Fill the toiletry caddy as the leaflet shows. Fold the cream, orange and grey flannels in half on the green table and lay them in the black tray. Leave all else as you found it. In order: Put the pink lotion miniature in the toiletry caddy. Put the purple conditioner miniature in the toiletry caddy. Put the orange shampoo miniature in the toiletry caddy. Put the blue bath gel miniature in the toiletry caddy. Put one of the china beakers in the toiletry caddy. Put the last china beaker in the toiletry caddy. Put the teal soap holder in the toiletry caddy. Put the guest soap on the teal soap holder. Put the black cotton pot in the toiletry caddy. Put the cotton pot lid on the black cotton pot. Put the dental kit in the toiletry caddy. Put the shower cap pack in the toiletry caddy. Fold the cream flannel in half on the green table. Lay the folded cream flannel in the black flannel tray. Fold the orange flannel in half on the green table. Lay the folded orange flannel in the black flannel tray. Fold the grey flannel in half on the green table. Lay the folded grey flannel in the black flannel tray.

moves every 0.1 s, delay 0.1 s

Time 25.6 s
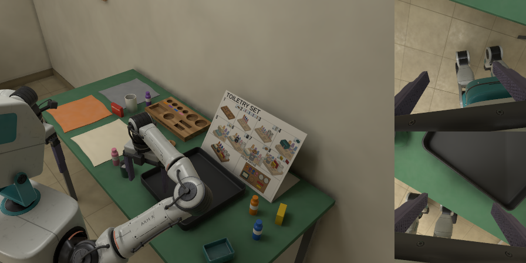C537 R458713456500600500591500458128e499658394 L371695463500600500591500458128e298641475

hold
R500498500 L500498500
R500492500e500492500 L500492500e500492500
R500485500e500484500 L500485500e500484500
R500479500e500479500 L500479500e500480500
R500474500e499478500 L500474500e501479499
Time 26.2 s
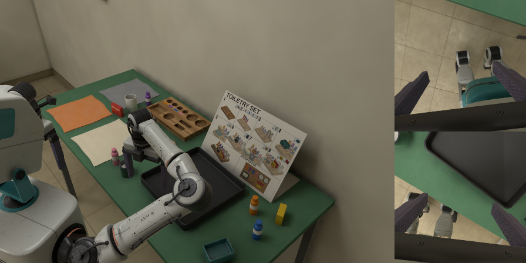C537 R458707456500600500591500458128e498652394 L371689463500600500591500458128e298635475

R500476500e499479500 L500476500e501479499
R500481500e500481500 L500481500e500480500
R500481500e500481500 L500481500e500480500
R500481500e500481500 L500481500e500481501
R500481500e500481500 L500481500e500481501
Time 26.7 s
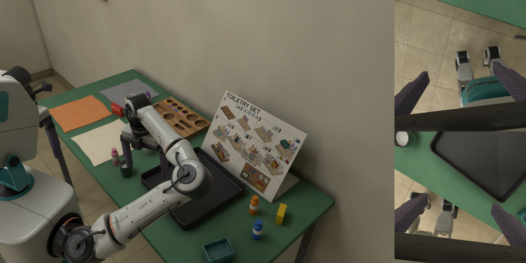C537 R458695456500600500591500458128e498641394 L371676463500600500591500458128e299624474

R500481500e500481500 L500481500e500480500
R500480500e500480500 L500481500e500480500
R500484500e501481500 L500484500e499481501
R500491500e501486500 L500490500e499485501
hold
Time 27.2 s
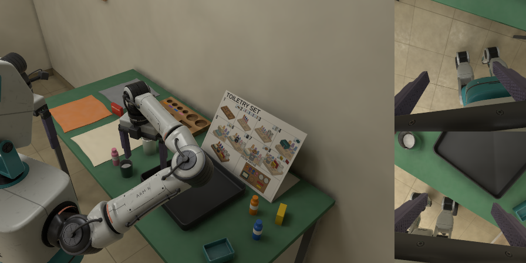C537 R458686456500600500591500458128e498632394 L371668463500600500591500458128e298615475

hold
R500499500
hold
hold
R506501498501501500500
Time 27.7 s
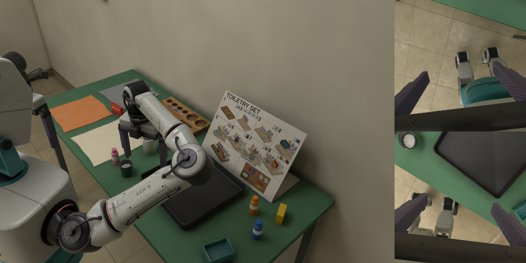C537 R458686456500600500591500458128e499631394 L371667463500600500591500458128e298614475

R512502496501503499496
R520503493501505498500
R527503490502506498492
R534504488503508498500
R538505486504509497497e510512470
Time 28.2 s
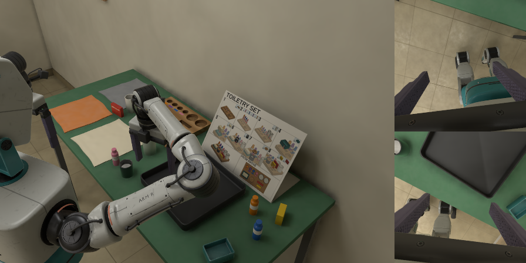C537 R471688452503600503586499449120e503636385 L371667463500600500591500458128e298614475

R540506486504510497500e509513469
R540505486503510497496e508515471
R540505486503509496500e506515474
R540506486503509496496e505516474
R540506485503510497500e504518474
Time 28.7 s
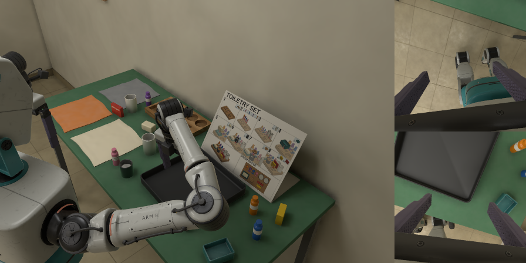C537 R493691444510599509575499434109e507644368 L371667463500600500591500458128e298614475

R540505485504510497497e502517476
R540505486504509496500 L500500500
R540505486503509496497
R534505488502508497500
R527504490502507498500
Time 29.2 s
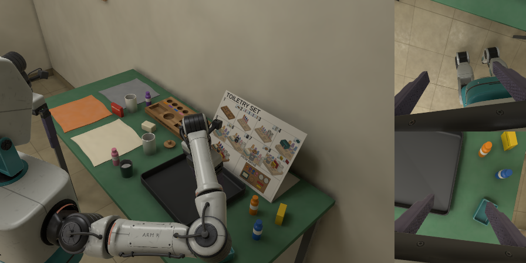C537 R514694436517598513563500422103e508654356 L371667463500600500591500458128e298614475

R519502493502505498500
R512501496501503498500
R506500498
hold
hold
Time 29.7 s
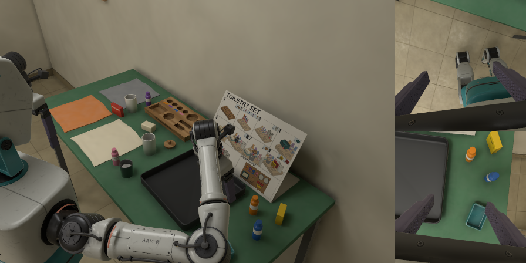C537 R520694433520597514558500419103e507656354 L371667463500600500591500458128e298614475

hold
R501502502500500500497 L502503504501501499497
R504504503501500499494 L505507509501503499491
R508506504 L509513514502504498500
R511508506501500499488 L513517519504505497483
R513510508501500498500 L515520523504507496500
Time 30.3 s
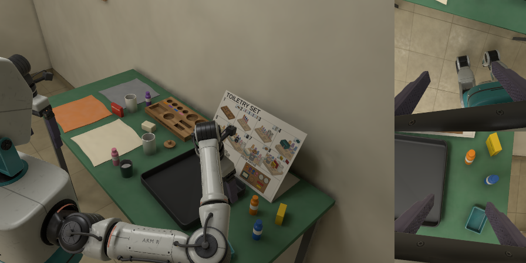C537 R523697435521597515558500419091e508656354 L375673469503600503588499453111e299616478

R515511508502500498495 L517523526504509496492e504510510
R516512508502500498500 L518524528505509496500
R516512508502500497495 L519523528506508495491
R515512509502500497500 L519524528506508495500
R515511509502500497494 L518524528505509495492
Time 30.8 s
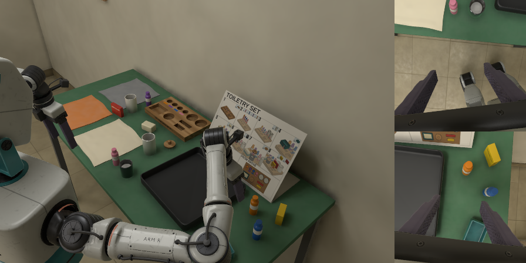C537 R532704440525595518558500419081e508657355 L385686484512599511579497439094e302623484

R516511509502500498500 L518523528505509495500e503512509
R516512509502500498495 L518523528505508495492
R516512508502500497500 L518524528506508495500
R515512508502500497494 L518524528506508495491
R515511509502500498500 L519523528505508495500
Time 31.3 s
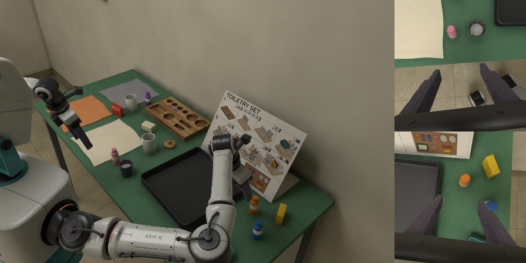C537 R541710445529593521558500419064e509658357 L395699499523596517567497426069e305631490

R515511509502500498495 L519523527505509495492
R515512509502500497500e500497504 L518523528505509496500e506514508
R515511508502500497496 L518523527505508496495e506513507
R513509507502500498500 L516520523505507496500e504512506
R511508505501500498500 L512515518504506496500
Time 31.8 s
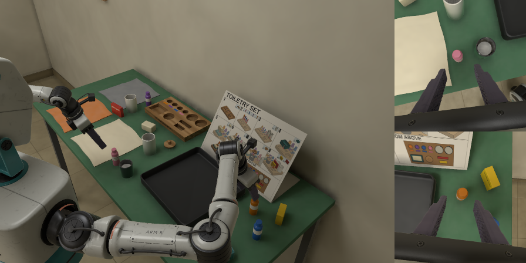C537 R549716449533591524558500419055e509657360 L405712514533592520554499416056e309640495

R508505504 L509510513503504497500
R504504502 L505507508
R502502501501500500500 L503503504501501499500
L501500501501500499497
hold
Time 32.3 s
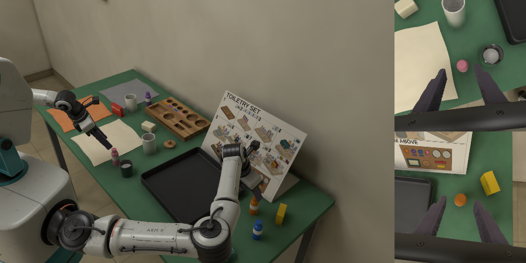C537 R551718450534591525558500419055e509657361 L408715518537591522551500414056e310642496

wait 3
L500500500
hold
hold
R500501500500500500496 L501504500
R501503500500500500489 L502508500
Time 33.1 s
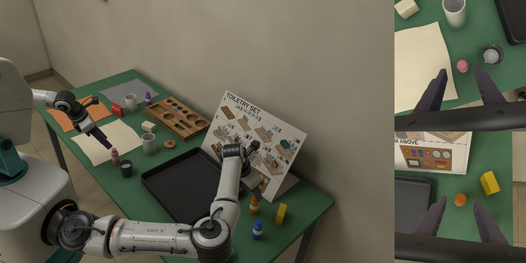C537 R551718450534591525558500419055e509657361 L408716518537590522551500414053e310643496

R502506501 L503512500
R503508501499500500485 L504516500499501501497
R504510502 L505520501
R504511503 L507523502500500500500
R504511502 L507524503
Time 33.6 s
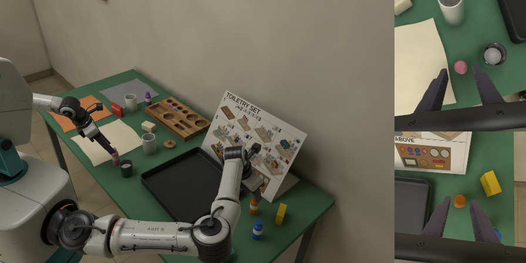C537 R553723451534591524558500419040e509658363 L411725518536591521551500414050e314647498

R504511502501500499496 L508522503500500500497
R504509503 L507518504
R503507502500500500500 L506515504
R502505501 L504511503
R501503501 L502507501
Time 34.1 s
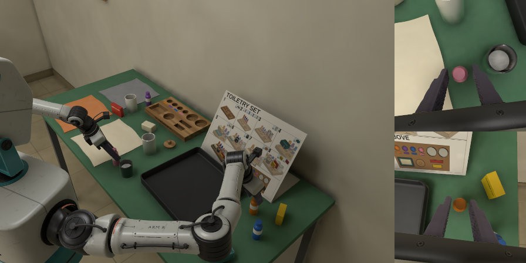C537 R555728452534591524558500419036e510659364 L414735520536591521551500414047e319652500

hold
hold
L500500500
hold
R500500500500500500495 L500500500500500500495
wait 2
R500500500500500500495 L500500500500500500495
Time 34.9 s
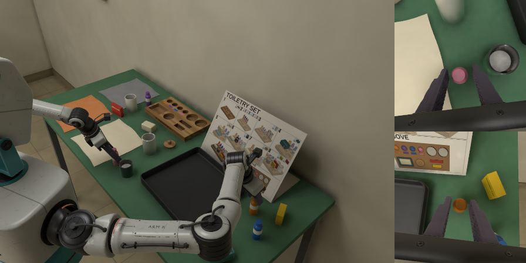C537 R555728452534591524558500419031e510659364 L415736520536591521551500414042e319652500

hold
R500500500500500500495 L500500500500500500495
hold
R500500500500500500495 L500500500500500500495
hold
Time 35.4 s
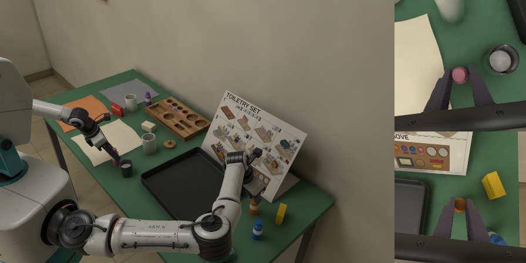C537 R555728452534591524558500419021e510659364 L415736520536591521551500414032e319652500

R500500500500500500495 L500500500500500500495
hold
R500500500500500500505 L500500500500500500495
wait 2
R500494500 L500495500
R500488500 L500490500
R500480500 L500482500e499490498
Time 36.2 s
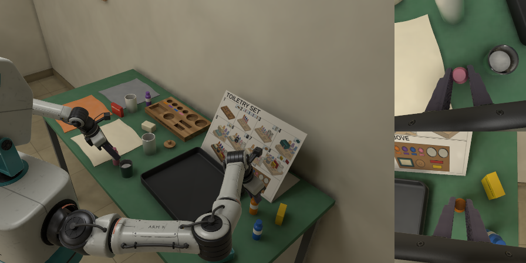C537 R555725452534591525558500419020e510658364 L415734520536591521551500414029e318651499

R500473500 L500476500e497487497
R498468501 L500471500e496485496
R494467503500499500500 L499469501500499499500
R487472506500497500500 L496470502500497499500
R479478508500496500500 L492474502500496500500
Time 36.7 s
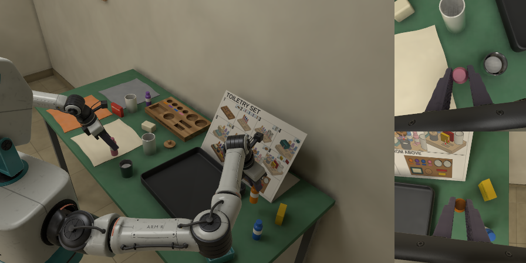C537 R552709454534591526560500420020e509655364 L414718521536591522552500415029e316644497

R471484511500495500500 L487478503500494500500
R466488513500494500500 L482483505500491500500
R463490514500493501500e499491506 L478487507500489500500
R463491515500493501500 L476490507500487500500
R463491515500493500500 L474491507500487501500
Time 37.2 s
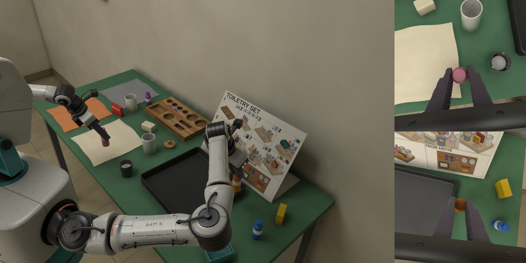C537 R533702461531591529569500427020e509651367 L404709523532590528567499426029e308639495

R463491514500493500500 L474492507500487501500
R463490514500493501500 L474492507500487500500
R463490514500493501500 L474491507500487500500e485493492
R463491514500493500500 L474491507500487500500
R464491514500494500500e496487515 L474492506500487501500
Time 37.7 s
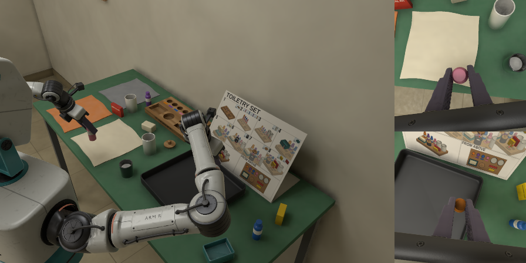C537 R515698468527591533577500436020e508648372 L390705527525590535582499443029e301637492

R469492513500494500500 L477493505500489501500
R475493510500495500500 L482494504500491500500
R483496506500497501500 L488496503500493500500
R490497504500498501500 L493497502500496500500
R495499502 L496499501
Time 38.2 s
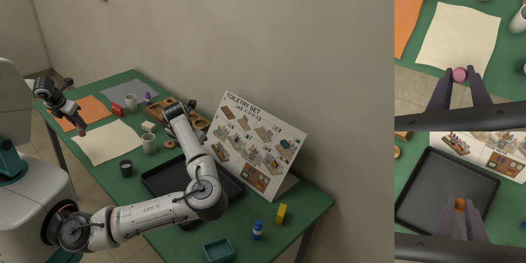C537 R501694474524591535582500443020e507643379 L380702530518590539591500458029e294636489

hold
L500500500
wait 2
B500500506
B500500517
B500500530
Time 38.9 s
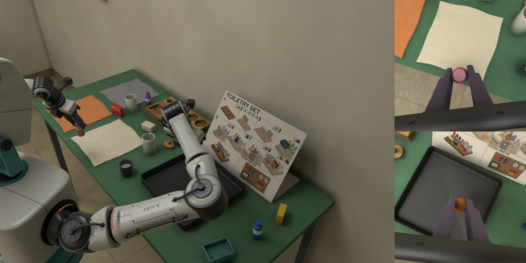C537 R499694476523591535583500445020e507643382 L378702530517590539591500460029e292636487

R499499501 L498500500 B500500541
B500500550
R499500501 L499500500500499500500 B500500558
B500500566
B500500571
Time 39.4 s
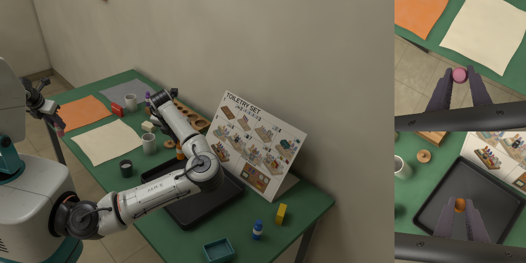C537 R480694498516591539592500461020e504642410 L351702528510590542598500478029e273636468

R499499500 B500500574
B500500575
R500500500501499500500 B500500574
R500500500 B500500572
L500499499 B500500567
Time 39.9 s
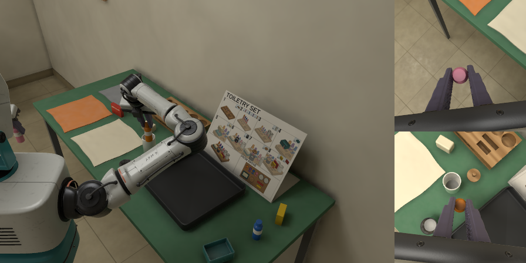C537 R444694524504591542599500489020e493643446 L312702516498590543600499507029e254636436

B500500560
B500500552
R501500500 B500500543
L501500501 B500500532
R502500500 B500500521
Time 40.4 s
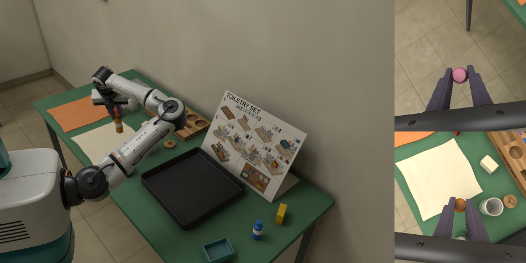C537 R415694535496591542599500510020e479643468 L287701501489590541596499527029e247636413

R502500500500501500500
L501500500 B505500501
B514500499
R500501501 L500501502 B525500500
L499501502499501500500 B536500500
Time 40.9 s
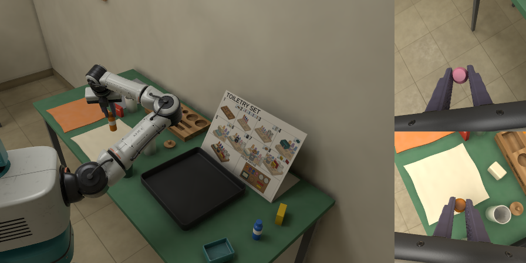C537 R411694540495590542599500512020e477643474 L283701502488590541596500529029e245636417

B545500500
B552500500
B558500500
B562500500
B564500500
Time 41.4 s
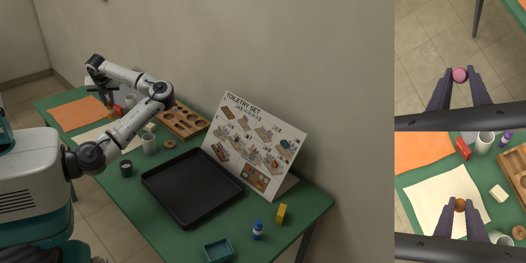C537 R404694563495591542599500512020e471643496 L276701526488591541596500528029e239636439

B565500500
B564500500
B561500500
B556500500
B550500500
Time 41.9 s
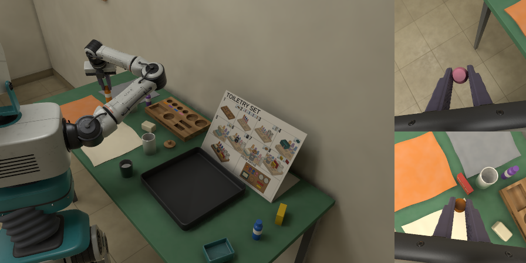C537 R394694598495591542599500512020e461643530 L266702561488591540596500528029e229636473

B542500500
B533500500
B523500500
L501499499 B513500500
B504500499
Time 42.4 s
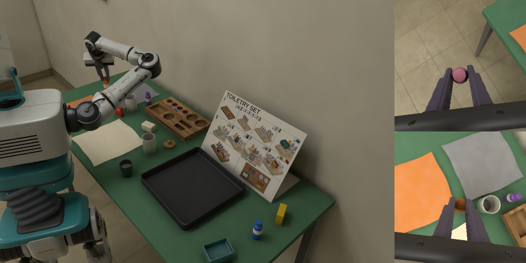C537 R387694619495591542599500512020e454643552 L260702582488591540596500528029e223636495

B500500494
B499500487
B500500480
B500500474
R501500499 B501500467
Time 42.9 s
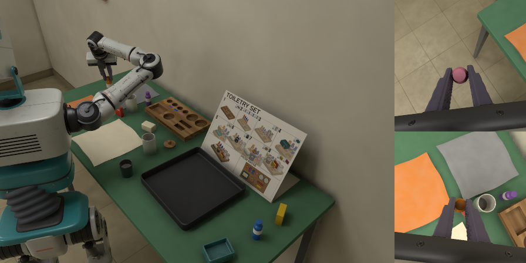C537 R394694617497591542600500507020e459643546 L266702586490591541597500524029e224636502

R501499499 B501500461
L501500501 B500500455
R501500500 B500500449
B500500443
B500500439
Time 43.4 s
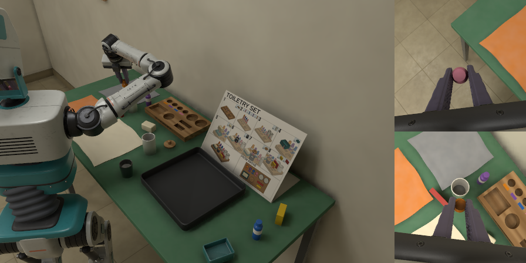C537 R416694609503591542600500492020e469643530 L284702597496591542600500509029e230636520

B500500435
B500500431
L501499500 B500500427
B500500424
B500500421
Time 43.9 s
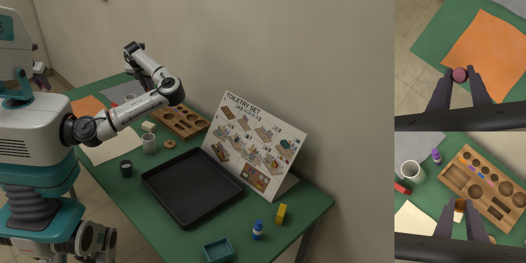C537 R453694584515591540593500464020e481643489 L323702611508591541598500480029e252636555

B500500420
B500500419
R500500499 B500500418
B500500418
B500500418
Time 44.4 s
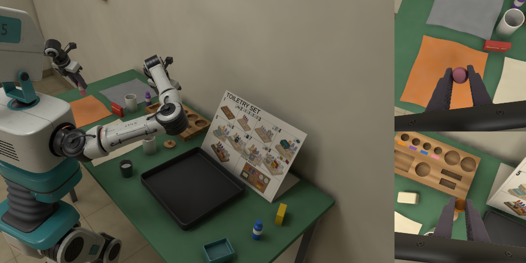C537 R481694550526591534579500439020e482643455 L364701612519591537589500454029e277636576

B500500419
B500500421
B500500424
B500500427
B500500430
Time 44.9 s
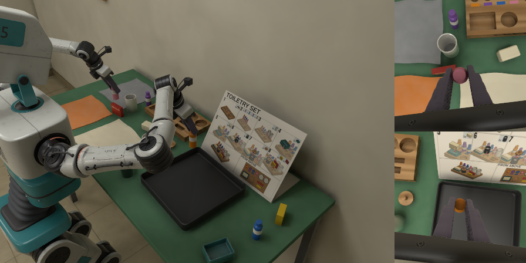C537 R500694501535591523555500416020e468643408 L410701599531591529568500427029e320636595

B500500434
B500500438
R500499501 L499500500500500499500 B500500443
B500500448
B500500454
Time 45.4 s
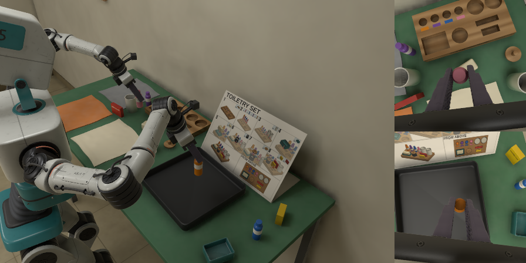C537 R503694467540591515535500406020e453643386 L437701582537591521550500414029e344636598

B500500460
B500500467
R500500501 L499500501 B500500473
B500500479
B500500486
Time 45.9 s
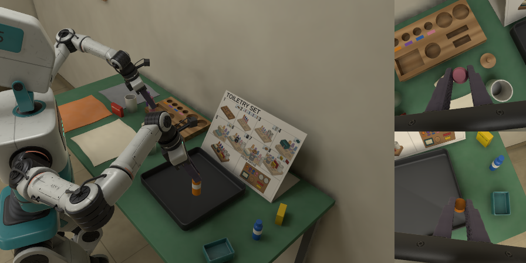C537 R501694445541591509521500402020e440643372 L453701568540590516537500407029e362636598

R500500501 B500500493
hold
hold
hold
hold
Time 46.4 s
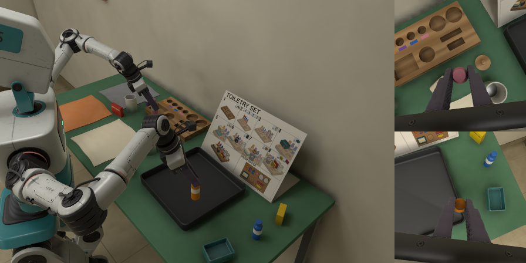C537 R501694441542591508518500402020e438643370 L455702566540590514535500406029e366636598

L503501505
L507503511500499500500
L512505518500498500500
L516505523500497500500
L520507529500497500500
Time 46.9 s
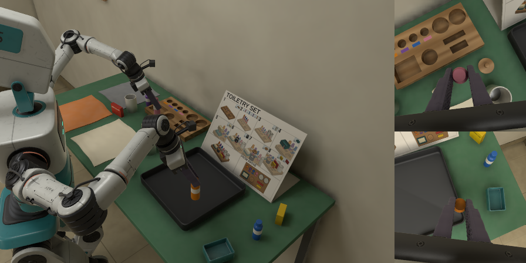C537 R501694441542591508518500402020e438643370 L459703571540591515537500407029e367638598

L523508533500497500500
L523509535500497500500
L523508535501497500500
L524508535501496499500
L524508535501496499500e517505493
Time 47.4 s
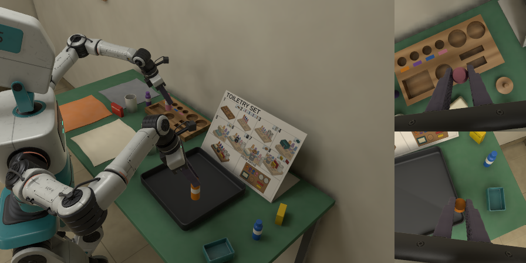C537 R501694441542591508518500402020e438643370 L472708590537591517542500409029e375643596

L524509535501497500500
L524509534501497500500
L521515530500497499500
L518521524500498499500
L514525516501499499500
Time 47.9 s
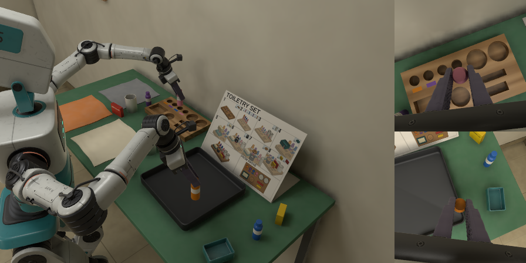C537 R501694441542591508518500402020e438643370 L484715608536591519547499412029e386650591

L510524509
L506518505
L504511502
L502505501
hold
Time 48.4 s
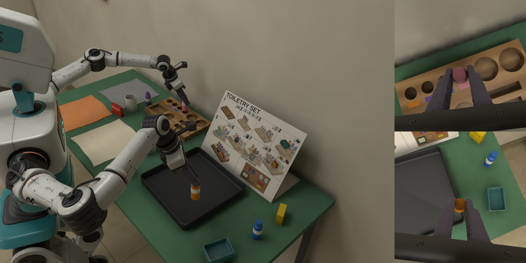C537 R501694441542591508518500402020e438643370 L488725612536591520548500412029e390655589

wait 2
L500501500
L500502500
L500504500
L500505500
L500505500
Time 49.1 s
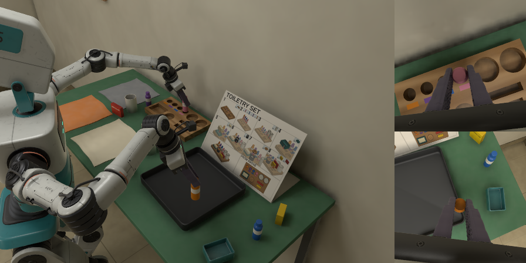C537 R501694441542591508518500402020e438643370 L488727612537591520548500412029e390656589

L500505500
L500505500
L500506500
L500506500
L500505500
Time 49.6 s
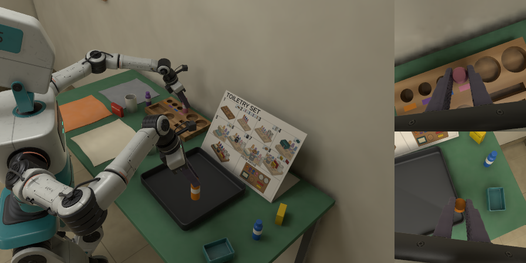C537 R501694441542591508518500402020e438643370 L489729612537591520548500412029e390657589

L500505500
L500506500
L500505500
L500505500
L500505500
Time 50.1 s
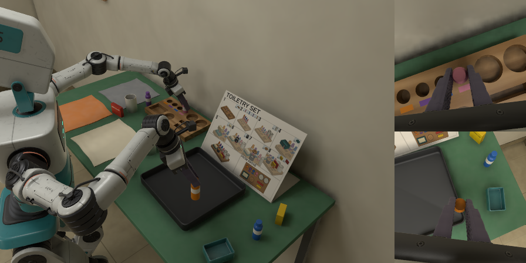C537 R501694441542591508518500402020e438643370 L489733612537591520548500412029e390659589

L500505500
L500506500
hold
L500501500
hold
hold
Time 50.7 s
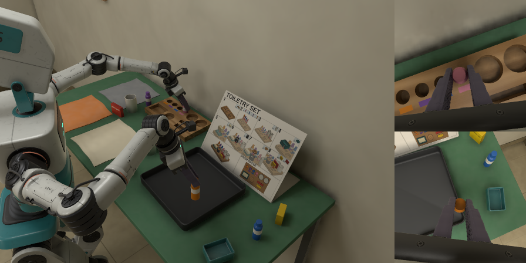C537 R501694441542591508518500402020e438643370 L489733612537591520548500412029e390659589

hold
hold
hold
L500501500500500500515
hold
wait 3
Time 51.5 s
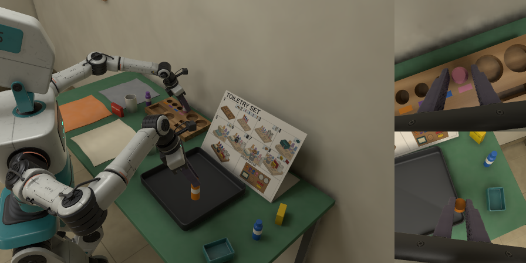C537 R501694441542591508518500402020e438643370 L489733612537591520548500412044e390659589

hold
L499494499
L497488498
L495480497
L494473496
L490469495
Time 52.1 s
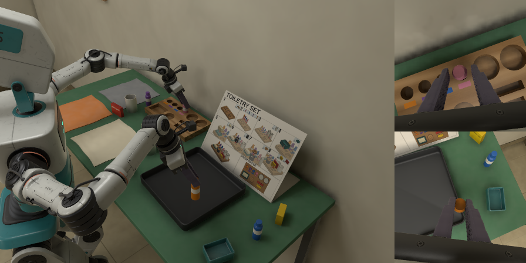C537 R501694441542591508518500402020e438643370 L487725610537591520548500412044e387655591

L486470497499499501500
L477478504500497501500
L469488509500496500500
L463494512500496500500
L461496514499495500497
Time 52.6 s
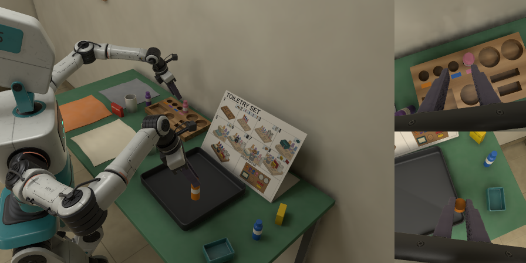C537 R501694441542591508518500402020e438643370 L473714613536591522552500415044e374648598

L462496514499495500500
L462496515500496501500
L461497515500495501500e466498509
L461497514500495501500e465501508
L461496514500495501500e465506507
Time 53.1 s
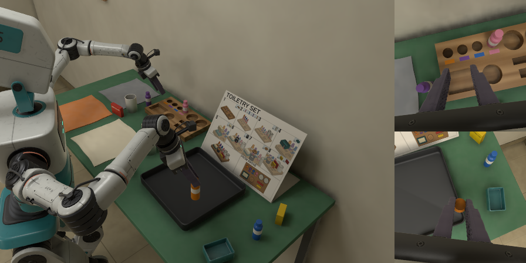C537 R501694441542591508518500402020e438643370 L451712621534591525560500420041e353649605

L462497515500495500500e465510506
L465501516500496500500e468510504
L470504518500497501500
L479510519
L489514518
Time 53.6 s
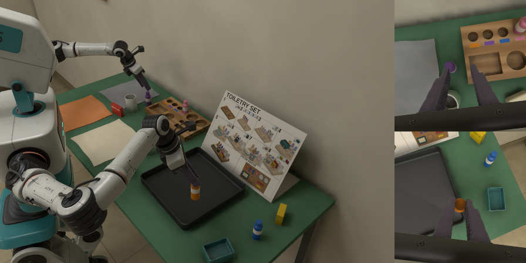C537 R501694441542591508518500402020e438643370 L434713631532591527565500424041e337654607

L495513514
L497508509500499500500
L499503504
hold
hold
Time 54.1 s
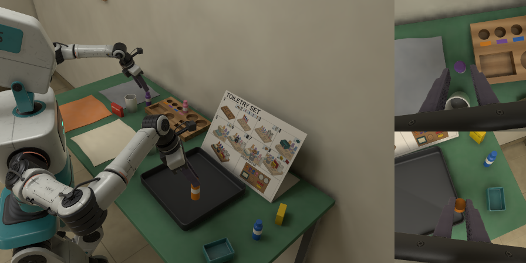C537 R501694441542591508518500402020e438643370 L432717635531591528566500425041e337656608

L500500500
hold
L501502501
L501505502500500500497
L502508503
L504511504
L505514504500501500500
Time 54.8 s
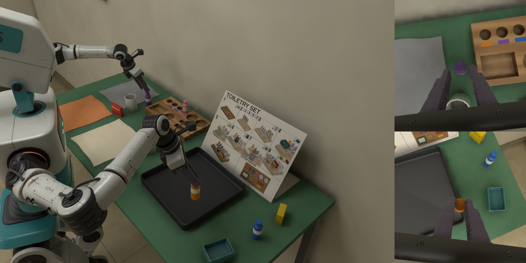C537 R501694441542591508518500402020e438643370 L433721636531591528566500425038e338656608

L505515505
L504513505
L504510504
L502507503
L501505501
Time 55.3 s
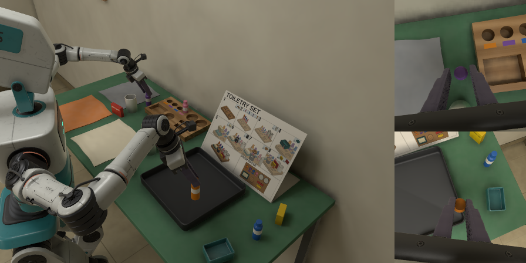C537 R501694441542591508518500402020e438643370 L436727639532591527565500424038e341657608

hold
hold
hold
L500500501500500499495
hold
hold
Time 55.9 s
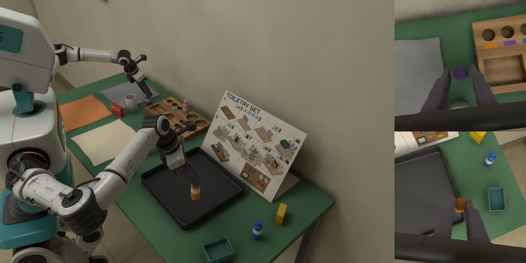C537 R501694441542591508518500402020e438643370 L436728639532591527565500424038e340657608

hold
L500500499500500500495
hold
L500500500500500500495
hold
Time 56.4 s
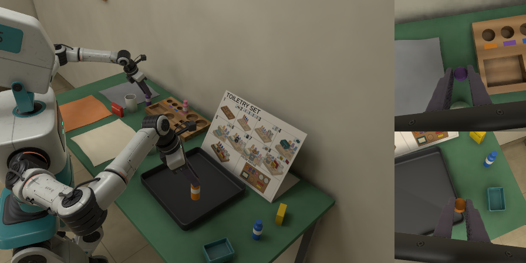C537 R501694441542591508518500402020e438643370 L436728639532591527565500424023e340657608

L501500500500500500495
hold
L500500500500500500495
hold
L500500500500500500495
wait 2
L500494500
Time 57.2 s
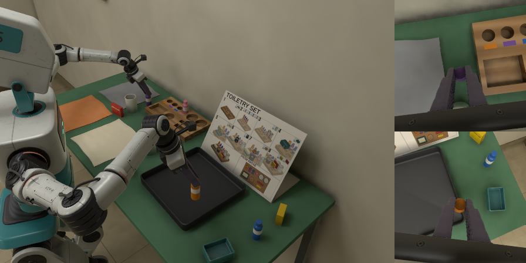C537 R501694441542591508518500402020e438643370 L436728639532591527565500424020e341657608

L500486500
L500478500
L503472499
L512474497500501500500
L523480494500502500500e522485497
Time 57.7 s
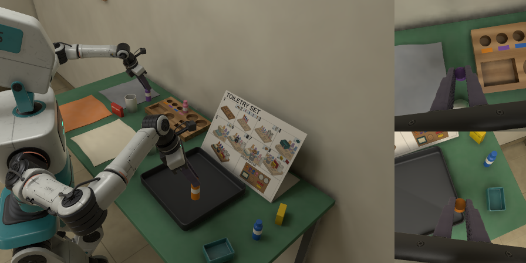C537 R500694441542591508518500402020e438643370 L438716638533591527564499424020e342655607

L533488492501502501500
L540493490501503500500
L543497489500503500500
L543497489500503499500
L543496489501503499500
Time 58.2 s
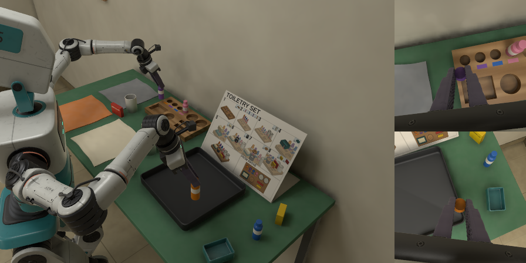C537 R501694441542591508518500402020e438643370 L460712633533591525560500420020e363649603

L540498490501503499500
L528505492
L515512496
L506513499
L501511500
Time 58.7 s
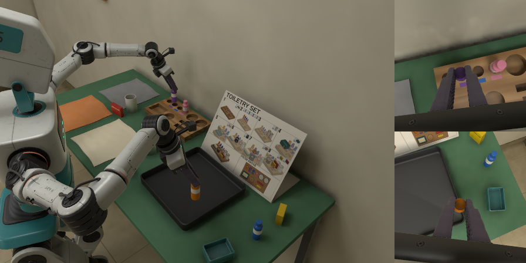C537 R501694441542591508518500402020e438643370 L473716629534590525558500419020e376651598

L500506500
hold
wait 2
L500500501
L500502501
L500504500
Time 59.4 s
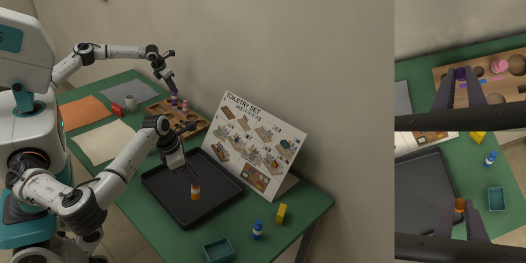C537 R501694441542591508518500402020e438643370 L473718629535590525558500419020e376652598

L499505500
L499505500
L500505500
L500505500
L500505500
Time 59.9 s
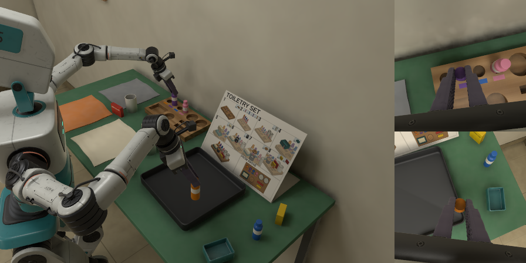C537 R501694441542591508518500402020e438643370 L473721629535590525558500419020e376653598

L500505500
L500506500
L500506500
L500505500
L500505500
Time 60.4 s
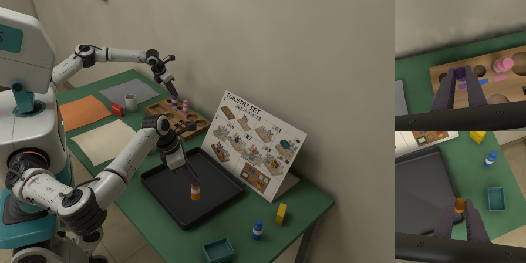C537 R501694441542591508518500402020e438643370 L473724629535590525558500419020e376654598

L500505500
L500505500
L500505500
L500506500
L500501500
hold
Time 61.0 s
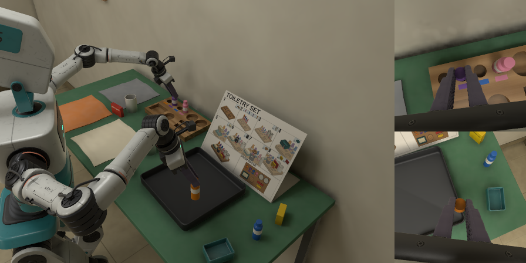C537 R500694441542591508518500402020e438643370 L473725629535590525558500419020e376655599

hold
hold
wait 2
L500501500500500501514
hold
L499501500
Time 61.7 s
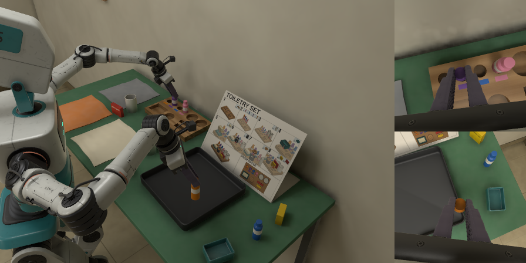C537 R501694441542591508518500402020e438643370 L473725629534590525558501419020e376655598

L499501500499500500500
hold
hold
L499494499
L497488497
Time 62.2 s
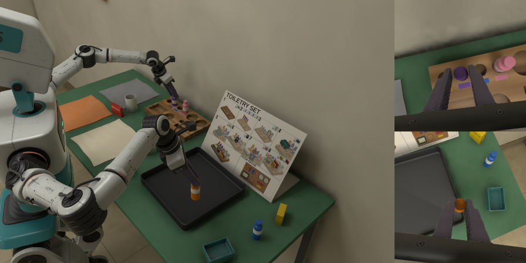C537 R501694441542591508518500402020e438643370 L472724629534591525558500419034e376654599

L494480494
L491475492
L486472488500501500500
L482473484500502501508
L477480479499502501500
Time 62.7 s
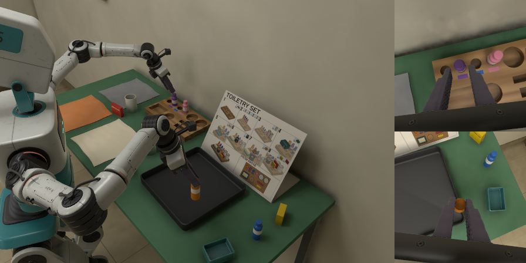C537 R501694441542591508518500402020e438643370 L466711623535591525557500418034e368648601

L473487474499502501514
L470491473499503502500
L469492472499503502506
L469493471498503502500e475497504
L469493471498503502506
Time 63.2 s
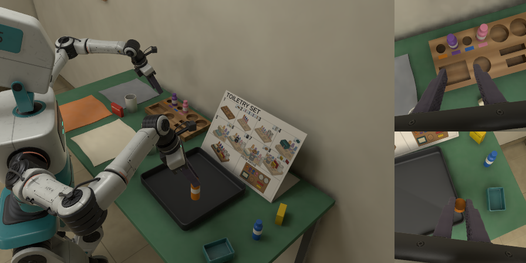C537 R501694441541591508518500402020e438643370 L450705608534591522553500415054e352647605

L469492471499503502500
L469492471499504503506
L469492472498504503500
L469493471498503502506
L469493471498503502500
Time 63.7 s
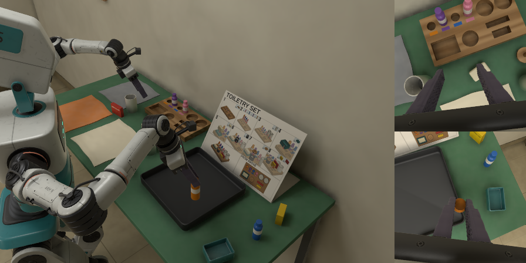C537 R501694441541591508518500402020e438643370 L434701594533593518548500412072e343648606

L470492472499503502504
L474494475499503502500e488499499
L479495480499502502500
L485497487499501502500
L491499492
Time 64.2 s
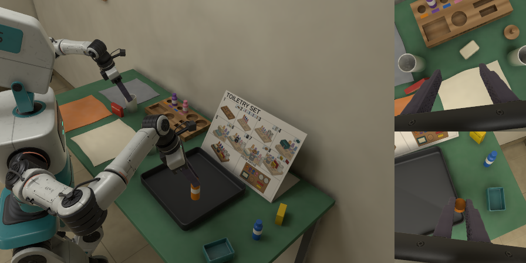C537 R501694441542591508518500402020e438643370 L419697581532594516544500410076e334649606

L496499496499501501500
hold
hold
hold
B500500502
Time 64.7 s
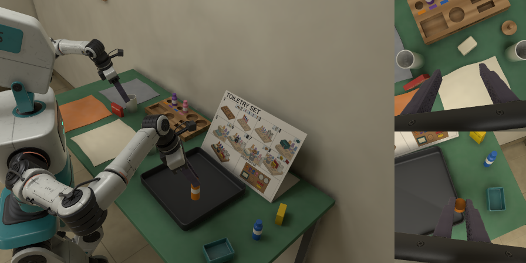C537 R501694441542591508518500402020e438643370 L418697580531594515543500410076e334650606

B500500508
B500500518
B500500527
R500499501 B500500536
R500500501 L499500500 B500500544
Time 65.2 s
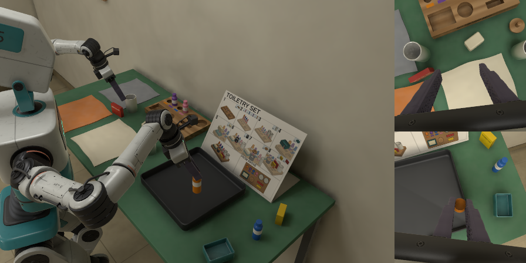C537 R502694453541591511526500403020e446643377 L409697585530594517550500413076e323650605

R500500501 B500500552
B500500558
B500500564
R500500501 L499500500 B500500569
B500500573
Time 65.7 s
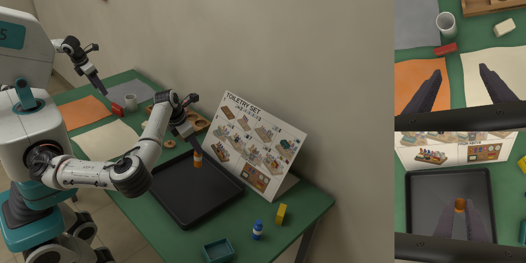C537 R502694490537591520547500412020e464643403 L381697596525594524569500427076e292650595

B500500577
B500500579
B500500579
B500500579
B500500578
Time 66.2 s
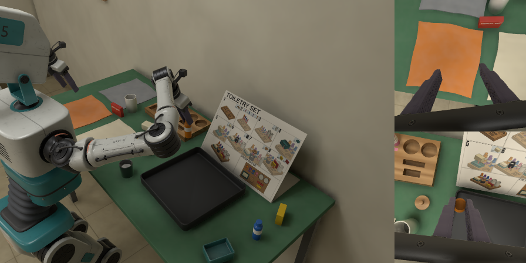C537 R489694535529591530572500430020e479642441 L341697600517594530587500451076e257650572

B500500575
B500500572
B500500568
B500500562
B500500555
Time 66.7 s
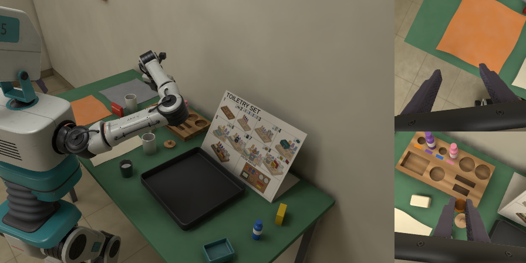C537 R466694570520591537588500452020e482642477 L306697593508594533597500476076e233650543

R500499499 B500500549
B500500541
L500500501 B500500533
R501500500 L501500501 B500500524
B500500515
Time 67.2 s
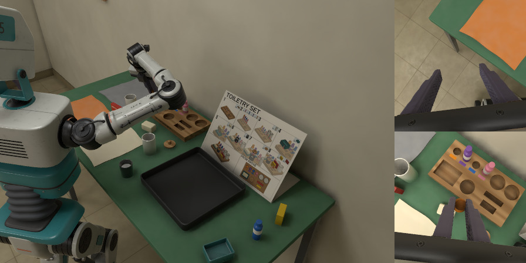C537 R450694586515591540594500466020e480642496 L289697586503594534600500491076e223650526

R502500499 L501500500
R501500499
hold
hold
hold
R501500505
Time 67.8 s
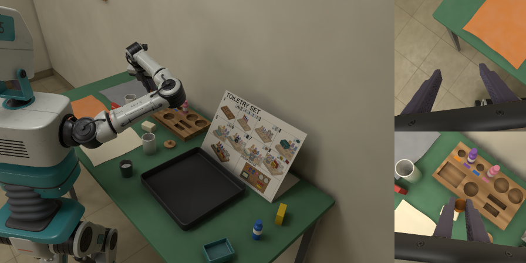C537 R449694587514591540594500467020e480643497 L288697585503594534600500492076e223650525

R503501511500501500500
R505502519500502500500
R506502526500502500500
R508503532501502500500
R509504536501503499500
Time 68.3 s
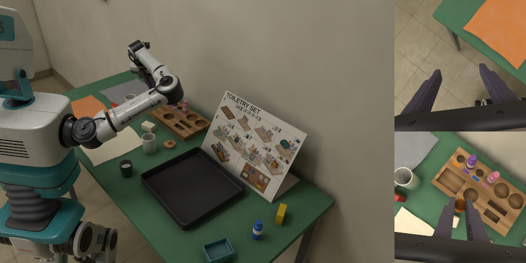C537 R451695595515591539594500465020e477642503 L288697585503594534600500492076e223650525

R510503538501503499500
R510503538501503500500
R509503538501503500500
R509503539501503499500e476500528
R509503538501503499500
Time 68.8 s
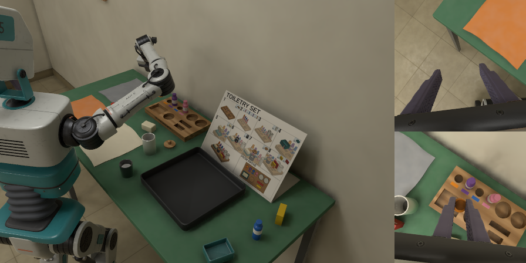C537 R457697618517591538591500459020e465643522 L288697585503594534600500492076e223650525

R510504537501503499500
R509509533501503499500
R508515527501503499500
R508524519
R507530512
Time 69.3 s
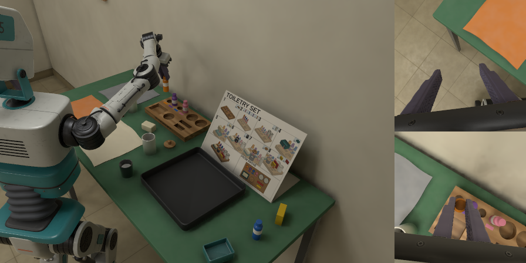C537 R462702634520591537589499454020e452647534 L288697585503594534600500492076e223649525

R506530507
R504525504
R503518502
R502511501
R501505500
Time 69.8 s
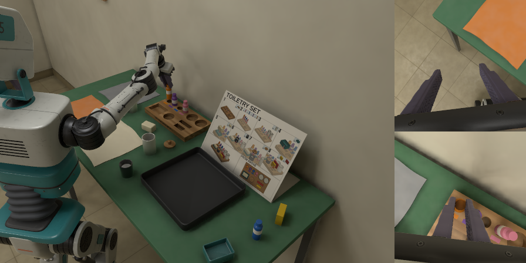C537 R465717638520591537589499454020e450656537 L288697585503594534600500492076e223650525

hold
hold
hold
R500501500
R499502500
R499504500
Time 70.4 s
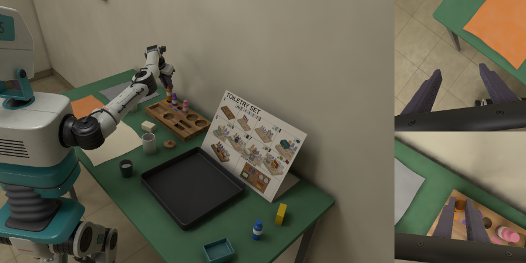C537 R465718638520590538589499454020e450656537 L288697585503594534600500492076e223650525

R500505500
R500506500
R500506500
R500506500
R500505500
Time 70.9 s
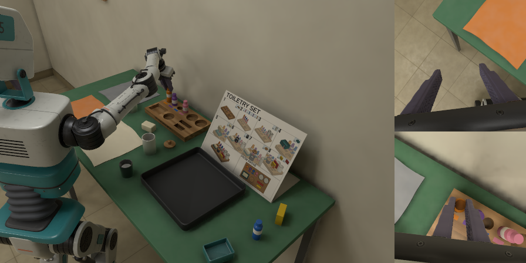C537 R465721638520591537589499454020e450657538 L288697585503594534600500492076e223650525

R500505500
R500505500
R499505500
R499505500
R500506500
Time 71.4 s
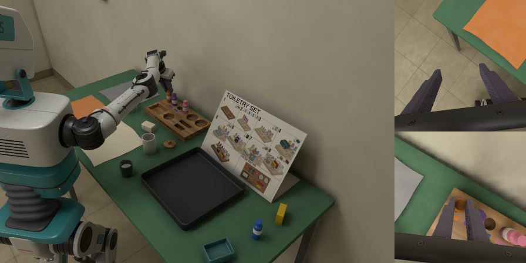C537 R464724638520590538589499454020e451658538 L288697585503594534600500492076e223650525

R500506500
R500504500
R500505500
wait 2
R500501501500500500500
hold
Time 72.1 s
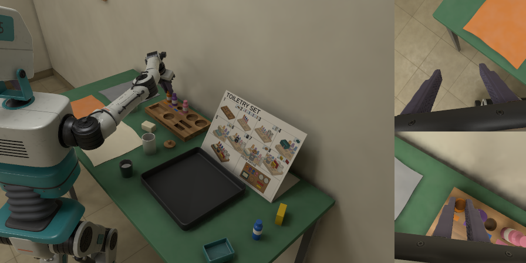C537 R465725638520590538589499454020e451659538 L288697585503594534600500492076e223650525

hold
R500501500
R500500500
hold
hold
hold
R500500500500500500514
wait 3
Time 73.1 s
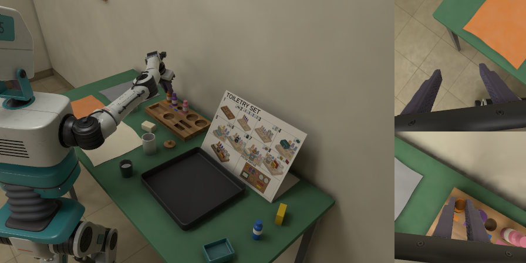C537 R465725638520590538589499454020e451659538 L288697585503594534600500492076e223650525

hold
hold
hold
hold
R499496497
R497491494
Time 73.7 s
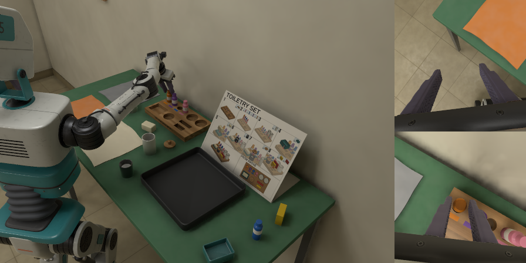C537 R464724638520590538589499454034e452659537 L288697585503594534600500492076e223650525

R496481491
R496473488499500501500
R498471480499501501500
R501474472500503500500
R507483463500505500500
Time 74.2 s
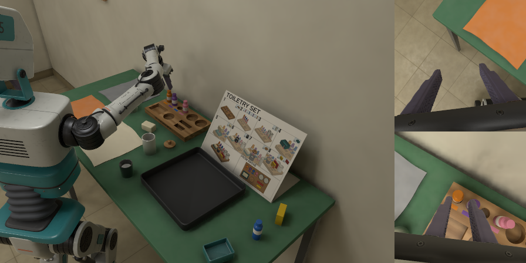C537 R463711628521590538588500452034e460650529 L288697585503594534600500492076e223650525

R512492456499507500500
R515496454499507501500
R516497453499507501500
R516498452499508500500
R515498452499508500500
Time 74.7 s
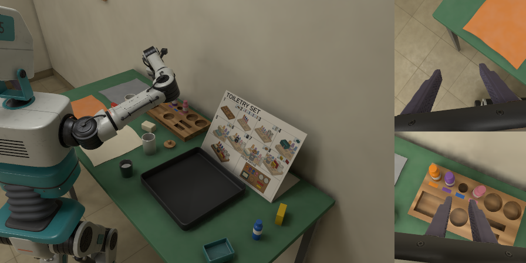C537 R470708603526590535581500441034e476647508 L288697585503594534600500492076e223650525

R515497452499507501500e518501463
R516497452499507501503
R515498452499508500500
R515498453499508500504
R516497453498508500500
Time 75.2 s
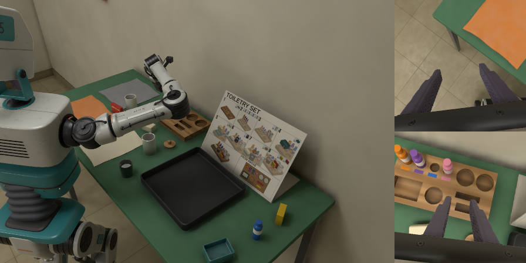C537 R478706577530590531572500430038e485652486 L288697585503594534600500492076e223650525

R516497452498508500500
R516497452499508501500
R516497452499508501500
R515497452499508500500
R515498452499508500500
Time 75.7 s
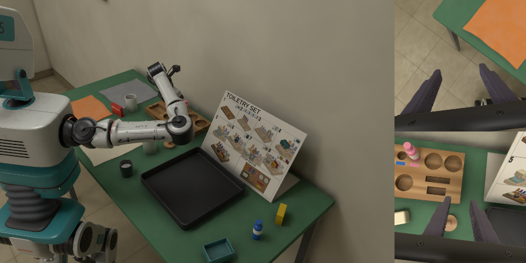C537 R486704553533591527562501422038e488661469 L288697585503594534600500492076e223650525

R516497452499508500500
R517497452499508500500e493528468
R518499453499508500500e490528471
R519500454498509500500e489523471
R521501454498510500500e487514468
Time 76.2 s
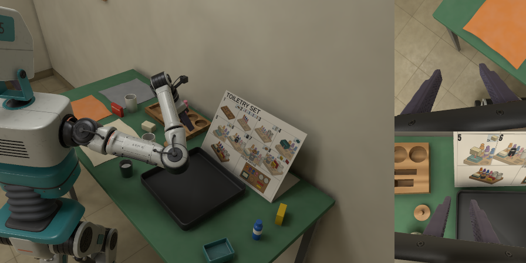C537 R495702525537591521548501412038e483678446 L288697585503594534600500492076e223649525

R523502454499510500500e484507464
R524501455499510500500e482501462
R524501455499510500500e480495463
R523501456499510500500e478490462
R523502455499510499500e476487464
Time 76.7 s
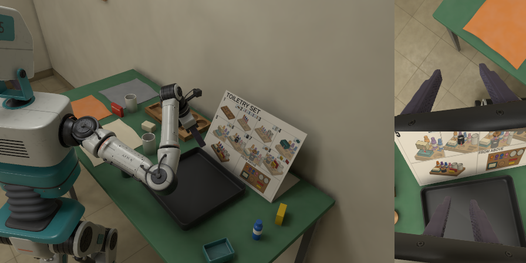C537 R508703500539591513531500405038e472678426 L288697585503594534600500492076e223650525

R523501455499511499500e474480465
R523501456500511500500e473479468
R523501456500510500500e477487477
R523501455500510499500
R523501456500510499500
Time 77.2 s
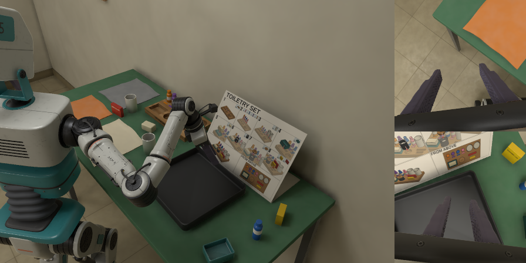C537 R520704475541591505512500401038e458671411 L288697585503594534600500492076e223650525

R523501456500510500500e487502491
R523502455499510500500e489501492
R522503455499510499500e491500494
R522501456499510499500e494502496
R522500456500510499500e496504498
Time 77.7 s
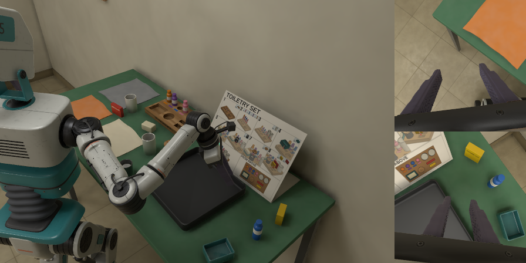C537 R533705450542591496493499400038e452672407 L288697585503594534600500492076e223650525

R522502456500510500500e499504500
R522503457500510500500e500500500
R522509463499509499500e501502501
R521515470499507499500
R518522482
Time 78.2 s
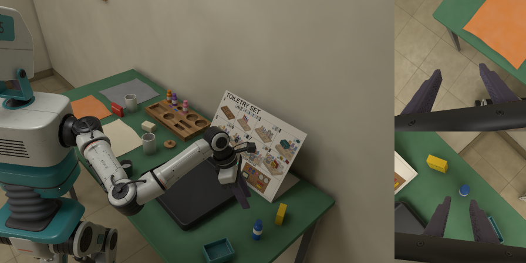C537 R545709428540591490476500403038e453673407 L288697585503594534600500492076e223649525

R514525493
R510520499
R506513499
hold
R500501500
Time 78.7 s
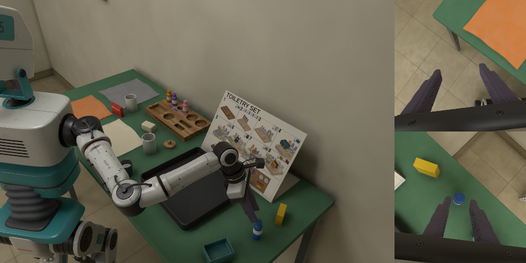C537 R549718426540591489475499403038e454676408 L288697585503594534600500492076e223649525

hold
hold
R502502500
R503505500
R504508500e502505502
R504510499e501508502
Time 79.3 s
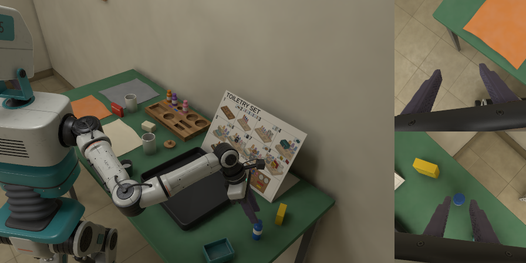C537 R550719426541591489475500403038e454677408 L288697585503594534600500492076e223650525

R506513499
R507514499
R506513499
R505510499
R503507500500501499500
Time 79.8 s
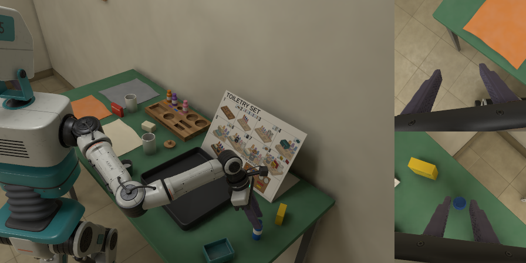C537 R553726425540591489475499403038e456679410 L288697585503594534600500492076e223650525

R502504500
hold
hold
hold
R500500500500500500495
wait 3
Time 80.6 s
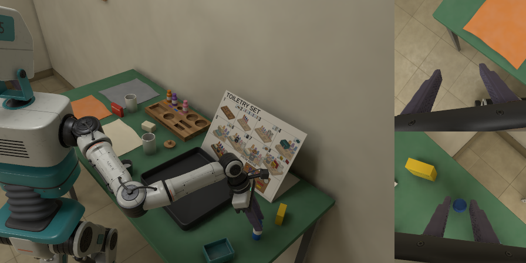C537 R554728425541590489475500403038e456679410 L288697585503594534600500492076e223650525

R500500500500500500495
hold
R500500500500500500495
hold
R500500500500500500495
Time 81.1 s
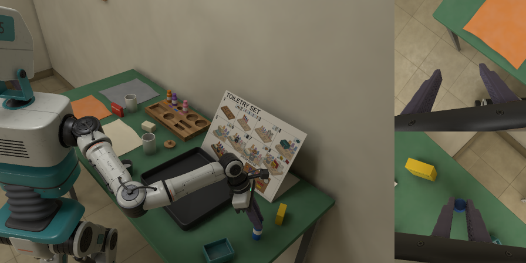C537 R554728425541590489475500403023e456679410 L288697585503594534600500492076e223650525

hold
R500500500500500500495
hold
R500500500500500500495
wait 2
R500493501
R499485501
R498476502e503493501
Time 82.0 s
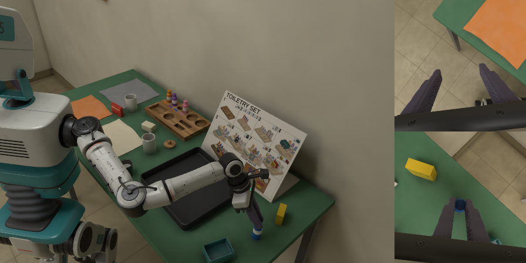C537 R554726425541590489475500403020e456678410 L288697585503594534600500492076e223650525

R497468503e503491501
R496462505500499500500e504487501
R495459508500498500500e505485502
R490466517500496500500
R485477525500494500500
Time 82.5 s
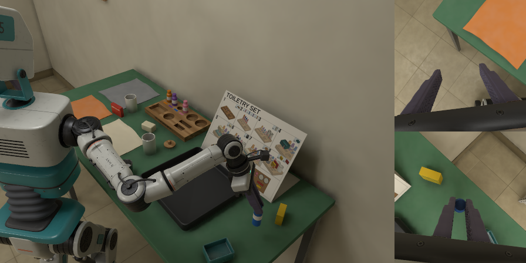C537 R552709427541590490476500403020e458673410 L288697585503594534600500492076e223649525

R480486533500492500500
R476492539500491501500e497502498
R474496542500490501500e501504501
R475497544501489501500e501505501
R475496544501489501500e504501503
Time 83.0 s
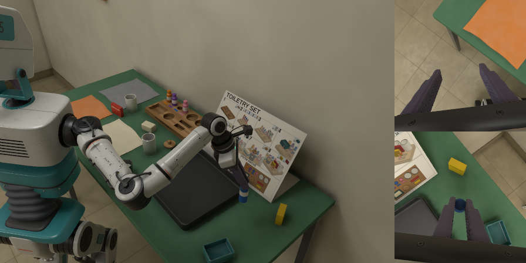C537 R540701449543590496493499400020e457672410 L288697585503594534600500492076e223650525

R474496543501489501500e505500504
R474496543501489501500e508501507
R474496543500489500500e509500507
R474496544500489500500
R474496543500490501500e510489507
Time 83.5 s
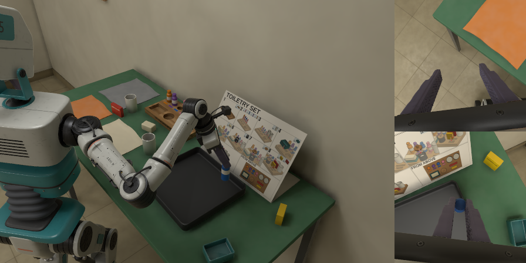C537 R525698473543590505514499401020e461671413 L288697585503594534600500492076e223650525

R475495542501490501500e512486511
R474496542501489501500e512485511 Le500499500
R474496543501489500500e513483515
R474496543500489500500
R474496543500489501500
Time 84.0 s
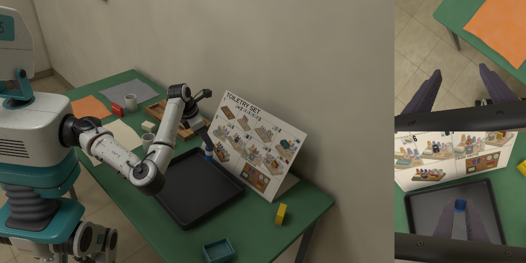C537 R511696496540591514533500406020e469663421 L288697585503594534600500492076e223650525

R474496543501489501500
R475496543501490500500
R477497543500491500500
R480499545500492500500
R482501546501492500500
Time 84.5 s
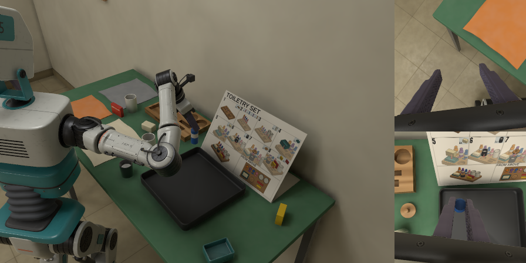C537 R498694521536591521551500414020e481661440 L288697585503594534600500492076e223649525

R483502546501493500500
R485502547501494500500
R485503547500494500500
R485503547500494500500
R485502547501494499500e502505546 Le500501500
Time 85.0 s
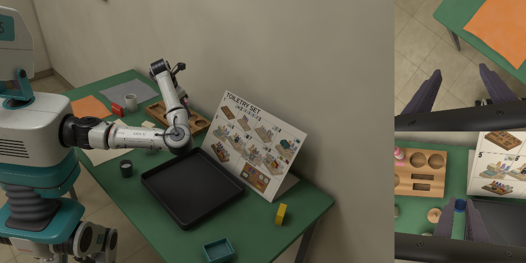C537 R490695544533591525560500420020e487664461 L288697585503594534600500492076e223649525

R485502547501494499500
R485502547501494499500
R485504547501494500500
R485503547501494500500
R485502546501494500500
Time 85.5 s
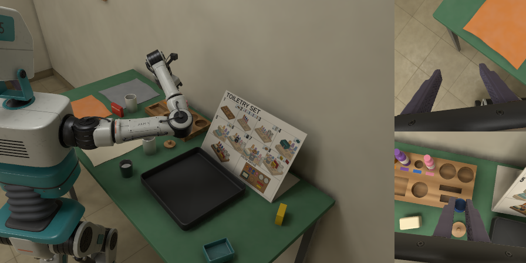C537 R481697573530591529570500428020e485667492 L288697585503594534600500492076e223650525

R485502547501494499500
R486503547501494499500
R486503547501494500500
R487504546501495500500
R494507544501496500500
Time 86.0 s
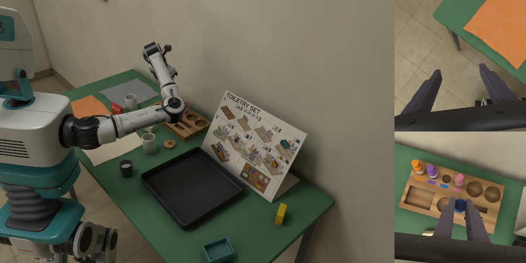C537 R473699599527591532577500436020e475667514 L288697585503594534600500492076e223650525

R504512540501496499500
R515519535
R521524530
R517527520
R510526510
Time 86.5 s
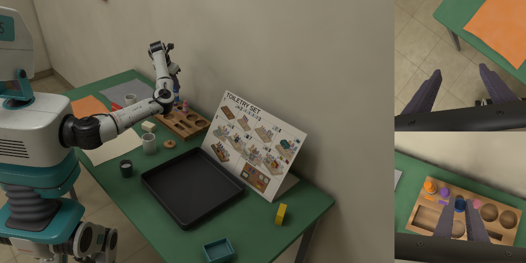C537 R478709619526591533580499440020e467668525 L288697585503594534600500492076e223650525

R506521503
R503514500
R501507499
hold
R500500500
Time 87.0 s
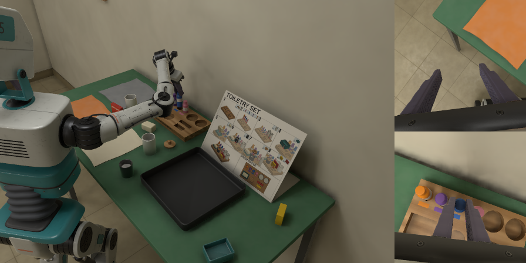C537 R480717620526590534580500440020e467671524 L288697585503594534600500492076e223650525

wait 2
R500501500
R501502500
R501504500
R501506500
R501506500
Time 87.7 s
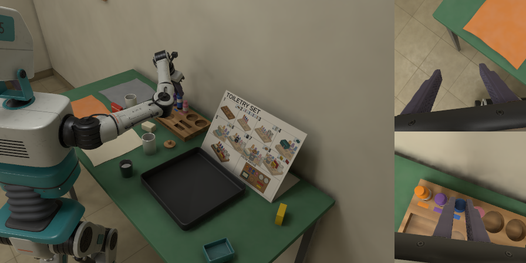C537 R480718620526590534580500440020e467672524 L288697585503594534600500492076e223650525

R500505500
R500505500
R500506500
R500506500
R500505500
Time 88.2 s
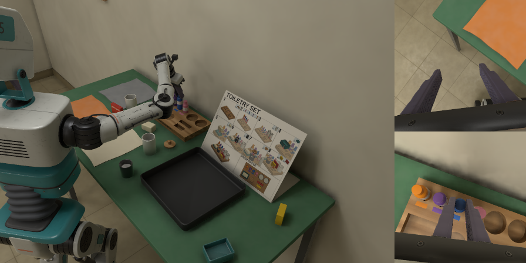C537 R480722620526590534580500440020e468673524 L288697585503594534600500492076e223650525

R500505500
R500505500
R500506500
R500506500
R500505500
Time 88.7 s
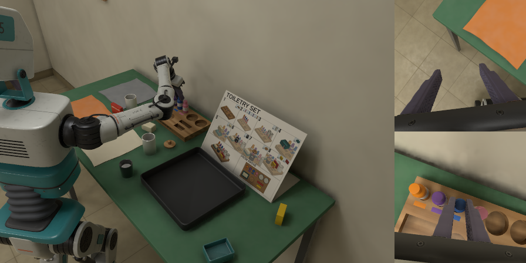C537 R480725620526590534580500440020e468675523 L288697585503594534600500492076e223650525

R500504500
R500505500
R500501500
hold
hold
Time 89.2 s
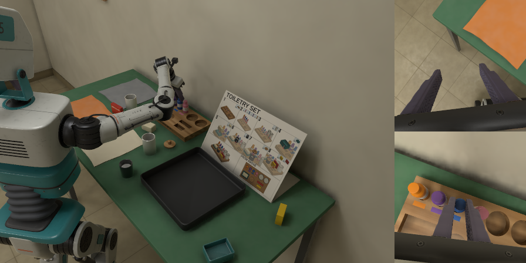C537 R480725620526590534580500440020e468675523 L288697585503594534600500492076e223650525

hold
hold
hold
R500501500500500500511
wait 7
R498494499
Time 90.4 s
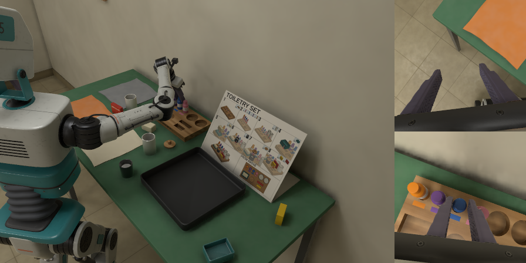C537 R480725620526590534580500440031e468675523 L288697585503594534600500492076e223650525

R497487496
R495480493
R492475491500500501503
R486473491
R479477492500500500512
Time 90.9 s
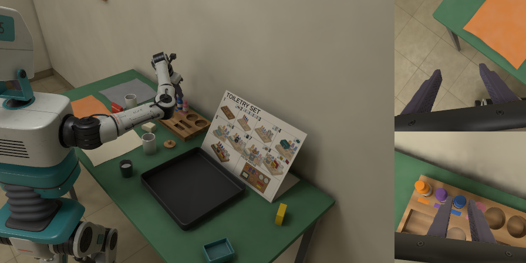C537 R477717618526590534580500440031e470672522 L288697585503594534600500492076e223650525

R470485496
R462493499499499500509
R457498500
R457499500500499500509
R457499500500498501500
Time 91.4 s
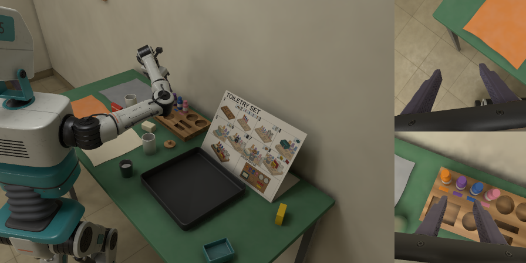C537 R457710616526590535580500441061e466670526 L288697585503594534600500492076e223650525

R457499500499498501509
R457499500
R457499500500499500509
R457500500
R458502502500499501503
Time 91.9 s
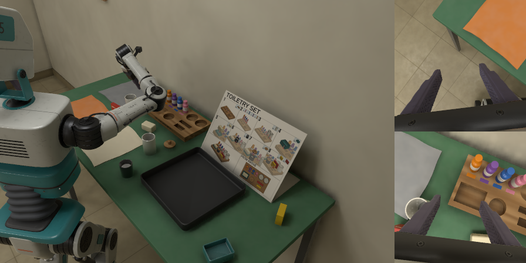C537 R433709616525590535582500443079e457669534 L288697585503594534600500492076e223650525

R461508506
R465513509
R472516511e478508512
R480516511500499500500e482508509
R487513508e486507507
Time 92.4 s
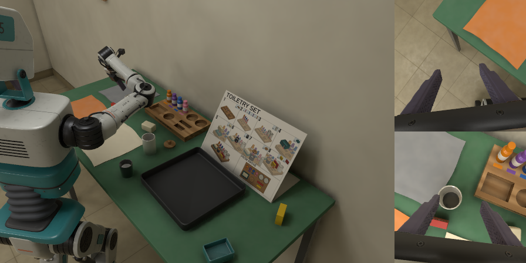C537 R415715620524591535582500443082e445672541 L288697585503594534600500492076e223650525

R492507505e493503503
R496504502e497503501
R499501501e500500500
Re501498500
hold
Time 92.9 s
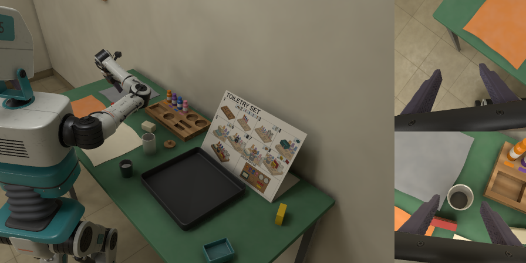C537 R412718622524591535583500444082e443672542 L288697585503594534600500492076e223650525

hold
R501502501
R502506502500500500497
R503511504
R503514505
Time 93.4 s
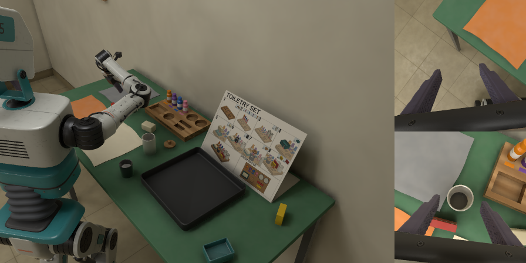C537 R412720623523591535583500444082e443673542 L288697585503594534600500492076e223650525

R503516506
R504517507500500500496
R504516506
R503513505
R502509503
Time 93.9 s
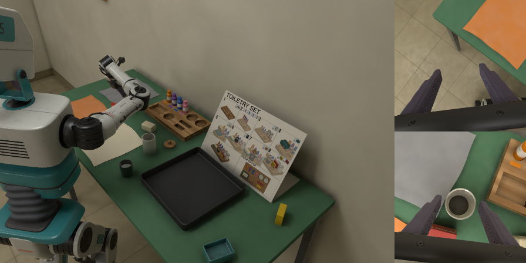C537 R414728626524591535583500444075e441677542 L288697585503594534600500492076e223650525

R502506502
hold
hold
hold
R500500500500500500495
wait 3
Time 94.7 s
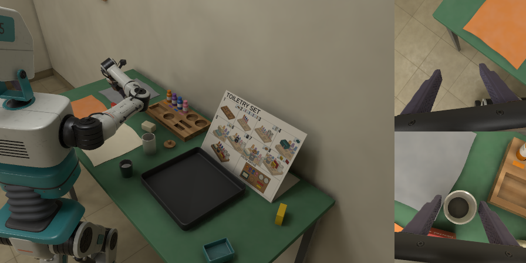C537 R415731627524591535583500444075e441677542 L288697585503594534600500492076e223650525

hold
R500500500500500500495
hold
R500500500500500500495
hold
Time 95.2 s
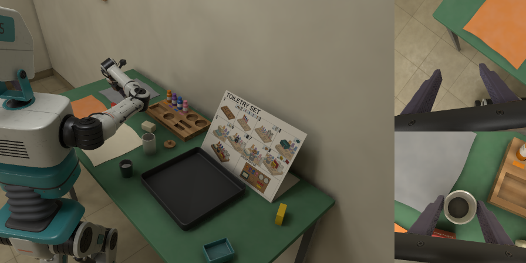C537 R415730627524591535583500444060e441677542 L288697585503594534600500492076e223650525

R500500500500500500495
hold
R500500500500500500495
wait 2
R500494500
R500487500
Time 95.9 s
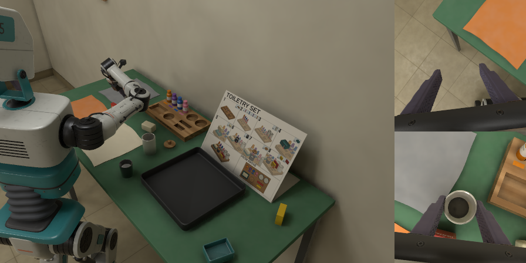C537 R415730627524591535583500444059e441677542 L288697585503594534600500492076e223650525

R500477500
R501470499
R504467497500502500500
R511468494500505500500e503489499
R521477489500509500500e510495495
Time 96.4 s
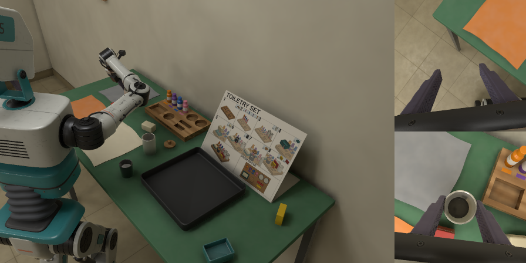C537 R417714626525591534581500441059e442670542 L288697585503594534600500492076e223650525

R531488484500512500500e518495492
R537493481500514500500e522497489
R539495478500515500500e523501487
R540497478500516500500
R541499478499516500500
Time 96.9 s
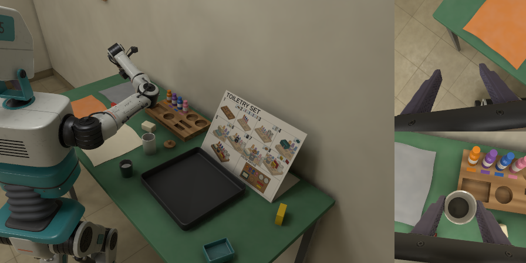C537 R437710615533591527562501421059e454669536 L288697585503594534600500492076e223650525

R540497478499516500500e520494486
R539497478500516499500e521490484
R539497477500516500500e520487483 Le500500500
R540497477499516500500e519488482
R540497478499516500500e517488482
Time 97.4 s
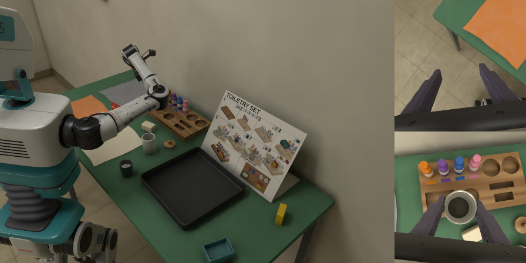C537 R457709603539591517538501407059e463666528 L288697585503594534600500492076e223650525

R539497479500516500500e515490483
R539498482500515500500e512497486
R539500486500514500500
R540504494500513500500
R540507503500512499500
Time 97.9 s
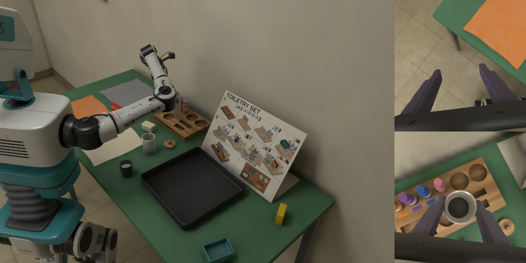C537 R481709594541591504507501400059e471663520 L288697585503594534600500492076e223650525

R539508509500511499500
R536511512500510499500
R525516509500506499500
R513519506501502499500
R505516504
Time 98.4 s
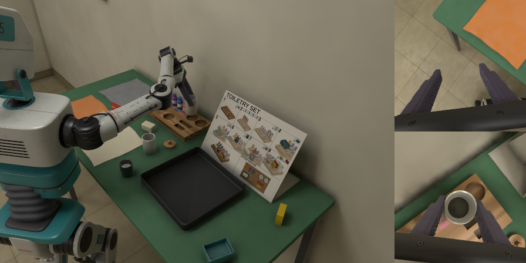C537 R497716598542591496492500400059e466663525 L288697585503594534600500492076e223650525

R501512502
R500506501
hold
hold
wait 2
R500501499
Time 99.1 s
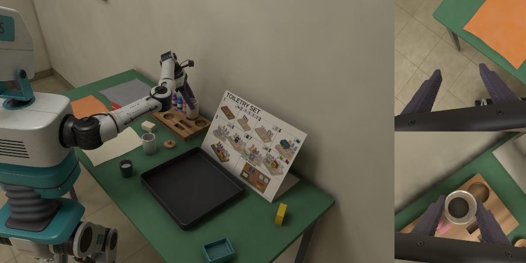C537 R498720598542591497492501400059e466666525 L288697585503594534600500492076e223650525

R500503499
R500505499
R500505499
R500505500
R500505500
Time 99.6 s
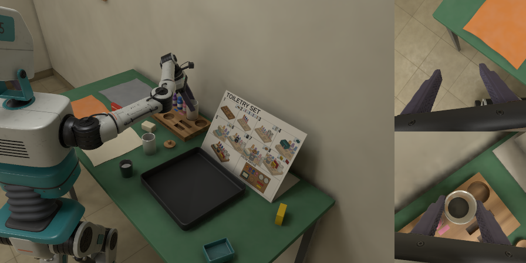C537 R498723598542591497492501400059e467667525 L288697585503594534600500492076e223650525

R499505500
R499505500
R500505500
R500505500
R500505500
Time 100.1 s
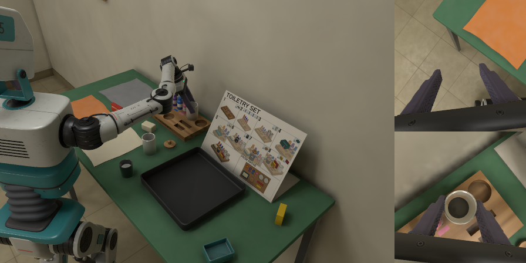C537 R498726598542591497493500400059e467668525 L288697585503594534600500492076e223650525

R500505500
R500505500
R500505500
R500505500
R500506500
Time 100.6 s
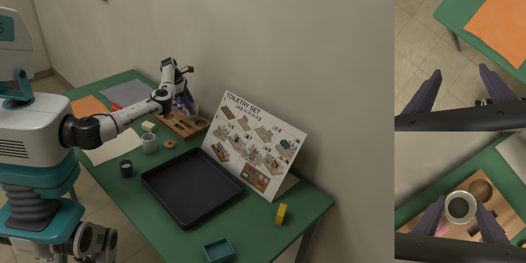C537 R498727598542591497492500400059e467669525 L288697585503594534600500492076e223650525

R500501500
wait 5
R500501500500500500510
hold
hold
hold
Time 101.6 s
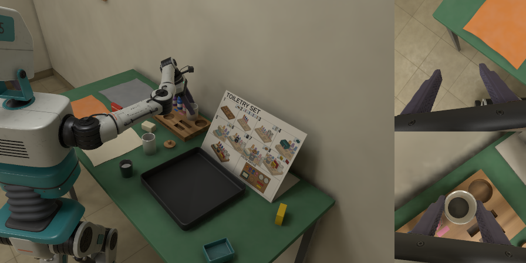C537 R498727598542591497493500400059e467669525 L288697585503594534600500492076e223650525

hold
hold
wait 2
R499494500
R498487500
R497479500
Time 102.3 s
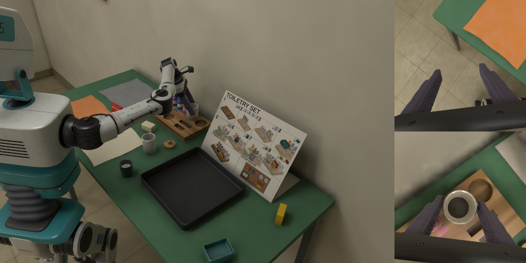C537 R497726598542591497493500400069e467668525 L288697585503594534600500492076e223650525

R496474500
R492471497
R488472493
R483480485
R478489478500500501503
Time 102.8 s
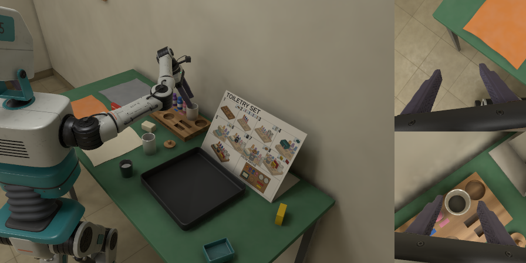C537 R493712596542591498493501400069e469663522 L288697585503594534600500492076e223650525

R475495473
R473499470499501500505e514494480
R472500470e511489483
R471500470e509487484
R471500469e508486484
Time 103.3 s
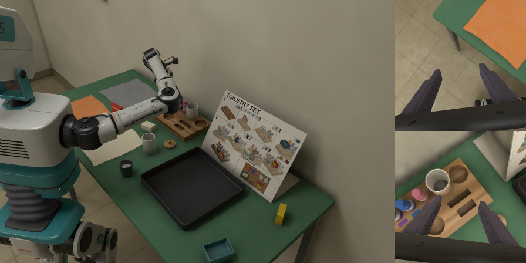C537 R480709582543590498493501400074e475660514 L288697585503594534600500492076e223650525

R472500469499500501503e507487485
R472500470e505485487
R472501470e503484489
R472500469e501484491
R471500469499501501504e500483492
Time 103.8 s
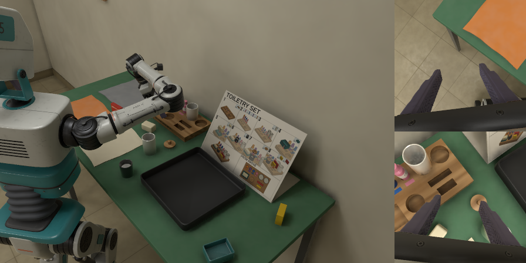C537 R463709564543590498493501400077e479651505 L288697585503594534600500492076e223650525

R471500470e498481494
R472501471e496481496
R474506471e496481496
R478511473e497488498
R484516477e500498500
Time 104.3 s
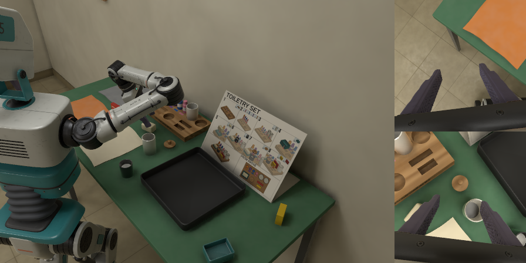C537 R448711548543590498493501400081e477642502 L288697585503594534600500492076e223650525

R490518483
R494515489
R496510493499500501500
hold
R500501499
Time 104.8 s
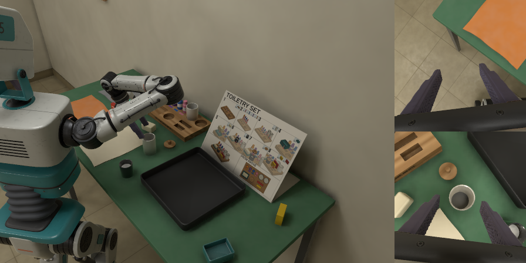C537 R443718540542591497492500400081e478643503 L288697585503594534600500492076e223650525

hold
hold
R501503500
R502506500500500500497
R504510499
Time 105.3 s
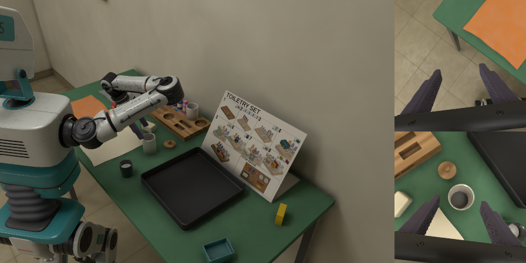C537 R444719540542591497492500400081e478644503 L288697585503594534600500492076e223650525

R506513499
R507516499
R508518499500500500497
R508516499
R506513499
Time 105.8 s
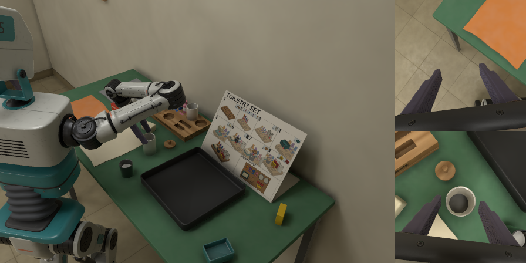C537 R447727540542591497492500400075e480649501 L288697585503594534600500492076e223650525

R504509500
R502506500
hold
hold
hold
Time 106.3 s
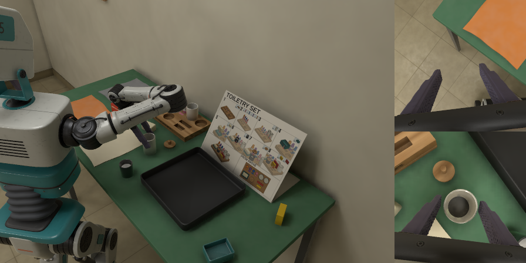C537 R449731539542591497492500400075e481651500 L288697585503594534600500492076e223650525

R500500500500500500495
hold
hold
hold
R500500500500500500495
hold
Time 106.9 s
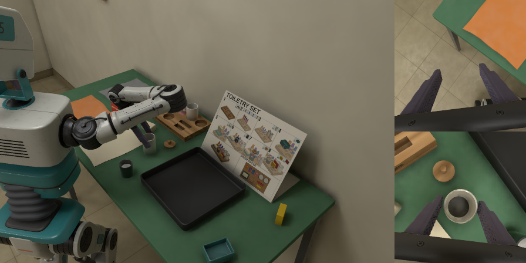C537 R449731539542591497492500400065e481651500 L288697585503594534600500492076e223650525

R500500500500500500495
hold
R500500500500500500495
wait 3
R500500500500500500495
hold
hold
R501494500
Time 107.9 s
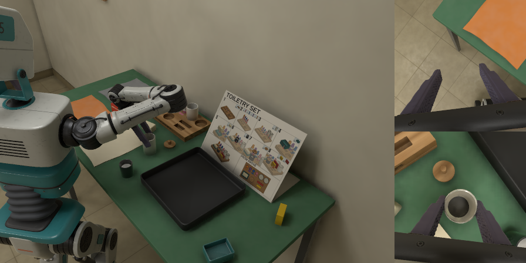C537 R449731539542591497492500400059e481651500 L288697585503594534600500492076e223650525

R501487501
R501479501e499490495
R502473502
R505470504500501500500
R510471507500502500500
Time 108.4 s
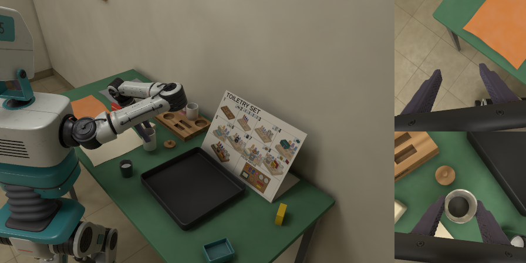C537 R450721540542591497492500400059e481646497 L288697585503594534600500492076e223650525

R518479513500503500500
R525488519500505499500
R530493522500506499500
R532496523500505499500
R532497524501505500500e499499502
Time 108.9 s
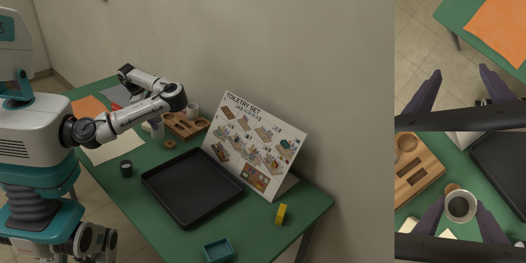C537 R461712548541591493485499401059e481646495 L288697585503594534600500492076e223650525

R532497524501506500500e497496505
R533496524500506499500e496498509
R533496524501506499500e496500511
R532497524501506499500e495499512
R532497524501505499500
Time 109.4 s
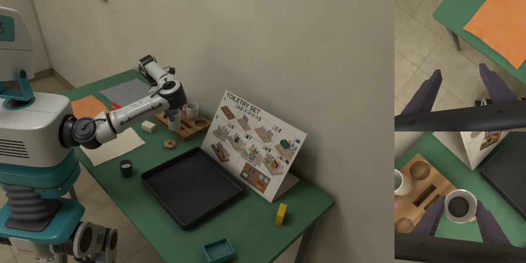C537 R481710562539591488472499404059e479645500 L288697585503594534600500492076e223650525

R532498525500505499500
R532499525501505499500
R531502525501503499500
R530504526501502499500
R528507527
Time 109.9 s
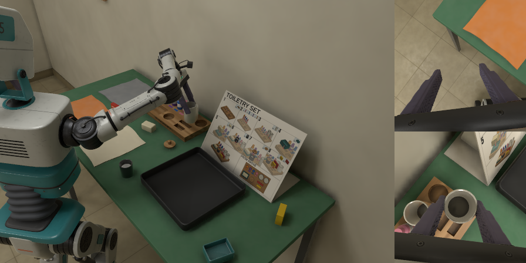C537 R498710575538591484464499407059e473647512 L288697585503594534600500492076e223650525

R526511526
R518516518
R508519510
R503517505
R501512502
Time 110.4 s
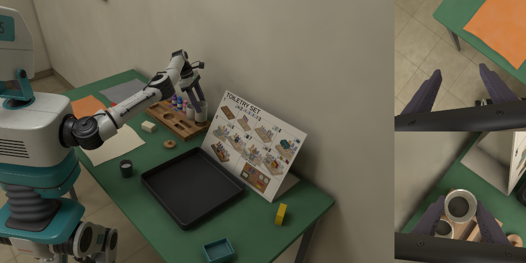C537 R508718585539591484463500407059e468653522 L288697585503594534600500492076e223650525

hold
R499501500
hold
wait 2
R500501500
R500502500
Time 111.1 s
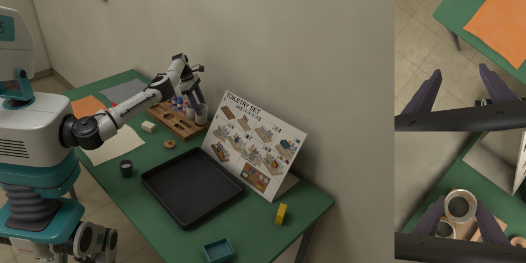C537 R508720585539591485463500407059e468653522 L288697585503594534600500492076e223650525

R500504500
R500505500
R500505500
R499505499
R499505499
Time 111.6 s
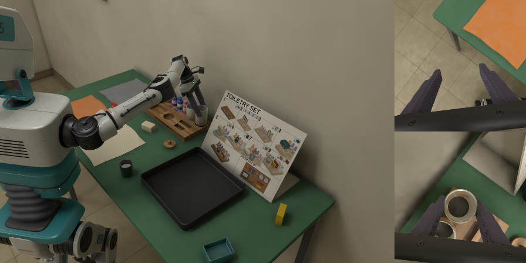C537 R508723585539591485463500407059e469654522 L288697585503594534600500492076e223650525

R500505500
R500505500
R500505500
R500505500
R500505500
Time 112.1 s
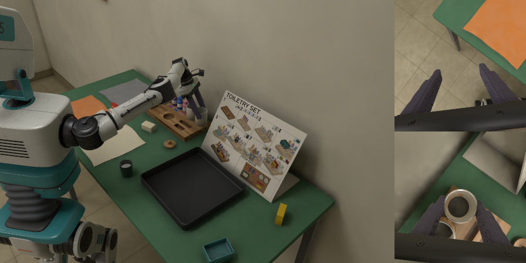C537 R508726585539591485463500407059e469656522 L288697585503594534600500492076e223650525

R500505500
R500505500
R500504500
R500500500
hold
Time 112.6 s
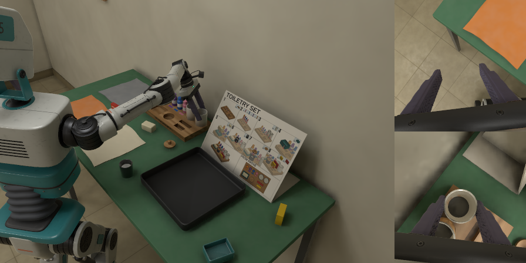C537 R508728585539591485463500407059e469657522 L288697585503594534600500492076e223650525

hold
hold
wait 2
R500500500500500500510
R500500500500500500509
hold
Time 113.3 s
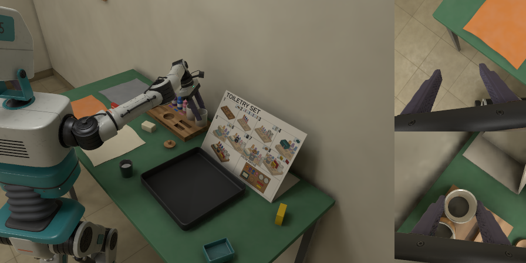C537 R508728585539591485463500407069e469656522 L288697585503594534600500492076e223650525

hold
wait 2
R500494500
R499486500
R497476500
R496470499
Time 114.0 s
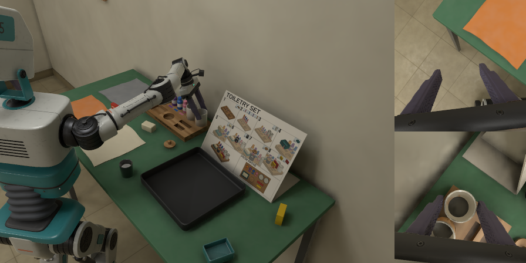C537 R508725585539591485463500407068e469655521 L288697585503594534600500492076e223650525

R495468494
R493472485500501500500
R490484473500503501500
R487496463500504501500
R485503458500504502500
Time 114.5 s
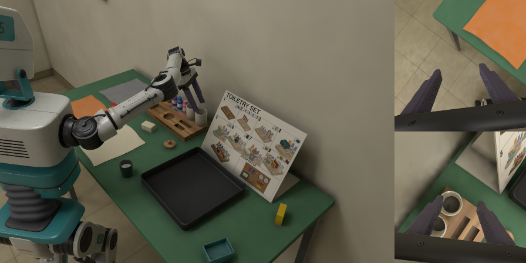C537 R504710576538591485461501408068e476648509 L288697585503594534600500492076e223650525

R484505455500504502500
R485505454499504502500
R485505454499504502500
R486506455500505502500
R489506455500505503505
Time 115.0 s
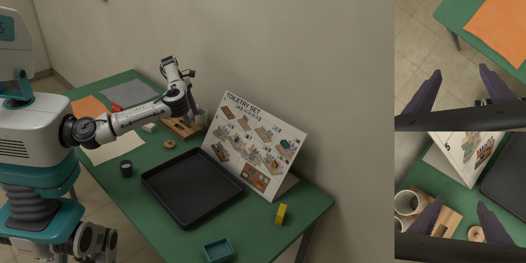C537 R495713552535592483455501411068e485653487 L288697585503594534600500492076e223650525

R495506455501506504500
R503507456501506504512
R511507457502507504500
R516508457503508505518
R518508457503508506500
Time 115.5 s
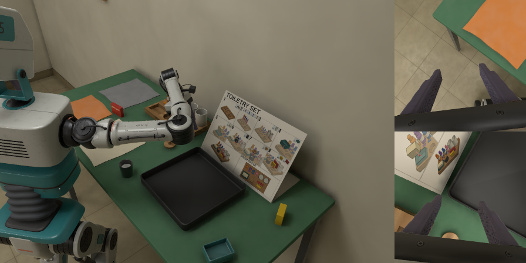C537 R496716527527595484445502416086e487666462 L288697585503594534600500492076e223650525

R519507458503507505507e491531460
R519507458503507505500e488527462
R518507458503507505507e487517465
R519507458502508504500e486509465
R519507458503508504507e484502465
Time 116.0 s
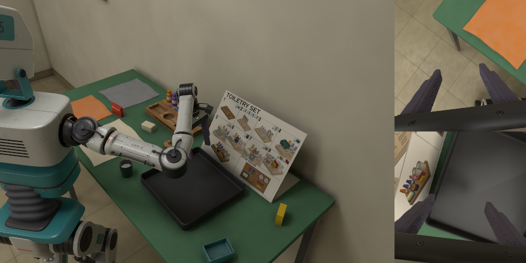C537 R506720504515598488434501425100e480679440 L288697585503594534600500492076e223650525

R518506459504507504500e482495464
R518506458503507504503e482488466
R516505458503507504500e481484468
R513504457504507504500e479481469
R509503456505507504500e476479469
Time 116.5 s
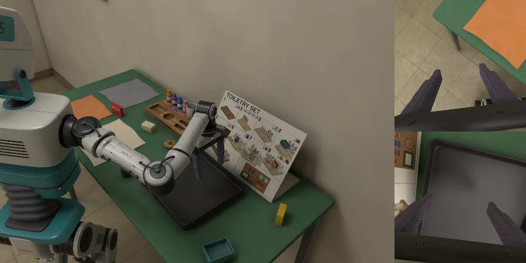C537 R515723480505600494424500435110e470672422 L288697585503594534600500492076e223650525

R507502455504506503500e476479472
R507501455504506502500e477488477
R506501455505507503500e479499481
R506501455505507503500e482504485
R506501454504506503500e486504489
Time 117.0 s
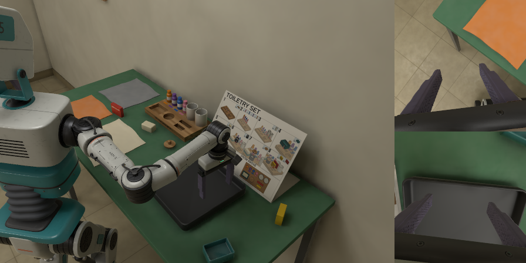C537 R519724458500600502417501444110e459667411 L288697585503594534600500492076e223650525

R505501454504506503500
R505502455504507503500
R506502455504507503500
R506502455504506503500e496501498
R504504455504506502500e498505499
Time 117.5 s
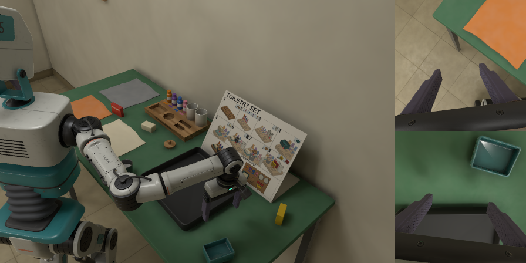C537 R522725430494599513410500456110e453668407 L288697585503594534600500492076e223650525

R501507458503506502500
R496511465501505501500
R493514473499503500500
R494511481499502500500
R497507489
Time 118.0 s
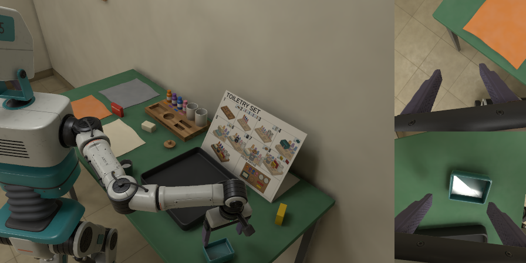C537 R520730410493598518407500464110e451670405 L288697585503594534600500492076e223650525

R499504495
hold
hold
R499501500
R499504500500500500497
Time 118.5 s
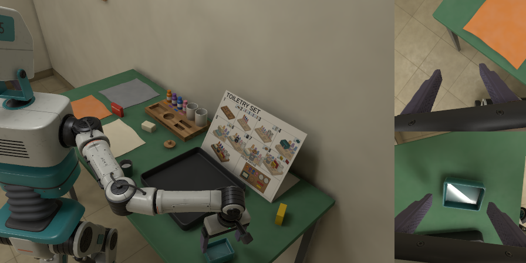C537 R520732408493598518407500464110e450671405 L288697585503594534600500492076e223650525

R499507500
R499509499500500500495
R499511499
R499513499
R499512499
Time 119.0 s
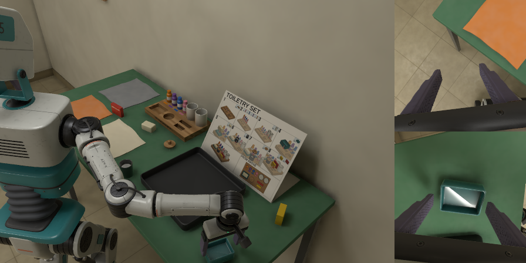C537 R519737408493598518407500465105e449673405 L288697585503594534600500492076e223650525

R499509500
R500506500
R500504500500500499497
R500502500
hold
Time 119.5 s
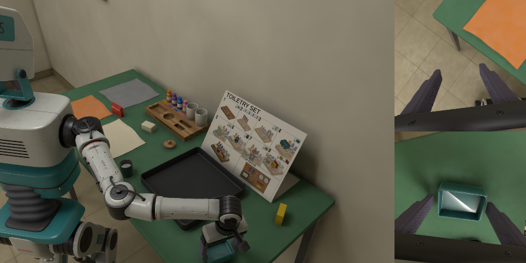C537 R519740408494598518406500465105e449675405 L288697585503594534600500492076e223650525

hold
hold
hold
R500500500500499501493
hold
R500500500500500500493
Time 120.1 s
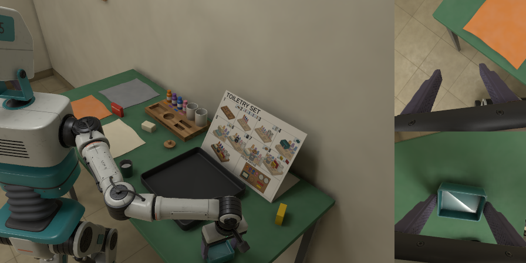C537 R519740408493598518407500464095e449675405 L288697585503594534600500492076e223650525

hold
R500500500500500500493
hold
hold
R500500500500500500504
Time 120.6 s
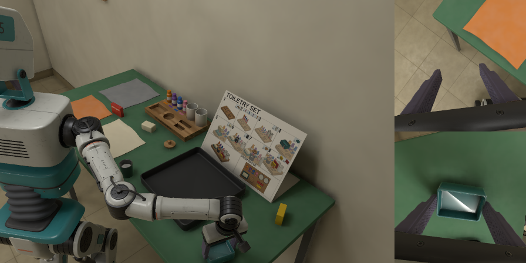C537 R519740408493598518407500464089e449675405 L288697585503594534600500492076e223650525

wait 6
R501494500
R502487502
R504478503
R504471505e504489502
R503468509500501500500
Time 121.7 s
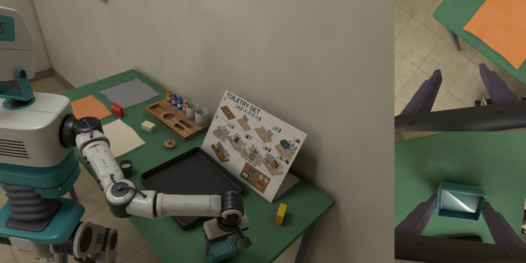C537 R520733409493598518407500464089e451671405 L288697585503594534600500492076e223650525

R503470515
R500478524500503500500
R497488533500505500500
R495495538500506500500
R494498541501507501500e498507499 Le500499500
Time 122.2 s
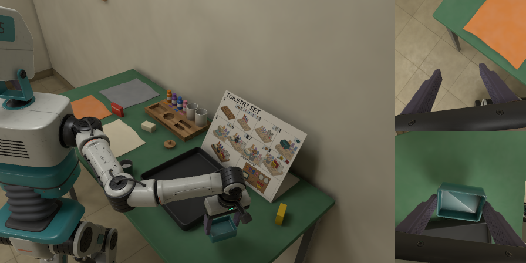C537 R520722422494598517405500470089e450667405 L288697585503594534600500492076e223650525

R493500543501507501500e499508500
R493500543501507500500e502505501
R493500543501507500500e503504502
R493500543501507500500e505503503
R493500543501507500500e508501505
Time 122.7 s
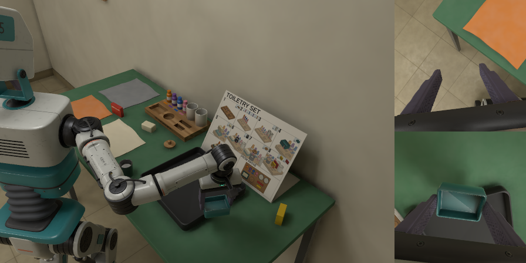C537 R517722445497598518401500483089e451669405 L288697585503594534600500492076e223650525

R493500543501507500500e509502506
R493499543500506500500e513501509
R493500543500506500500
R493500543501507500500
R493499542501507500500
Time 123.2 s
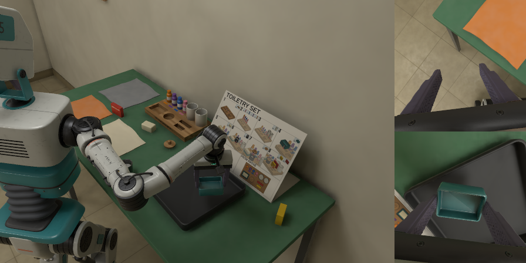C537 R513722467499598518400500495089e456670409 L288697585503594534600500492076e223650525

R493499542501507500500e518498515
R493500543501507500500e519501518
R493499543500507500500e519500518
R493499542500507500500e520495521
R490500541500507500500e519498522
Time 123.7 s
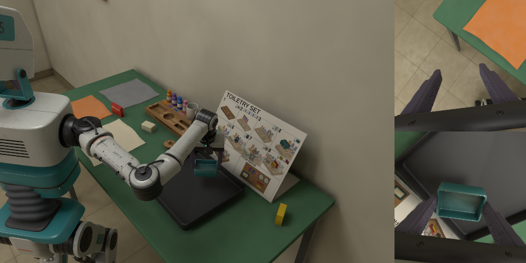C537 R509722493502598518400500510089e468668420 L288697585503594534600500492076e223650525

R487499541501507500500
R484500539501507500500
R480499537501507500500
R478499537501507500500
R477499537500507500500
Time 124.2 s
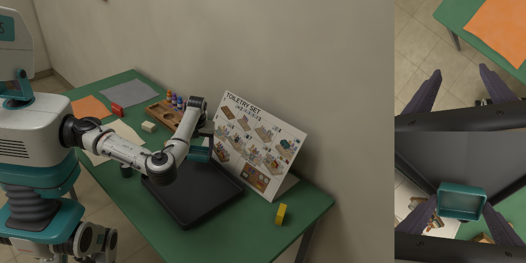C537 R501722515504598518403500524089e478666433 L288697585503594534600500492076e223650525

R477499536500507500500
R477499536501507500500
R477499536501507500500
R477499536500507501500
R477499536500507501500
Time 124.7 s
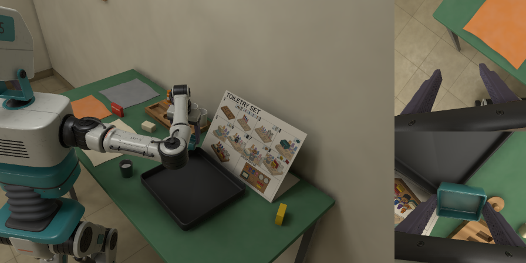C537 R488722535507598517407500537089e485665451 L288697585503594534600500492076e223650525

R477499536501507500500
R476499536501507500500
R477499536500507500500
R477499536500507500500e500499544
R477499536501507500500e497497543 Le500497500
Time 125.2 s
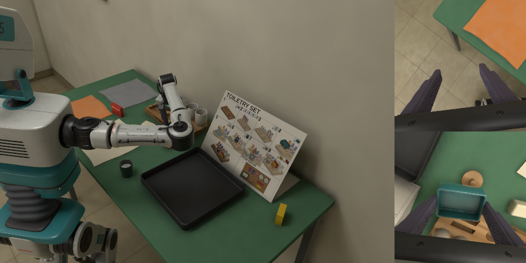C537 R477722554509598516412500548089e488666470 L288697585503594534600500492076e223650525

R477500536501507500500e495499543
R477499536501507500500e492500543 Le501501500
R476499536500507500500e489500542
R477498536500507500500e486498542
R477499536501507500500
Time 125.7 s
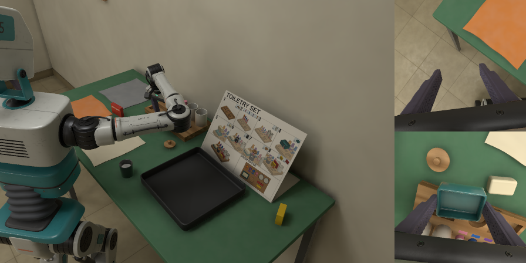C537 R463722576511598514421500561089e483666500 L288697585503594534600500492076e223649525

R477499536501507499500
R480500537501507499500
R483500538501506500500
R488502539501505500500
R493503541501504500500
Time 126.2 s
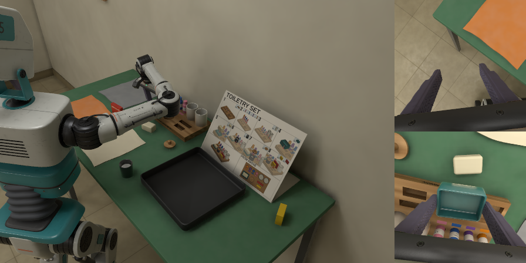C537 R452722597513598513430500571089e470665521 L288697585503594534600500492076e223649525

R496504542501504500500
R499505540501504500500
R501510530
R501515518501501499500
R501515509
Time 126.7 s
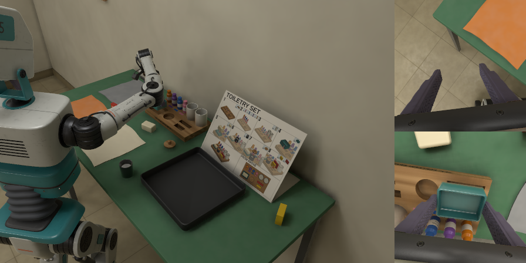C537 R450727616514598512434500576089e455666535 L288697585503594534600500492076e223649525

R501511503501500500500
R501505501
hold
hold
hold
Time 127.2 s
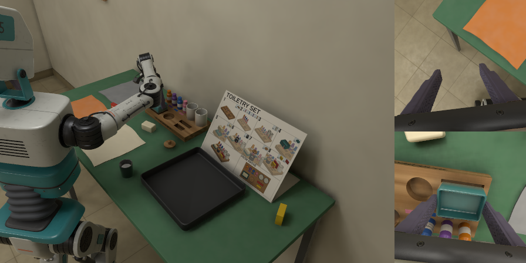C537 R451731618514598513435499576089e455668535 L288697585503594534600500492076e223649525

R499500500
R499501500
R500503500
R500504500
R500505500
R499505500
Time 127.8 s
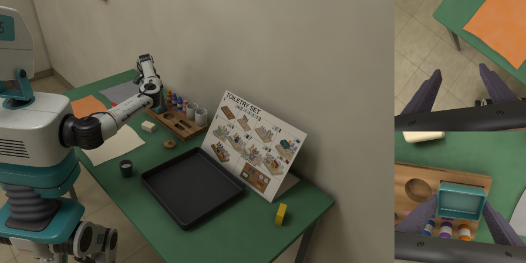C537 R451732618514598512435500576089e455668535 L288697585503594534600500492076e223649525

R500505500
R500505500
R500505500
R500505500
R500505500
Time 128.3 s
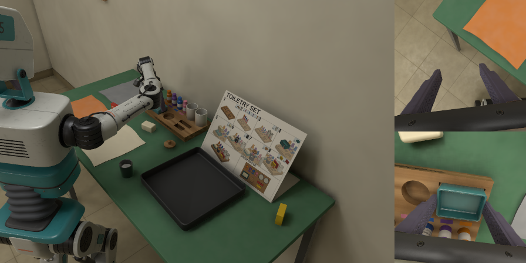C537 R451736618514598513435499576089e455670535 L288697585503594534600500492076e223649525

R500505499
R500505500
R500504500
R500504500
R500504500
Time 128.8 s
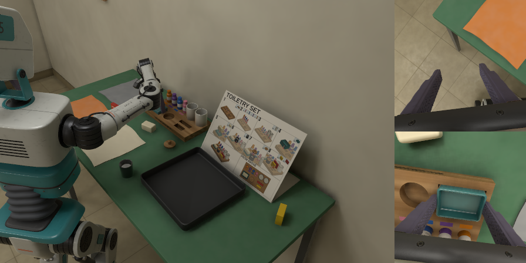C537 R451737618514598513435500576089e454671535 L288697585503594534600500492076e223649525

R500500500
hold
R500500500500500500500
hold
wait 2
R500501500500500501510
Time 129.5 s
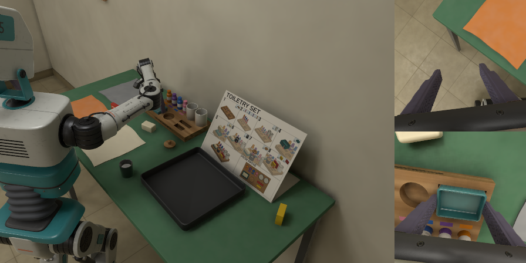C537 R451737618514598513435500576089e455671535 L288697585503594534600500492076e223649525

hold
hold
hold
hold
hold
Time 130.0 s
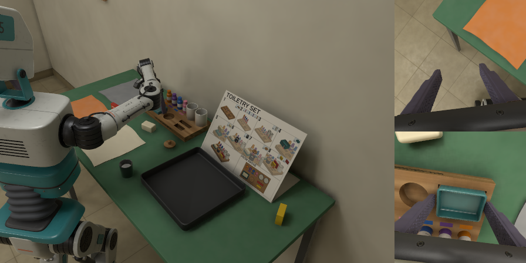C537 R451738618514598512435500576099e455671535 L288697585503594534600500492076e223649525

hold
hold
R500494500
R500487500
R499480499
R499477496500499500497
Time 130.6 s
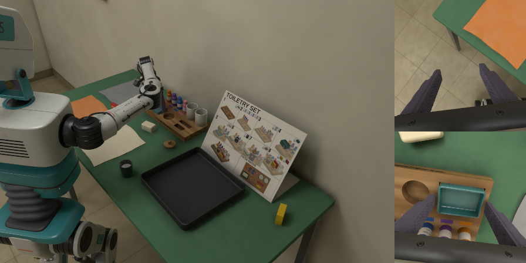C537 R450734618514598513435499576099e455670535 L288697585503594534600500492076e223649525

R497480487500497500500
R495487476500494500500
R493493468500492500495
R491497463499491500500
R490499461499490500495
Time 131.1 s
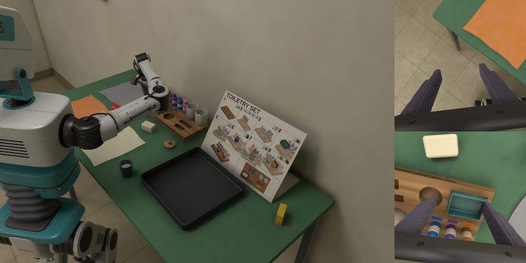C537 R447726604513598515426499567092e467667525 L288697585503594534600500492076e223649525

R491500461499490500500
R491502461499490500495
R491505464498492500500
R493512474498495500500
R495517485
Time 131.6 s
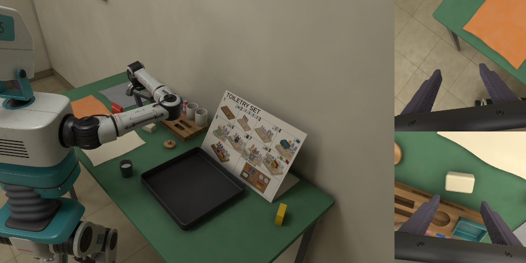C537 R442728585511598516416500555082e477668512 L288697585503594534600500492076e223649525

R497516492499499501500
R499511496
R500505498
R500502499
hold
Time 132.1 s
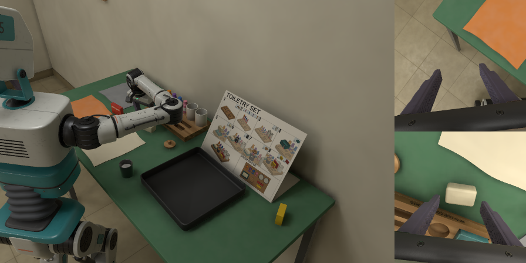C537 R442733583510598516416500554082e477670510 L288697585503594534600500492076e223649525

hold
R499503500
R499506500500500500497
R500509500
R500511500
R500512500
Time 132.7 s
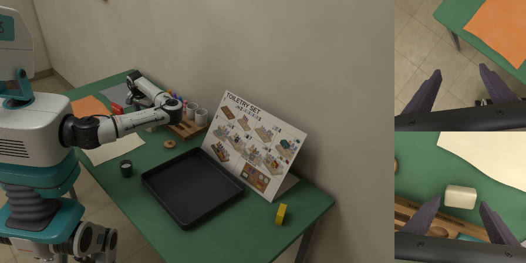C537 R441737583510598516416500554079e477672511 L288697585503594534600500492076e223649525

R499511500
R499508500
R500505501
R500502500500500500497
R500501500500500500497
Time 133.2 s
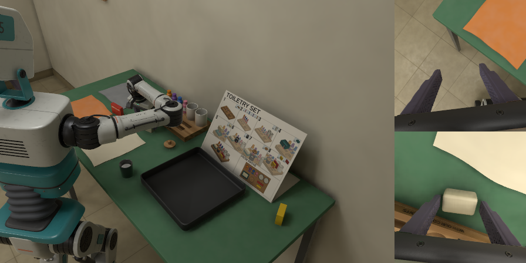C537 R441741583510598516416500554079e477673511 L288697585503594534600500492076e223649525

hold
hold
hold
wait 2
R500500500500500500495
hold
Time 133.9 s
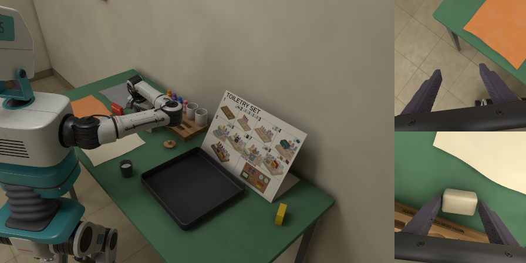C537 R441741583510598516416500554071e477673511 L288697585503594534600500492076e223649525

R500500500500500500495
hold
R500500500500500500495
hold
R500500500500500500495
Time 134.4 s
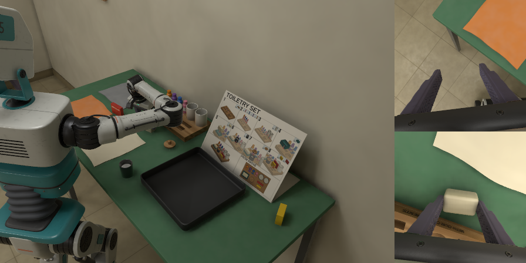C537 R441741583510598516416500554065e477673511 L288697585503594534600500492076e223649525

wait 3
R500494500
R500487500
R500477500
R500471501
R501471507500502500500e498485505
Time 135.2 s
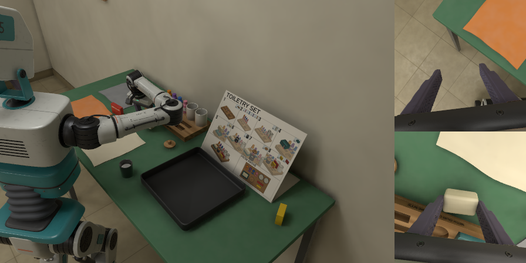C537 R441732583510598516416500554065e477670511 L288697585503594534600500492076e223649525

R503474515500504500500e494485511
R507483526500506500500e488493518
R509493536500508500500
R511498541501510499500
R511498542501510499500
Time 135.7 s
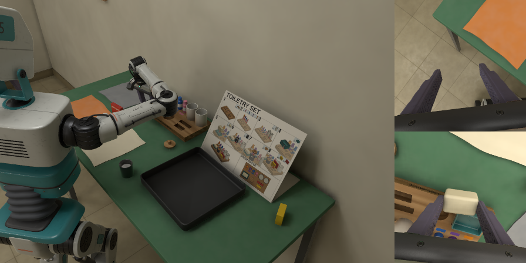C537 R445724598512598514424500565065e470666522 L288697585503594534600500492076e223649525

R511499542501510499500
R511500540501509499500
R508505531502507499500
R505509521502505499500
R504511511
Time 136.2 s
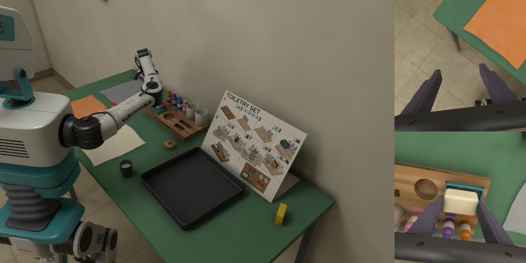C537 R450726616514598512435500576065e455666535 L288697585503594534600500492076e223649525

R502510505
R500506501
hold
R500500500
hold
hold
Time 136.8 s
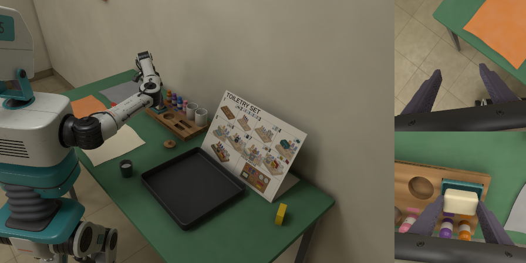C537 R451729618515598513435500576065e455667535 L288697585503594534600500492076e223649525

R500501500
R500502501
R500504501
R500505500
R500506500
R500505500
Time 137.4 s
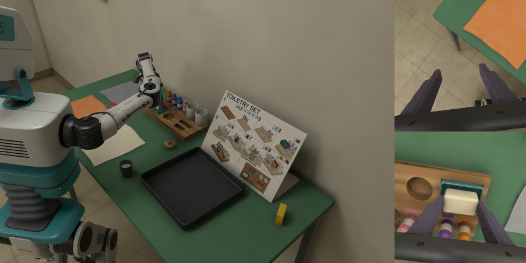C537 R451731618515598513435500576065e454668536 L288697585503594534600500492076e223649525

R500505500
R500505500
R500505500
R500505500
R500505500
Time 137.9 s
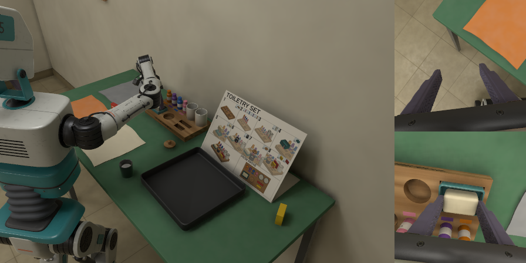C537 R451734618515598513435500576065e454670536 L288697585503594534600500492076e223649525

R500506500
R500500500
hold
hold
hold
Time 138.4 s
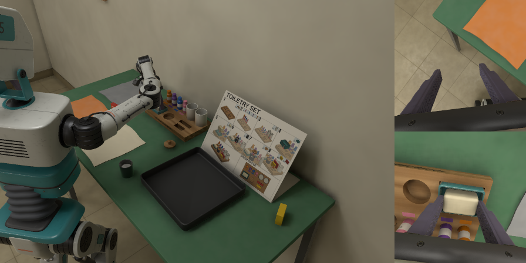C537 R450734618515598513435500576065e454670536 L288697585503594534600500492076e223649525

hold
hold
R500500500500500500510
hold
hold
R500501500
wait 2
R500494499
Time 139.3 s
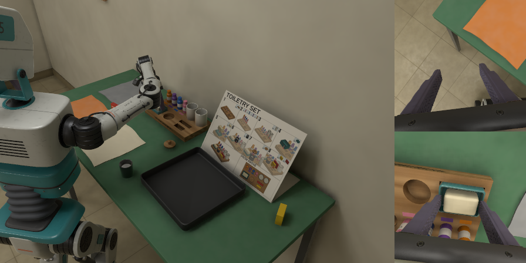C537 R450734618515598513435500576075e454670536 L288697585503594534600500492076e223649525

R499486499
R499476499
R499470495500499500500
R503473485499495501500
R508480475497491501500
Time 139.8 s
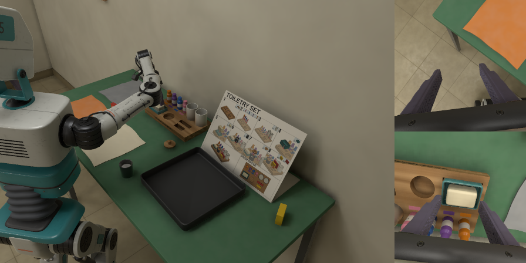C537 R450723616515598513433500574075e458664533 L288697585503594534600500492076e223649525

R513489464496487501500
R515496457496484501500
R517500454495483502500
R517500453494483502500
R517500454495483502500
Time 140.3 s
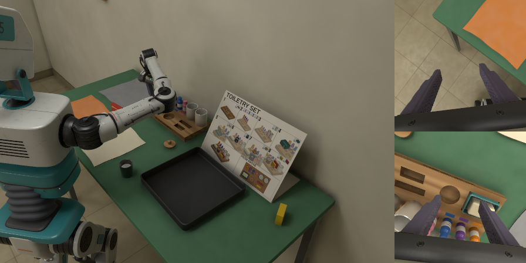C537 R458718594509599510416503553075e475665515 L288697585503594534600500492076e223649525

R517500454495483502500
R517500453494484501500
R517500453494484501500
R517500453495483502500
R517500453495483502500
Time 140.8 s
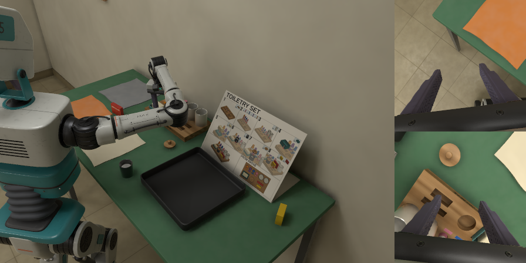C537 R466718571506600504404504527075e483665498 L288697585503594534600500492076e223649525

R518500453495483501500
R518500454495483501500
R517500454494483502500
R517499454494484502500
R519499455495484501500
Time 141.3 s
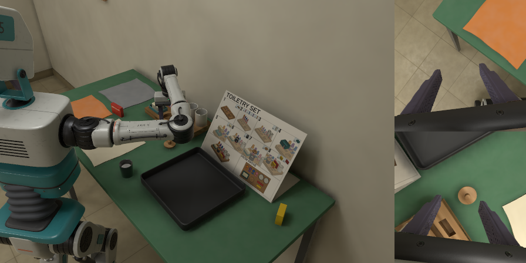C537 R475718545503600497400503494075e488666475 L288697585503594534600500492076e223649525

R521500455495484500500
R524500457495485499500
R528500459495486498500
R530500461495487497500
R531499462495487497500e493502472
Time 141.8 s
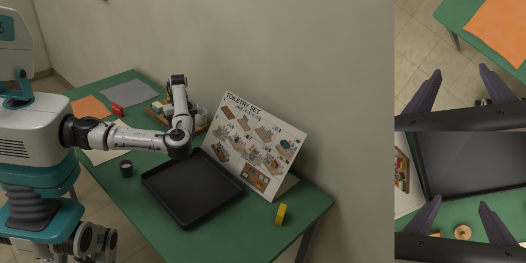C537 R490718519506599489407501462075e485665451 L288697585503594534600500492076e223649525

R532499461495487496500e492503473
R532500461495488496500e489496473
R532500462495488496500e487484472
R532500462495487496500e485478472
R533499462495487496500e485483475
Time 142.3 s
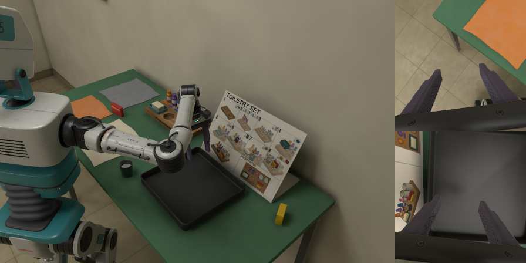C537 R507718497516597483419503441075e478660435 L288697585503594534600500492076e223649525

R533499462495487496500
R532500462495487497500
R532500463495487497500
R534500464496488496500
R535500466496489496500e489497487
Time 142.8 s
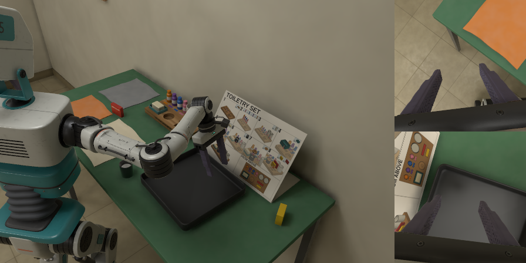C537 R525717476526594480437501423075e470655423 L288697585503594534600500492076e223649525

R537501470496491496500e494500493
R540502474497493496503e498503497
R543502476498494497500
R544503477499495497500
R544503478498495496500
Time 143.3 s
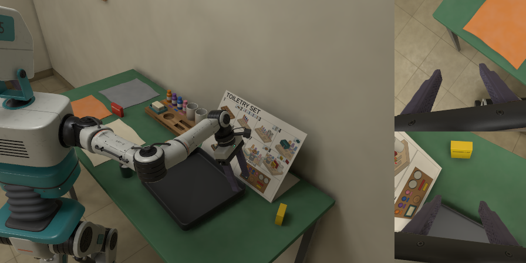C537 R547718460534592479449500414078e470655423 L288697585503594534600500492076e223649525

R543503479498495496500e508506509
R542505480498495496500e510509511
R540508482499496496500
R530515487
R519520492500499499500
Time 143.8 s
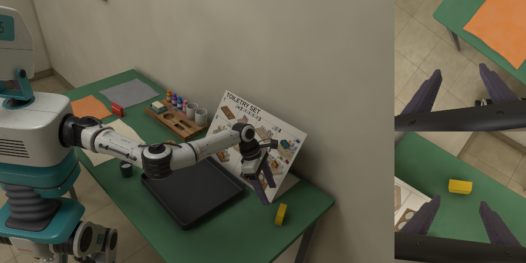C537 R568721449541589480456500410078e474658428 L288697585503594534600500492076e223649525

R511518496
R506512499
R503506500500500499500
hold
hold
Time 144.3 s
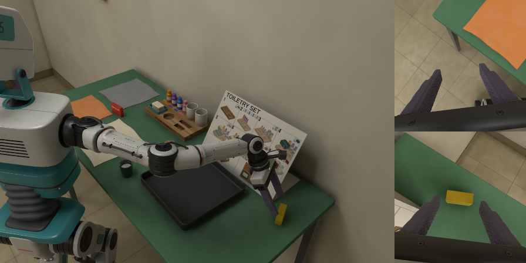C537 R574729446542588480457500410078e477661432 L288697585503594534600500492076e223649525

hold
R501503499
R503506499500500500497
R505511499
R506514498
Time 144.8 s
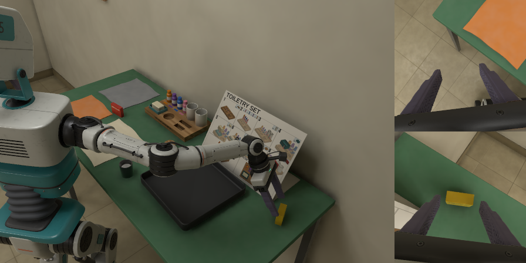C537 R576731446542588480457500410078e477661433 L288697585503594534600500492076e223649525

R506514497
R506513497500500500496
R505510498
R503506499
hold
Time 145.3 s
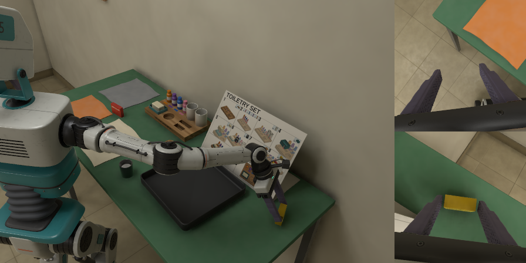C537 R578738444542588480457500410071e479663436 L288697585503594534600500492076e223649525

hold
R500500500
hold
R500500500500500500495
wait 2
R500500499500500500495
hold
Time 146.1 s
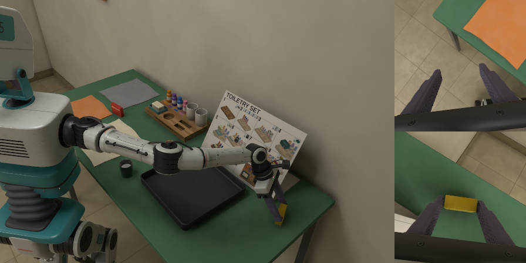C537 R578738445542588480457500410061e479663436 L288697585503594534600500492076e223649525

R500500500500500500495
hold
R500501500500500500495
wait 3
R500501500500500500505
hold
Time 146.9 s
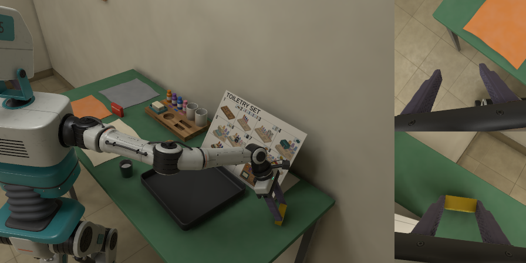C537 R578738444543588480457500410058e479663436 L288697585503594534600500492076e223649525

hold
R499495500
R498488499e499499496
R497479498e497498493
R495473498e494496490
R492469499500499500500
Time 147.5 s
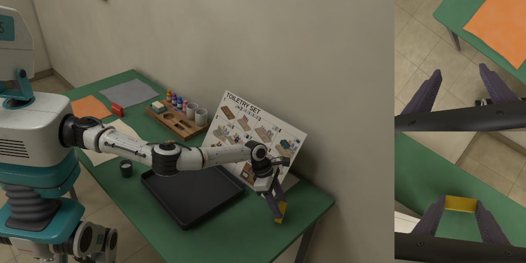C537 R577731444542588480457500410058e477662433 L288697585503594534600500492076e223649525

R489469502500498500500
R483475508500495500500
R478482515500493500500
R473490521500491500500
R470496526500489501500e485498482
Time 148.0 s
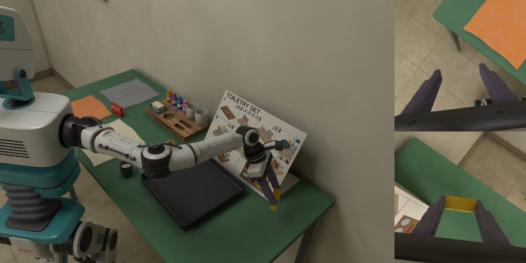C537 R568717449545588484465500406058e470656423 L288697585503594534600500492076e223649525

R468499528500488501500e486499484
R468499528500488501500e487499486
R468498528501488501500e489500488
R467498528501488501500
R467499528500488501500
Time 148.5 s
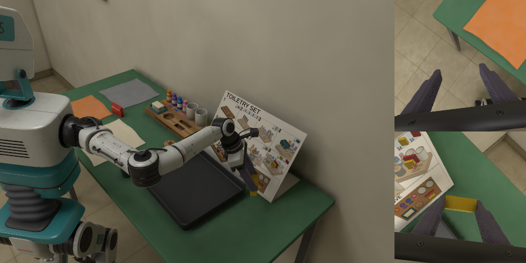C537 R552716462547588493485500401058e464656417 L288697585503594534600500492076e223649525

R468499528500488501500
R468499528500488501500e493502493
R467499528500488501500
R467498528500488501500
R468498527500488500500
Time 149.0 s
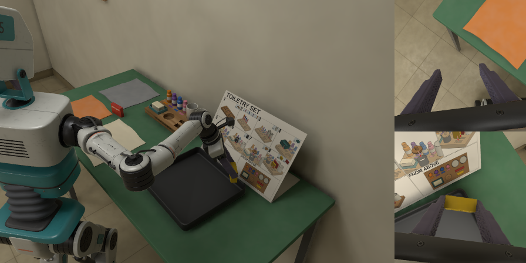C537 R532715479547588504510499401058e460655413 L288697585503594534600500492076e223649525

R473499523501490500500e498502498
R478499518501492501500e500503500
R485499513500494501500e501503500
R490499509500496501500e501502500
hold
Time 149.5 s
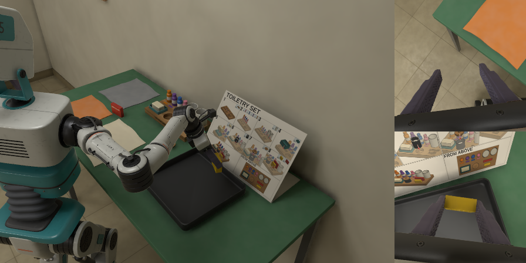C537 R520714490545588512526500403058e460656413 L288697585503594534600500492076e223649525

R499500501
hold
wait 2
R500501501
B500500498
R500500501500499499500 L501500501 B500500497
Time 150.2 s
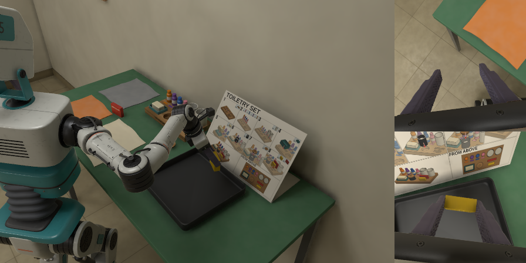C537 R519714491545589512527500404058e460656413 L288697585503594534600500492076e223649525

R500499502 L502500501 B500500496
R499500504 L502500501500501500500 B500500495
R499500505500499501500 L502500501 B500500494
R499500506 L503500501 B500500493
R499500507500499500500 L503500501 B500500491
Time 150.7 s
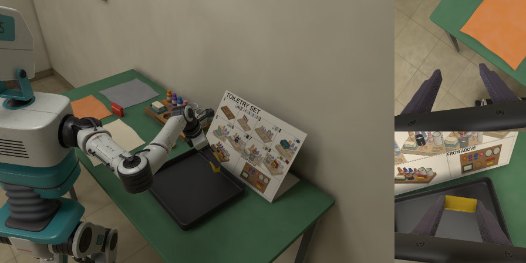C537 R519714489545588512526500404058e460656412 L291697587504594534599500489076e224649527

R499500508 L502500501500501500500 B500500490
R499500510500498500500 L502500501 B500500489
R499500512500497500500 L502500501 B500500489
R499500513 L502500501 B500500488
R498500513500498500500 L502500501 B500500486
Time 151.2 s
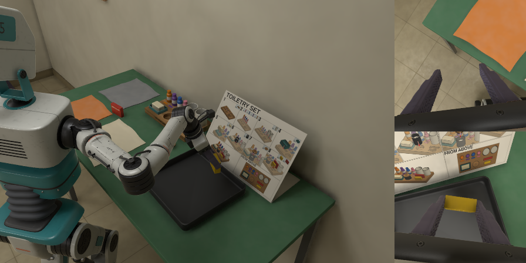C537 R520714488545588512526500403058e461655410 L297697589505594534599500485076e227648533

R498500514500497500500 L502500501500501500500 B500500485
R498500516500497500500 L502500501 B500500484
R498500518500497500500 B500500484
R498500519501497500500e511505510 L501500501 B500500483
R498499520501497500500 L501500501 B500500482
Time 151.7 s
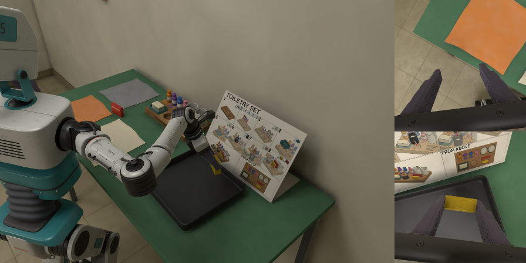C537 R520714486545589511525500403058e463656408 L306697593508594533597500477076e233647542

R498499520500497500500 L502500500 B500500481
R498500521500496500500 L502500500500501500500 B500500481
R497501522500496500500 B500500480
R497500523500496499500 L501500501 B500500479
R497500523500496499500 L502500501 B500500478
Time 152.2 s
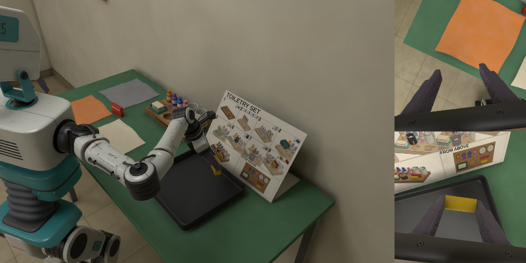C537 R520714485545589511524500403058e465657406 L315697595510594533595500470076e238647550

R497500524500496500500 B500500478
R498500525500496500500 L501500500 B500500478
R497500527500495500500 B500500477
R497500527500495500500 L501500500 B500500476
R497500527501496500500 L501500500 B500500476
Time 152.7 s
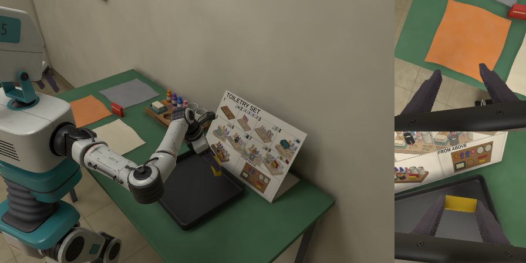C537 R520714484546588511524500403058e468659405 L328697598513594532592500461076e248646561

R497500528501495500500 B500500477
R497500528500495500500 B500500476
R497500528500495500500 L500500500500501500500 B500500476
R497500528500495500500 L501500500 B500500476
R496500529500495500500 B500500476
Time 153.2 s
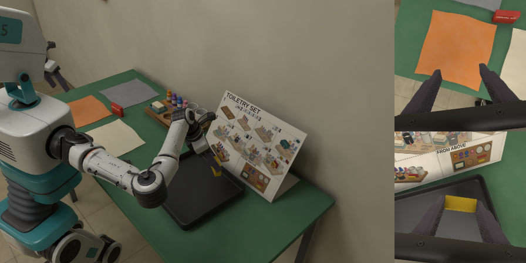C537 R520714484545588511523500403058e470663404 L340697600516594530588500452076e257646571

R496500529500495500500 B500500475
R497500528500495500500 B500500475
R497500528500495500500 B500500476
R497499529501495499500 B500500476
R497499530501495499500 B500500476
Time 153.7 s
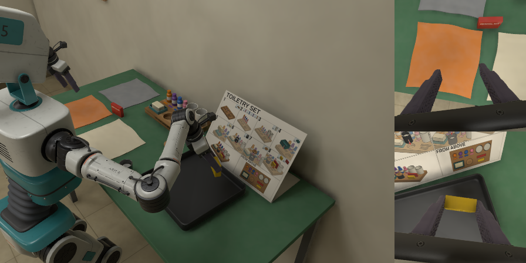C537 R520714483545588511523500403058e471667404 L353697600519594528583500444076e267646579

R497500529500496500500 B500500476
R497500528500496500500 B500500477
R497500528500495500500 L499500500 B500500477
R497500528500495500500e510502522 B500500477
R497500528500495500500 B500500478
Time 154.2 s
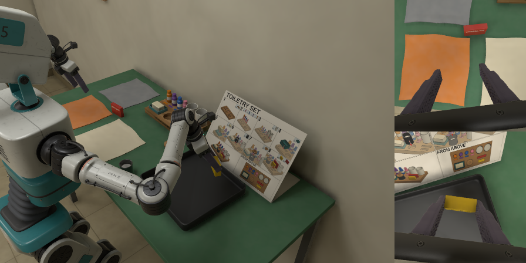C537 R520714484545588511523500403058e472670405 L364697599521594527577500436076e277647586

R497500527500495500500 L499500501 B500500479
R497500526500496500500 L499500501500499500500 B500500479
R497500525501496500500 L499500500 B500500480
R497500525501496500500 L499500500 B500500480
R497500524500496499500 L498500500 B500500481
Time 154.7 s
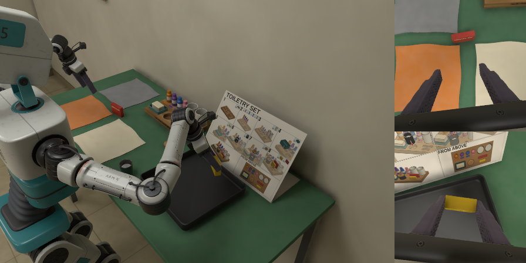C537 R520714484545588511523500403058e471672406 L374697598523594525572500431076e286647591

R497500523500496499500 B500500482
R498500522500496500500 L499500500 B500500483
R498499522500496500500 L498500500 B500500483
R497499521500496500500 L498500501500499500500 B500500484
R498500519500497500500 L498500501 B500500485
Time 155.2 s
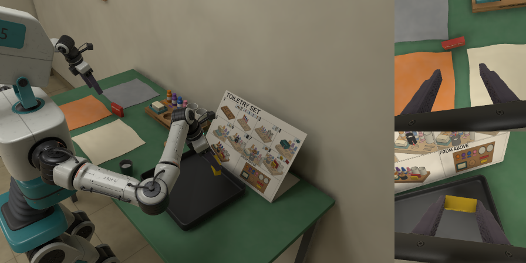C537 R520714485545588511524500403058e470673408 L382697596525594523568500426076e294647595

R498500519500497500500 B500500487
R498500518500497500500 L498500500 B500500488
R498500517500497500500 L498500501 B500500488
R498500515501497500500 L498500501 B500500489
R498500513 L499500500500499500500 B500500490
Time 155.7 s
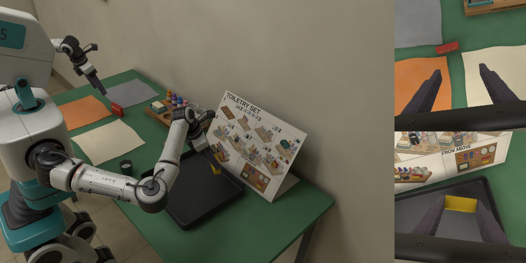C537 R520714487545588511525500403058e469673409 L387697594526594522564500424076e299648597

R498500513500498500500 L498500500 B500500491
R499500512500498500500 L498500501 B500500492
R499500511500498500500 L498500501 B500500494
R499500509500498500500 L497500501500499500500 B500500495
R499500508 B500500496
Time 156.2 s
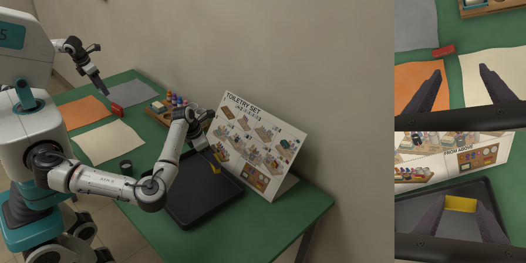C537 R520714488545589512526500403058e469674410 L390697593526594522563500422076e302649598

R499499506500499499500 L498500500 B500500497
R499499505 L498500500
R499500504500499500500 L497500501
R500500503 L498500501500499500500
R500500502 L499500501
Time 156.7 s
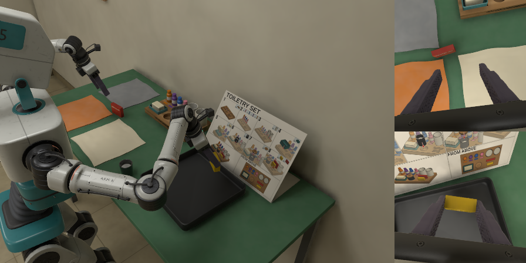C537 R519714490545588512527500404058e469674412 L390697594526594522563500422076e301649599

hold
hold
hold
L502501494500501500500
L504502487500503500500
L506503480500504500500
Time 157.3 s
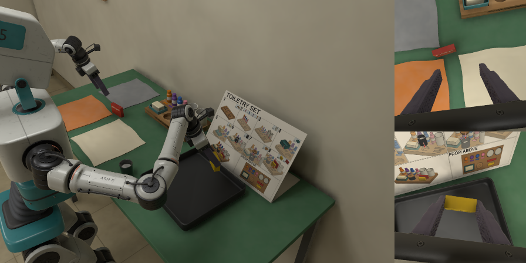C537 R519714490545588513527500404058e469674412 L390697593526594522563500422076e302649599

L509505473500506500500
L511506466500507500500
L512506461500508500500
L513507459499509500500e524482499
L513507459499509500500
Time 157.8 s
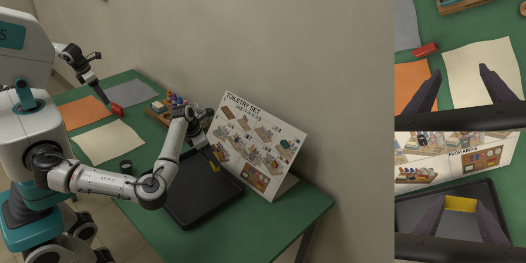C537 R519714490545588512527500404058e469674412 L396700574529594519552501415076e313642599

L513506459499509499500
L513507459499509500500
L513507460499509500500
L513507459499509500500e536483491
L513507459499508499500e537482487
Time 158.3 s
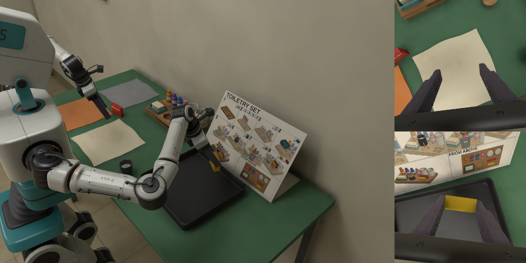C537 R519714490545588512527500404058e469674412 L402703554531594514539501408076e328634597

L513507459500508499500
L513507459499509500500
L513506460499509500500
L513507460499509500500
L513507459499509499500e536492477
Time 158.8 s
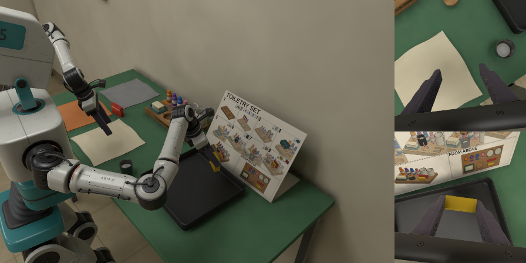C537 R519714490545588512527500404058e469674412 L409707531533594508523501403076e350627589

L514510461499508499500
L515514466500506500500
L518520471500504500500
L519524476
L517523482499501499500
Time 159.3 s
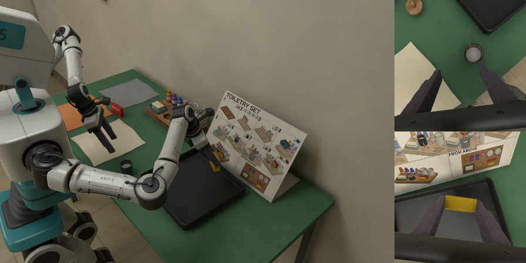C537 R519714490545588512527500404058e469673412 L417715511533594505511501401076e371626574

L515520487
L511515492
L506509495
L503504498
hold
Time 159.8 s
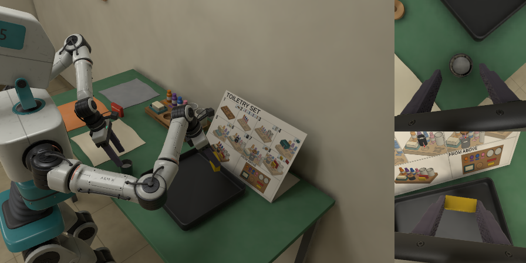C537 R519714490545588513527500404058e469673412 L424725504534594504510500401076e382631567

hold
hold
L501502500
L502505500e501500498
L503509501
L505512501500500500497
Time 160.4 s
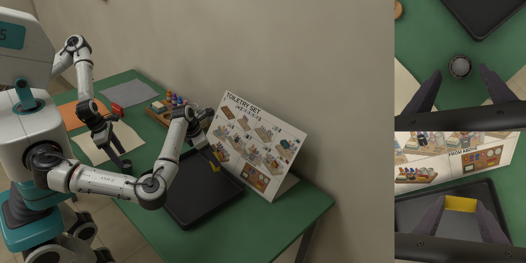C537 R519714490545588513527500404058e469674412 L425727504534594503510500401076e382632567

L506515501
L507516500500500500495
L506515500
L505512500
L503509501
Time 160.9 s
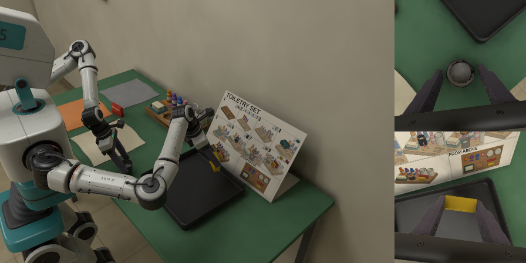C537 R519714490545588513527500404058e469674412 L428735504534594504510500401071e386637566

L502506500
hold
hold
hold
L500500500500500500495
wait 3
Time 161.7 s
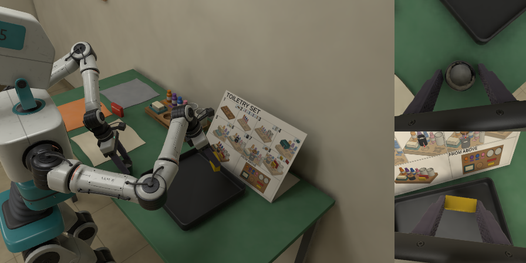C537 R519714490545588513527500404058e469674412 L429736504534594503510500401071e386638565

L500500500500500500495
hold
L500500500500500500495
hold
L500500500500500500495
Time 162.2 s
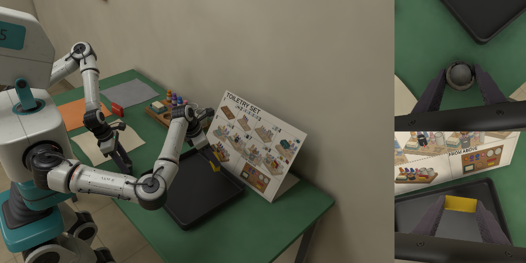C537 R519714490545588513527500404058e469674412 L429736504534594503510500401056e386638565

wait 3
L500500500500500500495
hold
hold
L500494501
L500486501
L500477502
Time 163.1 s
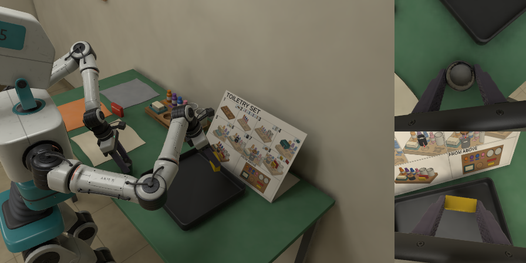C537 R519714490545588513527500404058e469674412 L429734504534594503510500401054e385637566

L501471503
L503468507
L505470513500498500500
L509479523500496500500e484491513
L512489533500495500500e484497516
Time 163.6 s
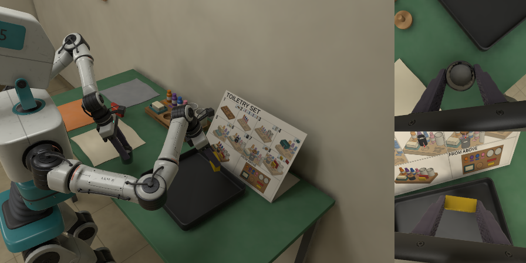C537 R519714490545588513527500404058e469674412 L431719509534594504512500401054e379631570

L514496538500494500500e484503518
L515498541500493500500e486506517
L515499542501493500500e487506516
L515499542501493500500e488506514
L515499542500493500500e488506513
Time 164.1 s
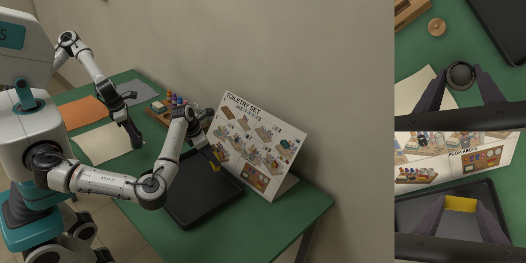C537 R519714490545588513527500404058e469674412 L439717531533594508524500403054e371632580

L515499541500493500500
L516499541501493499500
L516499542501493499500
L515499542500494500500
L515499542500494500500
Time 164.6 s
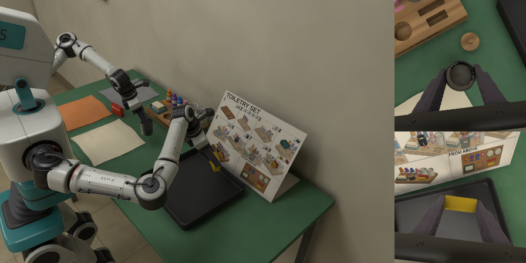C537 R519714490545588513527500404058e469674412 L449717556531594512537500407054e365637587

L515499542501493499500
L515499542501493499500
L515499541500493500500e502505501
L515499541500493500500e505505499
L516500541501494499500e506507499
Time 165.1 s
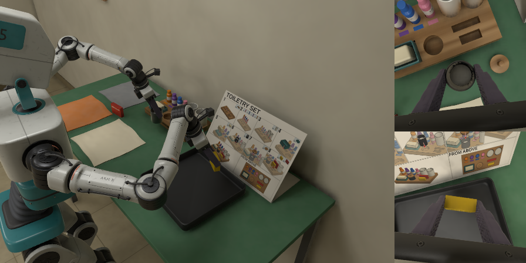C537 R519714490545588513527500404058e469674412 L457717580529594516549500413054e366641588

L516502540501495499500
L517505540501497500500
L517509536501498500500
L513514526
L508517515
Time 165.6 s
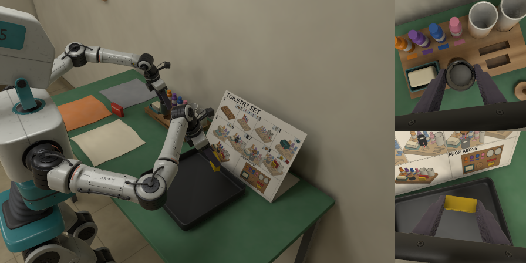C537 R519714490545588513527500404058e469674412 L466721599528594518554500416054e372649586

L504515506
L502511501
L501506500
hold
hold
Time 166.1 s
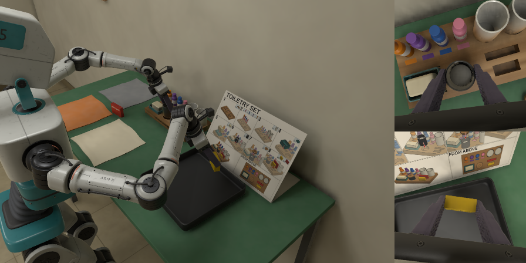C537 R519714490545588513527500404058e469674412 L467726601529594519554500416054e373652586

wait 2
L501501500
L501503500
L501505500
L501505500
L501505500
L500505500
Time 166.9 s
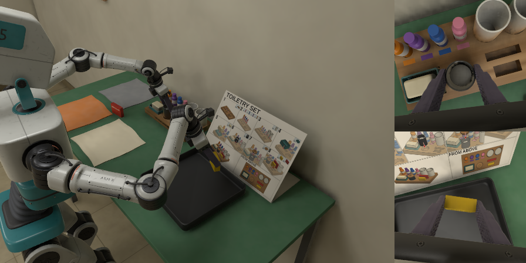C537 R519714490545588513527500404058e469674412 L467729601529594519554500416054e374654586

L500506500
L500506500
L500505500
L500505500
L500505500
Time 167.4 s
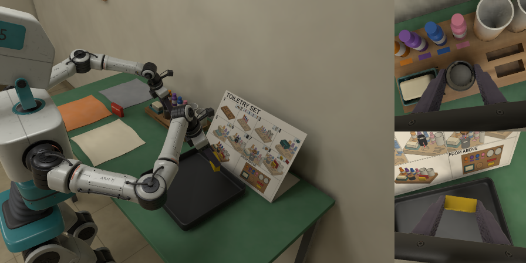C537 R519714490545588513527500404058e469674412 L467732601528594519554500416054e374655586

L500505500
L500505500
L500505500
L500505500
L500506500
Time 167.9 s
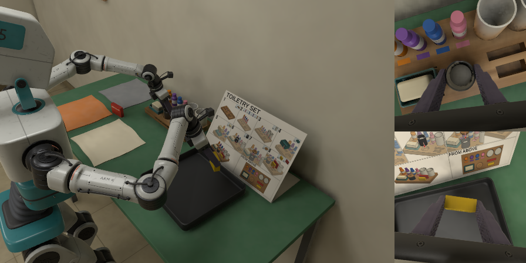C537 R519714490545588513527500404058e469674412 L467733601529594519554500416054e374656586

L500500500
L500500500500500500500
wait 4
L500500500500500500510
L500501500500500500509
hold
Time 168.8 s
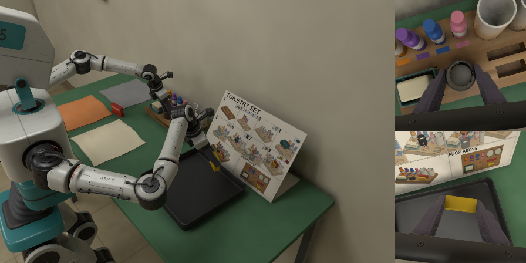C537 R519714490545588513527500404058e469674412 L467733601529594518554500416054e374656586

hold
hold
hold
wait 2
L499494499
L498488498
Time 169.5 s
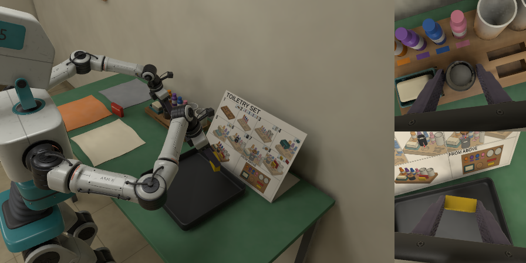C537 R519714490545588513527500404058e469674412 L467734601529594518554500416063e374656586

L497480497
L496475495500500500497
L496476489500501500500
L496480481500502500500
L497489471500503501495
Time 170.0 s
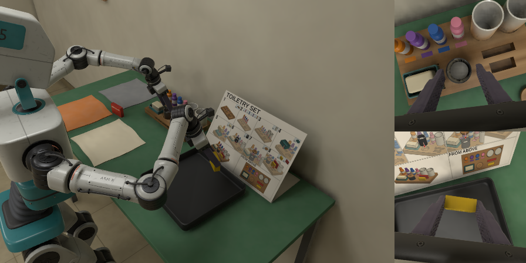C537 R519714490545588513527500404058e469674412 L465722597529594518553500415060e371649587

L497497464500504501500
L498501461499505500495
L498502461499505500500
L498501460500505500495
L498501460500505500500
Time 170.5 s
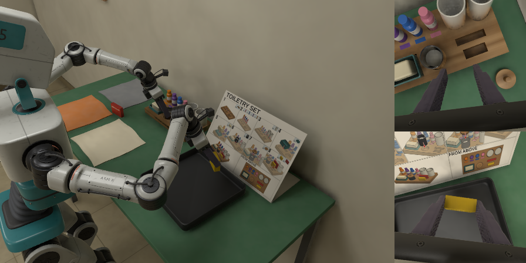C537 R519714490545588513527500404058e469674412 L464721577531594516546500411047e372645585

L499502460500505500495e508493491
L500504462499504501500e510494489
L503510466499503501495
L506517471500502500500
L507520478500501500496
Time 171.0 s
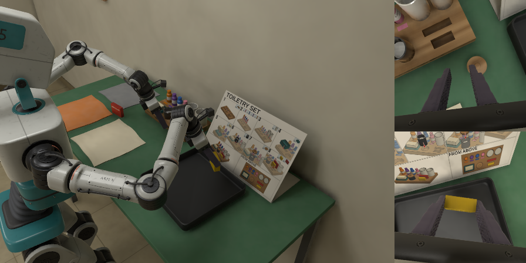C537 R519714490545588513527500404058e469674412 L464724556531594513539500408037e378644579

L508519484
L507514490
L504509494
L502504498
L500501499
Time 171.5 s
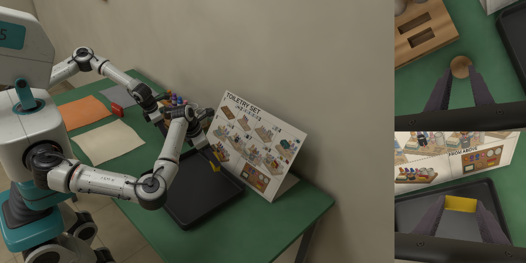C537 R519714490545588513527500404058e469674412 L467732550531594513539500408033e383648575

hold
hold
L501502500
L502504501
L502508501
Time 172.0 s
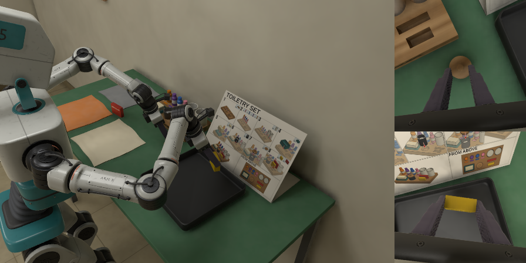C537 R519714490545588513527500404058e469674412 L468732550531594513539500408033e383649575

L503510501500501500497
L504512502
L505513502
L504513502
L503510502
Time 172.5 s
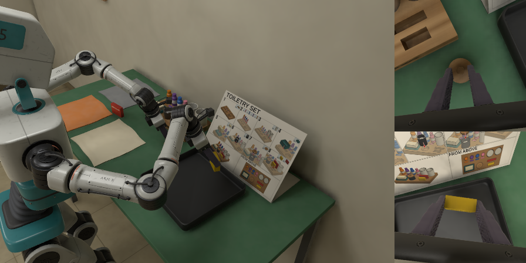C537 R519714490545588513527500404058e469674412 L470739550531594513538500407030e385653574

L502506501
L502504500
L501502500
hold
hold
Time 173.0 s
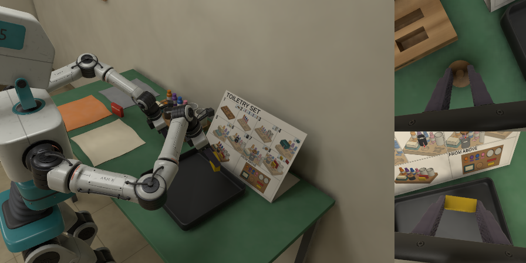C537 R519714490545588513527500404058e469674412 L470742551531594513538500407030e386654574

hold
L500500500500500500495
hold
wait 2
L500500500500500500495
hold
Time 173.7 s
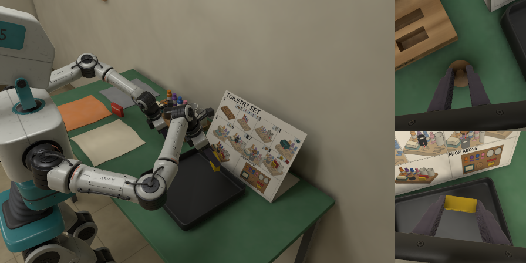C537 R519714490545588513527500404058e469674412 L470741551531594513538500407020e386654574

L500500500500500500495
hold
L500500500500500500495
hold
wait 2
L500494500
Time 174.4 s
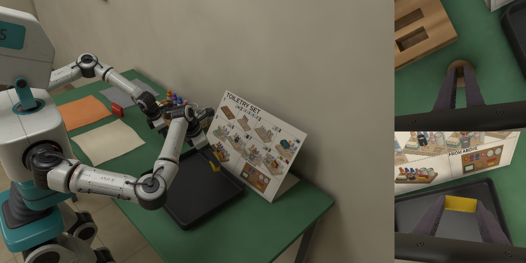C537 R519714490545588513527500404058e469674412 L470741551531594513538500407015e386654574

L500487501
L499479501
L498474502
L498469506500499500500
L498469510
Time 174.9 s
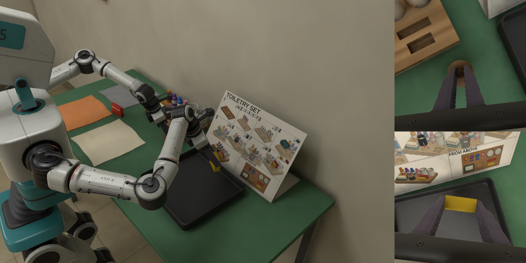C537 R519714490545588513527500404058e469674412 L470729552532594513539500408015e383648576

L498475519500498500500
L497482528500496500500
L497488534500496500500
L497491539500495500500e489498510
L497492541500495500500e490498509
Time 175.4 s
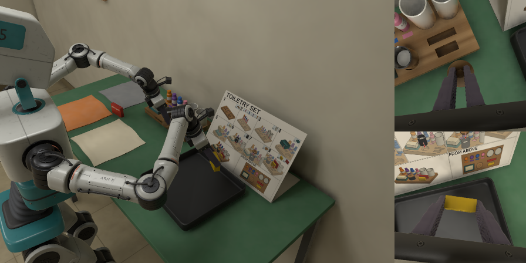C537 R519714490545588513527500404058e469674412 L469720566531594514543500410015e378645580

L497492540500495500500e491499508
L497493540501495500500
L497493540501495500500
L497497540500496500500
L497501538500497500500
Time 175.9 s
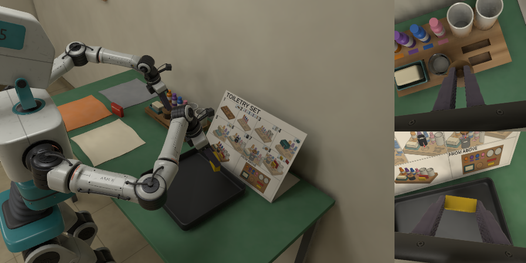C537 R519714490545588513527500404058e469674412 L467716588529594517552500414015e373646584

L498506531501498500500
L499510522
L500511513
L500510505
L500505501
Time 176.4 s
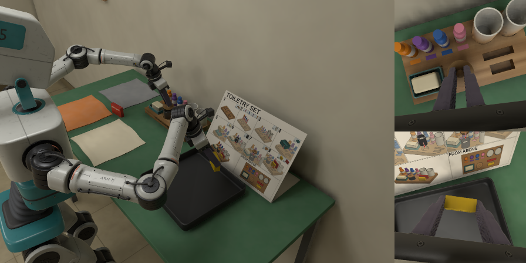C537 R519714490545588513527500404058e469674412 L466721601529594519554500416015e372650586

L500501500
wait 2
L500500500
L500501500
L500503499499500500500
L501505499
L501506500
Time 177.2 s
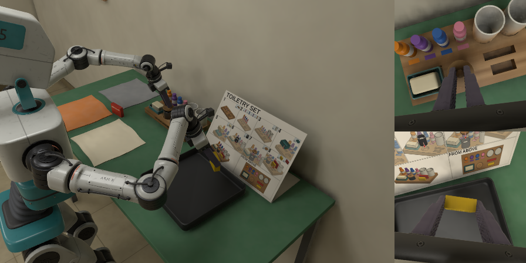C537 R519714490545588513527500404058e469674412 L467723601529594518554500416015e373651586

L500506500
L499506500
L500506500
L500505500
L500505500
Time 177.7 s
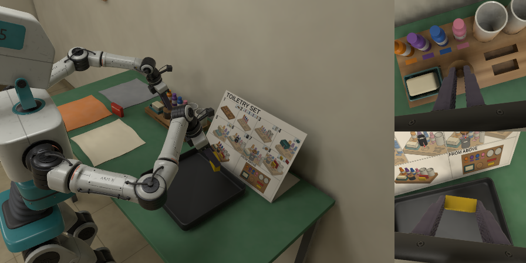C537 R519714490545588513527500404058e469674412 L467726601529594518554500416015e373653587

L500505500
L500500500500500500500
hold
hold
hold
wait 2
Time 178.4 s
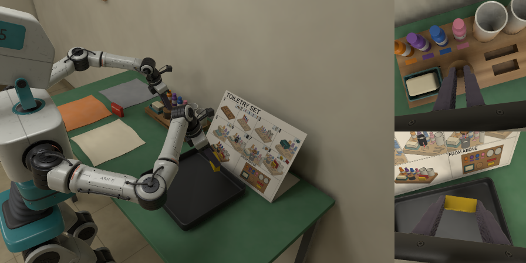C537 R519714490545588513527500404058e469674412 L467726601529594518554500416015e373653587

L500500500500500500513
hold
hold
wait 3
L499495499
L497488497
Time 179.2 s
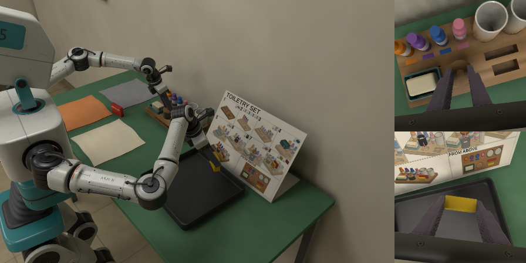C537 R519714490545588513527500404058e469674412 L467725601529594518554500416028e372652587

L494480496
L489478496500499500511
L477484499501497499500
L465493502502496498522
L459499505502495498500
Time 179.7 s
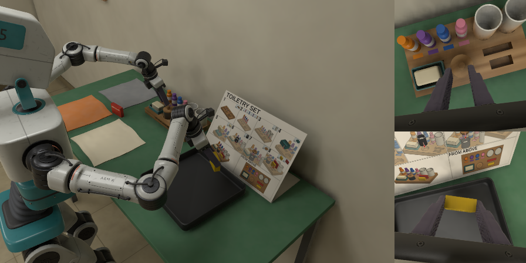C537 R519714490545588513527500404058e469674412 L459716600530593520556500417049e361645592

L458502505502494498512
L457503505502494498500
L456502505502494498511
L456502506502494498500
L456503506502495499511e459501507
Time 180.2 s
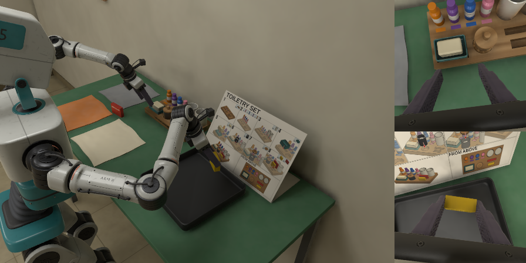C537 R519714490545588513527500404058e469674412 L437717602532591527564500423073e343644599

L457503505502495499500e461501504
L457503505502494498511
L457503506502494498500
L457503506502494498505
L460508508501495499500
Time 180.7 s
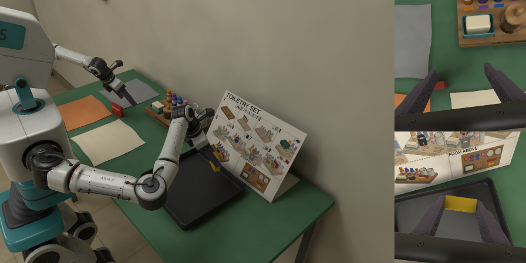C537 R519714490545588513527500404058e469674412 L413718606533588535572500430095e319647602

L465514512501497500500
L473517513
L479517512
L486512510
L492508506
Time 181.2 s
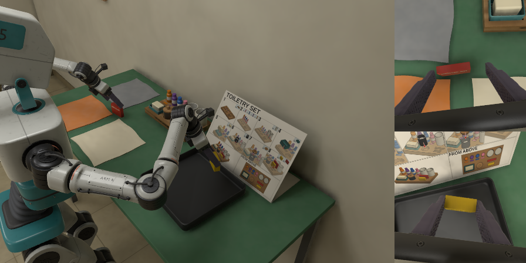C537 R519714490545588513527500404058e469674412 L395726612533587538575500434100e299659599

L496504503
hold
hold
hold
L501502501
L502505502500500499497
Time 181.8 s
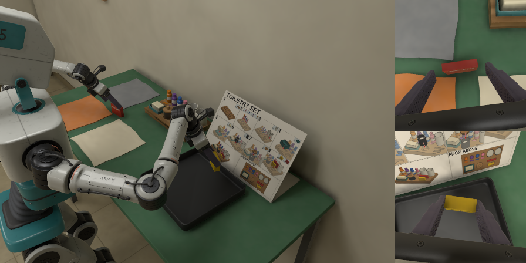C537 R519714490545588513527500404058e469674412 L393727613533587538575500434100e298660599

L503508504
L504510505
L505512505
L506513506500499500495
L505513505500500500495
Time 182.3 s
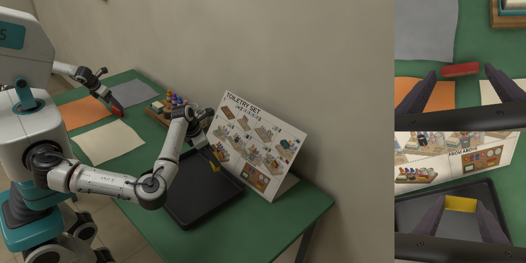C537 R519714490545588513527500404058e469674412 L396733616533587538575500434093e301660600

L504510504
L502507503500500500500
L501504502e502506501
Le500504500
L500501501
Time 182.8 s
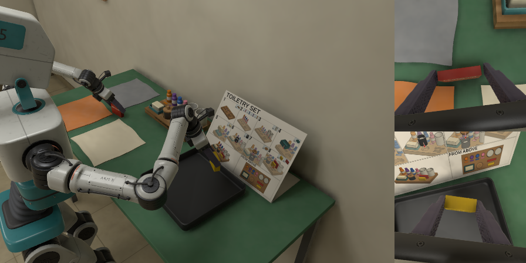C537 R519714490545588513527500404058e469673412 L397737617533587538575500434092e303661601

hold
hold
L499500500500500500495
hold
L500500500
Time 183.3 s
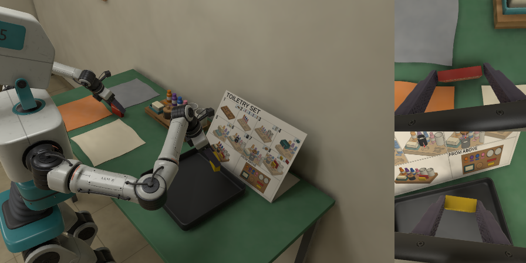C537 R519714490545588513527500404058e469674412 L397737618533587538575500434092e302661601

hold
hold
L500500500500500500495
hold
L500500500500500500495
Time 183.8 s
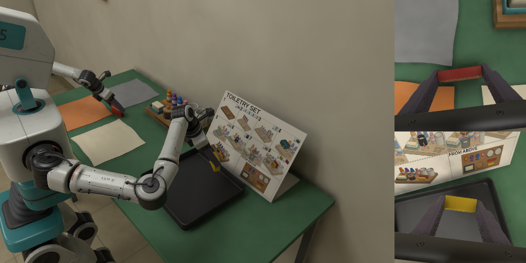C537 R519714490545588513527500404058e469674412 L397737618533587538575500434082e302661601

hold
L500500500500500500495
hold
L500500500500500500495
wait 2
L500494499
L501487499
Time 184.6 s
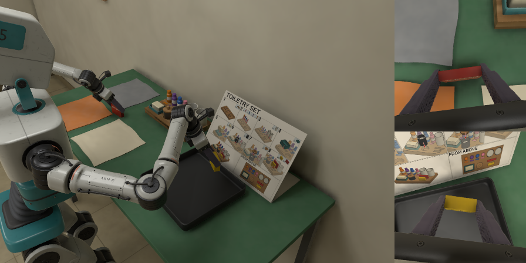C537 R519714490545588513527500404058e469674412 L397736618533587538575500434078e302661601

L501479499
L502473499
L505470496
L510470493
L518478488500501500500
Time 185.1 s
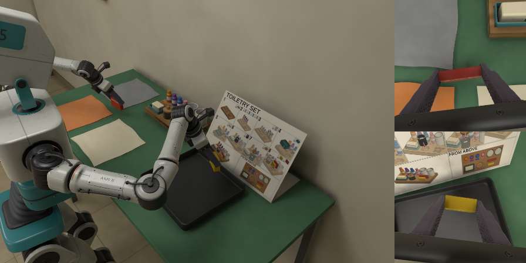C537 R519714490545588513527500404058e469674412 L399723616533586538575500434078e302659600

L525487484500502500500
L531495481500502500500
L535499479500502500500
L536500477500502499500e542486501
L536499477500503499500e539487499
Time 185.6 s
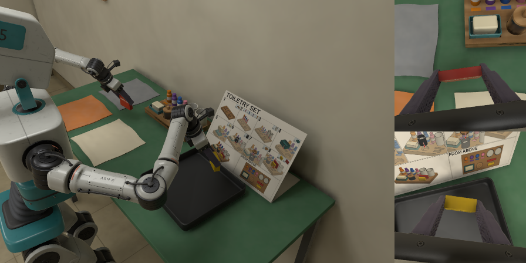C537 R519714490545588512527500404058e469674412 L417718605534587537573500432078e323650602

L535499478e539490497
L535500478500502500500e540493495
L536500478500503500500e539494493
L535500478500503499500e537495491
L535499478500503499500
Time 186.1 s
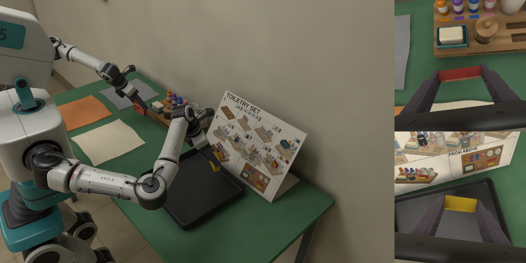C537 R519714490545588512527500404058e469673412 L436718592536587535570500429078e345645599

L536500477
L536500477500502499500
L535499478500503499500
L535499479500503499500
L536500481500502500500
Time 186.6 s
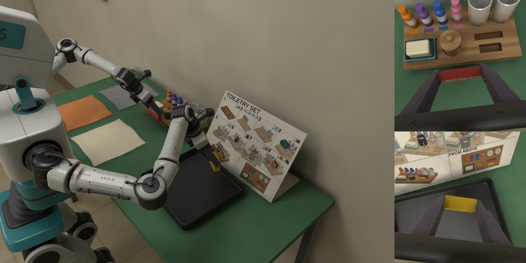C537 R519714490545588512527500404058e469673412 L454718581537587534567500426078e361645592

L536501488500502500500
L536501496
L537503505
L538503513
L538504516
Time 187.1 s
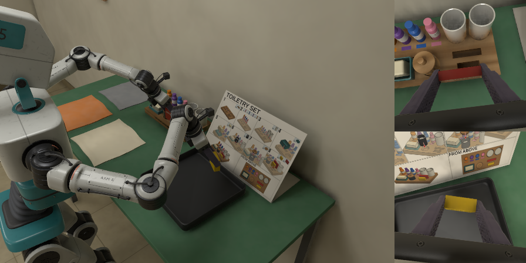C537 R519714490545588512527500404058e469673412 L477719579537587532566500425078e381651579

L536504517
L525510513
L514515509
L507514505
L503510503
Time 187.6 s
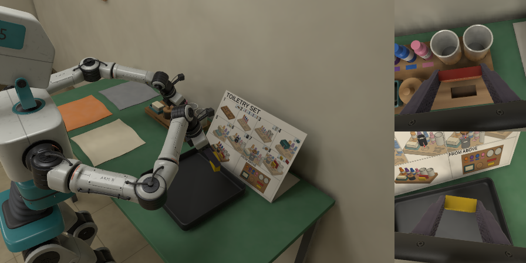C537 R519714490545588513527500404058e469673412 L488725584538587533566500425078e389657571

L500505501
hold
hold
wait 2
L500501500
L500503500
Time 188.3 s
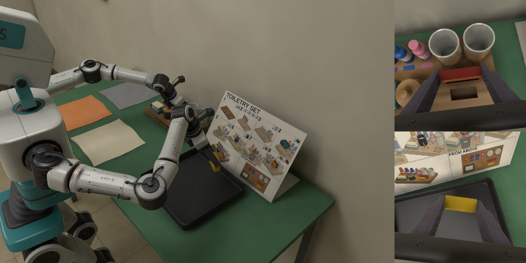C537 R519714490545588513527500404058e469673412 L489727585538587533566500424078e389659571

L500505500
L500506500
L500506500
L500505500
L500506500
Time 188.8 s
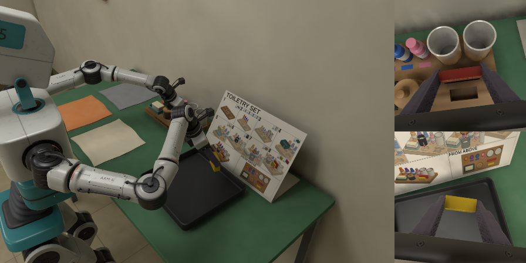C537 R519714490545588513527500404058e469673412 L489729585538586533566500424078e389660571

L500509500
L500501500
hold
hold
L500501500500500500500
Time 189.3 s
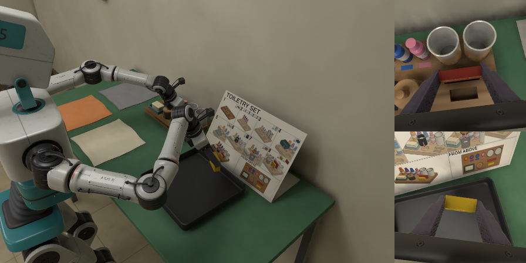C537 R519714490545588513527500404058e469673412 L489729585538586533566500424078e389660571

hold
hold
L499500500
hold
L499500500
L499502500
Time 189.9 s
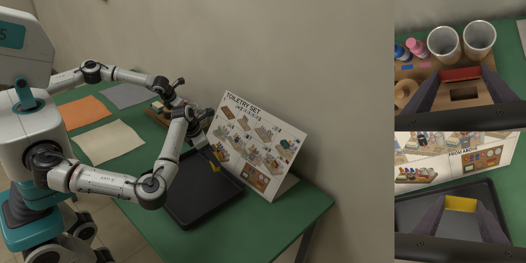C537 R519714490545588513527500404058e469673412 L489729585538586533565500424078e389660571

L499504499
L500505500
L500505500
L500505500
L500505500
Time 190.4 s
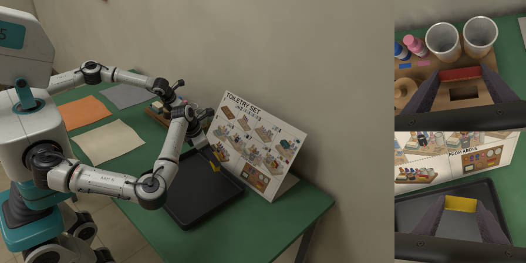C537 R519714490545588513527500404058e469673412 L488732584538586533565500424078e389661571

L500505500
L500506500
L500506500
L500505500
L500504500
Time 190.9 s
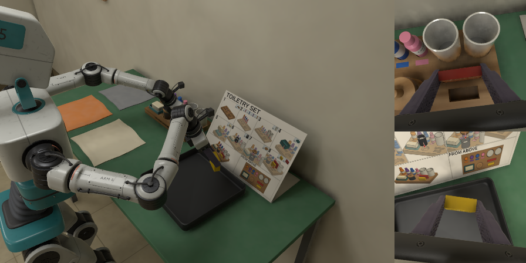C537 R519714490545588513527500404058e469673412 L488734585538586533565500424078e389663571

hold
hold
L500501500
hold
hold
hold
L500500500
hold
hold
hold
L500500500500500500510
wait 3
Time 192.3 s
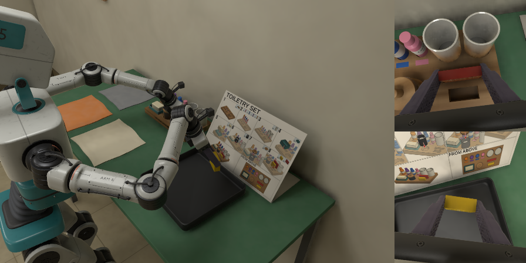C537 R519714490545588513527500404058e469673412 L488734585538586533565500424078e389663571

hold
hold
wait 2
R498500503 L499497499
R495500506500499500500 L497494497
R492501511500498500500 L495486496
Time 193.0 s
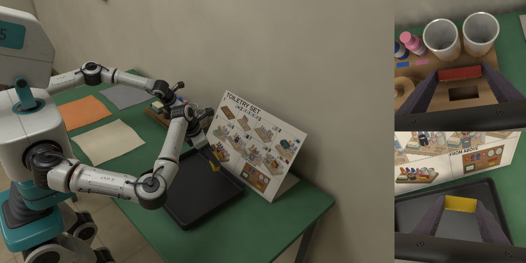C537 R518714492545588513528500404058e469673413 L488733584538586533565500424088e389662572

R490501514500497500500 L494478496
R488502517500496500500 L490474496499499501500
R486502520500496500500 L484476496499497501500
R485502522500496500500 L476483499498493501500
R484501522500496500500 L470491502497490502500
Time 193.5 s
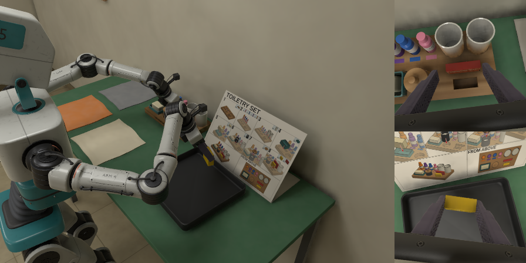C537 R512715502544588516534500406058e470674419 L480721582536587533569499428088e383653577

R485502521500496500500 L466496504496489503500
R485502521500496500500 L463498505495488503500
R485502522500496500500 L462499505495487503500
R485502522500496500500 L461499505495487503500
R485502521501496500500 L462499505495487503500
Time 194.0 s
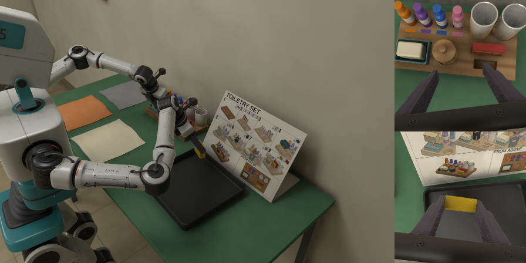C537 R504716512543588518540499408058e470674426 L462719584526591533583497444088e375649584

R485501521501496500500 L462499505495487503500
R485502521500496500500 L462500504496487504500
R485502521500496500500 L462499504496487504500
R485502521500496500500 L462499504495487503500
R485501521500496500500 L463499504495487503500
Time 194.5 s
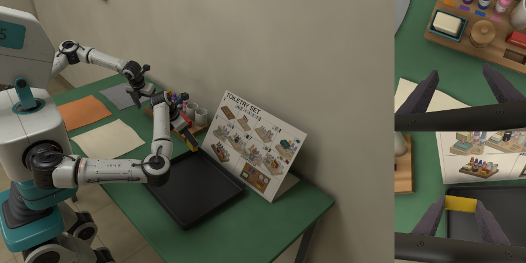C537 R495717525541588522548500412058e469675437 L439719587512595530595498469088e361647593

R486501522500496500500 L464499503495487503500
R487502522500496500500 L466499501495488502495
R488502522501496500500 L468500499494488501500e475498509
R489502523501497500500 L470501498494487500500
R491502524500497500500 L472501496494487499500
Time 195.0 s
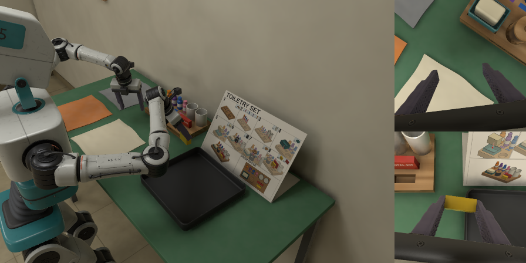C537 R488718538539588525554500416058e467674448 L420718588504598522600498493083e347646599

R493502525500497500500 L473502494494488499495
R494502525500497500500 L473501494493488499500
R495502525501497500500 L474501494493488499495
R496502525501497500500e491501521 L474501495494488499500
R496502525e489502522 L474501495494488499495
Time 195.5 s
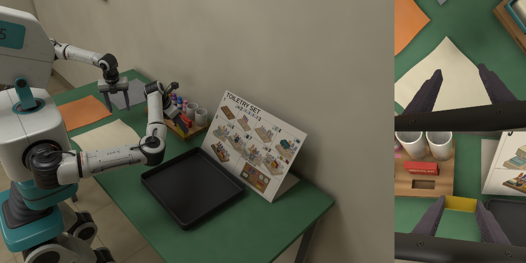C537 R485719552538589527559500419058e463674460 L405719585503599510598495517073e332649602

R496502525501498499500 L474501494493488498500
R496502525501497499500 L474501494493488498495
R496502525500497500500 L474501495494488499500
R496502526500497500500 L474501495494487499495
R495502526501497500500 L474501494493487499500
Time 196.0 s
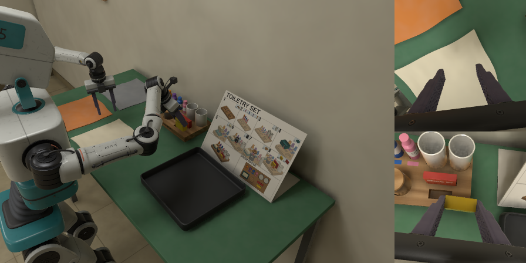C537 R483721566536589529562500422058e456672472 L391719582506600499591495540058e315654603

R495502525 L474501494493488499495
R497505523501498499500 L475501495494488499500
R498508519500498499500 L475501495494488499495
R499511513 L478500496495490499500
R500513507 L483500497496492499497
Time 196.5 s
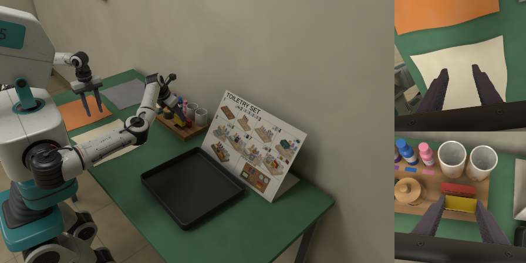C537 R481724577536588530565500424058e447672483 L377720579510599490580498560048e297660599

R500512502 L488500497497494500500
R500507501 L493500498498497500500
R500503501 L497500499499499500500
L499501500
R500500500
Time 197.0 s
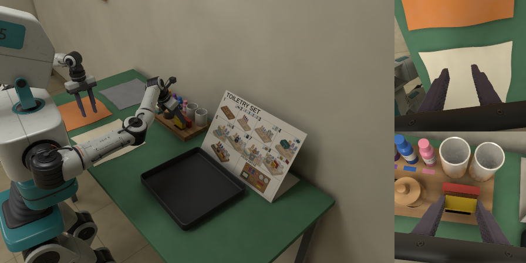C537 R481728578536588531565500424058e446673483 L373720578511599487576500565045e292663597

L500500500
hold
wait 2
R499500499
R498500498
R498502498
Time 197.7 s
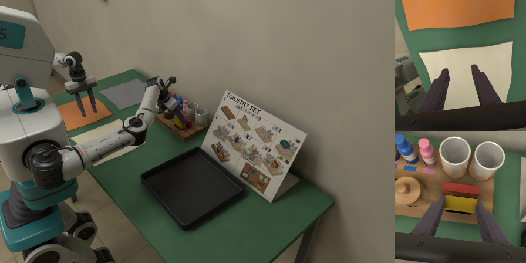C537 R481728578536588531565500424058e446673483 L373720578511599487576500565045e292663597

R499504499
R499505499
R500506500
R500506500
R500506500
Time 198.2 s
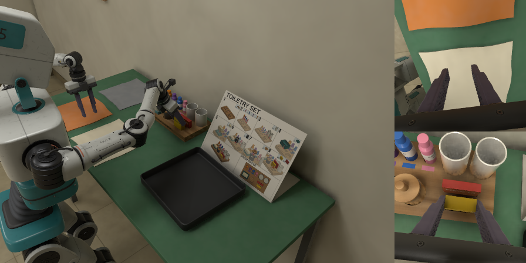C537 R480731577536588531565500424058e446675482 L373720578511599487576500565045e292662597

R500505500
R500505500
R500505500
R500505500
R500505500
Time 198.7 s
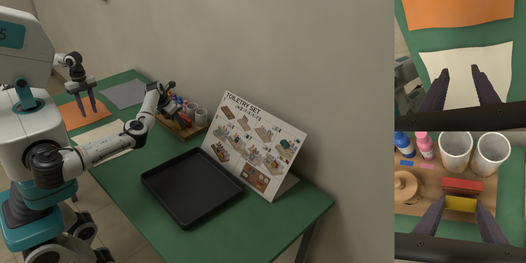C537 R480733577536588531565500424058e446676482 L373720578511599487576500565045e292662597

R500505500
R500503500
R500502500
hold
hold
R500502500500500500510
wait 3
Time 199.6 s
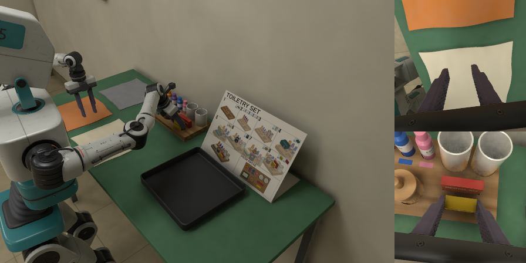C537 R480735577536588531565500424058e446677482 L373720578511599487576500565045e292663597

hold
hold
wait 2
R498494499 L500501500
R497487497 L501502501
R495480495 L501503501
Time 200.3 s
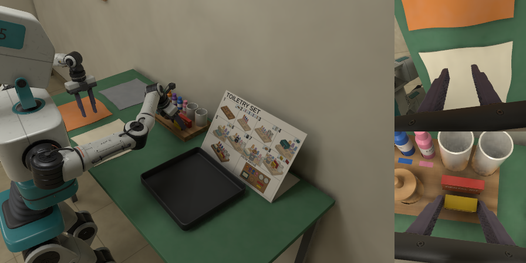C537 R480733577536588531565500424068e447676481 L373720578511599487576500565045e292663597

R492475493500500501500 L501504501500500500503
R489475490499503502500e506492494 L502505501
R486481488499507503500e503496497 L502505501500500500505
R484490486498511505500 L502506501
R483497484498514506500 L502506501501500501500
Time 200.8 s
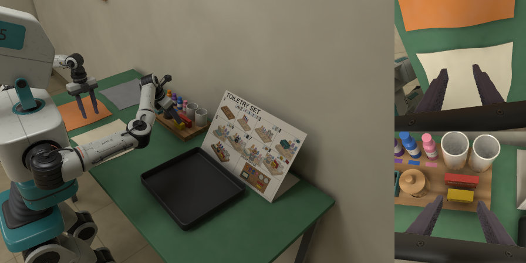C537 R474722572535589528559502419068e450672479 L374723579511599487576500565050e293663597

R481500484498515506500 L502506501
R481501484498515507500 L503506501500500500503
R480501485498515507500 L502506501500501500500
R480501484498515507500 L502506501
R480501484498514507500 L503506501
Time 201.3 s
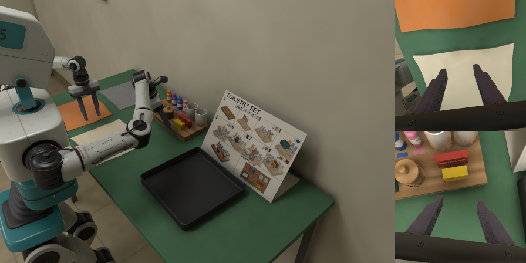C537 R463722563530594516533505406068e450673479 L376726579510599488577500564053e295663598

R481501484498515507500 L502506501501500500503
R481501485498515507500 L502506502
R480500485498515507500 L502505501
R480500484498515507500e502497499 L502505501
R480501484498514507500e504495497 L502506501500501501504
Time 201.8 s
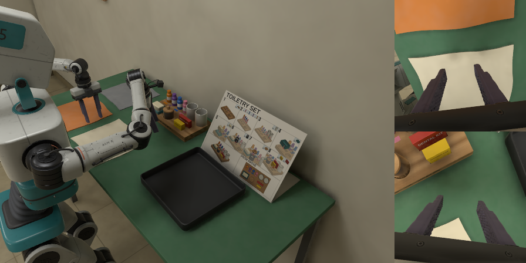C537 R452722555520598506504505400068e450674479 L377729580510599488577500564056e296663599

R480501485498514506500e504495496 L502507501
R479501486498515507500e504494496 L502506501
R478501487499515507500e505495495 L501506501
R478503488500515506497e505497494 L501506500e501496499
R477506490501515506500e506498494 L501506500e501498501
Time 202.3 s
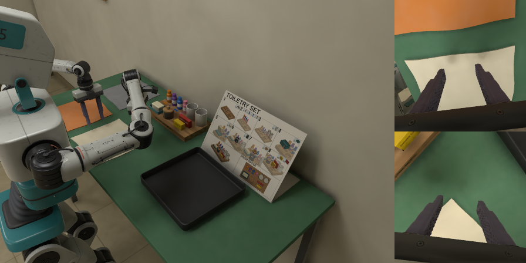C537 R441723547509600499475502403068e453672476 L378733580509599488577501563060e298662599

R476507492502515506500e506498493 L501505501501500500500e501501501
R476508493502516506500e506498493 L500507500e501502501
R476508494503516505500e505499493 L501506500e501501500
R476509494503515505500e505504493 L500506500
R476509493503515505496 L500506500
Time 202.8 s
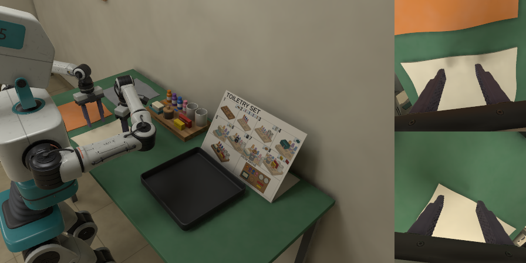C537 R427727543500600503448502415065e456671472 L378736581509599489577500563060e298663599

R475508493502515506500 L500507500
R476508494503515506500 L500507500
R477511495503514505500 L500507500
R480514495502513504500 L500506500
R488519497501508502500 L500505500
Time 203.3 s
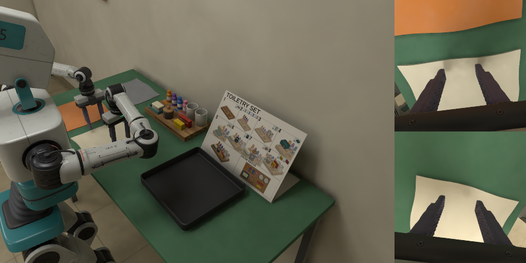C537 R415732540492599509428501431061e457677469 L378740581509599489577500563060e299664600

R495522499500503501500 L500504500
R499519499 L500503500
R500512500 L500502500
R501506500
hold
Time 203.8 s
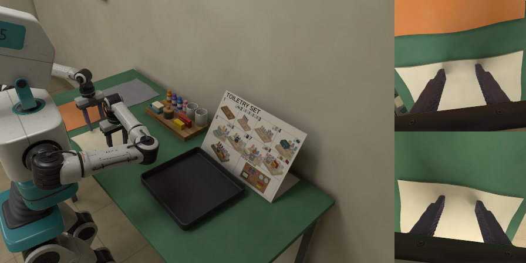C537 R412741539491599510422500437061e457683468 L378742581509599489577500563060e299664600

R500500500
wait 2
R499502500 L500502500
R499505499 L499505500
R499506499 L499506499
R499505500501501500500 L500504499
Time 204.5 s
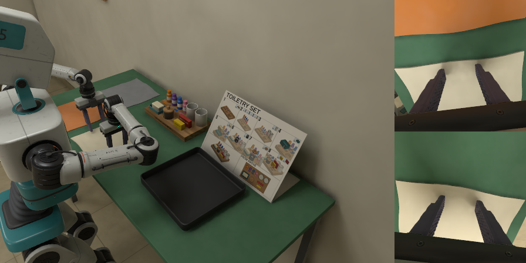C537 R412743539491599510423500437061e457683468 L378743581509599489577500563060e299664600

L500502500
hold
hold
hold
R500501500 L500501500
R500502500
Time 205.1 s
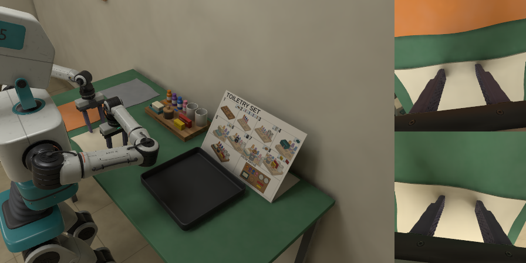C537 R411744539491599511422500437061e457684467 L378744580509599489577500563060e299664600

R500503500 L500501500
R500503500 L500501499
R500504501500500500497 L500502499
R499504501500500500509
hold
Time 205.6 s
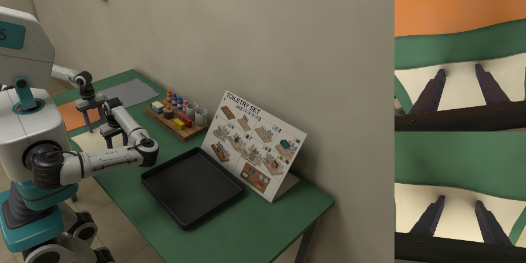C537 R411745539491599511422500438061e456685468 L378745580509599489578500563060e299665600

L500501500
R500503500500500500493 L500502500500501500492
hold
R500502500 L500502500
hold
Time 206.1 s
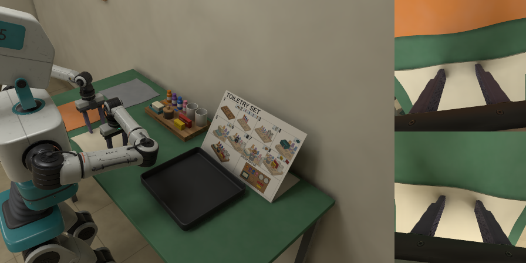C537 R411745539491599511422500437058e456685468 L378745580509599489578500563060e299665600

R500503500
hold
R500503500500500500492 L500502500500500500492
hold
hold
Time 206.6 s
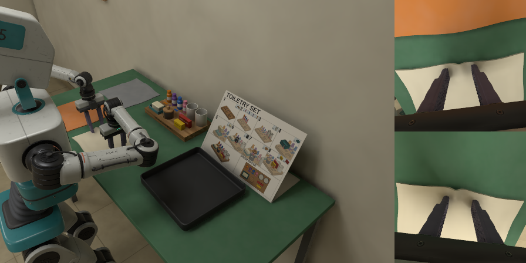C537 R411745539491599511422500437045e456685468 L378745580509599489578500563045e299665600

hold
R500503500500500500492 L500502500499500500492
hold
hold
hold
R500503500500500500491 L500503500500500500492
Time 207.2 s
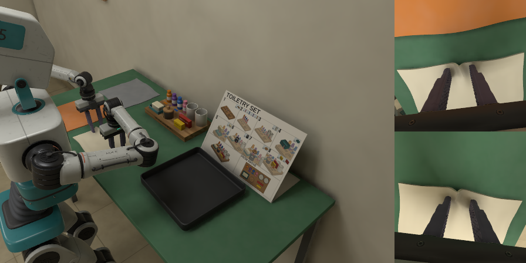C537 R411745539491599511422500437038e456685468 L378745580509599489578500563037e299665600

hold
L500502500
hold
R501503500500500500492 L500502501500500500492
hold
hold
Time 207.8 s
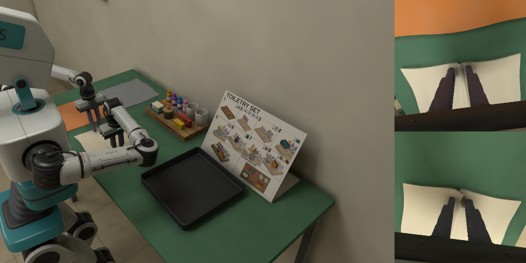C537 R411745539491599511422500437022e456685468 L378745580509599489578500562022e299665600

hold
R501503500500500500492 L500503500500500500492
hold
L500502501
hold
R500503499499500500494 L500502501500499500493
hold
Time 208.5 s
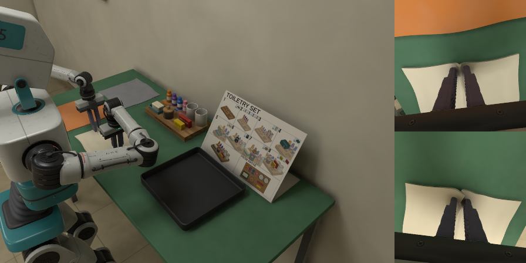C537 R411745539491599511422500437008e456685468 L378745580509599489578500563007e299665600

R499504499
hold
R499503499 L500503500
hold
hold
L499502500
hold
hold
R500502499
hold
R499503499
hold
L500503500
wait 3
L499502500
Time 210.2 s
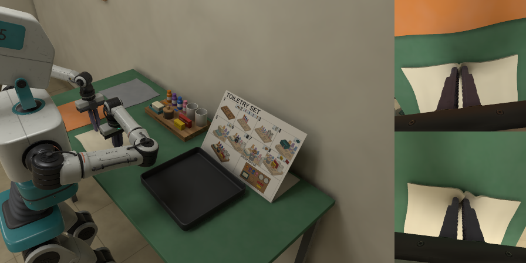C537 R411745539492599511422500437008e456684468 L378745580509599489578500563007e299665600

hold
hold
hold
L500503500
hold
hold
L500502500
hold
hold
hold
hold
L500503500
hold
hold
L500502500
hold
hold
hold
hold
L500503500
hold
hold
L500502500
hold
hold
hold
hold
hold
L500503500
hold
L500502500
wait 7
L500503500
hold
hold
R501500499 L501499501
R502496500 L502495501
R504490500 L504490502500501500495
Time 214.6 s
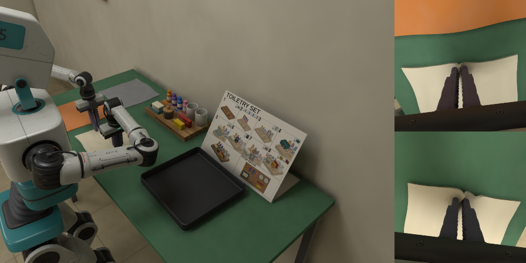C537 R412745539491599511422500437008e457684468 L378745580509599489578500563007e300665600

R506484501500500501495 L505484503
R508480502 L506480504
R509478503 L508477505
R511477504500500499500 L510477505
R512478504 L512478505501500499500
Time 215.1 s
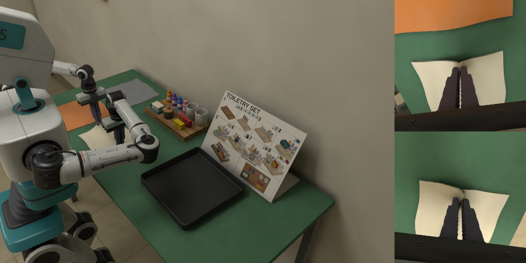C537 R415735540490599511422499437004e458678468 L382734582509599489578500562004e303662601

R514479505501500498500 L513480506501500498500
R515481505 L514481507501500498500
R516481506502501498500 L516481508502500498500
R517481506502501497500 L516481507502500498500
R517481506501500497500 L516481507502500498500e511490502
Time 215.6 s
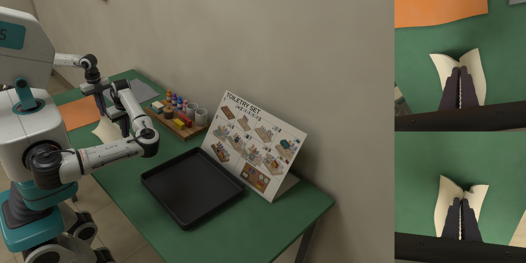C537 R423723543493599514422503438004e459671467 L390723585512599491578496562004e308659602

R517482507501500498500 L516481508502500498500e512487501
R515484506502500498500 L513484507502500498500e510490500
R512488504501500498500 L511487505e508497501
R508491503501500498500 L507491503502500499500e505498501
R505495502 L504496503
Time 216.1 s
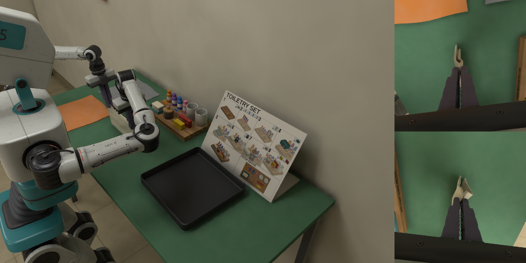C537 R431715546496599516422507437004e459667468 L397714588515599493578493562004e313655602

R503497500 L502498502
hold
hold
hold
hold
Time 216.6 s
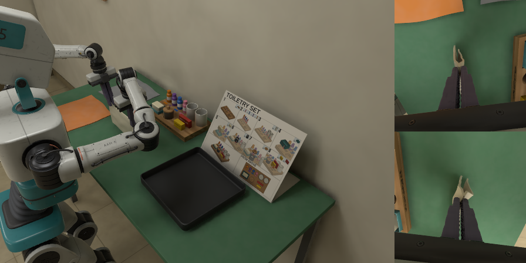C537 R432713547497599516422508437004e459666467 L398713589515599494578492562004e314654603

hold
hold
hold
hold
hold
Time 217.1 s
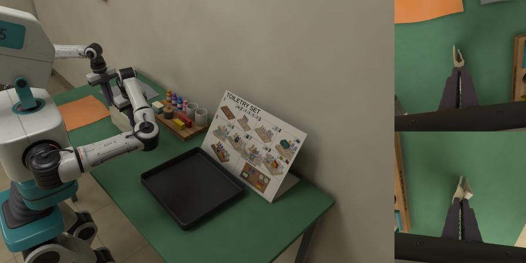C537 R432713547497599516422508437004e459666467 L398713589515599494578492562004e314654603

hold
hold
hold
hold
hold
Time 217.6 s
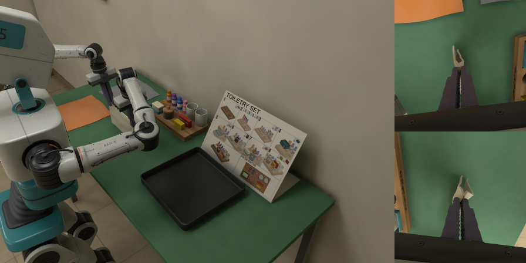C537 R432713547497599516422508437004e459666467 L398713589515599494578492562004e314654603

hold
hold
hold
hold
hold
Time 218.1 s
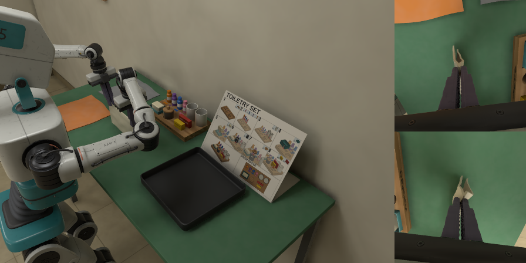C537 R432713547497599516422508437004e459666467 L398713589515599494578492562004e314654603

hold
R503501499 L502501500
R507500499 L506500499
R512500499500500499500 L510500498
R516500498 L514500498501499499500
R519499498500500498500 L518500498
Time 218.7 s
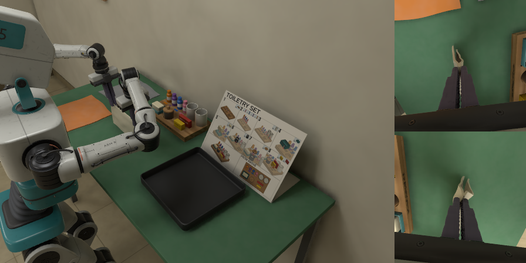C537 R436713546497599516423508437004e460666466 L403713588516599494578491562004e318653603

R521499497 L520499497501499499500
R522499497501500499500 L521499497
R522499498501499499500 L522500497501499499500
R522499498501499498500 L522500496
R522498497 L522499496501500498500
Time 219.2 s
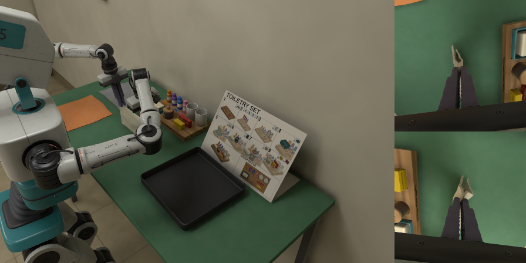C537 R448713545499598517423510436004e462665462 L414712586516599495577490563004e330651603

R522498497 L522499497502500498500
R522499498501500499500 L521499497502499499500
R522499498501499498500 L521499496501499499500e519494496
R522499498 L522499496e519493495
R522498498 L522498497501499499500e519496495
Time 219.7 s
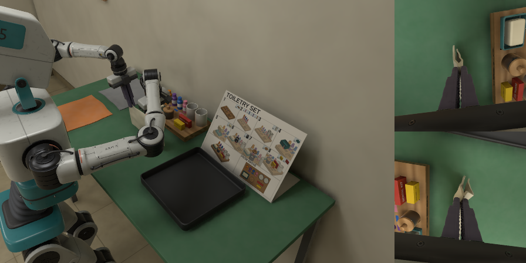C537 R460712543500598518424512436004e464665459 L427712584518598497576488564004e341648601

R522499498501500499500 L521499497501499499500
R521501498501500498500 L521501497501499498500
R519503499502499497500 L520503497502500498500
R517508500502499497500 L517508499502500497500
R513512499502500497500 L513512500502500497500
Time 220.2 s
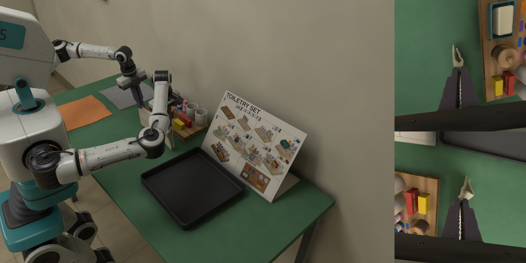C537 R472713543503598520425516435004e465665456 L438713582520598499575485564004e350649598

R504513497503500497500 L504513497502500497500
R495513493503500497500 L495513493503500496500
R490513490503500497500 L490513490503500496500
R488513489502500498500 L488513489502500497500
R488513490502500498500 L488513490502500498500
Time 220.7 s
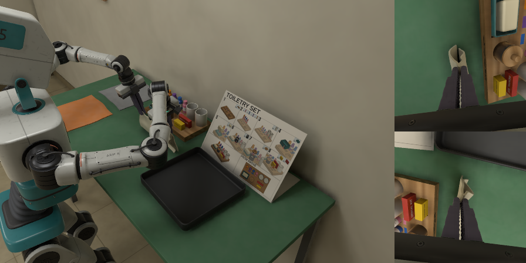C537 R469721539508596525426523437004e468670448 L435721578526596504574478563004e347651600

R488513490502500497500 L488513490503500497500
R488513489502500497500 L487513489503500497500
R488513489502500498500 L488512489502500497500
R488512490502500498500 L488513490502500498500
R488513490502500497500 L488513490502500498500e493501502
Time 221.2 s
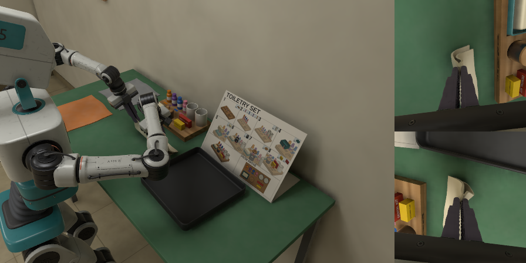C537 R463728533513595529427529438004e469675440 L428728572531595508573471562004e342654602

R488513489503500497500 L488512489502500497500
R488513489503500497500 L488512489503500497500
R488513489502500497500 L488513489503500497500
R488512490502500497500 L488513490502500497500
R488513490502500498500 L487513490502500497500
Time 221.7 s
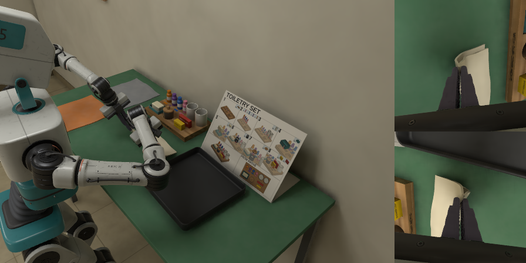C537 R456734528518593533429535439004e469679435 L422734567536593512571465561004e339655602

R488513489502500498500 L487513489503500497500
R488513489502500497500 L488513490503500497500
R488512489502500497500 L488512490502500498500
R489510491502500498500 L489510491
R491508493 L491509493501500499500
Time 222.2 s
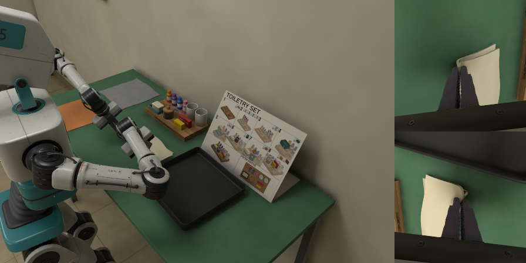C537 R449742521522590537431541441004e468684430 L415742561540590515569459559004e338661603

R494506495 L494506495
R497504496500500499500 L496504497501499499500
Le504497499
R499501499 L499501499500500500500
hold
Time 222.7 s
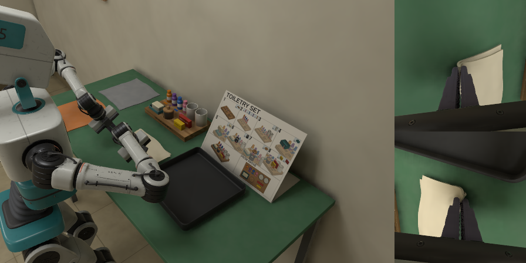C537 R447744520523590537431542441004e468685429 L413744559541590517569457559004e339661603

L500500500
R500500500500500501517 L500499500500500500518
R499497500 L500497500500500501500
R499495499499500502522 L499495499499500502523
R498494499498500503500 L499494499497500503500
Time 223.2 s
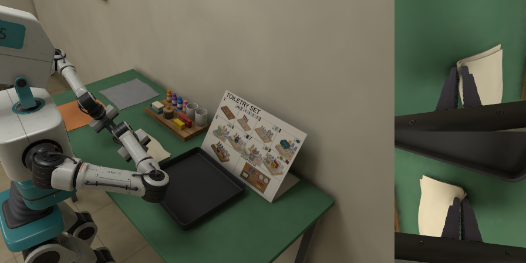C537 R447743519521591537430540441022e468684429 L413742559540590516569459559027e339660603

R499493500497500504507 L499493499496500504500
R499493499495500506500 L499493499496500506500
R499492498494500506500 L498493499495500507503
R498492499494500506500 L498492498494500507500
R497493499495500507503 L498492498494500506500
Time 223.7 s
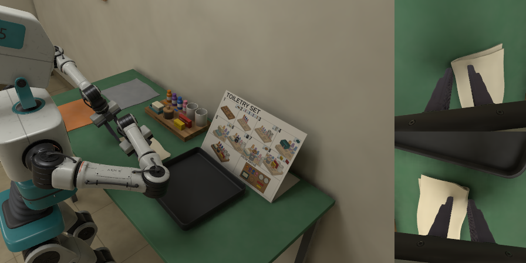C537 R446739519512595528427528438029e469681431 L412738558529595507573472562030e338656603

R499494499495500506500 L499494499495500505500
R499494499496500505500 L499495499496500505500
R499496499498500503500 L499496499497500504500
R499498499498500502500
R500499500499500501500 L500499500
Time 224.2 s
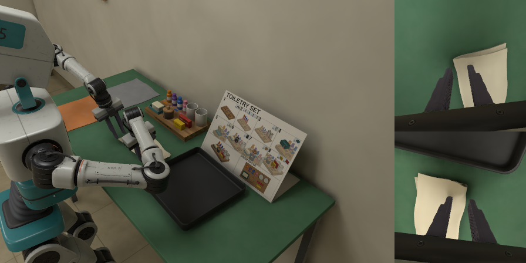C537 R445736518503597522425517436032e469679433 L411736558522598501575482564030e338655602

hold
hold
hold
R500502500 L500502500499500501500
R501504500499500500500 L501504500499500501503
R502507500499500501500 L502507500499500501500
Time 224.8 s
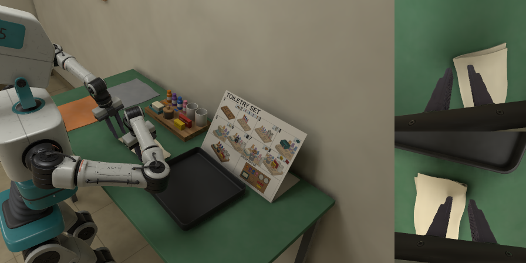C537 R445736518503597522425517436032e469680434 L412736558521598500575483564030e339655603

R502509501499500502500 L502509500499500501500
R503511501498500502500 L503511500498500502500
R503511501498500502500 L503512501498500502500
R503510501498500502500 L503511501498500502500
R502508501 L503508500
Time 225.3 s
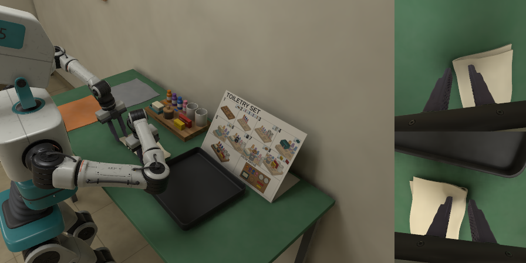C537 R447742519500598519425512436032e469682434 L413742558518598497575488564033e341658602

R501506501499500501500 L502505500499500501500
R501504500 L501503500
hold
hold
R500500500
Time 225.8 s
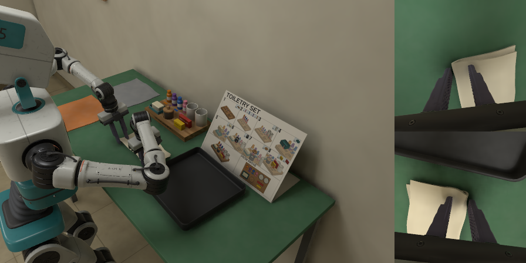C537 R447744519499598518424510435032e468683435 L414744558517598496576490565033e342659602

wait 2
R500501500 L501501500
R500503501
R500503501 L500501500
R500503500500500500490 L500501500500500500489
hold
L500501500
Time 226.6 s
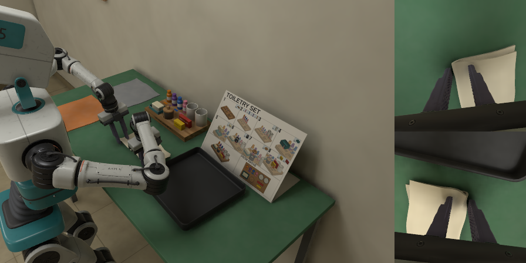C537 R447745519499598518424511435032e468683435 L414744558517598496576489565033e343659602

R500502501
R500503501
L500501500
R499503500500500501490 L500502500500500501490
hold
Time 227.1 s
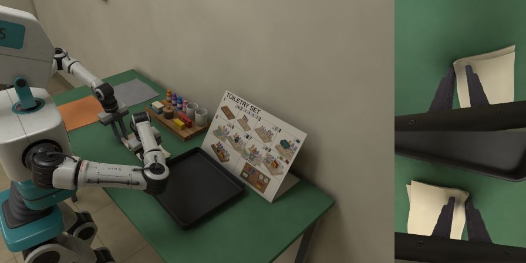C537 R447745519499598518424511435014e468683435 L414744558517598496576489565013e343659602

R500504499499500500497 L500502500499500500497
hold
R500504500500500500494 L499502500500500500495
R500504500500500501494 L499502500500500501495
L500503500
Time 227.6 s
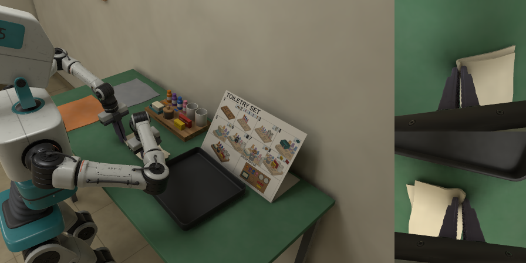C537 R447745519499598518424511435009e468683435 L414744558517598496576489564005e343660602

R500504500
hold
L500502500500500500490
hold
hold
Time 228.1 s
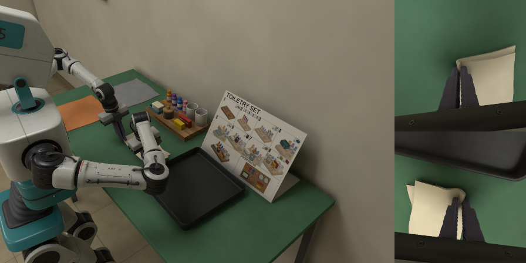C537 R447745519499598518424511436009e468683435 L414745558517598496576489564004e343660602

hold
hold
R500503500
hold
R501504500
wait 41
R501500501 L500498501
R502495501500500499500 L501494501500500499500
R503489502501500498500 L502487502501500499500
R504483504502500498500 L504481504502499498500
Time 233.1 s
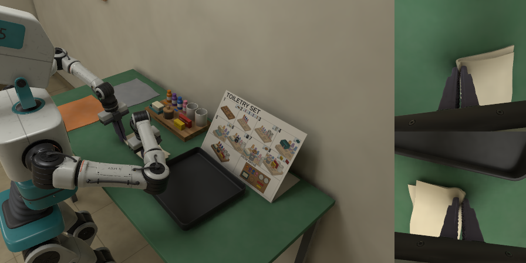C537 R448743519500598518424511435007e469682435 L414743558518598496576489564004e342658602

R505478504502500498500 L505477505502499498500
R506474504502500497500 L506475505502500497500
R508474506502500497500 L508475507503500497500
R510475508502499497500 L509476508503500498500
R512477508502499497500 L511476509503500498500
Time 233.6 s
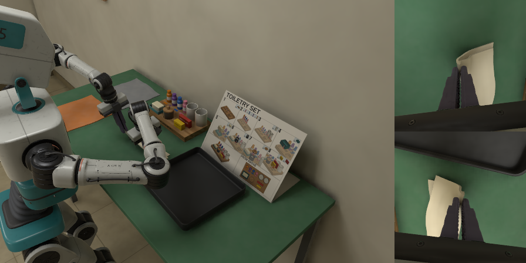C537 R451731522504598522425517436006e469677436 L417731561522598500575483564004e340654602

R514477509502500497500 L513477510503500497500
R514477510502501497500 L514478510503500497500
R514478510502500497500 L515478510503500497500
R514478510503500497500 L514477510502500497500e501489497
R514477509503500497500 L514477510503500497500
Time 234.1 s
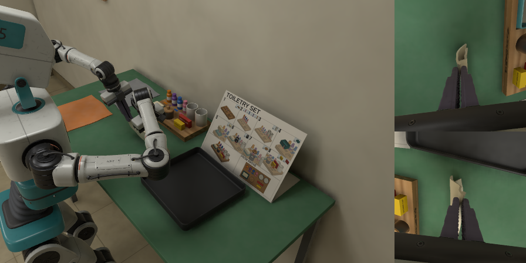C537 R459717528509596526427524436006e470669439 L425717566527596505574476563004e342648600

R515476506503500497500 L514477507503500496500
R515477503503500496500 L514478504504499496500
R513480501503500496500 L513480501504500496500
R510484500503500497500 L511483500503500497500
R507489500502500498500 L507489500502500498500
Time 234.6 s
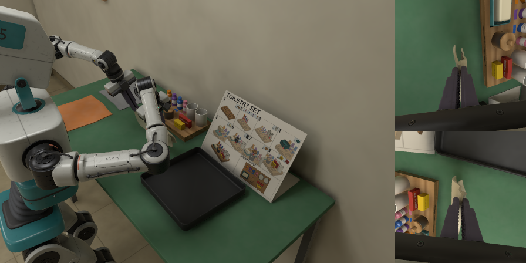C537 R466706530514594530428531438006e470665439 L432705569533594510572469562004e344644599

R505493500501500498500 L504493500
L502496500501500499500
hold
R500500500
hold
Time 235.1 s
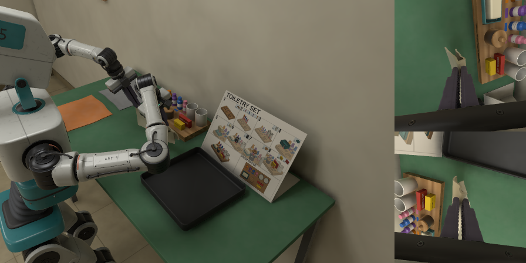C537 R468702530517593532429534438006e470663438 L434702569534593511571466561004e345642598

hold
hold
hold
hold
hold
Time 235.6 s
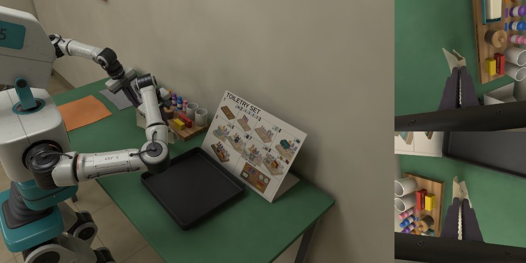C537 R468702530517593532429534438006e470663438 L434702569534593511571466561004e345642598

hold
hold
hold
hold
hold
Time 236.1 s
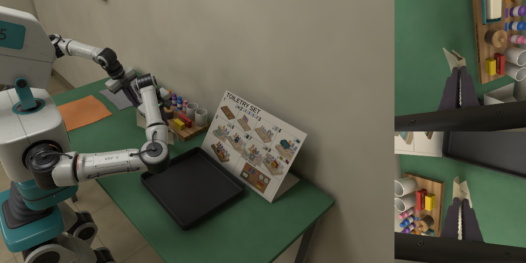C537 R468702530517593532429534438006e470663438 L434702569534593511571466561004e345642598

hold
hold
hold
hold
hold
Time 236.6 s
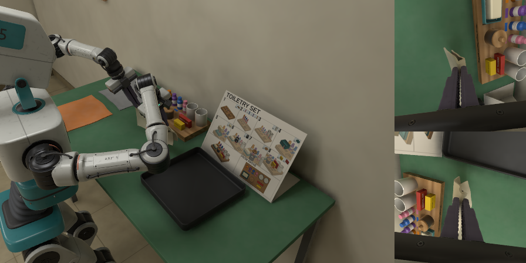C537 R468702530517593532429534438006e470663438 L434702569534593511571466561004e345642598

hold
hold
hold
hold
hold
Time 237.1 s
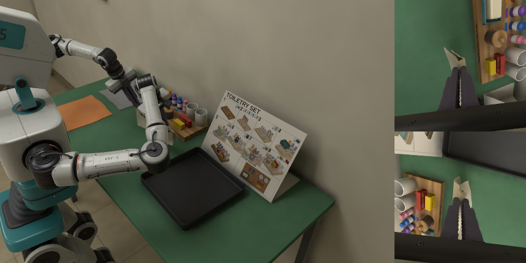C537 R468702530517593532429534438006e470663438 L434702569534593511571466561004e345642598

hold
hold
hold
hold
hold
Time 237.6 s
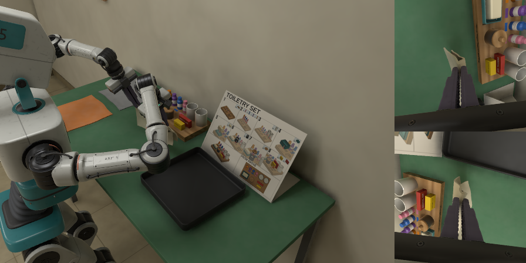C537 R468702530517593532429534438006e470663438 L434702569534593511571466561004e345642598

hold
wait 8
Le500506502
Le502511503
Le503513503
R504499497 L504500498501500499500
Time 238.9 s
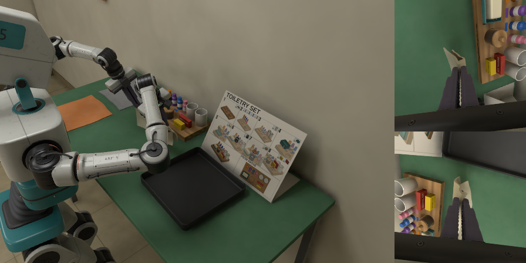C537 R468702530517593532429534438006e470663438 L434702569534593511572466561004e346646599

R509499493501500499500 L509500494e511508499
R516499488502501498500 L516499489502500498500e518503495
R521499483502501498500 L522499485502500497500
R526498479502500498500 L527499480503500496500
R529498477503500497500 L530499477503501496500
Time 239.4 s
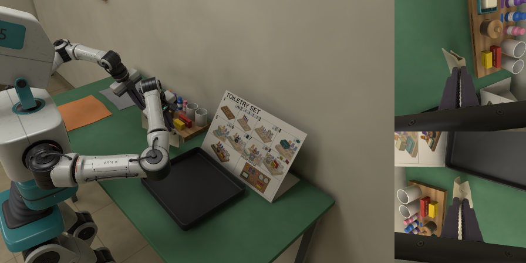C537 R477701522520592535430538440006e471665428 L444701562538592514570462560004e357647595

R531499475503501496500 L532499477503501496500
R532499475503501496500 L533499477503501496500
R532498476503501497500 L533499477504501496500
R532499476503501497500 L533499477504500496500
R532500475503501496500 L533499477503500495500
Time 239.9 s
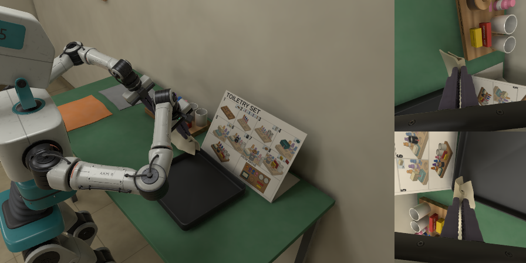C537 R493701510525588540431545443006e470667415 L460701550543589518569455557004e371646586

R532500476503501496500 L533500477503501495500
R532501477503501496500 L533501478503501496500
R533501476502501496500 L534501478503501496500
R533502476502501496500 L534501479503501495500
R532502476503501496500 L533501479504501495500
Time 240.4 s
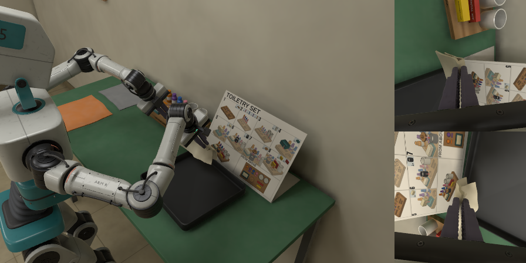C537 R513702495533584544434553447006e465669399 L480702536550584522566447554004e388647568

R532501477503502496500 L534501478504502496500
R533502477503502497500 L534501478503501496500
R533502477503501496500 L534502479503501495500
R531503478503501496500 L532503481503501495500
R524507487503501496500 L525507488503501496500
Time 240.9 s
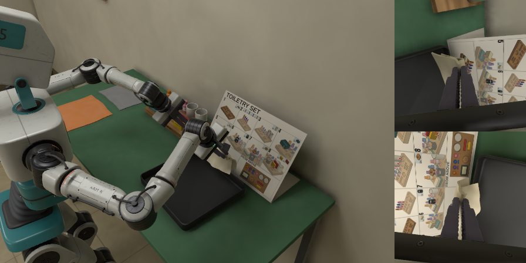C537 R529703484538579547437560451006e463671393 L497703524555580525563441550004e397650552

R516513497502501497500 L517512498503501496500
R509514502501500498500 L511512504
R505510503501500498500 L506510505501500498500
R502505502 L502505503
hold
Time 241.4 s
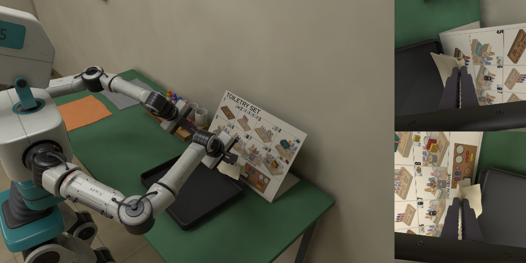C537 R535709482542576550439564453006e462673391 L504708523559576527561436547004e400655544

R500500500 L500500501501500500500
hold
hold
hold
hold
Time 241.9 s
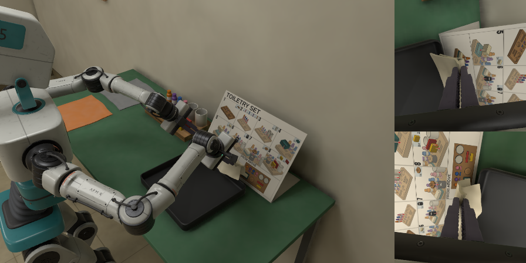C537 R535709482542576550439564453006e462673391 L504708524559576528561436547004e400655544

hold
hold
hold
hold
hold
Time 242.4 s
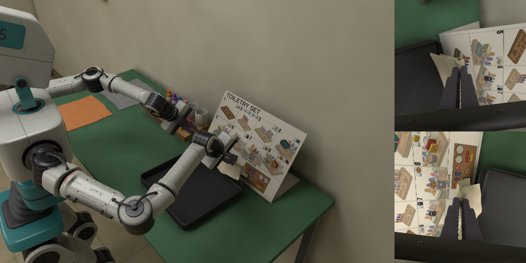C537 R535709482542576550439564453006e462673391 L504708523559576528561436547004e400655544

hold
hold
hold
hold
hold
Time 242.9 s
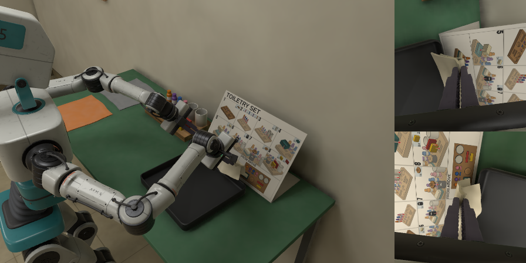C537 R535709482542576550439564453006e462673391 L504708523559576528561436547004e400655544

hold
hold
hold
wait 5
R499502499 L499503499
R498506498 L498506498500500500500
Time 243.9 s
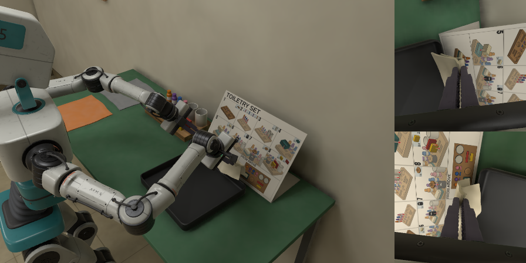C537 R535709482542576550439564453006e461673391 L504709523559576528561436547004e400655544

R497510497499500501500 L496510498499500501500
R495513497e498500496 L495513497
R493516495499500502500e497499494 L493516495499500502500
R492518493498500502500 L492518493499500502500
R490518492498500503500 L490518492498500503500
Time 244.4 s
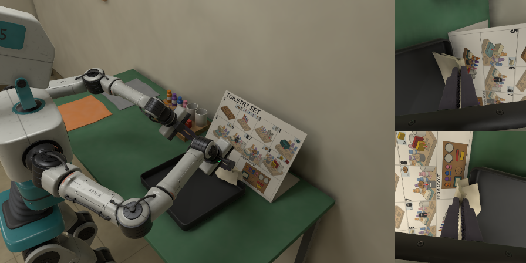C537 R532717480540578548437561452006e460674388 L501717521557578526562439548004e400658545

R489517491498500503500 L488518492498500503500
R488517490497500503500 L488516491498500503500
R488517490497500503500 L488516490497500503500
R488517490497500503500 L488517490497500504500
R488516491497500504500 L487517490497500504500
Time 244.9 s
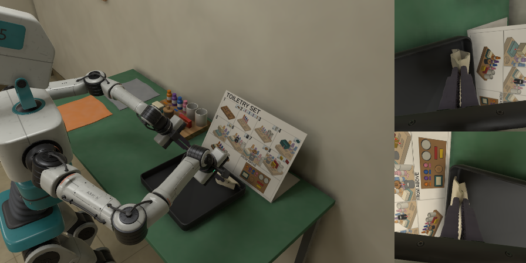C537 R525726475535583544434555449006e457675384 L494726516552583522566445551004e400661547

R488516491498500504500 L487516490497500504500
R487517490498500503500 L487517491497500504500
R487517490497500503500 L487517490497500504500
R488516490497500504500 L487516490498500504500
R488516490497500504500 L488516491498500504500
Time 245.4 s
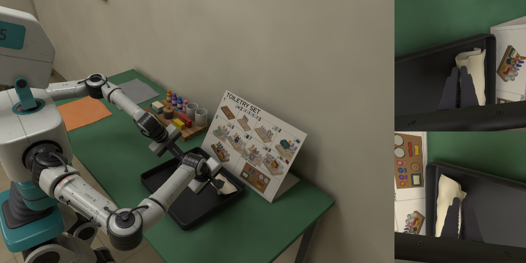C537 R518735470530587540430548447006e455675381 L487735510546587518569452554004e400665547

R488515490497500503500 L488516490497500504500
R488513491498499503500 L488513491497500503500
R490510493498499503500 L490509493498500502500
R493506495 L493506495499500502500
R496504496499500501500 L496504496499500502500
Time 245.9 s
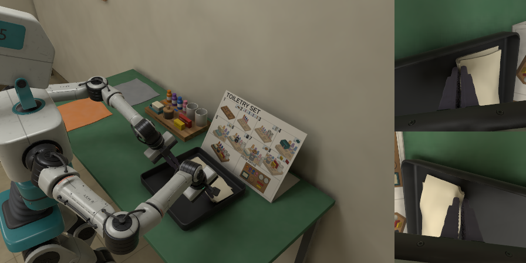C537 R513741465525589537429543445006e453675379 L481741506542589515571457555004e400668548

R498502498 L498502498
hold
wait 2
R499498499499500501519 L499498499499500501522
R499496499499500502521 L498495499499500501523
R499494499498501503500 L498494499498500503500
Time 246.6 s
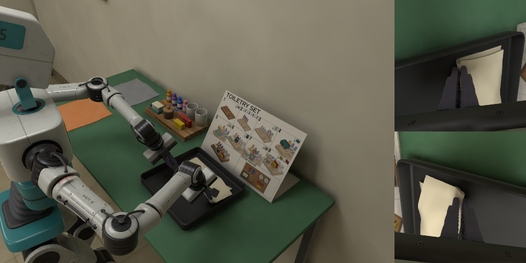C537 R512741465524590536428541444006e453675379 L481741505541590514572459556004e400668548

R499494499497501504523 L498494498497500504525
R499494499496500505500 L499494498496500505500
R498493498495500506500 L498493499496500506500
R498492499495500506500 L498493499495500506500
R498493499495500506504 L498493499495500506504
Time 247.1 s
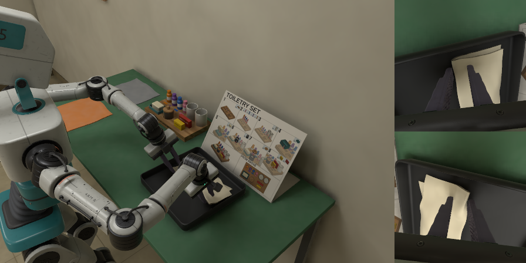C537 R511738464516594530424531442029e457675384 L480738505533594508575469558029e400667547

R498494499496500505500 L498494499496500505500
R498495499497500504500 L499495498497500504500
R499496499498500503500 L499496499498500503500
R500498500
R500499500499500501500 L500499500
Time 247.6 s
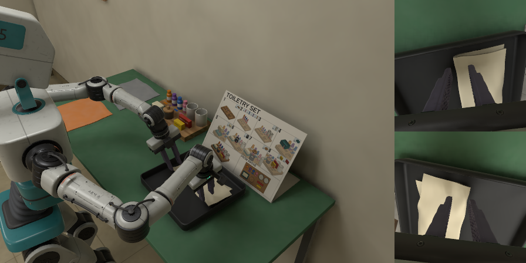C537 R510735463508597524422521441033e459675387 L479735504525597502577479560033e401666546

hold
hold
hold
R502499501 L497495500499500500503
R504497503500500499495 L493489501499500500506
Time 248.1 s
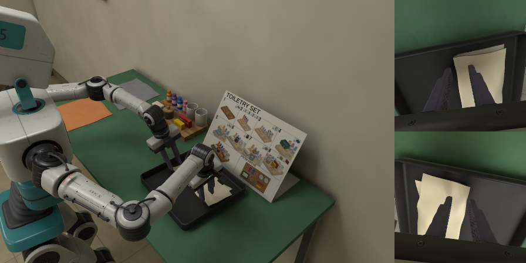C537 R511735463507597523422520440033e460675388 L478734504525597501577479560033e400666547

R506495506 L489483504
R508494507500500500491 L484480507500500501500
R511494508 L478482515
R513496510499500499495 L472487523500499501506
R514498511 L470490528499498501500
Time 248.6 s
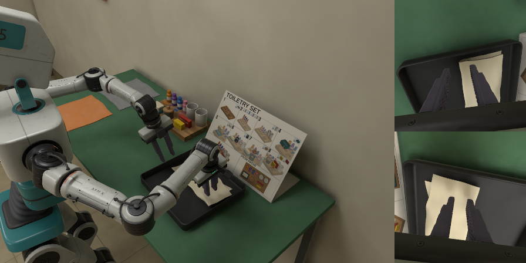C537 R516732467508597523422521440019e463675394 L468725511525597501577479560045e395660560

R515501511498500498495 L469492530499498502503
R515503511498501498500 L469493530499498502500
R515502511498501498496 L469493529499498502503
R515502511498501498500 L468492530e474494530
R515503511498501498500 L468493530500500502500e471493529
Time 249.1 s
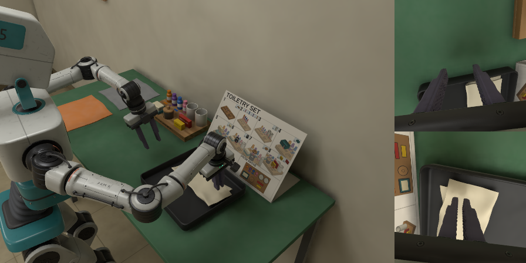C537 R524733474511598519422520440010e467675405 L451720527524597500575482563051e382658579

R515503511498500498500 L468496530500503503500
R515503510498500498490 L468499530500506505505
R514503510499501498500 L468500531500507505500
R513505510498501498500 L467501531500508505500
R511508509498500498500 L468500530500508504500
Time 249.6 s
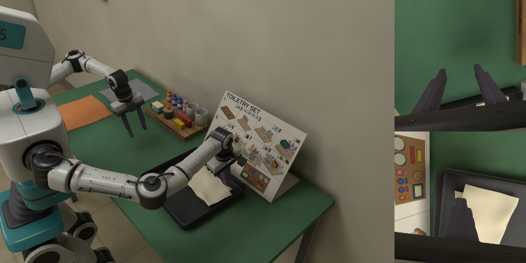C537 R532735479513598516422520440000e469675416 L433719544517598498583486555056e364658593

R509512507498500498500 L469500529501508504504
R507513504498501498500 L473500525501507504500
R504511503 L479500520500506504500
R503508502 L485500515500504503500
R502505502500500499500 L490500509501502502500
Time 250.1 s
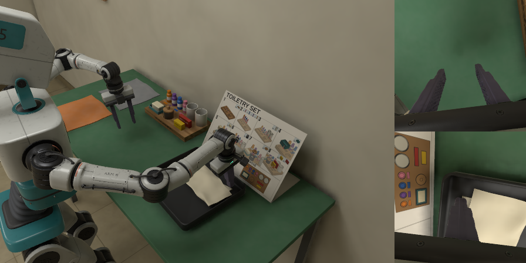C537 R535740482515598513422520440000e470677421 L421719556512599497589491544060e351659599

R501502501 L495500504501501501500
hold
L500500500500500500500
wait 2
R499502499
R498504498
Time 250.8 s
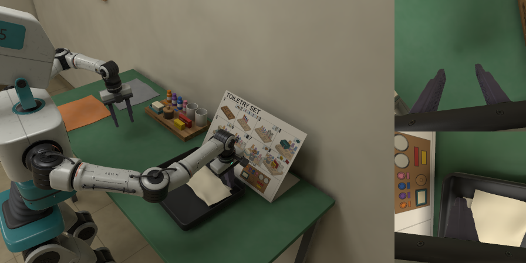C537 R535742482516598513423521440000e470677422 L419719558511599497590491543060e349659600

R498505498
R499504499
hold
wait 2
R500501500
hold
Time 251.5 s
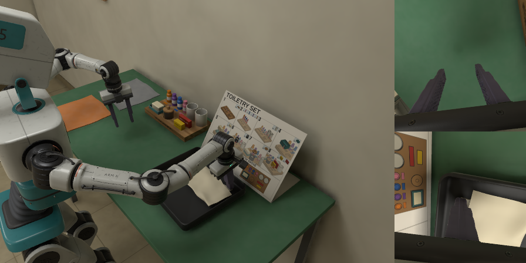C537 R535743481516598513423521440000e469678421 L419719558511599497590491543060e349659600

R500502500
R500502500
R500502500
R501503498
R501503496
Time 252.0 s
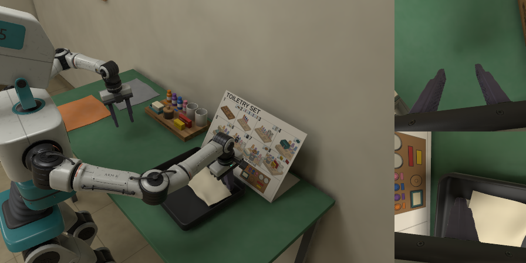C537 R535744481516598513423521440000e469678421 L419719558511599497590491543060e349659600

R502502493
R503503491
R503503490
R502503490
R502503492
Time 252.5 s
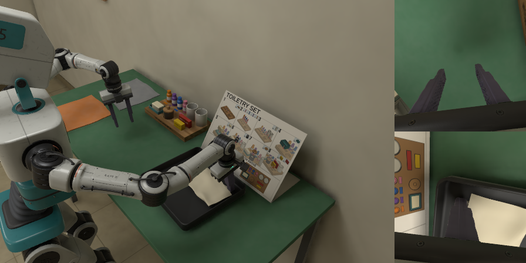C537 R536744479516598514423521440000e469678419 L419719558511599497590491543060e349659600

R502504494
R501504495
hold
hold
R501504494498501500500
R501504493
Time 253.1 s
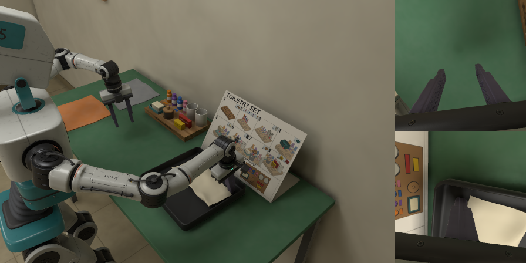C537 R536744478516598514423522440000e469678418 L419719558511599497590491543060e349659600

R501504492
R500504492498500500500 L501500500
R500504492
R500504493498501500500
hold
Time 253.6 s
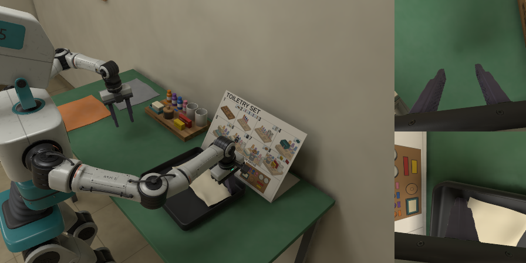C537 R536744476517598513423521440000e469678417 L419719558511599497590491543060e349659600

hold
R500499496
R499493496
R498485498
R494478501500500501514
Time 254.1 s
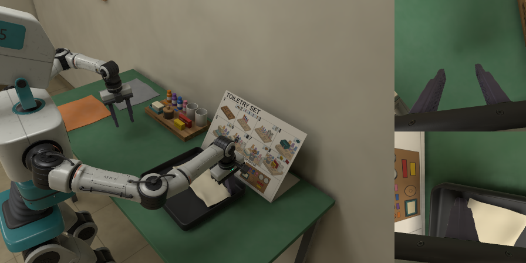C537 R536743475517598512422520441000e469678416 L419719558511599497590491543060e349659600

R484476503500500503500
R475477504500500504527
R470479504501501505500
R469480504501501505516
R473483503501501504500
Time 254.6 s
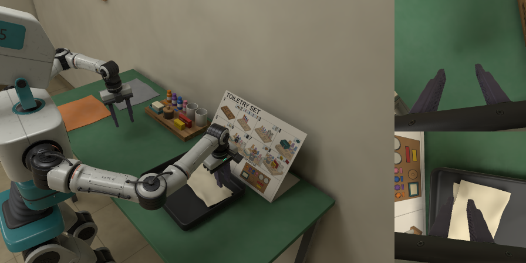C537 R524729477511599512420516442035e469673410 L419719558511599497590491543060e349659600

R479486502501501504503
R485490502
R490494502500500502500
hold
hold
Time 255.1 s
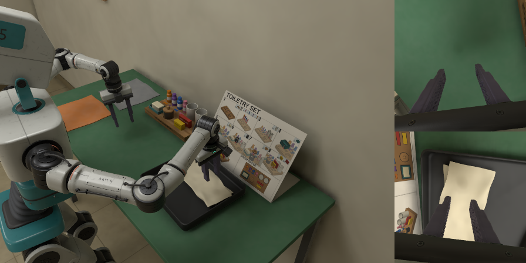C537 R515724478507599513419513443038e468672408 L419719558511599497590491543060e349659600

hold
R495500505 L500500504
R488499512501501501503 L500500508500501500500
R481498519501503501500 L500500514499502501500
R476498525500504502505 L500500519499503501500
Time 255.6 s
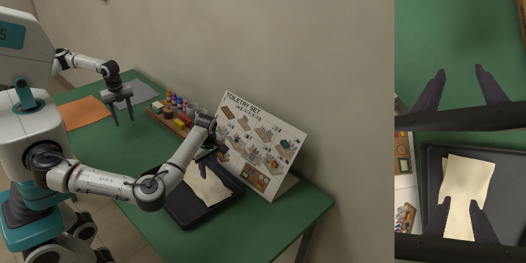C537 R510723483506599514418513444038e469672410 L419719561510599497591492542060e347660601

R470498532500505502500 L500499523500503501500
R466497537501505502506 L500499526500503501500
R464497538501505502500 L500499527500504501500
R463497538501506502500 L500500527500504500500
R463497538501506503500 L501499528500503500500e494497501
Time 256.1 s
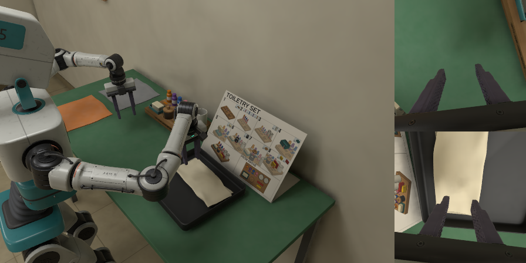C537 R492722503504599515412511453044e470673422 L419718575508600495593494535060e343661602

R464497538501505503504 L501499528500503501500
R464497538501505502500 L501499527500504501500
R464497538501506502500 L500499527500504501500
R463496538501506502500 L500499527500504501500
R464496538501505502505 L500499527500503501500
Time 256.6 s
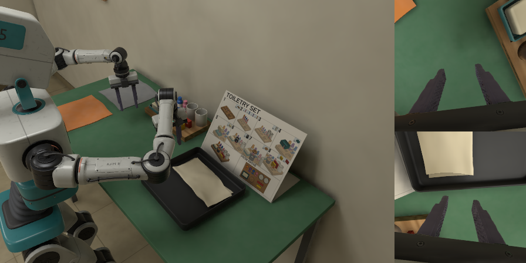C537 R471720524502599515407507464048e469672441 L420718591506600494596496528060e341660602

R464497538501505502500 L500499528500503501500
R464497538501505503500 L501499528500504500500
R464497538502506502500 L501499527500504500500
R464497538502506502503 L500499527500503501500
R464497538501505502500 L500499527500503501500
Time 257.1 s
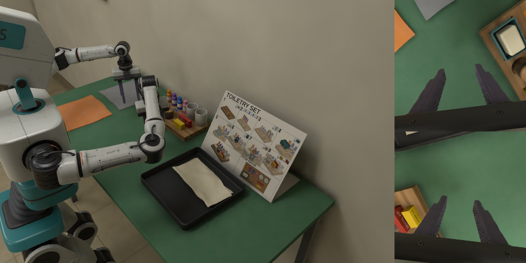C537 R453718543500599517404504473056e464671458 L420717605504600492597497522060e342660602

R464497538501505502500 L500499528500504501500
R463496538501505502500 L501499528500504501500
R464496537502505502504 L501499527500503501500
R470497532502505502500 L500499523501503501500
R476498526501504501500 L500499518501503500500
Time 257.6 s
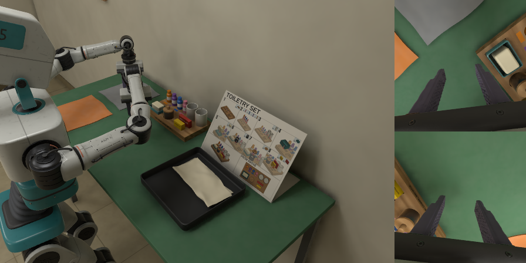C537 R434716564497598518402501483060e451668479 L420717620502600491599500516060e348660601

R483499518501503501500 L501499512
R489499511 L500500508
R496499505 L500500504
R499500502
hold
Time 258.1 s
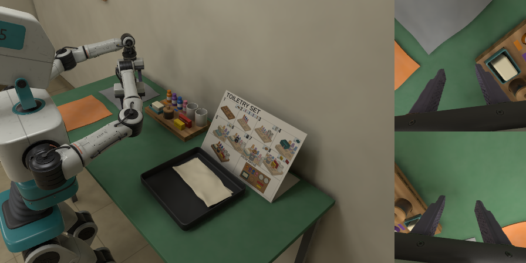C537 R427716571497598519401499486060e443666486 L420717625502600491599500514060e351660600

R500500500
B500500501
B500500507
B500500519
B500500534
R499500501 L499500501 B500500547
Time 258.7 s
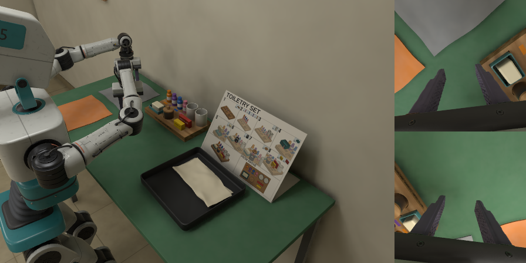C537 R421716575496598519402499481060e442666492 L411717628502600492598500519060e344660600

R498500501 L498500501 B500500557
B500500564
B500500569
B500500572
L499500500 B500500571
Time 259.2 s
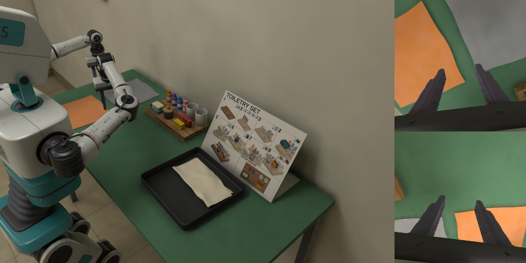C537 R392716590491598517410499457060e433666514 L370716639504600492590499543060e311660594

B500500568
L500500500 B500500561
L501500500 B500500553
B500500542
R501500500 L501500500 B500500529
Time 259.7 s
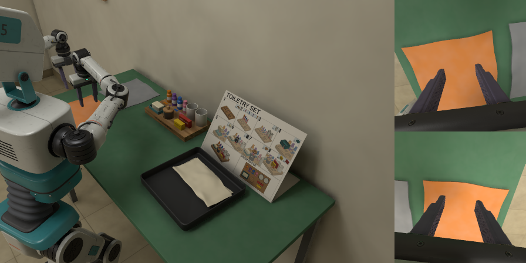C537 R364716597488598515422500438060e421666532 L331717640506600494578499562060e285660583

L502500500 B500500515
R502500500 L503500500
hold
hold
hold
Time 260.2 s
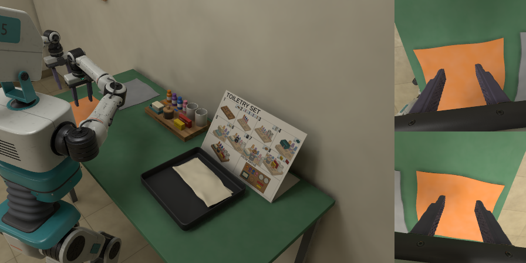C537 R362716597487598515423500436060e420666534 L328717639506600494577499564060e282660581

R499504501 L500504501
R499509501 L500509501
R499515502500501500500 L499515502500501500500
R498520503 L498519503
R498525503500501500500 L499523503500501500500
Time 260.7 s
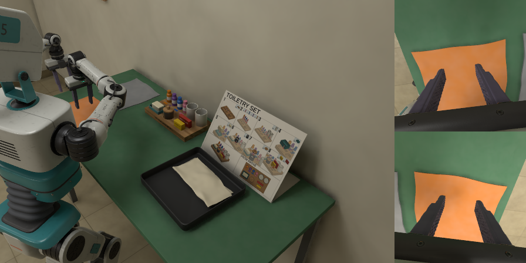C537 R361721598487598515423499437060e420668534 L327721640506600494577499563060e283661581

R498528502500501499500 L499527503
R499529501 L500529502500501500500
R500529500 L500529500
R501525501 L500525500
R500520500 L500519500
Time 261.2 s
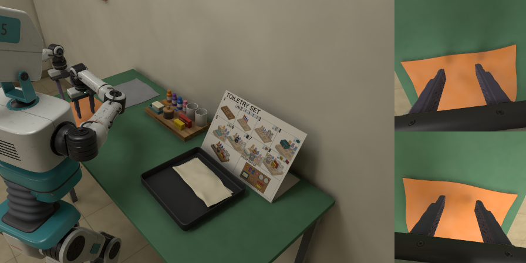C537 R361737599488598515422500437060e418677533 L327738641506600493578500562060e283669582

R499514500 L500513500
R500509500 L500508500
L500504500
hold
R500500500
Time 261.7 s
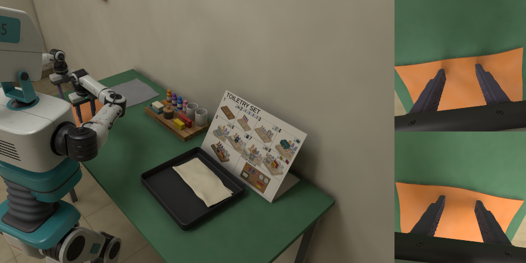C537 R360742599488598515422500437060e418679533 L327742641506600493578500562060e283671582

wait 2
R500503500 L500502500
R500505500500501500500 L500504501
R500505500 L500505501
R500504500 L501505500
hold
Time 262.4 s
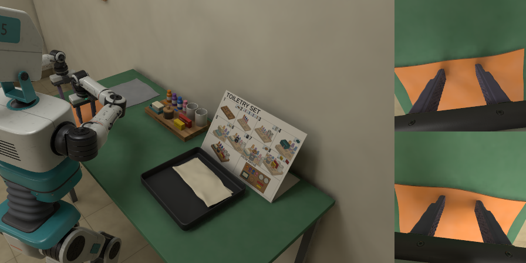C537 R361744599488598515422500438060e418680533 L327744641506600493578500562060e284672582

R500501500 L500501500
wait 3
R500501500 L500501500
R500502500 L500503500
R500503501 L500504500
R499504501 L500503500
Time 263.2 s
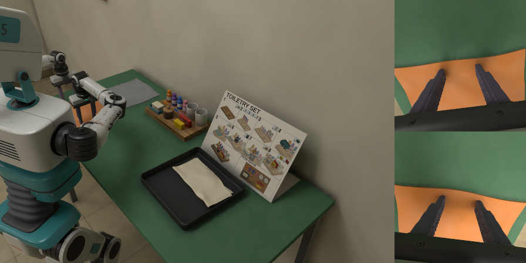C537 R361745599488598515422500438060e418680533 L327745641506600493578500562060e284672582

R499504501 L500503500
R499504501500500500490 L500504500499500500490
hold
hold
R500503501
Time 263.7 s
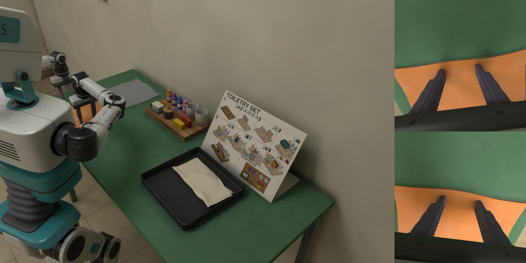C537 R360745599489598515422500438050e417680533 L327745641506600493578500562060e284672582

L500504500
hold
R500503501500500500490 L500504500500500500490
R500504501
R500504500500500500497 L500503500500500500497
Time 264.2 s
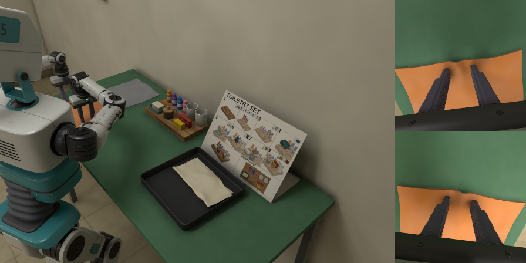C537 R360745599488598515422500438041e417680533 L327745641506600493578500562041e284672582

L500504500
R500504500500500500490 L500504500500500500490
hold
R500504500500500500490 L500504500499500500490
hold
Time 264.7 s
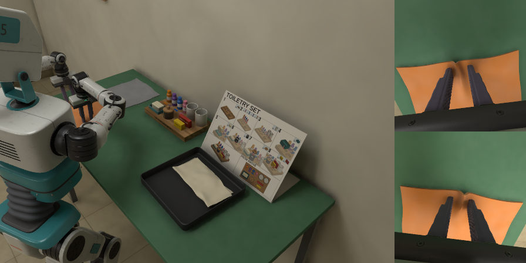C537 R360745599488598515422500438029e418680533 L327745641506600494578500562030e284672582

R501504500500500500490 L500504500500500500490
hold
R501504501 L500504500500500500497
R501505501
R501505501499500500495 L500505501
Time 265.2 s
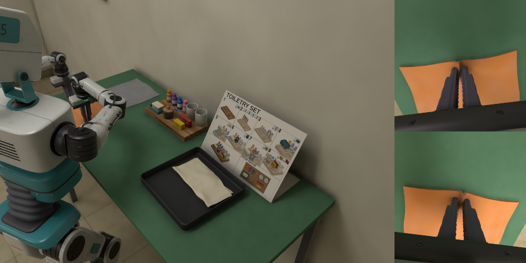C537 R360745599488598516422500438011e418681533 L327745640505600494578500562008e284672582

R501505501499500500495
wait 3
R501504501500500500490
hold
R501505501
hold
hold
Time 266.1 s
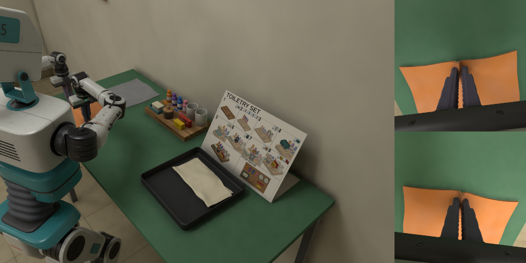C537 R360745599488598515422500438004e418681533 L327745640505600494578500562008e284672582

hold
hold
hold
hold
hold
hold
hold
R502506501
hold
R502505501
hold
hold
hold
hold
hold
hold
R501506501
hold
R502505501
hold
hold
hold
R501506501
hold
hold
hold
hold
R502505501
hold
hold
R501506501
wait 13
R502501501 L500501500
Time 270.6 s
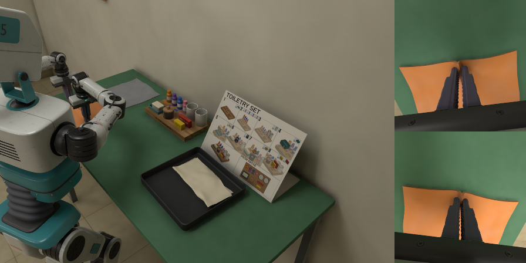C537 R360745599488598515422500438004e418681533 L327745640505600494578500562008e284672582

R502496502 L500497500499501500500
R501488502500501500500 L500489500499501500495
R500479500 L501481500
R500473499500500499500 L500475500
R501471500499500499500 L500472500
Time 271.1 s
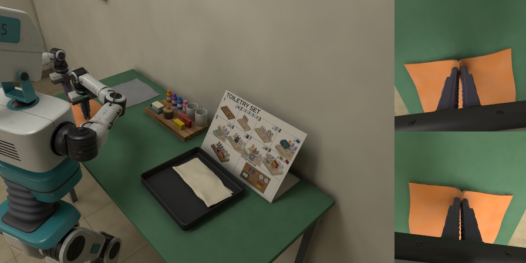C537 R360737599489598516421501438004e418676533 L328738641505600493579500562004e284669582

R501470500 L501471499
R502469500 L502472499
R503470500 L503472499
R504471500500499500500 L503472499
R508475499500498500500 L505474498500499500500
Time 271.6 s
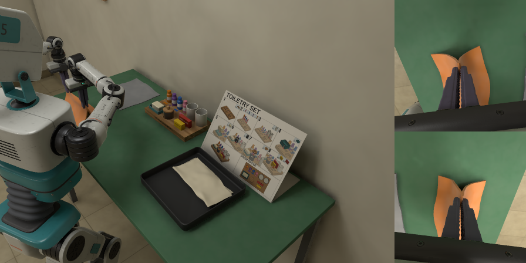C537 R362720599489598515421500438004e418667534 L328722640505600493579500562004e285662582

R514480498500498499500 L509478496500498500500
R521487497500497499500 L514483494500497499500
R525492496500495499500 L518487493500497499500
R529494496500495499500 L521492491500496499500
R531496495500495498500 L524495489500495498500
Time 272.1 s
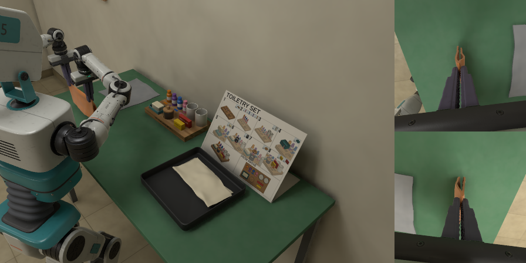C537 R372713598489598515425502434004e425664533 L336713637507600493576499565004e286659582

R531497495500495498500 L526496489501494498500
R531497495500495498500 L527497489501494498500
R531497495500495498500 L527497488501495498500
R531497495500495498500 L526497488500495498500
R530497495500495498500 L526497488500494498500
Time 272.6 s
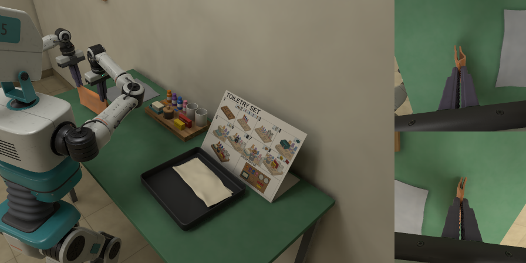C537 R389711595491598515432505427004e439664528 L350711630511599496569496572004e289658582

R531497495500494498500 L527497488501494498500
R531499495501494498500 L526498489501495497500
R531500496501495498500 L526499489501495497500
R530502496501495498500 L527501488501495498500
R530502495501495498500 L526502488501495499500
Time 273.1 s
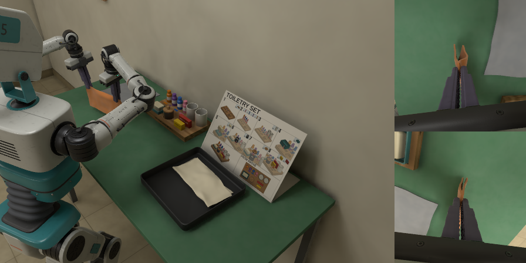C537 R408710592493599516440509420004e452664521 L366710623515599499560492579004e295658583

R531502495501495498500e518507487 L526503488501495498500
R531502495501495498500e517507487 L526503488502495498500
R531503496501495498500e517504486 L526503488502495498500
R530502496501495498500 L525502489501495498500
R526502496501496499500 L522502490501496498500
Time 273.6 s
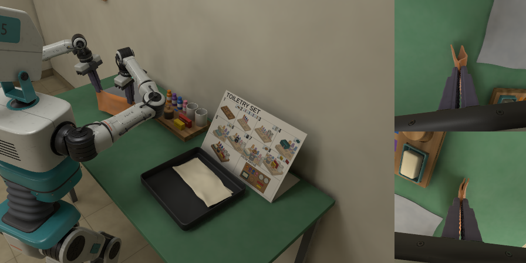C537 R425711589495598518448512416004e462666514 L380711616518598503552488584004e302658583

R520502497501497499500 L518502492501497499500
R514501498500497499500 L512501495501498499500
R509501498500498499500 L508500497500498499500
R504500499
hold
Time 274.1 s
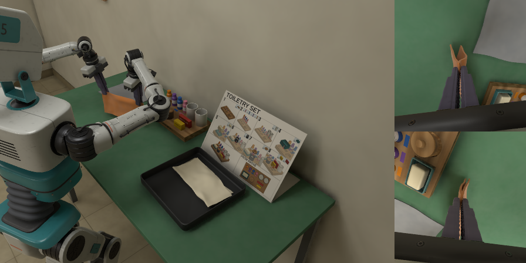C537 R432712588495598518451514414004e465667510 L387712613519598504549487586004e305659583

hold
hold
hold
hold
hold
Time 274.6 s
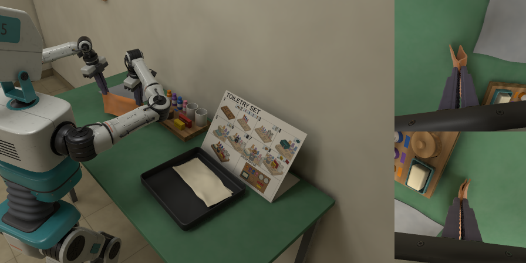C537 R432712588495598518451514414004e465667510 L387712614519598504549487586004e305659583

hold
hold
R500503500501499500500 L500503501502499500500
R500507500502499500500 L500506501503499499500
R500510500502500499500 L500509500503500499500
R499512499503500498500 L499512498503500498500e491502501
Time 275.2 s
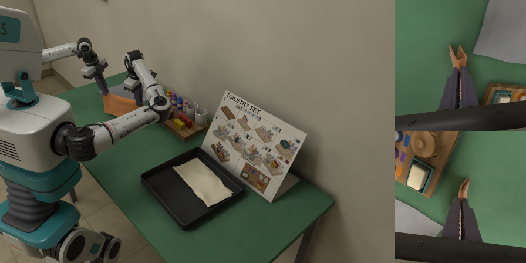C537 R432714588495598520451515414004e466668509 L386714614520598507548484586004e304660583

R496513494503499498500 L496513493503500498500
R494513488503499498500 L494512488503500498500
R493512487504500498500 L493512486503500498500
R493512487503500499500 L492512486503500498500
R492513486503500499500 L492512487503500498500
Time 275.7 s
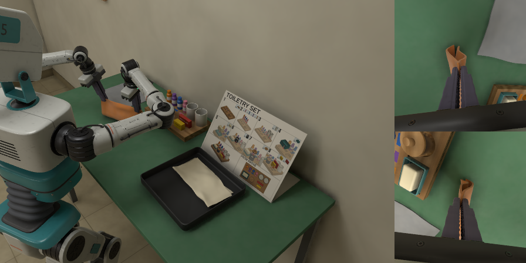C537 R429721583499597526452522415004e470673504 L384721609523597513548477585004e294662583

R492513486503500498500 L493512487503500498500
R492513486503499498500 L493513487503500498500
R493512487503499498500 L493513487503500498500
R493512487503500498500 L492512486503500498500
R493512487503500498500 L492512487503500498500
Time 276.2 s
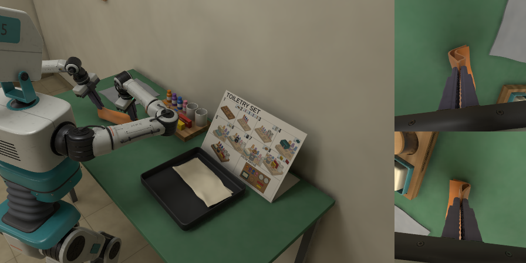C537 R425728576502595532453529416004e473677499 L380728601526595518547471583004e286666582

R492513486503500498500 L493512487503500499500
R492513486503500499500 L493513486503500499500
R493512487503500499500 L492512487503500498500
R493512486503500498500 L492512487503500498500
R493512486503500498500 L493513487503500498500
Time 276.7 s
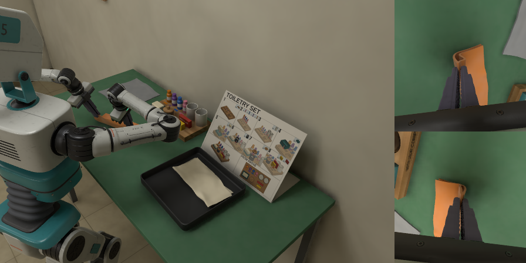C537 R421735568505593537454535418004e475681495 L375734594529593524546464581004e280669581

R493513487503500498500 L493512486503500498500
R492513487503500498500 L492512486503500499500
R492512486503500498500 L493512487503500499500
R493510488 L494510489502500499500
R495507491501500499500 L495508491502500499500
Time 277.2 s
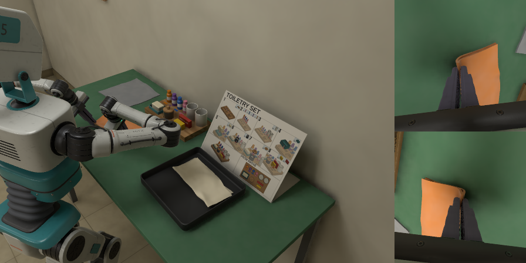C537 R416742561508590542455541421004e475686493 L371741586532590529545459579004e276673580

R496506493 L496506493
R497504495 L497504495
hold
hold
hold
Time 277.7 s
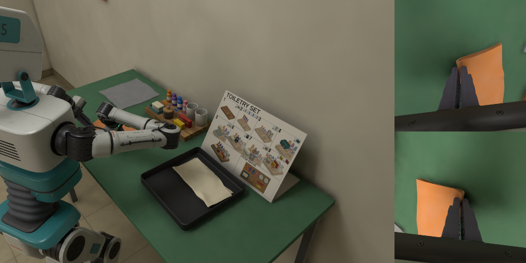C537 R415744558509590543455542421004e475687493 L370743584532590530544458579004e275675579

R499498499500500501520 L500497499499500500520
R499495498499500501523 L499495498498500501523
R499494498496500502500 L499494498497500502500
R499494498495500503518 L499494498495500503525
R500494498494500504500 L499494499494500504500
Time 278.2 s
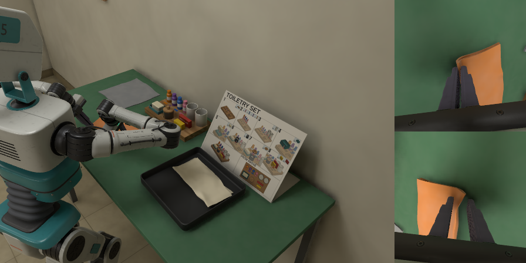C537 R414742557506592540454538420029e475686493 L369741583530592526545462580013e275673579

R499493498493500504500 L499493498493500504507e506491502
R499493498492500504500 L499493498492500504500e506490503
R499493498492500504504e499495505 L499494498492500504500
R499494498493500504500e500493503 L499495498493500504500
R499494499495500503500 L500494498495500503500
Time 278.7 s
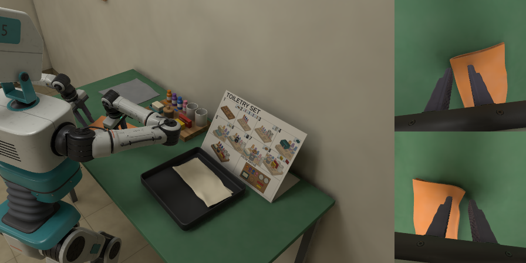C537 R414737556498597526452522415033e475682495 L369737582522597512548478585031e279668581

R499498499496500502500 L499497498497500502500
R500498500 L499498500498500501503
L500499500
R500500499500500500500
hold
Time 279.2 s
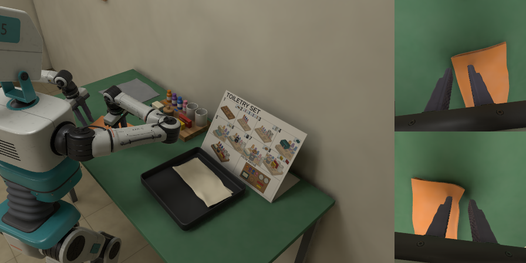C537 R414736556497597522452518414033e475681495 L368736581520598508548483586031e280667581

R500500500 L500500500500500500503
L500500500500500500503
L500500500500500500503
L500500500500500500503
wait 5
R500503500499500501500 L500502500499500500500
R500506500498500501497 L500505500499500501497
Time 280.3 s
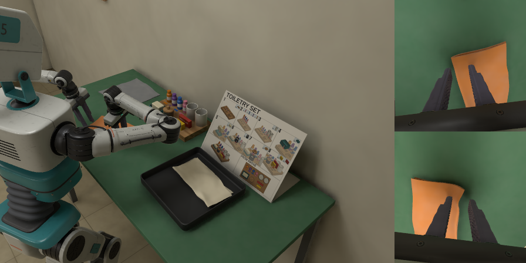C537 R414737556496597522452517414033e475681495 L368736581520598508549483586034e280667581

R500509500498500501500 L501509500498500501500
R500511500498500501500 L501512500497500501500
R500512500497500502500 L501513500497500501500
R500511500 L501511500498500502497
R500508500498500501500 L500508500498500501500
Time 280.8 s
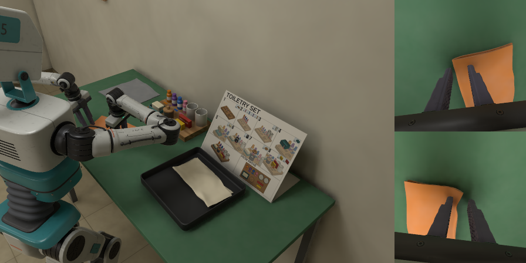C537 R414742556494598517451512414030e474684495 L369742581518598504549488586028e282670581

R500505500 L500506499
hold
R500501500 L500500500500500501500
hold
hold
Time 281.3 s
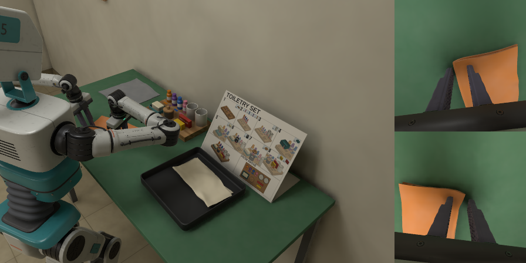C537 R414744556493599516451510413030e474685495 L369744581517599502549489587028e283671582

L500501500
R500501501
R500502501 L500502500
R499503500 L500503500
R499503500500500500491 L500502500500500500493
R500503501
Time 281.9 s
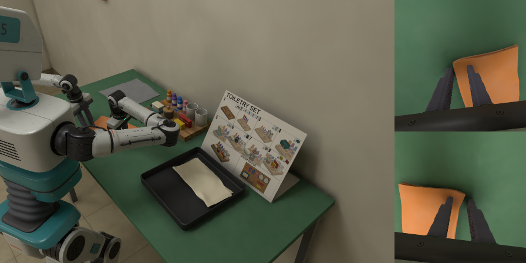C537 R414745556493598516451511414030e474685495 L369745581517599502549489587028e283671582

R500502501
hold
L500501500
L500501500
R499503499499499501493 L500502501500500500492
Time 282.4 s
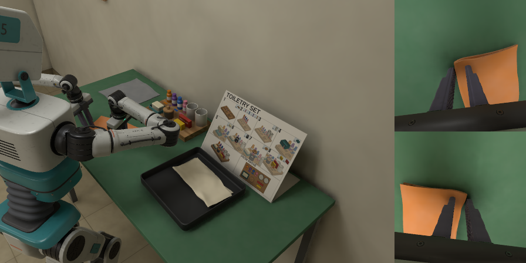C537 R414745556494598516451511414021e474685495 L369745581517598503549489586021e283671582

R500503500 L501502502
R500503501499500501494 L501502503499500500495
R501504503 L502502504
R501504502499500500495 L502502503500500500495
R502503503 L502502504
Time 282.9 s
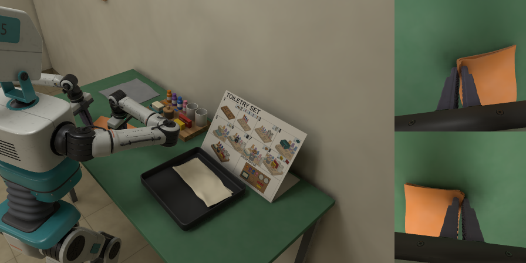C537 R414745557493598516451511413004e474685495 L370745582517598502549489586004e283671582

R502503504 L502502505
L502502505
R502503504 L502502504
hold
hold
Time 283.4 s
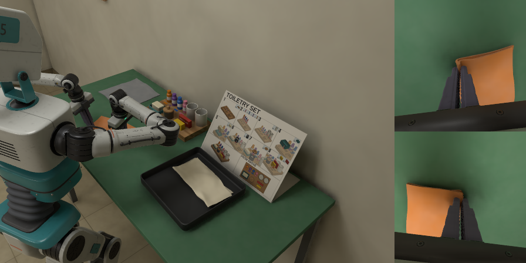C537 R415745558493599515451510413004e473685496 L370745583517599502549490586004e284671582

hold
R502500504501500500500 L501498504
R503495505 L502493505501499499500
R504487505502500499500 L503486505502499499500
R504480505502500499500 L503480505502500499500
R504476506502500499500 L504476506502500499500
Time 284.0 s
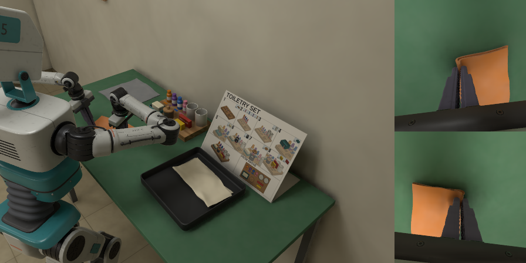C537 R416741560494598518451512414004e474682496 L371740585518598504548488587004e284669582

R505473508502500499500 L504474509502500499500
R507472510502500498500 L506474510502500499500
R508474511502500498500 L507474511503499498500
R509475512502500499500 L509475512
R510475513502500499500 L510476514502500499500
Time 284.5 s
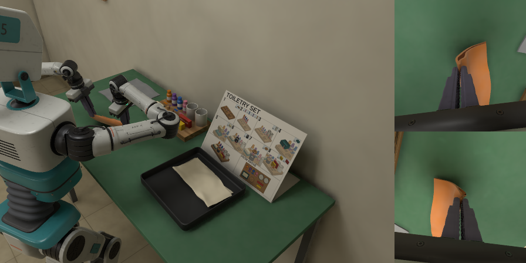C537 R419726565496598521451517414004e474675498 L374726590521598508547483586004e286663582

R511476514502499499500 L510477514502500499500
R512477513502499499500 L511477513502500499500
R514478511502499499500 L513478510502499499500
R517480509502499498500 L515480507503499499500
R520483506502498498500 L517482503503498499500
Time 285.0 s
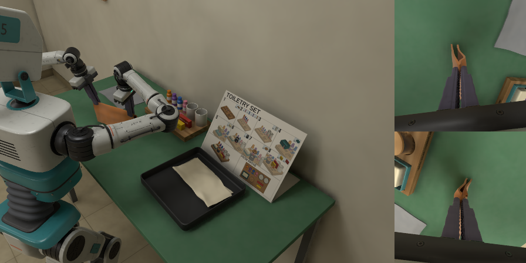C537 R426713572497597524453520414004e474669499 L381713596522597511547480586004e293658583

R522485503502498499500 L520484500502497499500
R525487500502497500500 L522487497501497499500
R527488499501496499500 L524488494502496499500
R528489498501496499500 L525489492502496500500
R527490498501496499500 L524490492501496500500
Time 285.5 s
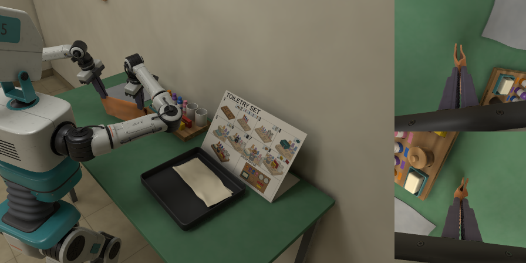C537 R440706572497596527458523412004e478667493 L393705595522596515542477588004e305653582

R524491498501497499500 L521491493501496499500
R519493499501498499500 L517492495501497499500
R513495499501498499500 L512495496501498499500
R508497499 L507497498
R504499500 L503498499
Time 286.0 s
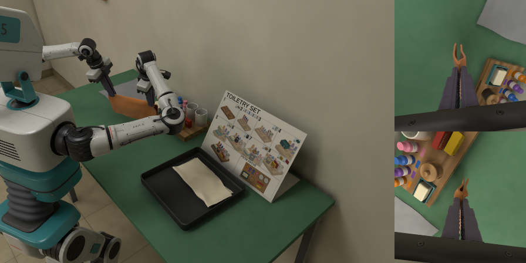C537 R450702572496596528462525411004e480666489 L402701592522596517537476590004e313650580

R501500500500499500500
R500500500
hold
L500500500500499500500
hold
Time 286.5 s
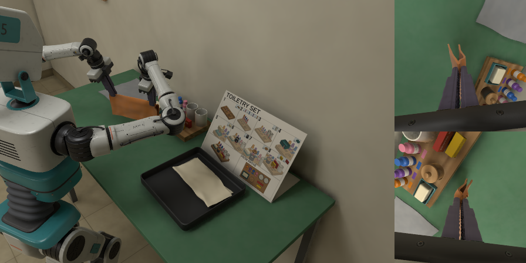C537 R451701571496596528463525410004e480666488 L403701591522596517537475590004e314650580

hold
hold
hold
hold
hold
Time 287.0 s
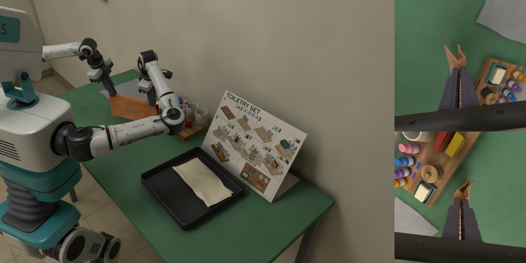C537 R451701571496596528463525410004e480666488 L403701591522596517536476590004e314650580

hold
hold
hold
hold
hold
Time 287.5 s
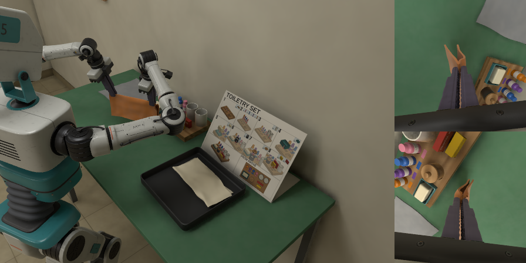C537 R451701571496596528463525410004e480666488 L403701591522596517536475590004e314650580

hold
hold
hold
hold
hold
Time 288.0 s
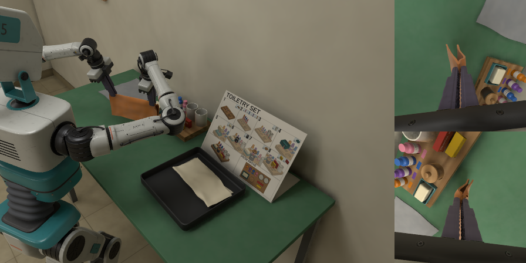C537 R451701571496596528463525410004e480666488 L403701591522596517536476590004e314650580

hold
hold
hold
hold
hold
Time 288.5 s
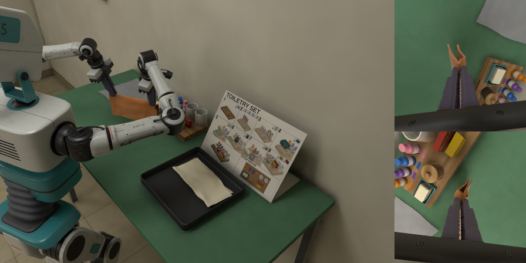C537 R451701571496596528463525410004e480666488 L403701591522596517536476590004e314650580

hold
hold
hold
hold
hold
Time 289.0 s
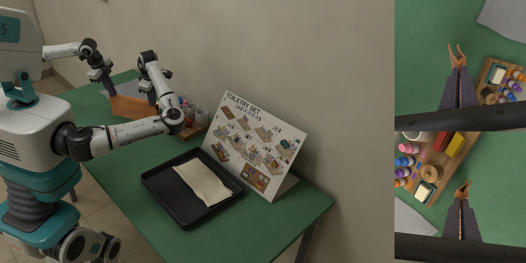C537 R451701571496596528463525410004e480666488 L403701591522596517536476590004e314650580

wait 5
B500500496
B500500487
B500500474
R501500499 L501500500 B500500461
B500500450
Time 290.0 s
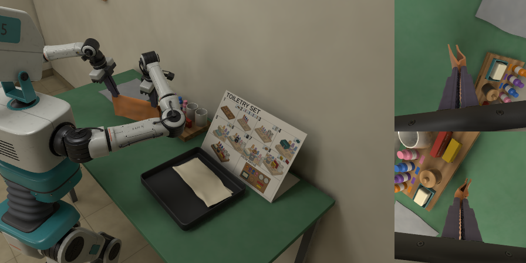C537 R456701566498596528458525413004e481666479 L409701588523596516541476588004e322650582

R501500499 L501500499 B500500441
B500500434
R501500499500501500500 L501500499501501500500 B500500429
B500500427
B500500427
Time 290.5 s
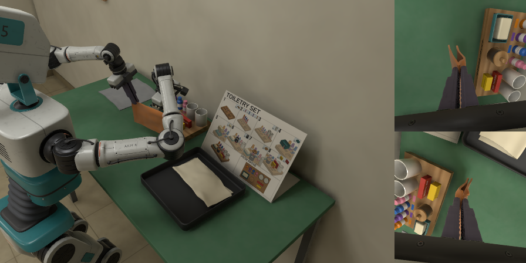C537 R475701540504596528440525424004e480666452 L434701572526596511559475577004e346650585

B500500429
B500500434
B500500441
B500500450
L499500501 B500500461
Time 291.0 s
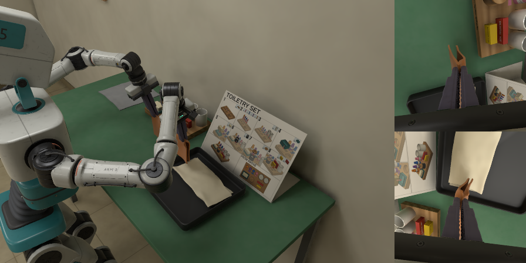C537 R489701501512596526421525444004e469666414 L459701544528596503578475557004e380650581

R500500501 B500500473
B500500485
R499500502 L499500502e498497501
hold
hold
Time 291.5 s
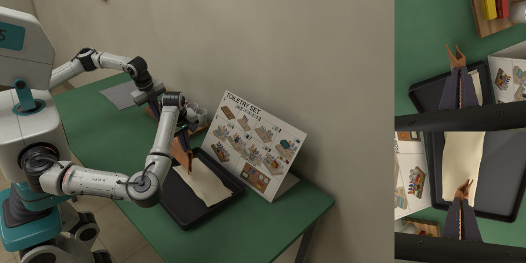C537 R491702492513596525417525450004e466666408 L464701536528596501582475551004e385649580

hold
hold
L500500500
hold
hold
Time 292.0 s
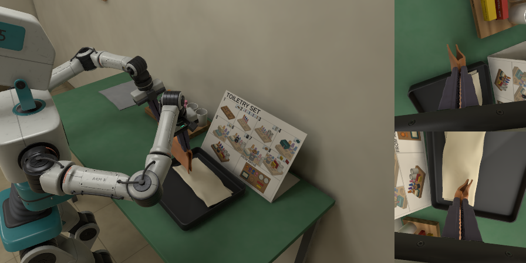C537 R491701492513596525417525449004e466666408 L464701537528596501582475551004e385649580

hold
hold
hold
hold
hold
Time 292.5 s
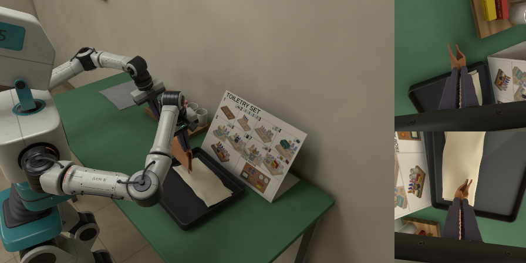C537 R491702492513596525417525449004e466666408 L464701537528596501582475551004e385649580

hold
hold
hold
R503500497 L502500497
R506500493500500500500 L505500492500500500500
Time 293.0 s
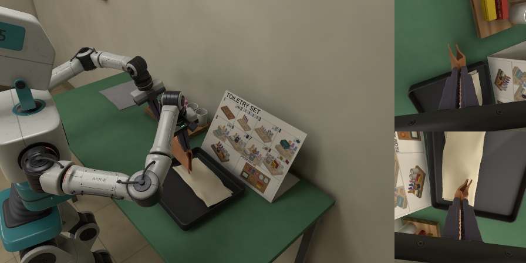C537 R491702492513596525417525449004e466666408 L464701536528596501582475551004e386649579

R511501488500499500500 L509501487500499500500
R514501484500498500500 L512501482501498500500
R518501481500498500500 L514501478501498499500
R520501478500498499500 L516501475500498499500
R521501477500498499500 L517501474500498499500
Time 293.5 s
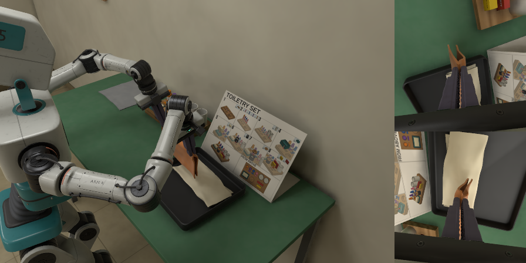C537 R499702484513596525419525447004e464667401 L470701527528596503581475554004e393649569

R521500477500498499500 L517502474500498499500
R521500477500498500500 L517502474500498499500
R521501477500497500500 L517502474500498500500
R521502478500497499500 L517502475501497500500
R520504481 L516504478501498499500
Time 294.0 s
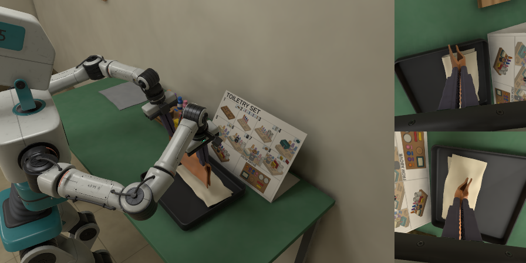C537 R510702471512596526422525442004e462667396 L479703512528596504578475557004e401649552

R514509490501499499500 L512509488501499498500
R509513498501499498500 L508513497
R505512501 L505512501500500498500
R502508502 L503508502
R500504501
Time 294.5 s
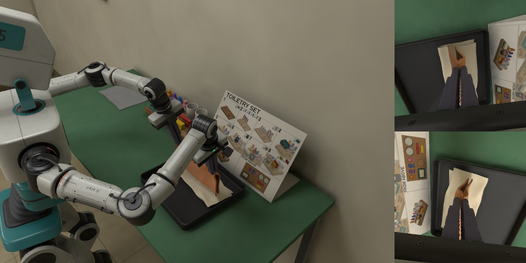C537 R516708467513595527424527441004e462669394 L484708508530595506576472558004e403651548

L500501500
hold
hold
hold
hold
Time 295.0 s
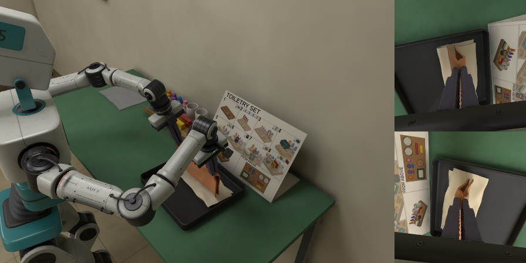C537 R516708467513595527424527441004e462669394 L485708508530595506576472558004e403652548

hold
hold
hold
hold
R500503500501500499500 L500503500
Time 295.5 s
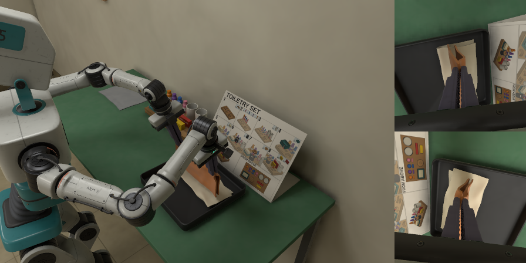C537 R516708467513595527424527441004e462669394 L485708508530595506576472558004e403652548

R500506500 L499506500501499499500
R499510499502500499500 L499510500502499498500
R498513498502499498500 L498513499502500498500
R495515496502499498500 L494516496
R491516494501500498500 L491516493501500498500
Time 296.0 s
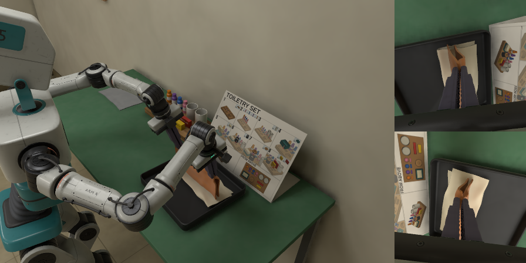C537 R515713467515594530425531442004e459672390 L484714508532594508575470558004e403654549

R489515492501500499500 L489515492
R488514490501500499500 L488514491501500499500
R488514490501500499500 L488514490501500499500
R488515490501500499500 L488515490501500499500
R488515491502500499500 L488515491501500499500
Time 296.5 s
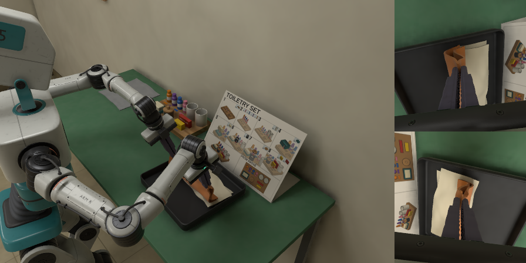C537 R509722462518593531426534442004e453674380 L477722503535593509575467558004e403656552

R488515491 L488514490501500499500
R488514490501500499500 L488514490501500499500
R488514490501500499500 L488515490501500499500
R488515491501500499500 L488514490501500498500
R488515491501500499500 L488514491
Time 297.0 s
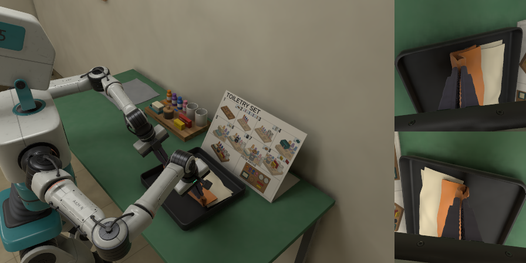C537 R502730457520592533426536443004e446674371 L471730497537592511574464557004e403659551

R488514490501500499500 L488515491501500499500
R487514490501499499500 L487515490502500499500
R487514490501499499500 L487514490
R488514490501500499500 L488513491501500499500
R490512492 L490512492
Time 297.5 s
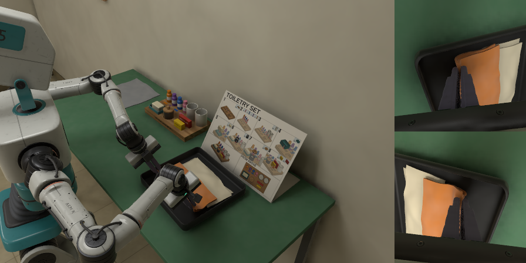C537 R496737452521591535427538443004e441672365 L464737493538592513573462557004e404661549

R492509494 L491509493
R494506495 L494506495
R496504497 L496504498
R498503498 L498502499
hold
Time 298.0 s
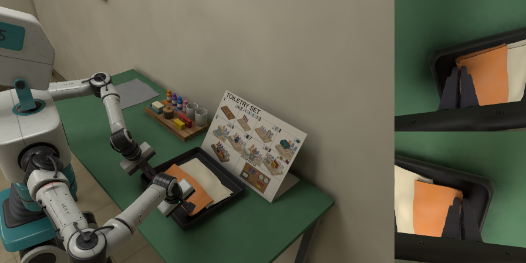C537 R492742449522591535427539444004e437670362 L460742489539591513573461556004e405663548

R500500500500500499500
hold
hold
R500498499500500500515 L499498500500500499515
R498495498501500499517 L498496499501500499517
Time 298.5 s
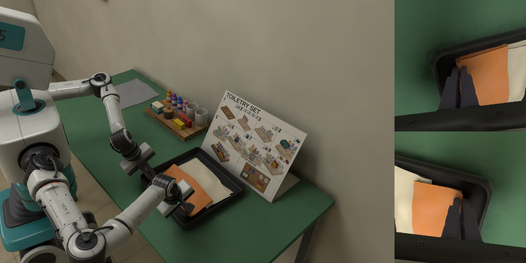C537 R491742449522591535427539444004e437670362 L460742489539591513573461556004e405663548

R497493498500500500500 L497493498500500500500
R497493497498500503516 L496492496498500503519
R497492497496500505500 L496492497496500505500
R496490497495500506500 L497491497495500505500
R496490498495500506500 L498490498495500506500
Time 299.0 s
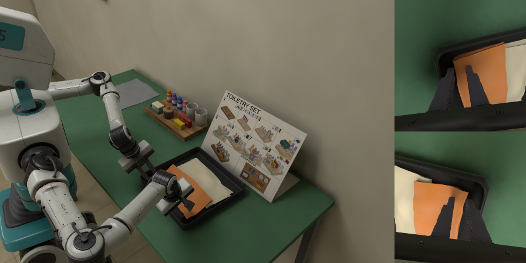C537 R490739447519593532426535443023e437670362 L458738488536593510574465557023e404662549

R499490499496500506500 L499490499496500506500
R500491500496500505500 L499491499496500505500
R500493500497500504503 L500493500497500504503
R500495500498500503500 L500495500498500503500
R500497500498500502500 L500497500
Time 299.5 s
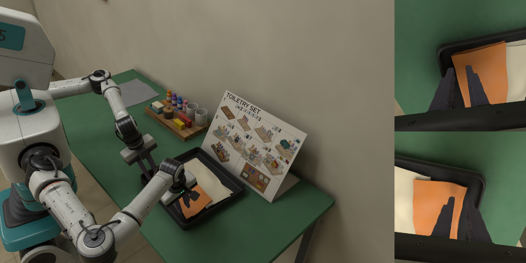C537 R489733446509596525423523441023e442672366 L457733487526596503577477560023e404661551

hold
hold
hold
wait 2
B500500504
B500500515
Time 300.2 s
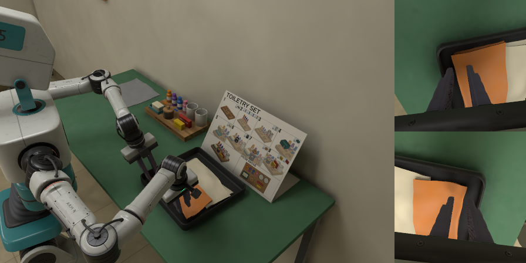C537 R489733447507597524423521440026e444672368 L457733488525597502577479560026e403661551

B500500530
R500500501 L500500501499500500500 B500500544
R500500502 B500500555
L499500501 B500500564
B500500569
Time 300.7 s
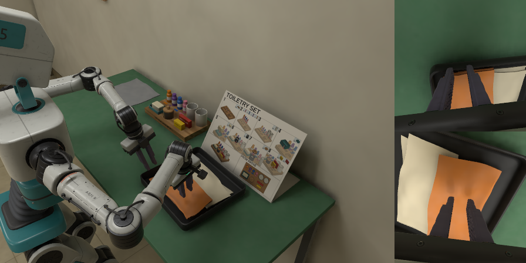C537 R491733473503597525435521427026e460672387 L452733507524597506565479573026e388661560

B500500569
B500500565
B500500558
B500500548
B500500535
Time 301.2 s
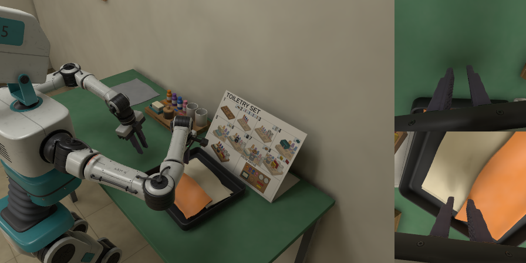C537 R486733506497597524454520414026e477672415 L441733530522597511546479586026e365661567

R500500499 L501500499 B500500521
hold
R501500498
hold
hold
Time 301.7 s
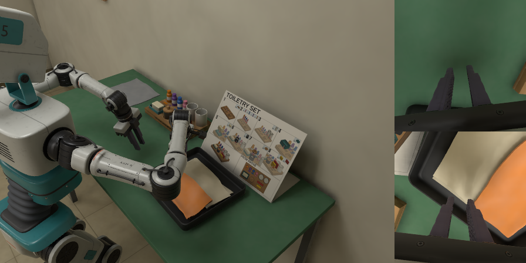C537 R485733510496597524457521412026e478672420 L439733533522597512543479588026e362661567

R499500501
hold
hold
R497498502500501500500 L497497505500499500503
R494495505499502500504 L494493511500498501508
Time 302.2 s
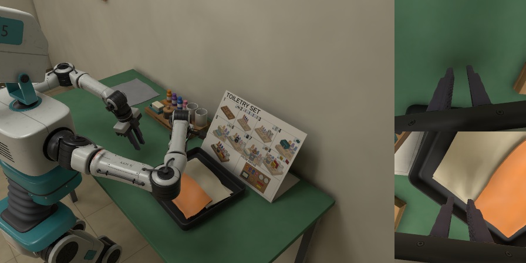C537 R484732511496597525456521413026e479672420 L438732534522597513542479588026e361661568

R490492509499503501500 L490487519499497502500
R487490511498503501508 L486484526499497503517
R483487514498504501500 L482481532499495503500
R480485516498505501504 L480480536499493503507
R479487517498506501500 L479484539499491502500
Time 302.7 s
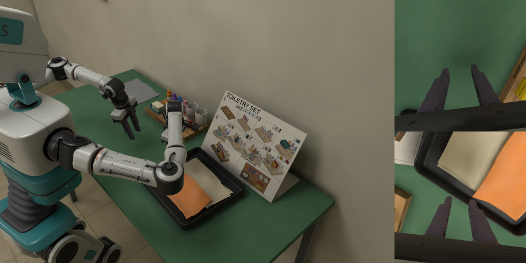C537 R478727517496597522451517415038e481674426 L431724547517598512537482591050e355658573

R479489517498505502500 L479489541498490501508
R478491517498504502500 L479495542498488499500
R478493518498504502504 L479499543499486498508
R477496519498504502500 L478501544498486498500
R476498519499504501503 L479500544498486499508
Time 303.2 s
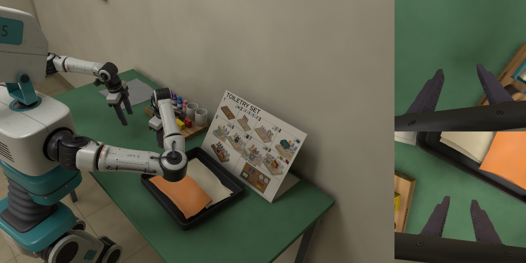C537 R464721528495598518442512420042e483676445 L418720573516598512513486598066e335657585

R476500519499504501500 L479500544498486499500
R476500519499504502500 L479500544499486498508
R476500519499503502500 L479500544499485498500
R475500518499503502504 L479500544498485498508
R476500518499503502500 L479501544498486498500
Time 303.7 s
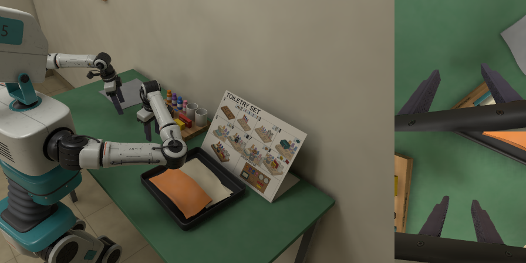C537 R452721537494598516437509423049e482677457 L408720595515598513487489599090e324658589

R476500519500503501500 L479503543499486498506
R476500520500504501500e493498526 L480506543499486498500
R476500519499504502505 L481508544498486498507
R475500519499503502500 L482510544498486498500
R475500519499503502500 L483511544499486498506
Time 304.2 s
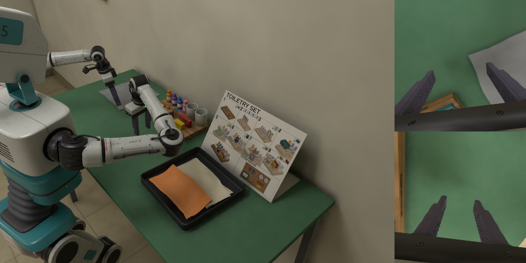C537 R437721549492599515431505428054e477677476 L396724622516598513458495591103e314662591

R476500519500503502500 L482511544499486498500
R476500519500503502504 L483511544498486498506
R476500519499503502500 L484513542498487498500
R477500518499504501500 L486516537499489499500
R479499516500503501500 L491521526500493499500
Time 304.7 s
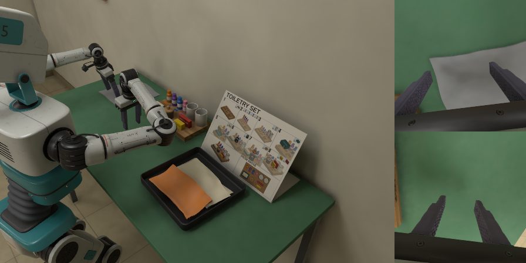C537 R424721560490599513426501433058e469677490 L387731646516598512437500578115e317666591

R483499513500502501500 L497524514
R489500509500502501500 L500520506
R493500506 L500514503
L501507501
L500502500
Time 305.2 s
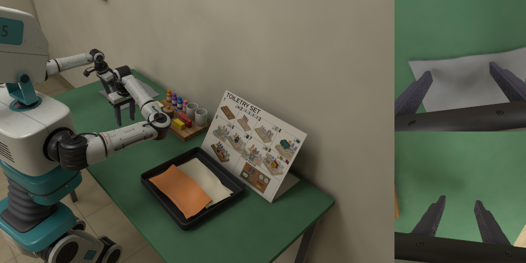C537 R418721564489599513424500435058e466676495 L386740650516598513435500576115e320671590

hold
hold
L501504501
L501508502500499500500
L501508502
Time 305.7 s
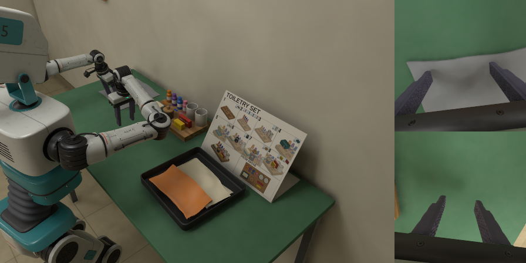C537 R418721564489598513424500435058e466676495 L386742650516598513435500576115e320672590

L501506502
hold
hold
L500500500
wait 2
L500501500
L501502501
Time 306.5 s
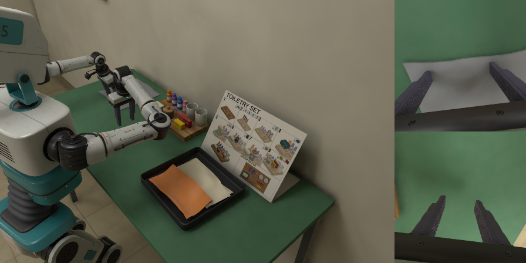C537 R418721564489598513424500435058e466676495 L386744651516598513435500576115e321672590

L501503501
L501503500
hold
hold
L500502499
L499502498
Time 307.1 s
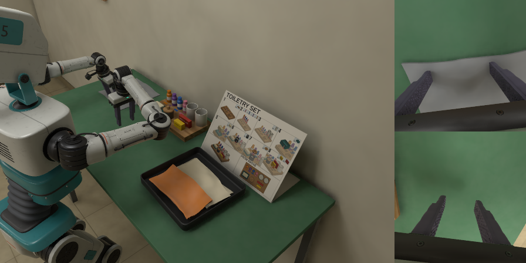C537 R418721564489598513424500435058e466676495 L386745651516598513435500576115e322673589

L498502495
L496502492
L494503490
L493504489
L492504487
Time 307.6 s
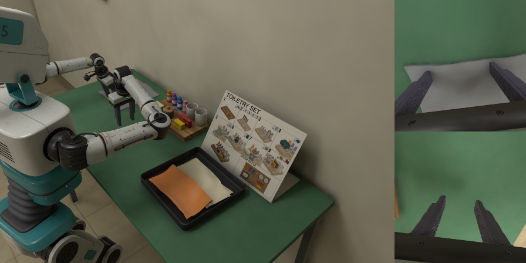C537 R418721564489598513424500435058e466676495 L385745648516598514435500576115e315673591

L491505484
L490506481
L488506479
L487507477
L486508476
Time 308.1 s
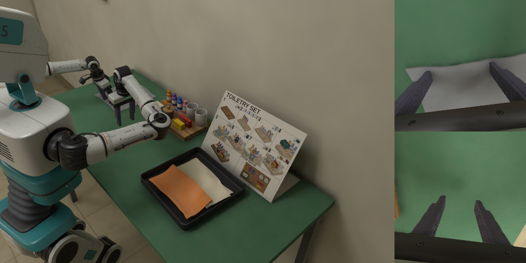C537 R418721564489598513424500435058e466676495 L381745639517597515434500575115e304673591

L485508474
L484509473
L484510472
L483510471
L483511470
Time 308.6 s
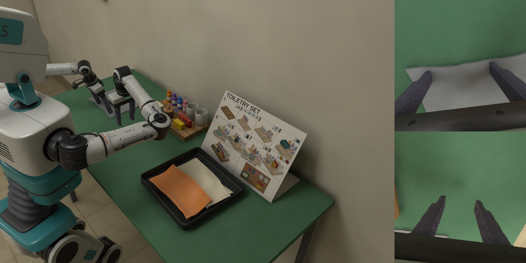C537 R418721564489598513424500435058e466676495 L375745628518597516434500575115e292672590

L482511470
L482512469
L482512470
L483512470
L483512471
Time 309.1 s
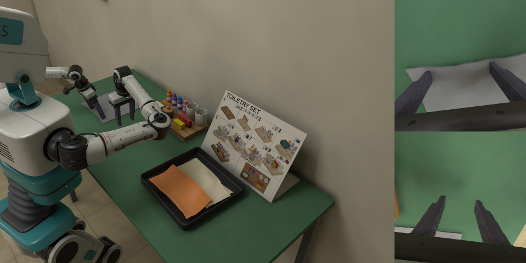C537 R418721564489598513424500435058e466676495 L369745616519597516434500575115e284672588

L483512472
L484512473
L484512474
L485512475
L486512478
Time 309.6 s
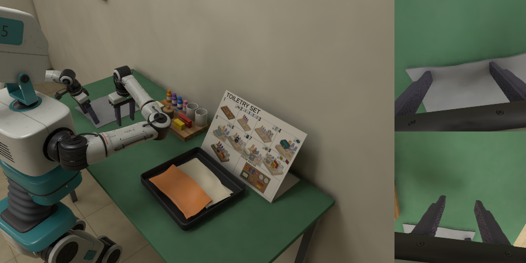C537 R418721564489598513424500435058e466676495 L363745605519597517434500575115e275672585

L487511480
L488511481
L490510484
L491510487
L493509489
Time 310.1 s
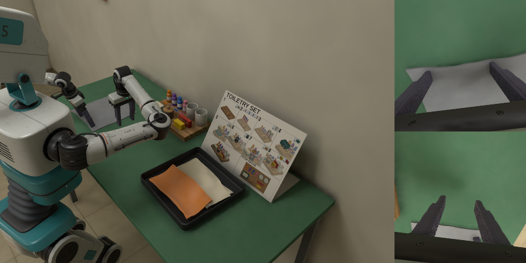C537 R418721564489598513424500435058e466676495 L359745599518597516434500575115e272672584

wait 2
L495509493
hold
L495508493
R498500502 L495503493497501503500
R497500504 L495496494
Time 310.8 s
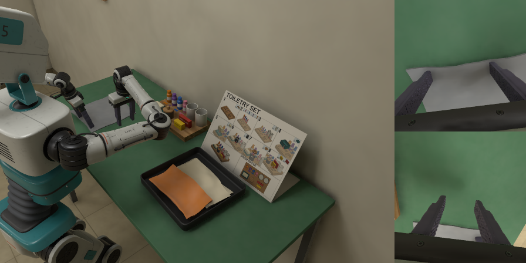C537 R418721564489598513424500435058e466676495 L359745598517597515434500575115e272672584

R495501507 L497486497498502503500
R493501510 L499478502498503503495
R492501512 L499480508498508503500
R490501513500500501500 L498486514499512503491
R490501514 L497491517500514503500
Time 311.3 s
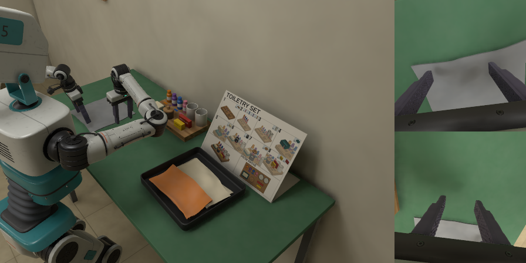C537 R415722569489598513424500435058e462676499 L357737599513599510442499581106e273669584

R490501515501500500500 L498493517500515503496
R490500515 L498494517500516503500
R490500514 L498493518500516503495
R490501514 L497493519501516503500
R490502514 L497493518501516503495
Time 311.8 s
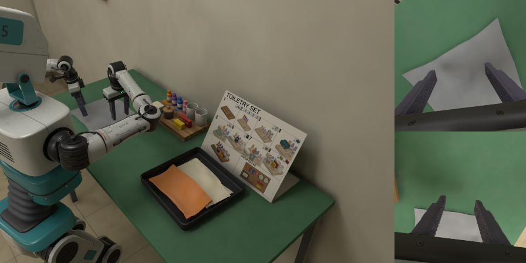C537 R409722577488598514424500435058e456675505 L356733609510599507469497595097e276668586

R490501514 L498494517500516503500
R490501514501500501500 L498494518500515503496
R491501514 L498495518500515503500e508495504
R491501514 L499497516500516502496
R490502514 L500500515500516501500
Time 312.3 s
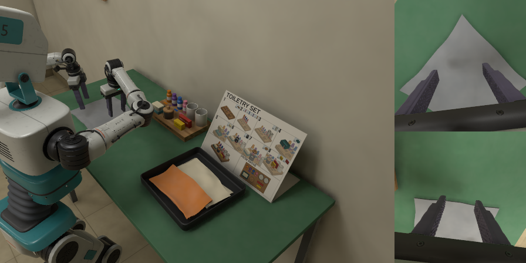C537 R403722586487598514424499435058e447673512 L355729619506600503502496600084e282666588

R490504514 L501502515499516500496
R491505513 L502503514499516500500
R491506513 L502503513499516500496
R491507513 L502503513499516500500
R491508512 L501503514498516500495
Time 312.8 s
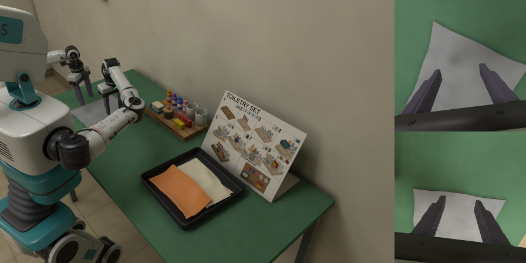C537 R398725593487598514424500435058e438672517 L356730627507600499533499595076e287667589

R492508512 L501503514498516500500
R492508512 L501503514499516499496
R492509511 L501503514499516499500
R493511509 L502503513499516500496
R496513507 L502502513499516500500
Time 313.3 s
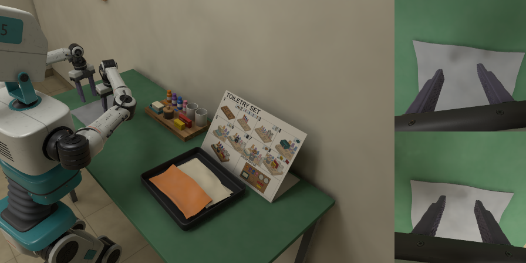C537 R394731599487598514424500435058e429673520 L357732635506600493560502580063e295667591

R497514505 L501503513499515500497
R498515503 L501508512499513500500
R499516502 L501515509499511500500
R499515501 L501521504500506500500
R499512500 L501523501501502500500
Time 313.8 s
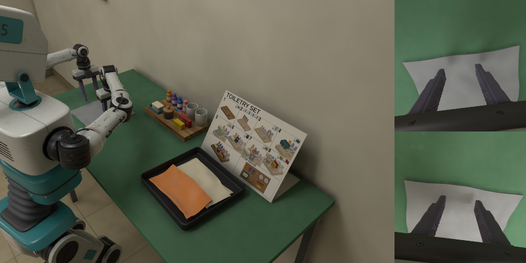C537 R393739601487598514424500435058e427676521 L357738640504599489576504565060e304670591

R499508500 L500519499
R500505500 L500512499
L500506500
hold
L500500500
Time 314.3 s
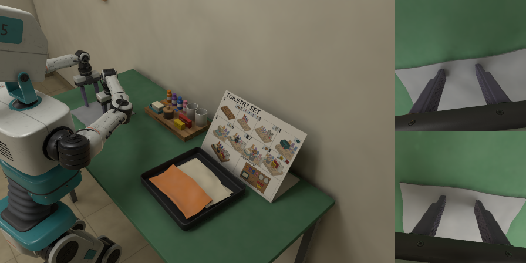C537 R393741601487598514424500435058e426677520 L357744640504599490576503564060e304673591

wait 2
R500501500
R499503499 L500500500500500499500
R498505498500501500500 L500499500501500499500
R497506498 L500499500502499499500
R498505498
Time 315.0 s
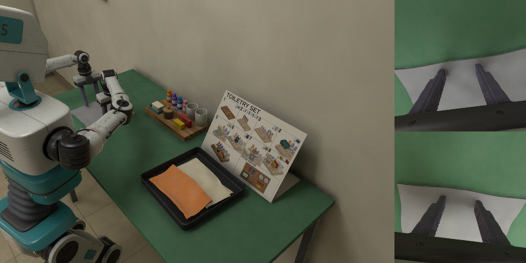C537 R392743600488598514424500435058e427678520 L357744640505599491576502565060e302673591

R499503499 L500500501500500499500
hold
hold
R499500499
hold
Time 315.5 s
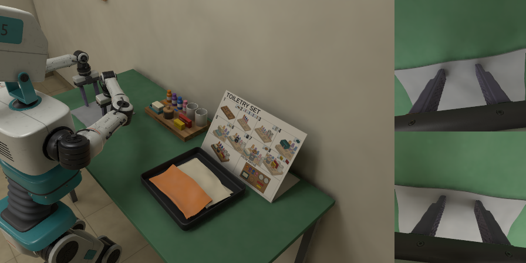C537 R391744600487598515424500435058e427679520 L357744640507599492576500565060e301673591

hold
hold
R500502501 L500501500
R500503501 L500502500
R499504501 L500503500
R499504501 L500503499
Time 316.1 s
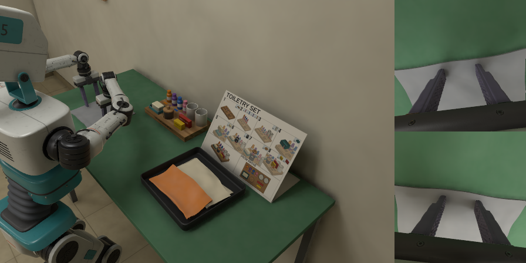C537 R391745600488598514424500435058e427680520 L357745640507599492576500565060e301673591

R499505501 L500503499
R499505501500500500490 L500503500500500500490
R499504501500500500490
R499504501500500500490 L500503500
L500504500
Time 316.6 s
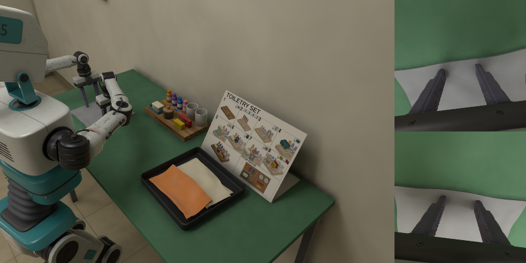C537 R391745600488598514424500435048e426679520 L357745640507599492576500565051e301673591

hold
hold
R500504500500500500490 L500504500500500500490
R500504500500500500490
L500503500499500500497
hold
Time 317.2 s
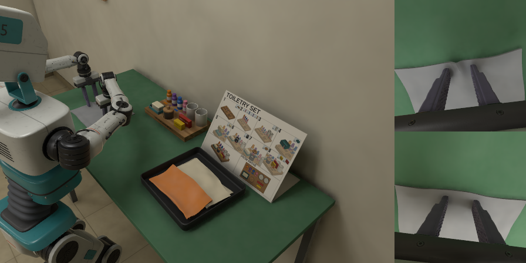C537 R391745600488598515424500435047e426680520 L358745640507599492576500565039e301673591

R500505501 L500504500
L500504500500500500500
R500504501500500500490 L500504500500500500490
hold
hold
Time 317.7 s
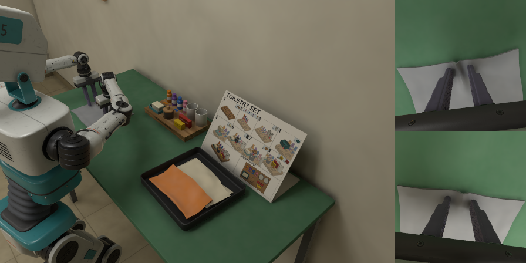C537 R391745600488598515424500435039e426679520 L358745639507599492576500565030e301673591

hold
hold
R500504500
R500504500500500500490 L500504501500500500490
R500505500
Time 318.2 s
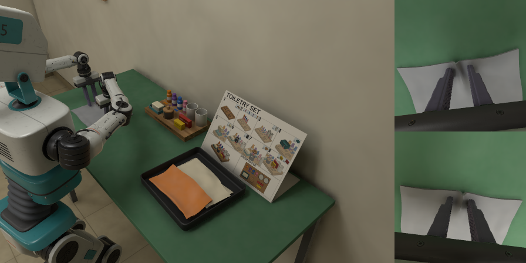C537 R391745600488598515424500435021e426680520 L358745639507599492576500565030e301673591

hold
hold
hold
hold
R500505500500500500490 L499504500499500500490
hold
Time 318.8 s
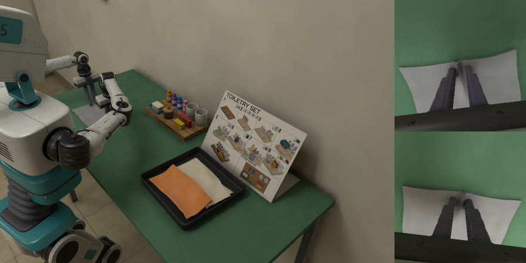C537 R391745600488598515424500435021e427680520 L358745640507599492576500565012e301673591

L500504500500500500497
hold
R500501501500500500497 L500501501500500500503
hold
hold
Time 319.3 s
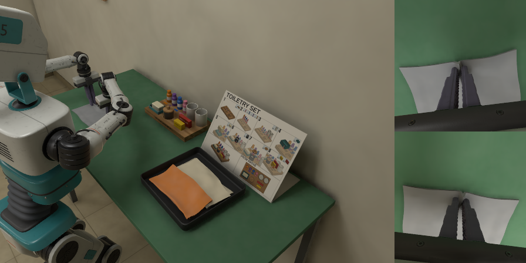C537 R391745600488598515424501435008e427680520 L358745640507599493576500565007e301673591

hold
hold
R501502501500500500495 L500502500500500500495
L500502500500500500495
R500503501 L500502500500500500495
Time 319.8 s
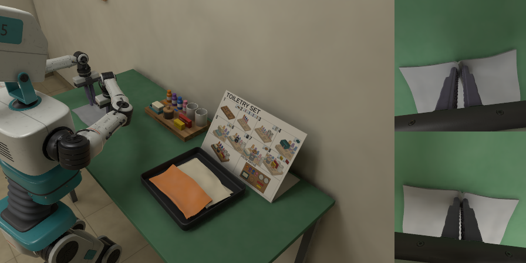C537 R391745600488598515424500435004e427680520 L358745640507599493576499565010e301673591

L500503500
hold
R500504501
hold
L500503501499500500490
hold
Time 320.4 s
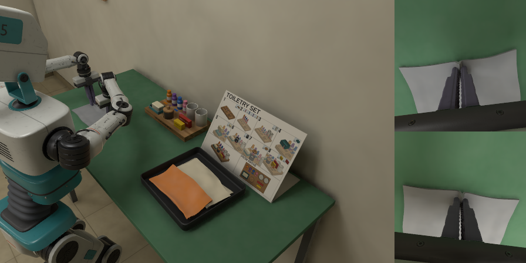C537 R391745600488598515424501435004e426680520 L358745640507599492576499565004e301673591

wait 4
R500504501
hold
hold
R500500501 L500499500
R500495501 L500494500
R500488501 L500487501
R500481500 L500480500
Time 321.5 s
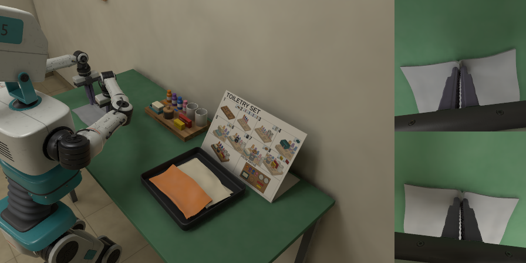C537 R391742601488598515424501435004e427678520 L358742640507599492576500565004e300672591

R500475499 L500476500
R501472499499500500500 L500473500
R501471500 L501471499500500501500
R500471499 L501471499
R501471499 L501472499
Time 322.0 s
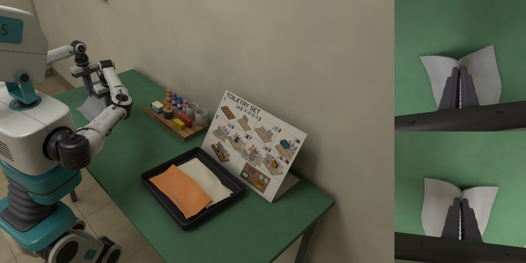C537 R391729600488598515424500435004e427672521 L358729639507599492576500565004e300667591

R502472499500499500500 L501472498499499500500
R504474498 L503474497
R508477496500499500500 L506477495500499500500
R513482494500498499500 L510481492501498499500
R518487492500498498500 L514485489501498499500
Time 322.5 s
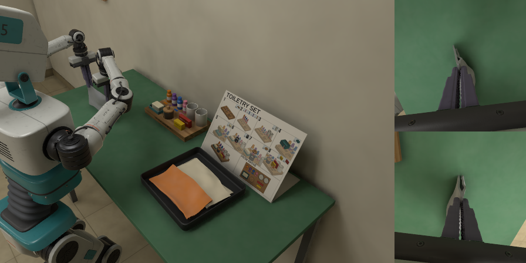C537 R395714598488598515425501434004e430663520 L361714637508599493575499566004e302660591

R522491490500497498500 L518491487501497499500
R525494488500496498500 L522494485500497498500
R527496487500496498500 L523495484500497497500
R527496487501497498500 L523495483501496498500
R527496488501497498500 L523496483501496498500
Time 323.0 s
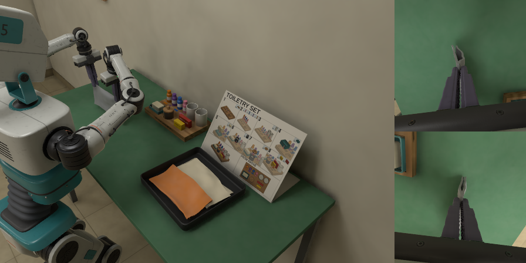C537 R408710592491598516429505430004e443663515 L372710628511599495571496570004e304659591

R527497488500497498500 L524497484501497498500
R526499488500497498500 L524499484501497498500
R526500488501496498500 L524500484501496498500
R527501488501496498500 L523501484501496498500
R527502488500497498500 L524502484501497497500
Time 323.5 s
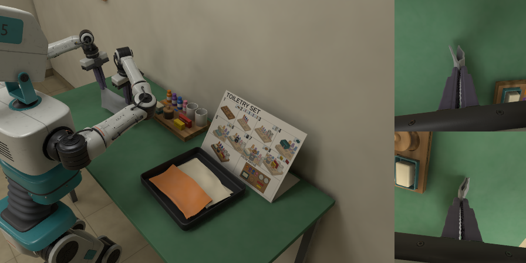C537 R423709585494598517434509426004e455664507 L385709619514599498566492575004e308659591

R527503488500497498500e517507485 L524502485501497497500
R527503488501497498500 L524502485501497498500
R527503488501497498500 L524502484502497498500
R527502489501497498500 L523502485502497498500
R523502491 L520502487501498498500e513497499
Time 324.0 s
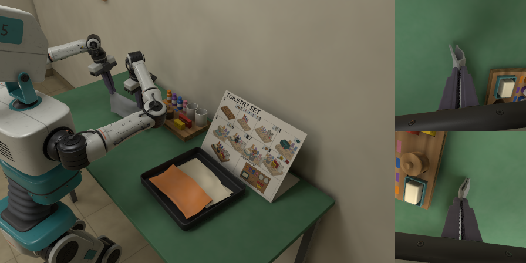C537 R437711579496598518438512423004e462666500 L397710611518598501562488577004e314660591

R518501492501498499500 L516502489500498499500
R512501494 L511501493501498499500
R508501497500499499500 L507501496
L503500498
R501500500
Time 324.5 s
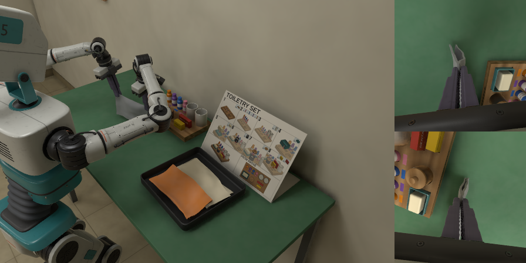C537 R444711576497598519440513421004e467667494 L404711607519598503560486579004e319659590

hold
hold
hold
hold
hold
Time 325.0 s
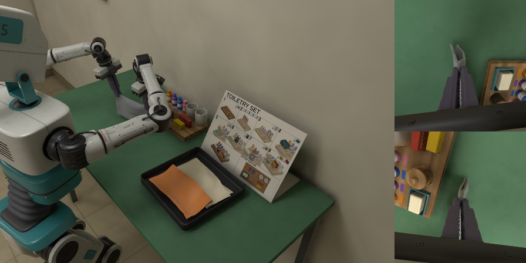C537 R445711576497598519440513421004e467667494 L404711607519598503560486579004e319659590

hold
hold
hold
hold
hold
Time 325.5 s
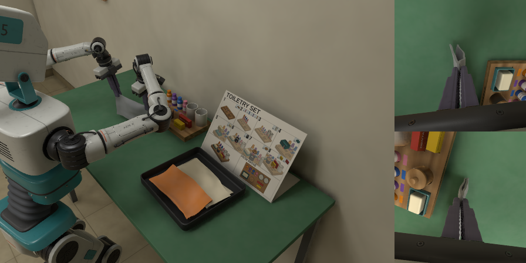C537 R445711576497598519440513421004e467667494 L404711607519598503560486579004e319659590

R500503500501499499500 L500503500501499499500
R500506500502499499500 L500507500
R500510499503500499500 L500510500502500498500
R499512497503500498500 L499512499502500498500
R495513493503500498500 L496514494502500498500
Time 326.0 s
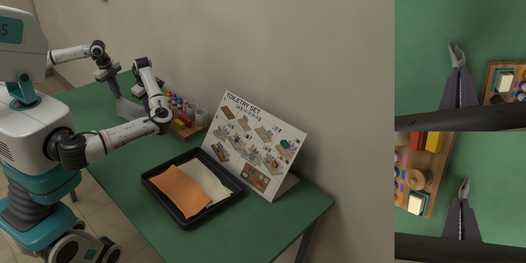C537 R444715575499597523440518422004e469669492 L404715606521598505560483579004e316661591

R493513490503500498500 L493514490503500497500
R492513488503499498500 L491513488503500497500
R491513487502499498500 L490512488503500498500
R490512488502500498500 L491512488503500498500
R490512488503500498500 L491513488503500498500
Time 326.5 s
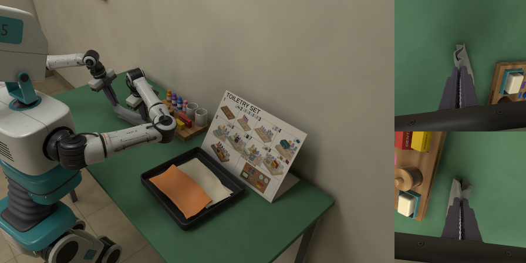C537 R440722569503596528441524423004e472674486 L399722600526596511559476577004e307665591

R491512488503500497500 L490513487502500498500
R491513487502500498500 L490512487502500498500
R490513488503500498500 L491512488503500498500
R491513488503500498500 L491513488503500497500
R491513487503500498500 L491512487503500497500
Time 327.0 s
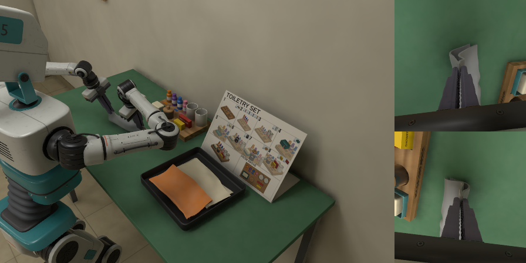C537 R434730562507594533442531424004e474678481 L394729593530594516558469576004e299669591

R491512488503500498500 L491513487503500498500
R491512488503500497500 L491513488503500498500
R491513488503500497500 L491512488503500498500
R491512488503500498500 L491512487503500498500
R491512487502500498500 L491512488503500498500
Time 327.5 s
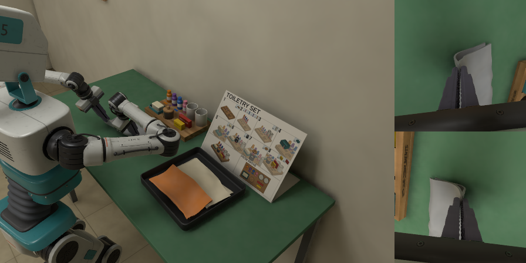C537 R429736555511592539444538427004e475683477 L388736586533592521556463574004e293672590

R491512487502500498500 L490513488503500498500
R491512488502500498500 L490512488503500498500
R492511489502500499500 L492510489
R493508491501500499500 L494508491501500499500e496501499
R495506494 L495506494
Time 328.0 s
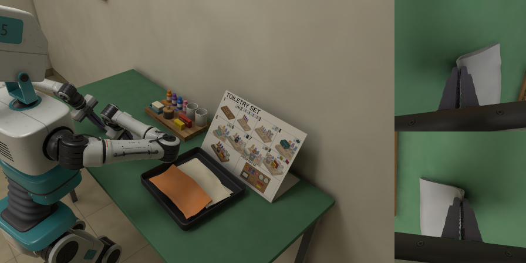C537 R424742549514590542445542428004e475687476 L384742580536590525555458572004e289675589

R497504497 L497503496
R498502498 L498502498
R499501499501499500500
hold
R500500500500500500500
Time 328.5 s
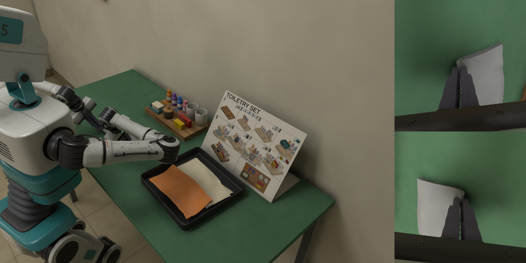C537 R424743548514589543445543428004e475688475 L383743579536590525555458572004e288676589

R500500500499500500521 L500500500500500500521
R500497499499500500500 L500497499
R499495498498500501523 L499495498499500501523
R498494498497500503500 L499494498497500502500
R499494499496501504500 L499494499495500503505
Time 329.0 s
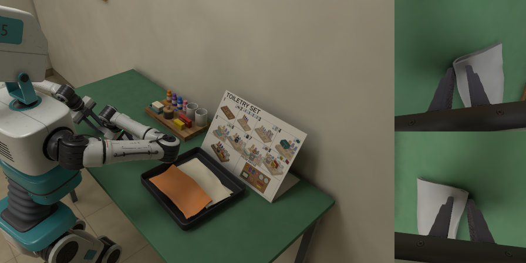C537 R423742547512591540444539427027e475687476 L382742578535591523556461573027e289675589

R500494499494501504500 L499494499494500505500
R499493499493500505504 L498494499494500505500
R498493498493500505500 L499493498493500505500
R498493498493500505500 L499493498493500505504
R499494498494500504500 L499494498494500505500
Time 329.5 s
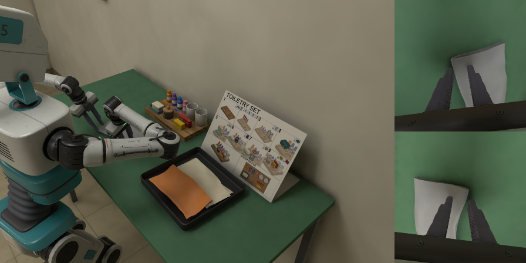C537 R422738547505596529441526423031e475684477 L382738578527596512558474577033e291672590

R499495499495500504500 L499495499495500504500
R499497499497500503500 L499496499497500502500
R499498499498500501500 L499498499498500501500
hold
hold
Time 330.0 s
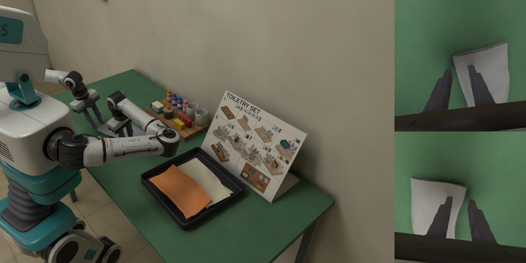C537 R422736546500598522440518422031e475683479 L381736577522597505560482578033e293670590

hold
R501503500500500501500 L500503500500500501500
R501506501499500501500 L500506500499500501497
R501509501498500502500 L500509500498500502500
R500512500498500502497 L500512501497500502500
R501512500498500502500 L501513501497500502500
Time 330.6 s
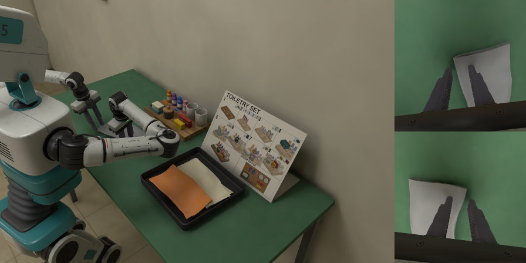C537 R422739546498598520440515422031e474685478 L381739577520598503560485579030e295672590

R501511501498500502500 L501511501498500502500
R500509500498500501500 L500508500499500501500
R499506500 L500505500
R500502500499500500500
hold
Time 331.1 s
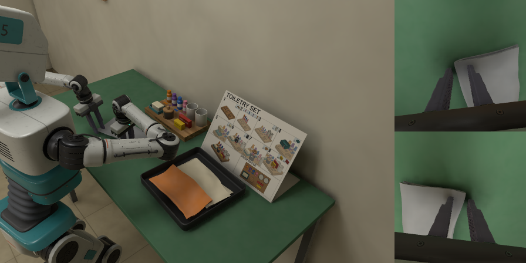C537 R422744546496598517440511421028e474686478 L381744577518598500560489579030e296674590

hold
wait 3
R500501500 L500501500
R500502501
R500503501 L500502500
R500503501
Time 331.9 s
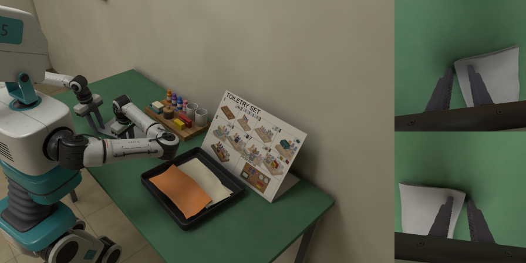C537 R422744546496599517439511421028e474687478 L381744577518598501560489579030e296674590

R500502500500500500493 L500501500499500500491
hold
R500501501 L501501501
hold
hold
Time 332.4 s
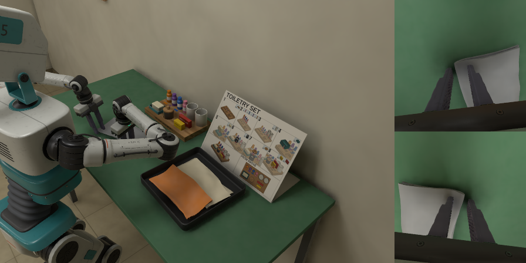C537 R423745547496598517439511421021e474687478 L382745578518598500560489579030e296674590

R499502500 L500500500
hold
hold
R500503500500499501493 L500502500500500501492
R501503502 L501503502
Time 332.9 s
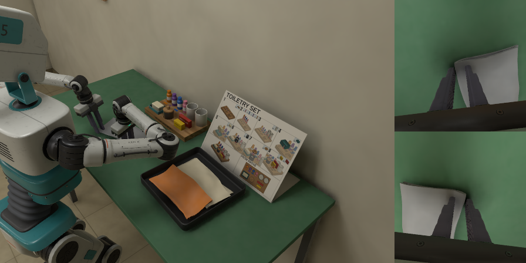C537 R423745547496598517440511421021e474687478 L382745578517598500560489579014e296674590

R502502503500500501487 L503502503500500500495
R502502504 L503502504
R503503504500500500483 L504503505500500500495
R502503503 L504503506500500500495
R502503503 L501505504
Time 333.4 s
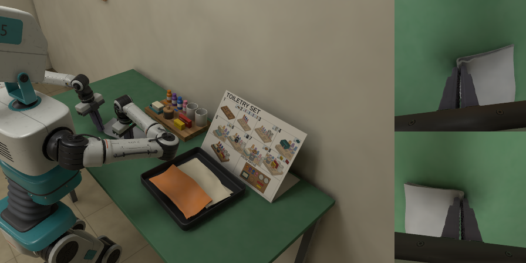C537 R423745548495598517440511421004e474687478 L383744579517598500560489579004e297674591

R502504503
R502504503 L500504504
R502503503 L500503504501500500490
hold
hold
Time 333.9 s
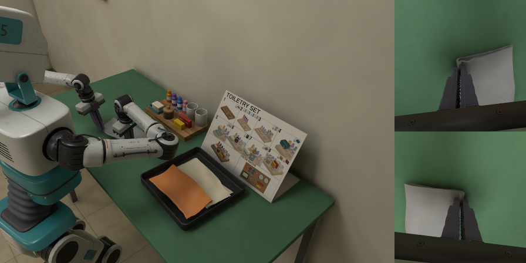C537 R424745548495598517440510421004e473687479 L383743579518598500561489579003e297674591

hold
R502500503 L501500503
R503497504 L501497504
R503492504501500499500 L502493505501499499500
R503487503 L503487504
R503483504502500499500 L503483504502500499500
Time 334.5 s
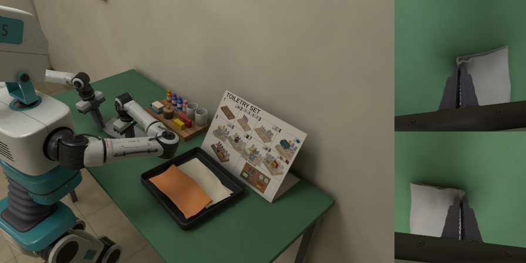C537 R425741550496598518440512421004e474685479 L384740581518598501560488579003e297672591

R503480505502500499500 L503482505502500499500
R504480505501500498500 L504481505502500499500
R504481505501500498500 L505481506502500499500
R505481506502500499500 L506482507502500499500
R506481507502500499500 L506483507
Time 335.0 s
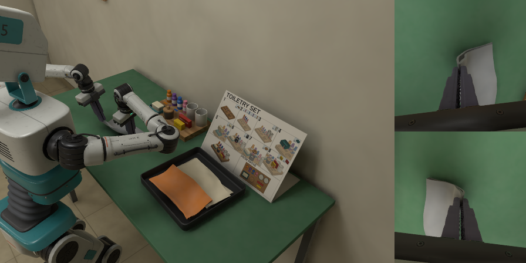C537 R427730553498598521440516421004e474680481 L386730584520598504560484579003e299668591

R507482508 L507483508501500499500
R508482509501500499500 L508483509
R509482509502500499500 L508483509502500499500
R508483508502500499500 L508483508
R509483508 L508484507501500499500
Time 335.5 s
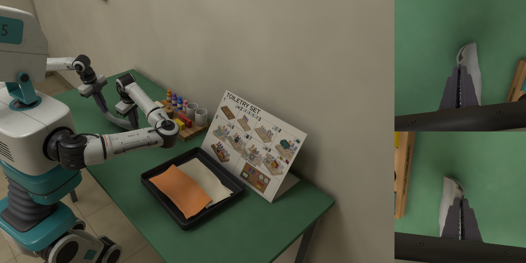C537 R431720557500597523440518422004e474674483 L391720588521598506559482578003e302664591

R509483508501500499500 L508485507501500499500
R510484507502499498500 L509485506502500499500
R511486505 L511485504502499499500
R513486504501499499500 L512486502
R514487503501499499500 L512488501501499499500
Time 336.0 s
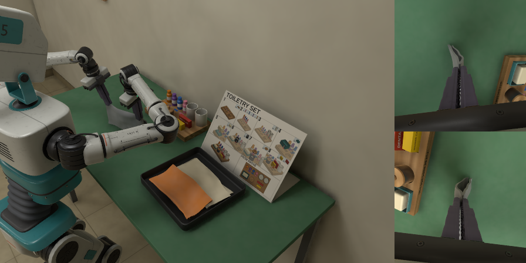C537 R437712561501597525442521421004e474670483 L396712591523597508559480578003e307660591

R516489501502498499500 L513489499501498499500
R516490499 L514489497502497499500
R517490498501498499500 L515490495502497499500
R519491498501497499500 L516492494501497499500
R519492497501497499500 L516492493501497499500e516490497
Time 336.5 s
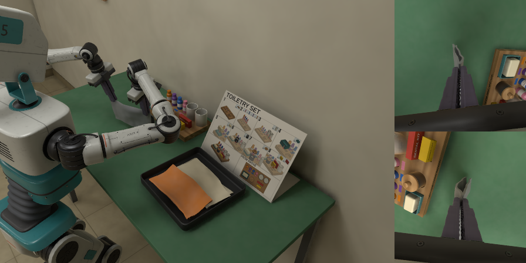C537 R446707560501596527445523420004e476668480 L403707589523597511555477580003e313658591

R519492496501497499500 L516491492501497499500
R518491496501497499500 L516491492501497499500
R518492497501497499500 L516492493501497498500
R516493498501497499500 L514493494502498499500
R513494498501498499500 L512494495501498499500
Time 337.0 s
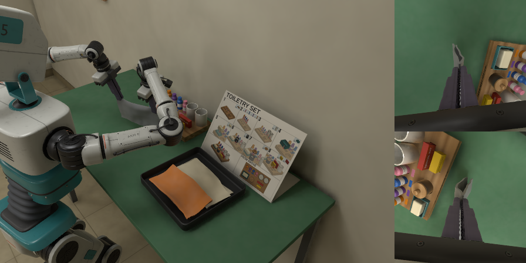C537 R457702558501596528450525417004e479666473 L413702585524596515550475583003e324653588

R509496498501499499500 L508496496
R505498499501499499500 L505498498
R502499500
hold
L500500500501499500500
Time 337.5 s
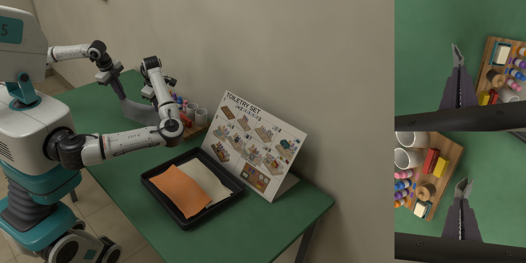C537 R459701558501596530451526417004e479666472 L415701584525596515549475583003e326652587

R500500500
hold
hold
hold
hold
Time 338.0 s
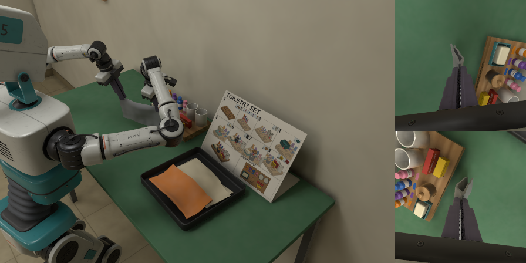C537 R459701558501596529451526417004e479666472 L415701584524596516548474584003e327652587

hold
hold
hold
hold
hold
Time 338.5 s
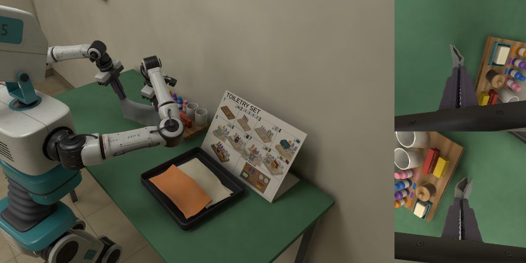C537 R459701558501596529451526417004e479666472 L415701584524596516548474584003e327652587

hold
B500500496
B500500484
B500500468
R502500499 L501499499 B500500454
B500500443
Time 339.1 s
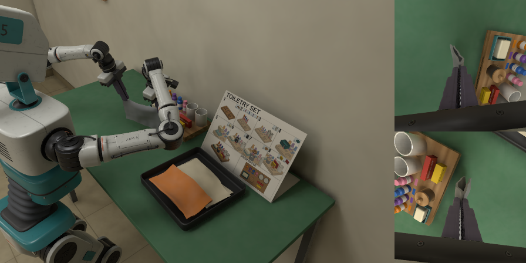C537 R465701550504596529446526420004e479666460 L423701579525596514554474580003e337652589

R501500499 L501500499500501500500 B500500435
B500500432
R500500499 B500500432
B500500435
B500500443
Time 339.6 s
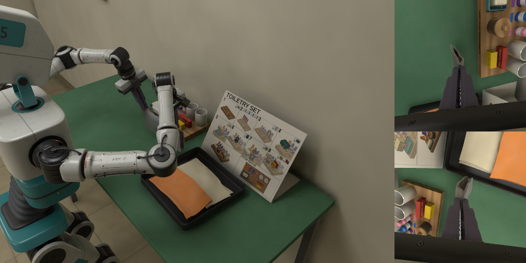C537 R482701518511595528428527436004e472666427 L448701557528596507573474564003e368652588

B500500454
B500500467
R500500501 B500500483
R500500502 L499500501
L499500502
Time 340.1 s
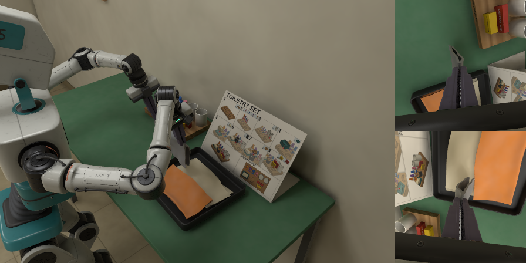C537 R487701500514595526420527446004e467666414 L458701543529596503580474554003e380652585

R499499501
L500500499500500500500
hold
L500500500
hold
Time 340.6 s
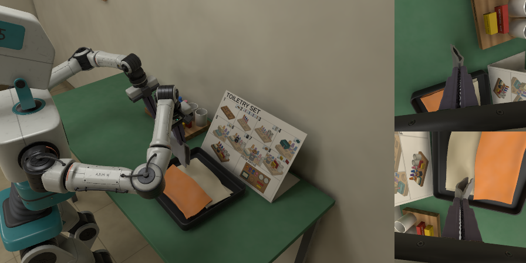C537 R487700501514596526420526446004e467666415 L458701543529596503580474554003e380652585

hold
hold
hold
hold
hold
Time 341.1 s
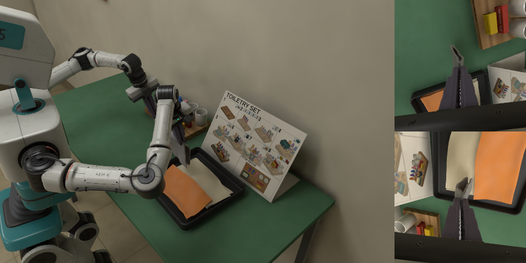C537 R487700501514596526420526446004e467666415 L458701543529596503580474554003e380652585

hold
hold
R503500497 L502500497500500500500
R506500494 L506500493
R510500491501500500500 L510500489501500499500
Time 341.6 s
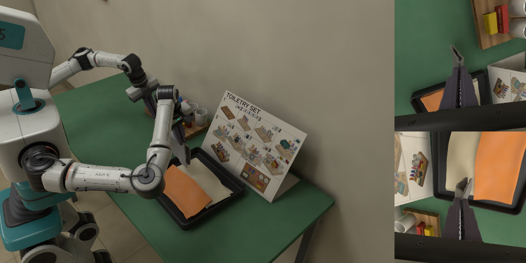C537 R487700500514596526420527446004e467666414 L459701543529596503580474554003e381652584

R514500488501499499500 L513500486501499499500
R517500484 L516500483
R520500481501499499500 L518500481501499499500
R521500480 L519500480501499498500
R520499481501499499500 L519499479
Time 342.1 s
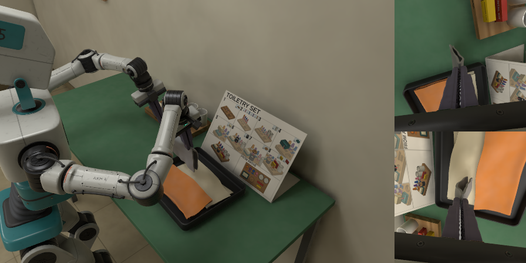C537 R495701493515595527421528445004e466667408 L466701535529595505579473555003e388651577

R520500482 L519500479501499498500
R521500481500500498500 L519500479
R521500481501499498500 L519500480501499498500
R521500481 L518499480
R521500481501499499500 L518499479501499498500
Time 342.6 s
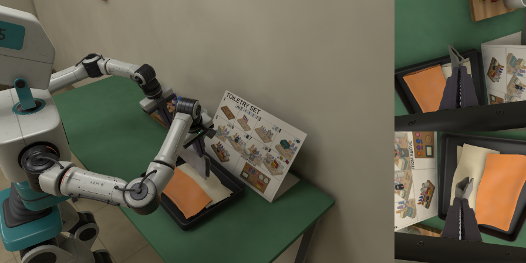C537 R508701481516594529423530443004e464667400 L477701522532595507577470557003e398650561

R521500481501499498500 L519500480
R520500481 L519501480501499498500
R519501483501500498500 L518501482
R515506490 L514505490501500498500
R510510498501500498500 L509510497501500498500
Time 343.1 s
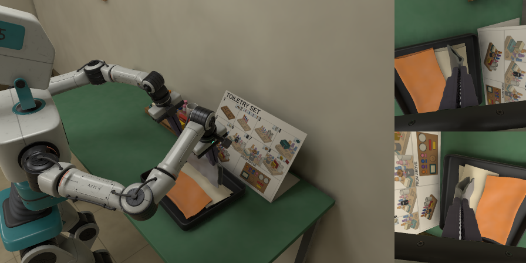C537 R518701471517593531425533443004e463668397 L487701511533594509575468558003e403650546

R505510502 L505510501
R502507502 L503507502501500499500
R501503501
L500501500
hold
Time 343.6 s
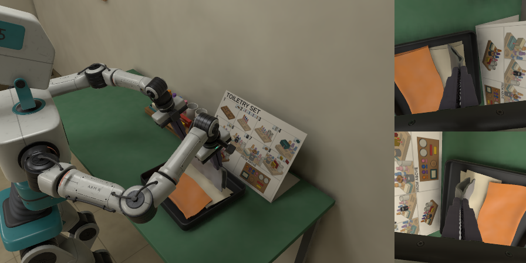C537 R521705471518593531425534443004e463669396 L489705512535593510575466557003e404652546

hold
hold
hold
hold
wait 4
R500503500 L500503500
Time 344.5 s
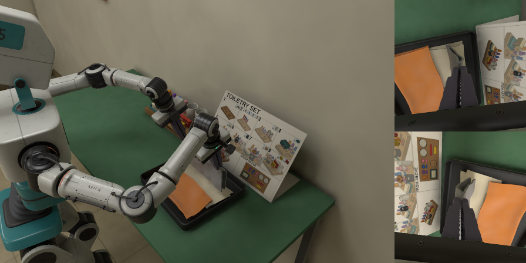C537 R520705471518593531425534443004e463669396 L489705512535593510574466557003e404652546

R500507500 L500506500
R500511500 L500511500
R500514499 L499514499
R497516497501499499500 L497516497500500499500
R493516495 L494516495
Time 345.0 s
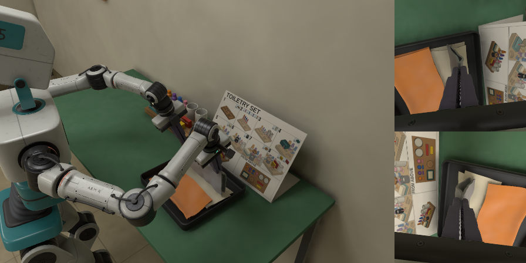C537 R520712471519593532426534442004e461671394 L489711511535593510574466558003e404655548

R490515493501500499500 L490516493
R489514491501500499500 L488515492501500499500
R489514490501500499500 L488514491
R488514490 L488514490501500499500
R488515491501500499500 L488514491
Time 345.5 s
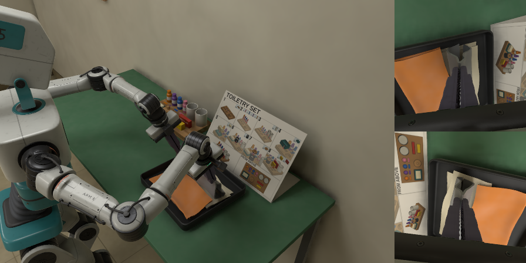C537 R514719466520592533426536443004e458674387 L483719507537592511574464557003e403657550

R488514491 L488515491501500499500
R488514490501500499500 L488515490
R488514490 L488514490501501499500
R488514491501500499500 L488514490
R488514491 L488514491501500499500
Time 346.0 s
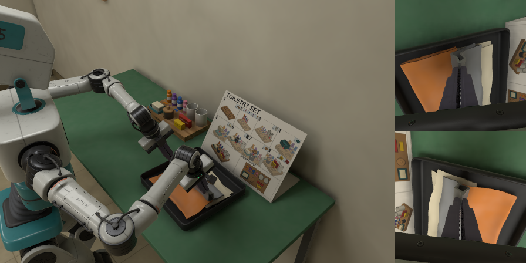C537 R507728461522591534427539444004e450675376 L476728501539591512573462556003e403661552

R488515490501500499500 L488514490
R488515490 L488514490501500499500
R488514491501500499500 L488515491
R488514491 L488514491
R490512491501500500500 L489512492
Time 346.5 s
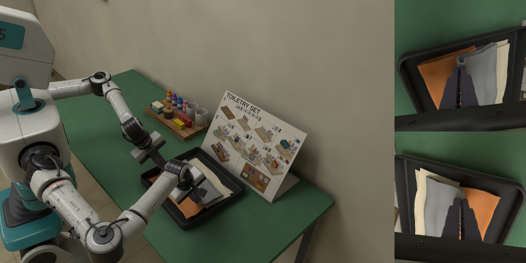C537 R500736456524591535428541444004e444673368 L469736496540591513573460556003e404664551

R492509493 L491509493
R494507496 L494506496
R496505497 L496504497
hold
L500501500
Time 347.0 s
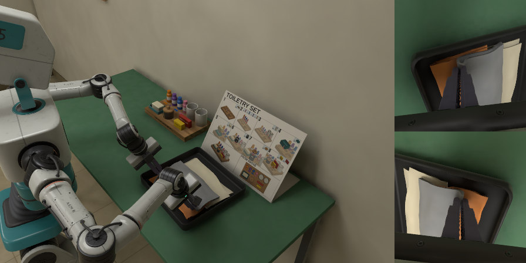C537 R497739453523590536428541444004e441672366 L466739494540591513573460556003e404666550

hold
hold
R500497499499500500514 L499497499500500500516
R499494499499500501521 L498495499500500501522
R498493499498500503500 L498493499498500502500
R498493498497500504524 L498492498497500504512
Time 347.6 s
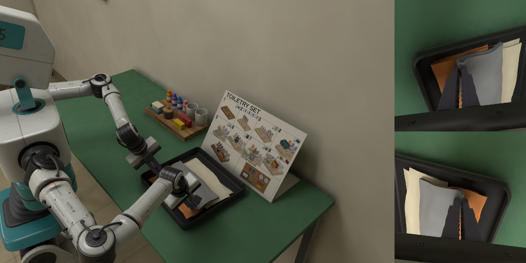C537 R497737453522591535427539444006e442672367 L465738493539591513573461556025e404665551

R498492499496500505500 L498492498496500505500
R497491498495500506503 L498492498495500506500
R497490499495500506500 L498491499495500506500
R498490499495500506500 L498489499496500506500
R500488500496500505500 L500487499497500504500
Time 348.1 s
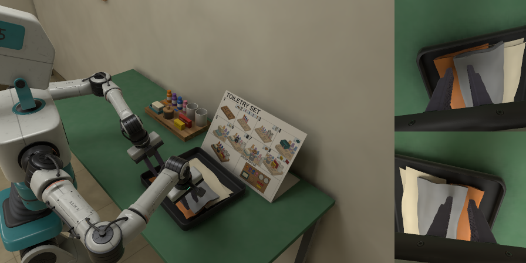C537 R496733452512596527424526441031e447674372 L464733492529596505576474559028e403664552

R502488501 L501488500498500503503
R501490501499500501500 L501491501499500502500
R500494501499500501500 L501494500499500501500
L501497500
hold
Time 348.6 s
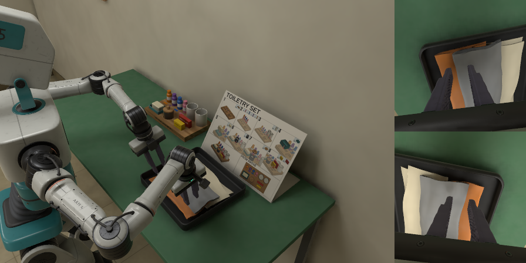C537 R496727452508597524423521440031e449674375 L465728493525597502577479560031e403662552

hold
R500500500
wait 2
R503500502500500500497 L497495502500500500504
R506499504499500500500 L494489504500500500514
R509499506 L491482507
R513499509499500500491 L487478510500500500520
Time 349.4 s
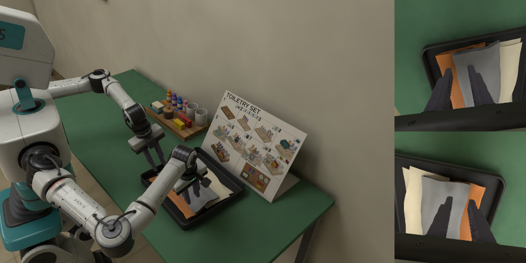C537 R498727454508597523423521440028e451674377 L463724494525597502577479560044e402660555

R516498511498500500500e512499517 L480480517
R518498513498500499495 L475485525499499501508
R519499514498501499500 L471488529499498502500
R518501513498501499497 L470489530499498502508
R519503512498500499500 L470489530500498502500
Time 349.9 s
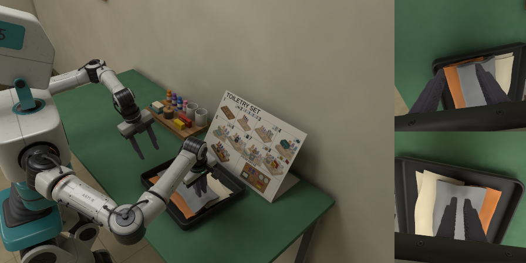C537 R507727460508598520422519440011e458675388 L450715506525597501576480561069e393656571

R519504513498500499500 L470489530500498502508
R518505513498501498500 L470489530
R518506513498501498496 L470491531499499502507
R519506513 L469493531499500502500
R518506513498500499495 L469496531499502502506
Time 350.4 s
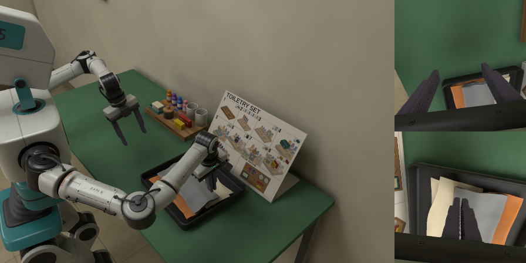C537 R517729467510598516422518440004e464676401 L434709523523597500575482563084e378655588

R517507512498500498500 L469497530500502502500
R515510511498501498500 L470497530500502502507
R512514507498501498500 L469498530499503502500
R508517505 L470498530499503502504
R505517503499500498500 L474498527500502502500
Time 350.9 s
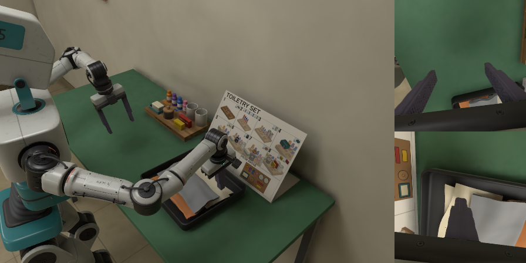C537 R526735473512599512422517440000e466677411 L417707540521598498579485560101e356658601

R504515502499500498500 L479498521500502501500
R503511501 L486499514500502501500
R502507501 L491499509
hold
L499500501
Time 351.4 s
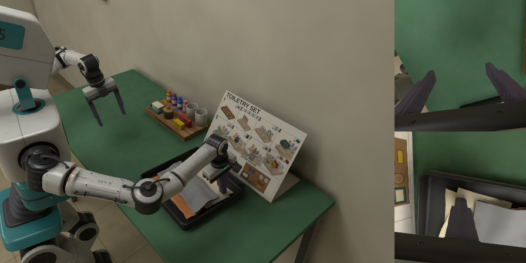C537 R527742474513598511422517439000e466679412 L408706549520598497581486558101e345659604

hold
hold
R500502500
R500504500499501500500
R501505500
R501504500
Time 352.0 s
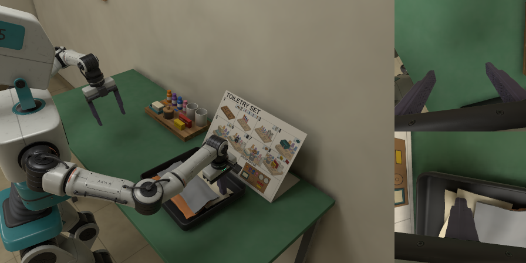C537 R527743474514599510422517440000e466679413 L408706549520598497580486558101e345659604

hold
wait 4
R501502501
R502502502
R504501504
R505501506
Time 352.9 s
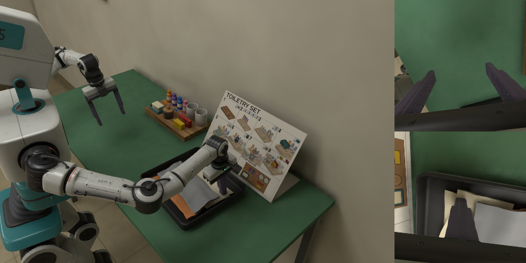C537 R528743474513599510422517440000e466679414 L408706549520598497580486558101e345659604

R505501507
R504501507
R504501507
R504501506
R504501505
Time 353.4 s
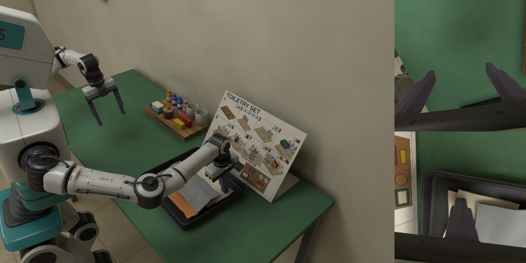C537 R530743477513599510422516440000e466679419 L408706549520598497580486558101e345659604

hold
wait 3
R501501502
R500498500
R500493501
R500486501501500499500
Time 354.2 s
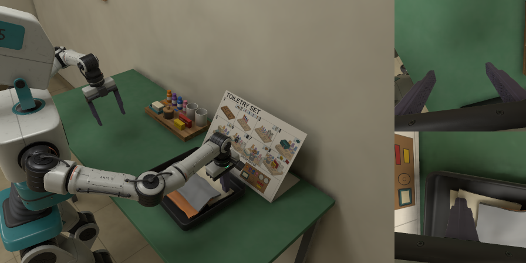C537 R530742477513599510422517440000e467678419 L408706549520598497580486558101e345659604

R499478500
R495472496501499501518
R489469492502499502500
R485469488502500503539
R482469487502500504500
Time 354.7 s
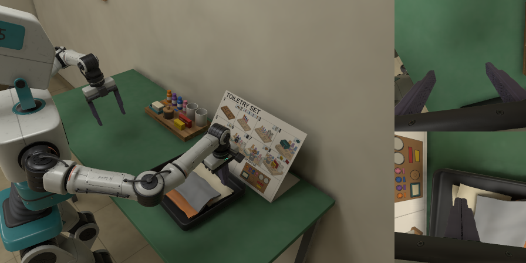C537 R528730476513598512422518440010e467674415 L408706549520598497580486558101e345659604

R480471486501499504528
R479472485501499504500
R478473484501499504523
R477475483500500504500
R478477484500500503516
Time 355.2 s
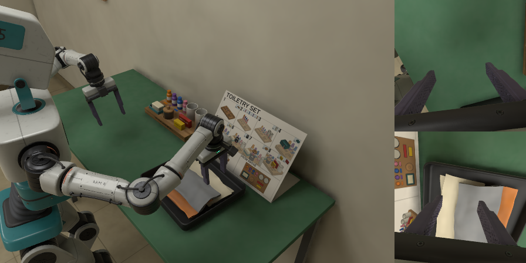C537 R515713467506599515422514439083e464669401 L408706549520598497580486558101e345659604

R482481486500500503500
R486487490500500502505
R491491494
R495495497500499501500
hold
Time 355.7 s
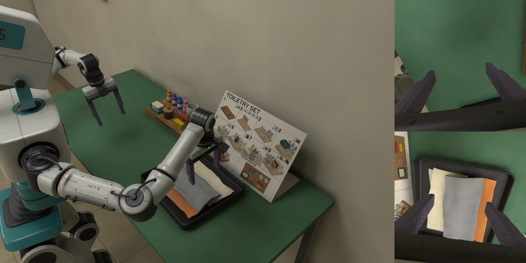C537 R507704461504599515422512439102e462667396 L408706549520598497580486558101e345659604

R500500499500500501500
hold
hold
R495500504
R490500507
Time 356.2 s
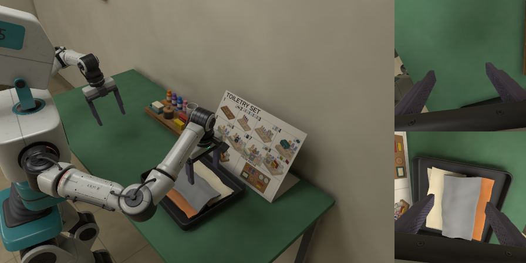C537 R507704461503599515422511439102e462667396 L408706549520598497580486558101e345659604

R484500511
R478499515
R472498520501499501500
R468498522
R467499523
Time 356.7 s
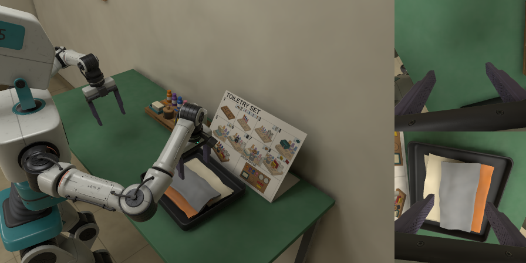C537 R495704469502599516422512439102e463668397 L408706549520598497580486558101e345659604

R467499523500499501500
R467498523501498501500e503493508
R467498523e503490508
R467498522500499501500e503494514
R467499523e505499517
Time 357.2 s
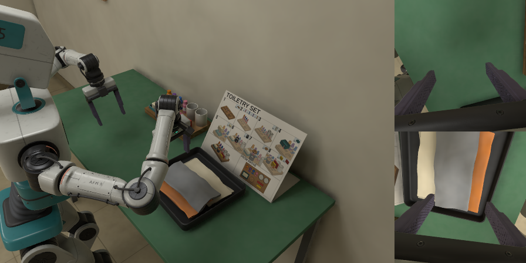C537 R477703482502599516423512437102e465665404 L408706549519598497580486558101e345659604

R467499523501499501500e504499519
R467498523e504498520
R467498522501499501500e504498522
R468498522e502496523
R472499519500499501500
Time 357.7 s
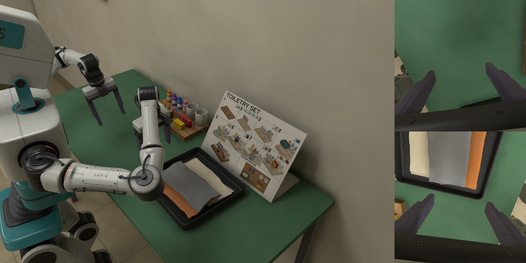C537 R459702495500598517424512436102e467663415 L408706549520598497580486558101e345659604

R478499516500499501500
R485498511501499501500
R490500506
R495500503
hold
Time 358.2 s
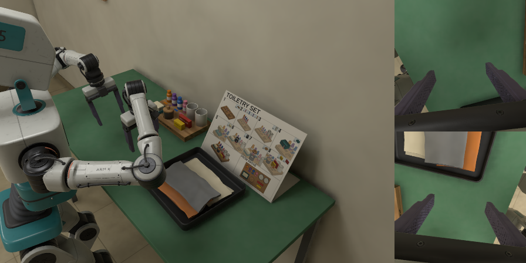C537 R449701501499598518425511435102e468663422 L408706549520598497580486558101e345659604

hold
hold
hold
hold
hold
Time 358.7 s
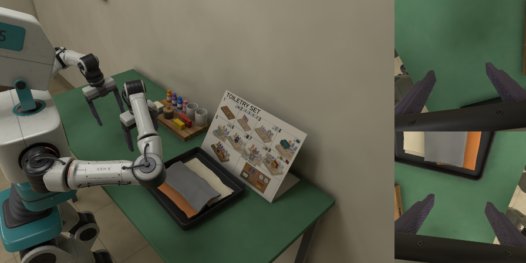C537 R449701501499598518425511435102e468663422 L408706549520598497580486558101e345659604

hold
hold
hold
hold
hold
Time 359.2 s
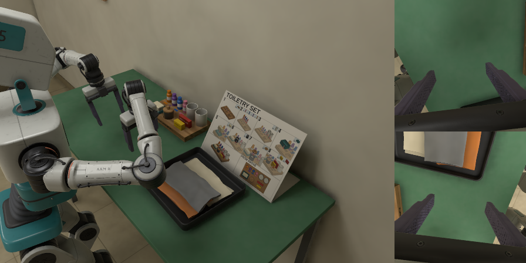C537 R449701501499598518425511435102e468663422 L408706549520598497580486558101e345659604

done
